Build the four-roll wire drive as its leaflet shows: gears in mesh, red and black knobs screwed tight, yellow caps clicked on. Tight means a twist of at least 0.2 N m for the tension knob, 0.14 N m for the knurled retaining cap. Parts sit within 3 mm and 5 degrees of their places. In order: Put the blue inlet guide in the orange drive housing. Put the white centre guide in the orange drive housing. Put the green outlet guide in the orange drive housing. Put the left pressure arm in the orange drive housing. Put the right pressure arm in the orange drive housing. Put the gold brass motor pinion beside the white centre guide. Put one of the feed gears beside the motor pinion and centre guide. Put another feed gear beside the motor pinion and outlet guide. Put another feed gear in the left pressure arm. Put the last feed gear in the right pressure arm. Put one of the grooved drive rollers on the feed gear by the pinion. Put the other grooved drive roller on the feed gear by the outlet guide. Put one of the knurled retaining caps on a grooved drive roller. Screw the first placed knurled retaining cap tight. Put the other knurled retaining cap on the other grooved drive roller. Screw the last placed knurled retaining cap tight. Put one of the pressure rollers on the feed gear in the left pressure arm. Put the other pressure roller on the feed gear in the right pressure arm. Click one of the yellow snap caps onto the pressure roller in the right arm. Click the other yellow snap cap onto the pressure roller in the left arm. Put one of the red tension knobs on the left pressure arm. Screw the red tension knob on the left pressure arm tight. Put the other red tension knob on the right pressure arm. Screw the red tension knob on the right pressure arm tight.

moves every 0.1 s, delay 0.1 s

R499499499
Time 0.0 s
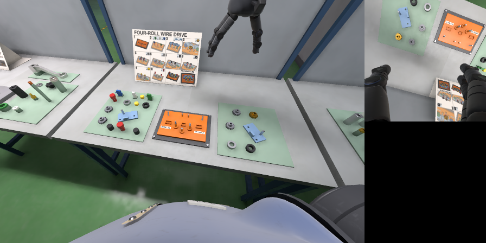C552 R549561382500600500400500493152t500408677i515590678m485590678e636473317

B499502498
B498509493
B496518487
R496497497 B494526481
B492534475
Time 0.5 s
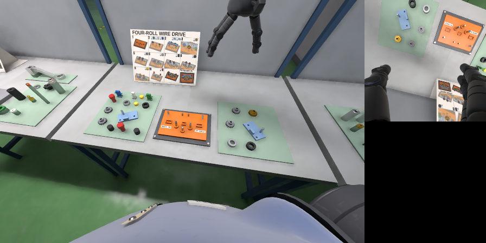C552 R548561382500600500400500493152t500408677i515590678m485590678e635472318

B490542469
B489548464
B488554459
B487559456
B486563454
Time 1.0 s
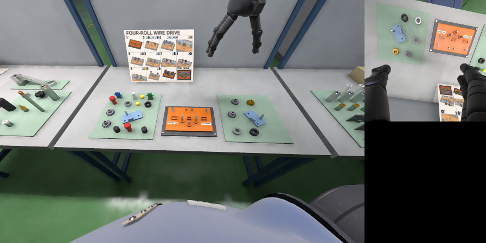C552 R548561382500600500400500493152t500408677i515590678m485590678e637472320

B486565452
B486566450
B485567450
B485566452
B486563454
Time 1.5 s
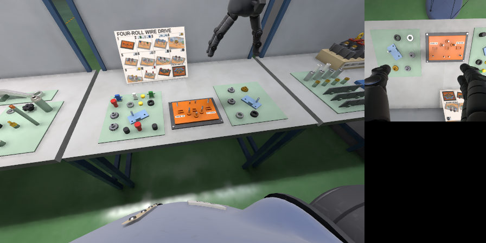C552 R549561382500600500400500493152t500408677i515590678m485590678e638473321

B487559456
B488554459
B489549464
B491542469
B492534474
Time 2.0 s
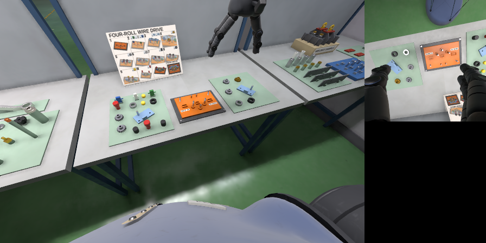C552 R549561383500600500400500493152t500408677i515590678m485590678e638473320

B494527480
B496518487
B498509493
hold
hold
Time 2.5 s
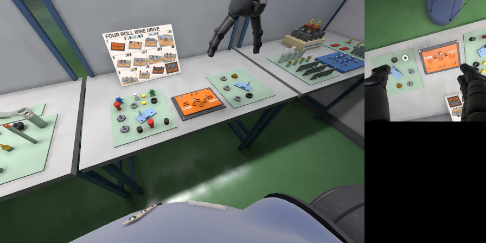C552 R550561383500600500400500493152t500408677i515590678m485590678e637473317

hold
hold
hold
hold
hold
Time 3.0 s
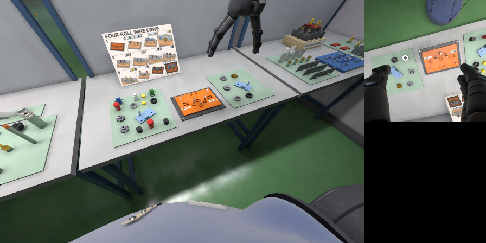C552 R549561382500600500400500493152t500408677i515590678m485590678e636473317

R498499499t500501500i500499500m500499500
R491501499500502500500t500509500i500491500m500491500e494494500
R483504499500504500500t500512500i500488500m500488500e486486499
R475505499500505500500t500511500i500489500m500489500e479480498
R470506499500507500500t500509499i500490499m500490499e474478498
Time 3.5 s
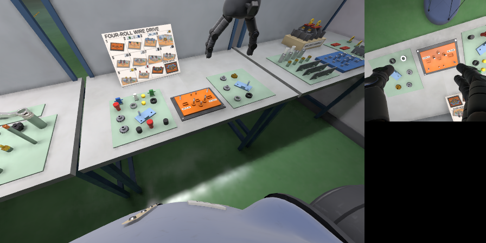C552 R544563382500600500400500497139t500418677i515580679m485580679e632469317

R468508499501508500500t500507500i500489500m500489500e473482502
R467509500501508501500t500506500i500489500m500489500e478493510
R467509500500509501500t500506500i500489500m500489500e481502517
R466510500500509501500t500507500i500489500m500489500e481505520
R465510500501508501500t500507500i500489500m500489500
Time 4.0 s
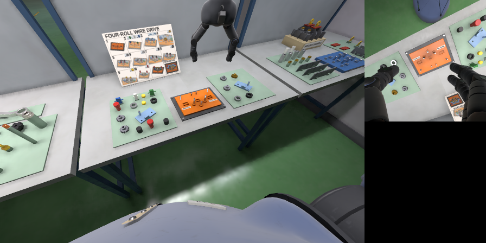C552 R527568383501600500401501513113t500429677i515564678m485564678e617461321

R465509499501508501500t500508500i500489500m500489500
R465509499500509501500t500508500i500489500m500489500
R465510500500509500500t500509500i500488500m500488500e476506519
R465510500500508500500t500509500i500488500m500488500e475505518
R465509499500508501500t500509500i500488500m500488500e477506517
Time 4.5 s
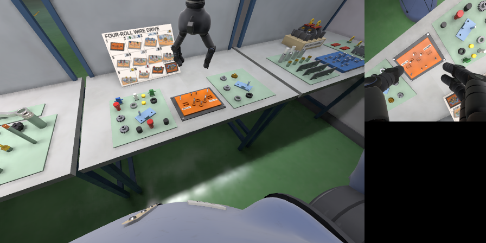C552 R508574383501600500404501529084t500441677i515547678m485547678e603463331

R466509500500508501500t500509500i500488500m500488500
R466510500501508501500t500511500i500488500m500488500
R466509500501509501500t500511500i500487500m500487500
R466509499500509500500t500512500i500494500m500494500e473508515
R465510499500508500500t500512500i500494500m500494500e471507514
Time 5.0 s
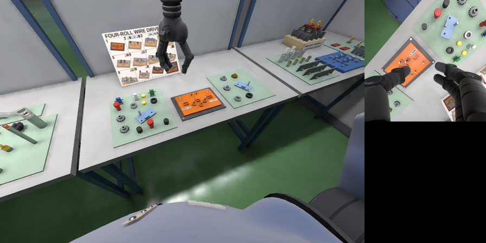C552 R489580384500600500411500545051t500456677i515529678m485529678e589466340

R465510499500508500500t500513500e472509515
R466509500501509501500t500505500i500498500m500498500e474510514
R465510500501509501500t500507498i500493498m500493498e473511513
R466510499500508501500t500504500i500499500m500499500
R466509500500508500500t500507498i500495499m500495499
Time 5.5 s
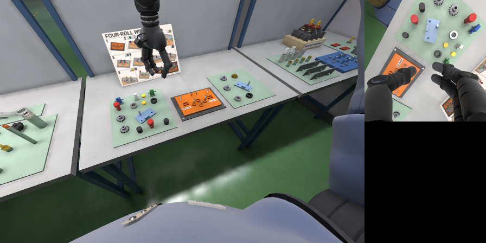C552 R470586384500600500419500559031t500470676i515523678m485523678e572470347

R465510500500508500500t500513496i500492497m500492497
R464510499501508501500t500501500i500502500m500502500e470512510
R466510499501509501500e471511508
R466509500501509500500e470512508
R466510500500508500500i500503501m500503501e469514508
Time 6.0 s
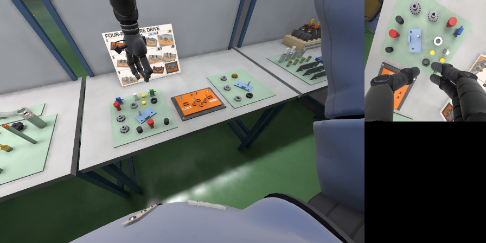C552 R452592385500600500430500572026t500475676i515523677m485523677e555476353

R465510500500508500500e469514507
R465509500501509501500e469514506
R466510499501509501500
R466510499501508500500
R466510500500508500500
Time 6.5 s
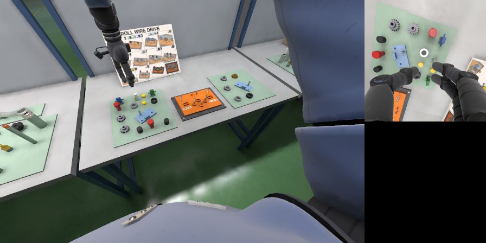C552 R433599386500600500443500582029t500474676i515525678m485525678e537483356

R465510500500509500500e467516502
R466511500501509501500e468515500
R469513499501509501500
R474516499501508500500e476525506
R480519500501505500500
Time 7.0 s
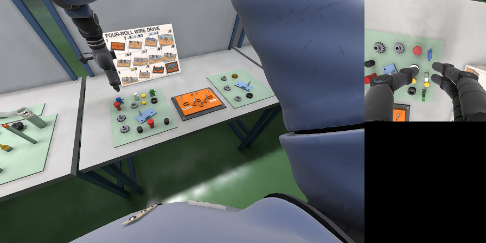C552 R415605386500600500458501591029t500474676i515525678m485525678e520491356

R486523500
R493522499
R498521498
R500517498
R500514499
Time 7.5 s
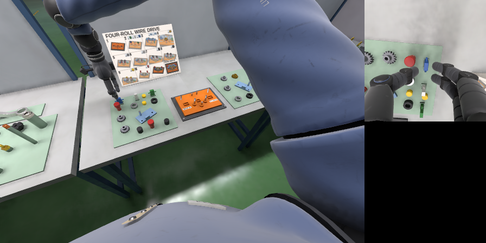C552 R410618386500600500460500592029t500474676i515525678m485525678e513502359

R500507499
hold
hold
hold
hold
hold
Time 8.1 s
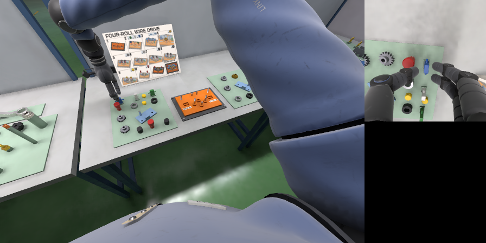C552 R410621386500600500460500592029t500474676i515525678m485525678e513504361

R500498498
hold
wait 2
R500508501500501500500t500504500i500495500m500495500e498506501
R501517503500502500500e497511503
R500517502500502500500t500504500i500495500m500495500
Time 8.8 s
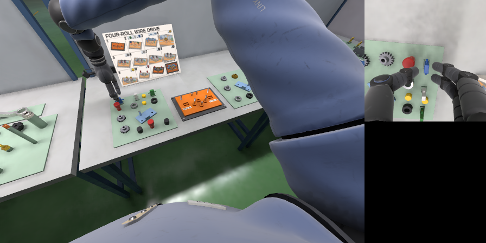C552 R410622386500600500461500592028t500474676i515524678m485524678e513505361

R500512500t500504500i500495500m500495500
R500507499t500504500i500495500m500495500
R500502499t500504500i500495500m500495500
R500500499t500504500i500495500m500495500
Rt500504500i500495500m500495500
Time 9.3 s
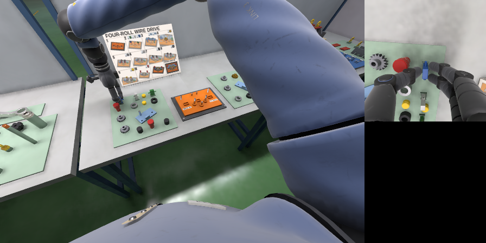C552 R410629387500600500463500593013t500481676i515516678m485516678e512509362

Rt500504500i500495500m500495500
Rt500501499i500498499m500498499
Rt500506498i500496498m500496498
R500499499t500510495i500493496m500493496
R500497499t500511495i500492496m500492496
R500493499t500511496i500491497m500491497
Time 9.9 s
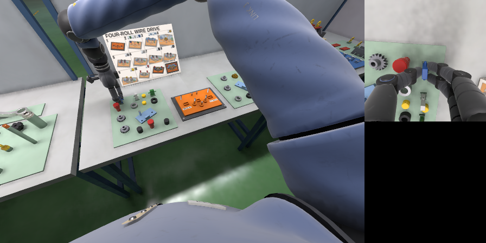C552 R410629387500600500463500593007t500483676i515513678m485513678e512509362

R500481499
R502469499
R512464498e514479496
R526468497e525478499
R541479497e540484504
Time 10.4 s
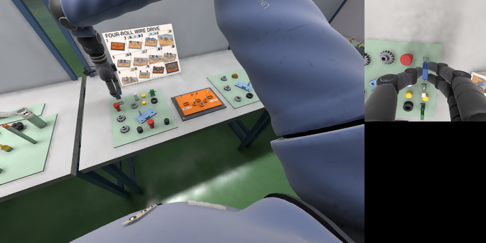C552 R413617387500600500463500593007t500484676i515513678m485513678e516502360

R552491496e550491508
R557497496e554495509
R557498496e554496507
R557499495e553497504
R557500495e553497501
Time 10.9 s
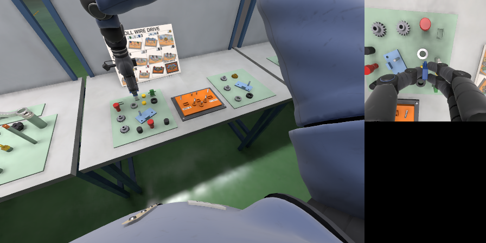C552 R440612385499600501463499593007t500484676i515513678m485513678e543495363

R556500496e552498499
R555499496e552499497
R555498495e552499495
R556499495e552500493
R556499496e552500490
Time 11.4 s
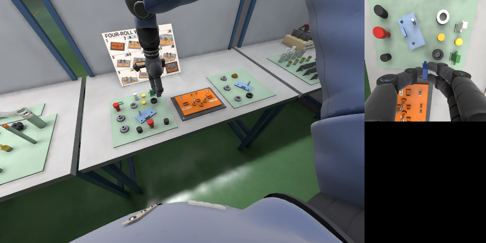C552 R471612383499600501463499593007t500484676i515513678m485513678e574493362

R555500496e550501488
R551502496e547504488
R545506496e540507490
R529514497e525511497
R512519498e510512503
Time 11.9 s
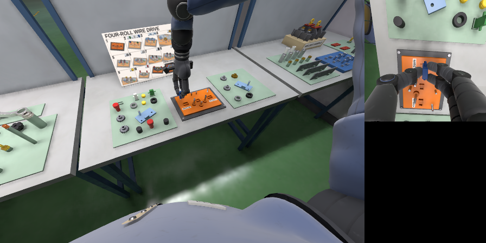C552 R500614381499600501463499593007t500484676i515513678m485513678e601494355

R502516499
R499507499
R499501498
hold
hold
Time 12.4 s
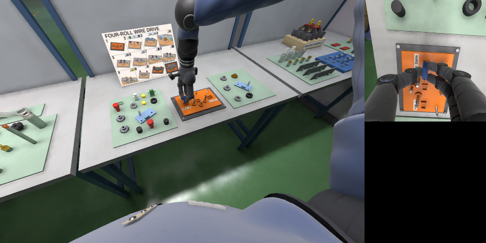C552 R504620381500600500463500593007t500484676i515513678m485513678e603497356

hold
hold
R499499499
R499499499
R498499499
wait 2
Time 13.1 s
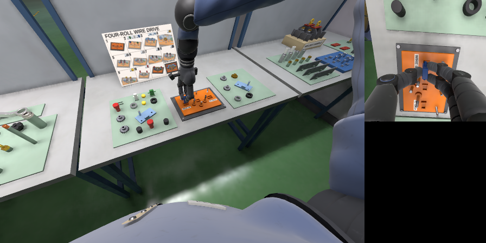C552 R504621381500600500463500593007t500484676i515513678m485513678e603498356

hold
R499502500502501501500
R499506501503501501500
R500505501
R499502500
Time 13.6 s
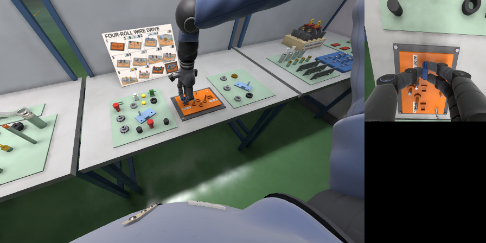C552 R504623382499600502463497593007t500484676i515513678m485513678e604499357

R499502500
R499503499
R499505499
R499505499
R499503499
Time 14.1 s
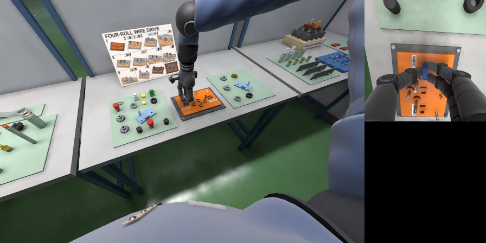C552 R504625382499600503463497593007t500484676i515513678m485513678e603500357

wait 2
Rt500505498i500496498m500496498
Rt500499500i500499500m500499500
Rt500498500i500502500m500502500
R499498499t500497500i500503500m500503500
R498486499t500497500i500504500m500504500
R495473499500498500500t500492500i500509500m500509500e499485493
R486472501501487500500t500494500e490480494
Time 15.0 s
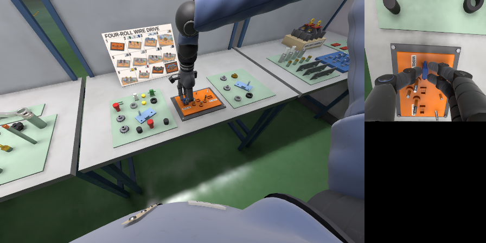C552 R504623382499600503463497593013t500481676i515516678m485516678e603500357

R476479503501474499500
R469488505500462498500i500503500m500503500
R465495506500454498500e465490506
R463498507500451499500e462490505
R461498506500451499500e461490504
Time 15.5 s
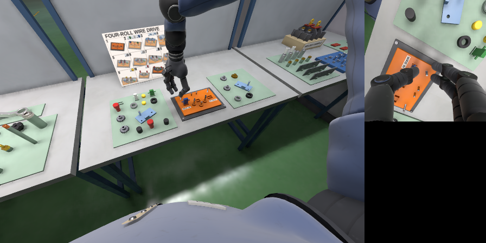C552 R491614385500600503420498560027t500475676i515524678m485524678e590491357

R461498506500451499500e459491503
R460499506500451500500e458491501
R460499507500451500500e458491500
R461499507501451500500e457492499
R460499507501451500500e457491496
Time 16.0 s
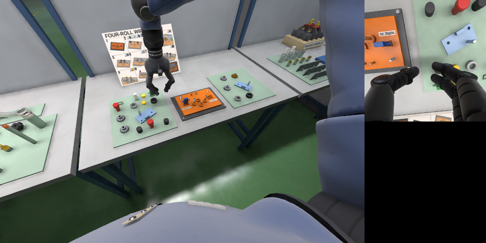C552 R469614389500600501405500469027t500475676i515524678m485524678e566484358

R461499507500451500500e455492494
R460498506500451500500e455492493
R461499506500451500500e455493491
R462499506500451500500e455494489
R464500506500452501500e457495488
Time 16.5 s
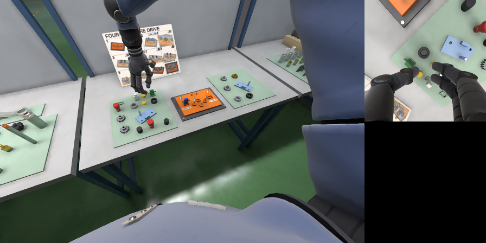C552 R448614393501600500470500405027t500475676i515524678m485524678e540479354

R468504505501457501500e462500491
R473508504501464501500e474513502
R482515502500479501500e486520510
R492520501
R497514499
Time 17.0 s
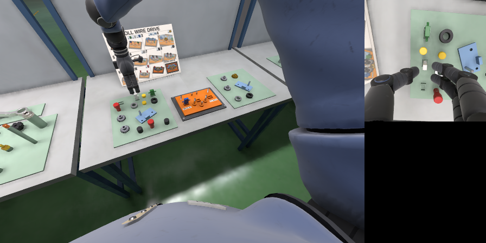C552 R432619396501600499540499408027t500475676i515524678m485524678e523481351

hold
R500498498
R500498499501500500500
R500500500t500503500i500496500m500496500
R500507499t500504500i500495500m500495500
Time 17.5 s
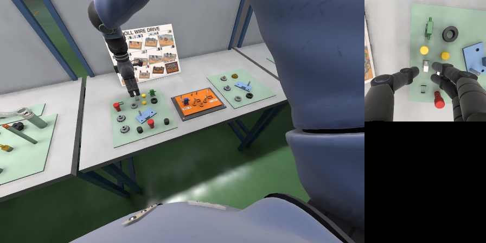C552 R432622396500600500540500408027t500475676i515524678m485524678e522483352

R501514498500499500500t500504500i500495500m500495500
R501515498t500504500i500495500m500495500
R500511499t500504500i500495500m500495500e502516510
R500507499t500504500i500495500m500495500e505516510
R500503499t500504501i500495500m500495500e504513508
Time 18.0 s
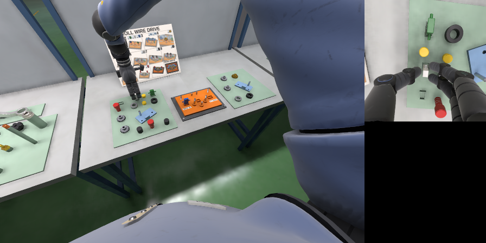C552 R432629396500600500541500409015t500480676i515517678m485517678e522488355

Rt500504501i500495500m500495500
Rt500505500i500495500m500495500
Rt500501499i500499499m500499499
Rt500505497i500496498m500496498
Rt500510496i500493497m500493497
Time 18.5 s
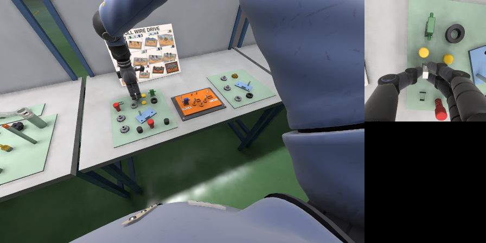C552 R432629396500600500541500409007t500484677i515513679m485513679e523490357

Rt500513495i500491496m500490496
R500497499
R500493499
R499482499
R501471499
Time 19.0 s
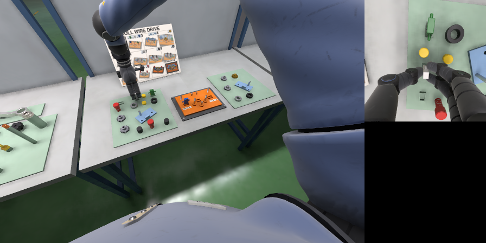C552 R432628396500600500541500409004t500486676i515512678m485513678e524489357

R511466498
R524469497
R538479497
R549491496e542487499
R554497496500501500500e545489499
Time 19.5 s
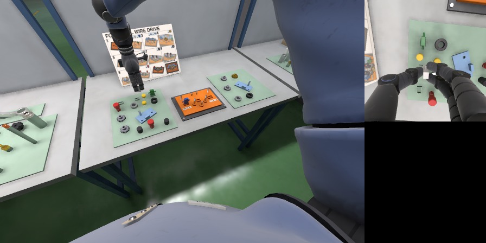C552 R442614395500600501541500409004t500486676i515512678m485513678e535479353

R554498495e546492499
R553498495499501499500e545494498
R553499495e544495496
R553500495e544496495
R553499495e551504498
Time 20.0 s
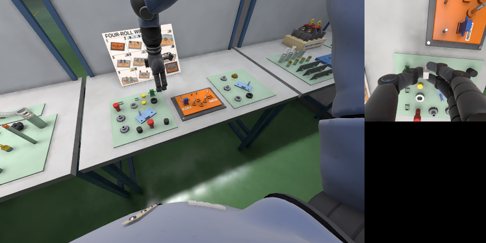C552 R472613393500600500539500408004t500486676i515512678m485513678e562473351

R553498495500501499500e556511500
R554499495e554511497
R553499495e556515496
R552499495499501499500e553515494
R548502496e550520495
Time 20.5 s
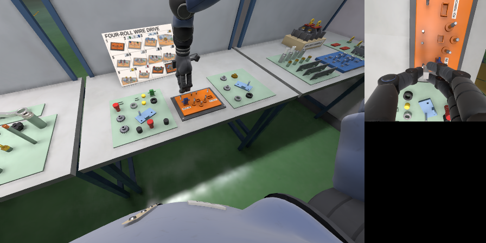C552 R502613391499600501539501408004t500486676i515512678m485513678e592478348

R541507496e544524497
R527515497e527521501
R511518498
R502514499
R499507499
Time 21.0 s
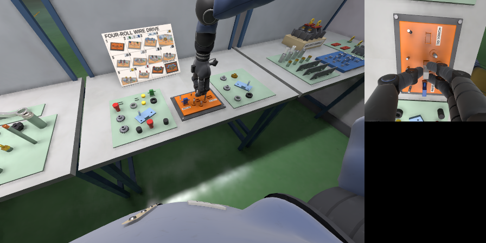C552 R521619390500600500538500407004t500486676i515512678m485513678e610487347

hold
hold
hold
hold
R499503499499502500500
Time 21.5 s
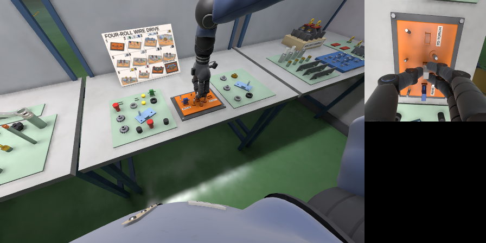C552 R521621389500600500538500407004t500486676i515512678m485513678e611488348

R500506499497503499500
R500506499
R499505499
R499505499
R499506499
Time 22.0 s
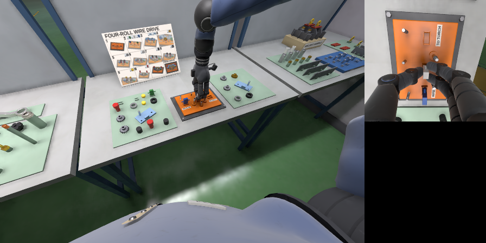C552 R521624389501600497535497406004t500486676i515512678m485513678e610491349

hold
R499500499
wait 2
Rt500505498i500496499m500495498
Rt500500499i500499500m500499500
Rt500498500i500501500m500501500
R499498499t500497500i500503500m500503500
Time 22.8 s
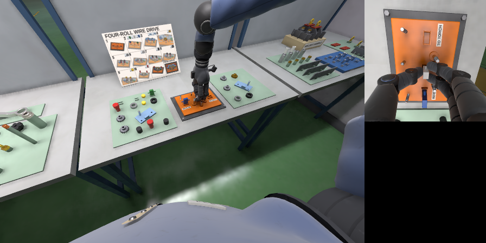C552 R521626390501600497535497407006t500485676i515512678m485513678e610492350

R499486499t500497500i500504500m500504500
R497473500t500492500i500509500m500509500e502486491
R491465501t500491500i500510500m500510500e495482492
R481467502e487484497
R466477506e473490506
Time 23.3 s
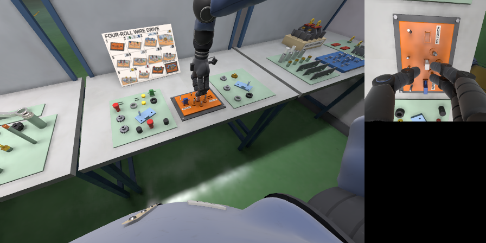C552 R519615390501600497535497406024t500476676i515522678m485523678e609486347

R454489510500499500500i500502500e462497513
R449496511e457501516
R448498511501500500500e457503516
R448498510e457504515
R448498510502499501500e456505513
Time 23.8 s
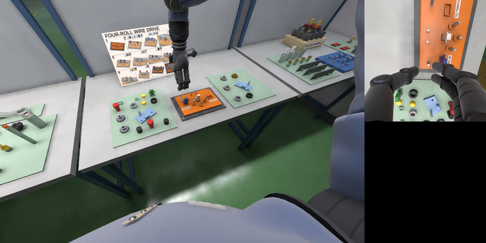C552 R494610396501600497536497407029t500474676i515525678m485525678e588483353

R448499510e456507512
R448499510e455508511
R448499511e454508509
R450502510502499501500e455509507
R457510508
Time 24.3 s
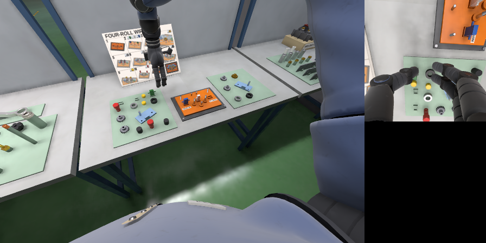C552 R465611402501600498537498407029t500474676i515525678m485525678e562486359

R467516506
R482521503
R495522501
R500513499
R500503498501500500500
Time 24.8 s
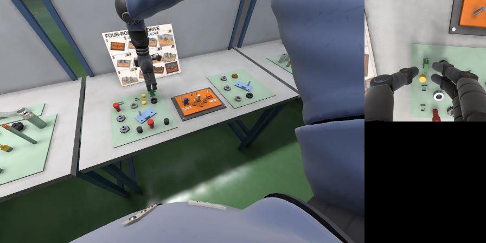C552 R454621405500600499537499407029t500474676i515525678m485525678e548493363

hold
hold
R500507499t500503500i500496500m500495500
R500515498t500504500i500495500
R499516498t500504500i500495500m500495500
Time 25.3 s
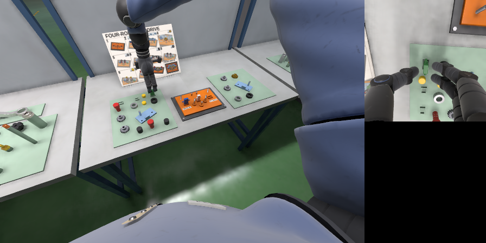C552 R454623405500600500538500407026t500475676i515523678m485523678e548495364

R499512499t500504500i500495500m500495500
R499507499t500504500i500495500m500495500
R499502499t500504500i500495500m500495500
Rt500504500i500495500m500494500
Rt500504500i500495500m500494500
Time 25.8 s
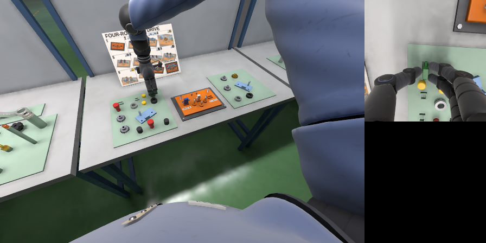C552 R454628405500600500538500407013t500481676i515516678m485516678e547498365

Rt500504500i500495500m500494500
Rt500501500i500499500m500498499
Rt500504498i500497498m500496498
Rt500509496i500494497m500493496
R499498499t500512495i500491496m500491496
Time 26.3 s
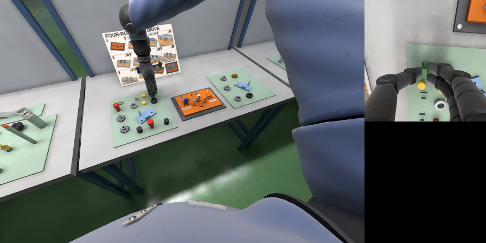C552 R454628405500600500538500407008t500483677i515513678m485513678e547498365

R499493499
R500480499m500491497
R503469498e504482492
R516468496e516480491
R531473495e530483492
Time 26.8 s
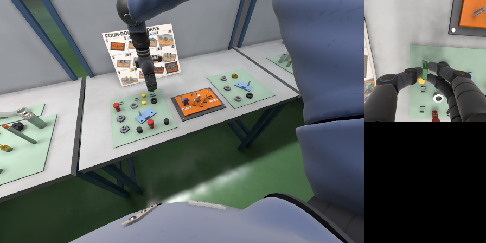C552 R455619404500600500538500407007t500484676i515513678m485513678e549494363

R545484496e541489494
R553494495e547493494
R556499494e550497494
R556498493e550497492
R556499493e548498490
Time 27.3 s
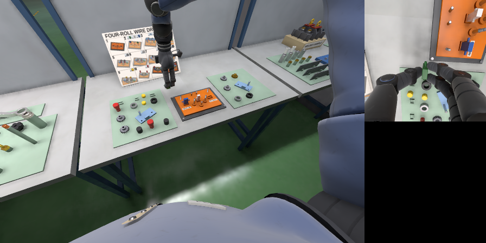C552 R482614402500600501538501407007t500484676i515513678m485513678e573486358

R555499493e547499488
R555498494e547500486
R556498494e547500484
R556499494e546501483
R555499494e545505483
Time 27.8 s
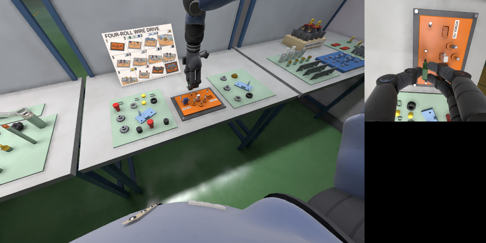C552 R514614399499600501538501407007t500484676i515513678m485513678e600485350

R552501493e550519486
R547504494e545522488
R532511496
R516515497
R505513498
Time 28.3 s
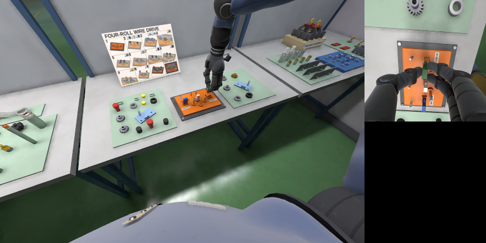C552 R537617397499600500538500407007t500484676i515513678m485513678e623491342

R500507499
hold
hold
hold
hold
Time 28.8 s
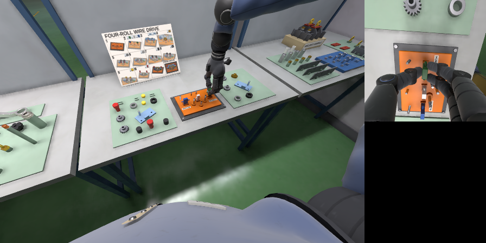C552 R539620396500600500538500407007t500484676i515513678m485513678e625494343

R499502498501499500500
R499505497
R500504498501499500500
R499501499
R499502499
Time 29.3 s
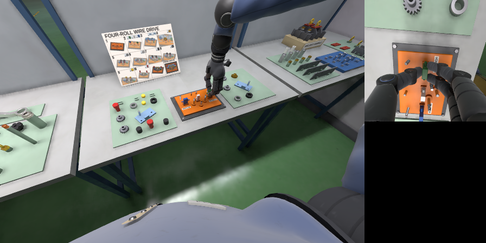C552 R539622396500600501539501408007t500484676i515513678m485513678e625495343

R499503499
R499505499
R499505499e506512504
hold
hold
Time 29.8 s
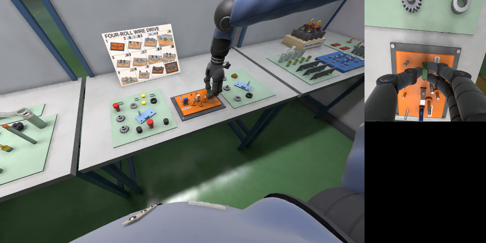C552 R539625396500600501539501408007t500484676i515513678m485513678e626498344

R499500499
hold
Rt500508497i500494498m500493497
Rt500503499i500498499m500497499
Rt500499500i500501500m500501500
Rt500498500i500502500m500502500
R499498499t500496500i500503500m500503500
R499486499t500496500i500504500m500504500
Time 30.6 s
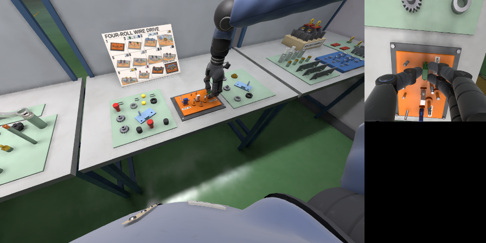C552 R539625396500600501539501408010t500482676i515515678m485515678e626498344

R497472498t500492500i500508500m500509500
R489466494500499500500t500495500
R479469490500498500500
R466480485500495500500e480486504
R455490480500493500500e470489511
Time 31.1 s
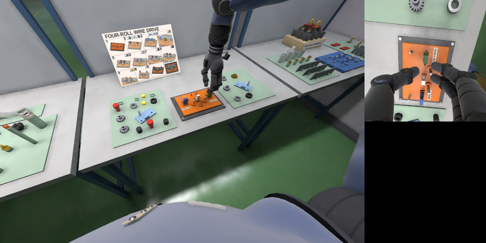C552 R532612393499600502541502409026t500475676i515523678m485523678e624492342

R450496478499493500500e468493514
R450498478499493500500
R451499477500493500500
R451498477500493500500
R450499478499493500500e462497514
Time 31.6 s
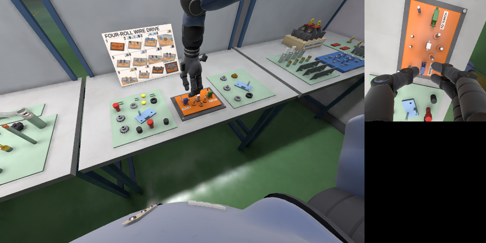C552 R506610381500600502553501415026t500475676i515523678m485524678e605486349

R450499478499493501500e460497512
R450499478500493501500e461498510
R451499477500493501500e460499509
R451498477499493500500
R451499478499493500500
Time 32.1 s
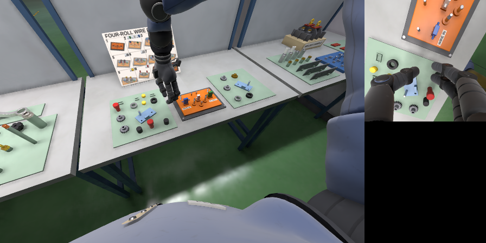C552 R479610369500600501564500423026t500475676i515523678m485524678e582483355

R451501478500493501500
R454504479500493501500e459503505
R463513483500495501500e464508506
R474523488500497500500
R487526494
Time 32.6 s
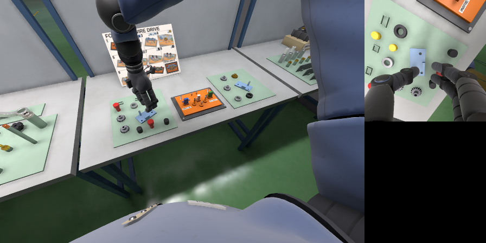C552 R456615360501600500573500431026t500475676i515523678m485524678e557484359

R496523498500499501500
R500513498
R500503499
hold
hold
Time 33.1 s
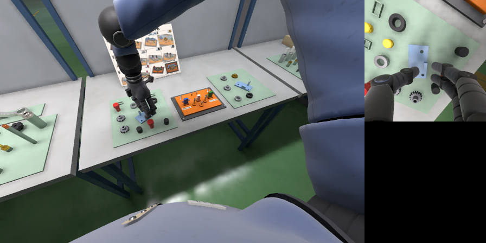C552 R454623359500600500574500432026t500475676i515523678m485524678e552491362

R499508498t500504501i500495500m500494500
R499516498
R499516499500501500500t500504500i500495500
R500514499t500506500i500495500m500496500
R500514498t500506500i500495500m500499502
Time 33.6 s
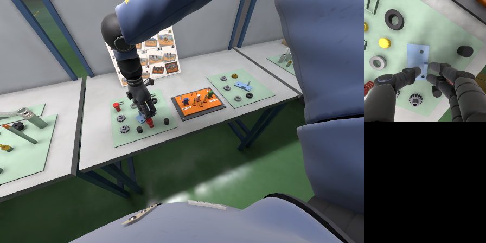C552 R453627359500600499573499432013t500479677i515518678m485510676e551494364

R501510498i500495500m500500502
R500500499t500505500i500495500m500501500
Rt500499500i500495500
Rt500502500i500499500m500499500
R499500499t500507497i500496498m500494499
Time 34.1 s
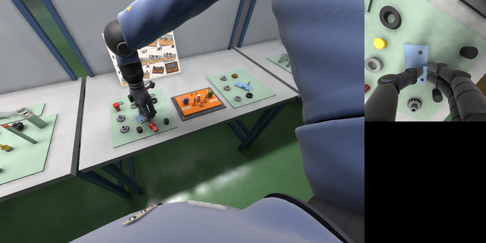C552 R454631358500600500573500432008t500484677i515513679m485515678e551496365

Rt500513495i500492496m500490497e499498499
Rt500516493i500489495m500488495
R499497499
R500493499
R500482499i500489496
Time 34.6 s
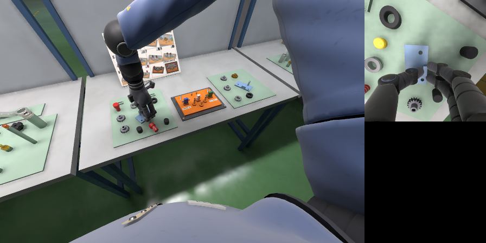C552 R454630358500600500573500432005t500486676i515513678m485512678e551495364

R500471500500501500500
R506468504500507500500
R512472509500517500500
R516481513500531499500e521498499
R517490514500542499500e520505503
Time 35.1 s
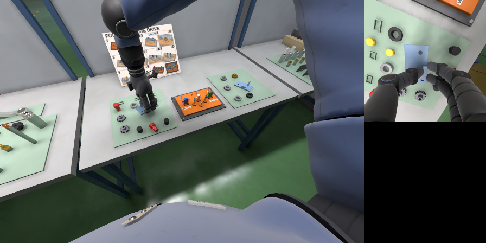C552 R458616361500600500559500419005t500486676i515512678m485512678e558489361

R519495515500547500500e524511505
R521496516500548500500e526513505
R523497517500548499500e525513504
R523497517500548499500e525513503
R523497517500548499500e525512502
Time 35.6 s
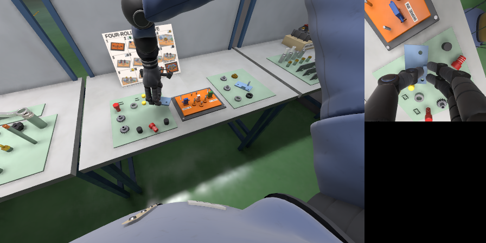C552 R469615371500600500472500404005t500486676i515512678m485512678e571494362

R523497518500548499500e520497495
R523498518500548499500e518494494
R523497517501548499500e521504498
R523497517501548499500e522505498
R523497518500548500500e517495493
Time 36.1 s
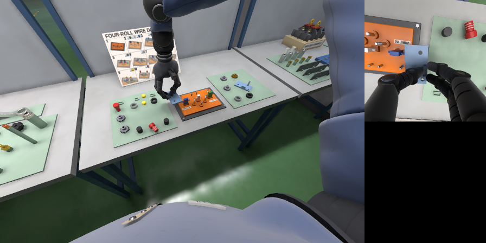C552 R483614381500600500406500465005t500486676i515512678m485512678e584495361

R523497518500548500500e518497494
R523497517500548499500e521507498
R523498517500548499500e519509499
R522497517500548499500e514497494
R519497514500548499500e512498495
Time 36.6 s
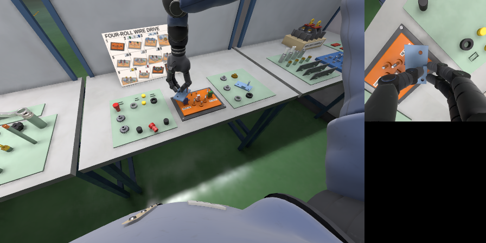C552 R496613391500600500416500555005t500486676i515512678m485512678e594496358

R516498511501545499500e514507499
R514501511501532500500e513511501
R513504510500517500500e511510501
R507506505500507499500e505508502
R501504501e501505502
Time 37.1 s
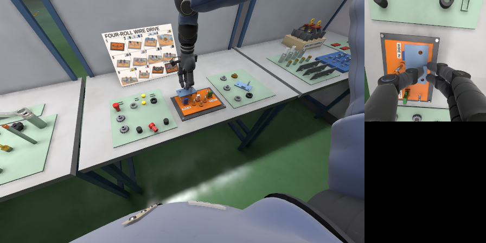C552 R505614398500600500462500592005t500486676i515512678m485512678e601498357

R499501499e502502501
Re501502501
R499498499500500500500
hold
R499499499
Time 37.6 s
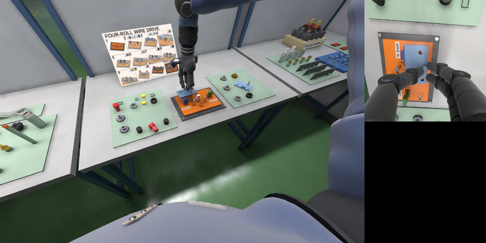C552 R505616398500600500462500593004t500486676i515512678m485512678e601499357

R499502499499501500500
R499504500
R499506501499501500500
R499506500499501500500
R499503500499501500500
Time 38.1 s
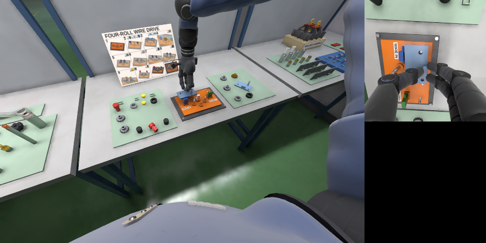C552 R505618399500600499464501593005t500486676i515512678m485512678e601500358

R499501499
R499502498
R499503499
R499505499
R499507499e499503502
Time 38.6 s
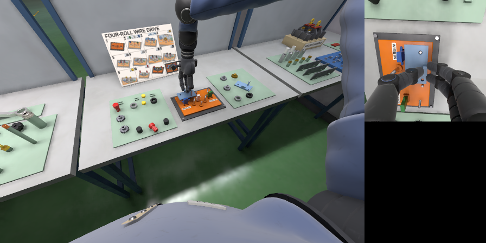C552 R505621399500600498464502593004t500486676i515512678m485512678e601502359

R499508499
R499508499
R499509498
R499508499
R499504499
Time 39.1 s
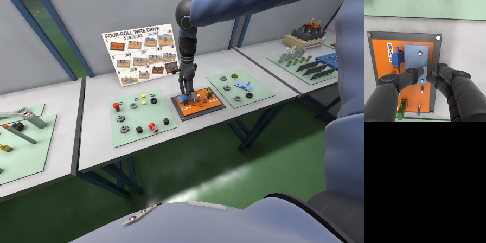C552 R505626399500600498464502593004t500486676i515512678m485512678e600505361

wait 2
Rt500510496i500491497m500492497
Rt500504499i500497499m500497499
Rt500499500i500501500m500501500
R499497499t500498500i500502500m500502500
R500485499t500497500i500503500m500503500
R502471500500499500500t500496500i500504500m500504500
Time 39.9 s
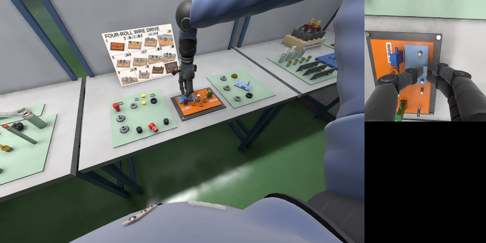C552 R505627399500600498464502593008t500484677i515514678m485514678e600505361

R514466502500491500500t500492500i500509500m500509500e512481487
R528471505500482500500e520481483
R541482509500473500500e528487482
R549493512500467500500e531493482
R552498513501465500500e532496482
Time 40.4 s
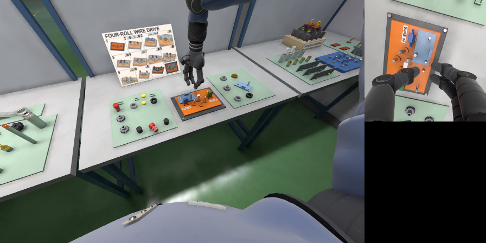C552 R517613402500600498441501581025t500476677i515523678m485523678e609496353

R553499512501464500500e532497481
R554498512500463500500e530497481
R554498512500463500500e527497481
R553498512501464500500e524497482
R552499511501465500500e522498483
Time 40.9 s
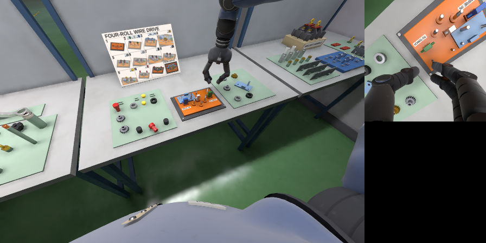C552 R547613409499600499403500524026t500475677i515524678m485523678e626494341

R552498511501465499500e520498484
R552498512501465499500e518499485
R551498512501465499500e515498486
R551499511501465499500e514499487
R548503511501467499500e517510491
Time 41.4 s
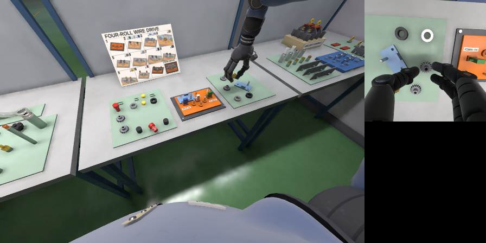C552 R576613416499600499409499458026t500475677i515524678m485523678e638492332

R543511510501471499500e524528496
R530518506501480499500e520532501
R513523502501491499500e512528505
R501517499e506522507
R498506499e502511505
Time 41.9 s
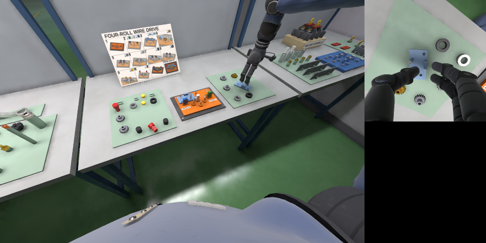C552 R596621421499600500436500423026t500475677i515524678m485523678e647503329

hold
R499499498500500500500
Rt500502500i500499500
R500504499t500506500i500494500m500495500
R500512498
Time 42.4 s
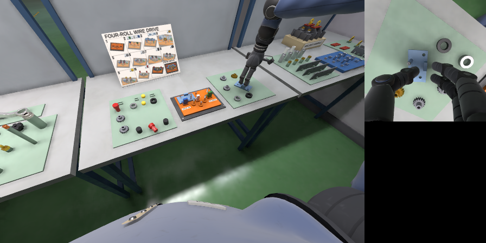C552 R596623421500600500436500423026t500475677i515524678m485523678e648505330

R499515498t500506500i500494500
R499513498t500506500i500494500m500495500e503514504
R499508498t500506500i500494500m500495500e504515503
R499504499t500506500i500494500m500495500e504515503
Rt500500499i500494500m500495500e502510503
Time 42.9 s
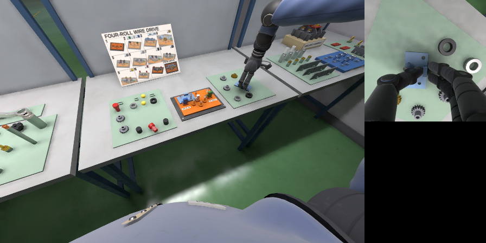C552 R596630420500600500436500423009t500484677i515515679m485517678e650510331

Rt500502499i500497499m500499500
R499500499t500507497i500494497m500496498
Rt500514495i500491496m500493497
Rt500516493i500488495m500490496
Ri500488495m500490496
R499498498
R499496498
R498486499
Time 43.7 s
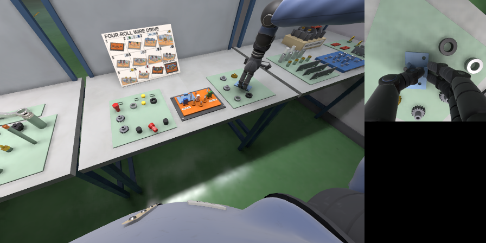C552 R596630420500600500436500423004t500487676i515513679m485514678e650512331

R498472499
R490466497500506500500
R479468495500515500500e489482502
R468477494500524499500e485485507
R461486493500532499500e485496512
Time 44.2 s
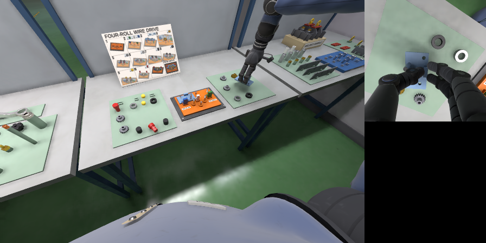C552 R591618419499600500428500431004t500487676i515513678m485514678e649506330

R459494492499537500500e486502514
R457495491499538501500
R456495490500538500500
R456496490500537500500e483505517
R455496490500537500500e482503516
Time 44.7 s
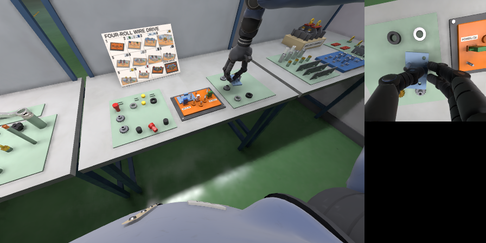C552 R569614415500600500400500492004t500487676i515513678m485514678e641505337

R455496491500537501500e481504517
R456497491500537501500e481505517
R457496491500537500500e479505517
R457497490500538500500e478506517
R457496491500539501500e479506516
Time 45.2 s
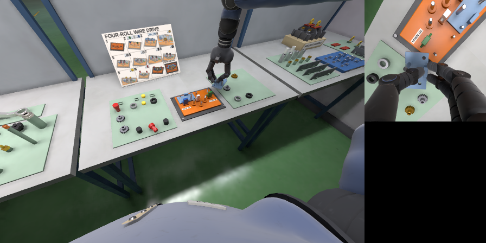C552 R545613411501600500419500559004t500487676i515513678m485514678e629506346

R462498492500536501500e479502514
R470502493499525500500e480496510
R479504495500513500500e483491505
R490504497500505501500e491492501
R497502498500501501500e498495499
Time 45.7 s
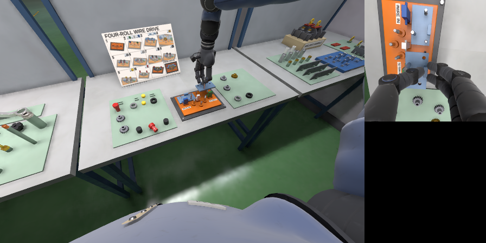C552 R527614407501600500461500592004t500487676i515513678m485514678e617503352

R500500499
hold
hold
R499502499
R498505499
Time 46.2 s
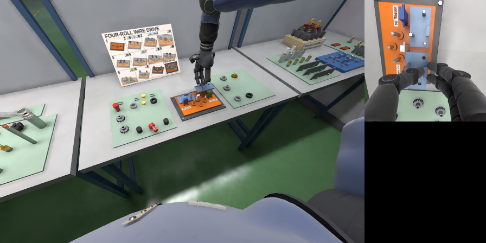C552 R526616407500600500462500593004t500487676i515513678m485514678e616502352

R498506499500500499500
R499505498
R499505498
R499505499
R499506499
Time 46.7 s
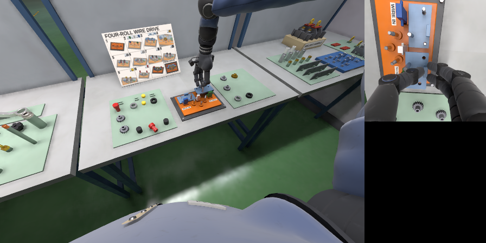C552 R526619407501600500462500593004t500487676i515513678m485514678e616504353

R499508499
R499508499
R499508499e499505503
R499509499e499505503
R499508498
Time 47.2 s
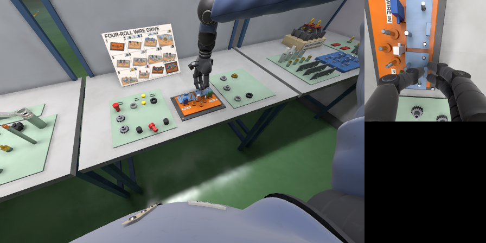C552 R526625407501600500462500593004t500487676i515513678m485514678e615507355

R499504499
R499500499
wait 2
Rt500507498i500493498m500495498
Rt500501500i500499500m500499500
Rt500498500i500502500m500502500
R500497499t500497500i500503500m500503500
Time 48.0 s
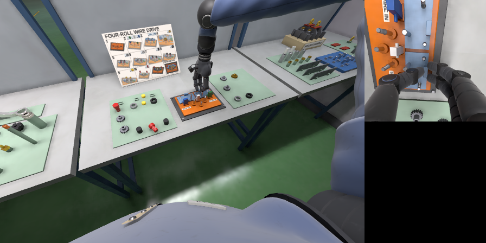C552 R526627407500600500462500593005t500486677i515514679m485515678e615508355

R500486499t500496500i500504500m500504500
R499472499t500492500i500509500m500508500
R498468499t500492500i500507499m500506500e501484492
R499472499500500500500e498479491
R499484499e497486495
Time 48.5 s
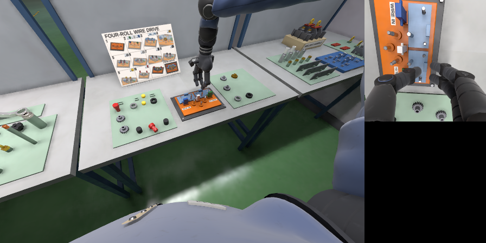C552 R526618407500600500462500593021t500478677i515521679m485522678e616503353

R499494499e499496499
hold
hold
hold
Rt500490503i500510503m500510503
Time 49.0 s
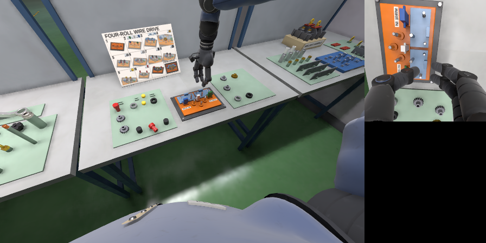C552 R526614407500600500462500593025t500476677i515523678m485523678e615499351

Rt500473506i500528505m500528505
Rt500447504i500550504m500551504
Rt500446498i500552498m500552498
Rt500460494i500537496m500537496
Rt500480494i500523494m500523494
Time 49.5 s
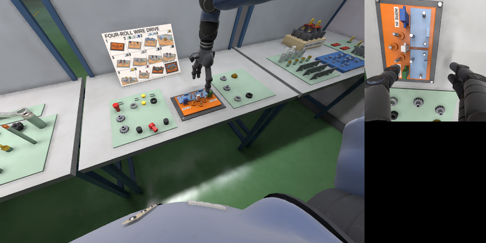C552 R526614407500600500462500593131t500421681i515574682m485575682e615499351

Rt500491497i500511497m500511497
hold
R500498500500499500500t500503500i500497500m500497500
R505499504500494500500t500512500i500488500m500488500
R511500508500488500500t500512500
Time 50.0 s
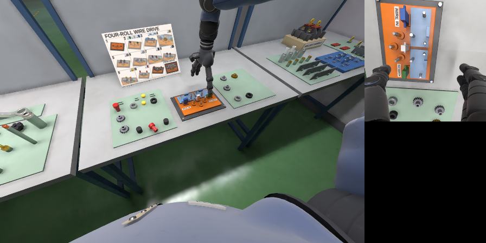C552 R527614407500600500460500592152t500411677i515587679m485587679e615499351

R517501511500482500500t500510499i500490499m500490499
R521502514500479500500t500507499i500490499m500490499e507500496
R523502516500476500500t500506500i500489500m500489500e506499496
R525502517501474500500t500506500i500488500m500488500e506499496
R526503518501474500500t500507500i500487500m500488500e506500497
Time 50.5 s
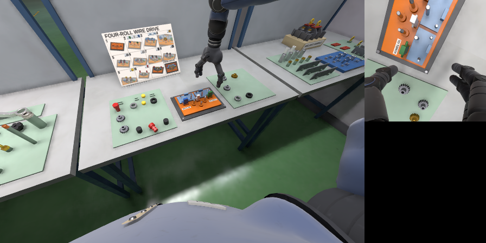C552 R538615415500600499428500570121t500426677i515569678m485569678e618498349

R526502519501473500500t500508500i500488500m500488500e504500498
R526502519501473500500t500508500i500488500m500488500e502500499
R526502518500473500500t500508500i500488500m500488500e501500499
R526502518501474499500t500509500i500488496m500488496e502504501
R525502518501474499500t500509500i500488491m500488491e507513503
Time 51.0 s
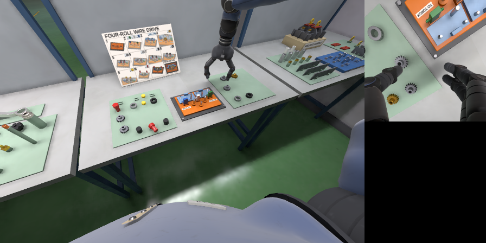C552 R553617426499600499403499525091t500437677i515550678m485551678e621497347

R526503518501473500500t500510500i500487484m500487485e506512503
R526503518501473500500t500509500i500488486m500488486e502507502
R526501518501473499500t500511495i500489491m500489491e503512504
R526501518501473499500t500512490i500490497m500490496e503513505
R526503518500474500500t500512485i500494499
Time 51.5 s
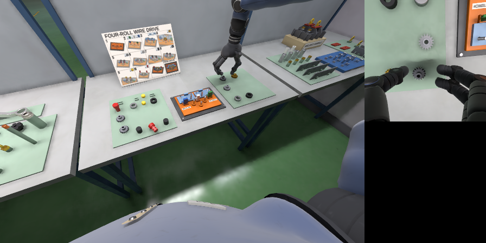C552 R568619437500600500404500473056t500453675i515531661m485531661e624501347

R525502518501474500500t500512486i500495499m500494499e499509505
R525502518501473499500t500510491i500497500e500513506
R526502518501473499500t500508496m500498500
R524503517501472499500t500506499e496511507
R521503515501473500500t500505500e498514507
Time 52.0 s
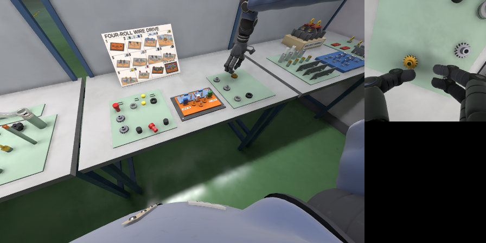C552 R583622448500600500430499429032t500470658i515524660m485524660e624505349

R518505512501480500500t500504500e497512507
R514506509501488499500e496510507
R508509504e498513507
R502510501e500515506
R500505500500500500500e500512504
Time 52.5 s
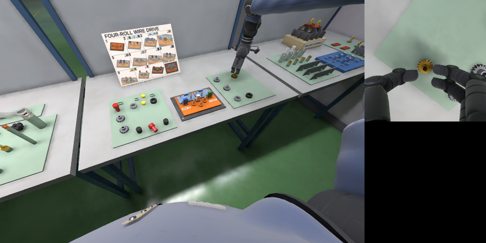C552 R590627453500600500451500413027t500474658i515524660m485524660e623510351

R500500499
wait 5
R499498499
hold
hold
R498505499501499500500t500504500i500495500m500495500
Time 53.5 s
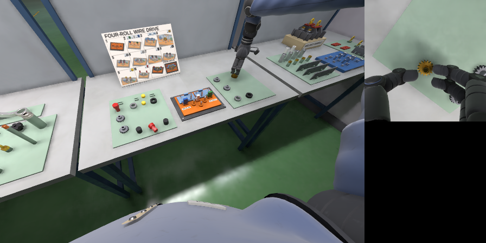C552 R591628453500600500452499413027t500474658i515524660m485524660e624512352

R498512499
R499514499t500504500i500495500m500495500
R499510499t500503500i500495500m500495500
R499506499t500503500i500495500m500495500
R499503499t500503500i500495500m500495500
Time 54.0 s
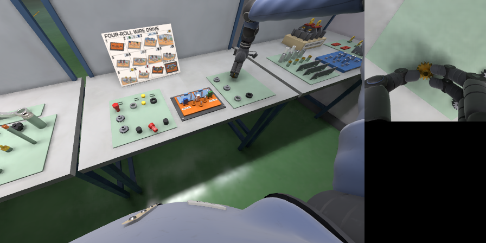C552 R590633454500600500452500412018t500479659i515519660m485518660e624515353

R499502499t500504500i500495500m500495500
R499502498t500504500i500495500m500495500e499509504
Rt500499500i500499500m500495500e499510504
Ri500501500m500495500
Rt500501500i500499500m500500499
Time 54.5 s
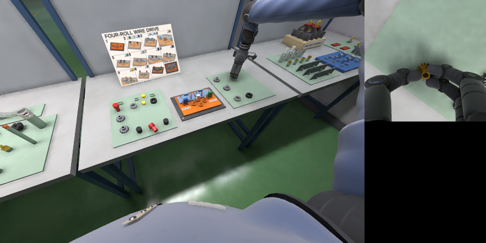C552 R590635454500600500452500412008t500482659i515513660m485511660e625517353

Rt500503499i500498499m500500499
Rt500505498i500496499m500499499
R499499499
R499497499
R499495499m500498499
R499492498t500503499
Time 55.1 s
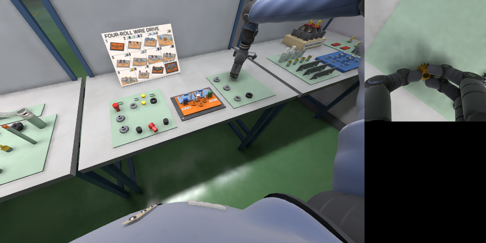C552 R590635454500600500452500412007t500482658i515513660m485511659e625517353

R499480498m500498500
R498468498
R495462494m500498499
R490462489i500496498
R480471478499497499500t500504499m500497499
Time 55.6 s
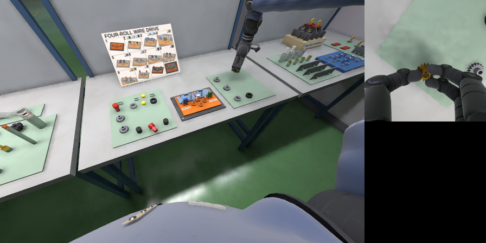C552 R589621452499600501452500412007t500482658i515513660m485510660e626511350

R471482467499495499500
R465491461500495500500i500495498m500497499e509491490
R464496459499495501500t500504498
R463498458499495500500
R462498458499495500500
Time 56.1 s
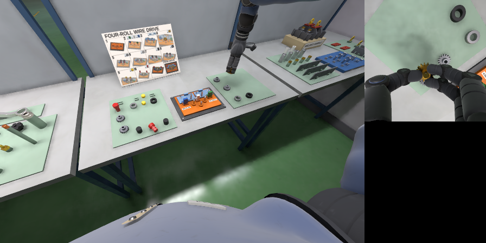C552 R572615433500600501460501408006t500483659i515512661m485510660e630504344

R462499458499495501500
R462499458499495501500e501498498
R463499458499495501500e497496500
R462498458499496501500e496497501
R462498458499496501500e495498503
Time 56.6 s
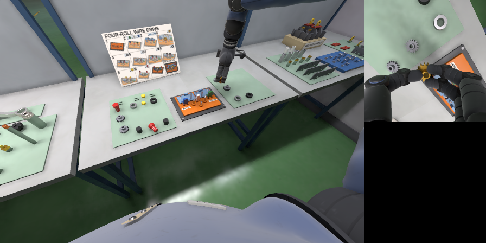C552 R552615411500600501469501405006t500483659i515512661m485510660e632501341

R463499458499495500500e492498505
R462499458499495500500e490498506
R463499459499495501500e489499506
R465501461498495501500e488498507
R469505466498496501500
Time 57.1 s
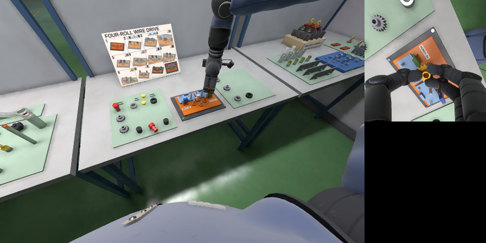C552 R533615388501600501478501403006t500483659i515512661m485510660e627498343

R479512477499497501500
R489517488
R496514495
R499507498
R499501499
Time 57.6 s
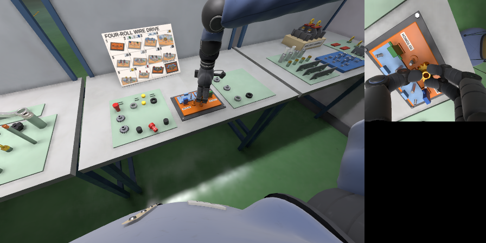C552 R525622380500600500481500402006t500483659i515512661m485510660e622500348

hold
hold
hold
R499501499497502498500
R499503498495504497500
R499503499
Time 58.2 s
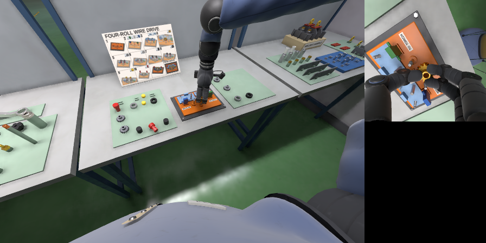C552 R525623380501600497479497402006t500483659i515512661m485510660e621501349

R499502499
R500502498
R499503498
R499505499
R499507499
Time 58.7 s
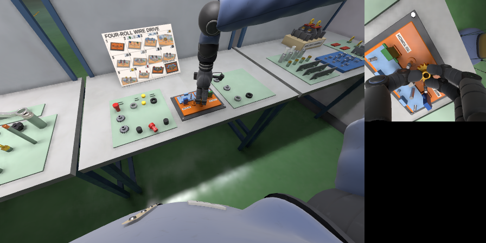C552 R525626380502600495478496403006t500483658i515512661m485510660e620502350

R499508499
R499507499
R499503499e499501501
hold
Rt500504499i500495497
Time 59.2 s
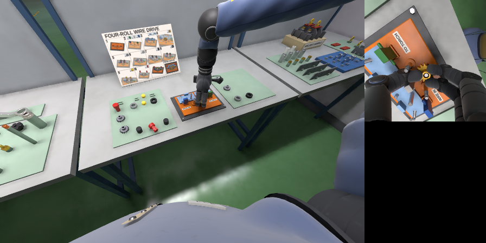C552 R525630380502600495478496403006t500483658i515512661m485510660e619504352

hold
hold
hold
R499499499t500502499i500497498m500498499
Rt500500499i500499500m500499500
Rt500498500i500502500m500502500
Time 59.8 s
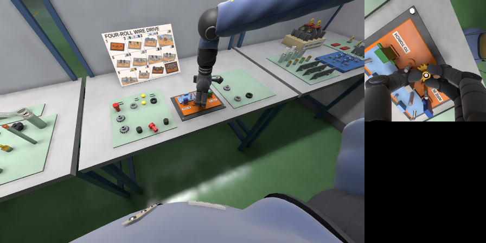C552 R525630380502600496478496403006t500483659i515512661m485510660e619504352

R499497499t500497500i500503500m500503500
R500485500t500496500i500504500m500504500
R502473501t500493500i500509500m500511500
R509469508i500510500m500512500
R519474517i500507499m500509500
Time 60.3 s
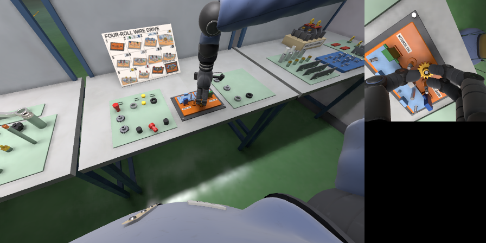C552 R526624380502600496478496403016t500478659i515517661m485515660e620501349

R529485526500499500500t500499500e517496487
R535494532501499500500e518501489
R538497535502499500500e519505490
R538498534502499500500e517506491
R538499533502499500500e514506493
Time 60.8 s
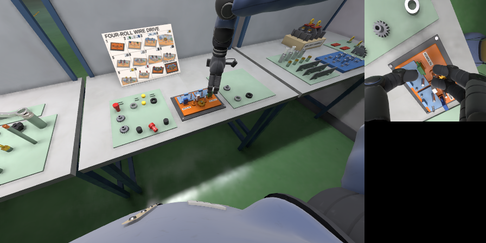C552 R542616395501600496479497402027t500474659i515524660m485524660e630499343

R538499534502499500500e513506494
R538500534502499500500e511507496
R536502532e509508497
R531510527502499499500e505510501
R523518520
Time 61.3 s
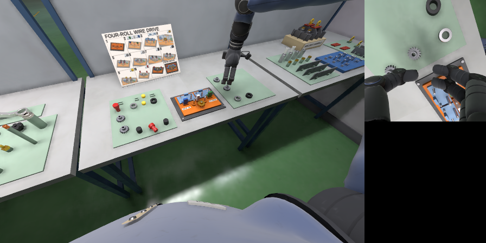C552 R563617414499600498481498402027t500474659i515524660m485524660e636502339

R512522510502500499500
R502521502
R499512499
hold
hold
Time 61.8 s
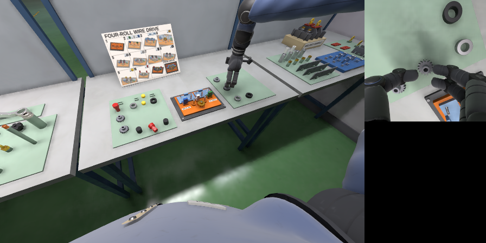C552 R570627420500600500482500402027t500474659i515524660m485524660e637508341

R499506498t500506500i500496500m500495500
R499514498t500507500i500495500
R499515499m500495500
R498510499t500503500i500495500m500494500
R498506499t500502500i500495500m500494500
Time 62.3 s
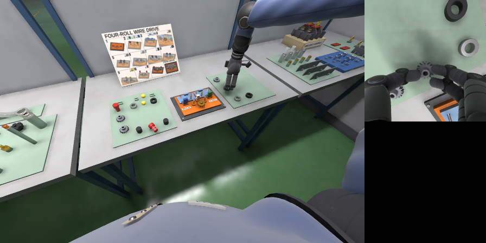C552 R570632420500600500482500402017t500480659i515520660m485520660e637511342

R499503499t500498500i500495500m500494500
R500502499i500495500m500494500e500502501
R500502499i500495500m500499500e499501501
R499502499t500502499i500500499m500499499
Rt500504499i500500499m500499499
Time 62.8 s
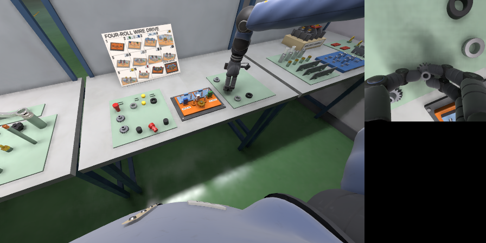C552 R570635420500600500482500402011t500480658i515513660m485512660e637512343

Rt500506498i500499498m500498498
Ri500498499m500497499
Ri500496499
R499499498m500497499
R499498498
hold
Rt500503499i500498499m500498499
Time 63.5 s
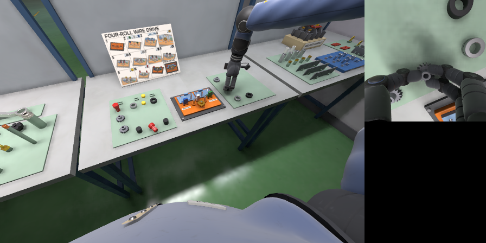C552 R570635420500600500482500402009t500482658i515514659m485512659e637511343

R499498499
hold
R499496499
R499492499
R499481499
R498471498
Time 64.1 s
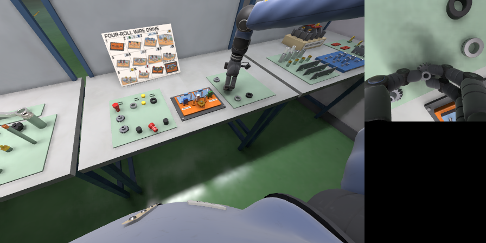C552 R570634420500600500482500402009t500482658i515514660m485512659e637511342

R491465493500499500500
R481467486i500497499m500497499e495484496
R469476479500499500500t500504499e491486500
R460487472500498500500t500504498i500496498e489492505
R456493469499497500500t500505498i500495498m500496498e487495508
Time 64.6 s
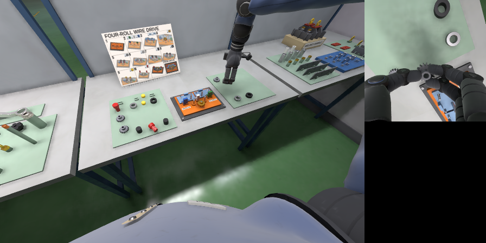C552 R562619415500600501483501401009t500482658i515514660m485512660e636503340

R455495469e485496509
R456496469499498500500e485497509
R456495468500497500500e482496510
R455495468e481496511
R455496469499498501500e479495511
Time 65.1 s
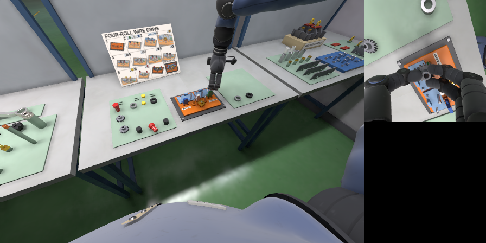C552 R538617398501600501487501401008t500483658i515514660m485512660e627499344

R458496471499498501500e479497511
R463497474499498500500e480499511
R471501479e484502510
R480504485499499501500e489505508
R489505492e496505505
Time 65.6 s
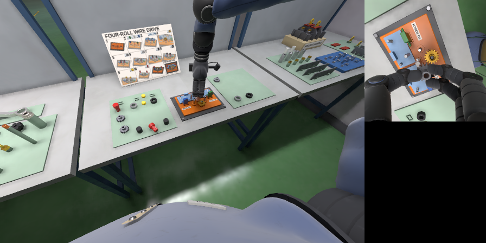C552 R518616384501600500491501400008t500483658i515514660m485512660e615496350

R497504497
R499502499
R499499499
hold
hold
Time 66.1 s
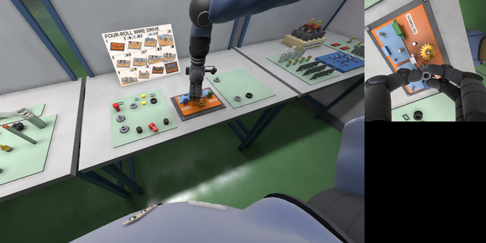C552 R515619382500600500491500400008t500483658i515514660m485512660e613497351

R499500499498501498500
R499502499497502497500
R498502499498502498500
R499500499499501499500
R500501498
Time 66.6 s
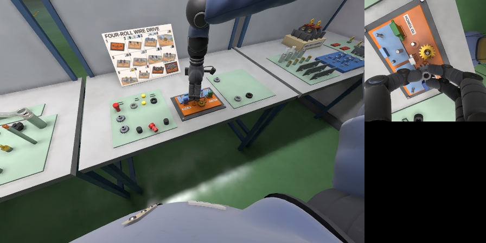C552 R515620382503600496489497401008t500483658i515514660m485512660e611497353

R499504498
R499507499
R499509499
R499510499
R499510499
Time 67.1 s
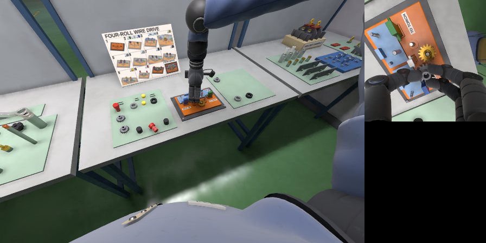C552 R515624381503600496489496401008t500483658i515514660m485512660e610500354

R499509499
R499509499
R500505499
hold
hold
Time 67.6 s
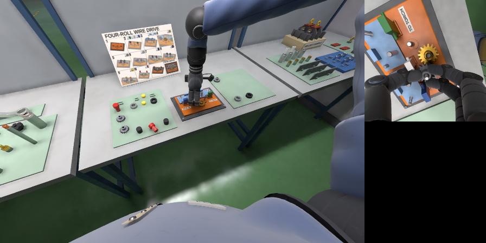C552 R515629382503600496489496401008t500483658i515514660m485512660e610503356

hold
R499499499
hold
hold
R500500499
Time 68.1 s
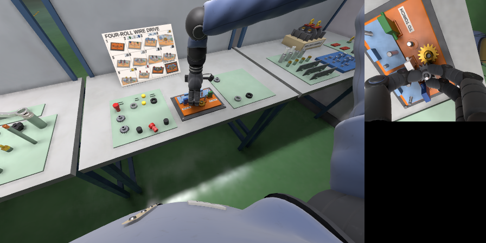C552 R515629382503600496489497401008t500483658i515514660m485512660e610503356

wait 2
Rt500503499m500497499
Rt500501500i500499499m500499500
Rt500499500i500501500m500501500
R499497499t500498500i500502500m500502500
R500486499t500496500i500503500m500503500e501492495
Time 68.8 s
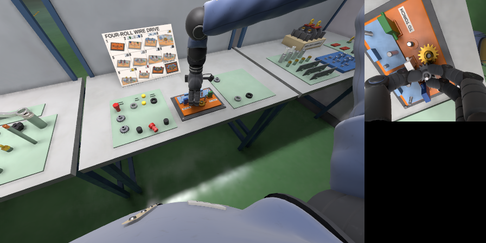C552 R515629382503600497489497401009t500483658i515514660m485513660e610503356

R501474502500499500500t500495500i500504499m500504499
R508471512500496500500t500493501i500509500m500510500
R516476524500492500500t500495501
R523486534500488501500i500505500
R527494540501485501500e511499494
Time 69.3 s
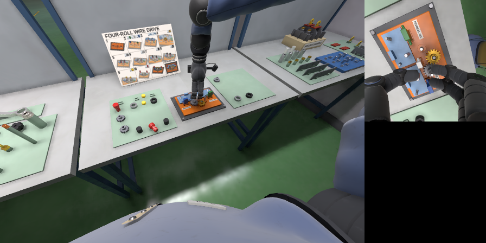C552 R520618388503600497495497400024t500475659i515522660m485521660e613497352

R529499542501485501500e508500496
R529499542501485501500
R529498543502485500500
R529498542502485500500
R528499542502485500500e498502502
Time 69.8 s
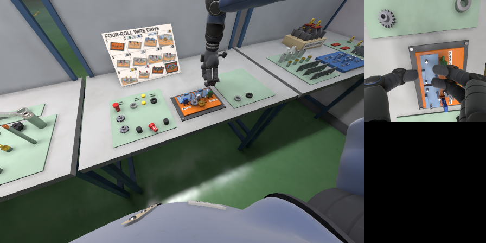C552 R536617411501600497524497403027t500474659i515524660m485524660e617497349

R528499542502485500500e495501503
R528499542502485500500e494503505
R528501541502485501500e493505507
R524509535502488500500e495514510
R518518526502492500500e500527513
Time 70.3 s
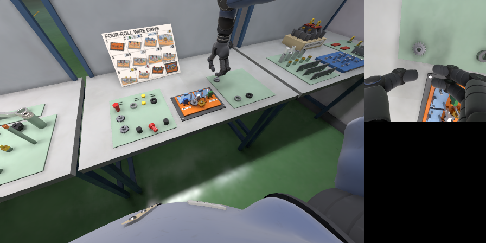C552 R552617435500600499551499414027t500474659i515524660m485524660e614498351

R509523514502495500500e503528511
R502522503
R498511499
R498502498
hold
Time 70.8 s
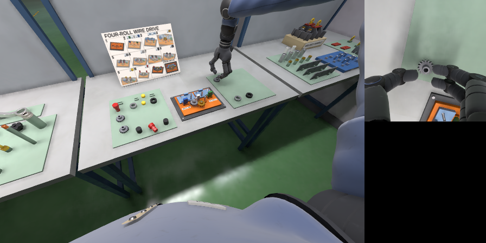C552 R557627442500600500558500419027t500474659i515524660m485524660e615507354

hold
R500506499t500506500i500496500m500495500
R500514499i500495500
R500514499t500506500i500495500m500495500
R499510499i500495500m500495500
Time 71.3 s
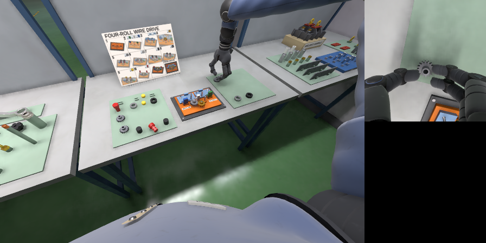C552 R557631442500600500558500419021t500478659i515521660m485521660e616509355

R499506498t500503500i500495500m500495500
R499503498t500499500i500495500m500495500
R499502499t500498500i500495500m500495500
R499502499i500495500m500495500
Rt500500499i500501500m500499500
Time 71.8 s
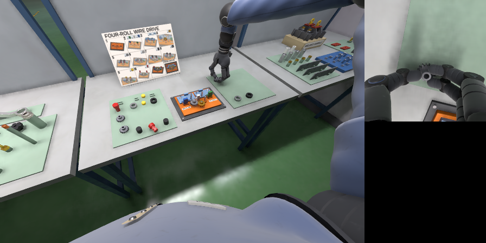C552 R558635442500600500558500419012t500481659i515514660m485514660e616511356

R499502500t500503499i500500499m500499499
Rt500505498i500499499m500498498
Rt500505498i500498499
R499501499t500504499i500497499m500496499
R499500499
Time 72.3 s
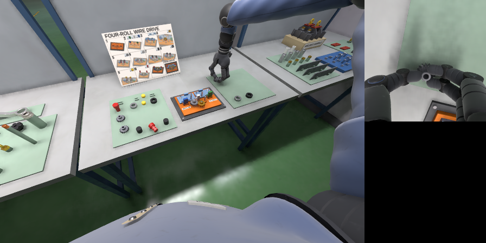C552 R557635442500600500558500419009t500482658i515513659m485513659e616511356

R499499499
Rm500496499
R499499499
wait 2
R499497499
R499493499
R499481498
R498468496t500504498i500496499m500495498
R492464485500499500500
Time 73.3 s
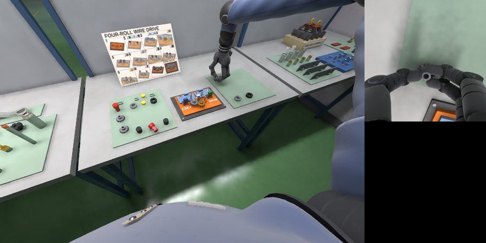C552 R557632442500600500558500419009t500482658i515513659m485513660e616509355

R486469473499497499500e503481490
R480479461499495499500e506484490
R476488453499494500500e510490490
R475494449499494500500e511494490
R475494449499494500500e509495492
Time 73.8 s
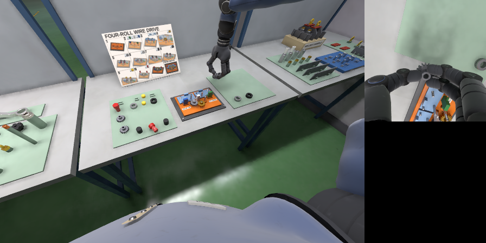C552 R549619426500600501563500423008t500482658i515513660m485512660e621500349

R474494449499494500500e507495493
R474494449499493500500e505495494
R476495451499493500500e503496496
R478496456499494501500e500497498
R482500466499496501500
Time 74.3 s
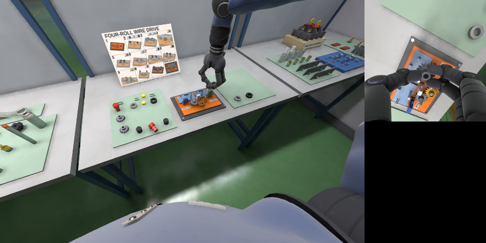C552 R536616399501600501573501431008t500482658i515513660m485512660e624495344

R487503476499498500500
R493505487
R497504495
R499502499
hold
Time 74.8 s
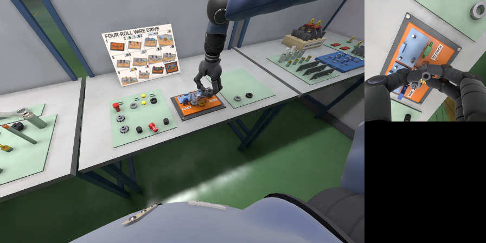C552 R531619388500600501575500434008t500482658i515513660m485512660e623495345

hold
hold
hold
R499499499497498500500
R499500499496497500500
R499502499
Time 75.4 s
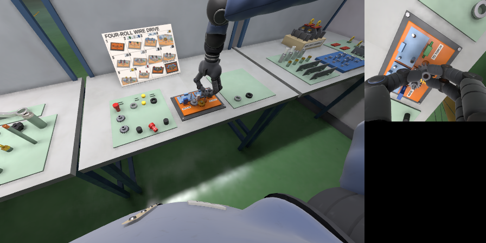C552 R531619388500600498576498435008t500482658i515513660m485512660e623496345

R499504498499500500500
R500507498
R500509499
R499510499
R499510499
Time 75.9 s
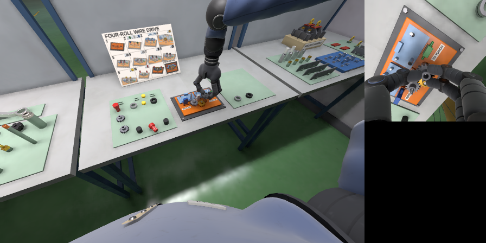C552 R531623388500600496577497436008t500482658i515513660m485512660e623499347

R499510499e498505504
R499510499
R499505499
hold
hold
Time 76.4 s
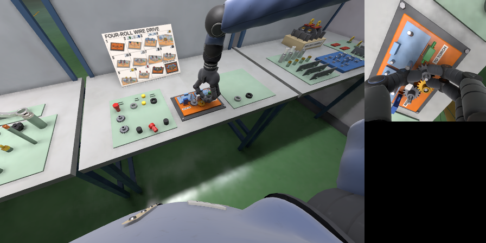C552 R531629388500600496577497436008t500482658i515513660m485512660e622501349

hold
hold
R499499499t500502500i500498499m500498499
Rt500499500i500499500m500499500
Rt500498500i500502500m500502500
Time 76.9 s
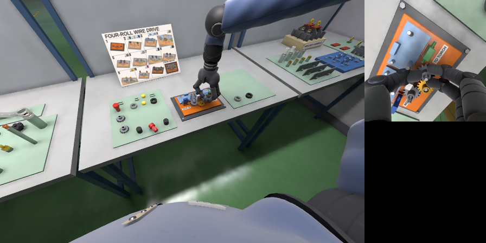C552 R531629388500600496577497436008t500482658i515513660m485513660e622501349

R498496499t500497500i500503500m500503500
R498485498t500496500i500504500m500504500
R495473497500502499500t500492500i500510500m500510500
R484471492500512499500t500495500
R470477486500523499500e483491504
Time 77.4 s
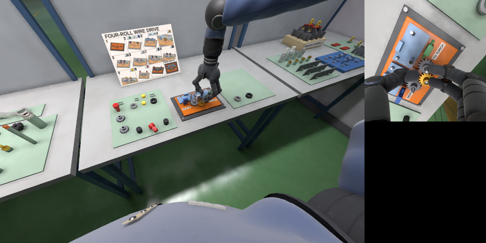C552 R529621387500600496574497433022t500475658i515520660m485519660e622498347

R461488482501530498500e476495511
R457495480501534498500e473502515
R456498479500536499500e472505516
R457499479500536499500e471506516
R457499479500535499500e469506516
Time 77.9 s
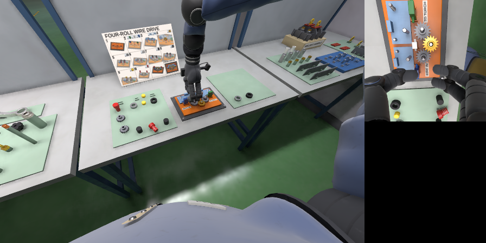C552 R507616377501600498521497402028t500474658i515524660m485524660e608495353

R455499478500536500500e467505515
R454499478500536500500
R454499478500536500500
R454499478500537500500
R454499478500538499500e459507512
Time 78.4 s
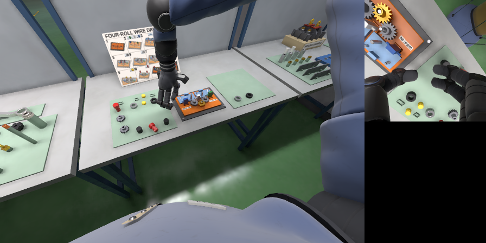C552 R483617366500600498454498411028t500474658i515524660m485524661e588498361

R454499477501538499500e457506510
R452499477501538500500e457509509
R452499477500538500500e457510508
R452499477500539500500e455510507
R451499476501540500500e453512505
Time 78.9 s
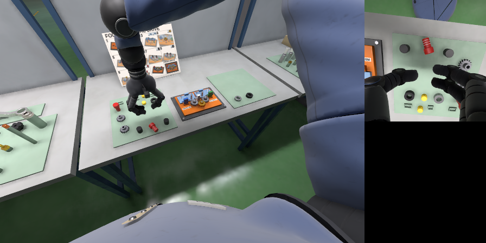C552 R457617353501600499406500466028t500474658i515524660m485524661e563501367

R451500477501540500500e453513503
R452501477501540500500e454514502
R459507480501534501500e458504497
R468518483500525501500e464492491
R481523490500514501500e475489490
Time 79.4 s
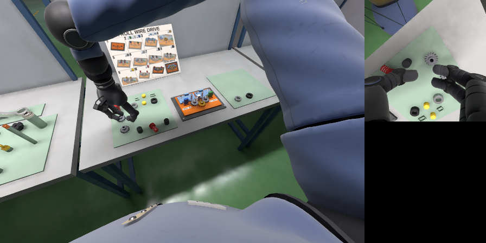C552 R433620342501600500406501535028t500474658i515524660m485524660e536505367

R493524496500505501500e488498496
R500517499
R501506500500500501500
R501500500
hold
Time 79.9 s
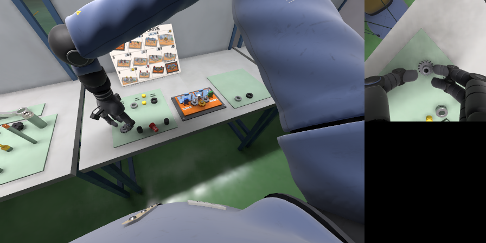C552 R429628340500600500410500543028t500474658i515524660m485524660e528503364

hold
hold
R499506500t500506501i500495500m500494500
R498513501
R498514500i500495500
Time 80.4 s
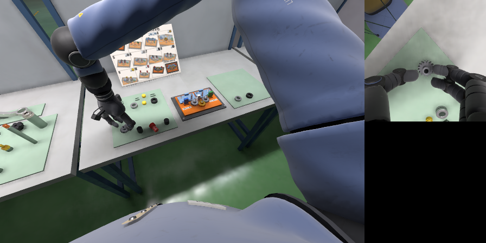C552 R429630341500600500410500543023t500477659i515522660m485522661e528504365

R499511499t500503500i500495500m500494500
R500508499t500503500i500495500m500494500
R500505499t500498500i500495500m500494500
R499503499i500495500m500494500
R500503498i500498500m500495500
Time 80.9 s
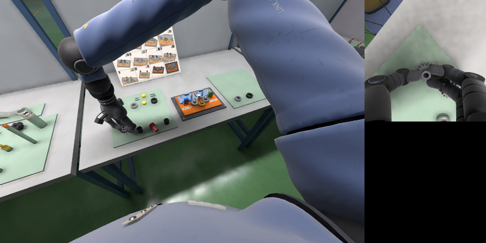C552 R429635341500600500410500543012t500480659i515515660m485513660e526508366

R500503498i500501500m500495500
Rt500502500i500499500m500501500
Rt500504499i500498499m500500499
Rt500506499i500496499m500498499
Rt500504499
R500500499t500504499i500496499m500497499
R500499499t500504499i500495499
Rm500496499
hold
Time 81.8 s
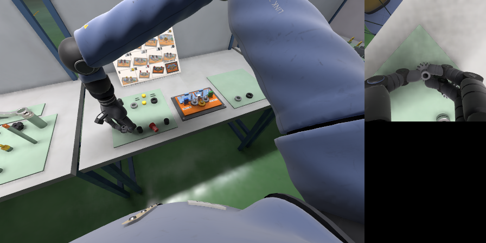C552 R429635341500600500410500543008t500481658i515513660m485510659e527509367

hold
R500499499
R500498499
R500494499e500495498
R500482499e503487496
R501470500t500506498i500494497e508482495
R511466506500501500500e520481496
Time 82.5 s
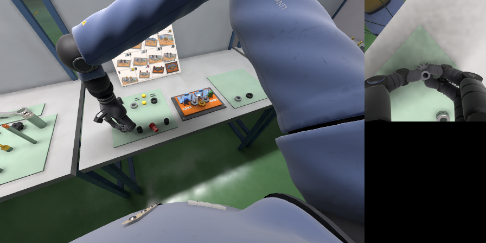C552 R429632341500600500410500543008t500481658i515513661m485509660e527506365

R523469513500502500500e531483498
R536480521500504500500e542490502
R544491525499505499500e548497505
R547497527499504499500e550500504
R547497527500504500500e550499501
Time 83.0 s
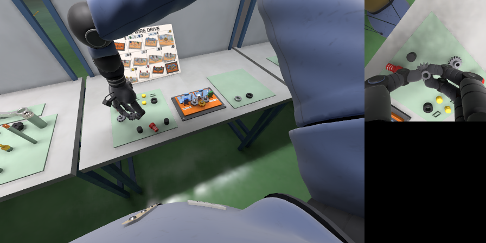C552 R444620350500600500412500548007t500482658i515513661m485509660e546498365

R546496527501504500500e550500500
R547497527500504499500e548501498
R546497527500505499500e547502496
R546497527500505499500e546502494
R547497527500504499500e545502493
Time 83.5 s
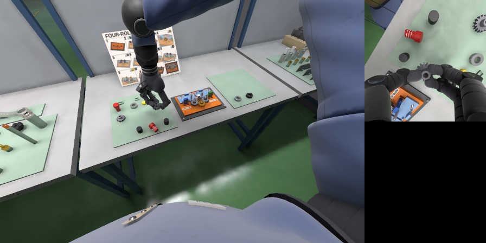C552 R471619365499600500416500555007t500482658i515513661m485509660e574498364

R547497527501504499500e544501491
R547497527501505499500e542503490
R546497527500505499500e540504490
R543497526500504499500e536504490
R539498523501504499500e531504490
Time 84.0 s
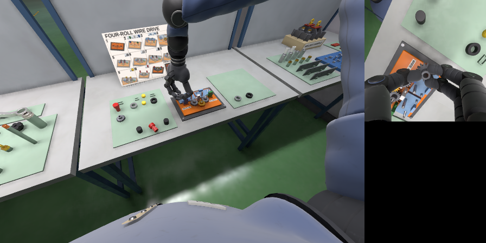C552 R497618381499600500422500562007t500482658i515513661m485509660e598499359

R530501517501503499500e524506493
R521504512e516506496
R510505505500501499500
R502504500
hold
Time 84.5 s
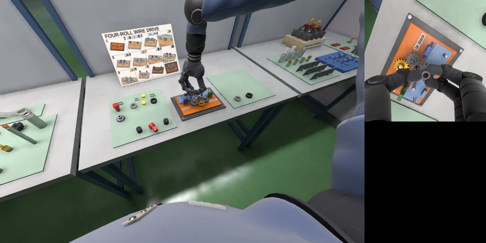C552 R512619390500600500424500566007t500482658i515513661m485509660e609501355

Ri500493496
hold
R499499499
hold
R498500500501498503500
R498500501501496505500
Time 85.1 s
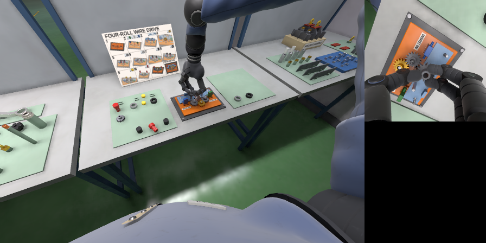C552 R512620390500600500425500566007t500482658i515513661m485509660e609501355

R499500500501497504500
R499501499
R499502499
R499503499
R499505499
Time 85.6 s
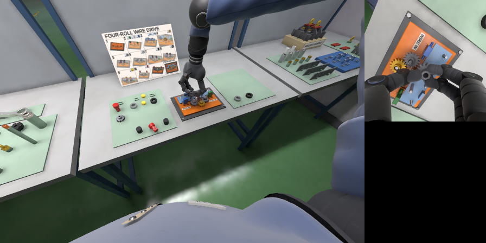C552 R512622390495600501422496563007t500482658i515513661m485509660e613504355

R499507499
R499507499
R499507499
R499507499
R499506499e500504502
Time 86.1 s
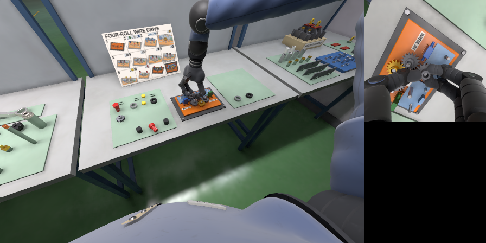C552 R512626390495600501422496563007t500482658i515513661m485509660e613507356

R499503499e500502501
Re501502500
hold
hold
Rt500503498i500494496m500498499
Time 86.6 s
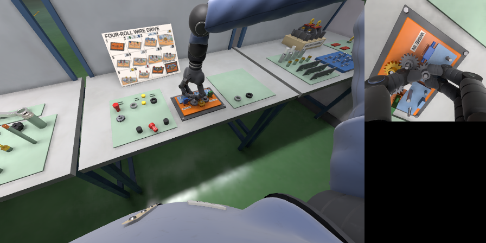C552 R512628391495600501422496563007t500482658i515513661m485510660e613507356

Rt500501500i500498499m500499500
Rt500499500i500501500m500501500
R499497499t500498500i500502500m500502500
R497485498t500496500i500504500m500503500
R492473496t500496500i500505500m500504500
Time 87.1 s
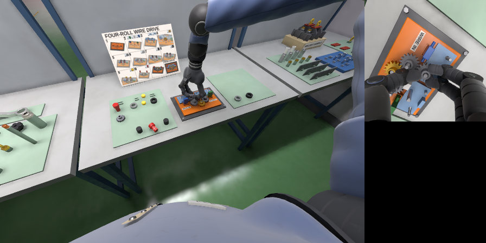C552 R511627390495600501422496563011t500480659i515515661m485511660e613507356

R476473491500497500500t500493500i500510500m500513500e483484501
R459482485500494499500t500496500i500508499m500511500e466486509
R449492482500494499500t500498500i500505499e457493514
R446498481500494499500e454497515
R446499480500493499500e452498514
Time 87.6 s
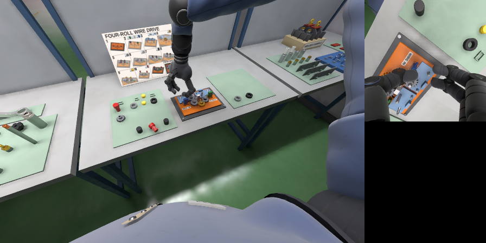C552 R493618384496600501418496557027t500474658i515524660m485523660e600500359

R446498480500493500500m500501500e451497511
R446498479500493500500
R446498480500493499500
R445499480500493499500e448501506
R445499480500494500500e448500503
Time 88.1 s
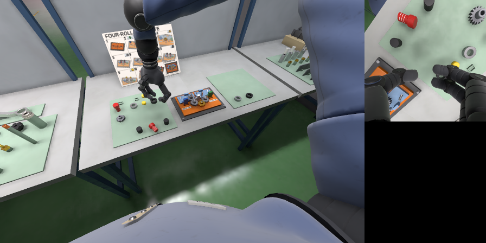C552 R463618373498600500411499545028t500474658i515524660m485524660e571498365

R445499480500494500500e449501501
R446499480500493500500e448502499
R446499480501493500500e447502497
R447500480501493500500e448503495
R452507482500494500500e452508495
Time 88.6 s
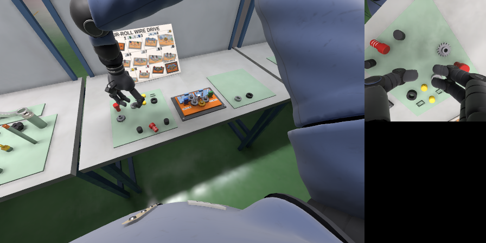C552 R434618363500600500406500533028t500474658i515524660m485524660e540497364

R461515485500495500500e460513497
R477521491e475516501
R492523496
R500514499
hold
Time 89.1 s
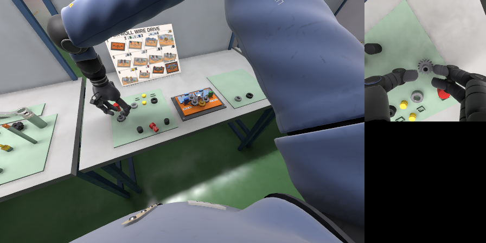C552 R420628358501600500404501528028t500474658i515524660m485524660e522503363

hold
hold
hold
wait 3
R500499499
hold
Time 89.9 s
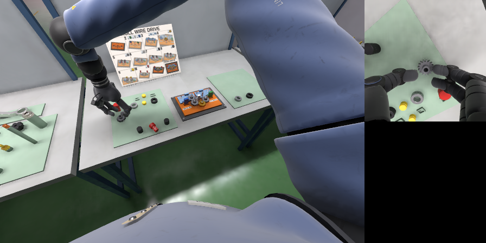C552 R420628358500600500404500528028t500474658i515524660m485524660e522504363

hold
R500507499t500505500i500495500m500495500
R499514499
R499515499t500505500i500495500m500495500
R499511499t500503500i500495500m500495500
R500507499t500503500i500495500m500495500
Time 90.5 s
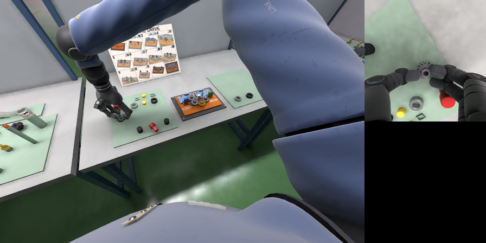C552 R420634358500600500404500528018t500479658i515519660m485519660e521507364

R500504499i500495500m500495500
R500502499t500503500i500495500m500495500
R500503499t500498500i500498500m500495500
Ri500501500m500495500
Rt500500501i500499500m500500499
Rt500503500i500499500m500500499
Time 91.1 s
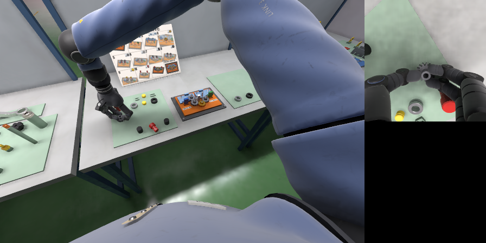C552 R420636358500600500404500528010t500480658i515514659m485511660e521509365

Rt500505498i500497499m500499499
Rt500505498i500496499m500497499
R500500499
R500499499
Ri500495499
R500499499
hold
R500499499
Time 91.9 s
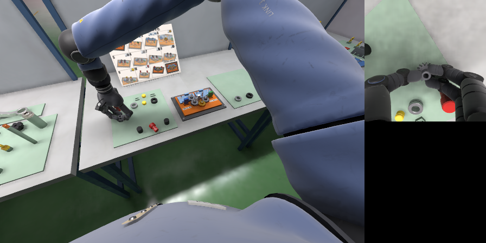C552 R420635358500600500404500528008t500482658i515514660m485511659e521509365

R500497499t500504499
R500493499i500496498e499495498
R500481499t500503499e502488496
R502469500e507482495
R515466504500502500500e520481497
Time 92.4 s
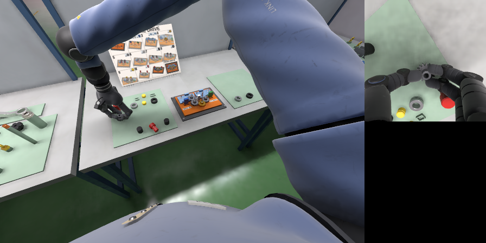C552 R420632358500600500404500528008t500482658i515514660m485511660e522506364

R529470509500504500500e533483500
R543482515500505500500t500504498e544490504
R551491518499506500500i500495497e550497507
R554497519499507499500e552501507
R554498519500508499500t500505498i500494497m500497499e552500504
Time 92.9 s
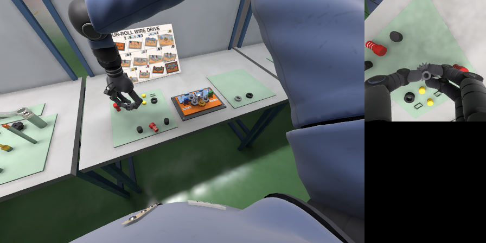C552 R438619364499600500406499535008t500482658i515514660m485511660e542498365

R554498518500507499500e552500501
R553496518500507499500e551500499
R553496518500507499500e551501497
R553497518500507499500e550501495
R553498519500507499500e549502493
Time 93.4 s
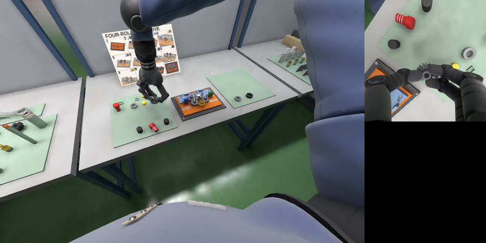C552 R468619375500600500412499548008t500483658i515514660m485511660e571498364

R553497519500507499500e549502491
R554497518500507499500e548503489
R553497518500507499500e546503487
R553497518500507499500e544504486
R552496518500507499500e543504485
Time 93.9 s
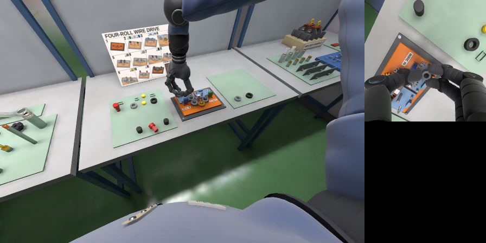C552 R498618386500600500419500559008t500483658i515514660m485511660e598499358

R550497518500507499500e539504485
R546498516500507499500e534505486
R536501512500505499500e526507490
R525505508501503499500e517507494
R511506504
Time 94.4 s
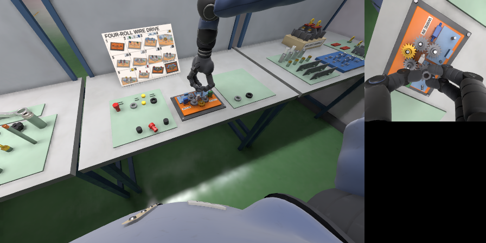C552 R524618395499600499427500569008t500483658i515514660m485511660e619501350

R502504500
hold
hold
hold
hold
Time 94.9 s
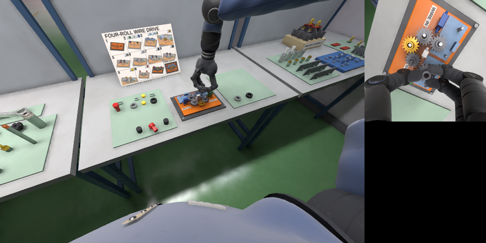C552 R528620396500600500428500569008t500483658i515514660m485511660e621502350

hold
R498498499
hold
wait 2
R499500498500501503500
R499501498500502505500
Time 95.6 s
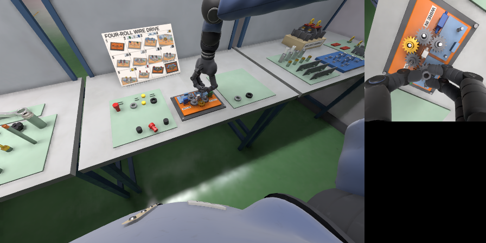C552 R527620396500600500428500569008t500483658i515514660m485511660e620502350

R501502498500502504500
R499503499
R498505499
R498507499
R499508499
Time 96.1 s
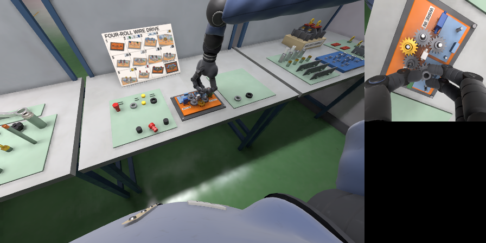C552 R527623396495600500430496571008t500483658i515514660m485511660e625506349

R499508499t500504499i500493496
R499508499
R499506499
R499503499
hold
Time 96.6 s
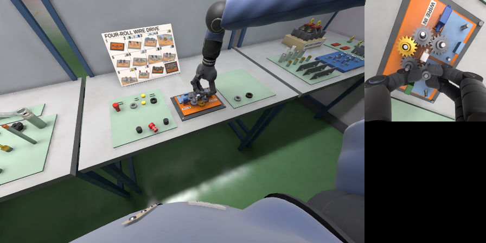C552 R527628396495600500430496571008t500483658i515514660m485511660e625509350

hold
R499500498t500502499i500497498m500498499
Rt500499500i500499500m500499500
Rt500498500i500502500m500502500
R500497498t500497500i500503500m500503500
R502485498t500495501i500504500m500504500e503492495
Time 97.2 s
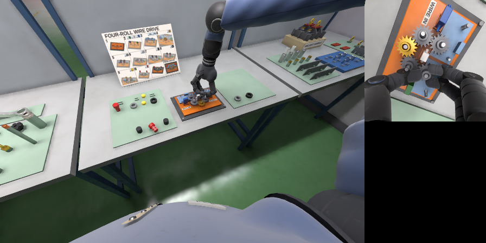C552 R527628396495600500430497571009t500482658i515515661m485512660e624509351

R507472499501497500500t500492500i500508499m500511499e507485489
R521473498501483499500t500485500i500515499m500518499e515485484
R535483498501467499500t500486501i500517500m500519500e523490480
R542492498501461499500m500513501e526494478
R544497498501461499500e526497478
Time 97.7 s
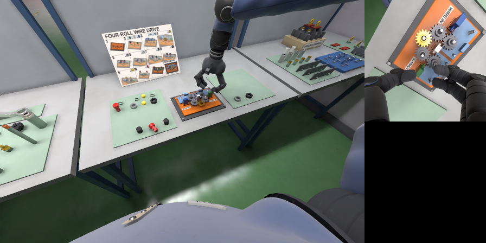C552 R537618396496600500413496550039t500468659i515529660m485529660e631503343

R544498498502461498500e525499479
R543498498502462498500e524499479
R543499498501462498500e523500479
R542500498501462498500e520501481
R540501499501462498500e518501482
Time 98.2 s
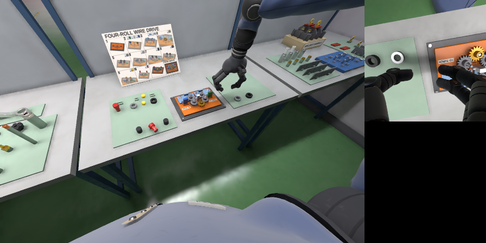C552 R562618395497600500403497477049t500463659i515535660m485535660e646501330

R536507499500465498500e516504486
R529518498500475498500e513511492
R520527498500486498500e510515498
R509529498500494499500
R501522499e505519506
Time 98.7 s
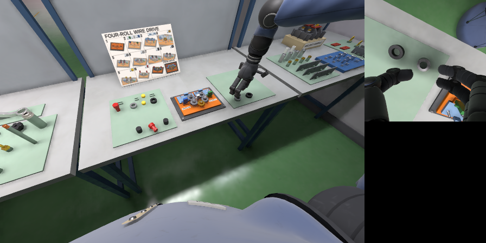C552 R580626395500600499428499430049t500463659i515535660m485535660e654504324

R499510499e505514503
hold
R499498498
hold
R499502499t500505499i500495500m500495500
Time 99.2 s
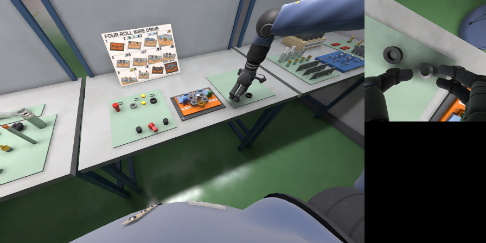C552 R580632395500600500429500429049t500463659i515535660m485535660e655509325

R499509499
R499512499
R499508499t500506500i500495500m500495500
R499503499i500495500m500495500
Rt500505500i500495500m500495500
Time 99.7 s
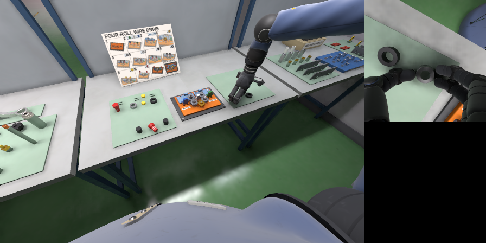C552 R580637395500600499429500429039t500469659i515530660m485530660e654511326

R499499499t500498500i500495500m500495500
Ri500495500m500499500
Rt500499499i500499499m500499499
Rt500504499i500499499m500499499
R499498499t500505498m500497498
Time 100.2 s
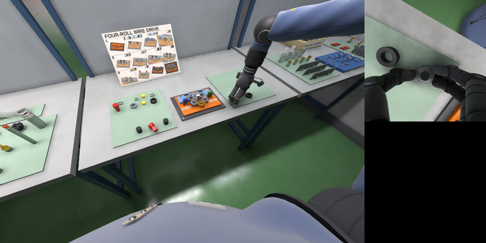C552 R580637395500600500429500429032t500470658i515524660m485525660e655512327

R499496499t500504499m500498499
R499490499i500498499m500497499
R499478499
R495468498500499500500t500504499i500496499m500495499e499486494
R486465496501497500500t500505499e494482497
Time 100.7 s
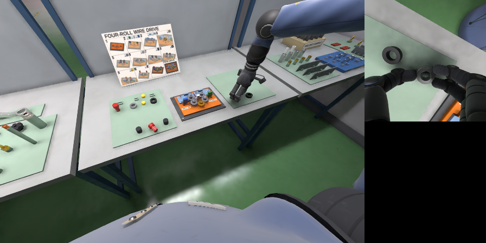C552 R580631395500600500429500429030t500472658i515525660m485524660e655510325

R473470494500493500500t500506498i500496498m500495498
R460480492500488499500m500495498
R451489490500484499500t500507497i500495498m500494497e473487520
R448494488499483500500m500494498e471488521
R448495488499484501500t500506498e470490521
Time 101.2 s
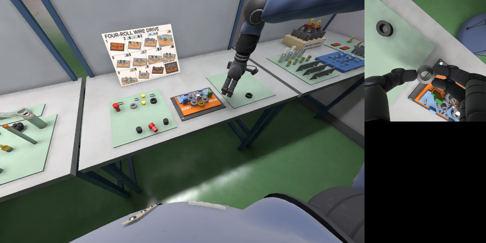C552 R561620391501600501445501416029t500473658i515524660m485524660e646500329

R447496488500484501500e468492522
R447496488500484500500e467494523
R447496488500484501500e465493521
R449496488500484501500e465492519
R452496489500484501500e467495517
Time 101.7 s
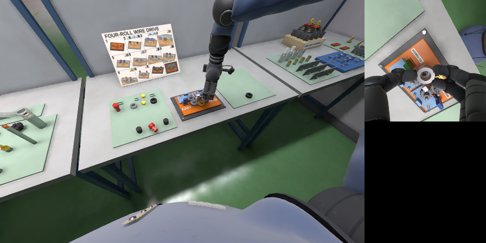C552 R532619385501600500474500404029t500473658i515524660m485524660e626494342

R458498490500487501500e471498515
R469502493500491501500e478501512
R480504495500495501500
R491505497
R498503499
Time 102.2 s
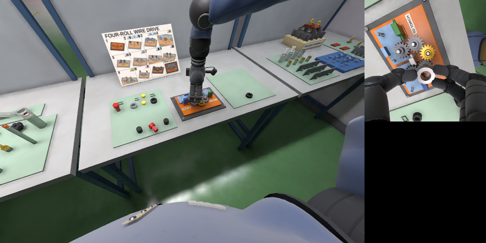C552 R515620381500600500492500400029t500473658i515524660m485524660e611491349

R500501499
hold
hold
R499502499499500500500
R500506499
R500507499499500500500
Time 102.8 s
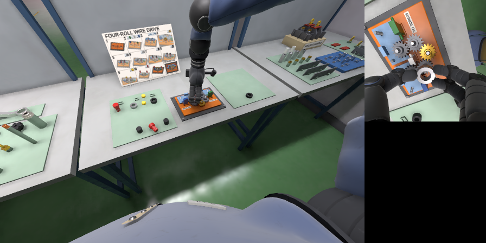C552 R515621381500600500492499400029t500473658i515524660m485524660e611493350

R500506499
R500505499
R499504499
R499505499
R499505499
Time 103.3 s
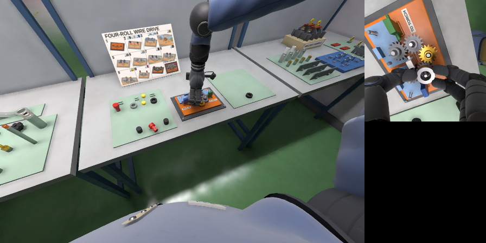C552 R515626381500600498492498400029t500473658i515524660m485524660e611496352

R499503499m500493497
hold
hold
hold
Rt500503499i500497499m500496498
Rt500500499i500499500m500499500
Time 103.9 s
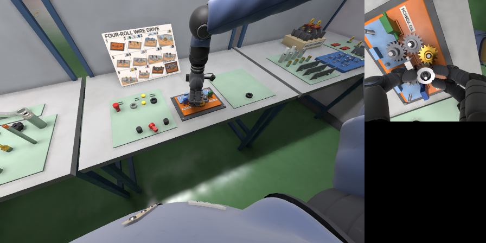C552 R515628381500600499492499400029t500473658i515524660m485524660e610497353

Rt500498500i500502500m500502500
R499496499t500497500i500503500m500503500
R497485499t500496500i500505500m500504500
R493475499500499500500t500493500i500508500m500509500e499487494
R478476498500494500500t500494501i500508501e484485499
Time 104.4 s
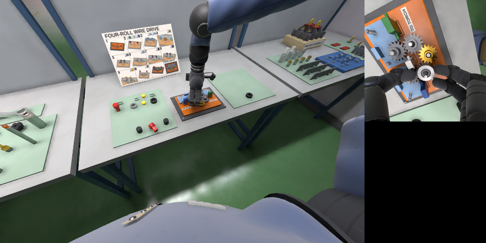C552 R515625381500600499492499400035t500469658i515527660m485527660e611495352

R461483498500488500500e468488507
R450491499500484500500i500503500m500503500e457493513
R446497500500483500500e453496515
R446499499500483500500e452498514
R447499498501483501500e453499511
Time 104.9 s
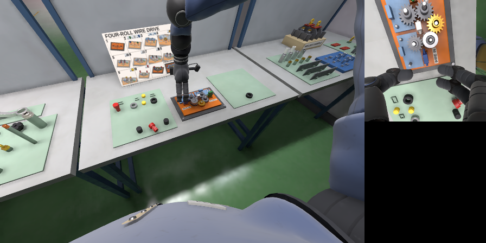C552 R495618381500600498514498401049t500463659i515535661m485535661e592489356

R447498498501483501500e453499509
R446498498501483501500e451500507
R446499499501483501500e451501505
R446499499501484501500e451502503
R446499499501484501500e450502501
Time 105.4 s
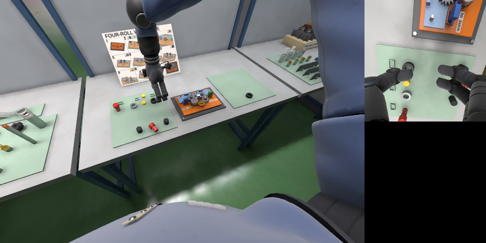C552 R465618381500600499546499411049t500463659i515535661m485535661e563487360

R447499498501483501500
R449502498501482500500
R452507498501483500500
R463518499501488501500
R477527499
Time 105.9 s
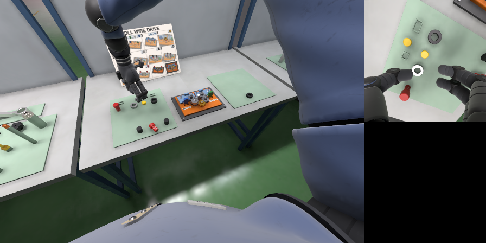C552 R437619381501600499572499431049t500463659i515535661m485535661e535488359

R490528499501499501500e487519507
R498524499e494514506
R501513499
hold
hold
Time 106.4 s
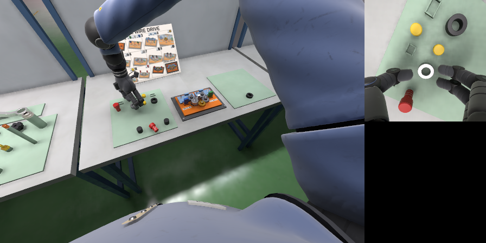C552 R431632381500600500575500434049t500463659i515535661m485535661e528496361

hold
hold
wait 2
R500499500
hold
hold
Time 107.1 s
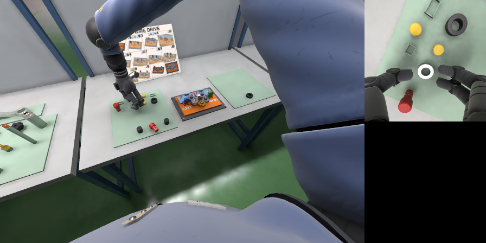C552 R431632381500600500575500434049t500463659i515535661m485535661e528496361

hold
R500507498t500505499i500495499m500495499
R500514497
R499512498
R499505499t500506500i500495500m500495500
R500501499i500495500m500495500
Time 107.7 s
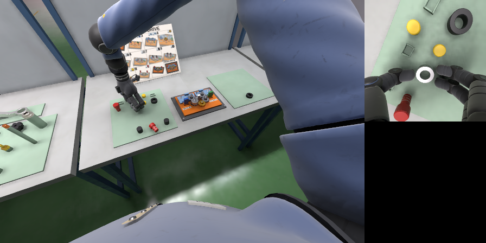C552 R431637381500600500575500434041t500468659i515531660m485531660e527499363

Rt500505500
Rt500498500i500495500m500495500
Ri500495500m500500501
Rt500499499i500499500m500499500
Rt500504498m500499499
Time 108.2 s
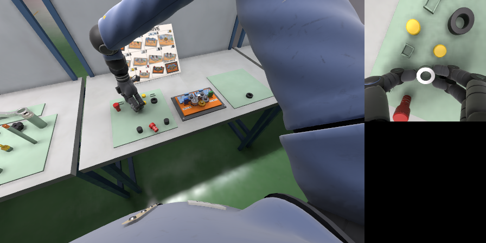C552 R431637381500600500575500434033t500470659i515524660m485525660e527499363

R499497499t500506498i500500499m500497498
R499493499t500503499i500500499m500499499
R500481499i500499499
R503469499i500498499m500498499
R515466500t500502499m500497499
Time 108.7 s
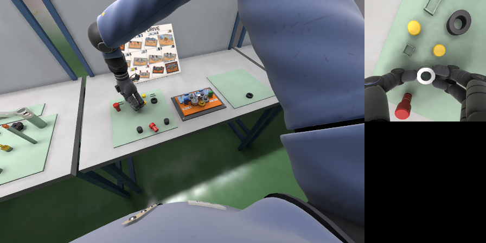C552 R431634381500600500575500434031t500472658i515525660m485526660e528497362

R530471501t500503499
R544481502t500504499i500497499m500497499e541484498
R553491503m500496499e546488499
R556495504e549493500
R556496504t500505498i500495498m500494498e550495498
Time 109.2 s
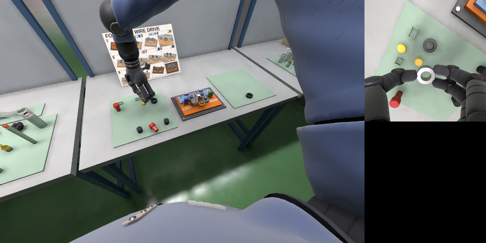C552 R450622382500600501575501434030t500473658i515525659m485525660e547487360

R555496503e549495496
R555496502t500506498e548496494
R556496503e548496492
R556496503e548497490
R555496503e548498489
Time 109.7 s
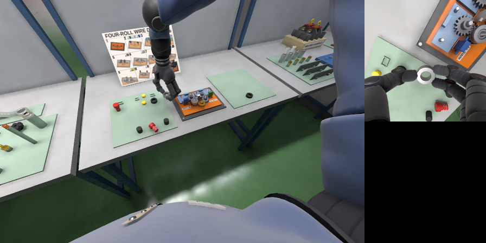C552 R482620384499600500575501434029t500473658i515524659m485525660e576483356

R556497503e547499487
R556496503e546499485
R555496503e547503484
R552496503e551517488
R548497503e547519489
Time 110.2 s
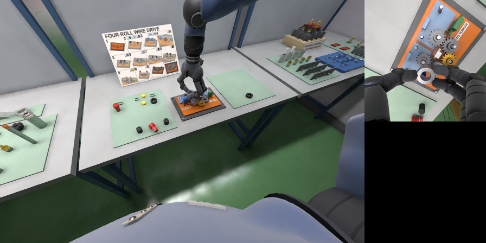C552 R513619386499600500575501434029t500473658i515524659m485525660e603483347

R537501502e533513491
R524504501e523515497
R511505500e515518503
R503504499e508516505
R499502499e503510504
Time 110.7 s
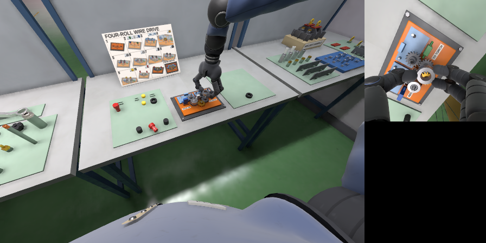C552 R531620388499600500575500434029t500473658i515524659m485525660e621492344

R499500499
hold
hold
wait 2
R498498499
hold
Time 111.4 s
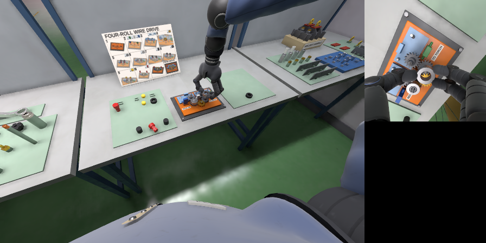C552 R531621388500600500575500434029t500473658i515524659m485525660e622494344

hold
hold
R499502499
R499505498500500499500
R499507498
R499507499500500499500
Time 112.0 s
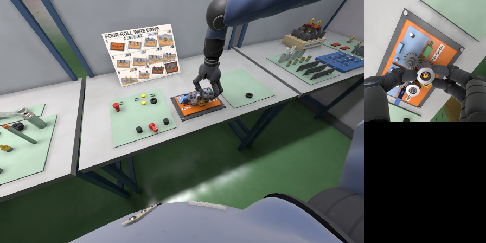C552 R531623388501600500575499434029t500473658i515524659m485525660e621494345

R500506499
R499504499
R499504499
R499505499
hold
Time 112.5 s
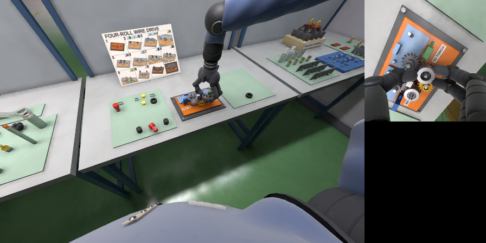C552 R531627388501600500575499434029t500473658i515524659m485525660e620496347

hold
R499498498
hold
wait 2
R499499499t500503499i500497499m500497499
Rt500500501i500499500m500499500
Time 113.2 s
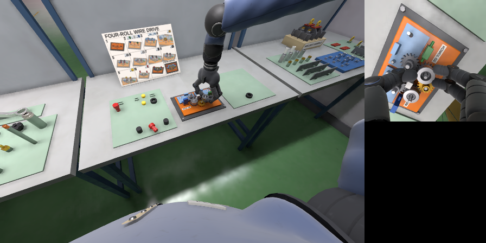C552 R531628387501600500575499434029t500473658i515524659m485524660e620497347

Rt500498500i500502500m500502500
R499496499t500497500i500503500m500503500
R499484499t500496500i500504500m500504500
R499471499t500493500i500508500m500508500e504486490
R500467499500500501500t500494501i500508501m500508501e506484487
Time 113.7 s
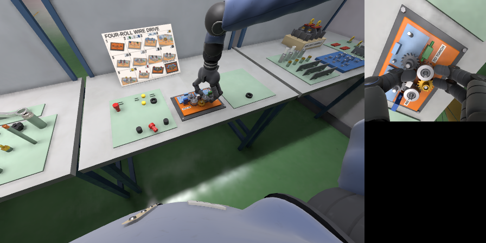C552 R531625387501600500575499434035t500470658i515527660m485527660e621496346

R499471499
R499483499t500498501i500503501
R499495500500500500500
hold
R499499499
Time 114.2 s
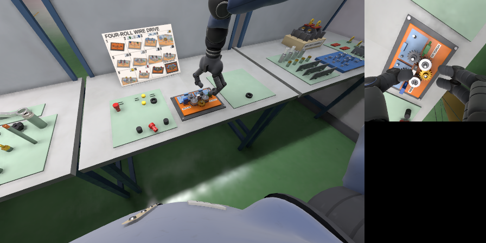C552 R531614388500600500575500434049t500463660i515535661m485535661e622490342

Rt500500501i500501501m500501501
Rt500494507i500507507m500507507
Rt500477517i500524516m500524516
Rt500462517i500537517m500536517
Rt500454509i500542510m500541510
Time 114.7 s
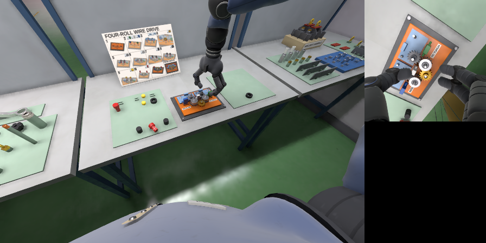C552 R531614387500600500575500434066t500456668i515543669m485544669e622490342

Rt500468502i500528503
Rt500482498
Ri500509499m500509499
hold
R499499499500499500500t500504499i500497499m500497499
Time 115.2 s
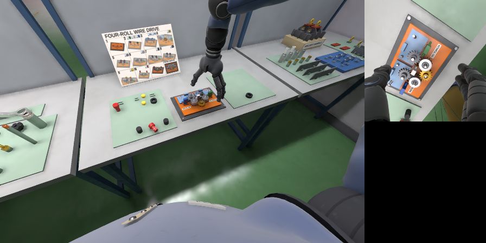C552 R531614387500600500575500434152t500409677i515587679m485586679e622490342

R496499497500497500500t500512500i500489500m500488500
R493499495500495500500t500512500i500489500
R491499494500493500500t500511500i500489500m500489500
R491499493500491500500t500507500i500489500m500489500
R490499492500490500500t500506500i500490500m500489500
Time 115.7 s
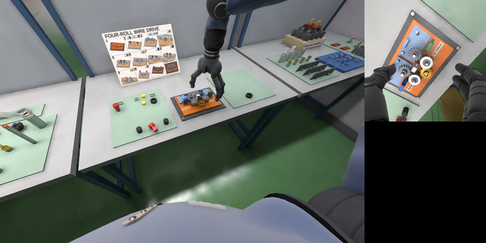C552 R529614386500600500580500440133t500422677i515577679m485576678e621489343

R488500491500489500500t500505500i500490500m500489500
R487500490500488500500t500506500i500489500m500489500
R487499490500488500500t500507500i500489500m500489500e491496503
R486499489500487500500t500508500i500489500m500489500e490495503
R485500489500486500500t500509500i500489500m500489500
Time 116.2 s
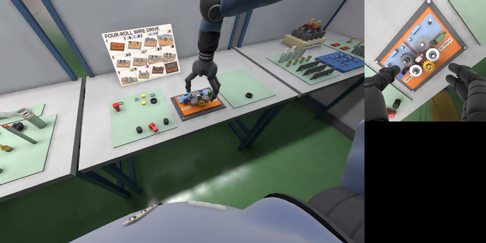C552 R523615382500600500591500459106t500431677i515561679m485559678e616488344

R485500489500486500500t500509500i500489500m500489500
R485500489500486500500t500509500i500489500m500488500
R485500489500486501500t500509500i500488500m500488500
R485499489500486501500t500509500i500488500m500488500
R485499489500486500500t500509500i500488500m500488500
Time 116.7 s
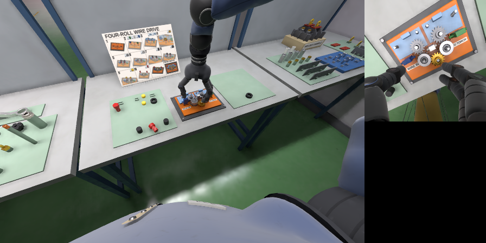C552 R515615376500600500599500485077t500445677i515545679m485543678e610486346

R484500489500486500500t500511500i500489500m500494500e487496503
R484500489500486500500t500512500i500494500m500494500
R486500489500486500500t500512500i500495500
R486500489500486500500i500499500m500499500
R485500489500486501500t500503499i500496499m500496499
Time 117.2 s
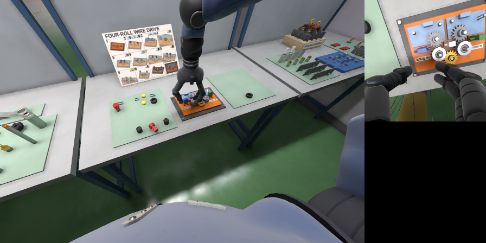C552 R507616371501600500599499513048t500461677i515531679m485531678e603483348

R484499489500486501500t500504500i500499500m500499500
R485499489500486500500t500504499i500497499m500497499
R485500489500486500500t500507499i500496499m500496499
R485500488500486500500t500501500i500499500m500499500e487497502
R485500489500486500500t500501500i500502500m500502500e486496502
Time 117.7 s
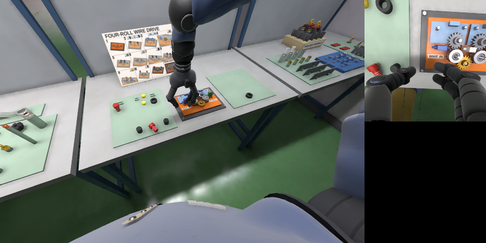C552 R499616365500600500592500539037t500468676i515528678m485528678e596482350

R485500489500486500500e488498503
R485500489500486500500e488499503
R485500489500486500500e488499503
R485499489500486500500e488499503
R485500489500486500500e488499503
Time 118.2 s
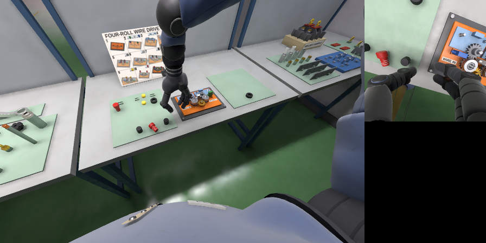C552 R491617360500600500578499563038t500469676i515529678m485530678e587479351

R486500489500485501500e489499502
R486500490500485500500
R488501491500485500500
R489502491499485500500
R490502492500487500500
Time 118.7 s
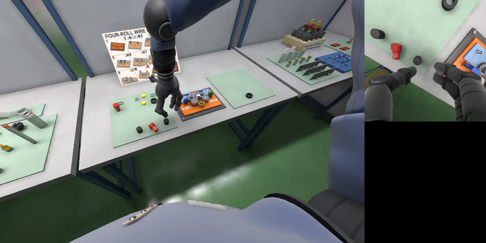C552 R484618355500600501557499582039t500469676i515530678m485530678e579478352

R490502493500490500500
R491503493
R492504494
R495505496500500501500
R497506498
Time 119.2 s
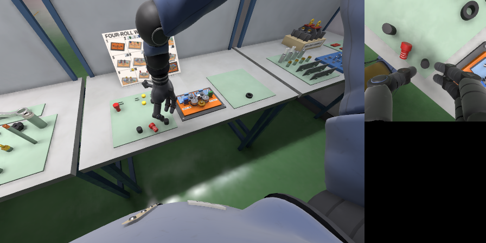C552 R479620351501600500544500590039t500469676i515530678m485530678e573478354

R499506499
R499505499
hold
hold
hold
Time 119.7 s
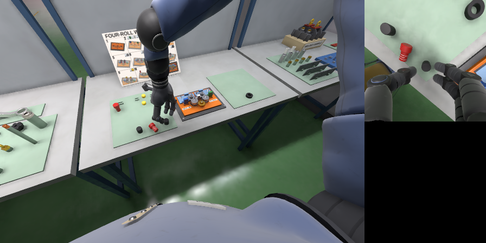C552 R479623351500600500544500590039t500469676i515530678m485530678e573481355

R499508499t500504500i500496500m500496500e496504503
R499516500e494509506
R499516500t500504500i500496500e496512508
R500511499t500504500i500496500m500496500
R500506498t500504500i500496500m500496500
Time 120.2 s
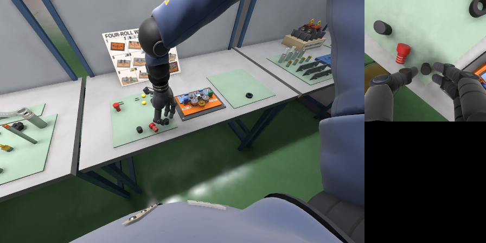C552 R479629351500600500544500590031t500473676i515526678m485526678e571484357

R499503498t500504500i500496500m500496500
Rt500504500i500496500m500496500
Rt500504500i500496500m500496500
Rt500504500i500496500m500496500
Rt500504500i500496500m500496500
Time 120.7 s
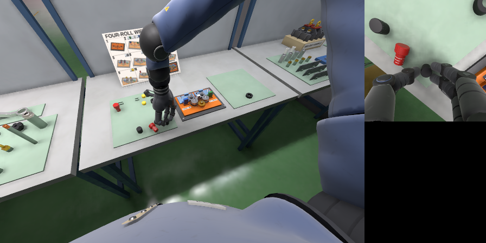C552 R479631351500600500544500590020t500478676i515521678m485521678e570485358

Rt500499500i500496500m500496500
Rt500504498i500497499m500497499
R499497499t500510496i500493497m500494497
R499493499t500516494i500491496m500491496
R500482499
R502471501i500491497m500490497
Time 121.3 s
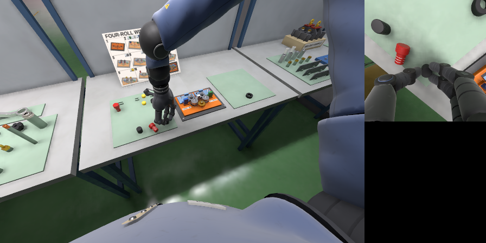C552 R479629351500600500544500590014t500481676i515518677m485518677e571484358

R509466508500499499500i500490497
R519469516500498499500
R530478524500498500500e537490485
R539488531500497500500e541496486
R542492534500496500500e540500488
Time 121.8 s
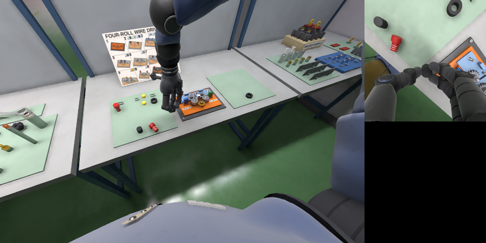C552 R490614360500600500541500591014t500482676i515518678m485519678e584476350

R541493533500497499500
R539493531501497499500
R535495528501497499500
R527499521500498499500
R518503515500499499500
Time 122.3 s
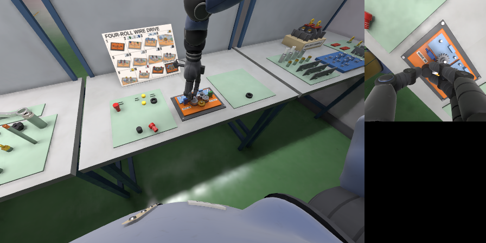C552 R511611377499600500536501593014t500482676i515518678m485519678e603477343

R509505507
R502504501
R499502499e498500501
hold
R499498499501500500500
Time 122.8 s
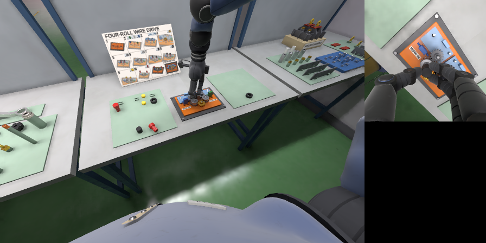C552 R515614380500600499535501594014t500482676i515518678m485519678e606478343

hold
R499499499
R498501499502500499500
R498503499504500499500
R498504499
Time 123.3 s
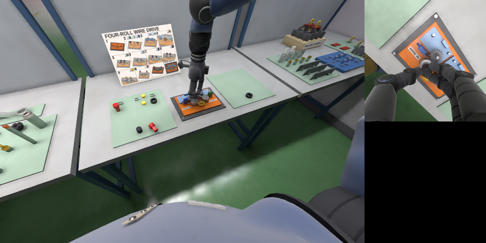C552 R515614380501600502535498594014t500482676i515518678m485519678e605478343

R499505499
R499506499
R499506499500503500500
R498503499500520500500
R497499500500538500500e500508506
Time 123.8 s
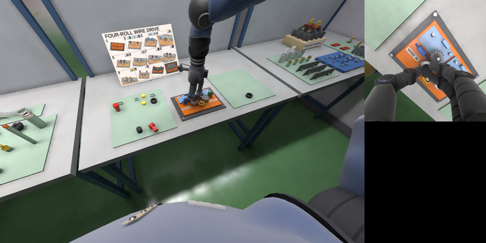C552 R515618380501600503541497591014t500482676i515517678m485519678e605480345

R497499501500546500500
R497500501500548500500
R498499501500548500500e501510506
R498499501500547499500
R498500502500548499500
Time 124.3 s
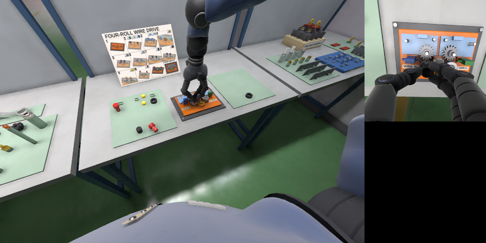C552 R514618381503600501596497527014t500482676i515517678m485519678e605484348

R499499502500549500500e505513505
R500499502501550500500t500511496i500490496m500488496
R500499502501550500500
R500499502500549500500e506514505
R500499502500549500500
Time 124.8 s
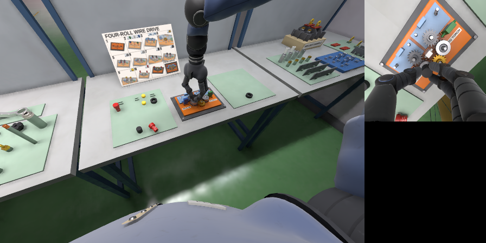C552 R515618382503600499579497438014t500482676i515517678m485519678e607490351

R500499501500548500500e508513503
R501499501500548499500
R501499501500548499500
R501499500500547500500e512513501
R501499500500547500500
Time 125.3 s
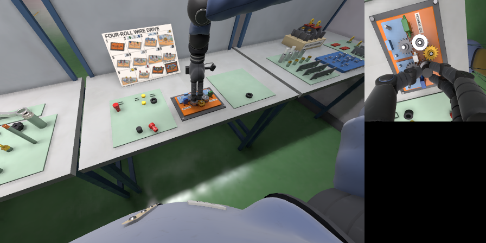C552 R515618383501600496499496400014t500483676i515518678m485519678e611496352

R501499499500548500500e512512500
R501499499500548500500
R501499499500547499500
R500499499500547499500e509509500
R500499498500546500500
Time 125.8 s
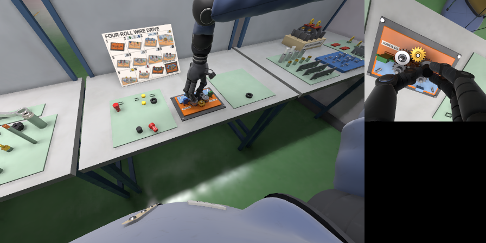C552 R516618382498600497421496439014t500483676i515518678m485519678e617502352

R500499498500546500500
R500499498500546499500e506509501
R499499498500545499500
R499499498500545500500e505507500
R499499498500546500500
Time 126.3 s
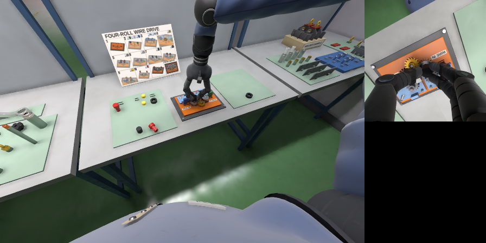C552 R516618381497600500402497521014t500482676i515518678m485519678e620507352

R498499498500546500500
R498499499500546500500e500506502
R498499499500545499500
R498499498500543499500
R498499499500528500500
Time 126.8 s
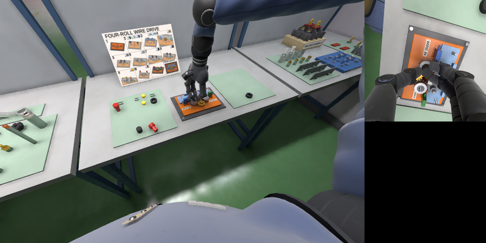C552 R516618380498600503453497588014t500482676i515517678m485518678e620509354

R499499499500510500500e502501500
hold
hold
R499499500499499499500t500509496i500492497m500491496e497496500
R499499501497497498500t500504499i500497499m500496499e492487499
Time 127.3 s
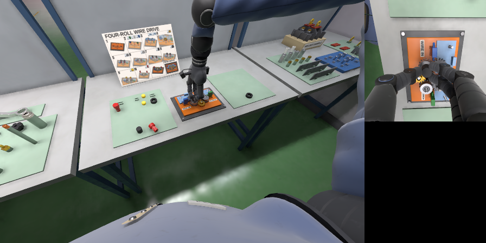C552 R515618380499600503469497595014t500482676i515517677m485518678e619510354

R499499502498482499500t500499500i500501500m500501500e491484497
R500499501500466500500t500499500i500502500m500503500
R501499500500458500500t500498499i500504500m500504500e499492497
R500500501500454500500i500504500m500504500
R499499500500453500500e499494498
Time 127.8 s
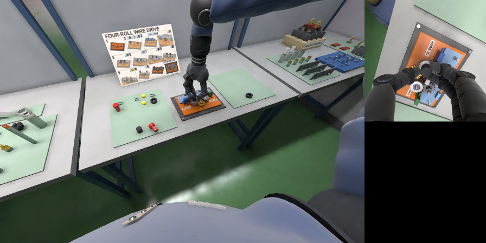C552 R516618381500600500426500567020t500478676i515520678m485521677e616502353

R499498499501454500500t500499500
R499498500501454500500e499493497
R500499500500454500500
R499498500500454500500e498494498
R499498500500454500500t500499500i500501500
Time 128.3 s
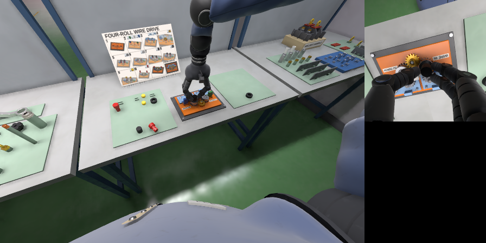C552 R516618382500600500401500483023t500477676i515522678m485523678e614498351

R499499499500454500500e497493498
R498499499500455500500t500499501
R498498500500456500500
R498499500500456500500
R498499499501454501500
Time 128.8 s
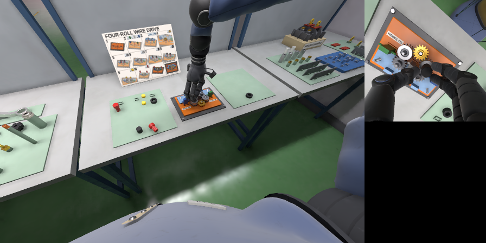C552 R516618382500600500449500414024t500476677i515523678m485523678e612494350

R498498499501453501500
R499498499500452500500
R498499499500452500500e495494499
R498499499500452500500
R498498498501452500500
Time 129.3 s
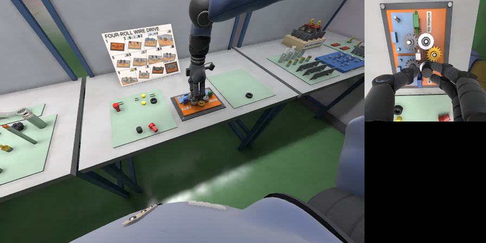C552 R515618382500600500538500407025t500476677i515523678m485523678e611491349

R498499498501452500500e498491496
R499499498500452500500
R498498498500452500500e496492497
R498498498500453500500
R499499498500453500500e498491496
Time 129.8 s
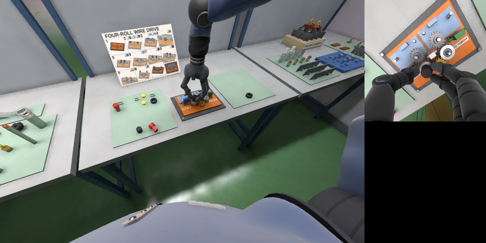C552 R515618382500600500597500475025t500476677i515523678m485523678e608486348

R500499498500452501500
R500498498500452500500
R499498498500452500500e495491496
R499499498500452500500
R500499498500452500500e496491496
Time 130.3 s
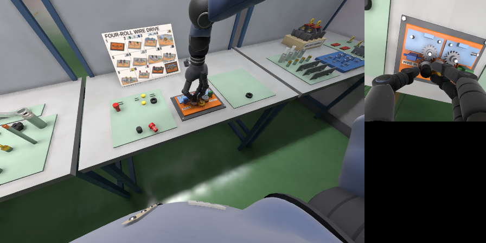C552 R515618381500600500578500562025t500476677i515523678m485523678e605480345

R501499499500452501500
R500498499500460501500
R500499499500479500500
Re497498500
hold
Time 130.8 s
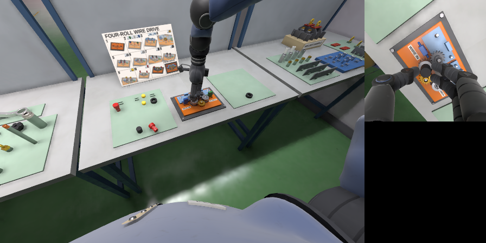C552 R515618381500600500524500597025t500476677i515523678m485523678e603476343

hold
Rt500506500i500496501m500496501
hold
Rt500502499i500496500m500496500
R499498499t500500499i500494499m500494499
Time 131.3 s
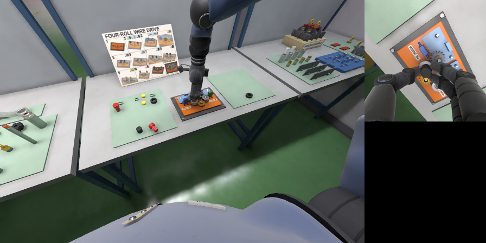C552 R515618381500600500525500597019t500479677i515520679m485520679e602476343

Ri500494499m500494499
R499499499500503500500i500495500m500499500e504506503
R498499499500519500500t500504498i500499499m500499499e514522510
R498499499500537500500t500510497i500496498m500495498
R499499499500546499500t500515495i500492496m500489496
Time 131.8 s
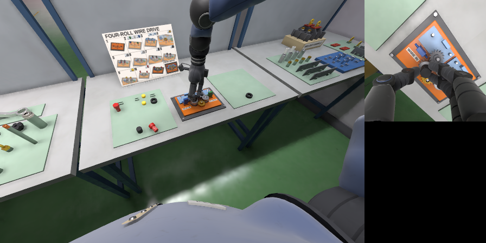C552 R515618381500600500544500590017t500478676i515516678m485519678e605479345

R498498499500548499500t500514495i500492497m500488496
R498499500500548499500t500514495i500491497m500488496
R499499500500548500500m500487495e506511504
R499498500500548500500
R499499500500548499500
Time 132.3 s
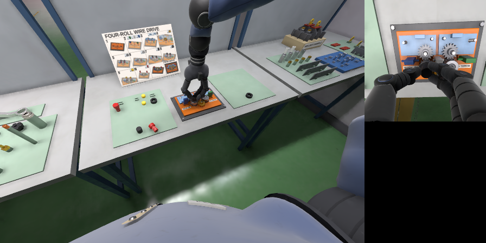C552 R515618381500600500598500519014t500481676i515515678m485518678e608487348

R499499500500548499500e505511504
R499498500500548500500
R499498500500548500500e506510503
R500499500500548499500
R499499500500548499500
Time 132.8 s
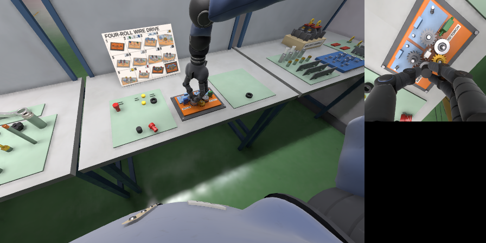C552 R515618382500600500574500433013t500481676i515515678m485518678e611492350

R499499500500546500500e504507502
R499498500501545500500e501499499
R499498499500545499500
R499499499500545500500e504508502
R499499500500545500500
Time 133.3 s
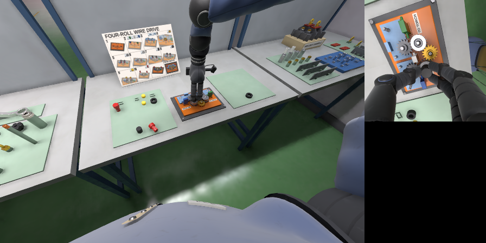C552 R516618382500600500495500400013t500481676i515516678m485518678e612495351

R499498499500546500500e504509502
R499499499500546500500
R499499499500546499500
R499498500500546499500e503508503
R499499500500546500500
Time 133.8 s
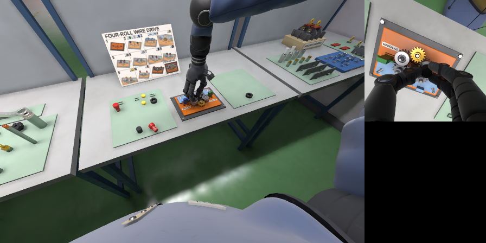C552 R516618382500600500419500441013t500481676i515516678m485518678e614499352

R499499499501546500500e505510502
R499498500501546500500
R498499500500546500500e503508502
R498499500500546500500
R498499500500546499500e502506502
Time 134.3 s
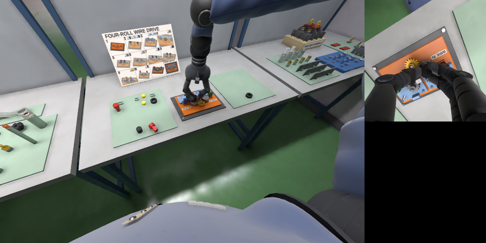C552 R516618381500600500403500525013t500481676i515516678m485518678e616504353

R499499500500546499500
R499499500500546500500
R499499500500546500500e503509502
R499499500500540500500
R499499500501522500500
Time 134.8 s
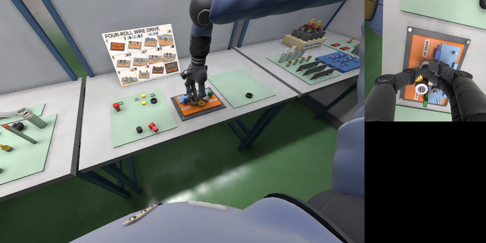C552 R515618381500600499457500590013t500480676i515515678m485517678e617507354

R500499500501507500500
hold
hold
R500499500500499499500t500508497i500494498m500492497e500493498
R500498500500496499500t500502499i500499499m500498499e496485496
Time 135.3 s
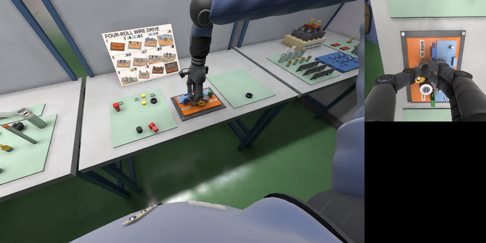C552 R515618381500600500469500595013t500480676i515515678m485517678e618508355

R500499500500481500500t500499500i500501500m500501500e496482494
R501499500500465500500t500498500i500503500m500503500
R501498500501457500500t500497500i500504500m500504500e500491496
R501499500501454500500m500504500
R500499500500454500500i500502500e499494498
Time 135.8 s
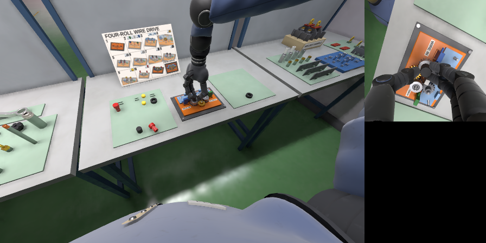C552 R516618381500600500425500566021t500476676i515519678m485520678e615501352

R499499499500454500500t500501500
R499498499500454500500t500501500e497494498
R499498500500454500500
R499498500500454500500i500502500e498493497
R499499500500455500500
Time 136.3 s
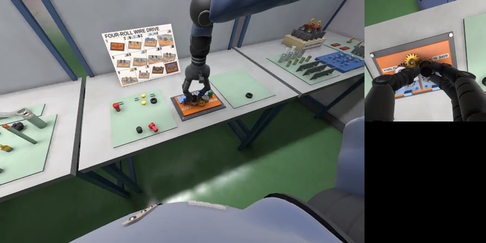C552 R516618382500600500401500483022t500477676i515521678m485522678e614497351

R499499500500456500500
R499499500501456500500t500499500
R498498499501455500500m500501500
R498498499500454500500
R498499499500453500500
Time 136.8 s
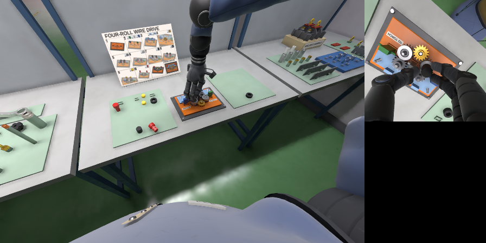C552 R516618382500600500449500414024t500476676i515522678m485522678e612493350

R498499499500453500500e498494498
R498499499500452500500
R498498499500452501500i500501500e497492497
R498498499500452501500
R498498498501452500500
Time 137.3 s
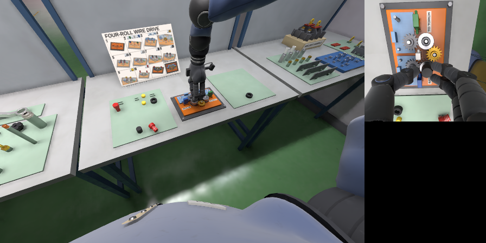C552 R515618382500600500538500407025t500476676i515523678m485523678e610489349

R498499498501452500500e495492497
R499499498500452500500
R499498498500452500500e496492497
R499499498500452500500
R499499498500453500500e496492497
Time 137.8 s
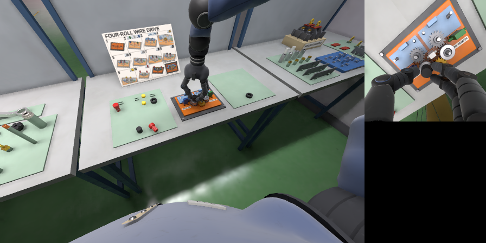C552 R515618382500600500597500475025t500476676i515523678m485523678e606484347

R499499498500453501500
R499498498500452501500e496491495
R500498498500452500500
R500498498501452500500
R499499499500452500500e495492497
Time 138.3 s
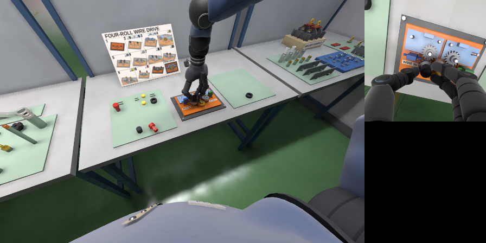C552 R515618381500600500578500562025t500476676i515523678m485523678e603478344

R500499499500452500500
R500498499500460500500e495492496
R500499498500479500500
hold
hold
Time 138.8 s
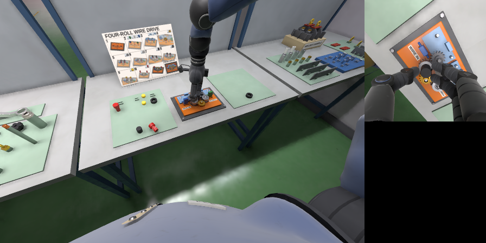C552 R515618381500600500524500597025t500476676i515523678m485523678e600473342

R499498500500500500500t500502500i500497500m500498500
R499498499t500505500i500495500m500495500
Ri500495500
Rt500505500i500495500m500495500
Rt500499500i500495500m500495500
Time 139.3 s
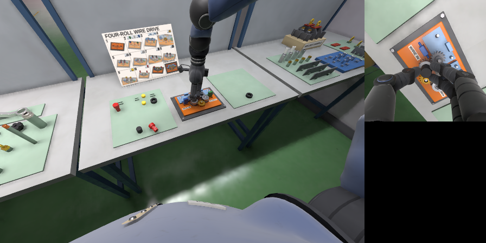C552 R515618381500600500524500597018t500479677i515519678m485519678e600473342

R499499500500503500500i500495500m500500499
R499499500500520500500t500506498i500497499m500496499e515521510
R498499499500537500500t500513495i500494497m500493497
R499500499500545500500t500518494i500492496m500488496
R498499499500548499500t500516494i500492496
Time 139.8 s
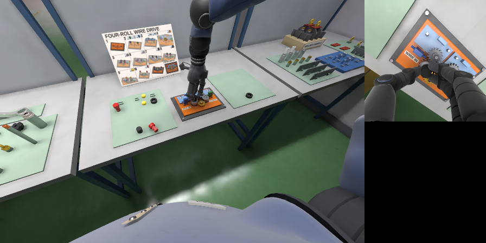C552 R515618381500600500559501581015t500479676i515516678m485518678e604479345

R499499500500548499500
R499499500500548499500i500491497e506511505
R499499500500548500500i500491497
R499499500500548500500e506511504
R500499500500548499500
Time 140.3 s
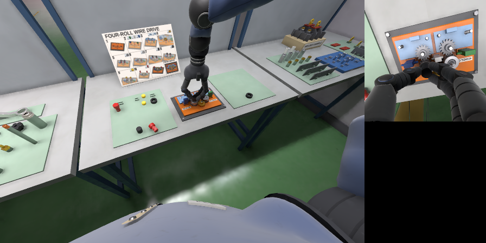C552 R515619381500600500600500501014t500481676i515516678m485518678e608486348

R499499500500548499500
R499499500500548500500e505512504
R500499500500548500500
R500499499500548499500e505509503
R500499499500548499500
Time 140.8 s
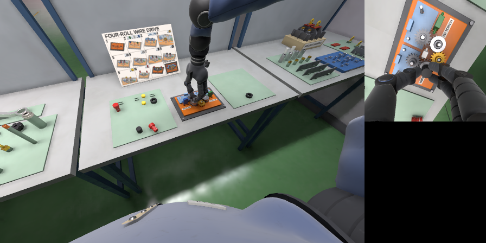C552 R515618382500600500561500421014t500481676i515516678m485518678e611491349

R499499499500548500500
R499499499500547500500e506510503
R499499499500546499500e500501501
R499499499500545499500e500500500
R499499499500545500500
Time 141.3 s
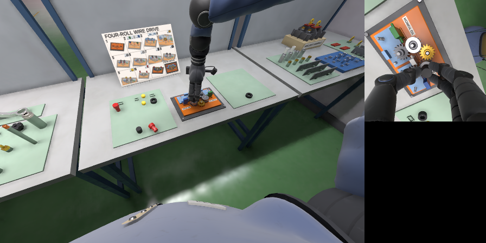C552 R515619382500600500475500403014t500481676i515516678m485518678e612495351

R499499499500545500500e505509502
R499499499500545499500
R498499499500546499500t500513495i500490496m500488495
R498499499500546500500e505510503
R499499499501546500500
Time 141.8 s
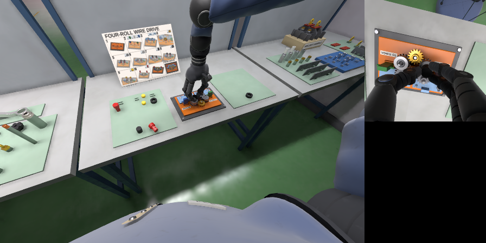C552 R516619382500600500409500458014t500481676i515516678m485518678e614498352

R499499499501546500500e504509502
R498499500500546500500
R498499500500546500500e503509502
R498499500500546500500
R498499500500546500500e503508502
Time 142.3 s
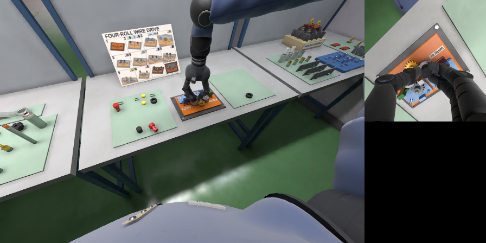C552 R516618381500600500410500543014t500481676i515516678m485518678e616502353

R499499500500546500500
R499499500500546499500
R499499500500539499500e502506502
R499499500501521500500
hold
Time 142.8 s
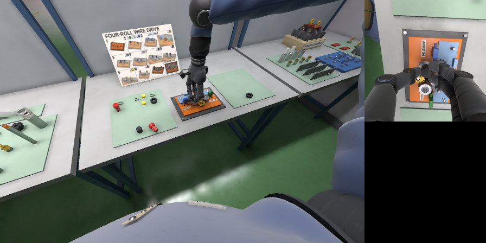C552 R515619381500600500467500595014t500480676i515516677m485517677e616506354

R500499500500500500500
hold
hold
Rt500509497i500495498m500494498e500497499
R500499500501496500500t500501500i500499500m500499500e497489496
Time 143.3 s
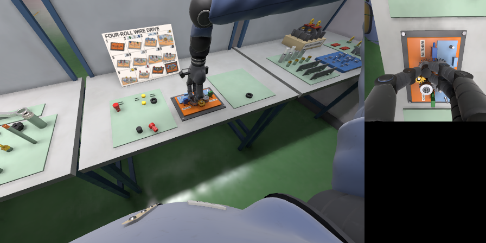C552 R515619381500600500469500595014t500480676i515516677m485517677e617506354

R500499501501481500500t500499500i500501500m500501500e496483494
R500499501500465500500t500498500i500503500m500503500
R500499500500458500500t500497500i500504500m500504500e498492497
R501499500500455500500
R500498499501454500500t500499499e499493497
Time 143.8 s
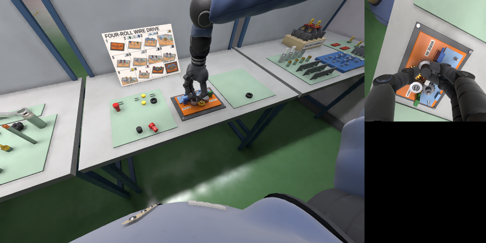C552 R516619381500600500426500567021t500477677i515520678m485521678e614499352

R499498499501454500500
R499498500500454500500e498493498
R499499500500455500500
R499499500500455500500i500501500
R499499500500455500500
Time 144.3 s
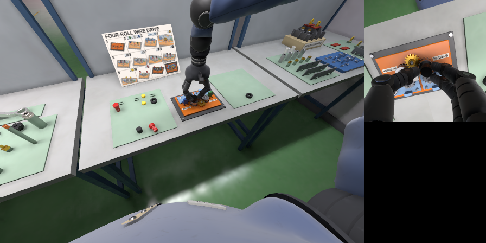C552 R516619382500600500401500485023t500476676i515521678m485522678e613495350

R499498500500455500500i500501500
R498498500500455500500
R498498500501454500500m500501500
R498499499501454500500e499493497
R498499499500453500500
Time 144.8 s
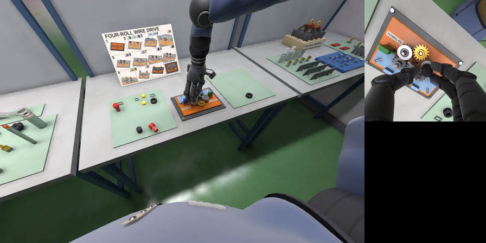C552 R516619382500600500449500414024t500476676i515522678m485522678e612493350

R498499499500453500500e495493498
R498499499500453500500i500501500
R498498498500452500500e497492497
R498498498500452501500
R499499499500452501500e496492496
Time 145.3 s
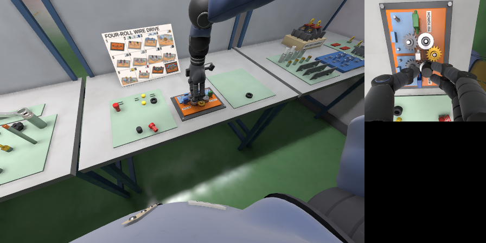C552 R515619382500600500537500407024t500476676i515523678m485523678e608487348

R499499499501452500500
R498498498501452500500
R498498498500452500500e495491497
R499498498500452500500
R499499498500452500500e496490496
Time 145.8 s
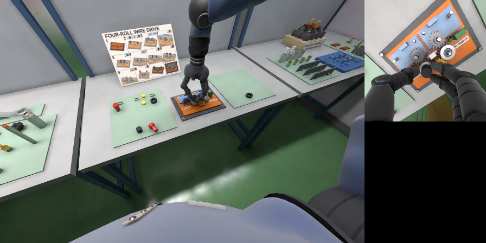C552 R515619382500600500597500475024t500476676i515523678m485523678e605482346

R499499498500452501500
R500498498500452500500
R500499498500452500500e494491496
R500499498500452500500
R499498498500452500500
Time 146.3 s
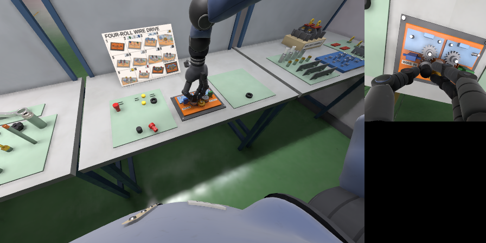C552 R515619381500600500578500562024t500476676i515523678m485523678e601476344

R500498499500453500500e494491496
R500499499500460501500
R500499499500479501500
R499499499500494500500
R499498499
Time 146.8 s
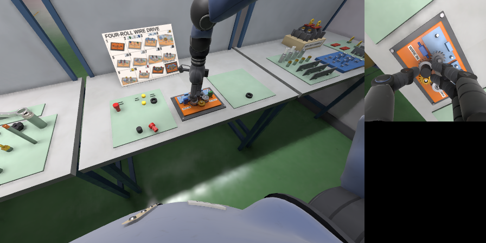C552 R515619381500600500524500597024t500476676i515523678m485523678e599472341

hold
hold
Rt500501500i500497500m500498500
Rt500504500i500495500m500496500e507509504
Ri500495500m500496500e510513506
Rt500504500i500495500m500496500e509512506
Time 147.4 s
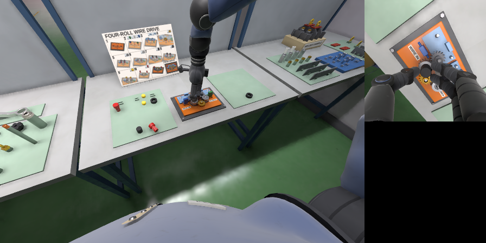C552 R515618381500600500524500597022t500477676i515521678m485521678e600473342

Rt500499500i500495500m500496500
R499500499500503500500i500495500m500496500e505509504
R499499499500520500500t500503499i500498499m500499499e515523510
R498499499500538500500t500509497i500496498m500496498
R499500499500546499500t500514495i500491496m500491496
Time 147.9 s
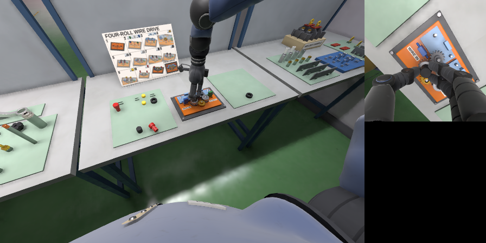C552 R515618381500600500537500593017t500477676i515516678m485518678e605479345

R498499499500547499500t500514495i500490496m500489496
R498499500500548499500
R499499500500548500500e506511504
R499499500500548500500
R499499500500548499500
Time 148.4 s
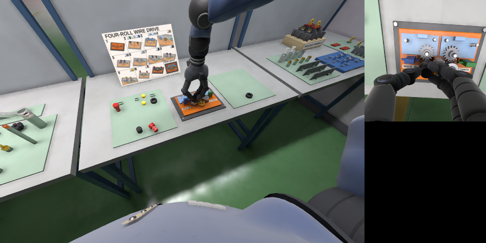C552 R515619381500600500596500528014t500480676i515515677m485518677e608487348

R499499500500548499500e505511504
R499499500500548500500
R499499500500548500500e506511504
R499499500500548499500
R499499500500548499500
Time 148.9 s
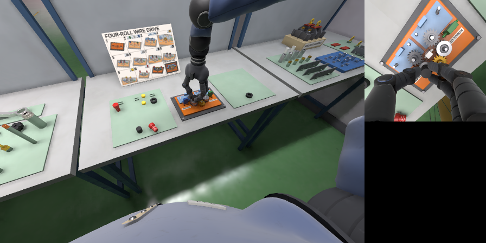C552 R515619382500600500580500440013t500481676i515515677m485518678e611492350

R499499500500547500500e506510502
R499499500501545500500e502501499
R499499499501544499500e500500500
R499499499500545499500
R499499500500546500500e505509502
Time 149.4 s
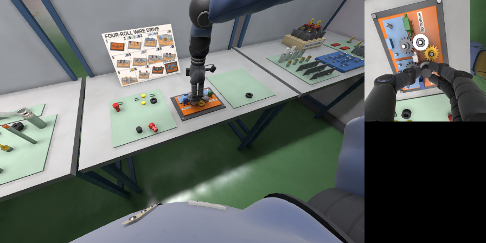C552 R515619382500600500504500400013t500481676i515515678m485518678e612494351

R499499500500546500500
R499499499500546500500
R499499500500546500500e505509502
R499499500500546500500
R498499499500546500500
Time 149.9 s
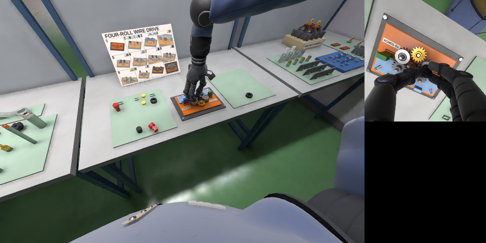C552 R516619382500600500425500434013t500481676i515516678m485518678e614499352

R499499500500546499500e503508503
R499499500500546499500
R498499500501546500500e503508502
R499499500501546500500
R499499500500546500500e503508502
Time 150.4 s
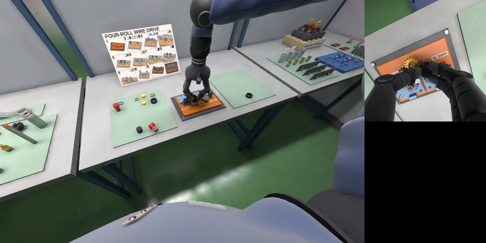C552 R516619381500600500401500517013t500481676i515515678m485518678e616503353

R499499500500546500500
R499499500500546499500
R499499500500546499500e502508502
R499499500500540500500
R500499500500522500500
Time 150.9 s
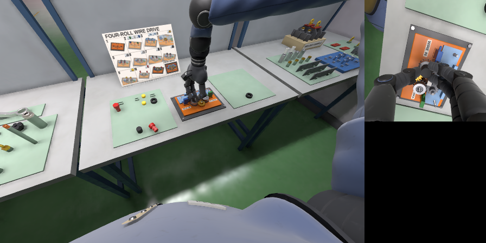C552 R515619381500600500451500587013t500480676i515515677m485517677e617507355

hold
hold
Rt500512496i500492497m500491497e500494498
R500499500501497500500t500505498i500496499m500496499e497486496
R500499500501483500500t500499500i500501500m500501500e496482494
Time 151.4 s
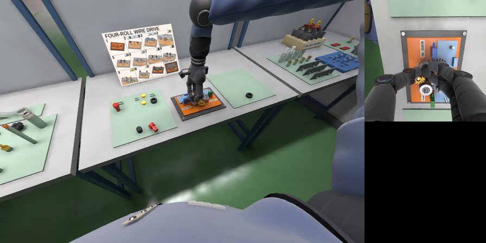C552 R515619381500600500469500595014t500480676i515515677m485517677e617507354

R501499500500468500500t500498500i500502500m500502500
R501499500500460500500t500498500i500503500m500503500e499493497
R501499500500455500500t500498500i500502500m500503500
R500498500501453500500e498493497
R499499499501453500500
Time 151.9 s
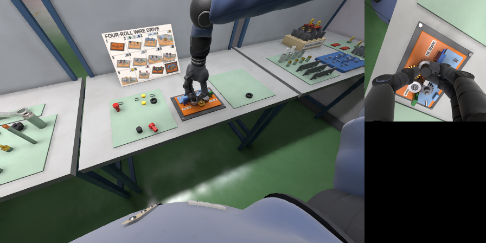C552 R516619381500600500421500562020t500477676i515519678m485520678e615500352

R499498499500453500500t500501500i500499499m500501500e498493498
R500498500500453500500
R499499500500454500500e498493498
R499499500500456500500
R499498500500457500500
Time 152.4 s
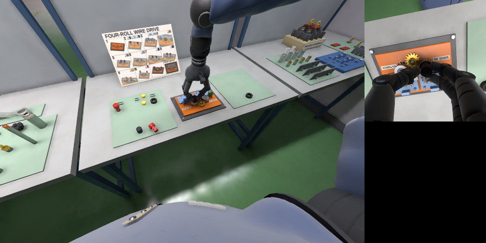C552 R516619382500600500403500476021t500477676i515520678m485521678e613496351

R499499500500455500500e501502500
R498499500501454500500i500497500
R498499500501454500500
R498498499500453500500i500497499e497492498
R498498499500453500500i500496499
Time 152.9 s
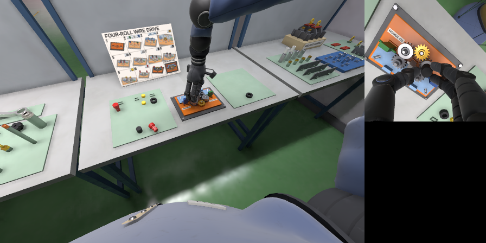C552 R516619382500600500455500411021t500477676i515521678m485521678e612494350

R498498499500454500500e497492498
R498499499500454500500i500497499
R498499499501453501500e498492496
R498499499501453501500
R498498498500454500500i500497498
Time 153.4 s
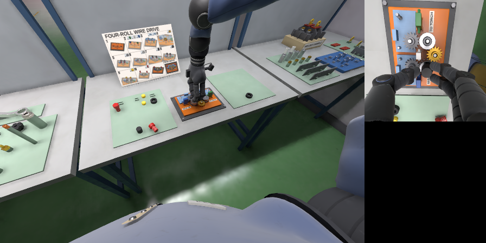C552 R515619382500600500543500410021t500477676i515519678m485521678e609488348

R499498498500454500500e494492497
R499499499500453500500
R498499498500453500500
R498498498500453500500e496492497
R499498498501453501500i500499500
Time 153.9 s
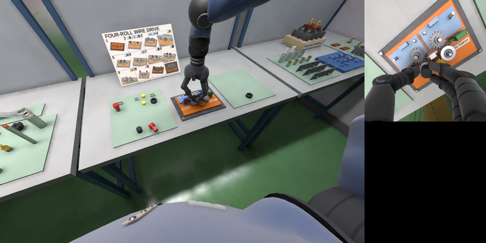C552 R515619382500600500597499477020t500477676i515518676m485522678e606483347

R499499498501454501500e496491496
R500499498500458500500i500500501
R500498499500475500500
hold
R499499499i500503500
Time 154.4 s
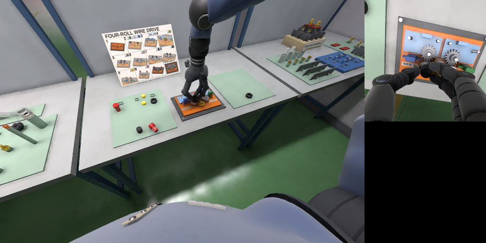C552 R515619381500600500586500551020t500477676i515518677m485522678e603479345

Rt500499500i500504500
Rt500504500i500497500m500496500
Ri500497501e503506502
Re506511504
Rt500499500i500496500m500501500e508513505
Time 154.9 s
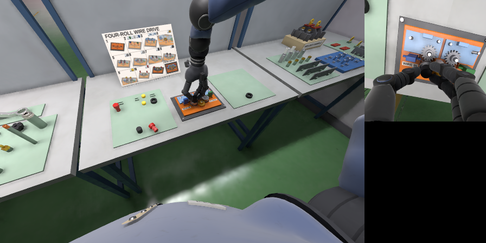C552 R515619381500600500586500551018t500479677i515518678m485520678e604479345

R500499499t500501500i500499500m500499500e507512505
Rt500509497i500495498m500494498e503508504
R499499499500504499500t500515494i500492496m500489496
R499499499500522499500t500512495i500493497m500492497
R499499500500539500500t500513495i500492497m500491497
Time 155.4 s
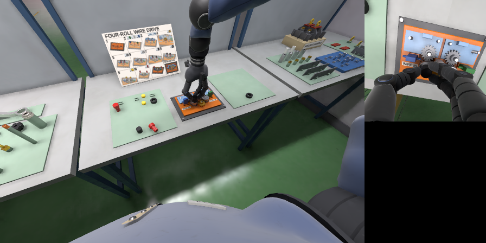C552 R515619381500600500587500549015t500480676i515516678m485519678e606483347

R500498500500546500500t500513495m500490497e507511504
R500498500500547500500t500515494i500490496m500488496
R499499500500547500500t500517493i500489496m500487496
R499498500500546499500t500517493m500487495e504510504
R499498499500546499500t500517493i500488496m500486495
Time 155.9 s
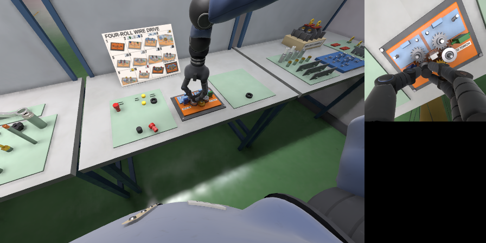C552 R515619382500600500594500467013t500481676i515515677m485518678e610489349

R499499499500547500500e505510503
R500498499500547500500
R500498499500547500500
R499499499500546500500e505510503
R499498499500544499500
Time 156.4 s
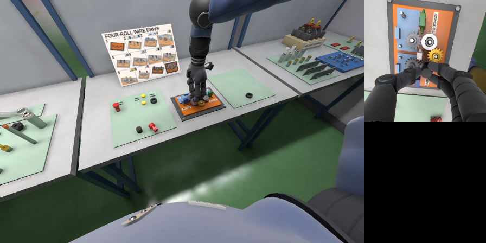C552 R515619382500600500533500406013t500482676i515515678m485518678e612494350

R499498499500543499500e500502501
R499499499500544500500e502500499
R499498499500546500500
R499498499500547500500
R499499500500547500500e504510503
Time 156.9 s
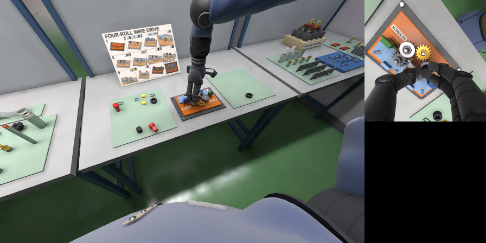C552 R516619382500600500450500414013t500482676i515515678m485518678e613496351

R498498500500546499500
R498498499500546499500
R498498500501547500500e504510502
R499498500501547500500
R499498500500547500500e503509502
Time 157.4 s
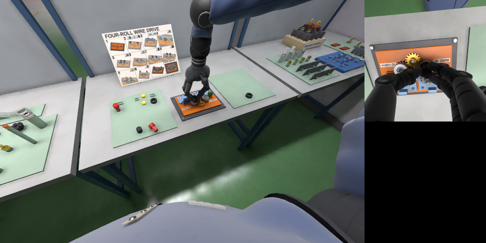C552 R516619381500600500401500485013t500482676i515515678m485518678e615500352

R498498501500548500500
R498498502501548499500t500517493i500492497m500482494e503509503
R499498503500534500500
R500498504500515500500i500494496m500483494
hold
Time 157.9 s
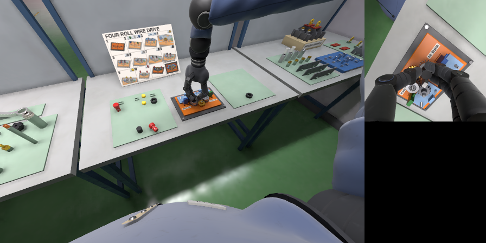C552 R515619380500600500421500561010t500482676i515507676m485521679e616505354

hold
Rt500512495i500498498m500489496e500493497
Rt500503499i500499500m500497499e499487495
Rt500499500i500501500m500501500e498489496
R500495504t500497500i500503500m500502500e498489496
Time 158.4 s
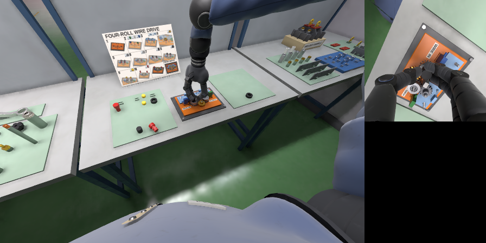C552 R515619380500600499423500564010t500482676i515506675m485522679e615502353

R497485501t500497500i500505500m500503500e498486494
R491475497501497500500t500495500i500510501m500505500
R478478487501479500500t500489500i500521501m500509500
R465488478500461500500t500492500i500518502m500505500e473486505
R456495473500454500500e463486508
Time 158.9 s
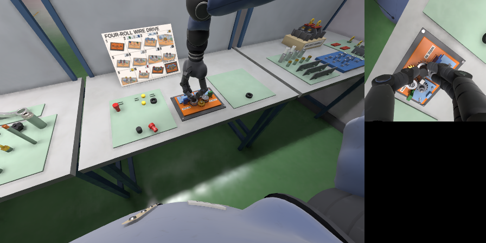C552 R510612378500600501415500553025t500474676i515516677m485527679e610494351

R453498471500453500500e459488509
R452499470500454500500e458490509
R453499470500454500500i500501500e457491508
R453499470499454501500e456491506
R452499470499454501500i500501500e454491504
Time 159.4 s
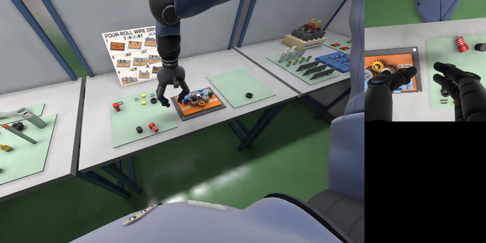C552 R486611363501600501406501467037t500469676i515528678m485530679e587486355

R452498470500453501500m500500499e453491502
R452499470500453501500e455499504
R453500471500453501500e455503504
R456503473500455501500e455500501
R463510477500464501500
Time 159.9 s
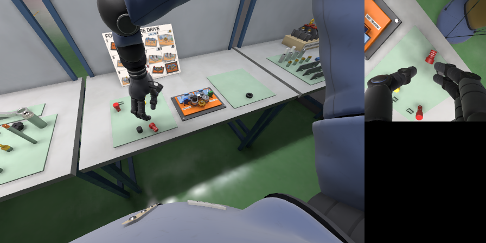C552 R460612347501600500468501405038t500469676i515529678m485530678e559482357

R473518482500475500500
R486523490500488501500
R495523496500497501500
R500514499
R500504499
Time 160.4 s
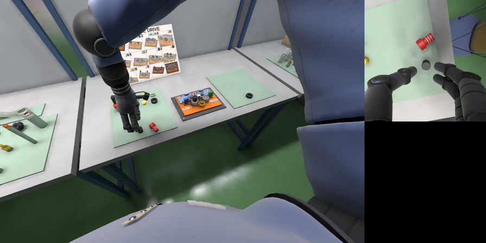C552 R448622339501600500508500400038t500469676i515529678m485530678e543486359

hold
R499499499500500500500
hold
R499501499t500504500i500496500m500497500
R499507499m500496500
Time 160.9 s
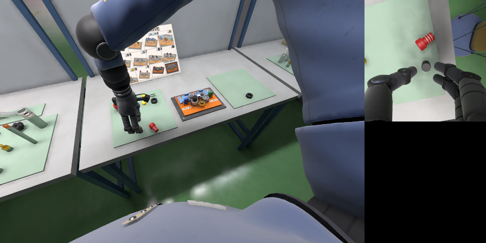C552 R448623339500600500508500400038t500469676i515529678m485530678e543488360

R500514499t500504500i500496500m500496500e496509504
R500515499t500504500i500496500m500496500e496509504
R499512499t500504500i500496500m500496500e497509504
R499507499t500504500i500496500m500496500
R499503498t500504500i500496500m500496500
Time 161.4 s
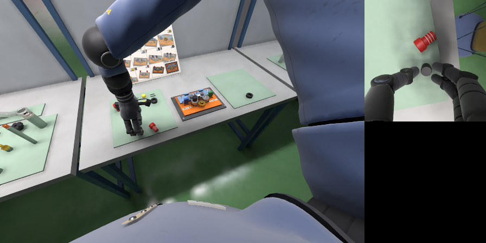C552 R448630339500600500508500400026t500475676i515524678m485525678e541491361

Rt500504500i500496500m500496500
Rt500504500i500496500m500496500
Rt500504500i500496500m500496500
Rt500499500i500501500m500496500
Rt500504498i500497499m500497499
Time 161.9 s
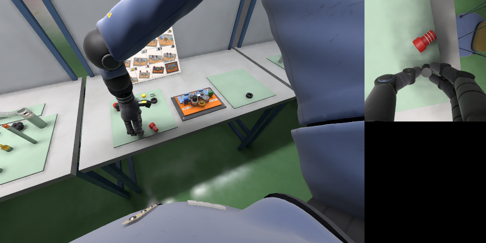C552 R448631339500600500508500400017t500480677i515519678m485520678e540492361

Rt500510496i500492497m500494497
R499497500t500511496
R499493499m500494498
R500482499
R500471499
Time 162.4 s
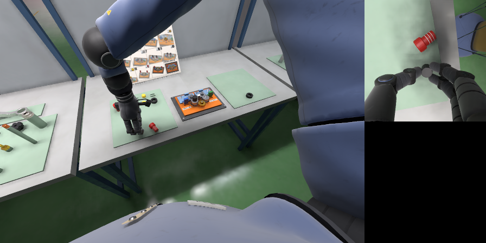C552 R448628339500600500508500400015t500481676i515519678m485519677e541491361

R501463500m500493498e514478489
R506461503500498500500e518475487
R516466509500485500500t500511496i500491497m500492497e527477488
R528475516500472500500t500512496i500490497m500491497e535480488
R536486521500465499500t500513495i500489496m500490496
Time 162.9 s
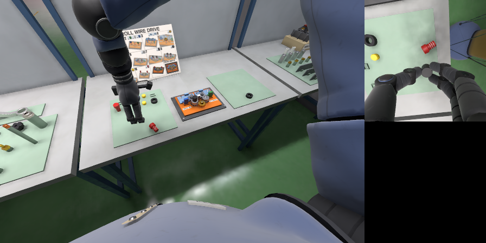C552 R454610343500600501524501403014t500482676i515519678m485518678e551479355

R540494522500462499500
R541499523500461500500
R540499523500462500500m500490497e538494491
R540499522500463499500e534492489
R539499522501463499500e534494490
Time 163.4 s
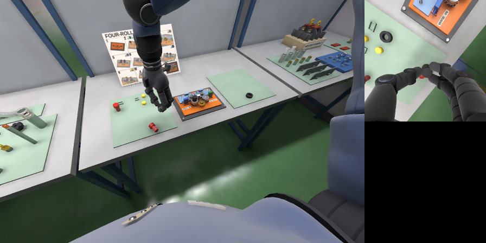C552 R476608355499600500582500443014t500482676i515518678m485518677e573473349

R540499522501463500500e534495489
R540499523500463500500e528489484
R540498523500463500500e525488483
R540498522501463499500e526493486
R540499522501463499500e526497488
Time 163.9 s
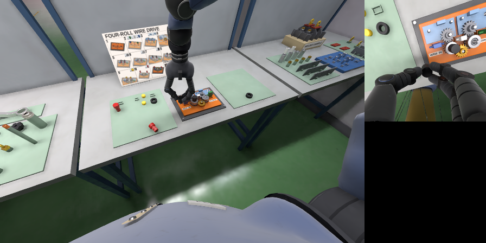C552 R499608369499600499599501511014t500482676i515518678m485518678e590468341

R540499522501463500500e525498488
R540498522501463500500e524498488
R539499522501463499500e520498489
R535500520501462499500e515498491
R530502517500464499500e512499493
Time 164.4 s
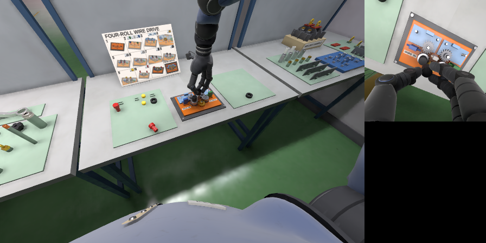C552 R521608381499600500568500574014t500482676i515518678m485518678e603466334

R523507512500477499500e514510502
R515512508e519522510
R507511504501499500500e515523512
R501507500e510517509
R498502498e504510506
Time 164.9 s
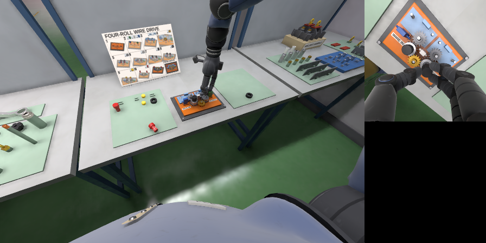C552 R531613387499600500545500590014t500482676i515518678m485518678e612472335

Re501505503
R499498499500500499500
hold
hold
R500501498501500500500e505507503
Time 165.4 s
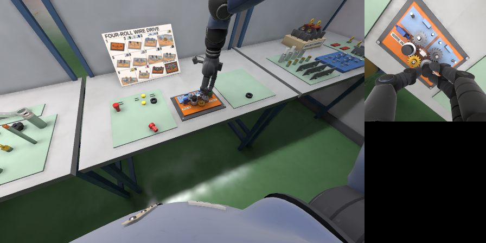C552 R531614387500600500544500590014t500482676i515518678m485518678e612473336

R500503498503500499500e507511505
R500504498
R498505499
R498505499
R499505499500502500500
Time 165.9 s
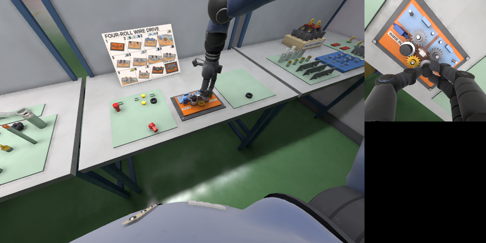C552 R531616387501600502544497590014t500482676i515518678m485518678e614476338

R499503499500518500500
R498500500500537500500
R498499500500546500500e502510506
R498499501500547499500
R498499501500547499500
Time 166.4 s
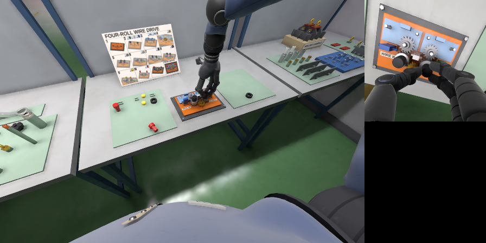C552 R530618387502600501585498552014t500482676i515518678m485518678e614480340

R498499501500547500500e505513506
R499499502500547500500
R500499502500547500500e505512505
R500499502500547499500
R500499502500548499500
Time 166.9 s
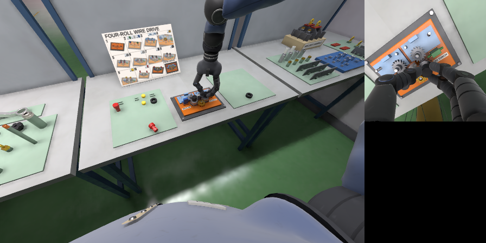C552 R530618388502600499594497465014t500482676i515518678m485518678e616486343

R501499502500548500500e508513503
R501499501500547500500
R502499501501547499500
R502499501500547499500e509512502
R502499501500547500500
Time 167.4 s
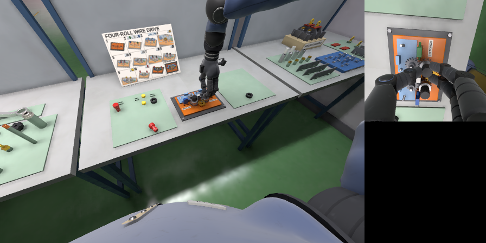C552 R531618389501600498529497404014t500482676i515518678m485518678e621492345

R502499500500547500500e510512501
R503499499500547499500
R502499499500547499500
R502499499500547500500e510512499
R502499498500547500500
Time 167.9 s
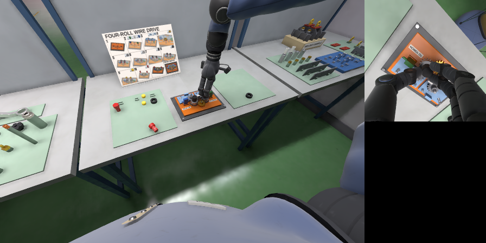C552 R532618389498600497442497418014t500483676i515519678m485518678e626498345

R502499498500547499500e508510500
R501499498500546499500t500511496i500488496m500489496
R501499497500545499500e507509500
R501499497500545500500
R500499497500545500500e505508500
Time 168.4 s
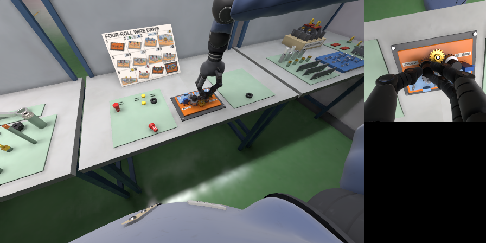C552 R532618388497600500400497493014t500483676i515519678m485519678e630503345

R500499497500545499500
R499499497500545499500e502507502
R499499498500545500500
R499499498500545500500e501506502
R499499498500545499500
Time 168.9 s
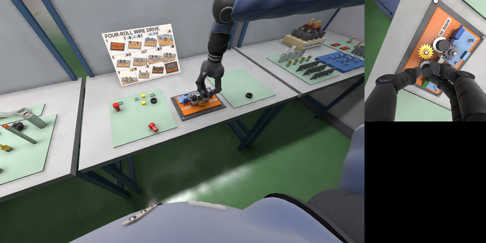C552 R532618387498600502431497572014t500483676i515519678m485518678e631506345

R498499498500545499500
R498499498500533500500e500505502
R499499499500515500500
R500499499
hold
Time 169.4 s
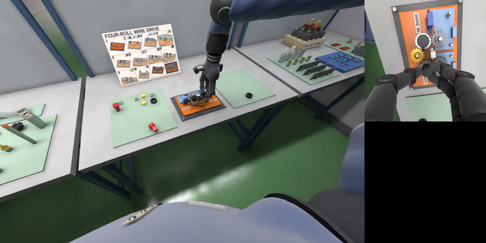C552 R531618387499600503481497598014t500482676i515519678m485518678e630508346

hold
R500499500499499500500t500505498i500495498m500495498
R500499501498499499500t500499500i500501500m500501500e495494501
R500499501498488499500t500499500i500502500m500502500e490482498
R500499501499471499500t500498500i500503500m500504500e493484497
R500499500500460500500t500498500i500504500m500504500e497491497
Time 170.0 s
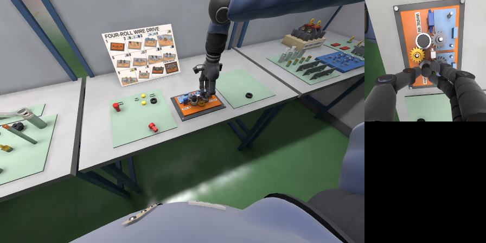C552 R531618387500600500473500596017t500480677i515520678m485518677e628504346

R500499500500455500500
R500498500500454500500t500499499e499494498
R499499499500454500500t500498499i500500501
R499499499500454500500t500498500i500499500e499494498
R499498500500454500500i500499500m500501501
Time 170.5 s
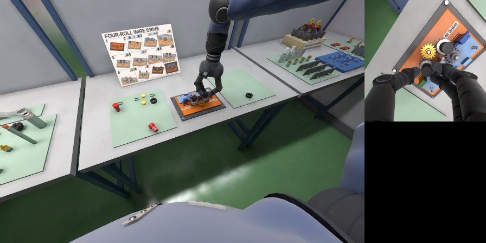C552 R532618387500600500411500545023t500478676i515523678m485522677e626499345

R499498500501454500500e497493498
R499499500501455501500
R499499500500455500500e502503501
R499498500500456500500
R498499500500456500500e497497500
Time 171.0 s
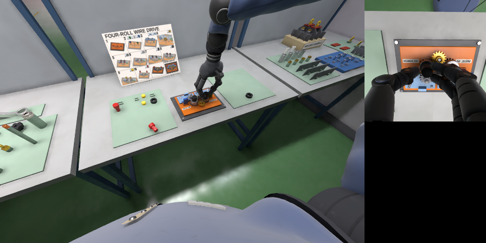C552 R532618388500600500409500459025t500476676i515523678m485523678e625496344

R498499499500454500500
R498498499501453500500e496493498
R499498499501453500500
R498498499500453500500e496493498
R498499499500452500500
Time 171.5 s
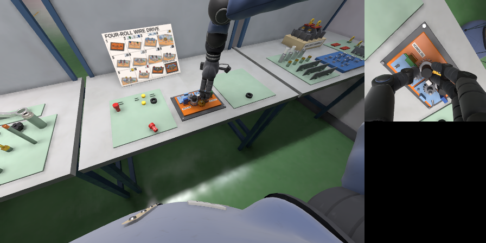C552 R532618388500600500474500403025t500476676i515523678m485523678e623492343

R498499499500452500500e496492498
R498498499500452500500
R498498498500452500500e496492498
R499499498500452501500
R499498499501452501500e496492497
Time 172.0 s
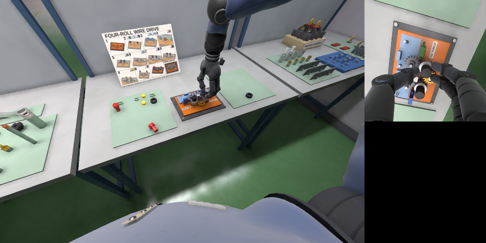C552 R531618388500600500562499421025t500476676i515523678m485523678e619487342

R499499498501452500500
R498498498500452500500
R499498498500453500500e494492497
R499498498500453500500
R499499497500452500500e495492497
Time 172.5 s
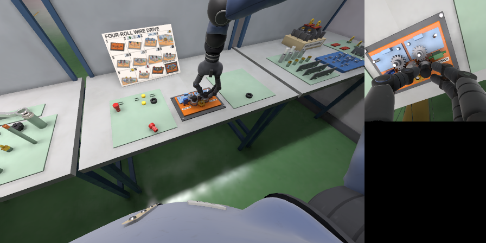C552 R531618388500600500600500502025t500476676i515523678m485523678e616482340

R499499498500452501500
R500498498500452500500e495491496
R500498498500452500500
R500498498500454500500e494491497
R500499499500471500500
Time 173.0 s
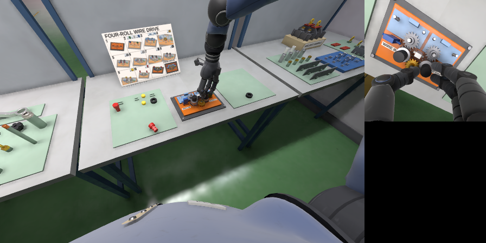C552 R531618387500600500558500581025t500476676i515523678m485523678e612476338

R499499499500490500500
hold
hold
Rt500505500i500495500m500494500e505506502
hold
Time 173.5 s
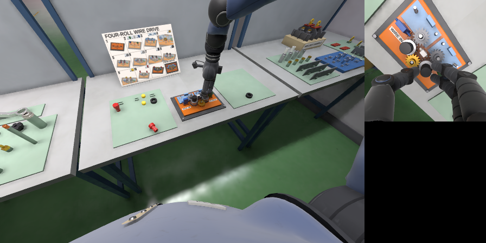C552 R531618387500600500535500594025t500476676i515523678m485523678e611474337

Ri500495500m500494500e506507503
Rt500499500i500495500m500494500
Ri500499500m500494500
R499499499500503500500t500505499i500497499m500497499
R499499499500519500500t500512496i500494497m500495497
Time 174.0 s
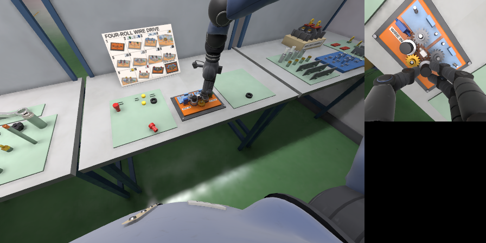C552 R531618387500600500535500593017t500477677i515518679m485516679e612476338

R499499499500537500500t500517494i500490496m500491495
R499499500500546500500i500489496m500489495e507511504
R498499500500548499500t500516494
R498498500500548499500
R499498501500548500500e507512504
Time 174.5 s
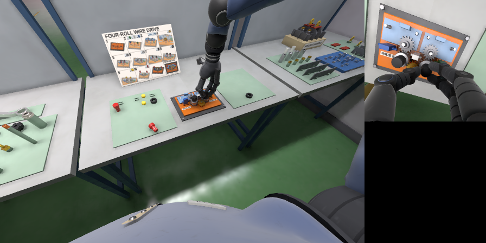C552 R531618387500600500585500552014t500480677i515517678m485515678e615480340

R500499501500548500500
R500499501500548499500
R500498501500548499500e505511504
R500499501500548499500
R501499501500548499500e506511504
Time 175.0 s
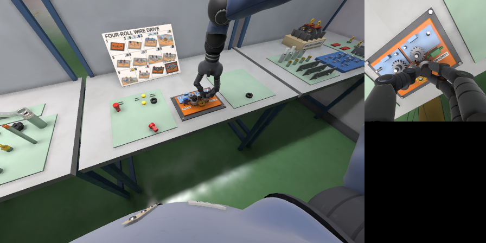C552 R531618388500600500593500463014t500480677i515517678m485515678e619486342

R501498501500548499500
R501499501501548499500e506510503
R502499500500548500500
R502498500500548500500e508511502
R502499500500549499500
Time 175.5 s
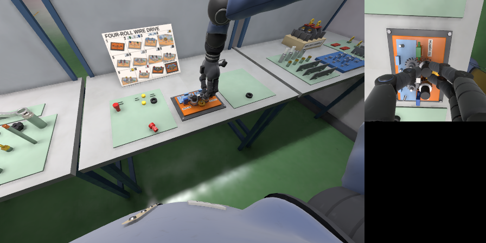C552 R531618388500600500526500403014t500481676i515517678m485516678e623492343

R501499499500549499500e504509503
R502499499500548499500
R502499498500546499500
R501499498500546500500e505509502
R501499498500546500500
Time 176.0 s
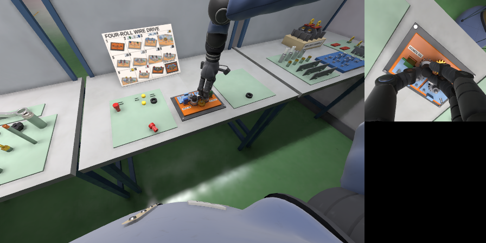C552 R532618388500600500439500421014t500481676i515518678m485516678e625497345

R501499498500546499500
R500498498500546499500e504509502
R500499498500546500500t500513494i500487495
R500499498500546500500e504508501
R500499498500546500500
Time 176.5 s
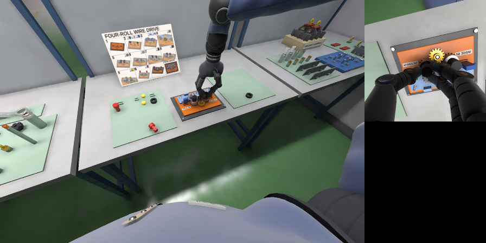C552 R532618388500600500400500498014t500481676i515518678m485516678e627501345

R499498498500546499500e502508503
R499498498499546499500
R498499498500546500500e502507502
R498498499500546500500
R499498499500545500500
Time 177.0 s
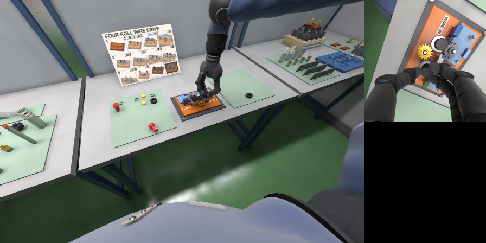C552 R532619387500600500436500576014t500481676i515518678m485516678e628505346

R499498499500535499500e501506502
R499498499500517499500
hold
hold
Rt500511496i500491497m500493498e500496498
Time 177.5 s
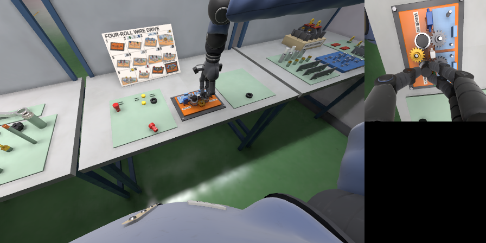C552 R531618387500600500480500598014t500481676i515517678m485516678e628507347

R499498499500496500500t500504499i500497499m500498499e498488496
R500498499500481500500t500499500i500501500m500501500e496484495
R500498500500465500500t500498500i500502500m500502500
R500498500500458500500t500497500i500503500m500503500e498491497
R500499500500455500500t500497500m500504500
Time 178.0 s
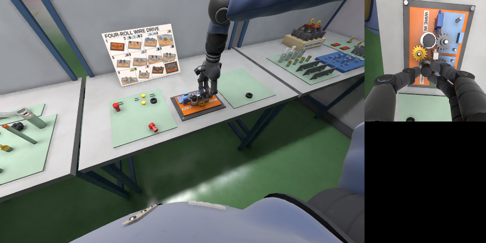C552 R532618387500600500454500589017t500479677i515520678m485517678e627501346

R500499499500454500500i500502500e499494498
R500499499500454500500t500499500
R499498500500454500500e498494498
R499498500500455500500
R499499500500456500500m500502500e502503501
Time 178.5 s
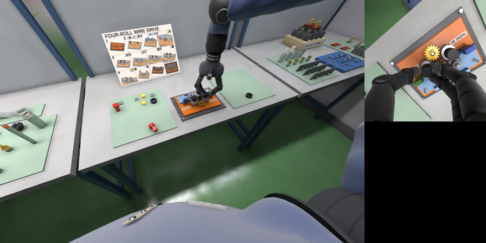C552 R532618388500600500402500521023t500476677i515523678m485521678e625496344

R499499500501456501500
R499499500501455500500e499497499
R498498499500454500500
R497498499500454500500e495493499
R499498500500454500500
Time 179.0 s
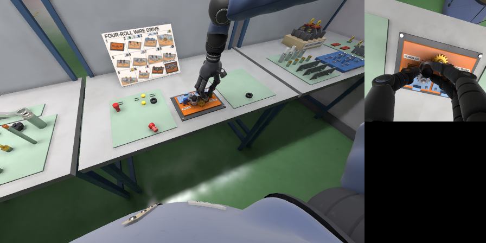C552 R532618388500600500421500439024t500476677i515523678m485522678e624495344

R499498500500453500500e496493498
R498499499500453500500
R498499499501452500500e496492498
R498498499501452501500t500499500
R498498498500452500500e496492498
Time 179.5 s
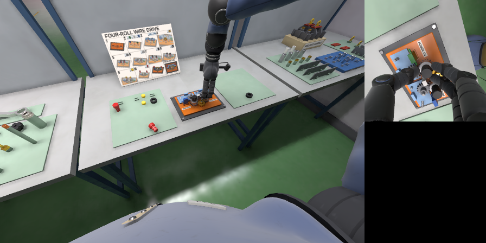C552 R531618388500600500499500400024t500476677i515523678m485522678e621489343

R498499498500452500500
R497498499500452500500e495491498
R499499499500452500500
R499499498500452500500e495492497
R499499498501453501500
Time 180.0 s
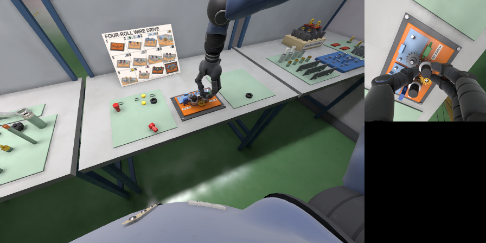C552 R531619388500600500580500440025t500475677i515523678m485522678e617484342

R498497498501452501500e496491496
R500498498500452500500
R499499498500452500500e493491497
R499499498500452500500
R499498497500452500500
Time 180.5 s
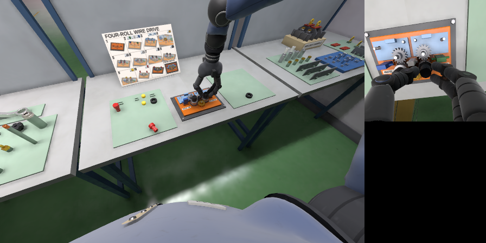C552 R531618388500600500596500528025t500475677i515523678m485522678e614478339

R500498498500452500500e494491497
R500498499500452500500
R500499498500460500500
R500499498500479500500e498497498
hold
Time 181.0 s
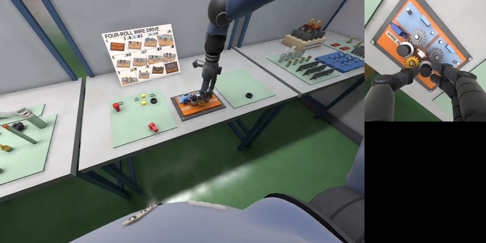C552 R531618387500600500540500592025t500475677i515523678m485522678e610473337

R499498499
hold
R499499499t500505500i500494500m500495500
Re507508504
Rt500505500i500494500
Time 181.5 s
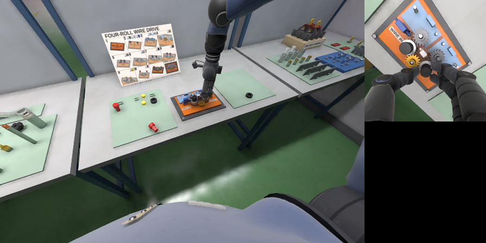C552 R531618387501600500535500594021t500477677i515520678m485521678e609472337

Rt500500499i500499500m500495500e509512505
Rt500500499i500499499m500495500e511514505
Rt500503499i500497499m500499500e510513505
R499499499500507500500t500509497i500492497m500497498
R498499499500525500500t500513496i500490497m500494497
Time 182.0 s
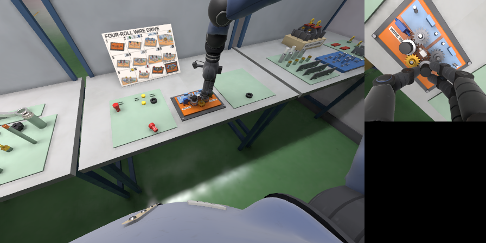C552 R531618387500600500537500593017t500478677i515518678m485517678e614478339

R498499499500540500500
R499499500500547500500t500512496i500490497m500493497
R498498500500548500500t500514495i500489496m500491497e506513505
R499498500500548499500t500515494i500488495m500490496
R499499501500548499500i500488496e506510504
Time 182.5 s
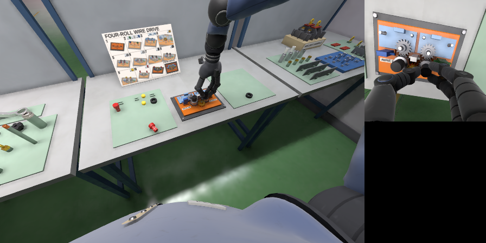C552 R531618387500600500592500539014t500480676i515517678m485516677e617484341

R499499501500548500500
R499498501500548500500
R500498501500548499500e505511504
R500499501500548499500
R500499501500548499500e505510503
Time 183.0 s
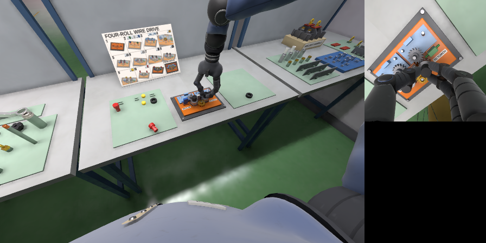C552 R531618388500600500586500450014t500480676i515517678m485516677e620489343

R501498501500548500500
R501498501500548500500e506510502
R501499501500549499500
R501499500500548499500e505510503
R502498500500547500500
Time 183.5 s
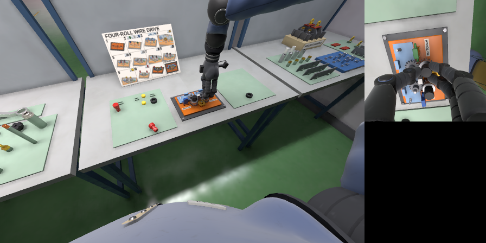C552 R531618388500600500511500401014t500481676i515517678m485516677e623494344

R502498499501547499500e506509502
R502499499500546499500
R501499499500546500500e506509501
R501498499500546500500
R501498498500546499500
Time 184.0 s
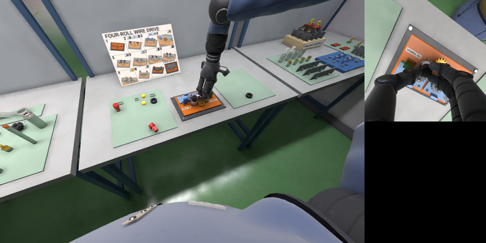C552 R532619388499600500429500429014t500481676i515518679m485517678e626499345

R501499498500546499500e503508502
R501499498500546499500
R500498498500546499500e504508502
R500498498500546500500
R500499498500546500500e504507501
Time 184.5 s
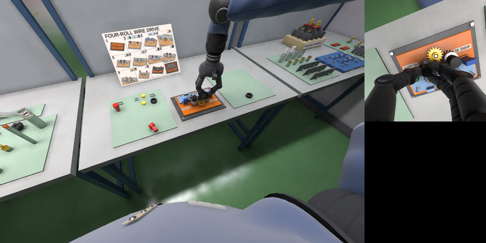C552 R532619388500600500401500510014t500481676i515518679m485517678e627503346

R500499498500546499500t500513496i500486495m500489496
R499498498500546499500
R499498498500546499500e502508502
R499499498500546500500
R499499499500545500500e502507501
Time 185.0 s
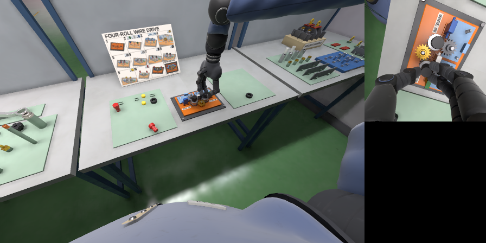C552 R532619387500600500445500584014t500481677i515518679m485516677e629507347

R499499499500531500500
R499499499500513499500
hold
hold
Rt500509497i500491497m500494498e501498499
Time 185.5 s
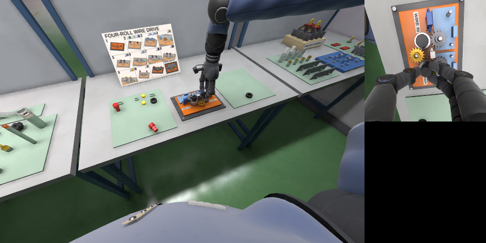C552 R531618387500600500480500598014t500480677i515517679m485516677e629508348

R500499499500496500500t500502499i500498499m500498499e499489496
R500499499500481500500t500499500i500501500m500501500e497484495
R500499499500466500500t500498500i500502500m500503500
R500499500501458500500t500497500i500503500m500504500e499492497
R500499500501455500500t500496500i500505500m500505500
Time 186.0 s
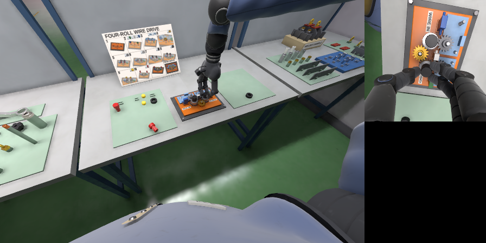C552 R532619387500600500447500585019t500478677i515520679m485518678e627503346

R500498499500454500500i500504499e499494498
R500498499500454500500i500502499
R499498500500454500500t500500499e498494498
R499499500500454500500
R499498500500454500500i500499500e497493498
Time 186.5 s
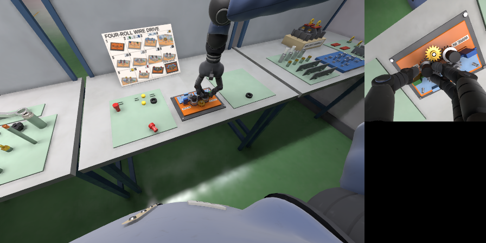C552 R532619388500600500401500513026t500475677i515524678m485523678e626498345

R499498500500455500500
R498499500500456500500e501504502
R498499500500456500500
R499499500500455500500e499496499
R498499499501454500500
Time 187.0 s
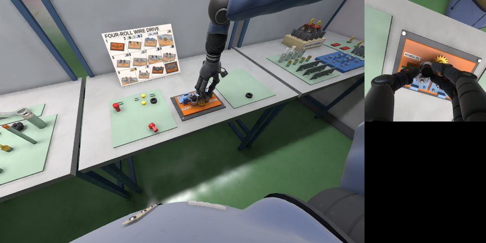C552 R532619388500600500426500432025t500475676i515523678m485523678e624497345

R498498499501453500500e497493498
R498498499500453500500
R498498499500452500500e496493498
R498499499500452501500
R499499499500452500500e496492498
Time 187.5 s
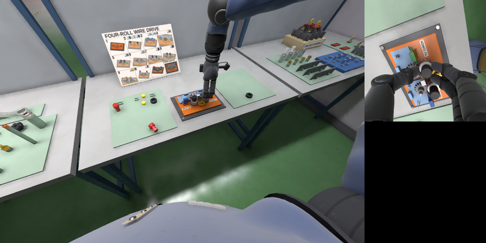C552 R531618388500600500509500400025t500475676i515523678m485523678e622492344

R498498499500452500500
R497498498500452500500e495491498
R499499498500452500500
R499498498501452501500e497492496
R499498498501453501500
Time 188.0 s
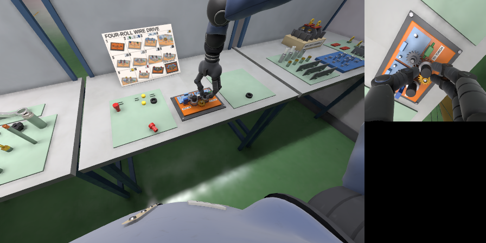C552 R531619388500600500585499447025t500475676i515523678m485523678e618487342

R498498498500452500500
R499499498500452500500e494492498
R499499498500452500500
R500498498500452500500e495491496
R500498498500452501500
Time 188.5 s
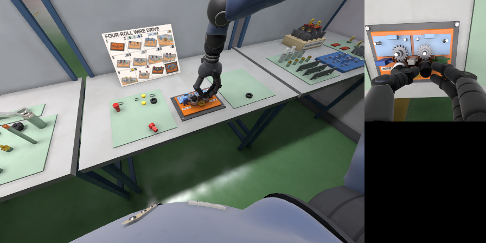C552 R531619387501600500593500537025t500475676i515523678m485523678e615481340

R500498498500452500500e495492497
R500499498500452500500
R499499499500460500500e494493498
R499499499500479500500
hold
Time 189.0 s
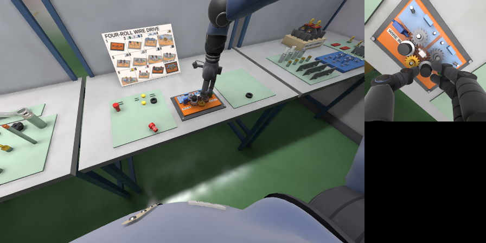C552 R531619387500600500536500593025t500475676i515523678m485523678e612475338

hold
Rt500502500i500498500m500498500e506506502
Rt500504500i500495500m500496500e508509503
Re508509503
R499498499t500504500i500495500m500496500
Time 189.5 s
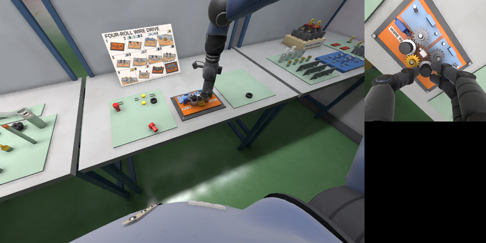C552 R531619387500600500535500594020t500478676i515520678m485520678e612476338

Rt500499500i500495500m500496500
R499498499500503500500i500499500m500496500
R499499499500519500500m500496500
R498499499500537500500t500501500i500498499m500499500
R499499499500546500500t500507498i500493498m500496498
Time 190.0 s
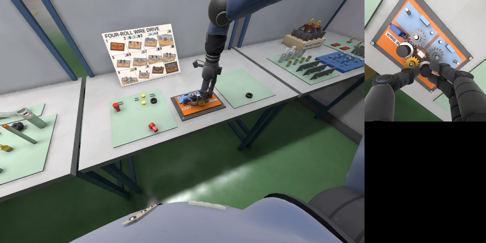C552 R531619387500600500554500584018t500477677i515518678m485517678e614478339

R498499499500548500500t500512496i500490497m500492497e507512505
R498499500500548499500t500515494i500488495m500489495
R498498500500548499500i500489496
R499498500500548500500m500489496e507512504
R499498500500548500500t500513495i500489496
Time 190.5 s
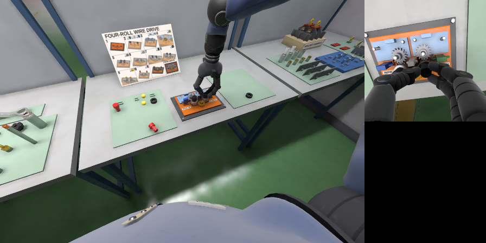C552 R531619387500600500600500508014t500480676i515516678m485516678e617484341

R499498500500548499500
R499498501500548499500e505511504
R500498501501548500500
R500498500501548500500e507510502
R501498500500548500500
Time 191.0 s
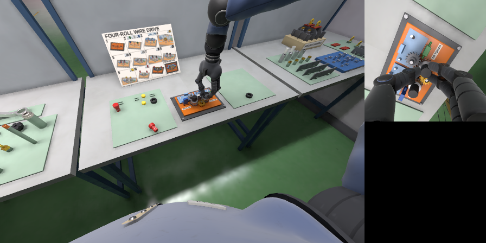C552 R531619388500600500566500425014t500480676i515516678m485516678e621490343

R500498501500548500500e505510503
R500498501500548499500
R501498500500548499500
R501499500500548500500e506510501
R501498500500548500500
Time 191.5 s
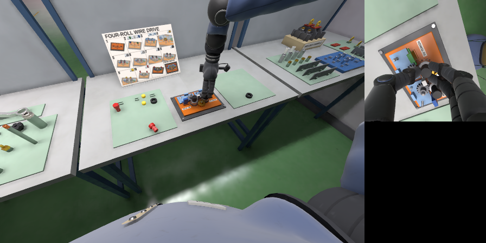C552 R531619388500600500480500402014t500480676i515516678m485517678e623495345

R501498499500547499500
R501499499500546499500e505509502
R501498499500546499500
R501498499500546499500e505508502
R501499499500546500500
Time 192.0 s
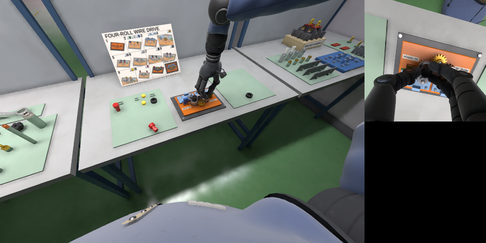C552 R532619388500600500411500455014t500480676i515516678m485517678e626499345

R501499499500546500500i500487495e505508501
R501498499500546499500
R500498499500546499500
R500499499500546499500e503508502
R500499498500546499500
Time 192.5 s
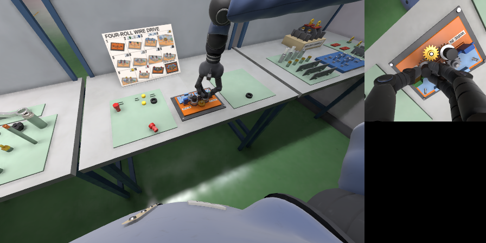C552 R532619387499600500409500541014t500480676i515516678m485517678e628504346

R500498499500546499500e502507502
R500498499500546499500
R500499499500546499500e502508502
R500499499500536500500
R500498499500517500500
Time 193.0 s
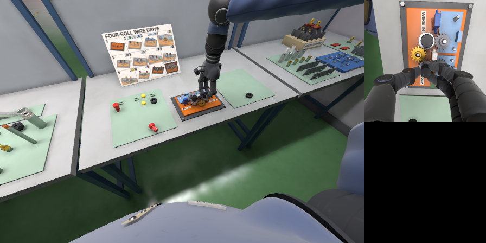C552 R531619387500600500472500596014t500480676i515516678m485516678e628507347

hold
hold
Rt500509497i500491497m500492497e499494498
R501498499500496500500t500503499i500497499m500497499e497487496
R501498499500482500500t500499500i500501500m500501500e495484495
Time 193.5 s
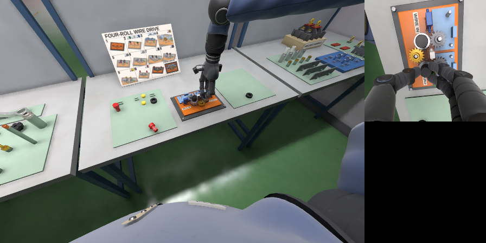C552 R531619387500600500480500598014t500479676i515516678m485516678e628507347

R501498499500467500500t500498500i500502500m500502500
R501499499500458500500t500497500i500503500m500504500e498493498
R501499499500454500500
R500499499501453500500t500499500i500501499e497493498
R499499499501453500500t500501500i500499499
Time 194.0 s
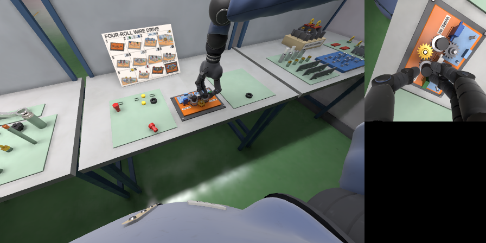C552 R532619387500600500422500562022t500476676i515521679m485520678e626500345

R499498499500454500500e497495499
R500498500500456500500
R499498500500457500500
R499499500500456500500
R499499500501454500500
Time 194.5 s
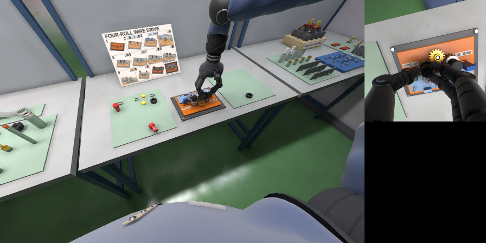C552 R532619388500600500402500480021t500477676i515521678m485521678e625497344

R499499500501453500500
R498498500500453500500e495495500
R498498499500454500500
R498498499501454500500e496493498
R499499499501453500500
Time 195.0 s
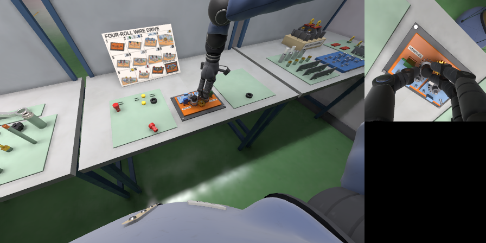C552 R532619388500600500454500411021t500477676i515521678m485521678e623494344

R499499499500453500500e496493498
R498499499500454500500
R497498499500454500500e496491498
R499498498500453500500
R498498499500453500500e496492498
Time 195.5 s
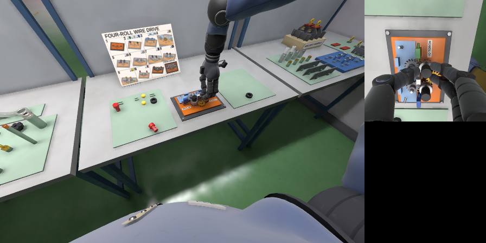C552 R531619388500600500542500409021t500477676i515520678m485521678e620488343

R498499499500454500500i500502500m500502500
R498498498500454500500t500499500e496492497
R499498498500453501500
R499498498501453501500e496492497
R499499498501454500500t500499500i500501500
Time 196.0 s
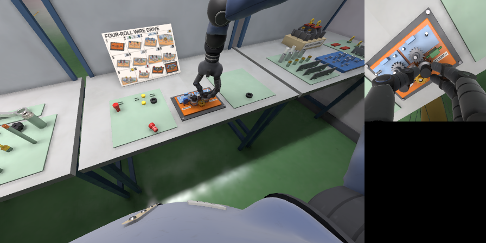C552 R531619388500600500597500477024t500476676i515522678m485523678e617483341

R499499498500454500500e494491497
R499499498500459500500
R500498498500477500500
hold
hold
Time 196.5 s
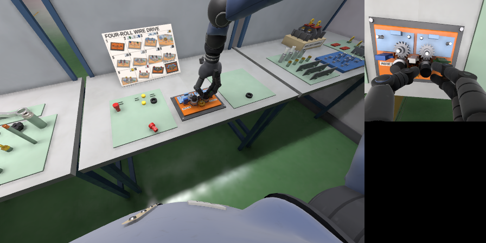C552 R531619387500600500591500540025t500476676i515523678m485523678e614478339

hold
Rt500504500i500495500m500495500e504506503
Re507510504
Rt500504500i500495500m500495500e508512504
Rt500499500i500495500m500495500e508513504
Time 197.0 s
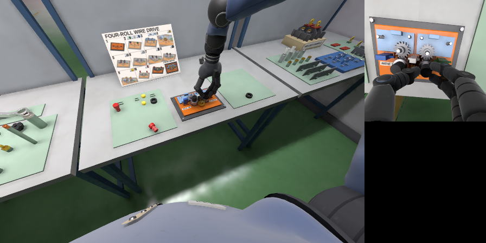C552 R531619387500600500592500540019t500478677i515519678m485519678e615480340

Ri500495500m500495500e508513505
R499499499500503500500t500503499i500498499m500498499e509516506
R498499500500520500500t500511496i500495497m500495497e511520507
R499499500500538499500t500517493i500490495m500490495
R499499500500546499500t500519493i500487495m500486495
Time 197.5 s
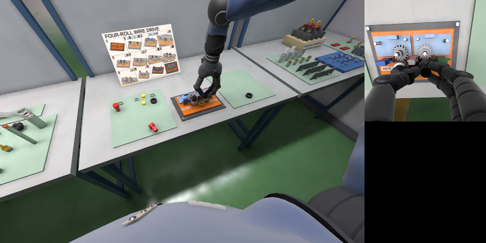C552 R531619388500600500598500520015t500479676i515516678m485517678e620488342

R499498500500547500500t500518493m500487495
R500498500500546500500e506510502
R500498500500546499500
R500498500500547499500
R500498500500547500500e506510502
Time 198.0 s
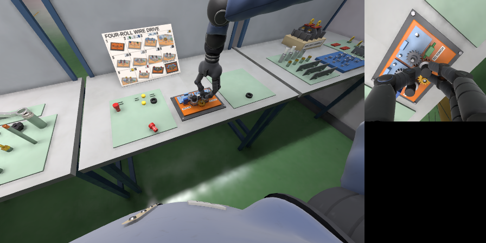C552 R531619388500600500577500436013t500480676i515516677m485517678e622494344

R501498500500546500500
R501498500500544499500
R501498500500543499500e500500500
R501498500500544499500
R501498499501546499500e503504500
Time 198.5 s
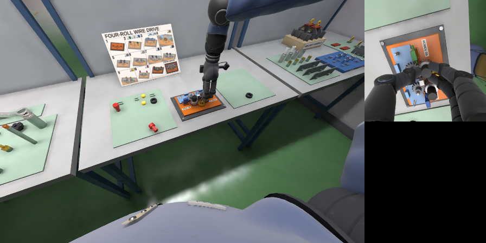C552 R531619388500600500500500400013t500481676i515516678m485517678e624497345

R501498499501547500500
R501498499500547500500e504507501
R501498499500546499500
R500498499500546499500t500515494m500485494
R500498499500547500500e505510502
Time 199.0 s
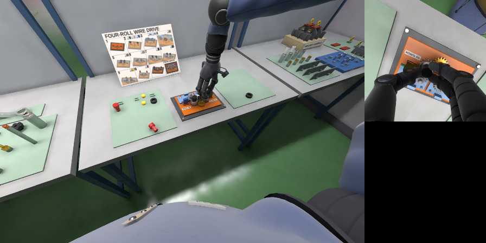C552 R532619388500600500422500437013t500481676i515516678m485517678e626500346

R500498499500547500500
R500498499500547499500e503508502
R500498499500547499500
R499498499500547499500e503508502
R499498501500547500500i500490496m500481493
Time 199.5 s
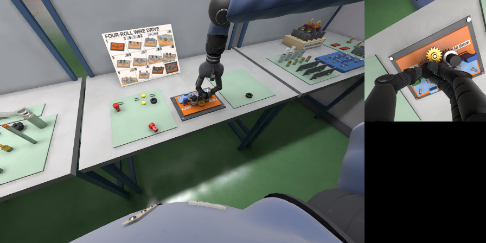C552 R532619387500600500402500522012t500482676i515514677m485520678e628505347

R500498502501548500500i500493497m500480492e503507501
R501498502501536499500t500515493i500493496m500483494
R501498503500516499500t500516493i500494497m500481494
hold
R502497503
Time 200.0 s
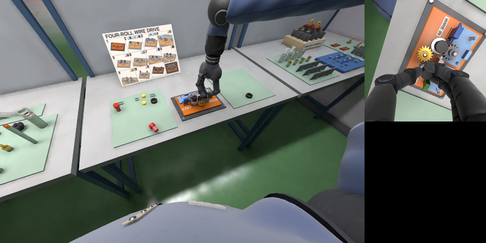C552 R531620387500600500430500571009t500483675i515506675m485521679e629507348

Rt500515494m500481494
Rt500507498i500498499m500491498e502498498
Rt500499500i500500499m500499500e499493497
Rt500498500i500502500m500501500e499490496
Rt500497500i500503500m500503500e499490496
R503492504t500497500i500505500m500504500
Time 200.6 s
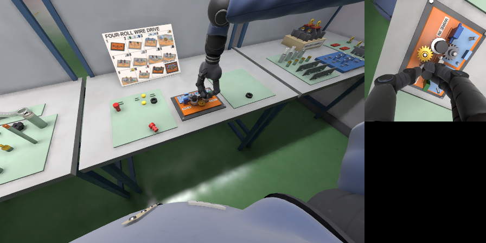C552 R531619386500600500430500571011t500481676i515506675m485522679e628504347

R503483504t500491500i500518501m500508499e502489494
R502476504501501500500t500493500i500522501e500482491
R501475504t500495501i500523501m500503499e497474488
R499485499t500498501i500511502m500499500e496480491
Ri500502501e498491496
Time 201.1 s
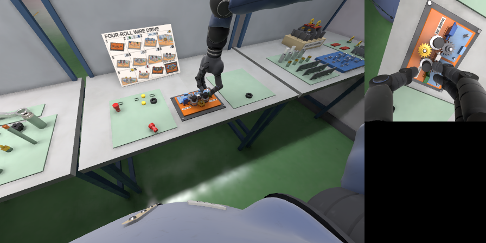C552 R532612387500600500431500572034t500473676i515527677m485530678e626495343

Rt500499500i500497501m500498500
hold
Ri500498500
Rt500496501i500503501m500504501
Rt500480506i500519505m500520505
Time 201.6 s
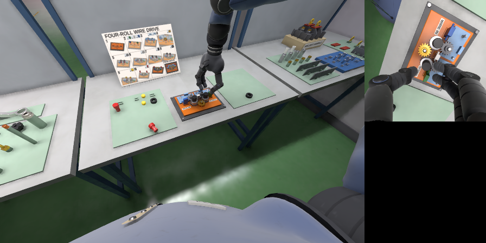C552 R532611387500600500431500572035t500471677i515528678m485528678e625493342

Rt500460506i500536505m500542505
Rt500447500i500552500m500549500
Rt500457495i500541496m500543495
Rt500476494i500529494m500526494
Rt500488496
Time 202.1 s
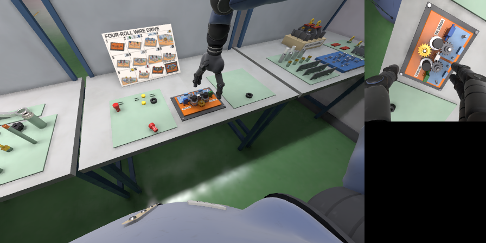C552 R532611387500600500431500572136t500419680i515577682m485578682e625493342

Rt500494498
hold
Rt500501500i500499500m500499500
R504499500500498500500t500510500i500491500m500491500
R513501502500494500500t500513500i500488500m500488500
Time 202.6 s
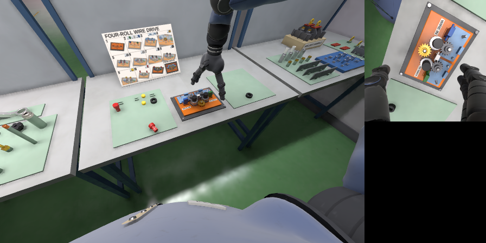C552 R532611387500600500431500572152t500407676i515590678m485590678e625493342

R522502504500491500500t500511500i500489500m500489500
R528503506500489500500t500509499i500489499m500490499
R532504507500487500500t500507500i500489500m500489500e521506488
R534504507500485500500t500506500i500489500m500489500e521505486
R534504508501485500500t500506500i500488500m500489500e521506486
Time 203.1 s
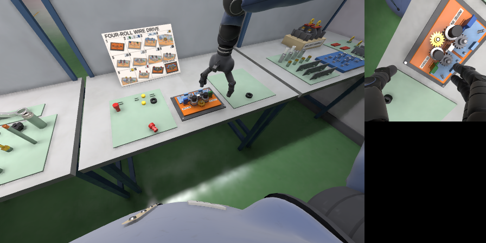C552 R545613390500600500419500558125t500424677i515571678m485572678e634495337

R534504508501485499500t500507500i500488500m500489500
R535504508500485499500t500508500i500488500m500489500
R535504507500485499500t500508500i500488500m500489500
R536504507501486499500t500509500i500488499m500489500e517506487
R535504508501486500500t500509500i500488494m500488496e516505487
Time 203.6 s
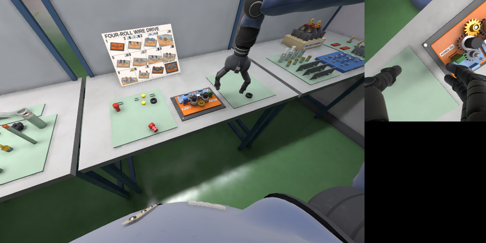C552 R564616395500600500405500532098t500435677i515554678m485556678e645499329

R535504507500485500500t500509500i500488488m500488491e515507488
R535504507500485499500t500509500i500489484m500488485e514507489
R535504508501485499500t500509499i500496492m500496492e513507490
R535505508501485499500t500511493i500497494m500497493e513507490
R532507507500485499500t500512488m500498496e510508493
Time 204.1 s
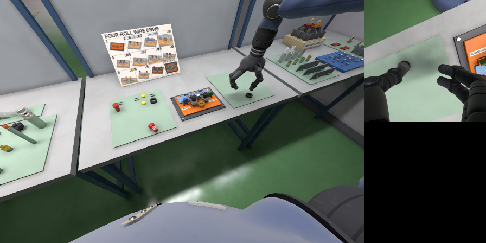C552 R585619400499600500400499503066t500448677i515536663m485537666e654501322

R529510506500486499500t500512484m500497495e511513495
R522515504501490499500t500508495i500498499m500497498e512521498
R513519502t500504503i500495498m500495497e510524502
R505519501t500498503i500501500m500501500
R500515500t500500494i500502500m500501500
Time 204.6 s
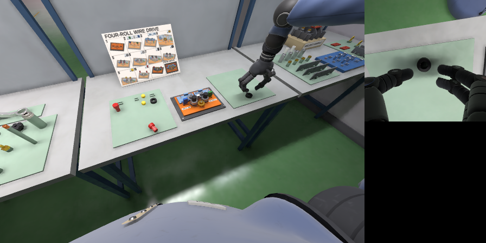C552 R599627403500600500402500482047t500464665i515533661m485534661e660509319

R499510499
R499503498500500500500
Rt500500499m500501500
hold
Rt500500499i500499500m500500499
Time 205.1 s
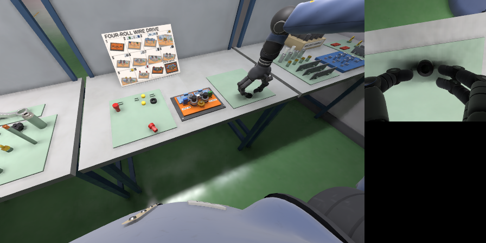C552 R599632404500600500402500482049t500464659i515535661m485534661e660512320

R499503500t500509499i500491499m500491499
R499510501t500501500i500499500m500499500
R500512500t500503499i500498499m500498499
R500507500t500503500i500495500m500495500e502510502
R499502499t500506500i500495500m500495500e503510501
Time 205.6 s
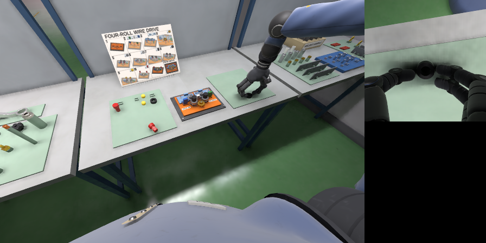C552 R599636404500600499402500483042t500467659i515532660m485532660e660514321

Ri500495500
Rt500499500i500499500m500501500
Rt500500499i500498499m500499500
Rt500503498i500496498m500497499
Rt500505497i500495497m500496498
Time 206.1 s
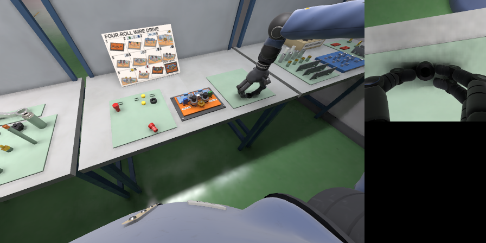C552 R599637404500600500402500483035t500470658i515528660m485527660e661516321

R499497499t500504498i500496498
R499495499t500504499i500495499m500497500
R499485499m500498500
R499472499t500504499i500494499
R496462499t500504499i500493498m500499500
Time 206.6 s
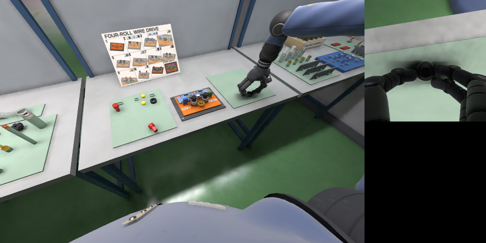C552 R599633404500600500402500483030t500472658i515528660m485523659e661515321

R492458498t500505498m500498499e495482496
R480463497e489481503
R464472495t500506498i500492497e484484511
R451483494m500499500e479488518
R445493492e476491522
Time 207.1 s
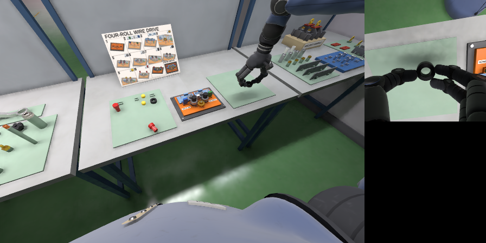C552 R588615403500600500402500483029t500473658i515527661m485521658e657506320

R443497491e474493524
R443498491e472494525
R443499491e471496525
R442498492e469496525
R442498491t500504499i500493498e468496524
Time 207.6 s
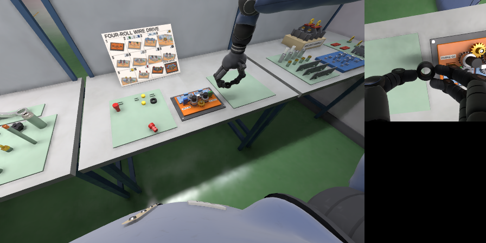C552 R557615398501600500402501483028t500473658i515527661m485520658e641500334

R443498491m500501501e467497524
R443498491e465498523
R443499491e463497522
R446501492
R450502493t500503499m500501500
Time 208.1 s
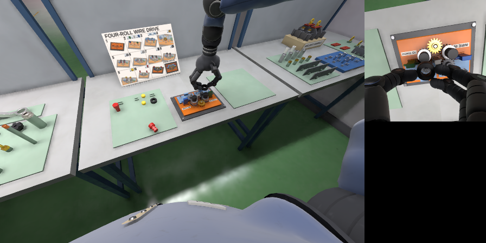C552 R526615394501600500402501483029t500473659i515528661m485521659e620496347

R462508494i500494497
R478516495
R491515497t500503499e494510507
R497509499i500493497
R499502499t500504498
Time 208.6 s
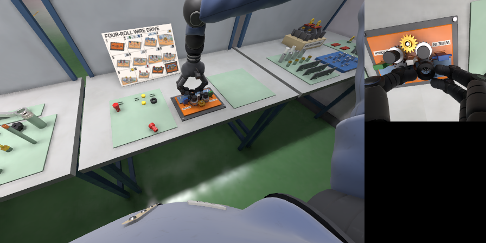C552 R512621392500600500402500483030t500472659i515527660m485522659e607499355

R499500499m500499500
hold
Rt500505498i500492497
hold
R499501499
R499506499501500499500
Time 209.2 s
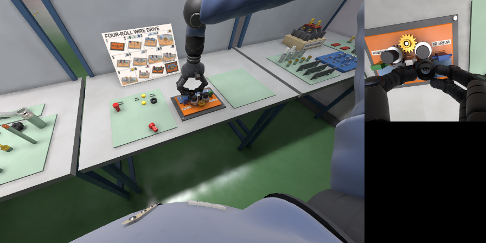C552 R512622392500600500402500483029t500473659i515527660m485521659e607500355

R499507499
R499506499
R499504499
R499504499
R499503499
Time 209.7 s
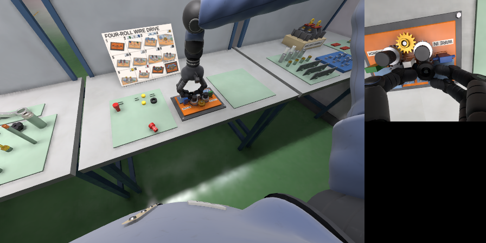C552 R511626392501600501402501483029t500473659i515527660m485521659e606502357

hold
hold
Rt500503499i500493498
Rt500502499i500497499
Rt500499500i500500501
Rt500498500i500501500m500502500
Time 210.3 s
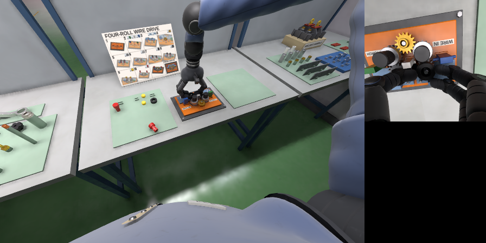C552 R511627392501600501402501483029t500473659i515528661m485521659e606503357

R498497499t500497500i500503499m500503500
R494487499t500496500i500504499m500505500
R487478499500497500500t500492500i500508502m500512501
R474482498500480500500t500494501i500505501m500511502e477485502
R462490498499462500500i500503500e464486507
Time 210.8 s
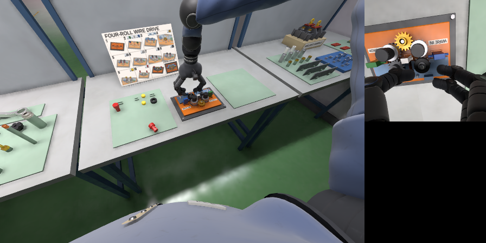C552 R507621392500600501403501477043t500466659i515534662m485529659e604500357

R452495498499455500500i500500499e455489509
R448499499500454500500e451491509
R446500498501454501500m500501500e449492508
R447498497500454501500e450492505
R449499497500454501500e450493503
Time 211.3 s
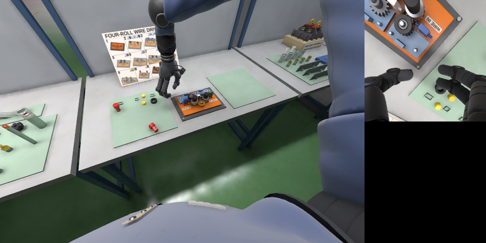C552 R481621392501600500455500411049t500464660i515535661m485534661e579493361

R452503498500456501500e452496502
R461512498501466501500e461503504
R472521499501479501500e472511506
R486524499501491501500
R495522499
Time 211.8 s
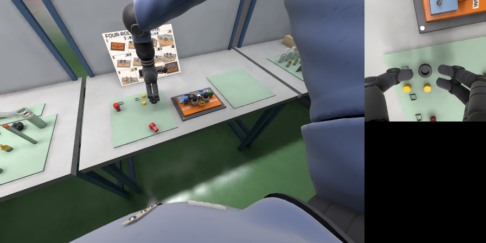C552 R460627392501600500516500401049t500464660i515535661m485535661e555491362

R500513498500500501500
hold
hold
hold
R499507499t500504499i500496499m500496499
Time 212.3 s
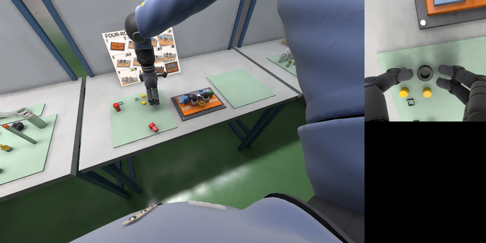C552 R460632391500600500517500401049t500464660i515535661m485535661e554496364

R499514499t500511499i500489499m500489499
R499512499t500501500i500499500m500499500
R499506499t500504500i500497500m500498500
Rt500499499i500499499m500499500
Rt500503499i500496499m500496499
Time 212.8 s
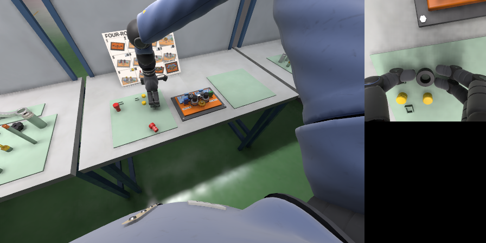C552 R460637391500600500516500401038t500469659i515530661m485530660e553499366

Rt500505498i500495498m500495498
Rt500506498i500495498m500495498
hold
Ri500497499m500495498
R499497499m500494499
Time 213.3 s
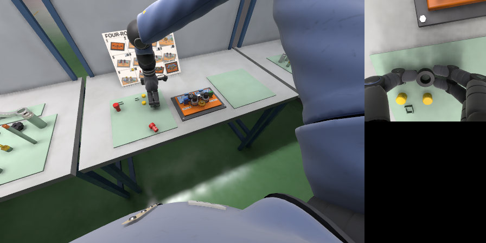C552 R460637391500600500517500401030t500473658i515524658m485527659e553499366

R499493499i500498500
R500481499t500504498i500498500m500493498
R502471499500499500500t500505498i500498500e504482492
R511468500500492500500m500492497
R521471501500484500500i500499500
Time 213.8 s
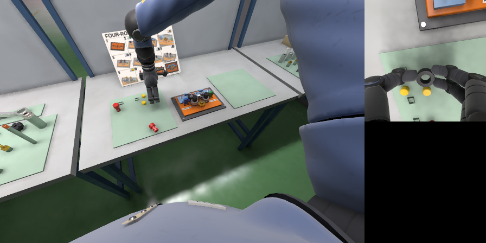C552 R461629391500600500519500402028t500473658i515521658m485527660e555494363

R533480503500472500500
R542489504500460500500e527479486
R547494505500457500500e528480485
R547495504500458499500t500505499m500493498
R547496503500458499500t500504499i500500501
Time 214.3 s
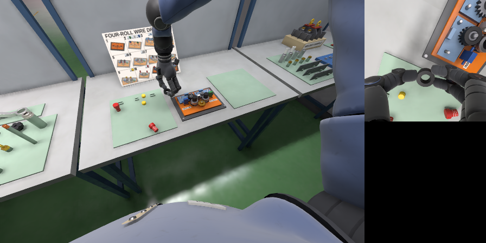C552 R482621394500600500575500433028t500473658i515520658m485527660e569481355

R547496504500458500500
R548496504500459500500m500493498e527485484
R548496504500459500500t500503499i500501500m500494498e523484483
R546495504500458500500t500502499
R542496504500458500500m500495498
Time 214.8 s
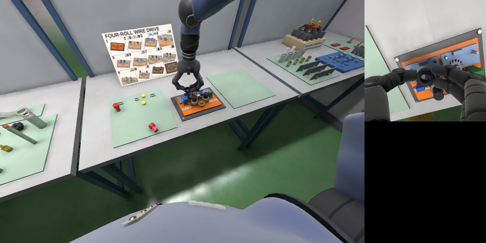C552 R509620396499600500600501508028t500474659i515521659m485527661e585472346

R538498503500462499500
R530501502500474499500m500494498e518502495
R521504501500486499500e523513502
R510505501500494499500e518517507
R502504500e510513507
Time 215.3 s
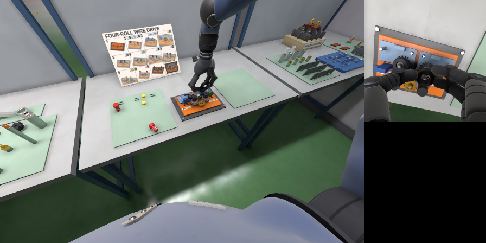C552 R526621398500600500583500556029t500473659i515521659m485527661e597470341

Rt500503499
hold
hold
hold
R499504500502500499500e501508506
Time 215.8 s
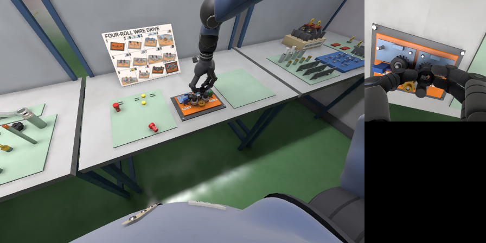C552 R526622398500600500583500556029t500473659i515521659m485527661e599473342

R499508500503500498500e502512509
R499507499e504514509
R499505499e506515508
R499504499e507515507
R500504498e507514507
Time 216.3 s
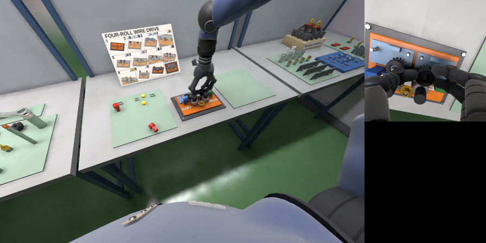C552 R526626399502600502583497556029t500473659i515521659m485527661e601478345

Re505510505
hold
hold
hold
R499499499t500502500m500497499e503507503
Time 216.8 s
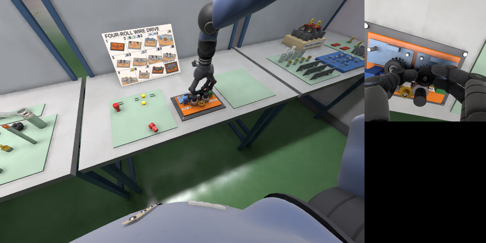C552 R526627398502600502583497556029t500473659i515521659m485527661e603481347

Rt500499500m500499500e507511504
Rt500498500i500502500m500502500e507513505
R499497499t500497500i500503500m500503500e507513505
R499488499t500496500i500505500m500504500e513513503
R499478499499500500500t500492500i500510501m500507501e517512500
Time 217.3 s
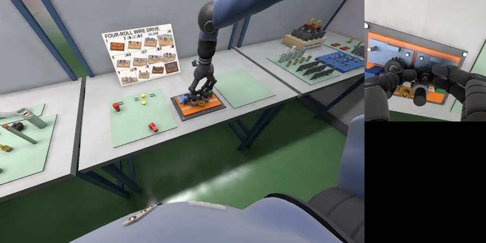C552 R526626398502600502583497556034t500470659i515523659m485529661e606485348

R499472499499500501500i500510501m500505500e519514499
R499471499499500501500t500496500i500508501e515509497
R499474500i500504501m500501499
R498479499499500500500i500502501
R498488499
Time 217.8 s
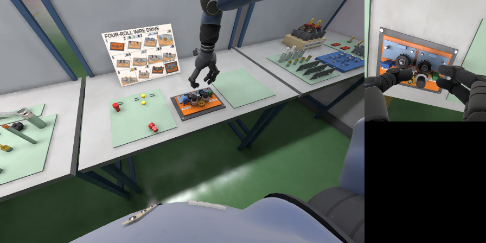C552 R526612398500600501583499556048t500464659i515534660m485535661e614488346

hold
R500499499
hold
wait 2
Rt500498502i500503502m500502502
Rt500488511i500514511m500514511
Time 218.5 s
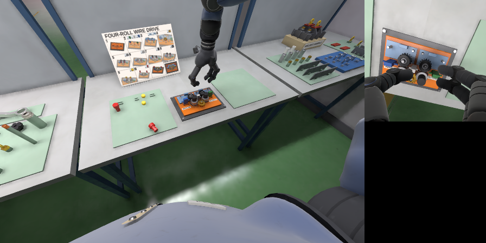C552 R526611398500600500583500556049t500464659i515534660m485535661e614486345

Rt500468519i500535518m500535518
Rt500458517i500542516m500542516
Rt500459506i500536507m500536507
Rt500475499i500519501
Rt500487497i500512498m500512498
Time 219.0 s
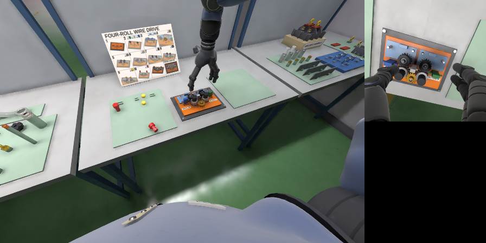C552 R526611398500600500583500556135t500421679i515578680m485578680e614487345

Rt500495499
Ri500504499
Rm500502500
R497499499t500509500i500491500m500491500
R492499498t500512500i500487500m500487500
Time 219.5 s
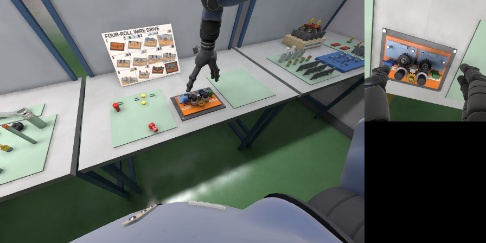C552 R526611398500600500583500556152t500408677i515590678m485590678e614486345

R488500497t500511500i500488500
R486500497500501500500t500509500i500489500m500489500
R484500497t500507500i500488500m500488500
R482500496500501500500t500506500i500488500m500488500
R479500496500502500500t500506499i500489500m500489500
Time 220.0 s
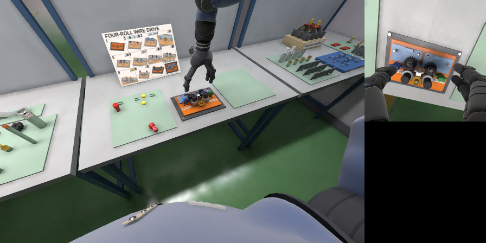C552 R520611398500600500583500555126t500424677i515572678m485572678e610487347

R478500496t500507499i500488500m500488500
R478500496500501500500t500508500i500488500m500488500
R478501495500501500500t500509500i500488500m500488500e484500507
R477501495500501500500t500509500i500488500m500488500
R477500496500502501500t500509500i500488500m500488500
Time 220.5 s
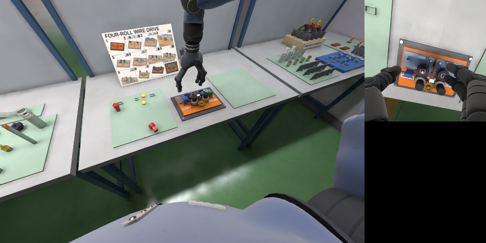C552 R509612396501600500585500553097t500435677i515554678m485554678e601487351

R478500496t500509500i500488500m500488500
R478501496500501500500t500510500i500488500m500488500
R477501495501501500500t500510500i500488500m500488500
R477500496501502500500t500512500i500489500m500489500
R478500496500502500500t500512500i500495500m500495500
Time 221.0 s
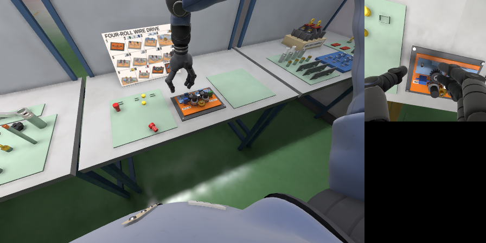C552 R497613394500600500586500551065t500449677i515536678m485537678e591488355

R478501495t500512500i500496500m500496500
R477501495500501500500t500512500
R477500496500502500500t500501500i500497500m500497500
R478500496t500503499i500495499m500495499e482502505
R478501496500501501500t500501500i500499500m500499500e483502504
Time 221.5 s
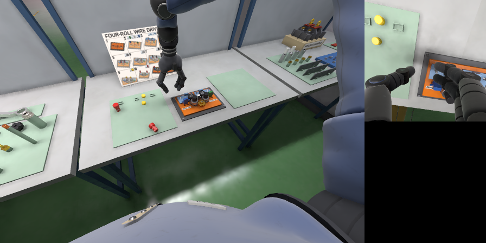C552 R485614392501600500588500548042t500465677i515529678m485529678e581489358

R478501495t500507499i500498499m500498499
R478501495501502500500t500502500i500502500m500502500
R477500496t500501500i500501500m500501500
R477501496500501500500t500501501i500502501m500502501
R478501496500501500500
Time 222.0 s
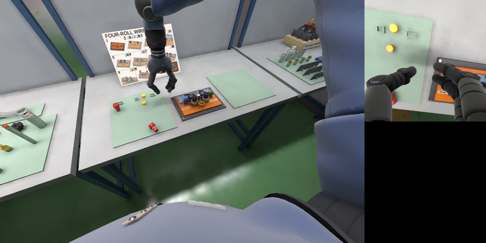C552 R473615390500600500589500545037t500468676i515528678m485528678e570490360

R478501496500502500500
R478500496t500501500
R477500495500501501500
R477501495500501501500
R478501496501502500500
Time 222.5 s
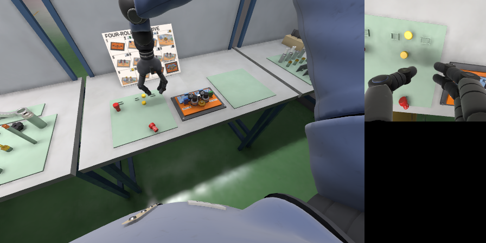C552 R461616389500600500590500543037t500469677i515529678m485529678e560492362

R478501496
R478502495500501500500
R480503496500502500500
R482504496
R484505497500501500500e485504501
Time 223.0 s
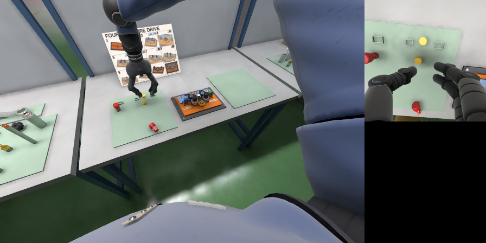C552 R449618387500600500592500540037t500469677i515529678m485529678e549494363

R487507497
R491508497
R495510498
R498510499
R499508499
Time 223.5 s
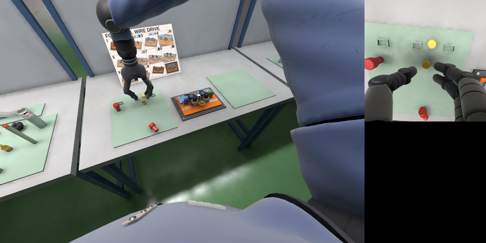C552 R444623386501600500592500539037t500469677i515529678m485529678e543497364

R499505499
hold
hold
hold
R500507499t500506500i500494500m500494500
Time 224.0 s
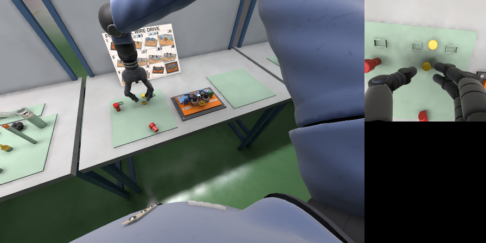C552 R443625386500600500592500539037t500469677i515529678m485529678e543498365

R501515499
R500516499t500506500i500494500m500494500
R499512499t500506500i500494500m500494500
R499506499t500506500i500494500m500494500
R499502499t500506500i500494500m500494500
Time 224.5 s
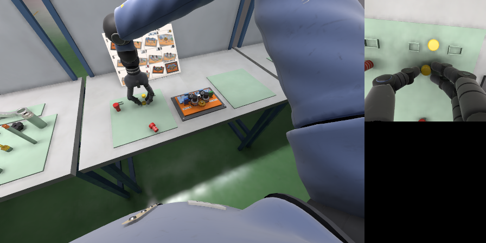C552 R444632386500600500592500539021t500478677i515521678m485521678e542503367

Rt500506500i500494500m500494500
Rt500501500i500494500m500494500
R500501499t500504498i500497498m500497498
Rt500510496i500493497m500493497
Rt500516493i500490495m500490495
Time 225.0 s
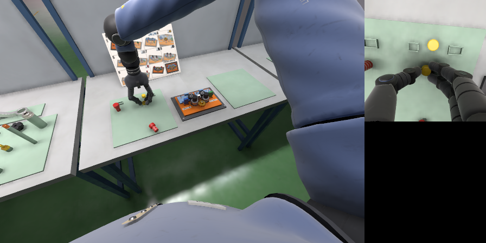C552 R444633386500600500592500539014t500480677i515517678m485516678e543503367

R499500498t500517493i500489496m500489496
R499498498i500488496
R499494499
R499481499i500488495m500489496
R501469499
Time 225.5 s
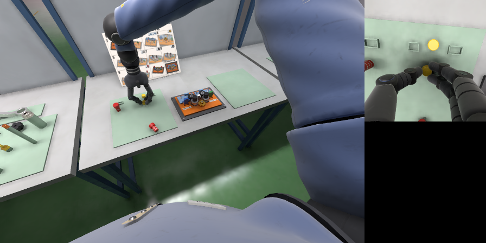C552 R444631386500600500592500539011t500483676i515517678m485516678e543503367

R510464500
R521467502
R536476504
R548488506500500500500e544490496
R554495507e548494496
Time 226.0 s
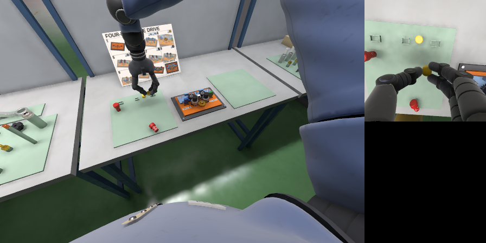C552 R456616388500600500592500539011t500483676i515516678m485516678e554493363

R555498506e549498495
R554498505e548499493
R554497505e547499492
R555498505e546499490
R555499506
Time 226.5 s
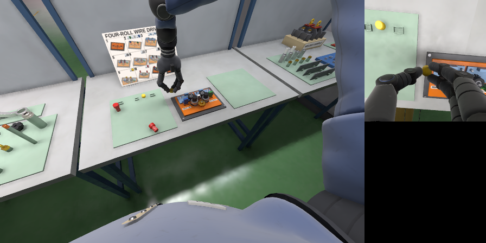C552 R487615391499600500592500539011t500483676i515516678m485516678e582490359

R555498506
R553497506
R551498506e539502485
R546499505e534502486
R536502503e526504490
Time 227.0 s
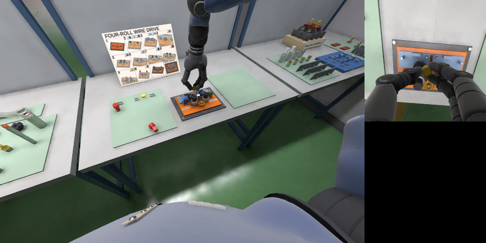C552 R517614395499600500592501539011t500483676i515516678m485516678e607490350

R525505502e516506495
R512506501
R502504500
R499502499
hold
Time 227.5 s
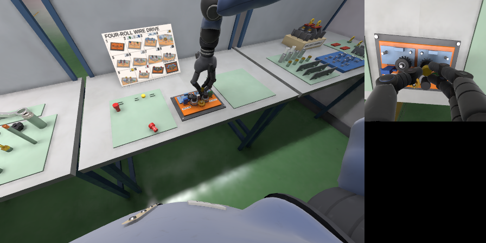C552 R526617396500600500592500539011t500483676i515516678m485516678e616492347

hold
hold
R500500499499500501500
R500502499497500502500
R500503499498500502500
R499504499
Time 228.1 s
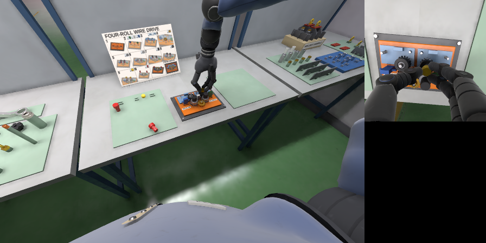C552 R527618396498600498592502539011t500483676i515516678m485516678e617493347

R499505499
R499506499
R499506499
R499506498
hold
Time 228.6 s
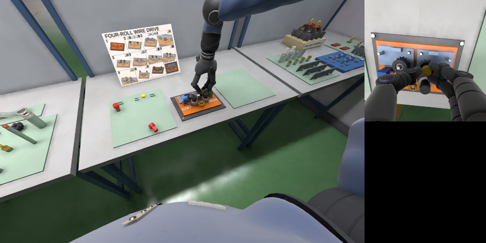C552 R527621397498600498592503539011t500483676i515516678m485516678e617495348

hold
R499502499
R499499499
R499497499
R499495499
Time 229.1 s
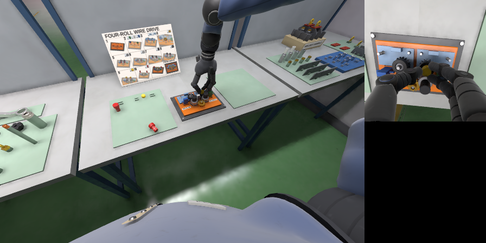C552 R527621397498600498592503539011t500483676i515516677m485516678e617495348

hold
hold
hold
hold
hold
R499498498t500508497i500494498m500494498
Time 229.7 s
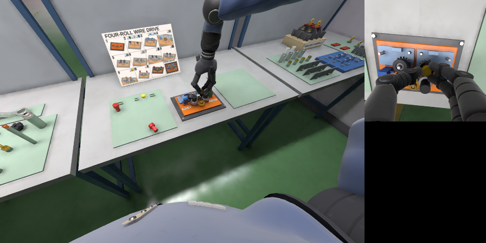C552 R527621396498600497592503539011t500483676i515517678m485516678e617495348

R499499498t500499500i500499500m500499500
R499499499t500498500i500501500m500501500
R499497499t500498500i500503500m500503500
R496486499t500497500i500504500m500504500
R491475500500499500500t500493500i500508500m500509500e493487496
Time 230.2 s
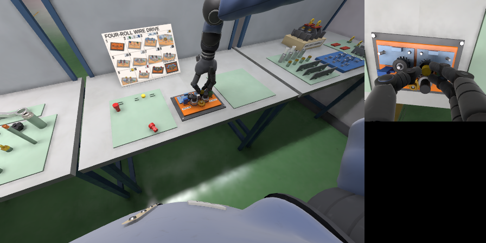C552 R527621396498600497592503539016t500480677i515518678m485518678e618495348

R476476500500495500500t500490500i500509500m500510500
R460484501501490499500
R451493502501487499500
R447498502500487500500i500502500e455496517
R447499502501487500500
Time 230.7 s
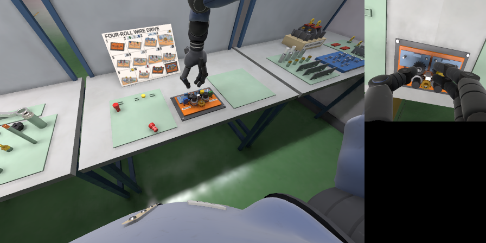C552 R511611397498600498586502551036t500470677i515528678m485528678e604489351

R446498501501487500500
R446498501501487501500
R446499502501487501500
R447500501501487500500e450500508
R446499501501487500500e449499505
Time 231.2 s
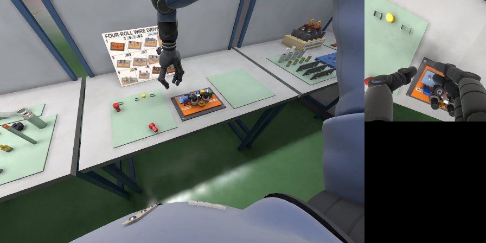C552 R482612399499600498570502571037t500470677i515529678m485529678e577487358

R446498502501487500500
R447499501501487500500
R448501501502486501500
R451505501502486501500
R462516501501490500500
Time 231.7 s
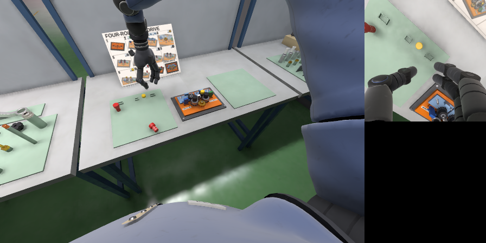C552 R453612400500600499549501587037t500470677i515529678m485529678e548487359

R474526500501495500500
R488528500
R498523499
R501513498
hold
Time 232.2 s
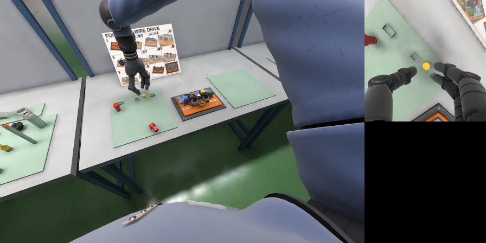C552 R441624401501600500541500591037t500470677i515529678m485529678e535495362

hold
hold
R499508500t500504500i500496500m500495500
R499516500t500505500i500495500
R499516500t500505500i500495500m500495500
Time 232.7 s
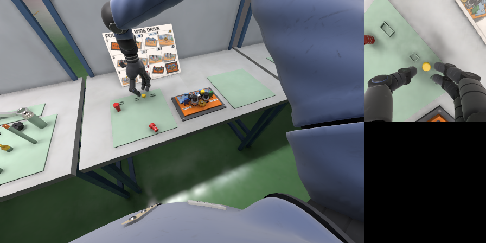C552 R441627401500600500541500591036t500470677i515528678m485528678e535496363

R499511499500500500500t500505500i500495500m500495500
R499506499t500505500i500495500m500495500
R500503499t500505500i500495500m500495500
Rt500505500i500495500m500495500
Rt500505500i500495500m500495500
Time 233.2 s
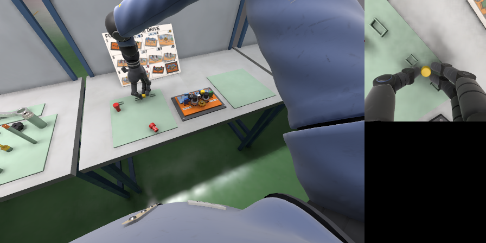C552 R441633401500600500541500591020t500479676i515521678m485520678e535500364

Rt500505500i500495500m500495500
Rt500499500i500495500m500500499
Rt500503499i500498499m500497499
Rt500509496i500494497m500492497
R499499498t500515494i500491496m500488496
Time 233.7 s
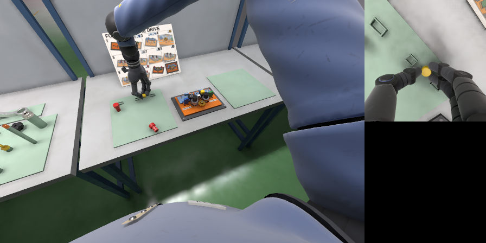C552 R441633401500600500541500591014t500481677i515516679m485518678e535500365

R499494499t500517493i500489496m500487495
R500482499
R503470498i500491497
R513466496t500514494
R526470494m500486495
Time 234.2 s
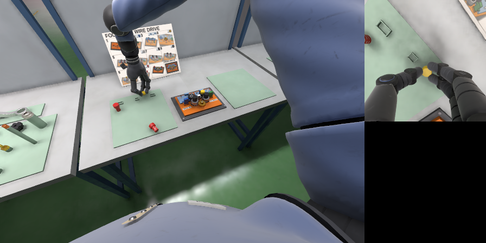C552 R442626401500600500541500591010t500483676i515514677m485518678e537496362

R541480493
R550490492
R554495491e548490496
R554497490
R553496489
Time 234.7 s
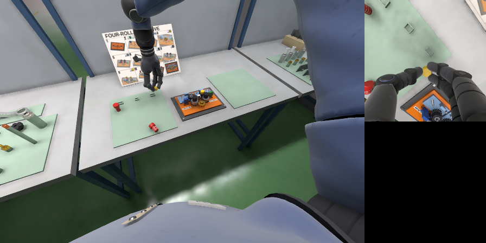C552 R464617397500600501541499591010t500483676i515513677m485517678e559486359

R553496489
R553496490
R553496491e546496487
R550496491e543496486
R545497491e539498487
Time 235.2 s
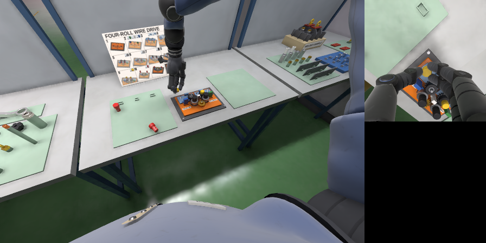C552 R494615392499600501541500591010t500483676i515514677m485517678e587483353

R534500493e530502491
R524505495e519505495
R512506497
R502504499
hold
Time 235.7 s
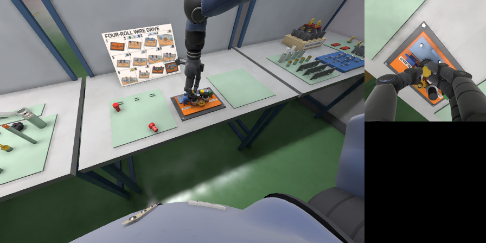C552 R511616389500600500541500591010t500483676i515514677m485517678e602483348

hold
hold
R499501500498500499500
R498503501497500499500
R497503500498500499500
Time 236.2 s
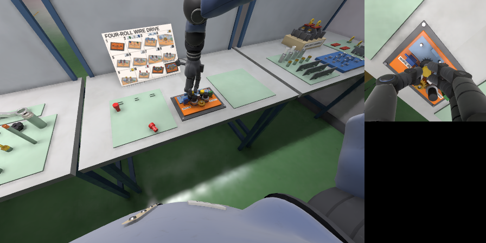C552 R511617390501600499541501591010t500483676i515514677m485517678e600483349

R498501499
R499502499
R500503499
R500505499
R499505499
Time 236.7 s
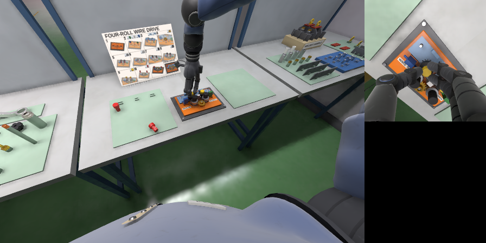C552 R511620390501600497541502591010t500483676i515514677m485517678e599485351

R499505498
R499505498
R499505499
hold
R499502498
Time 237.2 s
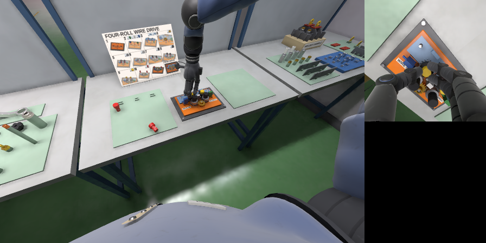C552 R511621390502600498541502591010t500483676i515513677m485517678e599486352

R499500498
R499497499
R499496498
R499496498
hold
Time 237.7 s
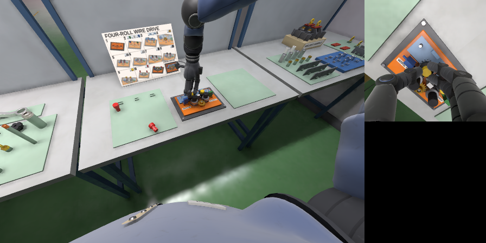C552 R511621390501600497541502591010t500483676i515514677m485517678e599485351

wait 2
Rt500507497i500496498m500493497
R499499499t500499500i500499500m500499500
Rt500498500i500501500m500501500
R499497499t500497500i500503500m500503500
R497485498t500497500i500504500m500504500
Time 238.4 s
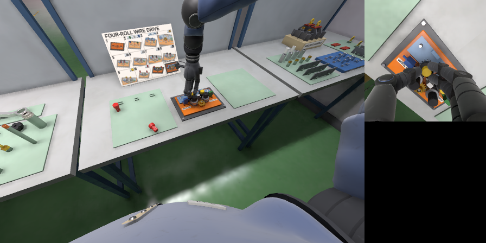C552 R511621390501600497541502591014t500481676i515515678m485519679e599485351

R492472498t500493500i500510500m500508499
R475473495500499500500t500488500i500515500m500512499e483486497
R457482493500498500500m500509500e468490505
R446491492501498500500t500493500e458496511
R443497491501498500500e456501513
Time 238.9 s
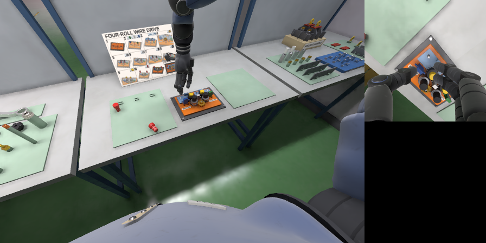C552 R497610388501600498539502592039t500469676i515530678m485530678e591480350

R443500490500498500500e454504512
R443499490500498501500e454504510
R442499490501497501500
R442498490501497501500
R442499490501498501500
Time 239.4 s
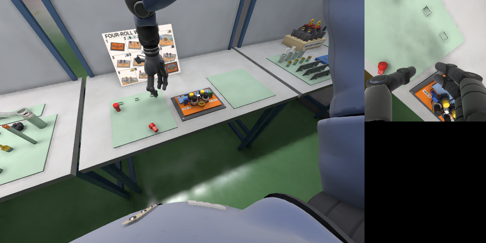C552 R466611383501600498535501594042t500467676i515531678m485531678e565480355

R442499490501498501500
R442500490501498501500
R443499491501498501500
R443499491501497501500
R443500490
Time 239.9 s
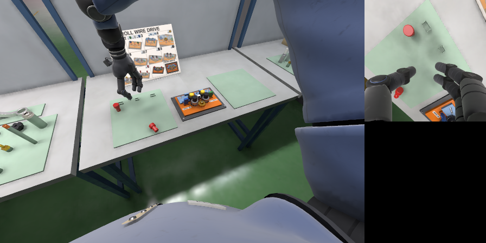C552 R434610378501600499531501595042t500467676i515532678m485531678e537483356

R447504490501498501500
R454510492501498501500
R471517495
R488521497
R498514499
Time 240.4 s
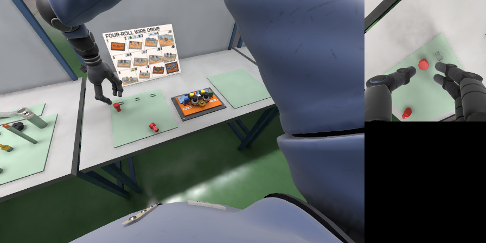C552 R412617375501600500528500596042t500467676i515532678m485531678e514489353

hold
hold
hold
hold
hold
R501499500
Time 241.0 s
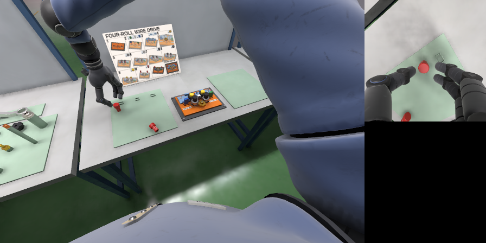C552 R411619375500600500528500596042t500467676i515532678m485531678e513492355

hold
R501499499
hold
hold
hold
R499507496t500505500i500496500m500495500
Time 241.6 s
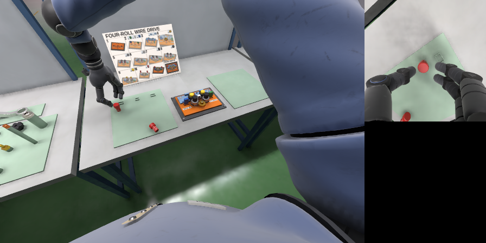C552 R412619375500600500528500596042t500467676i515532678m485531678e513491355

R499515494
R499516495m500495500
R499512498t500505500i500496500m500495500
R500507499i500496500m500495500
R500502499t500504500m500495500
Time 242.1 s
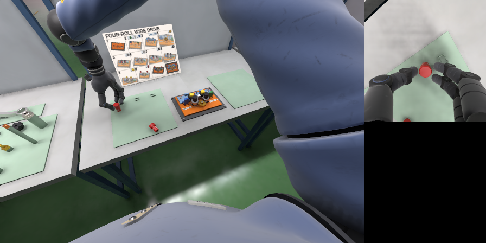C552 R411626374500600500528500596032t500473676i515527678m485526678e512495356

Rt500504500i500496500m500495500
R500499499t500504500i500496500m500495500
Rt500499500m500498500
Rt500499500i500496501m500500499
Ri500496501
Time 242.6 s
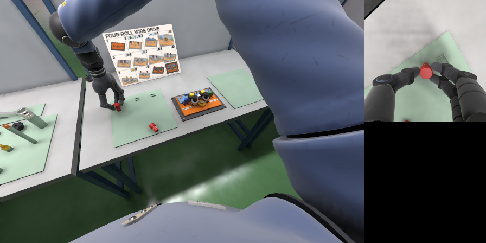C552 R411627374500600500528500596022t500477677i515522678m485521679e512496356

Ri500496500
R500497499t500503499i500498499m500498500
R500493499t500509497i500494497m500493498
R500481499t500515495i500490496m500489497
R503469499t500516494i500489496m500489496
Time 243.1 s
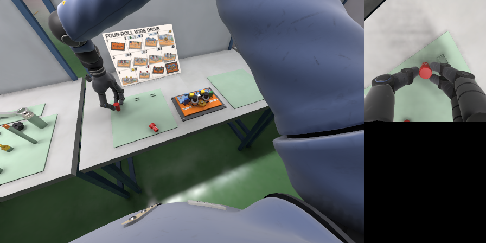C552 R411626374500600500528500596021t500476676i515519678m485520678e512495356

R516467502t500512496i500491497m500491497
R530472505t500511496e527479497
R544483509
R553493510t500512496i500490497
R556498511
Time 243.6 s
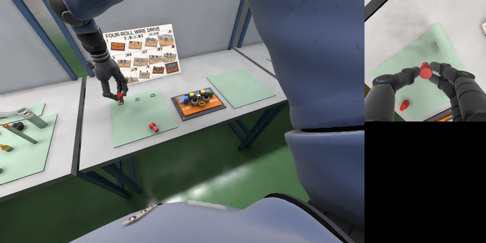C552 R424611376500600501528499596019t500478676i515519678m485519678e526484354

R555498511
R555498510t500511496i500491497
R555498510
R554498511
R554498511t500513495i500489496m500490496
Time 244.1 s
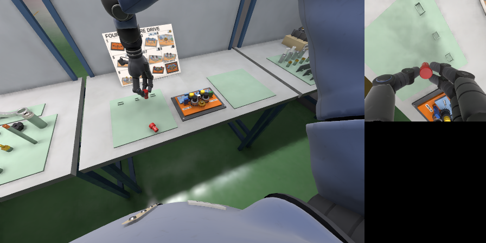C552 R455611383499600500528500596019t500478676i515519678m485519678e554481356

R555499511t500511496i500491497m500491497e543496494
R554499511t500512496i500490497
R551498510t500511496i500491497
R547499509t500513495i500489496m500490496
R536503507t500512496i500490497m500491497
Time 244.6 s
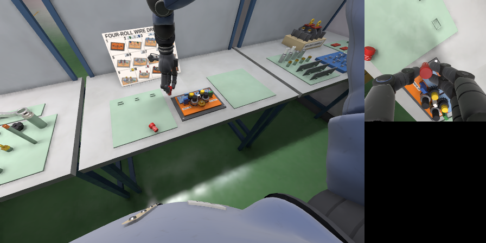C552 R485611389499600500528500596019t500478676i515519678m485519677e580479352

R525506504t500511496i500491497
R512505502
R502504500
hold
hold
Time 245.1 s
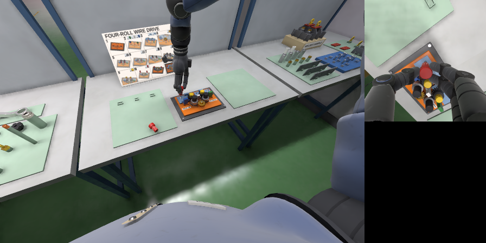C552 R497614392499600500528500596019t500478676i515519678m485519677e589481351

hold
hold
hold
R498499498
hold
hold
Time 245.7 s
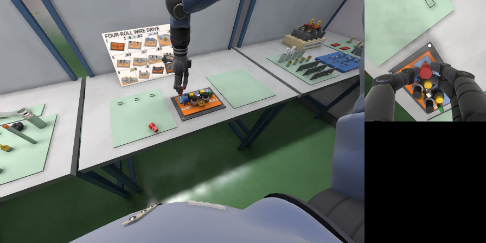C552 R497614391500600500528500596019t500478676i515519678m485519677e589481351

hold
R499501499501500497500
R498503499502500495500
R497502499502500497500
R499501499
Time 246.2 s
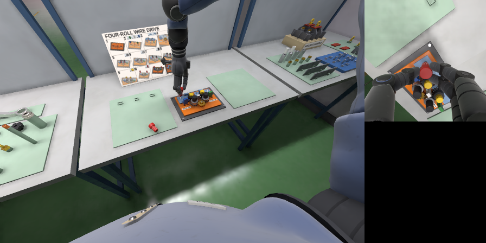C552 R496615391503600501528498596019t500478676i515519678m485519677e585480352

R500502499
R500504499
R499505499
R498506499
R498506499
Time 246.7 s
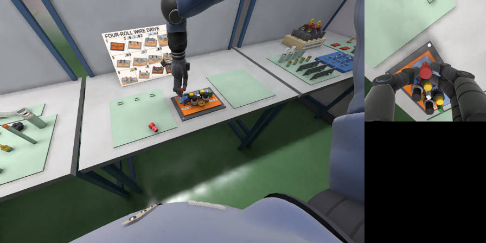C552 R497617392504600502528497596019t500478676i515519678m485519677e584481353

R499505499500503500500e497504503
R499502499500521500500e499508505
R498500500501540500500
R499500500500549500500t500512496i500489496m500490497
R499499500500550499500t500515494i500487495m500488495e505517509
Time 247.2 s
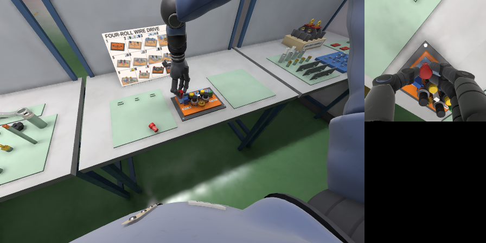C552 R496620392504600501556497582019t500478676i515519678m485519677e584485355

R499500501500550499500t500516494m500487495
R499500501500550500500e508518507
R499499501500550500500
R499499501500549499500
R500499501500548500500
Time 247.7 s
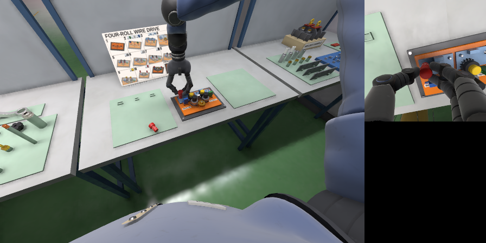C552 R496620392503600497600497500018t500478676i515518678m485519677e589493359

R500500501500548500500e512516505
R500499501500548499500
R500499501500547499500
R501499501500547500500e513517503
R501499500500547500500
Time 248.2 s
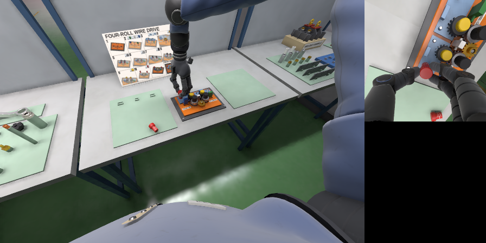C552 R497620393499600495561496421018t500478676i515519678m485519677e595502361

R501499500500546499500
R501499500500546499500e511512501
R501499500501546500500
R501499499501546500500
R501499499500546500500e507513502
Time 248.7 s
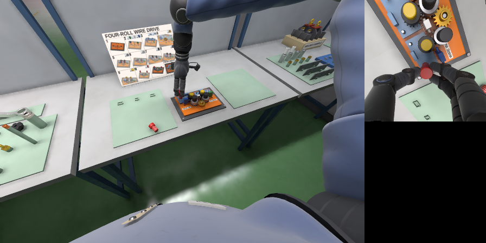C552 R497620393496600498476497403018t500479676i515519678m485520677e601509362

R501499499500545499500
R501499499500545499500e503509502
R500499499500546500500
R500499498500546500500e502508502
R500499498500546500500
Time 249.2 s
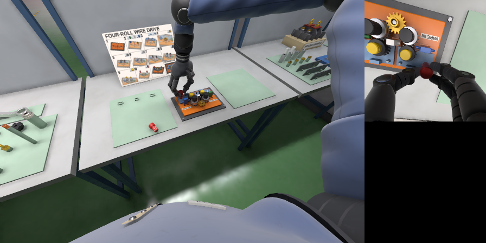C552 R497620392495600502410497457018t500479676i515519678m485520677e604514363

R499499499500545499500e496492499
R499499499500543499500e493487498
R499499499500542499500
R499499499500543500500e496502502
R499499499500543500500e493487498
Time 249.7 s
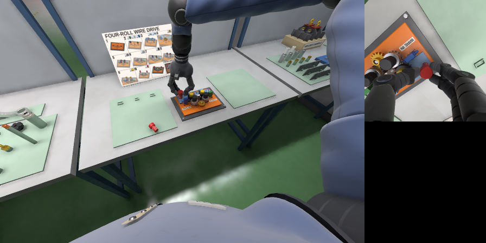C552 R497620392498600504408497539018t500479676i515519678m485519677e601513363

R499499499500544500500e491488499
R499499499500545499500
R499499499500537499500
R499499499500519500500
R500499499
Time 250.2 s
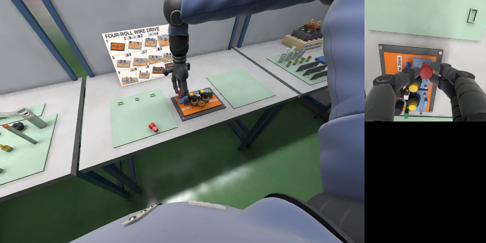C552 R497620391502600504465497594018t500479676i515519678m485519677e597511364

hold
hold
R500499500498499501500t500508497i500492497m500492497e501496498
R500499501496496502500t500501500i500499500m500499500e501489495
R500499501497481501500t500499500i500502500m500502500e499484494
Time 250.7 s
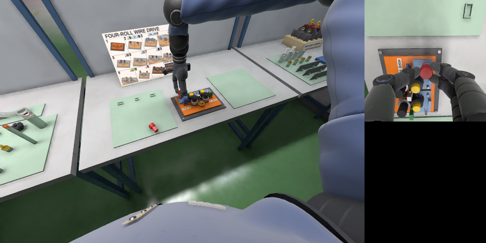C552 R497620391501600503469498595019t500478676i515519678m485519677e598510364

R500499500499464500500t500498500i500503500m500503500
R500499500500455500500t500498499i500504500m500505500e497490497
R501499500500452501500
R500498499500452501500t500499499e498489496
R499499499500452500500t500499500i500502500
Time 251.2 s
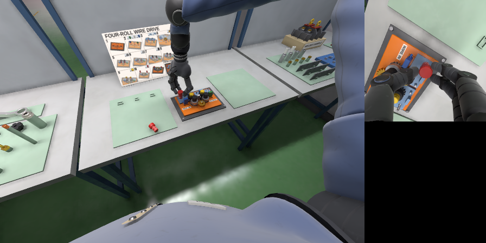C552 R497620392500600500418500557026t500475676i515523678m485523677e597503361

R498498499501452500500
R499499499501452500500e496490496
R499499499500452500500i500501500m500501501
R499498500500454500500e498497499
R499498500500457500500t500499501
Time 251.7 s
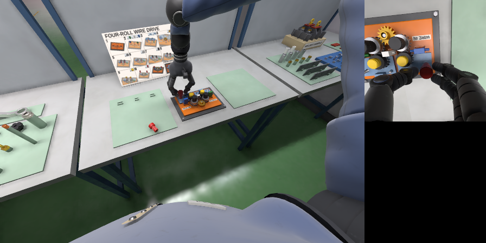C552 R497620392500600500405500469029t500474676i515525678m485524677e594496359

R499499499500457500500
R499499499500454500500
R499499499500452500500e495489496
R498498499501452501500
R498498499501452500500e494488495
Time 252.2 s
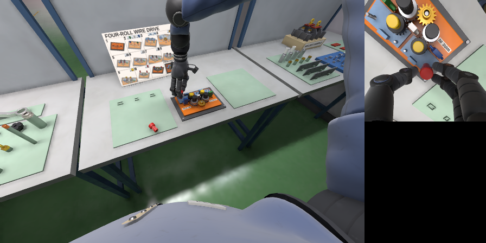C552 R497620392500600500463500407030t500473677i515525678m485525678e591492357

R499498499500452500500
R499498499500452500500e492488495
R499499499500453500500
R498498499500453500500e492488495
R498499498500452501500
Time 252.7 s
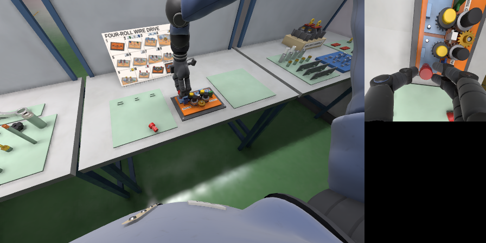C552 R497620392500600500552500415030t500473677i515525678m485525678e587484354

R498499498500452501500e492488495
R500499499501452500500
R499498499501452500500
R499498498500452500500e491489494
R499499498500452500500
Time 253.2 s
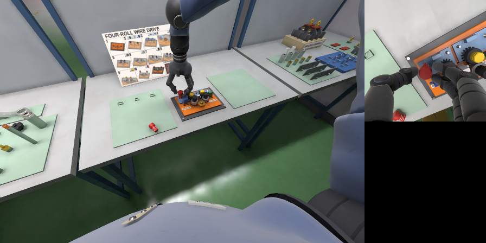C552 R497620392500600500600500491030t500473677i515525678m485525678e582477351

R499498498500452501500e489488493
R500498498500452501500
R500499499500452500500
R500499499500452500500e486489494
R499499498500453500500
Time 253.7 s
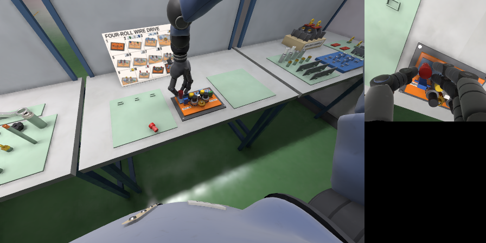C552 R497620392500600500567500575030t500473677i515525678m485525678e575469346

R499498498500467500500
R499498499500487500500
hold
R500499499
Rt500502500i500498500m500498500
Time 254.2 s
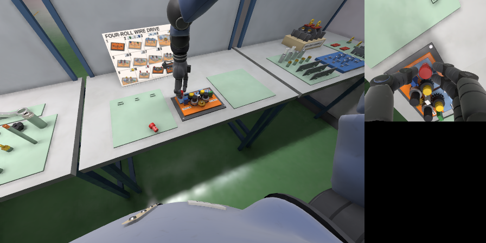C552 R497620392500600500524500597030t500473677i515525678m485525678e571466344

Rt500506500i500495500m500495500
Rm500495500e506507505
Rt500502500i500495500m500495500e510511507
Rt500499499i500495500m500495500e510511507
Ri500495500m500494500
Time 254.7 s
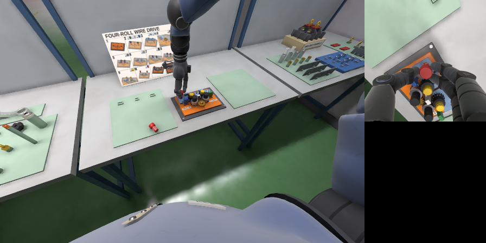C552 R497620392500600500525500597023t500476677i515521678m485521678e574467345

Rt500504499i500499500m500499500
R498499499500514500500t500512497i500496498m500495498e519522514
R498499499500534500500t500518494i500491496m500491496e535542524
R500500500500546500500t500518493i500488495m500486494
R500500500500549499500t500518493i500488495m500486494
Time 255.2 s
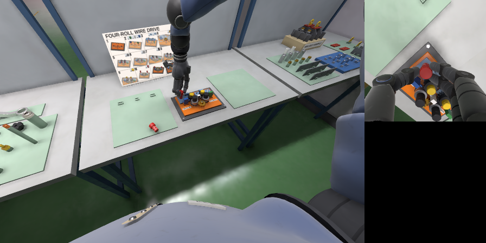C552 R497620392500600500547500588020t500477677i515519678m485520679e583477351

R499499500500549499500
R499499500500549499500
R500499500500549499500
R500499500500548499500e507514507
R500499500500548499500
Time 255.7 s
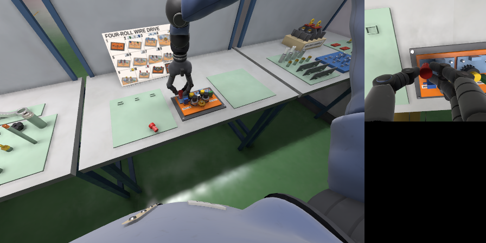C552 R497620392500600500599500514018t500478676i515518677m485519678e589487355

R500499500500548499500
R500499500501548499500e507513505
R500499500500548499500
R500499500500548499500
R500499500500547499500e503508503
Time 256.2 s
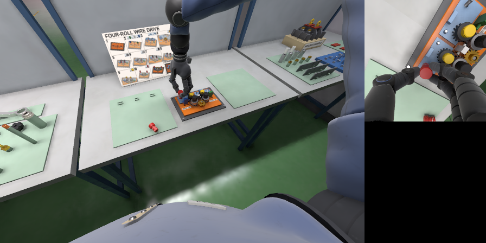C552 R497620392500600500571500429018t500478676i515518677m485519678e593494358

R500499499500544500500e501502501
R500499499500543500500
R500499499500545499500e504511504
R500499499500547499500
R500499499500548500500e504512504
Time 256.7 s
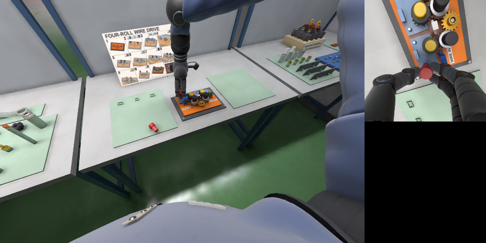C552 R497620392500600500491500400018t500479676i515518677m485519678e595498360

R500499499500548500500
R500499499500548499500
R499499499500548500500e503513504
R499499499500547500500t500515494i500487495m500485494
R499499499500546500500
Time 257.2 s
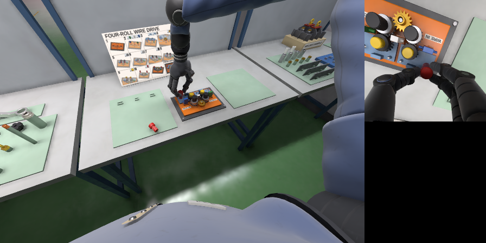C552 R497620392500600500415500448018t500479676i515519678m485520678e597504361

R499499499500546500500e503512504
R499499499500546500500
R499499500500546499500e502509503
R499499500500546500500
R499499500500546500500
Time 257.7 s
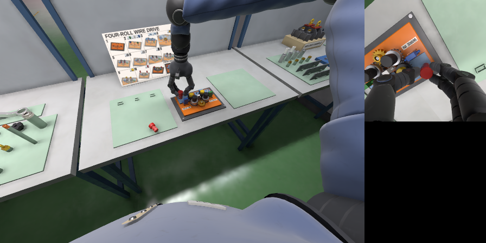C552 R497620392500600500406500533018t500479676i515519677m485519678e599510363

R499499500500546500500e502510503
R499499500500545500500e499506502
R499499500500540499500e497491498
R499499500500524500500
Re500495498
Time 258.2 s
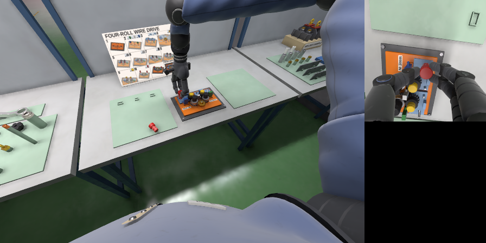C552 R497620391500600500463500593018t500478676i515518677m485519678e598512364

hold
hold
Rt500511496i500492497m500490496e499497499
R500499500501496500500t500503499i500498499m500497499e497487496
R500499500501481500500t500499500i500501500m500501500e494483495
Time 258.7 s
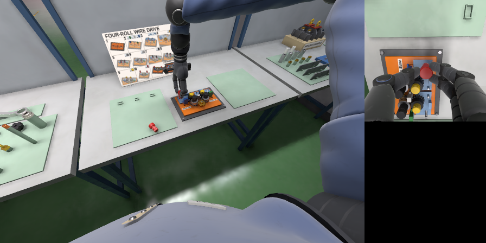C552 R497620391500600499469500595018t500478676i515518677m485519677e598509363

R500499500500466500500t500498500i500502500m500503500e495484495
R501499500500457500500t500497500i500504500m500504500
R500499500501453500500
R499499500501452500500e496490497
R499498499500452500500
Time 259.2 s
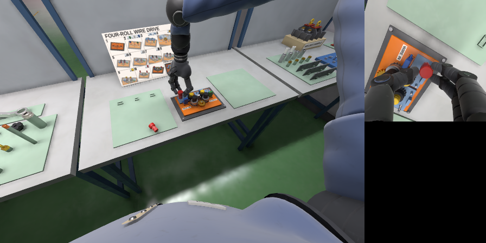C552 R497620392500600500419500559026t500474676i515523678m485522678e596501360

R499498499500452500500e496489496
R499499499500454500500
R499498499500457500500t500501500e500499500
R499498500500457500500i500501500m500501500
R499499500500454500500t500499500i500502500m500502500
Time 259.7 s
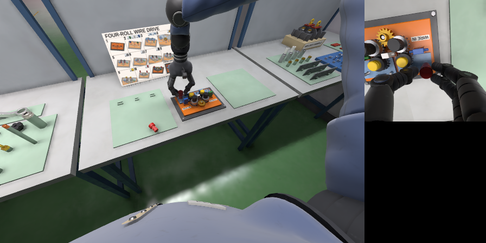C552 R497620392500600500404500474027t500474676i515523677m485523678e594496359

R499499499500452500500t500499500e495490496
R499499499500452500500
R498498499501452501500e494488495
R498498499500452501500
R499498499500452500500
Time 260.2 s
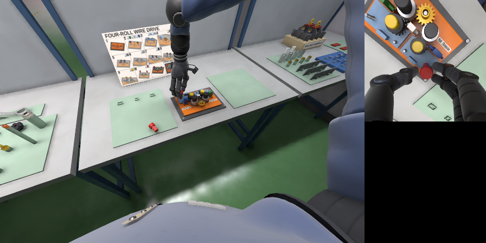C552 R497620392500600500462500408029t500473676i515525677m485525678e591490356

R499499499501452500500e492489496
R499499499501452500500
R498498499500452500500e491488495
R498499499500453500500
R498498499500453501500e492488494
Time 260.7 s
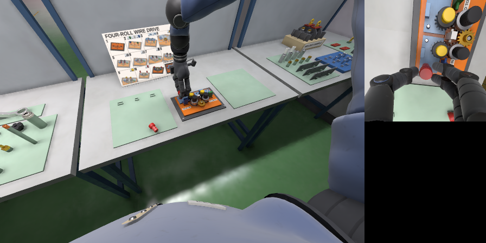C552 R497621392500600500551500414029t500473676i515525677m485525678e586483354

R499498498500452501500
R499498498500452500500
R499498499500452500500e489488494
R499499499500452500500
R499499498501452501500e489488493
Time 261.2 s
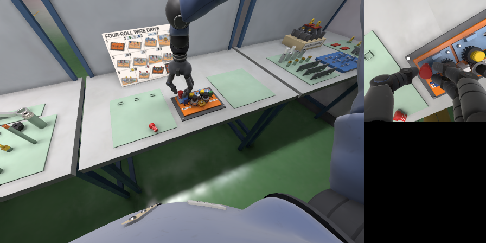C552 R497620392500600500599500489029t500473676i515525677m485525678e580475350

R499499498500452501500
R500498498500452500500
R500498499500452500500e487489493
R500499498500452500500
R500499498500453501500
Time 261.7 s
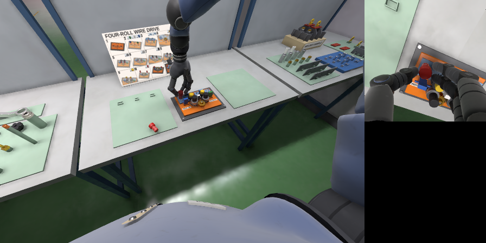C552 R497620392500600500568500573029t500473676i515525677m485525678e573467345

R500499499500465501500e490492495
R499498499500485500500
hold
R499499499
hold
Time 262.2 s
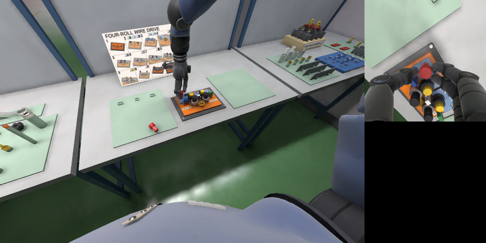C552 R497620392500600500524500597030t500473676i515525677m485525678e568463342

R499499499501500500500t500504500i500496500m500496500e505505504
Re508508506
R499499499500500500500t500504500m500496500
Rt500499500i500496500m500496500
Rt500499500i500496501m500496501
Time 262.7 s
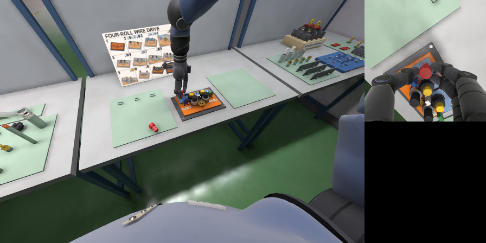C552 R497620392500600500524500597024t500476677i515522677m485522678e571465343

Rm500496501
R499499499500513500500i500501500m500495500
R499499499500533500500t500505499i500497499m500497499
R499499499500545500500t500512496i500493497m500492496
R499499499500548500500t500518493i500488495m500487494
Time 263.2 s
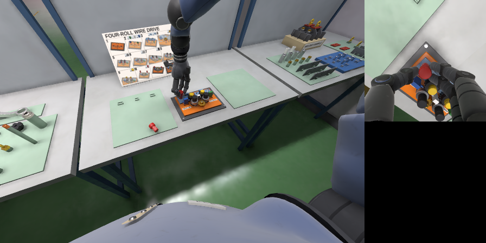C552 R497620392500600500555500584021t500475677i515519678m485519679e573467345

R499499499500548499500i500488495m500486494e511515510
R498499500500548499500t500517494i500488496
R498498500500548500500t500517494e510515509
R499498500500548500500m500486495
R499498500500548499500
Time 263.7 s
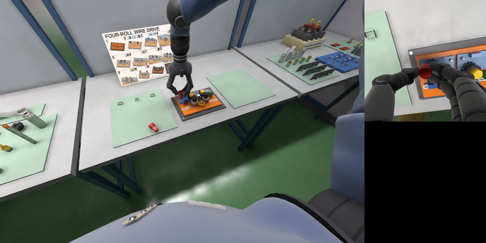C552 R497621392500600500600500506018t500477676i515518677m485518678e580475350

R499498500500548499500e509515508
R499499500500548500500
R499499500500548500500e510515507
R500498500500548500500
R500499500500548499500
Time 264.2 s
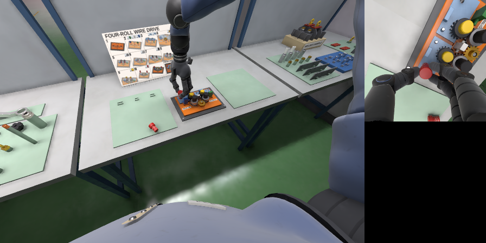C552 R497620392500600500565500424018t500478676i515518678m485518678e586482353

R500499500500548499500e507515507
R500499500500548500500
R500499500500548500500e508514506
R500499500500548500500
R500499500500548499500
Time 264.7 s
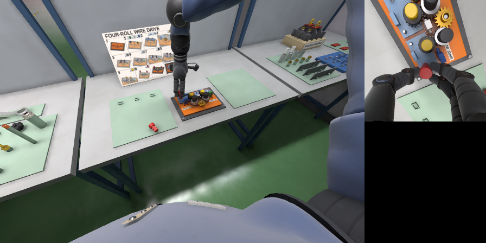C552 R497621392500600500478500402018t500478676i515518678m485519678e591490357

R500499500500548499500e507513505
R500499500500548499500
R500499499500548499500e506513505
R500499499500548500500
R500499499501548500500e506513504
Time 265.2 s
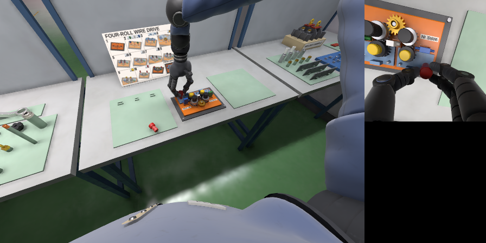C552 R497621392500600500409500459018t500478676i515518678m485519678e594497359

R500499499500548499500
R500499499500548499500e503513505
R500499499500548499500
R500499499500547500500e503512504
R500499499500546500500
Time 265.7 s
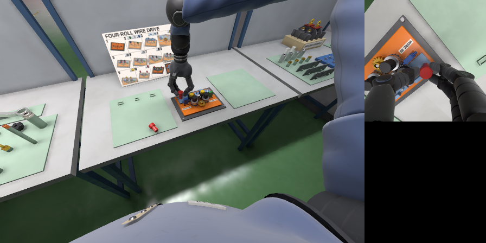C552 R497621392500600500412500548018t500478676i515518678m485519678e597504362

R499499499500546499500
R499499500500546499500e501510503
R500499500500534499500
R500499499500515500500
hold
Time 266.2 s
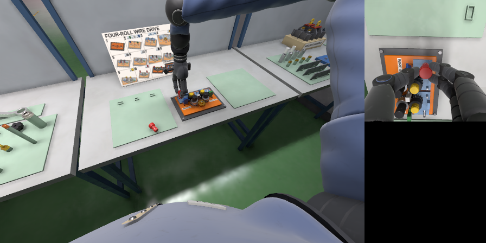C552 R497620392500600500468500595018t500478676i515518678m485518678e598509363

hold
Rt500511496i500491497m500489496e497495499
R500499500500496499500t500503499i500497499m500497499e495486497
R500499500500480499500t500499500i500501500m500501500e493481495
R500499499500464500500t500498500i500503500m500503500
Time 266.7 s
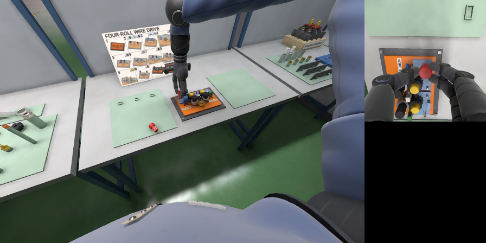C552 R497621392500600500464500593020t500476677i515518678m485518678e597506362

R501499499500455500500t500497500i500504500m500504500e498488495
R501499500500452500500t500497500i500503500m500504500
R499498499501452500500t500498500i500502500e496488496
R499499499500452500500t500501500
R499498499500452500500
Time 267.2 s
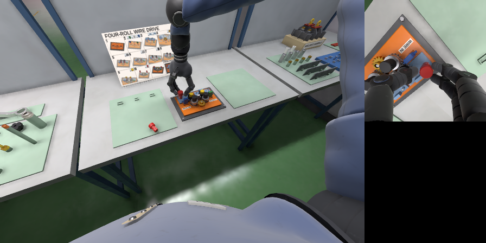C552 R497621392500600500405500532028t500473677i515524678m485523678e594498359

R499498499500455500500
R499499499500457500500t500499500i500501500m500502500
R499499500500456500500t500499500i500502500
R499498500500454501500
R498498499500453501500e496491496
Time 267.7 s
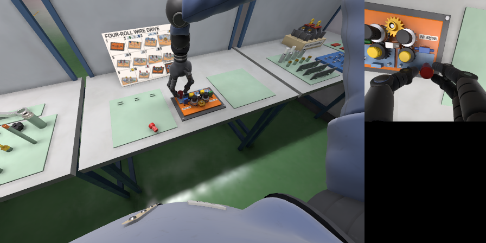C552 R497621392500600500415500448029t500473677i515525678m485525678e592494358

R499499499501452500500
R498499499501452500500e492489496
R499499499500452500500
R498498499500452500500e492489496
R499498499500452500500
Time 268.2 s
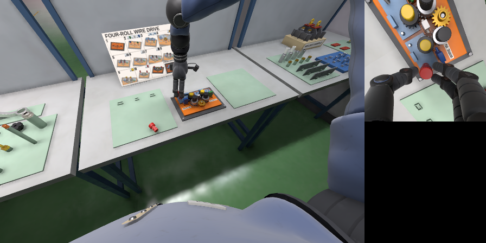C552 R497621392500600500490500400030t500473677i515526678m485525678e589487355

R498498499500452500500e492488495
R499499499500452501500
R499499499500452501500e491487494
R498499499501452500500
R498498498501452500500
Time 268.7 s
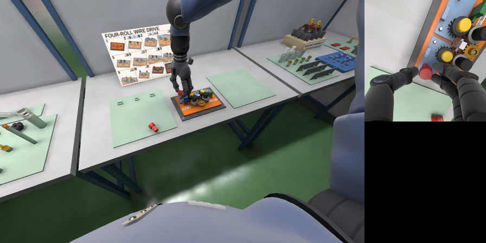C552 R497621392500600500574500433030t500473677i515526678m485525678e584479352

R499498498500453501500e491489494
R500499498500453501500
R500498498500452500500
R499498498500452500500e487489494
R498499499500452500500
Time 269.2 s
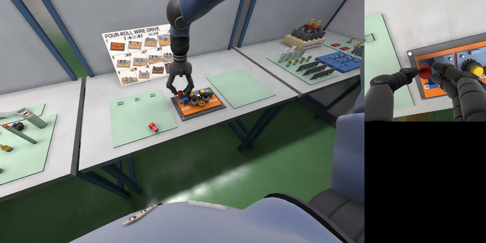C552 R497621392500600500598500519030t500473677i515526678m485525678e577472348

R500499499501452500500
R500499498500452501500e488488492
R500498498500452501500
R500498499500453500500
R500498499500467500500
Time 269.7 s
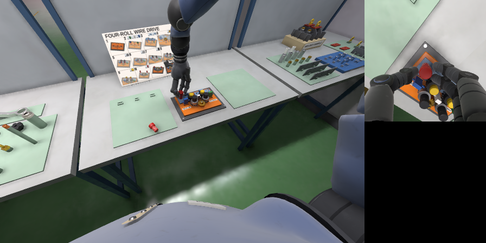C552 R497621392500600500544500590030t500473677i515526678m485525678e570464343

R499499499500487500500
hold
hold
R499498499500500500500t500502500i500498500m500498500
Rt500505500i500495500m500494500e507507505
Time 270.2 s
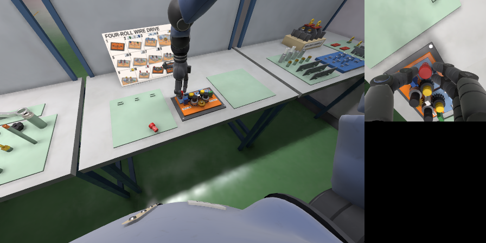C552 R497621392500600500524500597030t500473677i515526678m485525678e567462342

Ri500495500e511511508
Rt500501500i500495500m500494500e510511508
Rt500499500i500495500m500494500e508510507
R499499499501503500500i500494500m500494500e509510507
R499500499500521500500t500504499i500498499m500497499
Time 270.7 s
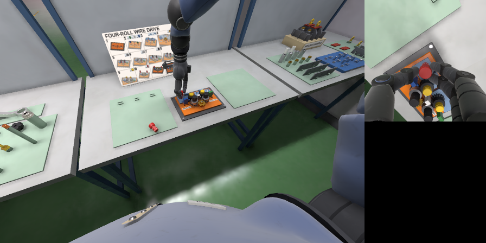C552 R497620392500600500525500597022t500474677i515520679m485518679e572466344

R498500499500539500500t500512496i500495497m500493497
R498499499500547499500t500518494i500490496m500489495
R498499499500548499500t500519492i500488495m500487494e511515510
R499499500500548500500t500519493m500486495
R499499500500548500500t500518493i500488496e511515509
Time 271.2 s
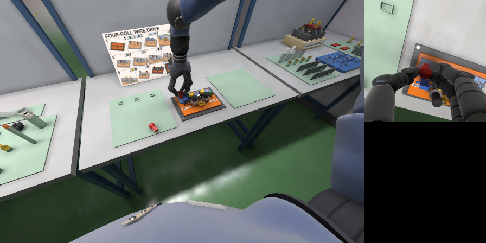C552 R497621392500600500585500553018t500477676i515518677m485517678e578473348

R499499500500548499500m500486495
R499499500500548499500
R499499500500548500500e511516508
R500499501500548500500
R500499501500548499500
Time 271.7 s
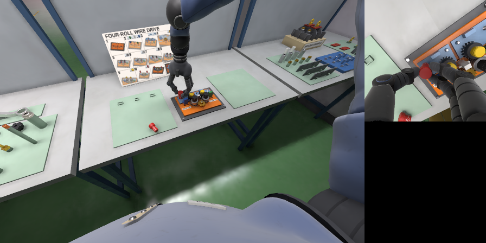C552 R497621392500600500593500463018t500477676i515518678m485517678e585481353

R500499501500548499500e508515507
R500499500500549500500
R500499500501549500500e509515506
R500499500500548499500
R500499500500548499500
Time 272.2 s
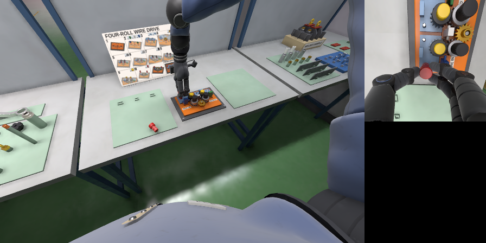C552 R497621392500600500526500403018t500477676i515518678m485518678e590488356

R500499500500548500500e507514505
R501499500500548500500
R501499499500548499500
R500499499500548499500e505512505
R500499499500548499500
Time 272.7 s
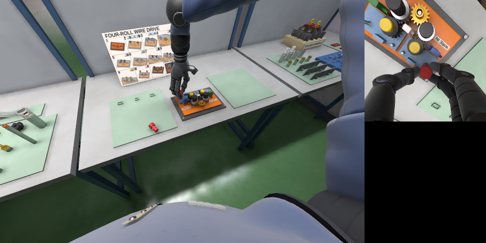C552 R497621392500600500438500421018t500478676i515518678m485518678e594496359

R500499499500548499500
R500499499500548500500e505513504
R500499499501548500500
R500499499500547499500
R500499499500546499500e503511504
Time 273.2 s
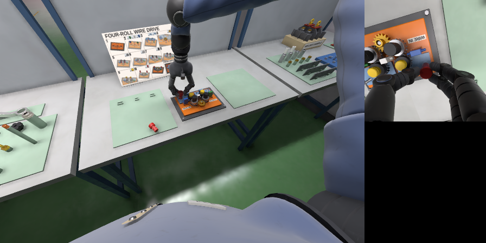C552 R497621392499600500400499502018t500478676i515519678m485518679e597502361

R499499499500546499500
R499499499500546499500e502511504
R500499499500546500500
R499499499500546500500e503511503
R499499500500544499500
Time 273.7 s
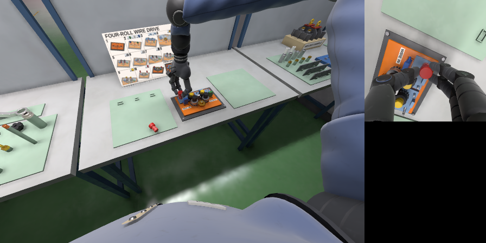C552 R497621392499600500439499579018t500478676i515518678m485518678e599508363

R499499500500528499500
R500499500500510500500
hold
hold
Rt500510497i500493498m500492497e497494499
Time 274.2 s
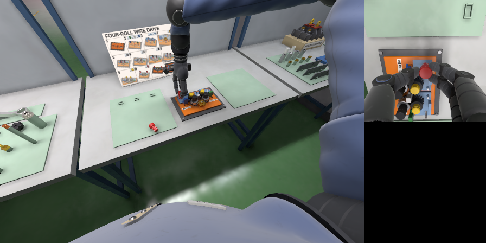C552 R497621392500600500469500595018t500477676i515518678m485517678e599511364

R500499499500496499500t500501500i500499500m500499500e495486497
R500499499500481500500t500499500i500501500m500501500e494480494
R500499500500465500500t500498500i500503500m500503500
R500499500500457500500t500497500i500504500m500504500
R500499499500453500500t500496500i500503500m500505500e496490497
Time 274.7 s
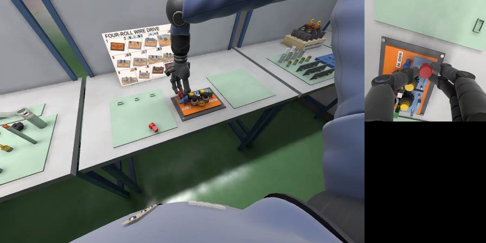C552 R497621392500600500438500578023t500475677i515521678m485519678e597504362

R500499499500452500500
R499498499500452500500t500500499e495489496
R499499499500453500500i500502500m500502500
R498498499500455500500t500502500m500503500
R499498500501457500500
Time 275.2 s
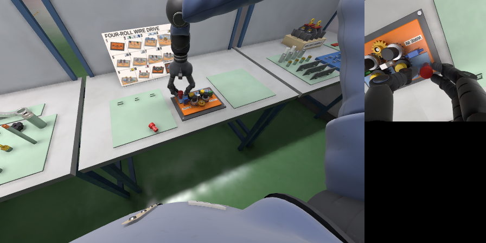C552 R497621392500600500400500499029t500473676i515524678m485524679e594497359

R499499500501456501500
R499499499500454500500
R499499499500452500500
R498498499500452500500e494490497
R499498499500452500500t500499500
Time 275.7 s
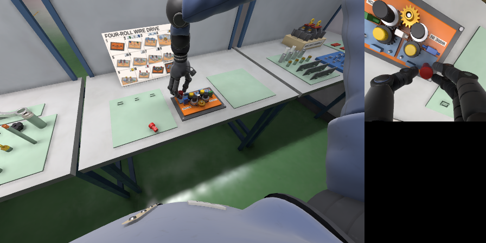C552 R497621392500600500438500422030t500474677i515525679m485526679e592493358

R498498499500452500500e493488496
R499499499500452500500
R499498499501452501500e493488495
R499499499501452501500
R498498499500452500500
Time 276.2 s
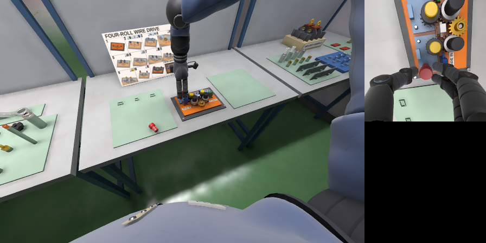C552 R497621392500600500526500403031t500473677i515525679m485526679e588486355

R498499499500453500500e490489495
R498499499500453500500
R499498498500452501500
R499499498500452501500e491488494
R499498499501452500500
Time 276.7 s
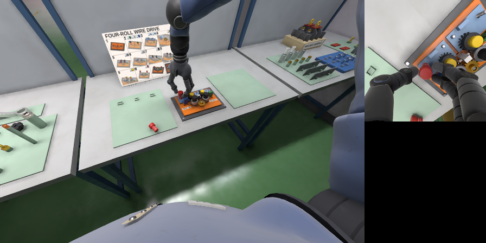C552 R497621392500600499593500462031t500473677i515525679m485526679e583479352

R499498498501452500500
R499499498500452500500e490489494
R500499498500452501500
R500498498500452500500e488488493
R500498499500452500500
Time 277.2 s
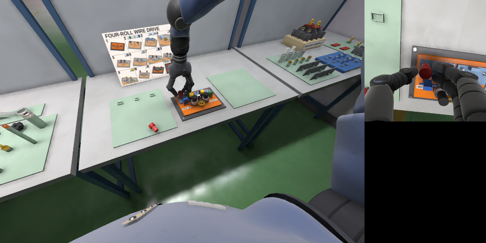C552 R497621392500600500586500552031t500473677i515525679m485526679e577471347

R499499499500452500500e486489493
R500499499500453500500
R500498498500465500500
R499498499500485501500
hold
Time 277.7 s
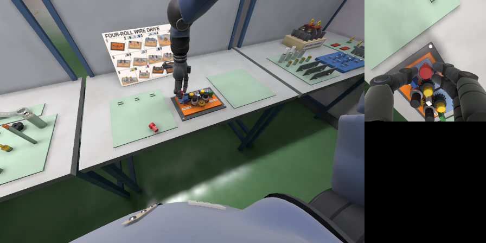C552 R497621392500600500525500597031t500473677i515525679m485526679e569464343

R499499499500500500500
Rt500501500i500498500m500498500
Rt500505500i500494500m500494500
Re504505505
Rt500505500i500494500m500494500e508509507
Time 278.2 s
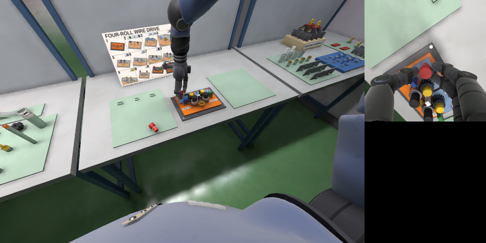C552 R497621392500600500524500597025t500475677i515522679m485523679e569464343

Rt500500499i500494500m500494500e509511507
Rt500500499i500499499m500494499e509511507
Rt500507498i500495498m500495498e509511508
R499499499500513500500t500517495i500490496m500491496
R499499499500534499500t500523492i500484494m500486494
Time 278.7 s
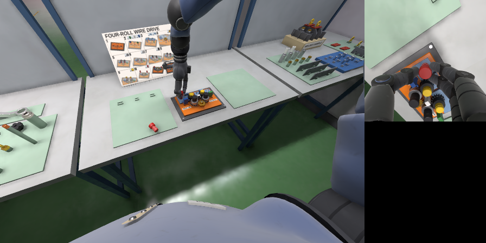C552 R497621392500600500527500596020t500476677i515519678m485518679e574468346

R499499499500546499500t500519493i500486495m500487495
R499499500500549500500t500520492i500485494m500485494
R499499500500550500500t500523490i500482493m500482493e512516509
R499499500500550499500
R499499500500549499500
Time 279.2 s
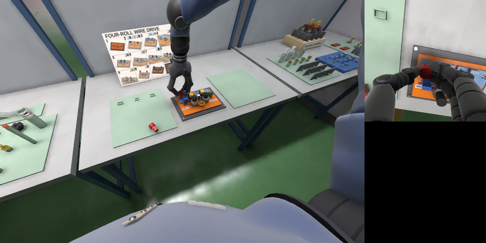C552 R496621392500600500592500540018t500478677i515518678m485518678e581476350

R499498500500549500500e511516508
R500498500500549500500
R500499500500548499500
R499498500500547499500e507514507
R499498500500547499500
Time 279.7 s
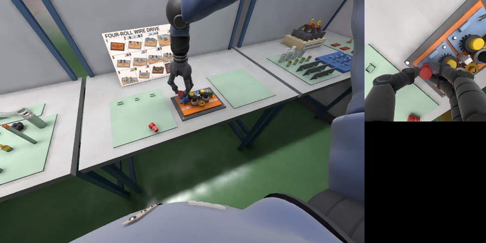C552 R497621392500600500587500450018t500478676i515518678m485518678e587484354

R500499500500547500500e507514506
R500498500500547500500
R500498500500547499500
R500498500500547499500e506514506
R500498500500547500500
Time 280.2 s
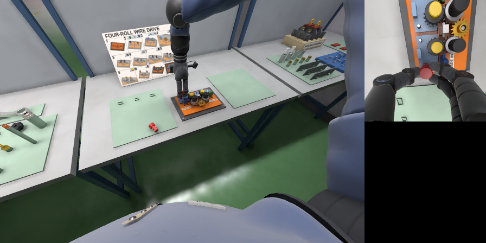C552 R497621392500600500514500401018t500478676i515518678m485518678e591491357

R500498500500547500500e506513505
R500498500500547499500
R500499499500547499500
R500498499500547500500e506513504
R500498499500547500500
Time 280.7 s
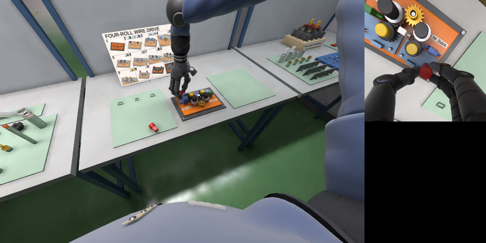C552 R497621392500600500430500428018t500479676i515518678m485519678e595499360

R500498499500547499500
R500498499500547499500e502511504
R499498499500548499500
R499498499500548499500e503511504
R499498499500548499500
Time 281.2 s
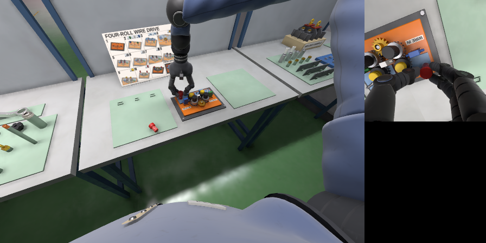C552 R497621392500600499401500511017t500479676i515518678m485519678e597505362

R499498499501548499500e503511503
R499498501501549499500i500484493m500479491
R500498502500549500500i500488495e503511503
R502498503500543500500i500488494m500479492
R503498503500525500500
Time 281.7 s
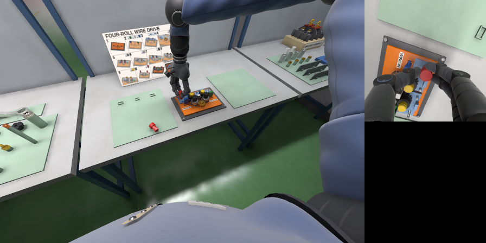C552 R496621391500600500445500584014t500480676i515508676m485523679e598510364

hold
hold
Rt500519492i500495496m500479493e500494498
Rt500509497i500498498m500490497e498488496
Rt500499500i500501500m500500501e498488496
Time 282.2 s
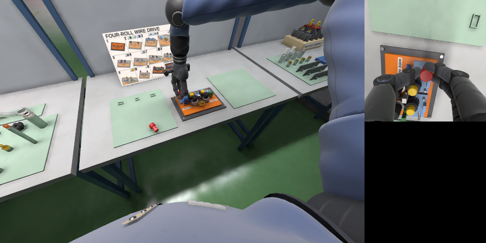C552 R496622391500600500456500590013t500480676i515507676m485523679e599511364

R504495503t500498500i500502500m500502500e499487495
R504483502t500497500i500503500m500502500e496472489
R502471499500499499500t500497500i500505500m500503500e495465486
R495467491499487498500t500492500i500517499m500507498e488469490
R485478478496472497500i500519500m500504499e478478496
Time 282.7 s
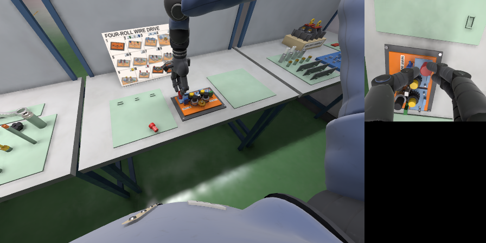C552 R496614390501600499454501589021t500476676i515512676m485527680e596498359

R476490470494461497500t500496500i500515501m500502499e467483500
R473496467491454497500i500507502m500499500e461486502
R473498465490452498500i500502501e459487502
R473499463489453500500e459488500
R473499462488453501500e459490499
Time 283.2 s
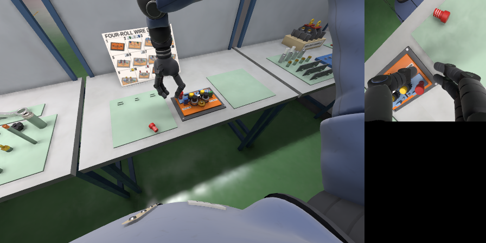C552 R484611373510599489405513527037t500470676i515529678m485530678e578488358

R473499463487453502500t500499500e457491498
R473499463486454503500e457492498
R473499463485454504500e457493497
R475502466483454505500e458494496
R478506470483458506500e460498496
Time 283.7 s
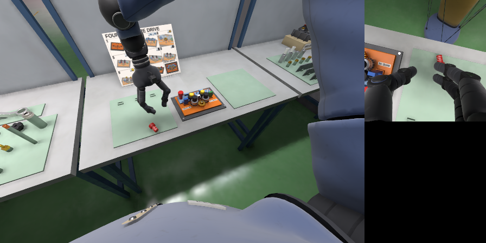C552 R470611353521595477421503439037t500469676i515529678m485529678e554481357

R482516476488471505500
R487525482494484503500e482523512
R494528490497494502500
R498525497499499501500
R499514499
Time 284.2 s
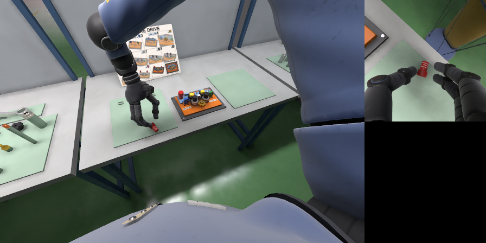C552 R463622343525592471450487414038t500469676i515529678m485529678e540487359

hold
hold
hold
R498505502492499491500t500502500i500498500m500498499
R497512504484499483500t500504499i500497499m500495499e440529502
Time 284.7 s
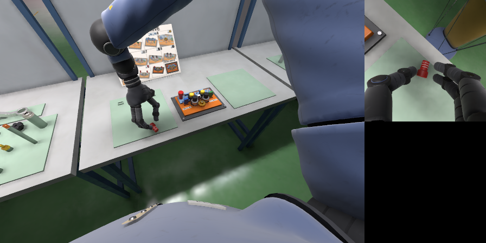C552 R463625344527591470450486415038t500469676i515529678m485529678e539490361

R493513503486500486500t500501500i500499500m500498500
R496511500493500493500t500507498i500494498m500493498e467513497
R500509498t500501500i500499500m500499500e480501495
R501508498500500499500t500506499i500495499m500495499e487501497
R500505499t500497501i500503501m500503501e493500498
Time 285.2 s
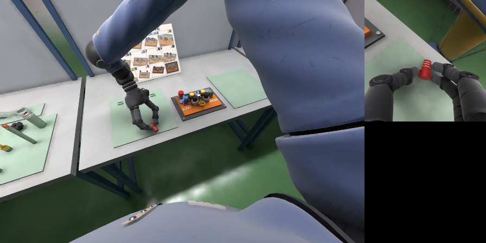C552 R463631344541579455448480417028t500474675i515525677m485524677e519498360

Rt500497501m500503501e497501499
Rt500496502i500503501m500504501
Rt500495502
Rt500500501i500498500m500497500
Rt500503501i500496500m500495500
R500501499
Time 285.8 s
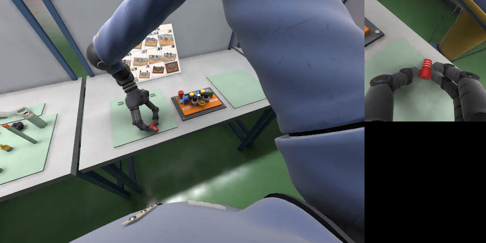C552 R462631344541579455447481417030t500474676i515526678m485526678e517498359

R500501499t500504500i500496500m500495500
Rt500499500i500496500m500500499
Ri500496500m500500499
Rt500501500i500501500m500498499
Rt500503500i500500499m500496500
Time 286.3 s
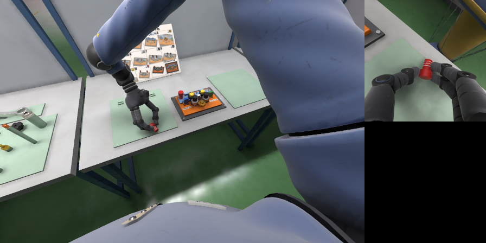C552 R463632345542579456447481417023t500476676i515520678m485524678e517498359

Rt500506499i500498499m500493499
Rt500508498i500496499m500492498
hold
R500497498i500497500m500492498
R500493498
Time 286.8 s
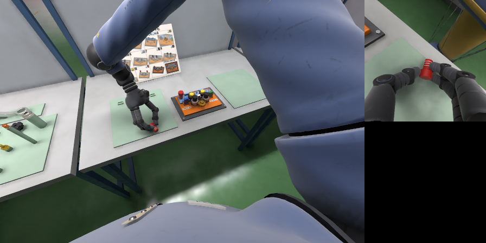C552 R463632344542579455447481417020t500479676i515518677m485523678e517498359

R499489499t500504499i500499500m500493498
R499486499500499501500
R500483501500498505500
R501483503500497510500t500503499i500501500m500494498
R503488504501494518500t500504499e550486505
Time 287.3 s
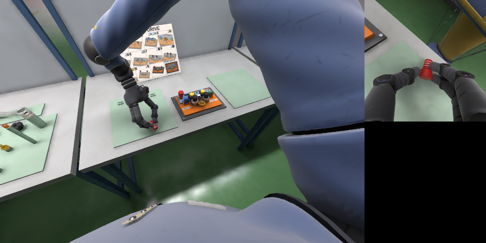C552 R463626345539581456449479416020t500478676i515518677m485523678e521494358

R504494504503492524500t500505498i500500499m500493498e566490508
R504495503504490527500i500499499
R504496504505489528500t500506498i500498500m500492498
R503496505506489529500t500506498i500498500
R503497505507489530500t500507498m500491498
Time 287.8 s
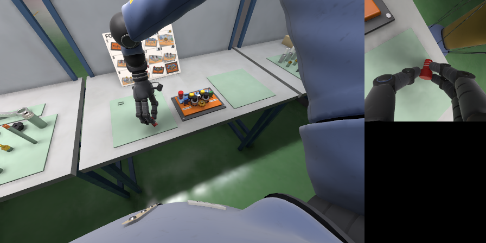C552 R463623348509593465476468408020t500479676i515518677m485523678e555490362

R503498505509489530500i500498499e580519498
R503498505511488529500
R503498505513488528500
R504499505514489528500
R504499505515490528500
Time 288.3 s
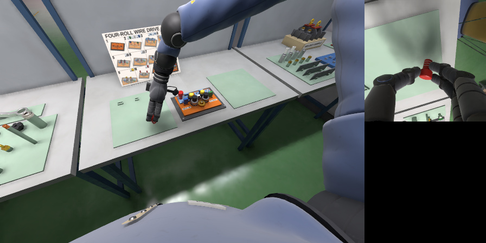C552 R464622351465591479513483402019t500479676i515517677m485523679e595500360

R503500505516490528500e569548486
R502503504514492523500
R502509503509495515500
R500510501505498508500
hold
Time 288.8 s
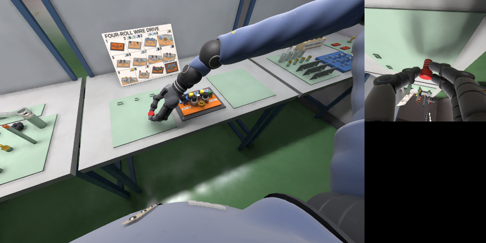C552 R464623355432572491530517406019t500479676i515517677m485523679e624521355

Rt500504499i500499500m500492498
R500499499
hold
hold
R499503499498500499500
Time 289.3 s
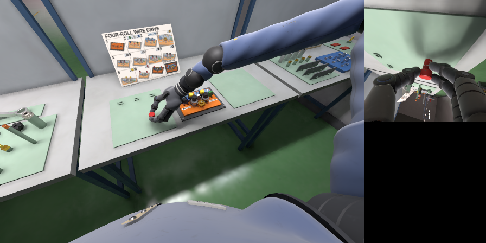C552 R465625355430571492530520407020t500478677i515517677m485523679e627524355

R498507499497500498500
R498508499
R499506500
R500502500500500500500
hold
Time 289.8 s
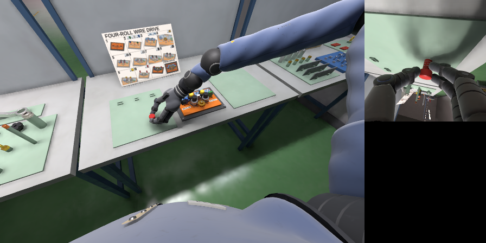C552 R464628355431571490530516406020t500478677i515517677m485523679e625526356

hold
hold
Rt500502499m500496499
Rt500500499i500499500m500499500
Rt500498500i500502500m500502500
Rt500497500i500504500m500503500
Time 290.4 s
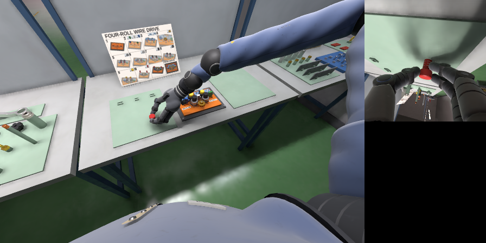C552 R464628355431571490530516406021t500477676i515517677m485523679e625526356

Rt500496500i500505500m500504499
Rt500493500i500509500m500507499
Rt500492500i500510501m500507499
R499498499i500509501m500505500
R499490499m500502500
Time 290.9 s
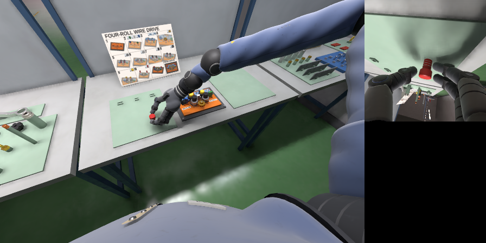C552 R464628355431571490530516406038t500469677i515527677m485531678e625526356

R499481499500500499500e500484495
R497479498502499492500i500502500e484468500
R495483497504498484500
R492488497505497478500e447458511
R492492498505497473500e435468516
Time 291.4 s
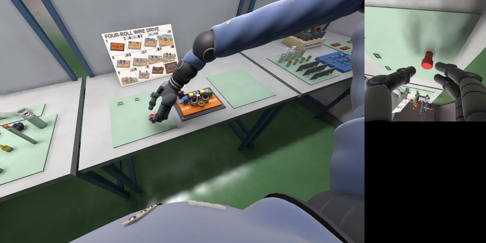C552 R464620355443582492534515407042t500467677i515531678m485532678e617513356

R493493498505497472500e427477518
R493493497506497472500e423483517
R493495496505497473500e420483512
R494499496504497477500e421474501
R495502497503498482500e436474496
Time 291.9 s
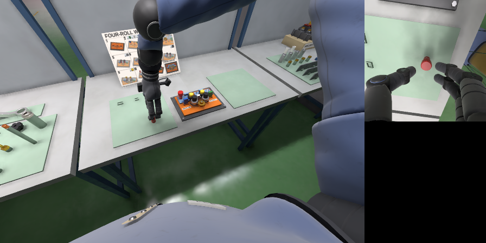C552 R462618354487599498544504410043t500467677i515532678m485532678e580500364

R497502497502499490500
hold
hold
hold
hold
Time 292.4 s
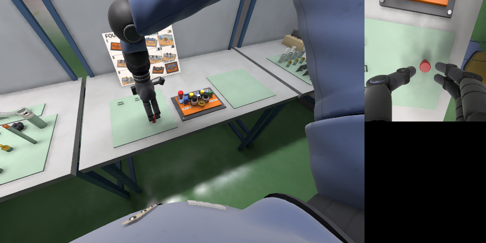C552 R462619354499600500545500411043t500467677i515532678m485532678e564493363

hold
R498499499
R498500499
hold
hold
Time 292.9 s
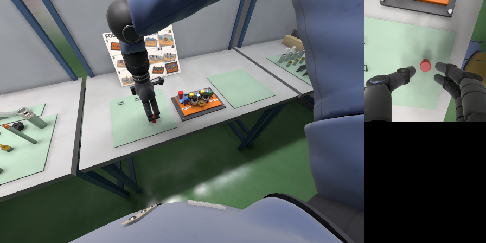C552 R462619354500600500545500411043t500467677i515532678m485532678e563493363

R501507500t500502500i500499500m500498500
R502514500t500505500i500496500m500494500
R501515500
R500512499t500505500i500496500m500494500
R499507499t500505500i500496500m500494500
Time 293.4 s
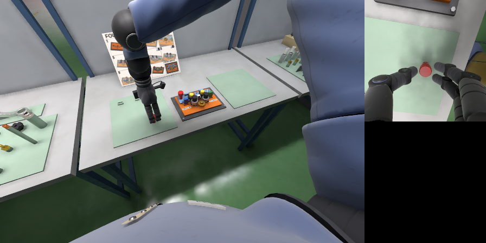C552 R462625354500600500545500411034t500471677i515529678m485527678e563497365

R499503498t500505500i500496500m500494500
Rt500505500i500496500m500494500
Rt500505500i500496500m500494500
Rt500499500i500496501m500499500
Ri500496500
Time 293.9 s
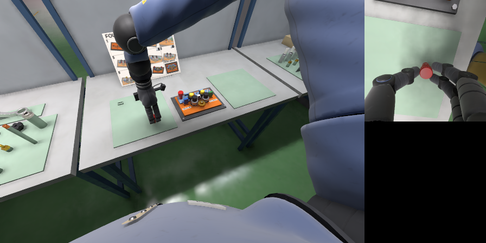C552 R462627354500600500545500411023t500477677i515523678m485521679e562498366

Rt500499499i500495500
Ri500495500
R499497499t500501500i500495500
R499493499t500504499i500498499m500496499
R499481499t500510497i500494497m500492497
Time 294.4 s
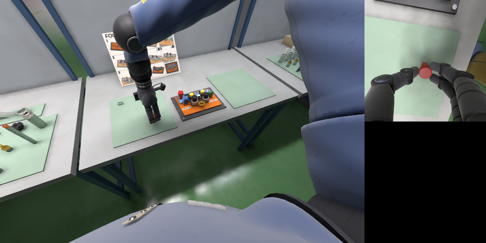C552 R462626354500600500545500411023t500475677i515518679m485521679e562498365

R500469500t500516494i500490495m500488495e506480490
R505461503500499499500t500513495i500491496m500490496
R511462508500495499500t500512496m500491497
R523473517500482500500t500512496i500491497
R534484525500470500500t500513496m500490497
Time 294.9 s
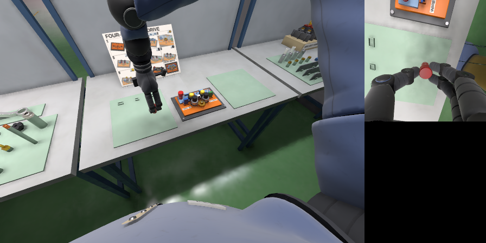C552 R467609357500600500552500415019t500477676i515518677m485518677e568488360

R540492529500465500500i500490497e538492488
R541496530500465500500t500515494i500489496m500488496e537493488
R542499530500466500500t500516493i500487495m500487495e535496489
R543499531501466499500
R543499531501466499500t500516494
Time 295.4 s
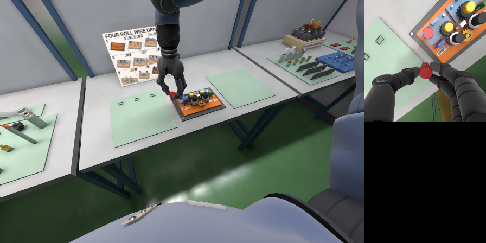C552 R489607374500600499593500464018t500478676i515518678m485518678e589483353

R543499531501466500500
R543499531501466500500e528498487
R543498530501466499500e523496487
R543498530501466499500e521497489
R543498531501466500500e519498490
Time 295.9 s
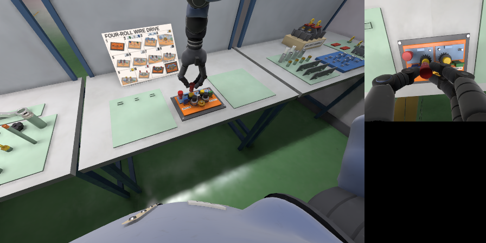C552 R514606391500600500596500528018t500478676i515518678m485518678e605481346

R542500531500465500500e516499491
R540502529501464499500e512499492
R533506523501469499500e510504497
R521512514501484499500e512517506
R510516507e512524511
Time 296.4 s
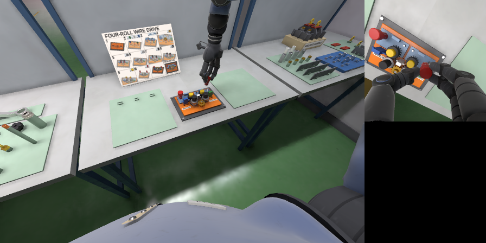C552 R535608407500600499562501578018t500478676i515518678m485518678e613481341

R503513502t500514495m500488496
R499505499t500510497i500491497m500491498
R498500497
Rm500491497
Rt500511496
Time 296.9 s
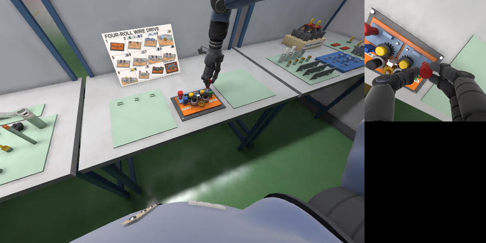C552 R537614408500600500562500579019t500477676i515518678m485518678e616487344

R499499500500499500500
hold
R499498499500500500500
hold
hold
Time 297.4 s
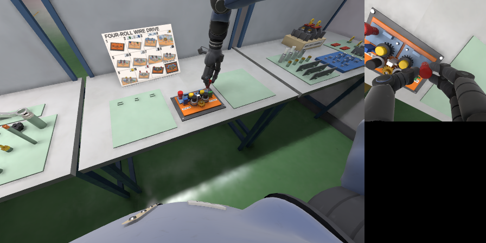C552 R537614408500600500561500579019t500477676i515518678m485518678e616487344

R500497499
hold
hold
hold
R498501498499500496500
R498504498498500493500
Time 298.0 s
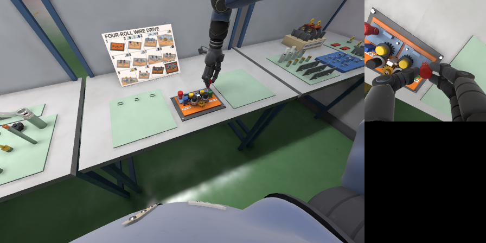C552 R537613408500600500561500579019t500477676i515518678m485518678e616487344

R497503499498500495500t500512496
R498501499t500511496
R500502499
R500504499
R499505499
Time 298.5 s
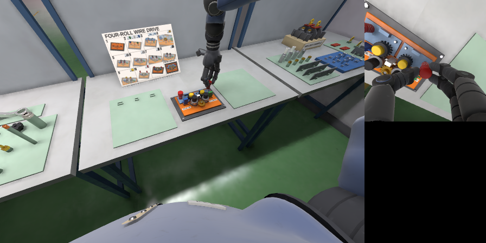C552 R537616408507600497561498579019t500477676i515518678m485518678e610486347

R498506498
R498506498
R499505499501503499500
R499502500500521499500t500512496
R499499500500540500500t500511496
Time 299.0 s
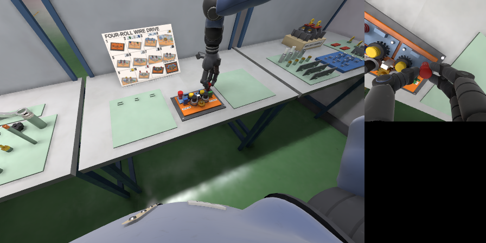C552 R537620408507600498563497578019t500477676i515518678m485518678e610488348

R499499500500549500500t500513495i500490496m500490496e511518504
R499499500500550500500t500516494i500488495m500488495
R499499500500549500500i500487495m500487495
R499499500500548500500e514517502
R500499500500547500500t500516494
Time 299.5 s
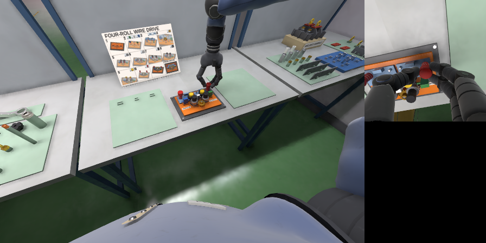C552 R537619408503600493600497502018t500477676i515518677m485518678e616497350

R500499500500547500500
R500499500500547500500e515517500
R500499500500547500500
R500499500500547500500
R501499500500547500500e513515498
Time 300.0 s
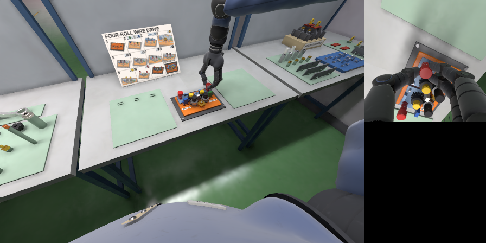C552 R537620409496600494563498422018t500478676i515518677m485518678e624505349

R501499500500546499500
R501499500500545499500
R501499499500545500500e510512498
R501499499500545500500
R501499499501545500500
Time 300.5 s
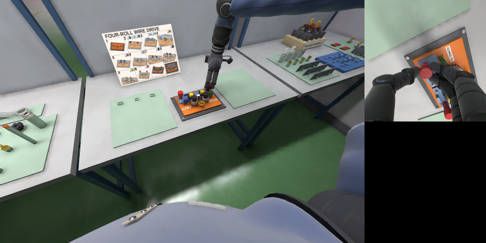C552 R537620409493600499479497402018t500478676i515518677m485519678e630512348

R500499499500545500500e506509499
R500499498500546499500
R500499498500546499500
R500499498500545500500e501506502
R500499498500545500500
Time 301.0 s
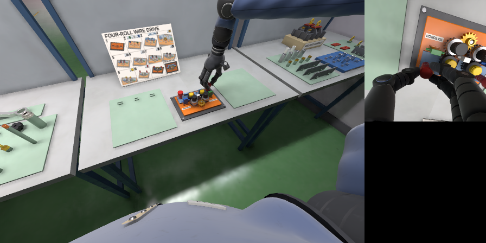C552 R538620408495600505412497453018t500478676i515518677m485519678e633516348

R500499498500544499500e496503504
R499499498500542499500e491489502
R499499498500542499500e490488502
R499499498500543499500
R499499498500543500500e492497504
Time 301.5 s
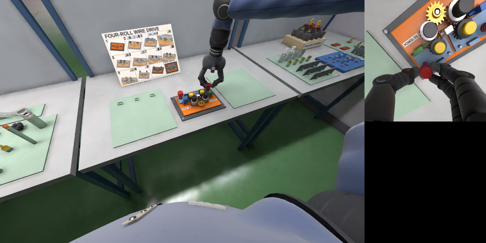C552 R538620408500600507406497535018t500478676i515518677m485519678e630513349

R499499499500543500500e488487503
R499499499500543499500
R499499499500543499500e491502506
R499499499500544500500e492502505
R499499499500541500500e488491503
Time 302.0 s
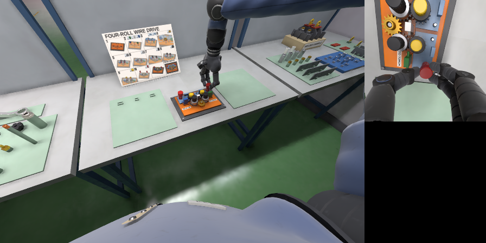C552 R537620408505600505463497593018t500478676i515518677m485518678e625511351

R499499499500524499500
R499499499500508499500
R500499499500501500500t500513495i500489496m500489496e499499500
Rt500511496i500490497m500491497
Rt500513495i500489496m500489496
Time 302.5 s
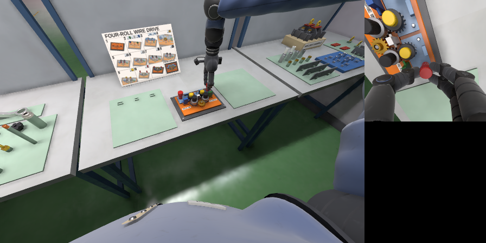C552 R537620408507600502501497600018t500478676i515518677m485518678e621508352

R500499499500500501500t500510496i500492497m500492497
R500499499498500504500t500503499i500498499m500498499e507497495
R501499500497495506500t500499500i500501500m500501500e509491491
R501498499498477504500t500498500i500502500m500502500
R500499499499459502500t500497500i500503500m500504500e501493496
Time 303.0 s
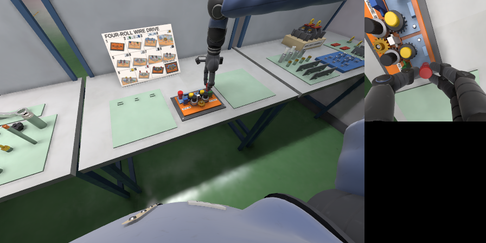C552 R537620408502600500498500600020t500476676i515519677m485519677e623505350

R499499499500452501500i500502500
R499498499501452500500t500498500m500503500e496491498
R500498499500454500500t500500499i500502500m500503500
R499498499500456500500t500501500i500503500
R499499499500457500500t500501500i500502500m500502500
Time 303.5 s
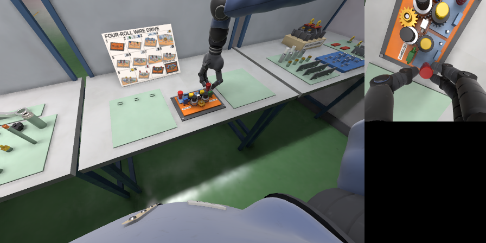C552 R538620408500600500424500565027t500473676i515523678m485523677e622500348

R499499500500455500500t500500501
R499498500500453500500t500499500i500501500
R499498500500452500500t500499500
R499498499500452500500e495490498
R499498499501452500500
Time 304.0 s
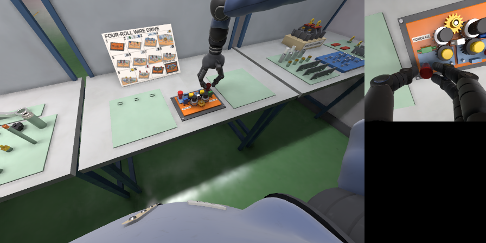C552 R538620408500600500402500482029t500473676i515525678m485525678e620497347

R499498499501452500500e494490498
R499498500500452500500
R498499500500452500500e491489498
R498499499500453500500
R498498499500453500500e492489497
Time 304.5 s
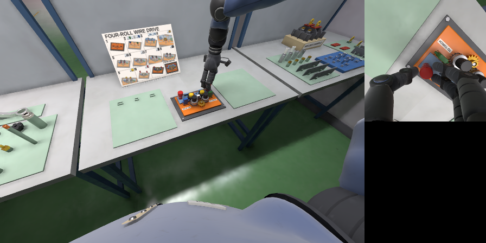C552 R537620409500600500456500410030t500473676i515525678m485525678e616490346

R499498499500452501500
R499498499500452501500e491489497
R499498499500452500500
R498498498501452500500
R498498498501452500500e490489498
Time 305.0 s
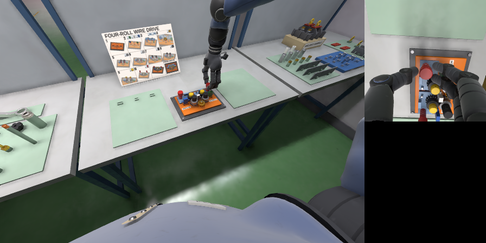C552 R537620409500600499545499411030t500473676i515525678m485525678e610482344

R499499498500452500500
R499499499500452500500e488488497
R499498499500452501500
R499498498500452501500e488488496
R499498498500453500500
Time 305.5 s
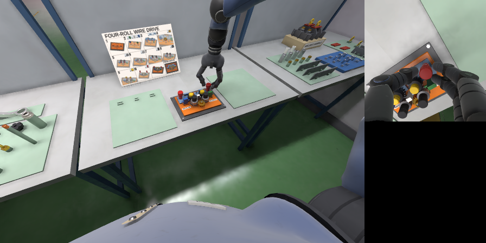C552 R537620408500600500599500483030t500473676i515525678m485525678e604475341

R499498498501454500500e494496500
R500499498500454500500e502503502
R500499499500454500500e502504502
R500499499500455500500e501503502
R499498498500470500500
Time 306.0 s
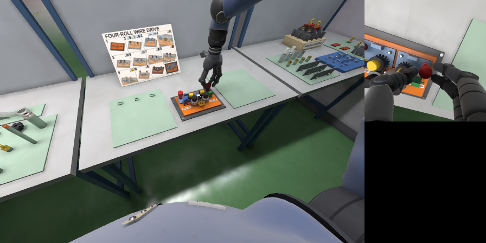C552 R537620408500600500575500567030t500473676i515525678m485525678e600471340

R499498499500489500500
hold
hold
hold
hold
Rt500504500i500496500m500496500e506507503
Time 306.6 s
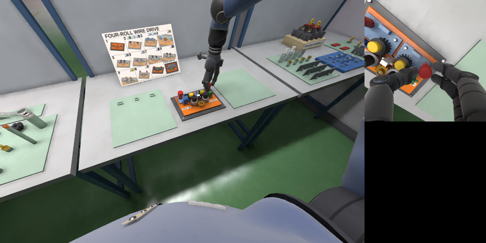C552 R537620408500600500554500584030t500473676i515525678m485525678e600471340

Re510511504
Rt500504500i500496500e510511505
Rt500499500i500496500m500496500e509511505
Rt500499500i500496500m500496500e508511505
R499499499500503500500i500496501e511514505
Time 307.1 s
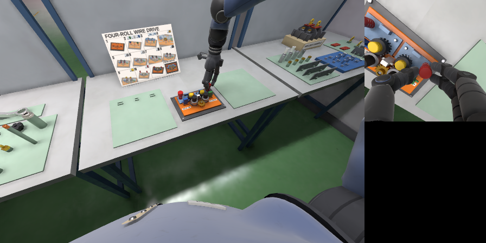C552 R537620408500600500554500584024t500475677i515521678m485521678e604475341

R499499499500520500500i500495500m500501500e521526509
R498499499500539500500t500502500i500499500m500499500
R499499499500547500500t500509497i500495497m500494498
R499499499500549499500t500515495i500491496m500489497
R499499499500548499500t500517493i500488495m500486495
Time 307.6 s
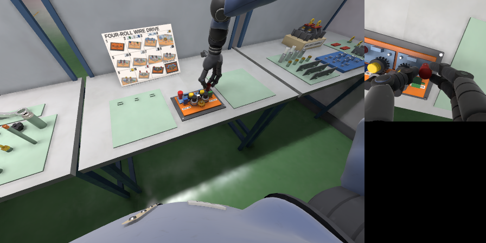C552 R537620408500600500587500548021t500475677i515518678m485520678e613485344

R499498499500548500500t500516494
R499498499500548500500t500516494i500487495e507514505
R499498499500548500500
R499498499500548499500
R499498499500548499500e505513504
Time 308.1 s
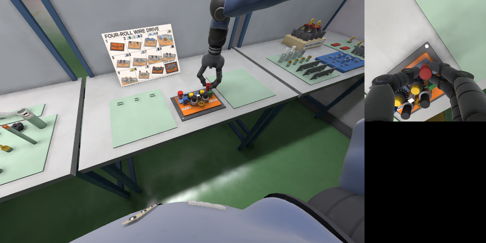C552 R537620408500600500591500459018t500477676i515517677m485518678e618493346

R499498499500548500500
R499498499500548500500e506513503
R499498500500548500500
R499498500500548500500
R499498500500548500500e505512504
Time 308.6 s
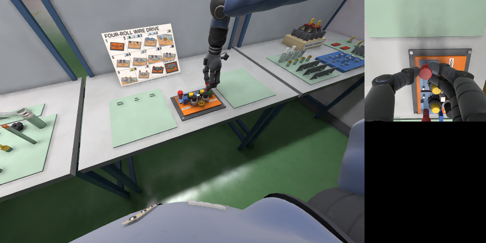C552 R537620408500600500521500402018t500477676i515517677m485519678e621499348

R500498499500548499500
R499498499500548499500e504511503
R500498500500548500500
R500498500500548500500e505512502
R500498500500548500500
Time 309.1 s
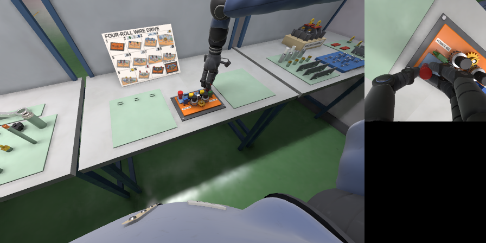C552 R538620408500600500435500424018t500478676i515517677m485519678e624505349

R499498500500547499500m500485495e503511503
R499498500500546499500
R499498500500546499500e504509502
R500498500500546500500
R500499500500546500500e503509502
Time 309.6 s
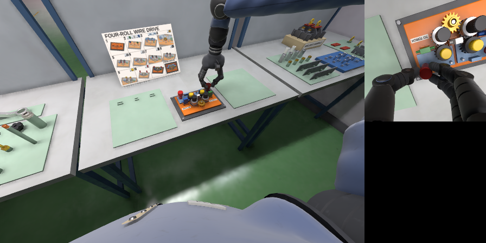C552 R537620408500600500400500504018t500478676i515517677m485519678e626510350

R500498500500546499500
R500498500500546499500
R500499499500546500500e504510501
R500499499500545500500e500499499
R500498499500544499500e497492499
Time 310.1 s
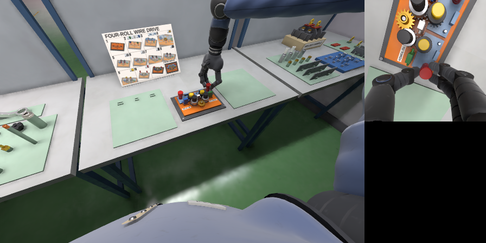C552 R537620408500600500440500580018t500478676i515517677m485518678e627515351

R500498499500544499500e499498500
R500499499500534500500
R501498499500516500500i500488496
hold
hold
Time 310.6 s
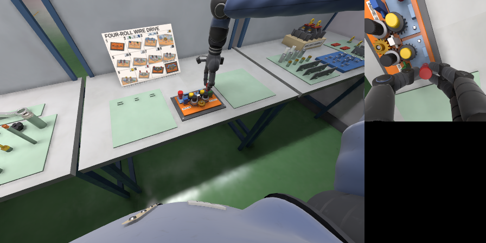C552 R537620408500600500501500600018t500477676i515517677m485518678e627513351

Rt500512496i500491497m500489496e498494499
R501499499500496500500t500504499i500497499m500496499e496488498
R501499499500480500500t500499500i500501500m500501500e494484497
R501499499500464500500t500498500i500502500m500502500
R501499499500456500500t500497500i500503500m500503500e496491498
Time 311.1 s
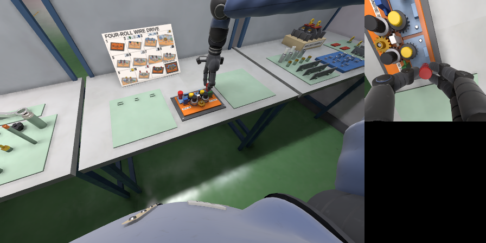C552 R537620408500600500489500599020t500476677i515518678m485519678e625508350

R501499499500454500500t500497500i500503500m500504500
R500499499500453500500
R499498499500452500500t500501500i500501499e495491499
R499498499501453500500
R499498499501455500500i500499499e495491499
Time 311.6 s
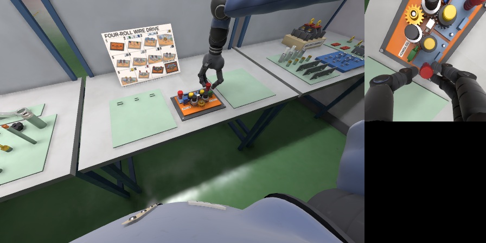C552 R538620408500600500416500555028t500473677i515523678m485523678e623503348

R500499499500457500500i500503500m500502500
R499498500500456500500e498500501
R499499500500454500500t500499500
R499499500500453500500
R499498499500452500500e494490498
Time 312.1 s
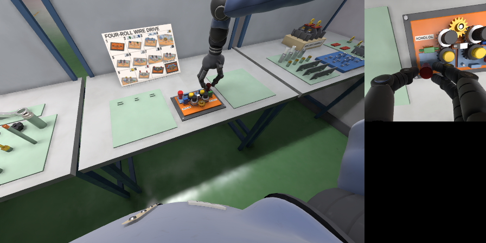C552 R538620408500600500404500471028t500474676i515525678m485525678e622499348

R498498499501452500500t500499500
R498498499501452500500e493489498
R499499499500452500500
R499498499500452500500
R498498499500452500500e493489498
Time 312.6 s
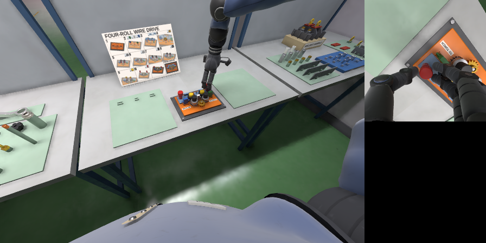C552 R538620409500600500466500406030t500473677i515525678m485525678e618493346

R498498499500452500500
R498498499500452500500e492489498
R499499499500452501500
R499498498500452501500e492489497
R499498498501453500500
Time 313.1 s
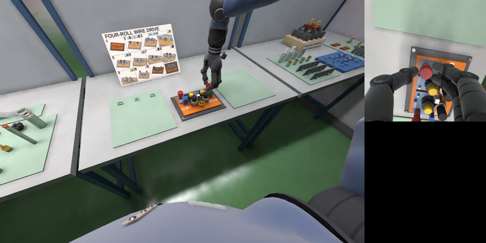C552 R537620409500600499555499417030t500473677i515525678m485525678e613486345

R498498499501453500500e489488497
R499498499500452500500
R499498498500452500500
R499499498500452501500e490489497
R499498499500452501500
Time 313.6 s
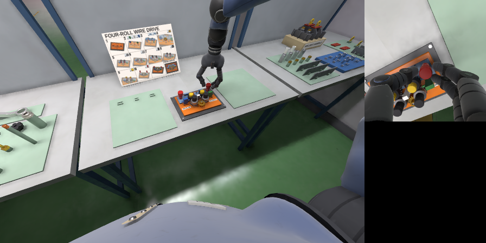C552 R537620408501600500600499494030t500473677i515525678m485525678e607478343

R499498498500452500500
R500499498500453500500
R500498499501454500500
R500498498501465500500e497498500
R500499498500484500500
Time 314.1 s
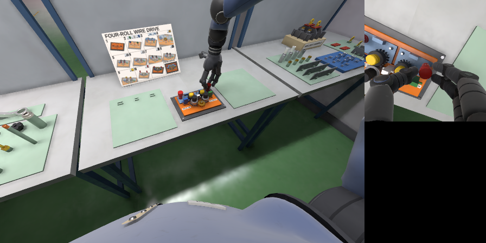C552 R537620408500600500566500575030t500473677i515525678m485525678e600471340

hold
R499499499500500500500
hold
Rt500505500i500496500m500495500
R499498499500500500500e506508503
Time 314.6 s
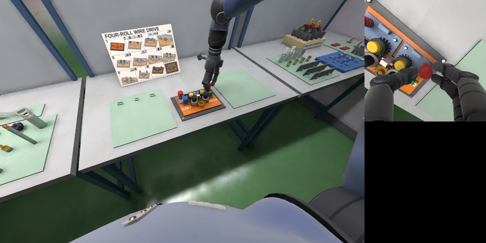C552 R537620408500600500554500584030t500473677i515525678m485525678e601472340

Rt500505500i500496500m500495500e509511505
Rt500500499i500496500m500495500e509512505
Rt500499500i500496501m500495500e508511505
Ri500496501m500500499e508511505
R499499499500511500500t500504499i500499499m500498499e518522508
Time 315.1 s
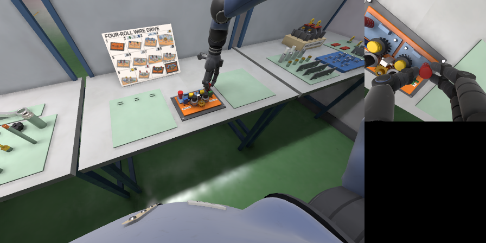C552 R537620408500600500554500584022t500475676i515520678m485520678e605475341

R499499499500531500500t500511496i500495497m500493497e523530510
R499499499500544500500t500517494i500491496m500487496
R499499500500548499500t500518493i500489496m500486495
R499498500500548499500i500489496
R499498500500548500500e508515505
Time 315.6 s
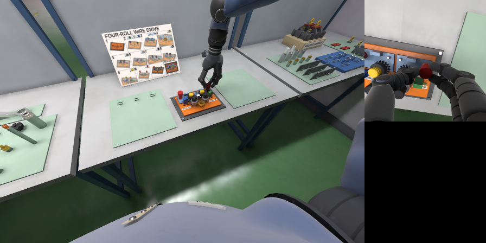C552 R537620408500600500592500540019t500477676i515518677m485518678e613486344

R499498500500548500500
R499498500500548500500
R500498500500548499500e506514505
R500498500500548499500
R500498500500548500500e506513504
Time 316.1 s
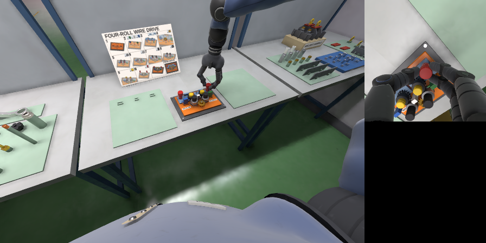C552 R537620408500600500587500451018t500478676i515518677m485518678e618493347

R500498500500548500500
R500498499500548499500
R500498499500548499500e504513504
R500498499500548500500
R501498499500548500500e505511502
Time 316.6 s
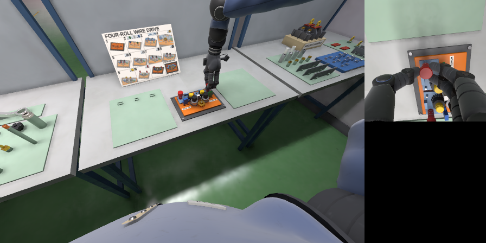C552 R537621408500600500512500401018t500478676i515518677m485518678e621500348

R501498499500548499500
R500498499500548499500
R500498499500548500500e504511503
R500498499500548500500
R500498498500548499500
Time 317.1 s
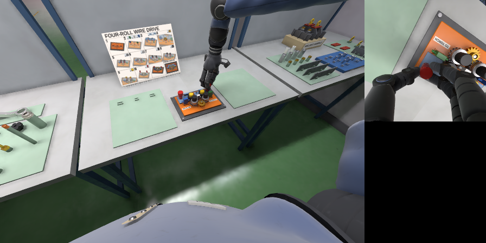C552 R538620408500600500428500431018t500478676i515519677m485519678e624506349

R500498498500547499500e503510502
R499498498500546500500
R499498498500546500500e503510502
R499498499500546500500
R499498499500545499500e502509503
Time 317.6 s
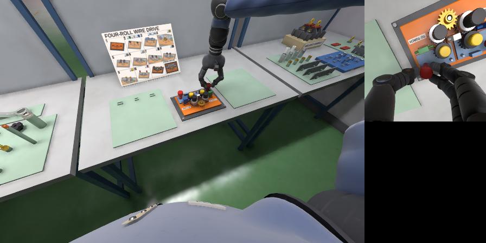C552 R538620408500600500401500514018t500478676i515519678m485519678e626511350

R499498499500545500500
R499498499500545500500t500515494i500487495e502509502
R499498499500545500500
R498498499500544499500e496494500
R499498499500544500500e495490499
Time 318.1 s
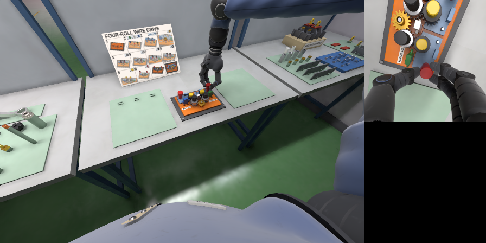C552 R537620408500600500447500585018t500478676i515519677m485519678e628515351

R499498499500541500500
R499498500500525500500
R500498500500508500500
R499498499500501500500
hold
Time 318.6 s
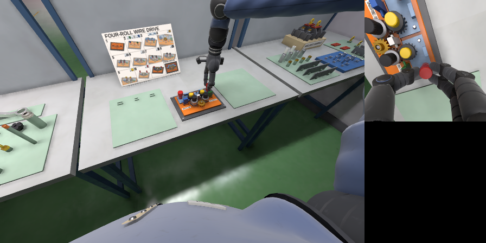C552 R537620408500600500501500600018t500478676i515518677m485518678e627514351

Rt500512496i500491497m500491497
Rt500504499i500497499m500497499e498494499
R499498499500497500500t500499500i500501500m500501500e495487498
R500498499500481500500t500498500i500502500m500502500e494484497
R500498499500464500500t500497500i500503500m500503500
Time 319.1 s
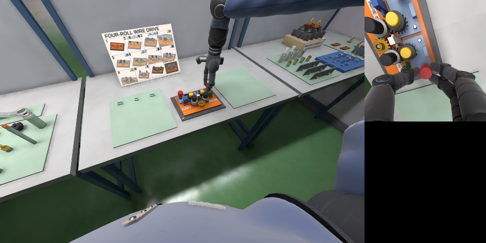C552 R537620408500600500495500600021t500476676i515520678m485519678e626511350

R500499499500457500500m500503500e497491498
R500499499500455500500i500501500
R499498499500454500500t500500499e497493499
R499498499500453500500e497491498
R499498500500452500500t500501500
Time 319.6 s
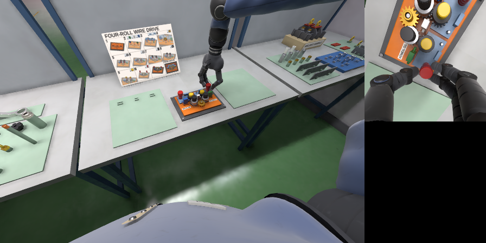C552 R538620408500600500422500563026t500474676i515523678m485522678e623504349

R499499500500454500500e496493499
R500499499500457500500t500500501i500502500m500503500
R499498499500457501500t500499500
R499498499500454501500t500499500i500502500
R499498500501452500500t500499500
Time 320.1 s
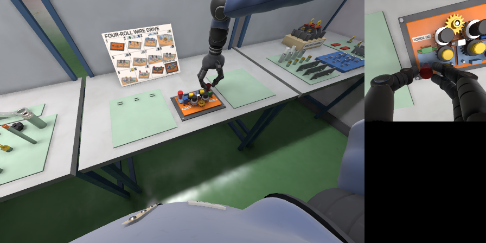C552 R538620408500600499402500480028t500474676i515524678m485525678e621499348

R498499500501452500500i500501500
R498499499500452500500e494491499
R499498499500452500500
R499498499500452500500e493490498
R499498499500452500500
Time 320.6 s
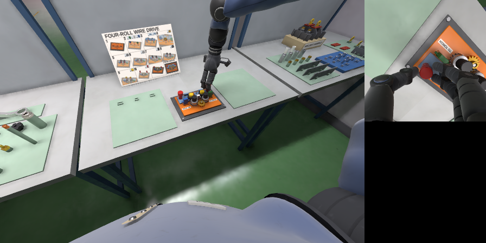C552 R538621409500600500457500410029t500474676i515525678m485525678e619494347

R498498499501452500500e493489498
R498499499501452501500
R498498499500453501500e492490498
R499498499500453500500
R499498498501452500500
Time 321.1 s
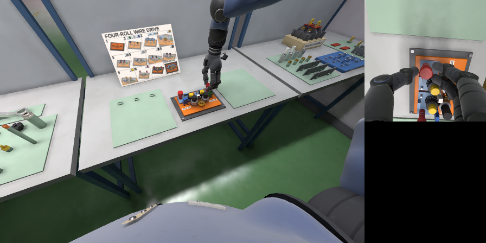C552 R537621409500600500546500411029t500474676i515525678m485525678e614487345

R499498498501452500500e491488497
R499498499500452500500
R498498499500452500500
R499499498500452500500e489489497
R500499498500452500500
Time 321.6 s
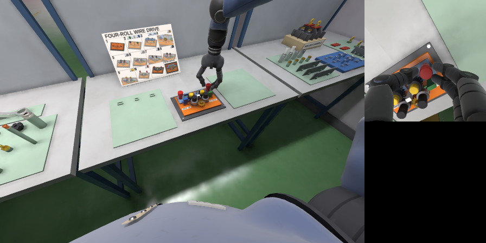C552 R537621408500600500599500485029t500474676i515525678m485525678e609480343

R499498498500452501500e488488497
R499498498500452501500
R500498498500453500500
R500498499500454500500e492494499
R499498499500465500500
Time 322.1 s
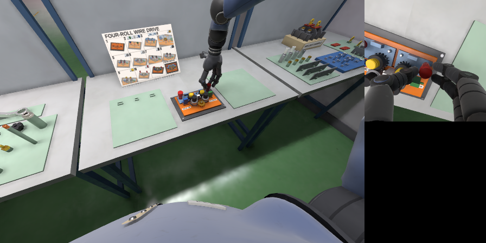C552 R537621408500600500572500569029t500474676i515525678m485525678e601472341

R500499499500484500500
hold
hold
hold
R499499499501500500500t500504500i500495500m500495500e507509503
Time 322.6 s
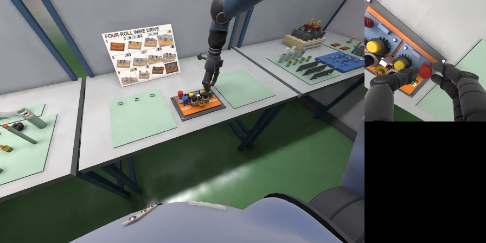C552 R537621408500600500554500584029t500474676i515525678m485525678e600471340

Re511512504
R499499498500500500500t500504500e510512505
R499498499t500499500i500495500m500495500e509511505
Ri500495500m500499500e508511505
R499499499500503500500t500501500i500500499e511515506
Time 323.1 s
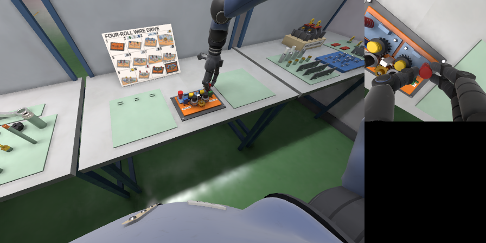C552 R537620408500600500554500584023t500475677i515520678m485520678e604475341

R499499499500521500500t500509497i500497498m500496498e521527510
R499499499500539500500t500515495i500492496m500491496
R500499499500547499500t500515495i500490497m500489496
R499498499500548499500t500515495i500489497m500489497
R499498500500548500500t500517494i500489496m500488496
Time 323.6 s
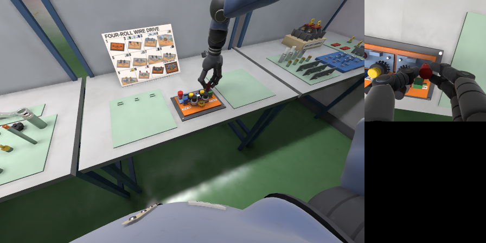C552 R537621408500600500592500540019t500478676i515518677m485519677e613485344

R500499500500548500500i500488496
R500499499500548499500e505514505
R499498500500548499500
R499499500500548500500e506513504
R500499499500548500500
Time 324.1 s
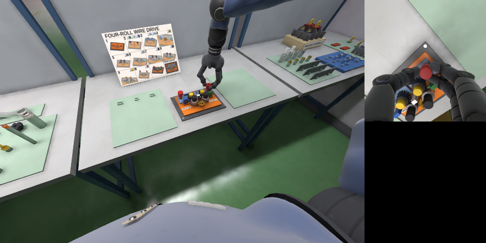C552 R537621408500600500587500450018t500478676i515518677m485519677e618493346

R500498499500548500500
R500499499500548500500e505514504
R500499499500548499500
R500498499499548499500
R500499499500548500500e505513504
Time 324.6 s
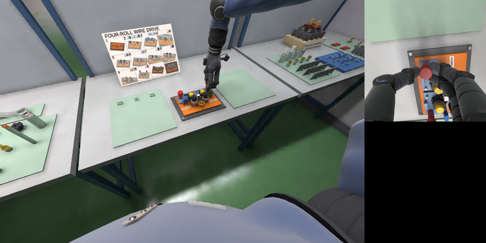C552 R537620409500600500512500401018t500478676i515518677m485519677e621499348

R500499499500548500500
R500499499500548500500e504512503
R500499499500548500500
R500499499500548499500
R500499499500548499500e503510503
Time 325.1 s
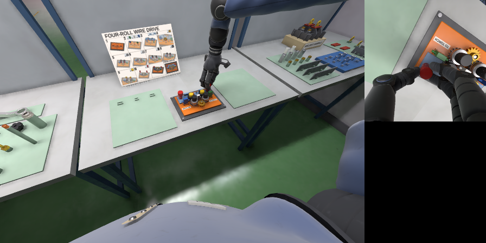C552 R538621409500600500428500431018t500478676i515518677m485519678e624505349

R499499499500547500500
R499499499500546500500
R499498499500546500500e503510502
R499499499500546500500
R499499499500546499500e503509502
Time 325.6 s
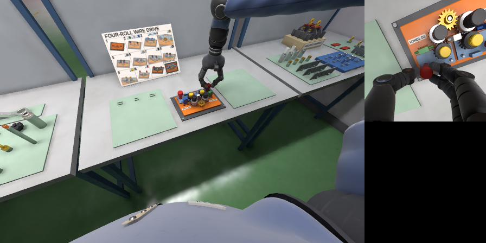C552 R538621408500600500401500514018t500478676i515518678m485519678e626510350

R499498499500546499500
R499499499500546500500e502509502
R499499499500546500500
R499499500500546500500e500505502
R499499500500545500500e497493499
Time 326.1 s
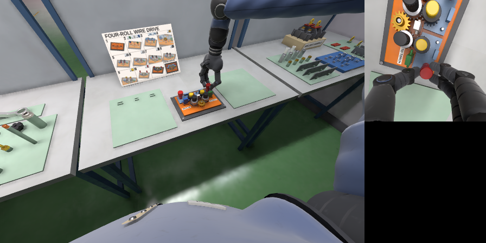C552 R537621408500600500448500586018t500478676i515518678m485519677e627515351

R499499500500544499500
R499499500500532499500e500502501
R500499500500514500500
hold
hold
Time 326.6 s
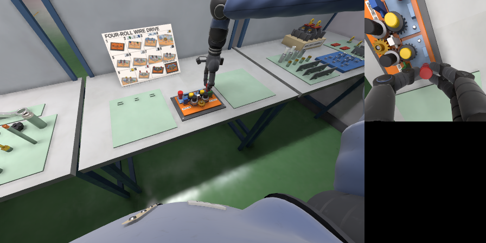C552 R537621408500600500501500600018t500478676i515518677m485519677e627514351

Rt500512495i500492497m500491497e499496499
R500499499500496500500t500503499i500498499m500497499e496488498
R500499499500481500500t500499500i500501500m500501500e495484497
R501498499501464500500t500498500i500502500m500502500
R501499499501455500500t500497500i500503500m500504500e496491498
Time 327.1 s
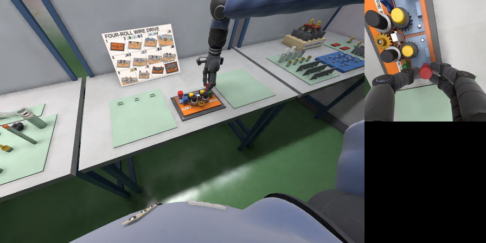C552 R537621408500600500482500598021t500476677i515519678m485520678e625509350

R500499500500452500500t500497500i500503500m500504500
R499498499500452500500t500498500e495491499
R499498499500452500500
R499498499500452500500e495491499
R499499499500455500500i500502500m500501500
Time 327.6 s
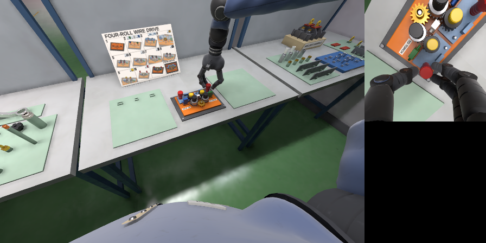C552 R538621408500600500411500545028t500473677i515523678m485524678e623503349

R499498499501457500500
R499498500501456500500m500501500
R500498500500454500500m500501500
R499499499500452500500i500501500
R498499499500452500500
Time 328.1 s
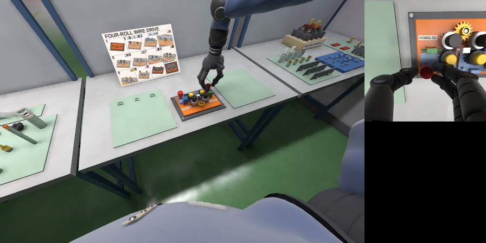C552 R538621408500600500408500461029t500473677i515525678m485525678e621499348

R498499499500452500500e493491499
R498498500500452500500
R499498499501452500500e493489498
R499498499501452500500
R499498499500452500500e492490498
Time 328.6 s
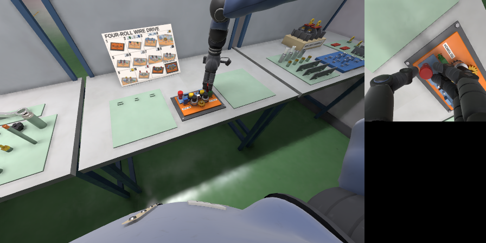C552 R538621409500600500477500403030t500473677i515526678m485525678e618493347

R498499499500452500500
R498498499500453501500e492490498
R499498499500453501500
R499498498500452500500
R499498498501452500500e489488497
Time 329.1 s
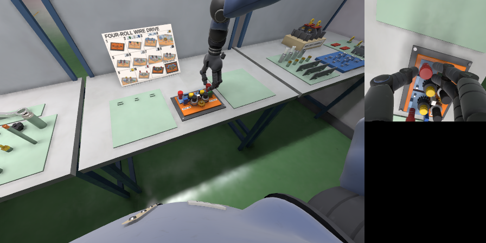C552 R537621409500600500564500423030t500473677i515526678m485525678e613486345

R499498499501452500500
R499498499500452500500
R499498498500452500500e489489498
R499499498500452501500
R499498498500452501500e488488497
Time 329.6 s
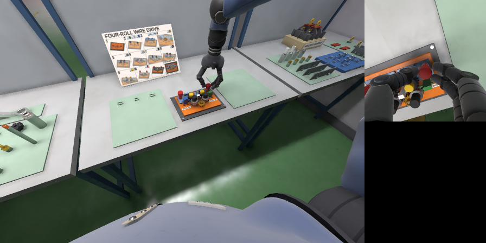C552 R537621408500600500600500505030t500473677i515526678m485525678e607478343

R499499498500452500500
R499498498500453500500
R500498499500454500500e494495499
R500498499501467500500
R500499499500486500500
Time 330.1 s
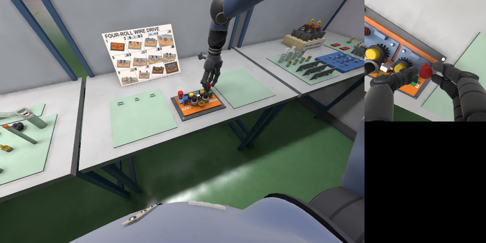C552 R537621408500600500559500580030t500473677i515526678m485525678e601472341

hold
hold
hold
hold
Rt500505500i500496500m500496500e507508503
Re511512504
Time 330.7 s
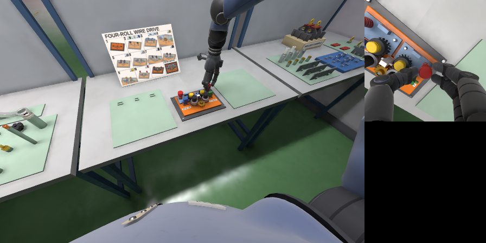C552 R537621408500600500554500584030t500473677i515526678m485525678e600471340

Rt500505500i500496500e510512505
R499499499t500499500i500496500m500496500e509510504
Ri500496500m500496500e508510504
R499499499500503500500i500496500m500496500e512515506
R499499499500520500500i500495500m500501500e522527509
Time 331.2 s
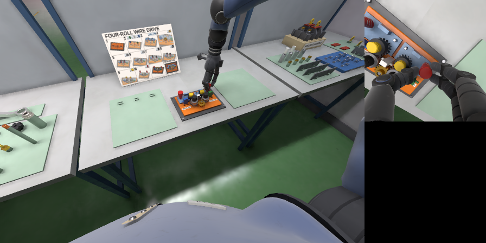C552 R537621408500600500554500584023t500475677i515520678m485520678e605476342

R499499499500538500500t500506498i500497499m500497499
R499499499500546500500t500515495i500492496m500490496
R498499499500548499500t500523491i500487494m500484494
R499499499500548499500t500523490i500484493m500483493
R499498499500548499500m500483494e507514505
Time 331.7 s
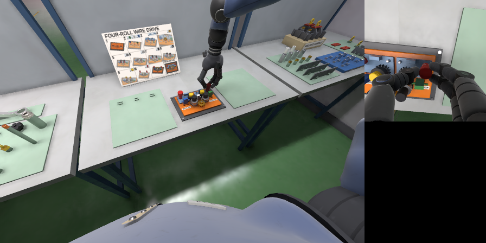C552 R537621408500600500595500532019t500477676i515518677m485519677e614487345

R500498499500548500500
R500498499500547500500
R500498499500547500500e506514505
R500498499500548499500
R500498499500548499500e505512504
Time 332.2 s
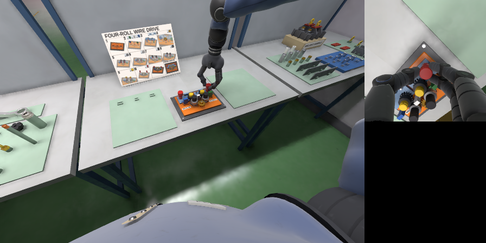C552 R537621408500600500583500444018t500478676i515517677m485519677e618494347

R500498499500547500500
R500498499500547500500e506513503
R500498499500548500500
R500498499500548499500e504512504
R500498499500547499500
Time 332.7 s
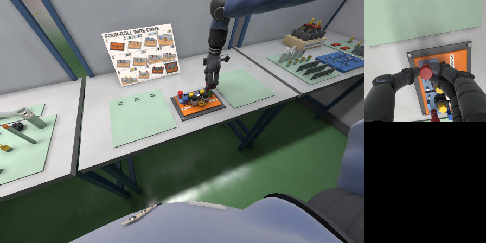C552 R537621409500600500506500400018t500478676i515517677m485519678e622501348

R499498499500547500500e504511503
R500498499500548500500
R500498499500548499500
R500498499500547499500e503511503
R499498499500547500500
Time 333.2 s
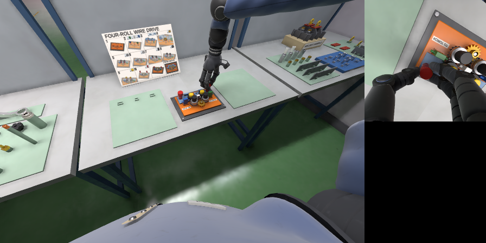C552 R538621408500600500424500435018t500478676i515518677m485519678e624507350

R499498499500548500500e503510502
R500498499500548500500
R499498499500548499500
R499498499500548499500t500521491i500484494m500482493e501509503
R499498499500547500500
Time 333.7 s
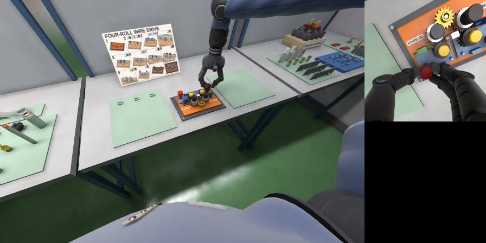C552 R538621408500600500402500521018t500478676i515517677m485519678e627512351

R499498499500548500500e502509502
R500498500500549499500
R500498501500548499500i500488495m500480492e498499501
R501498501500546500500e498491498
R503497501500543500500i500490495m500480493
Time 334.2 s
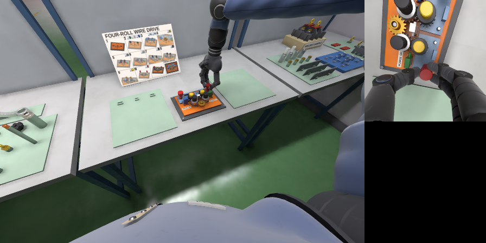C552 R537621407500600500455500589016t500478676i515513676m485521678e627514351

R504497501500527500500
R505497501500510500500
hold
R505497501t500521491i500493496
Rt500516494i500495497m500483495
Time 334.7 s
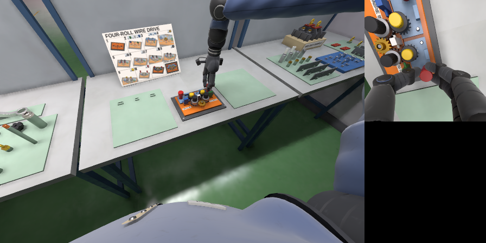C552 R536621407500600500493500600014t500479675i515508675m485523678e627514351

Rt500506498i500498499m500494499e499493498
Rt500499500i500501500m500501500e498489497
Rt500498500i500503500m500502500e498490497
R506495500t500497500i500504500m500503500e497489497
R505484500t500496500i500506500m500504500e495476493
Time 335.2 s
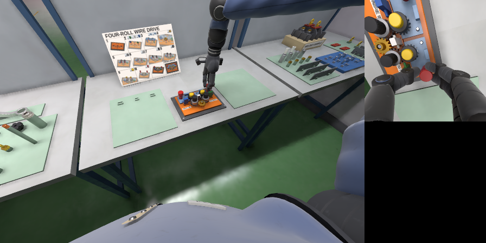C552 R536621408500600500494500600018t500477676i515509676m485525679e626510351

R505472500t500486500i500523501m500511499e495470489
R506462498t500479500i500526500m500518499e500474487
R507460494t500480501i500531501m500517500e505481487
R514464488t500489501i500519501m500512500e512485484
R522469483i500509501
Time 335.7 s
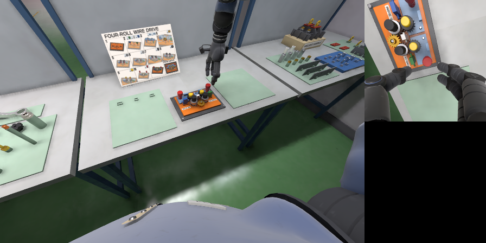C552 R540605406500600500494500600064t500455676i515541678m485542678e625497344

R530473478t500499500i500502500
R534477475e529493472
R533480477e523484469
R529481479e516476467
R522484482e511477471
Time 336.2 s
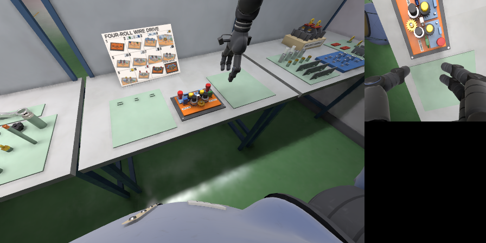C552 R557593395499600501494499600070t500453677i515545678m485546678e640490328

R517488486e509488480
R509493493
R503497498
hold
hold
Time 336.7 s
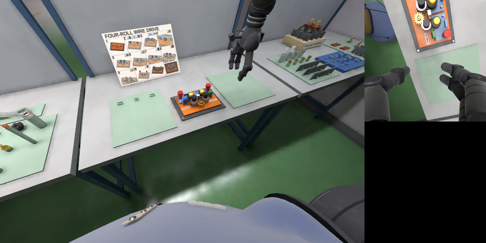C552 R564588390500600500494500600070t500453677i515545678m485546678e644483319

hold
hold
hold
R499499499
hold
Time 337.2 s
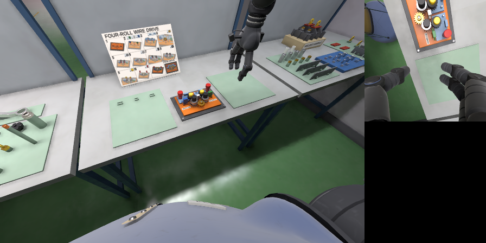C552 R564588390500600500494500600070t500453677i515545678m485546678e644483319

hold
hold
hold
hold
hold
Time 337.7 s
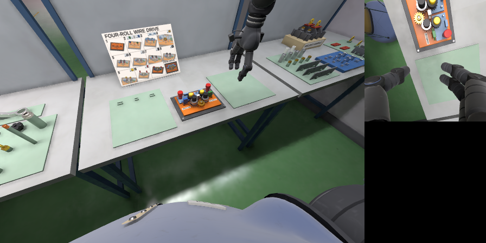C552 R564589390500600500494500600070t500453677i515545678m485546678e644483319

done
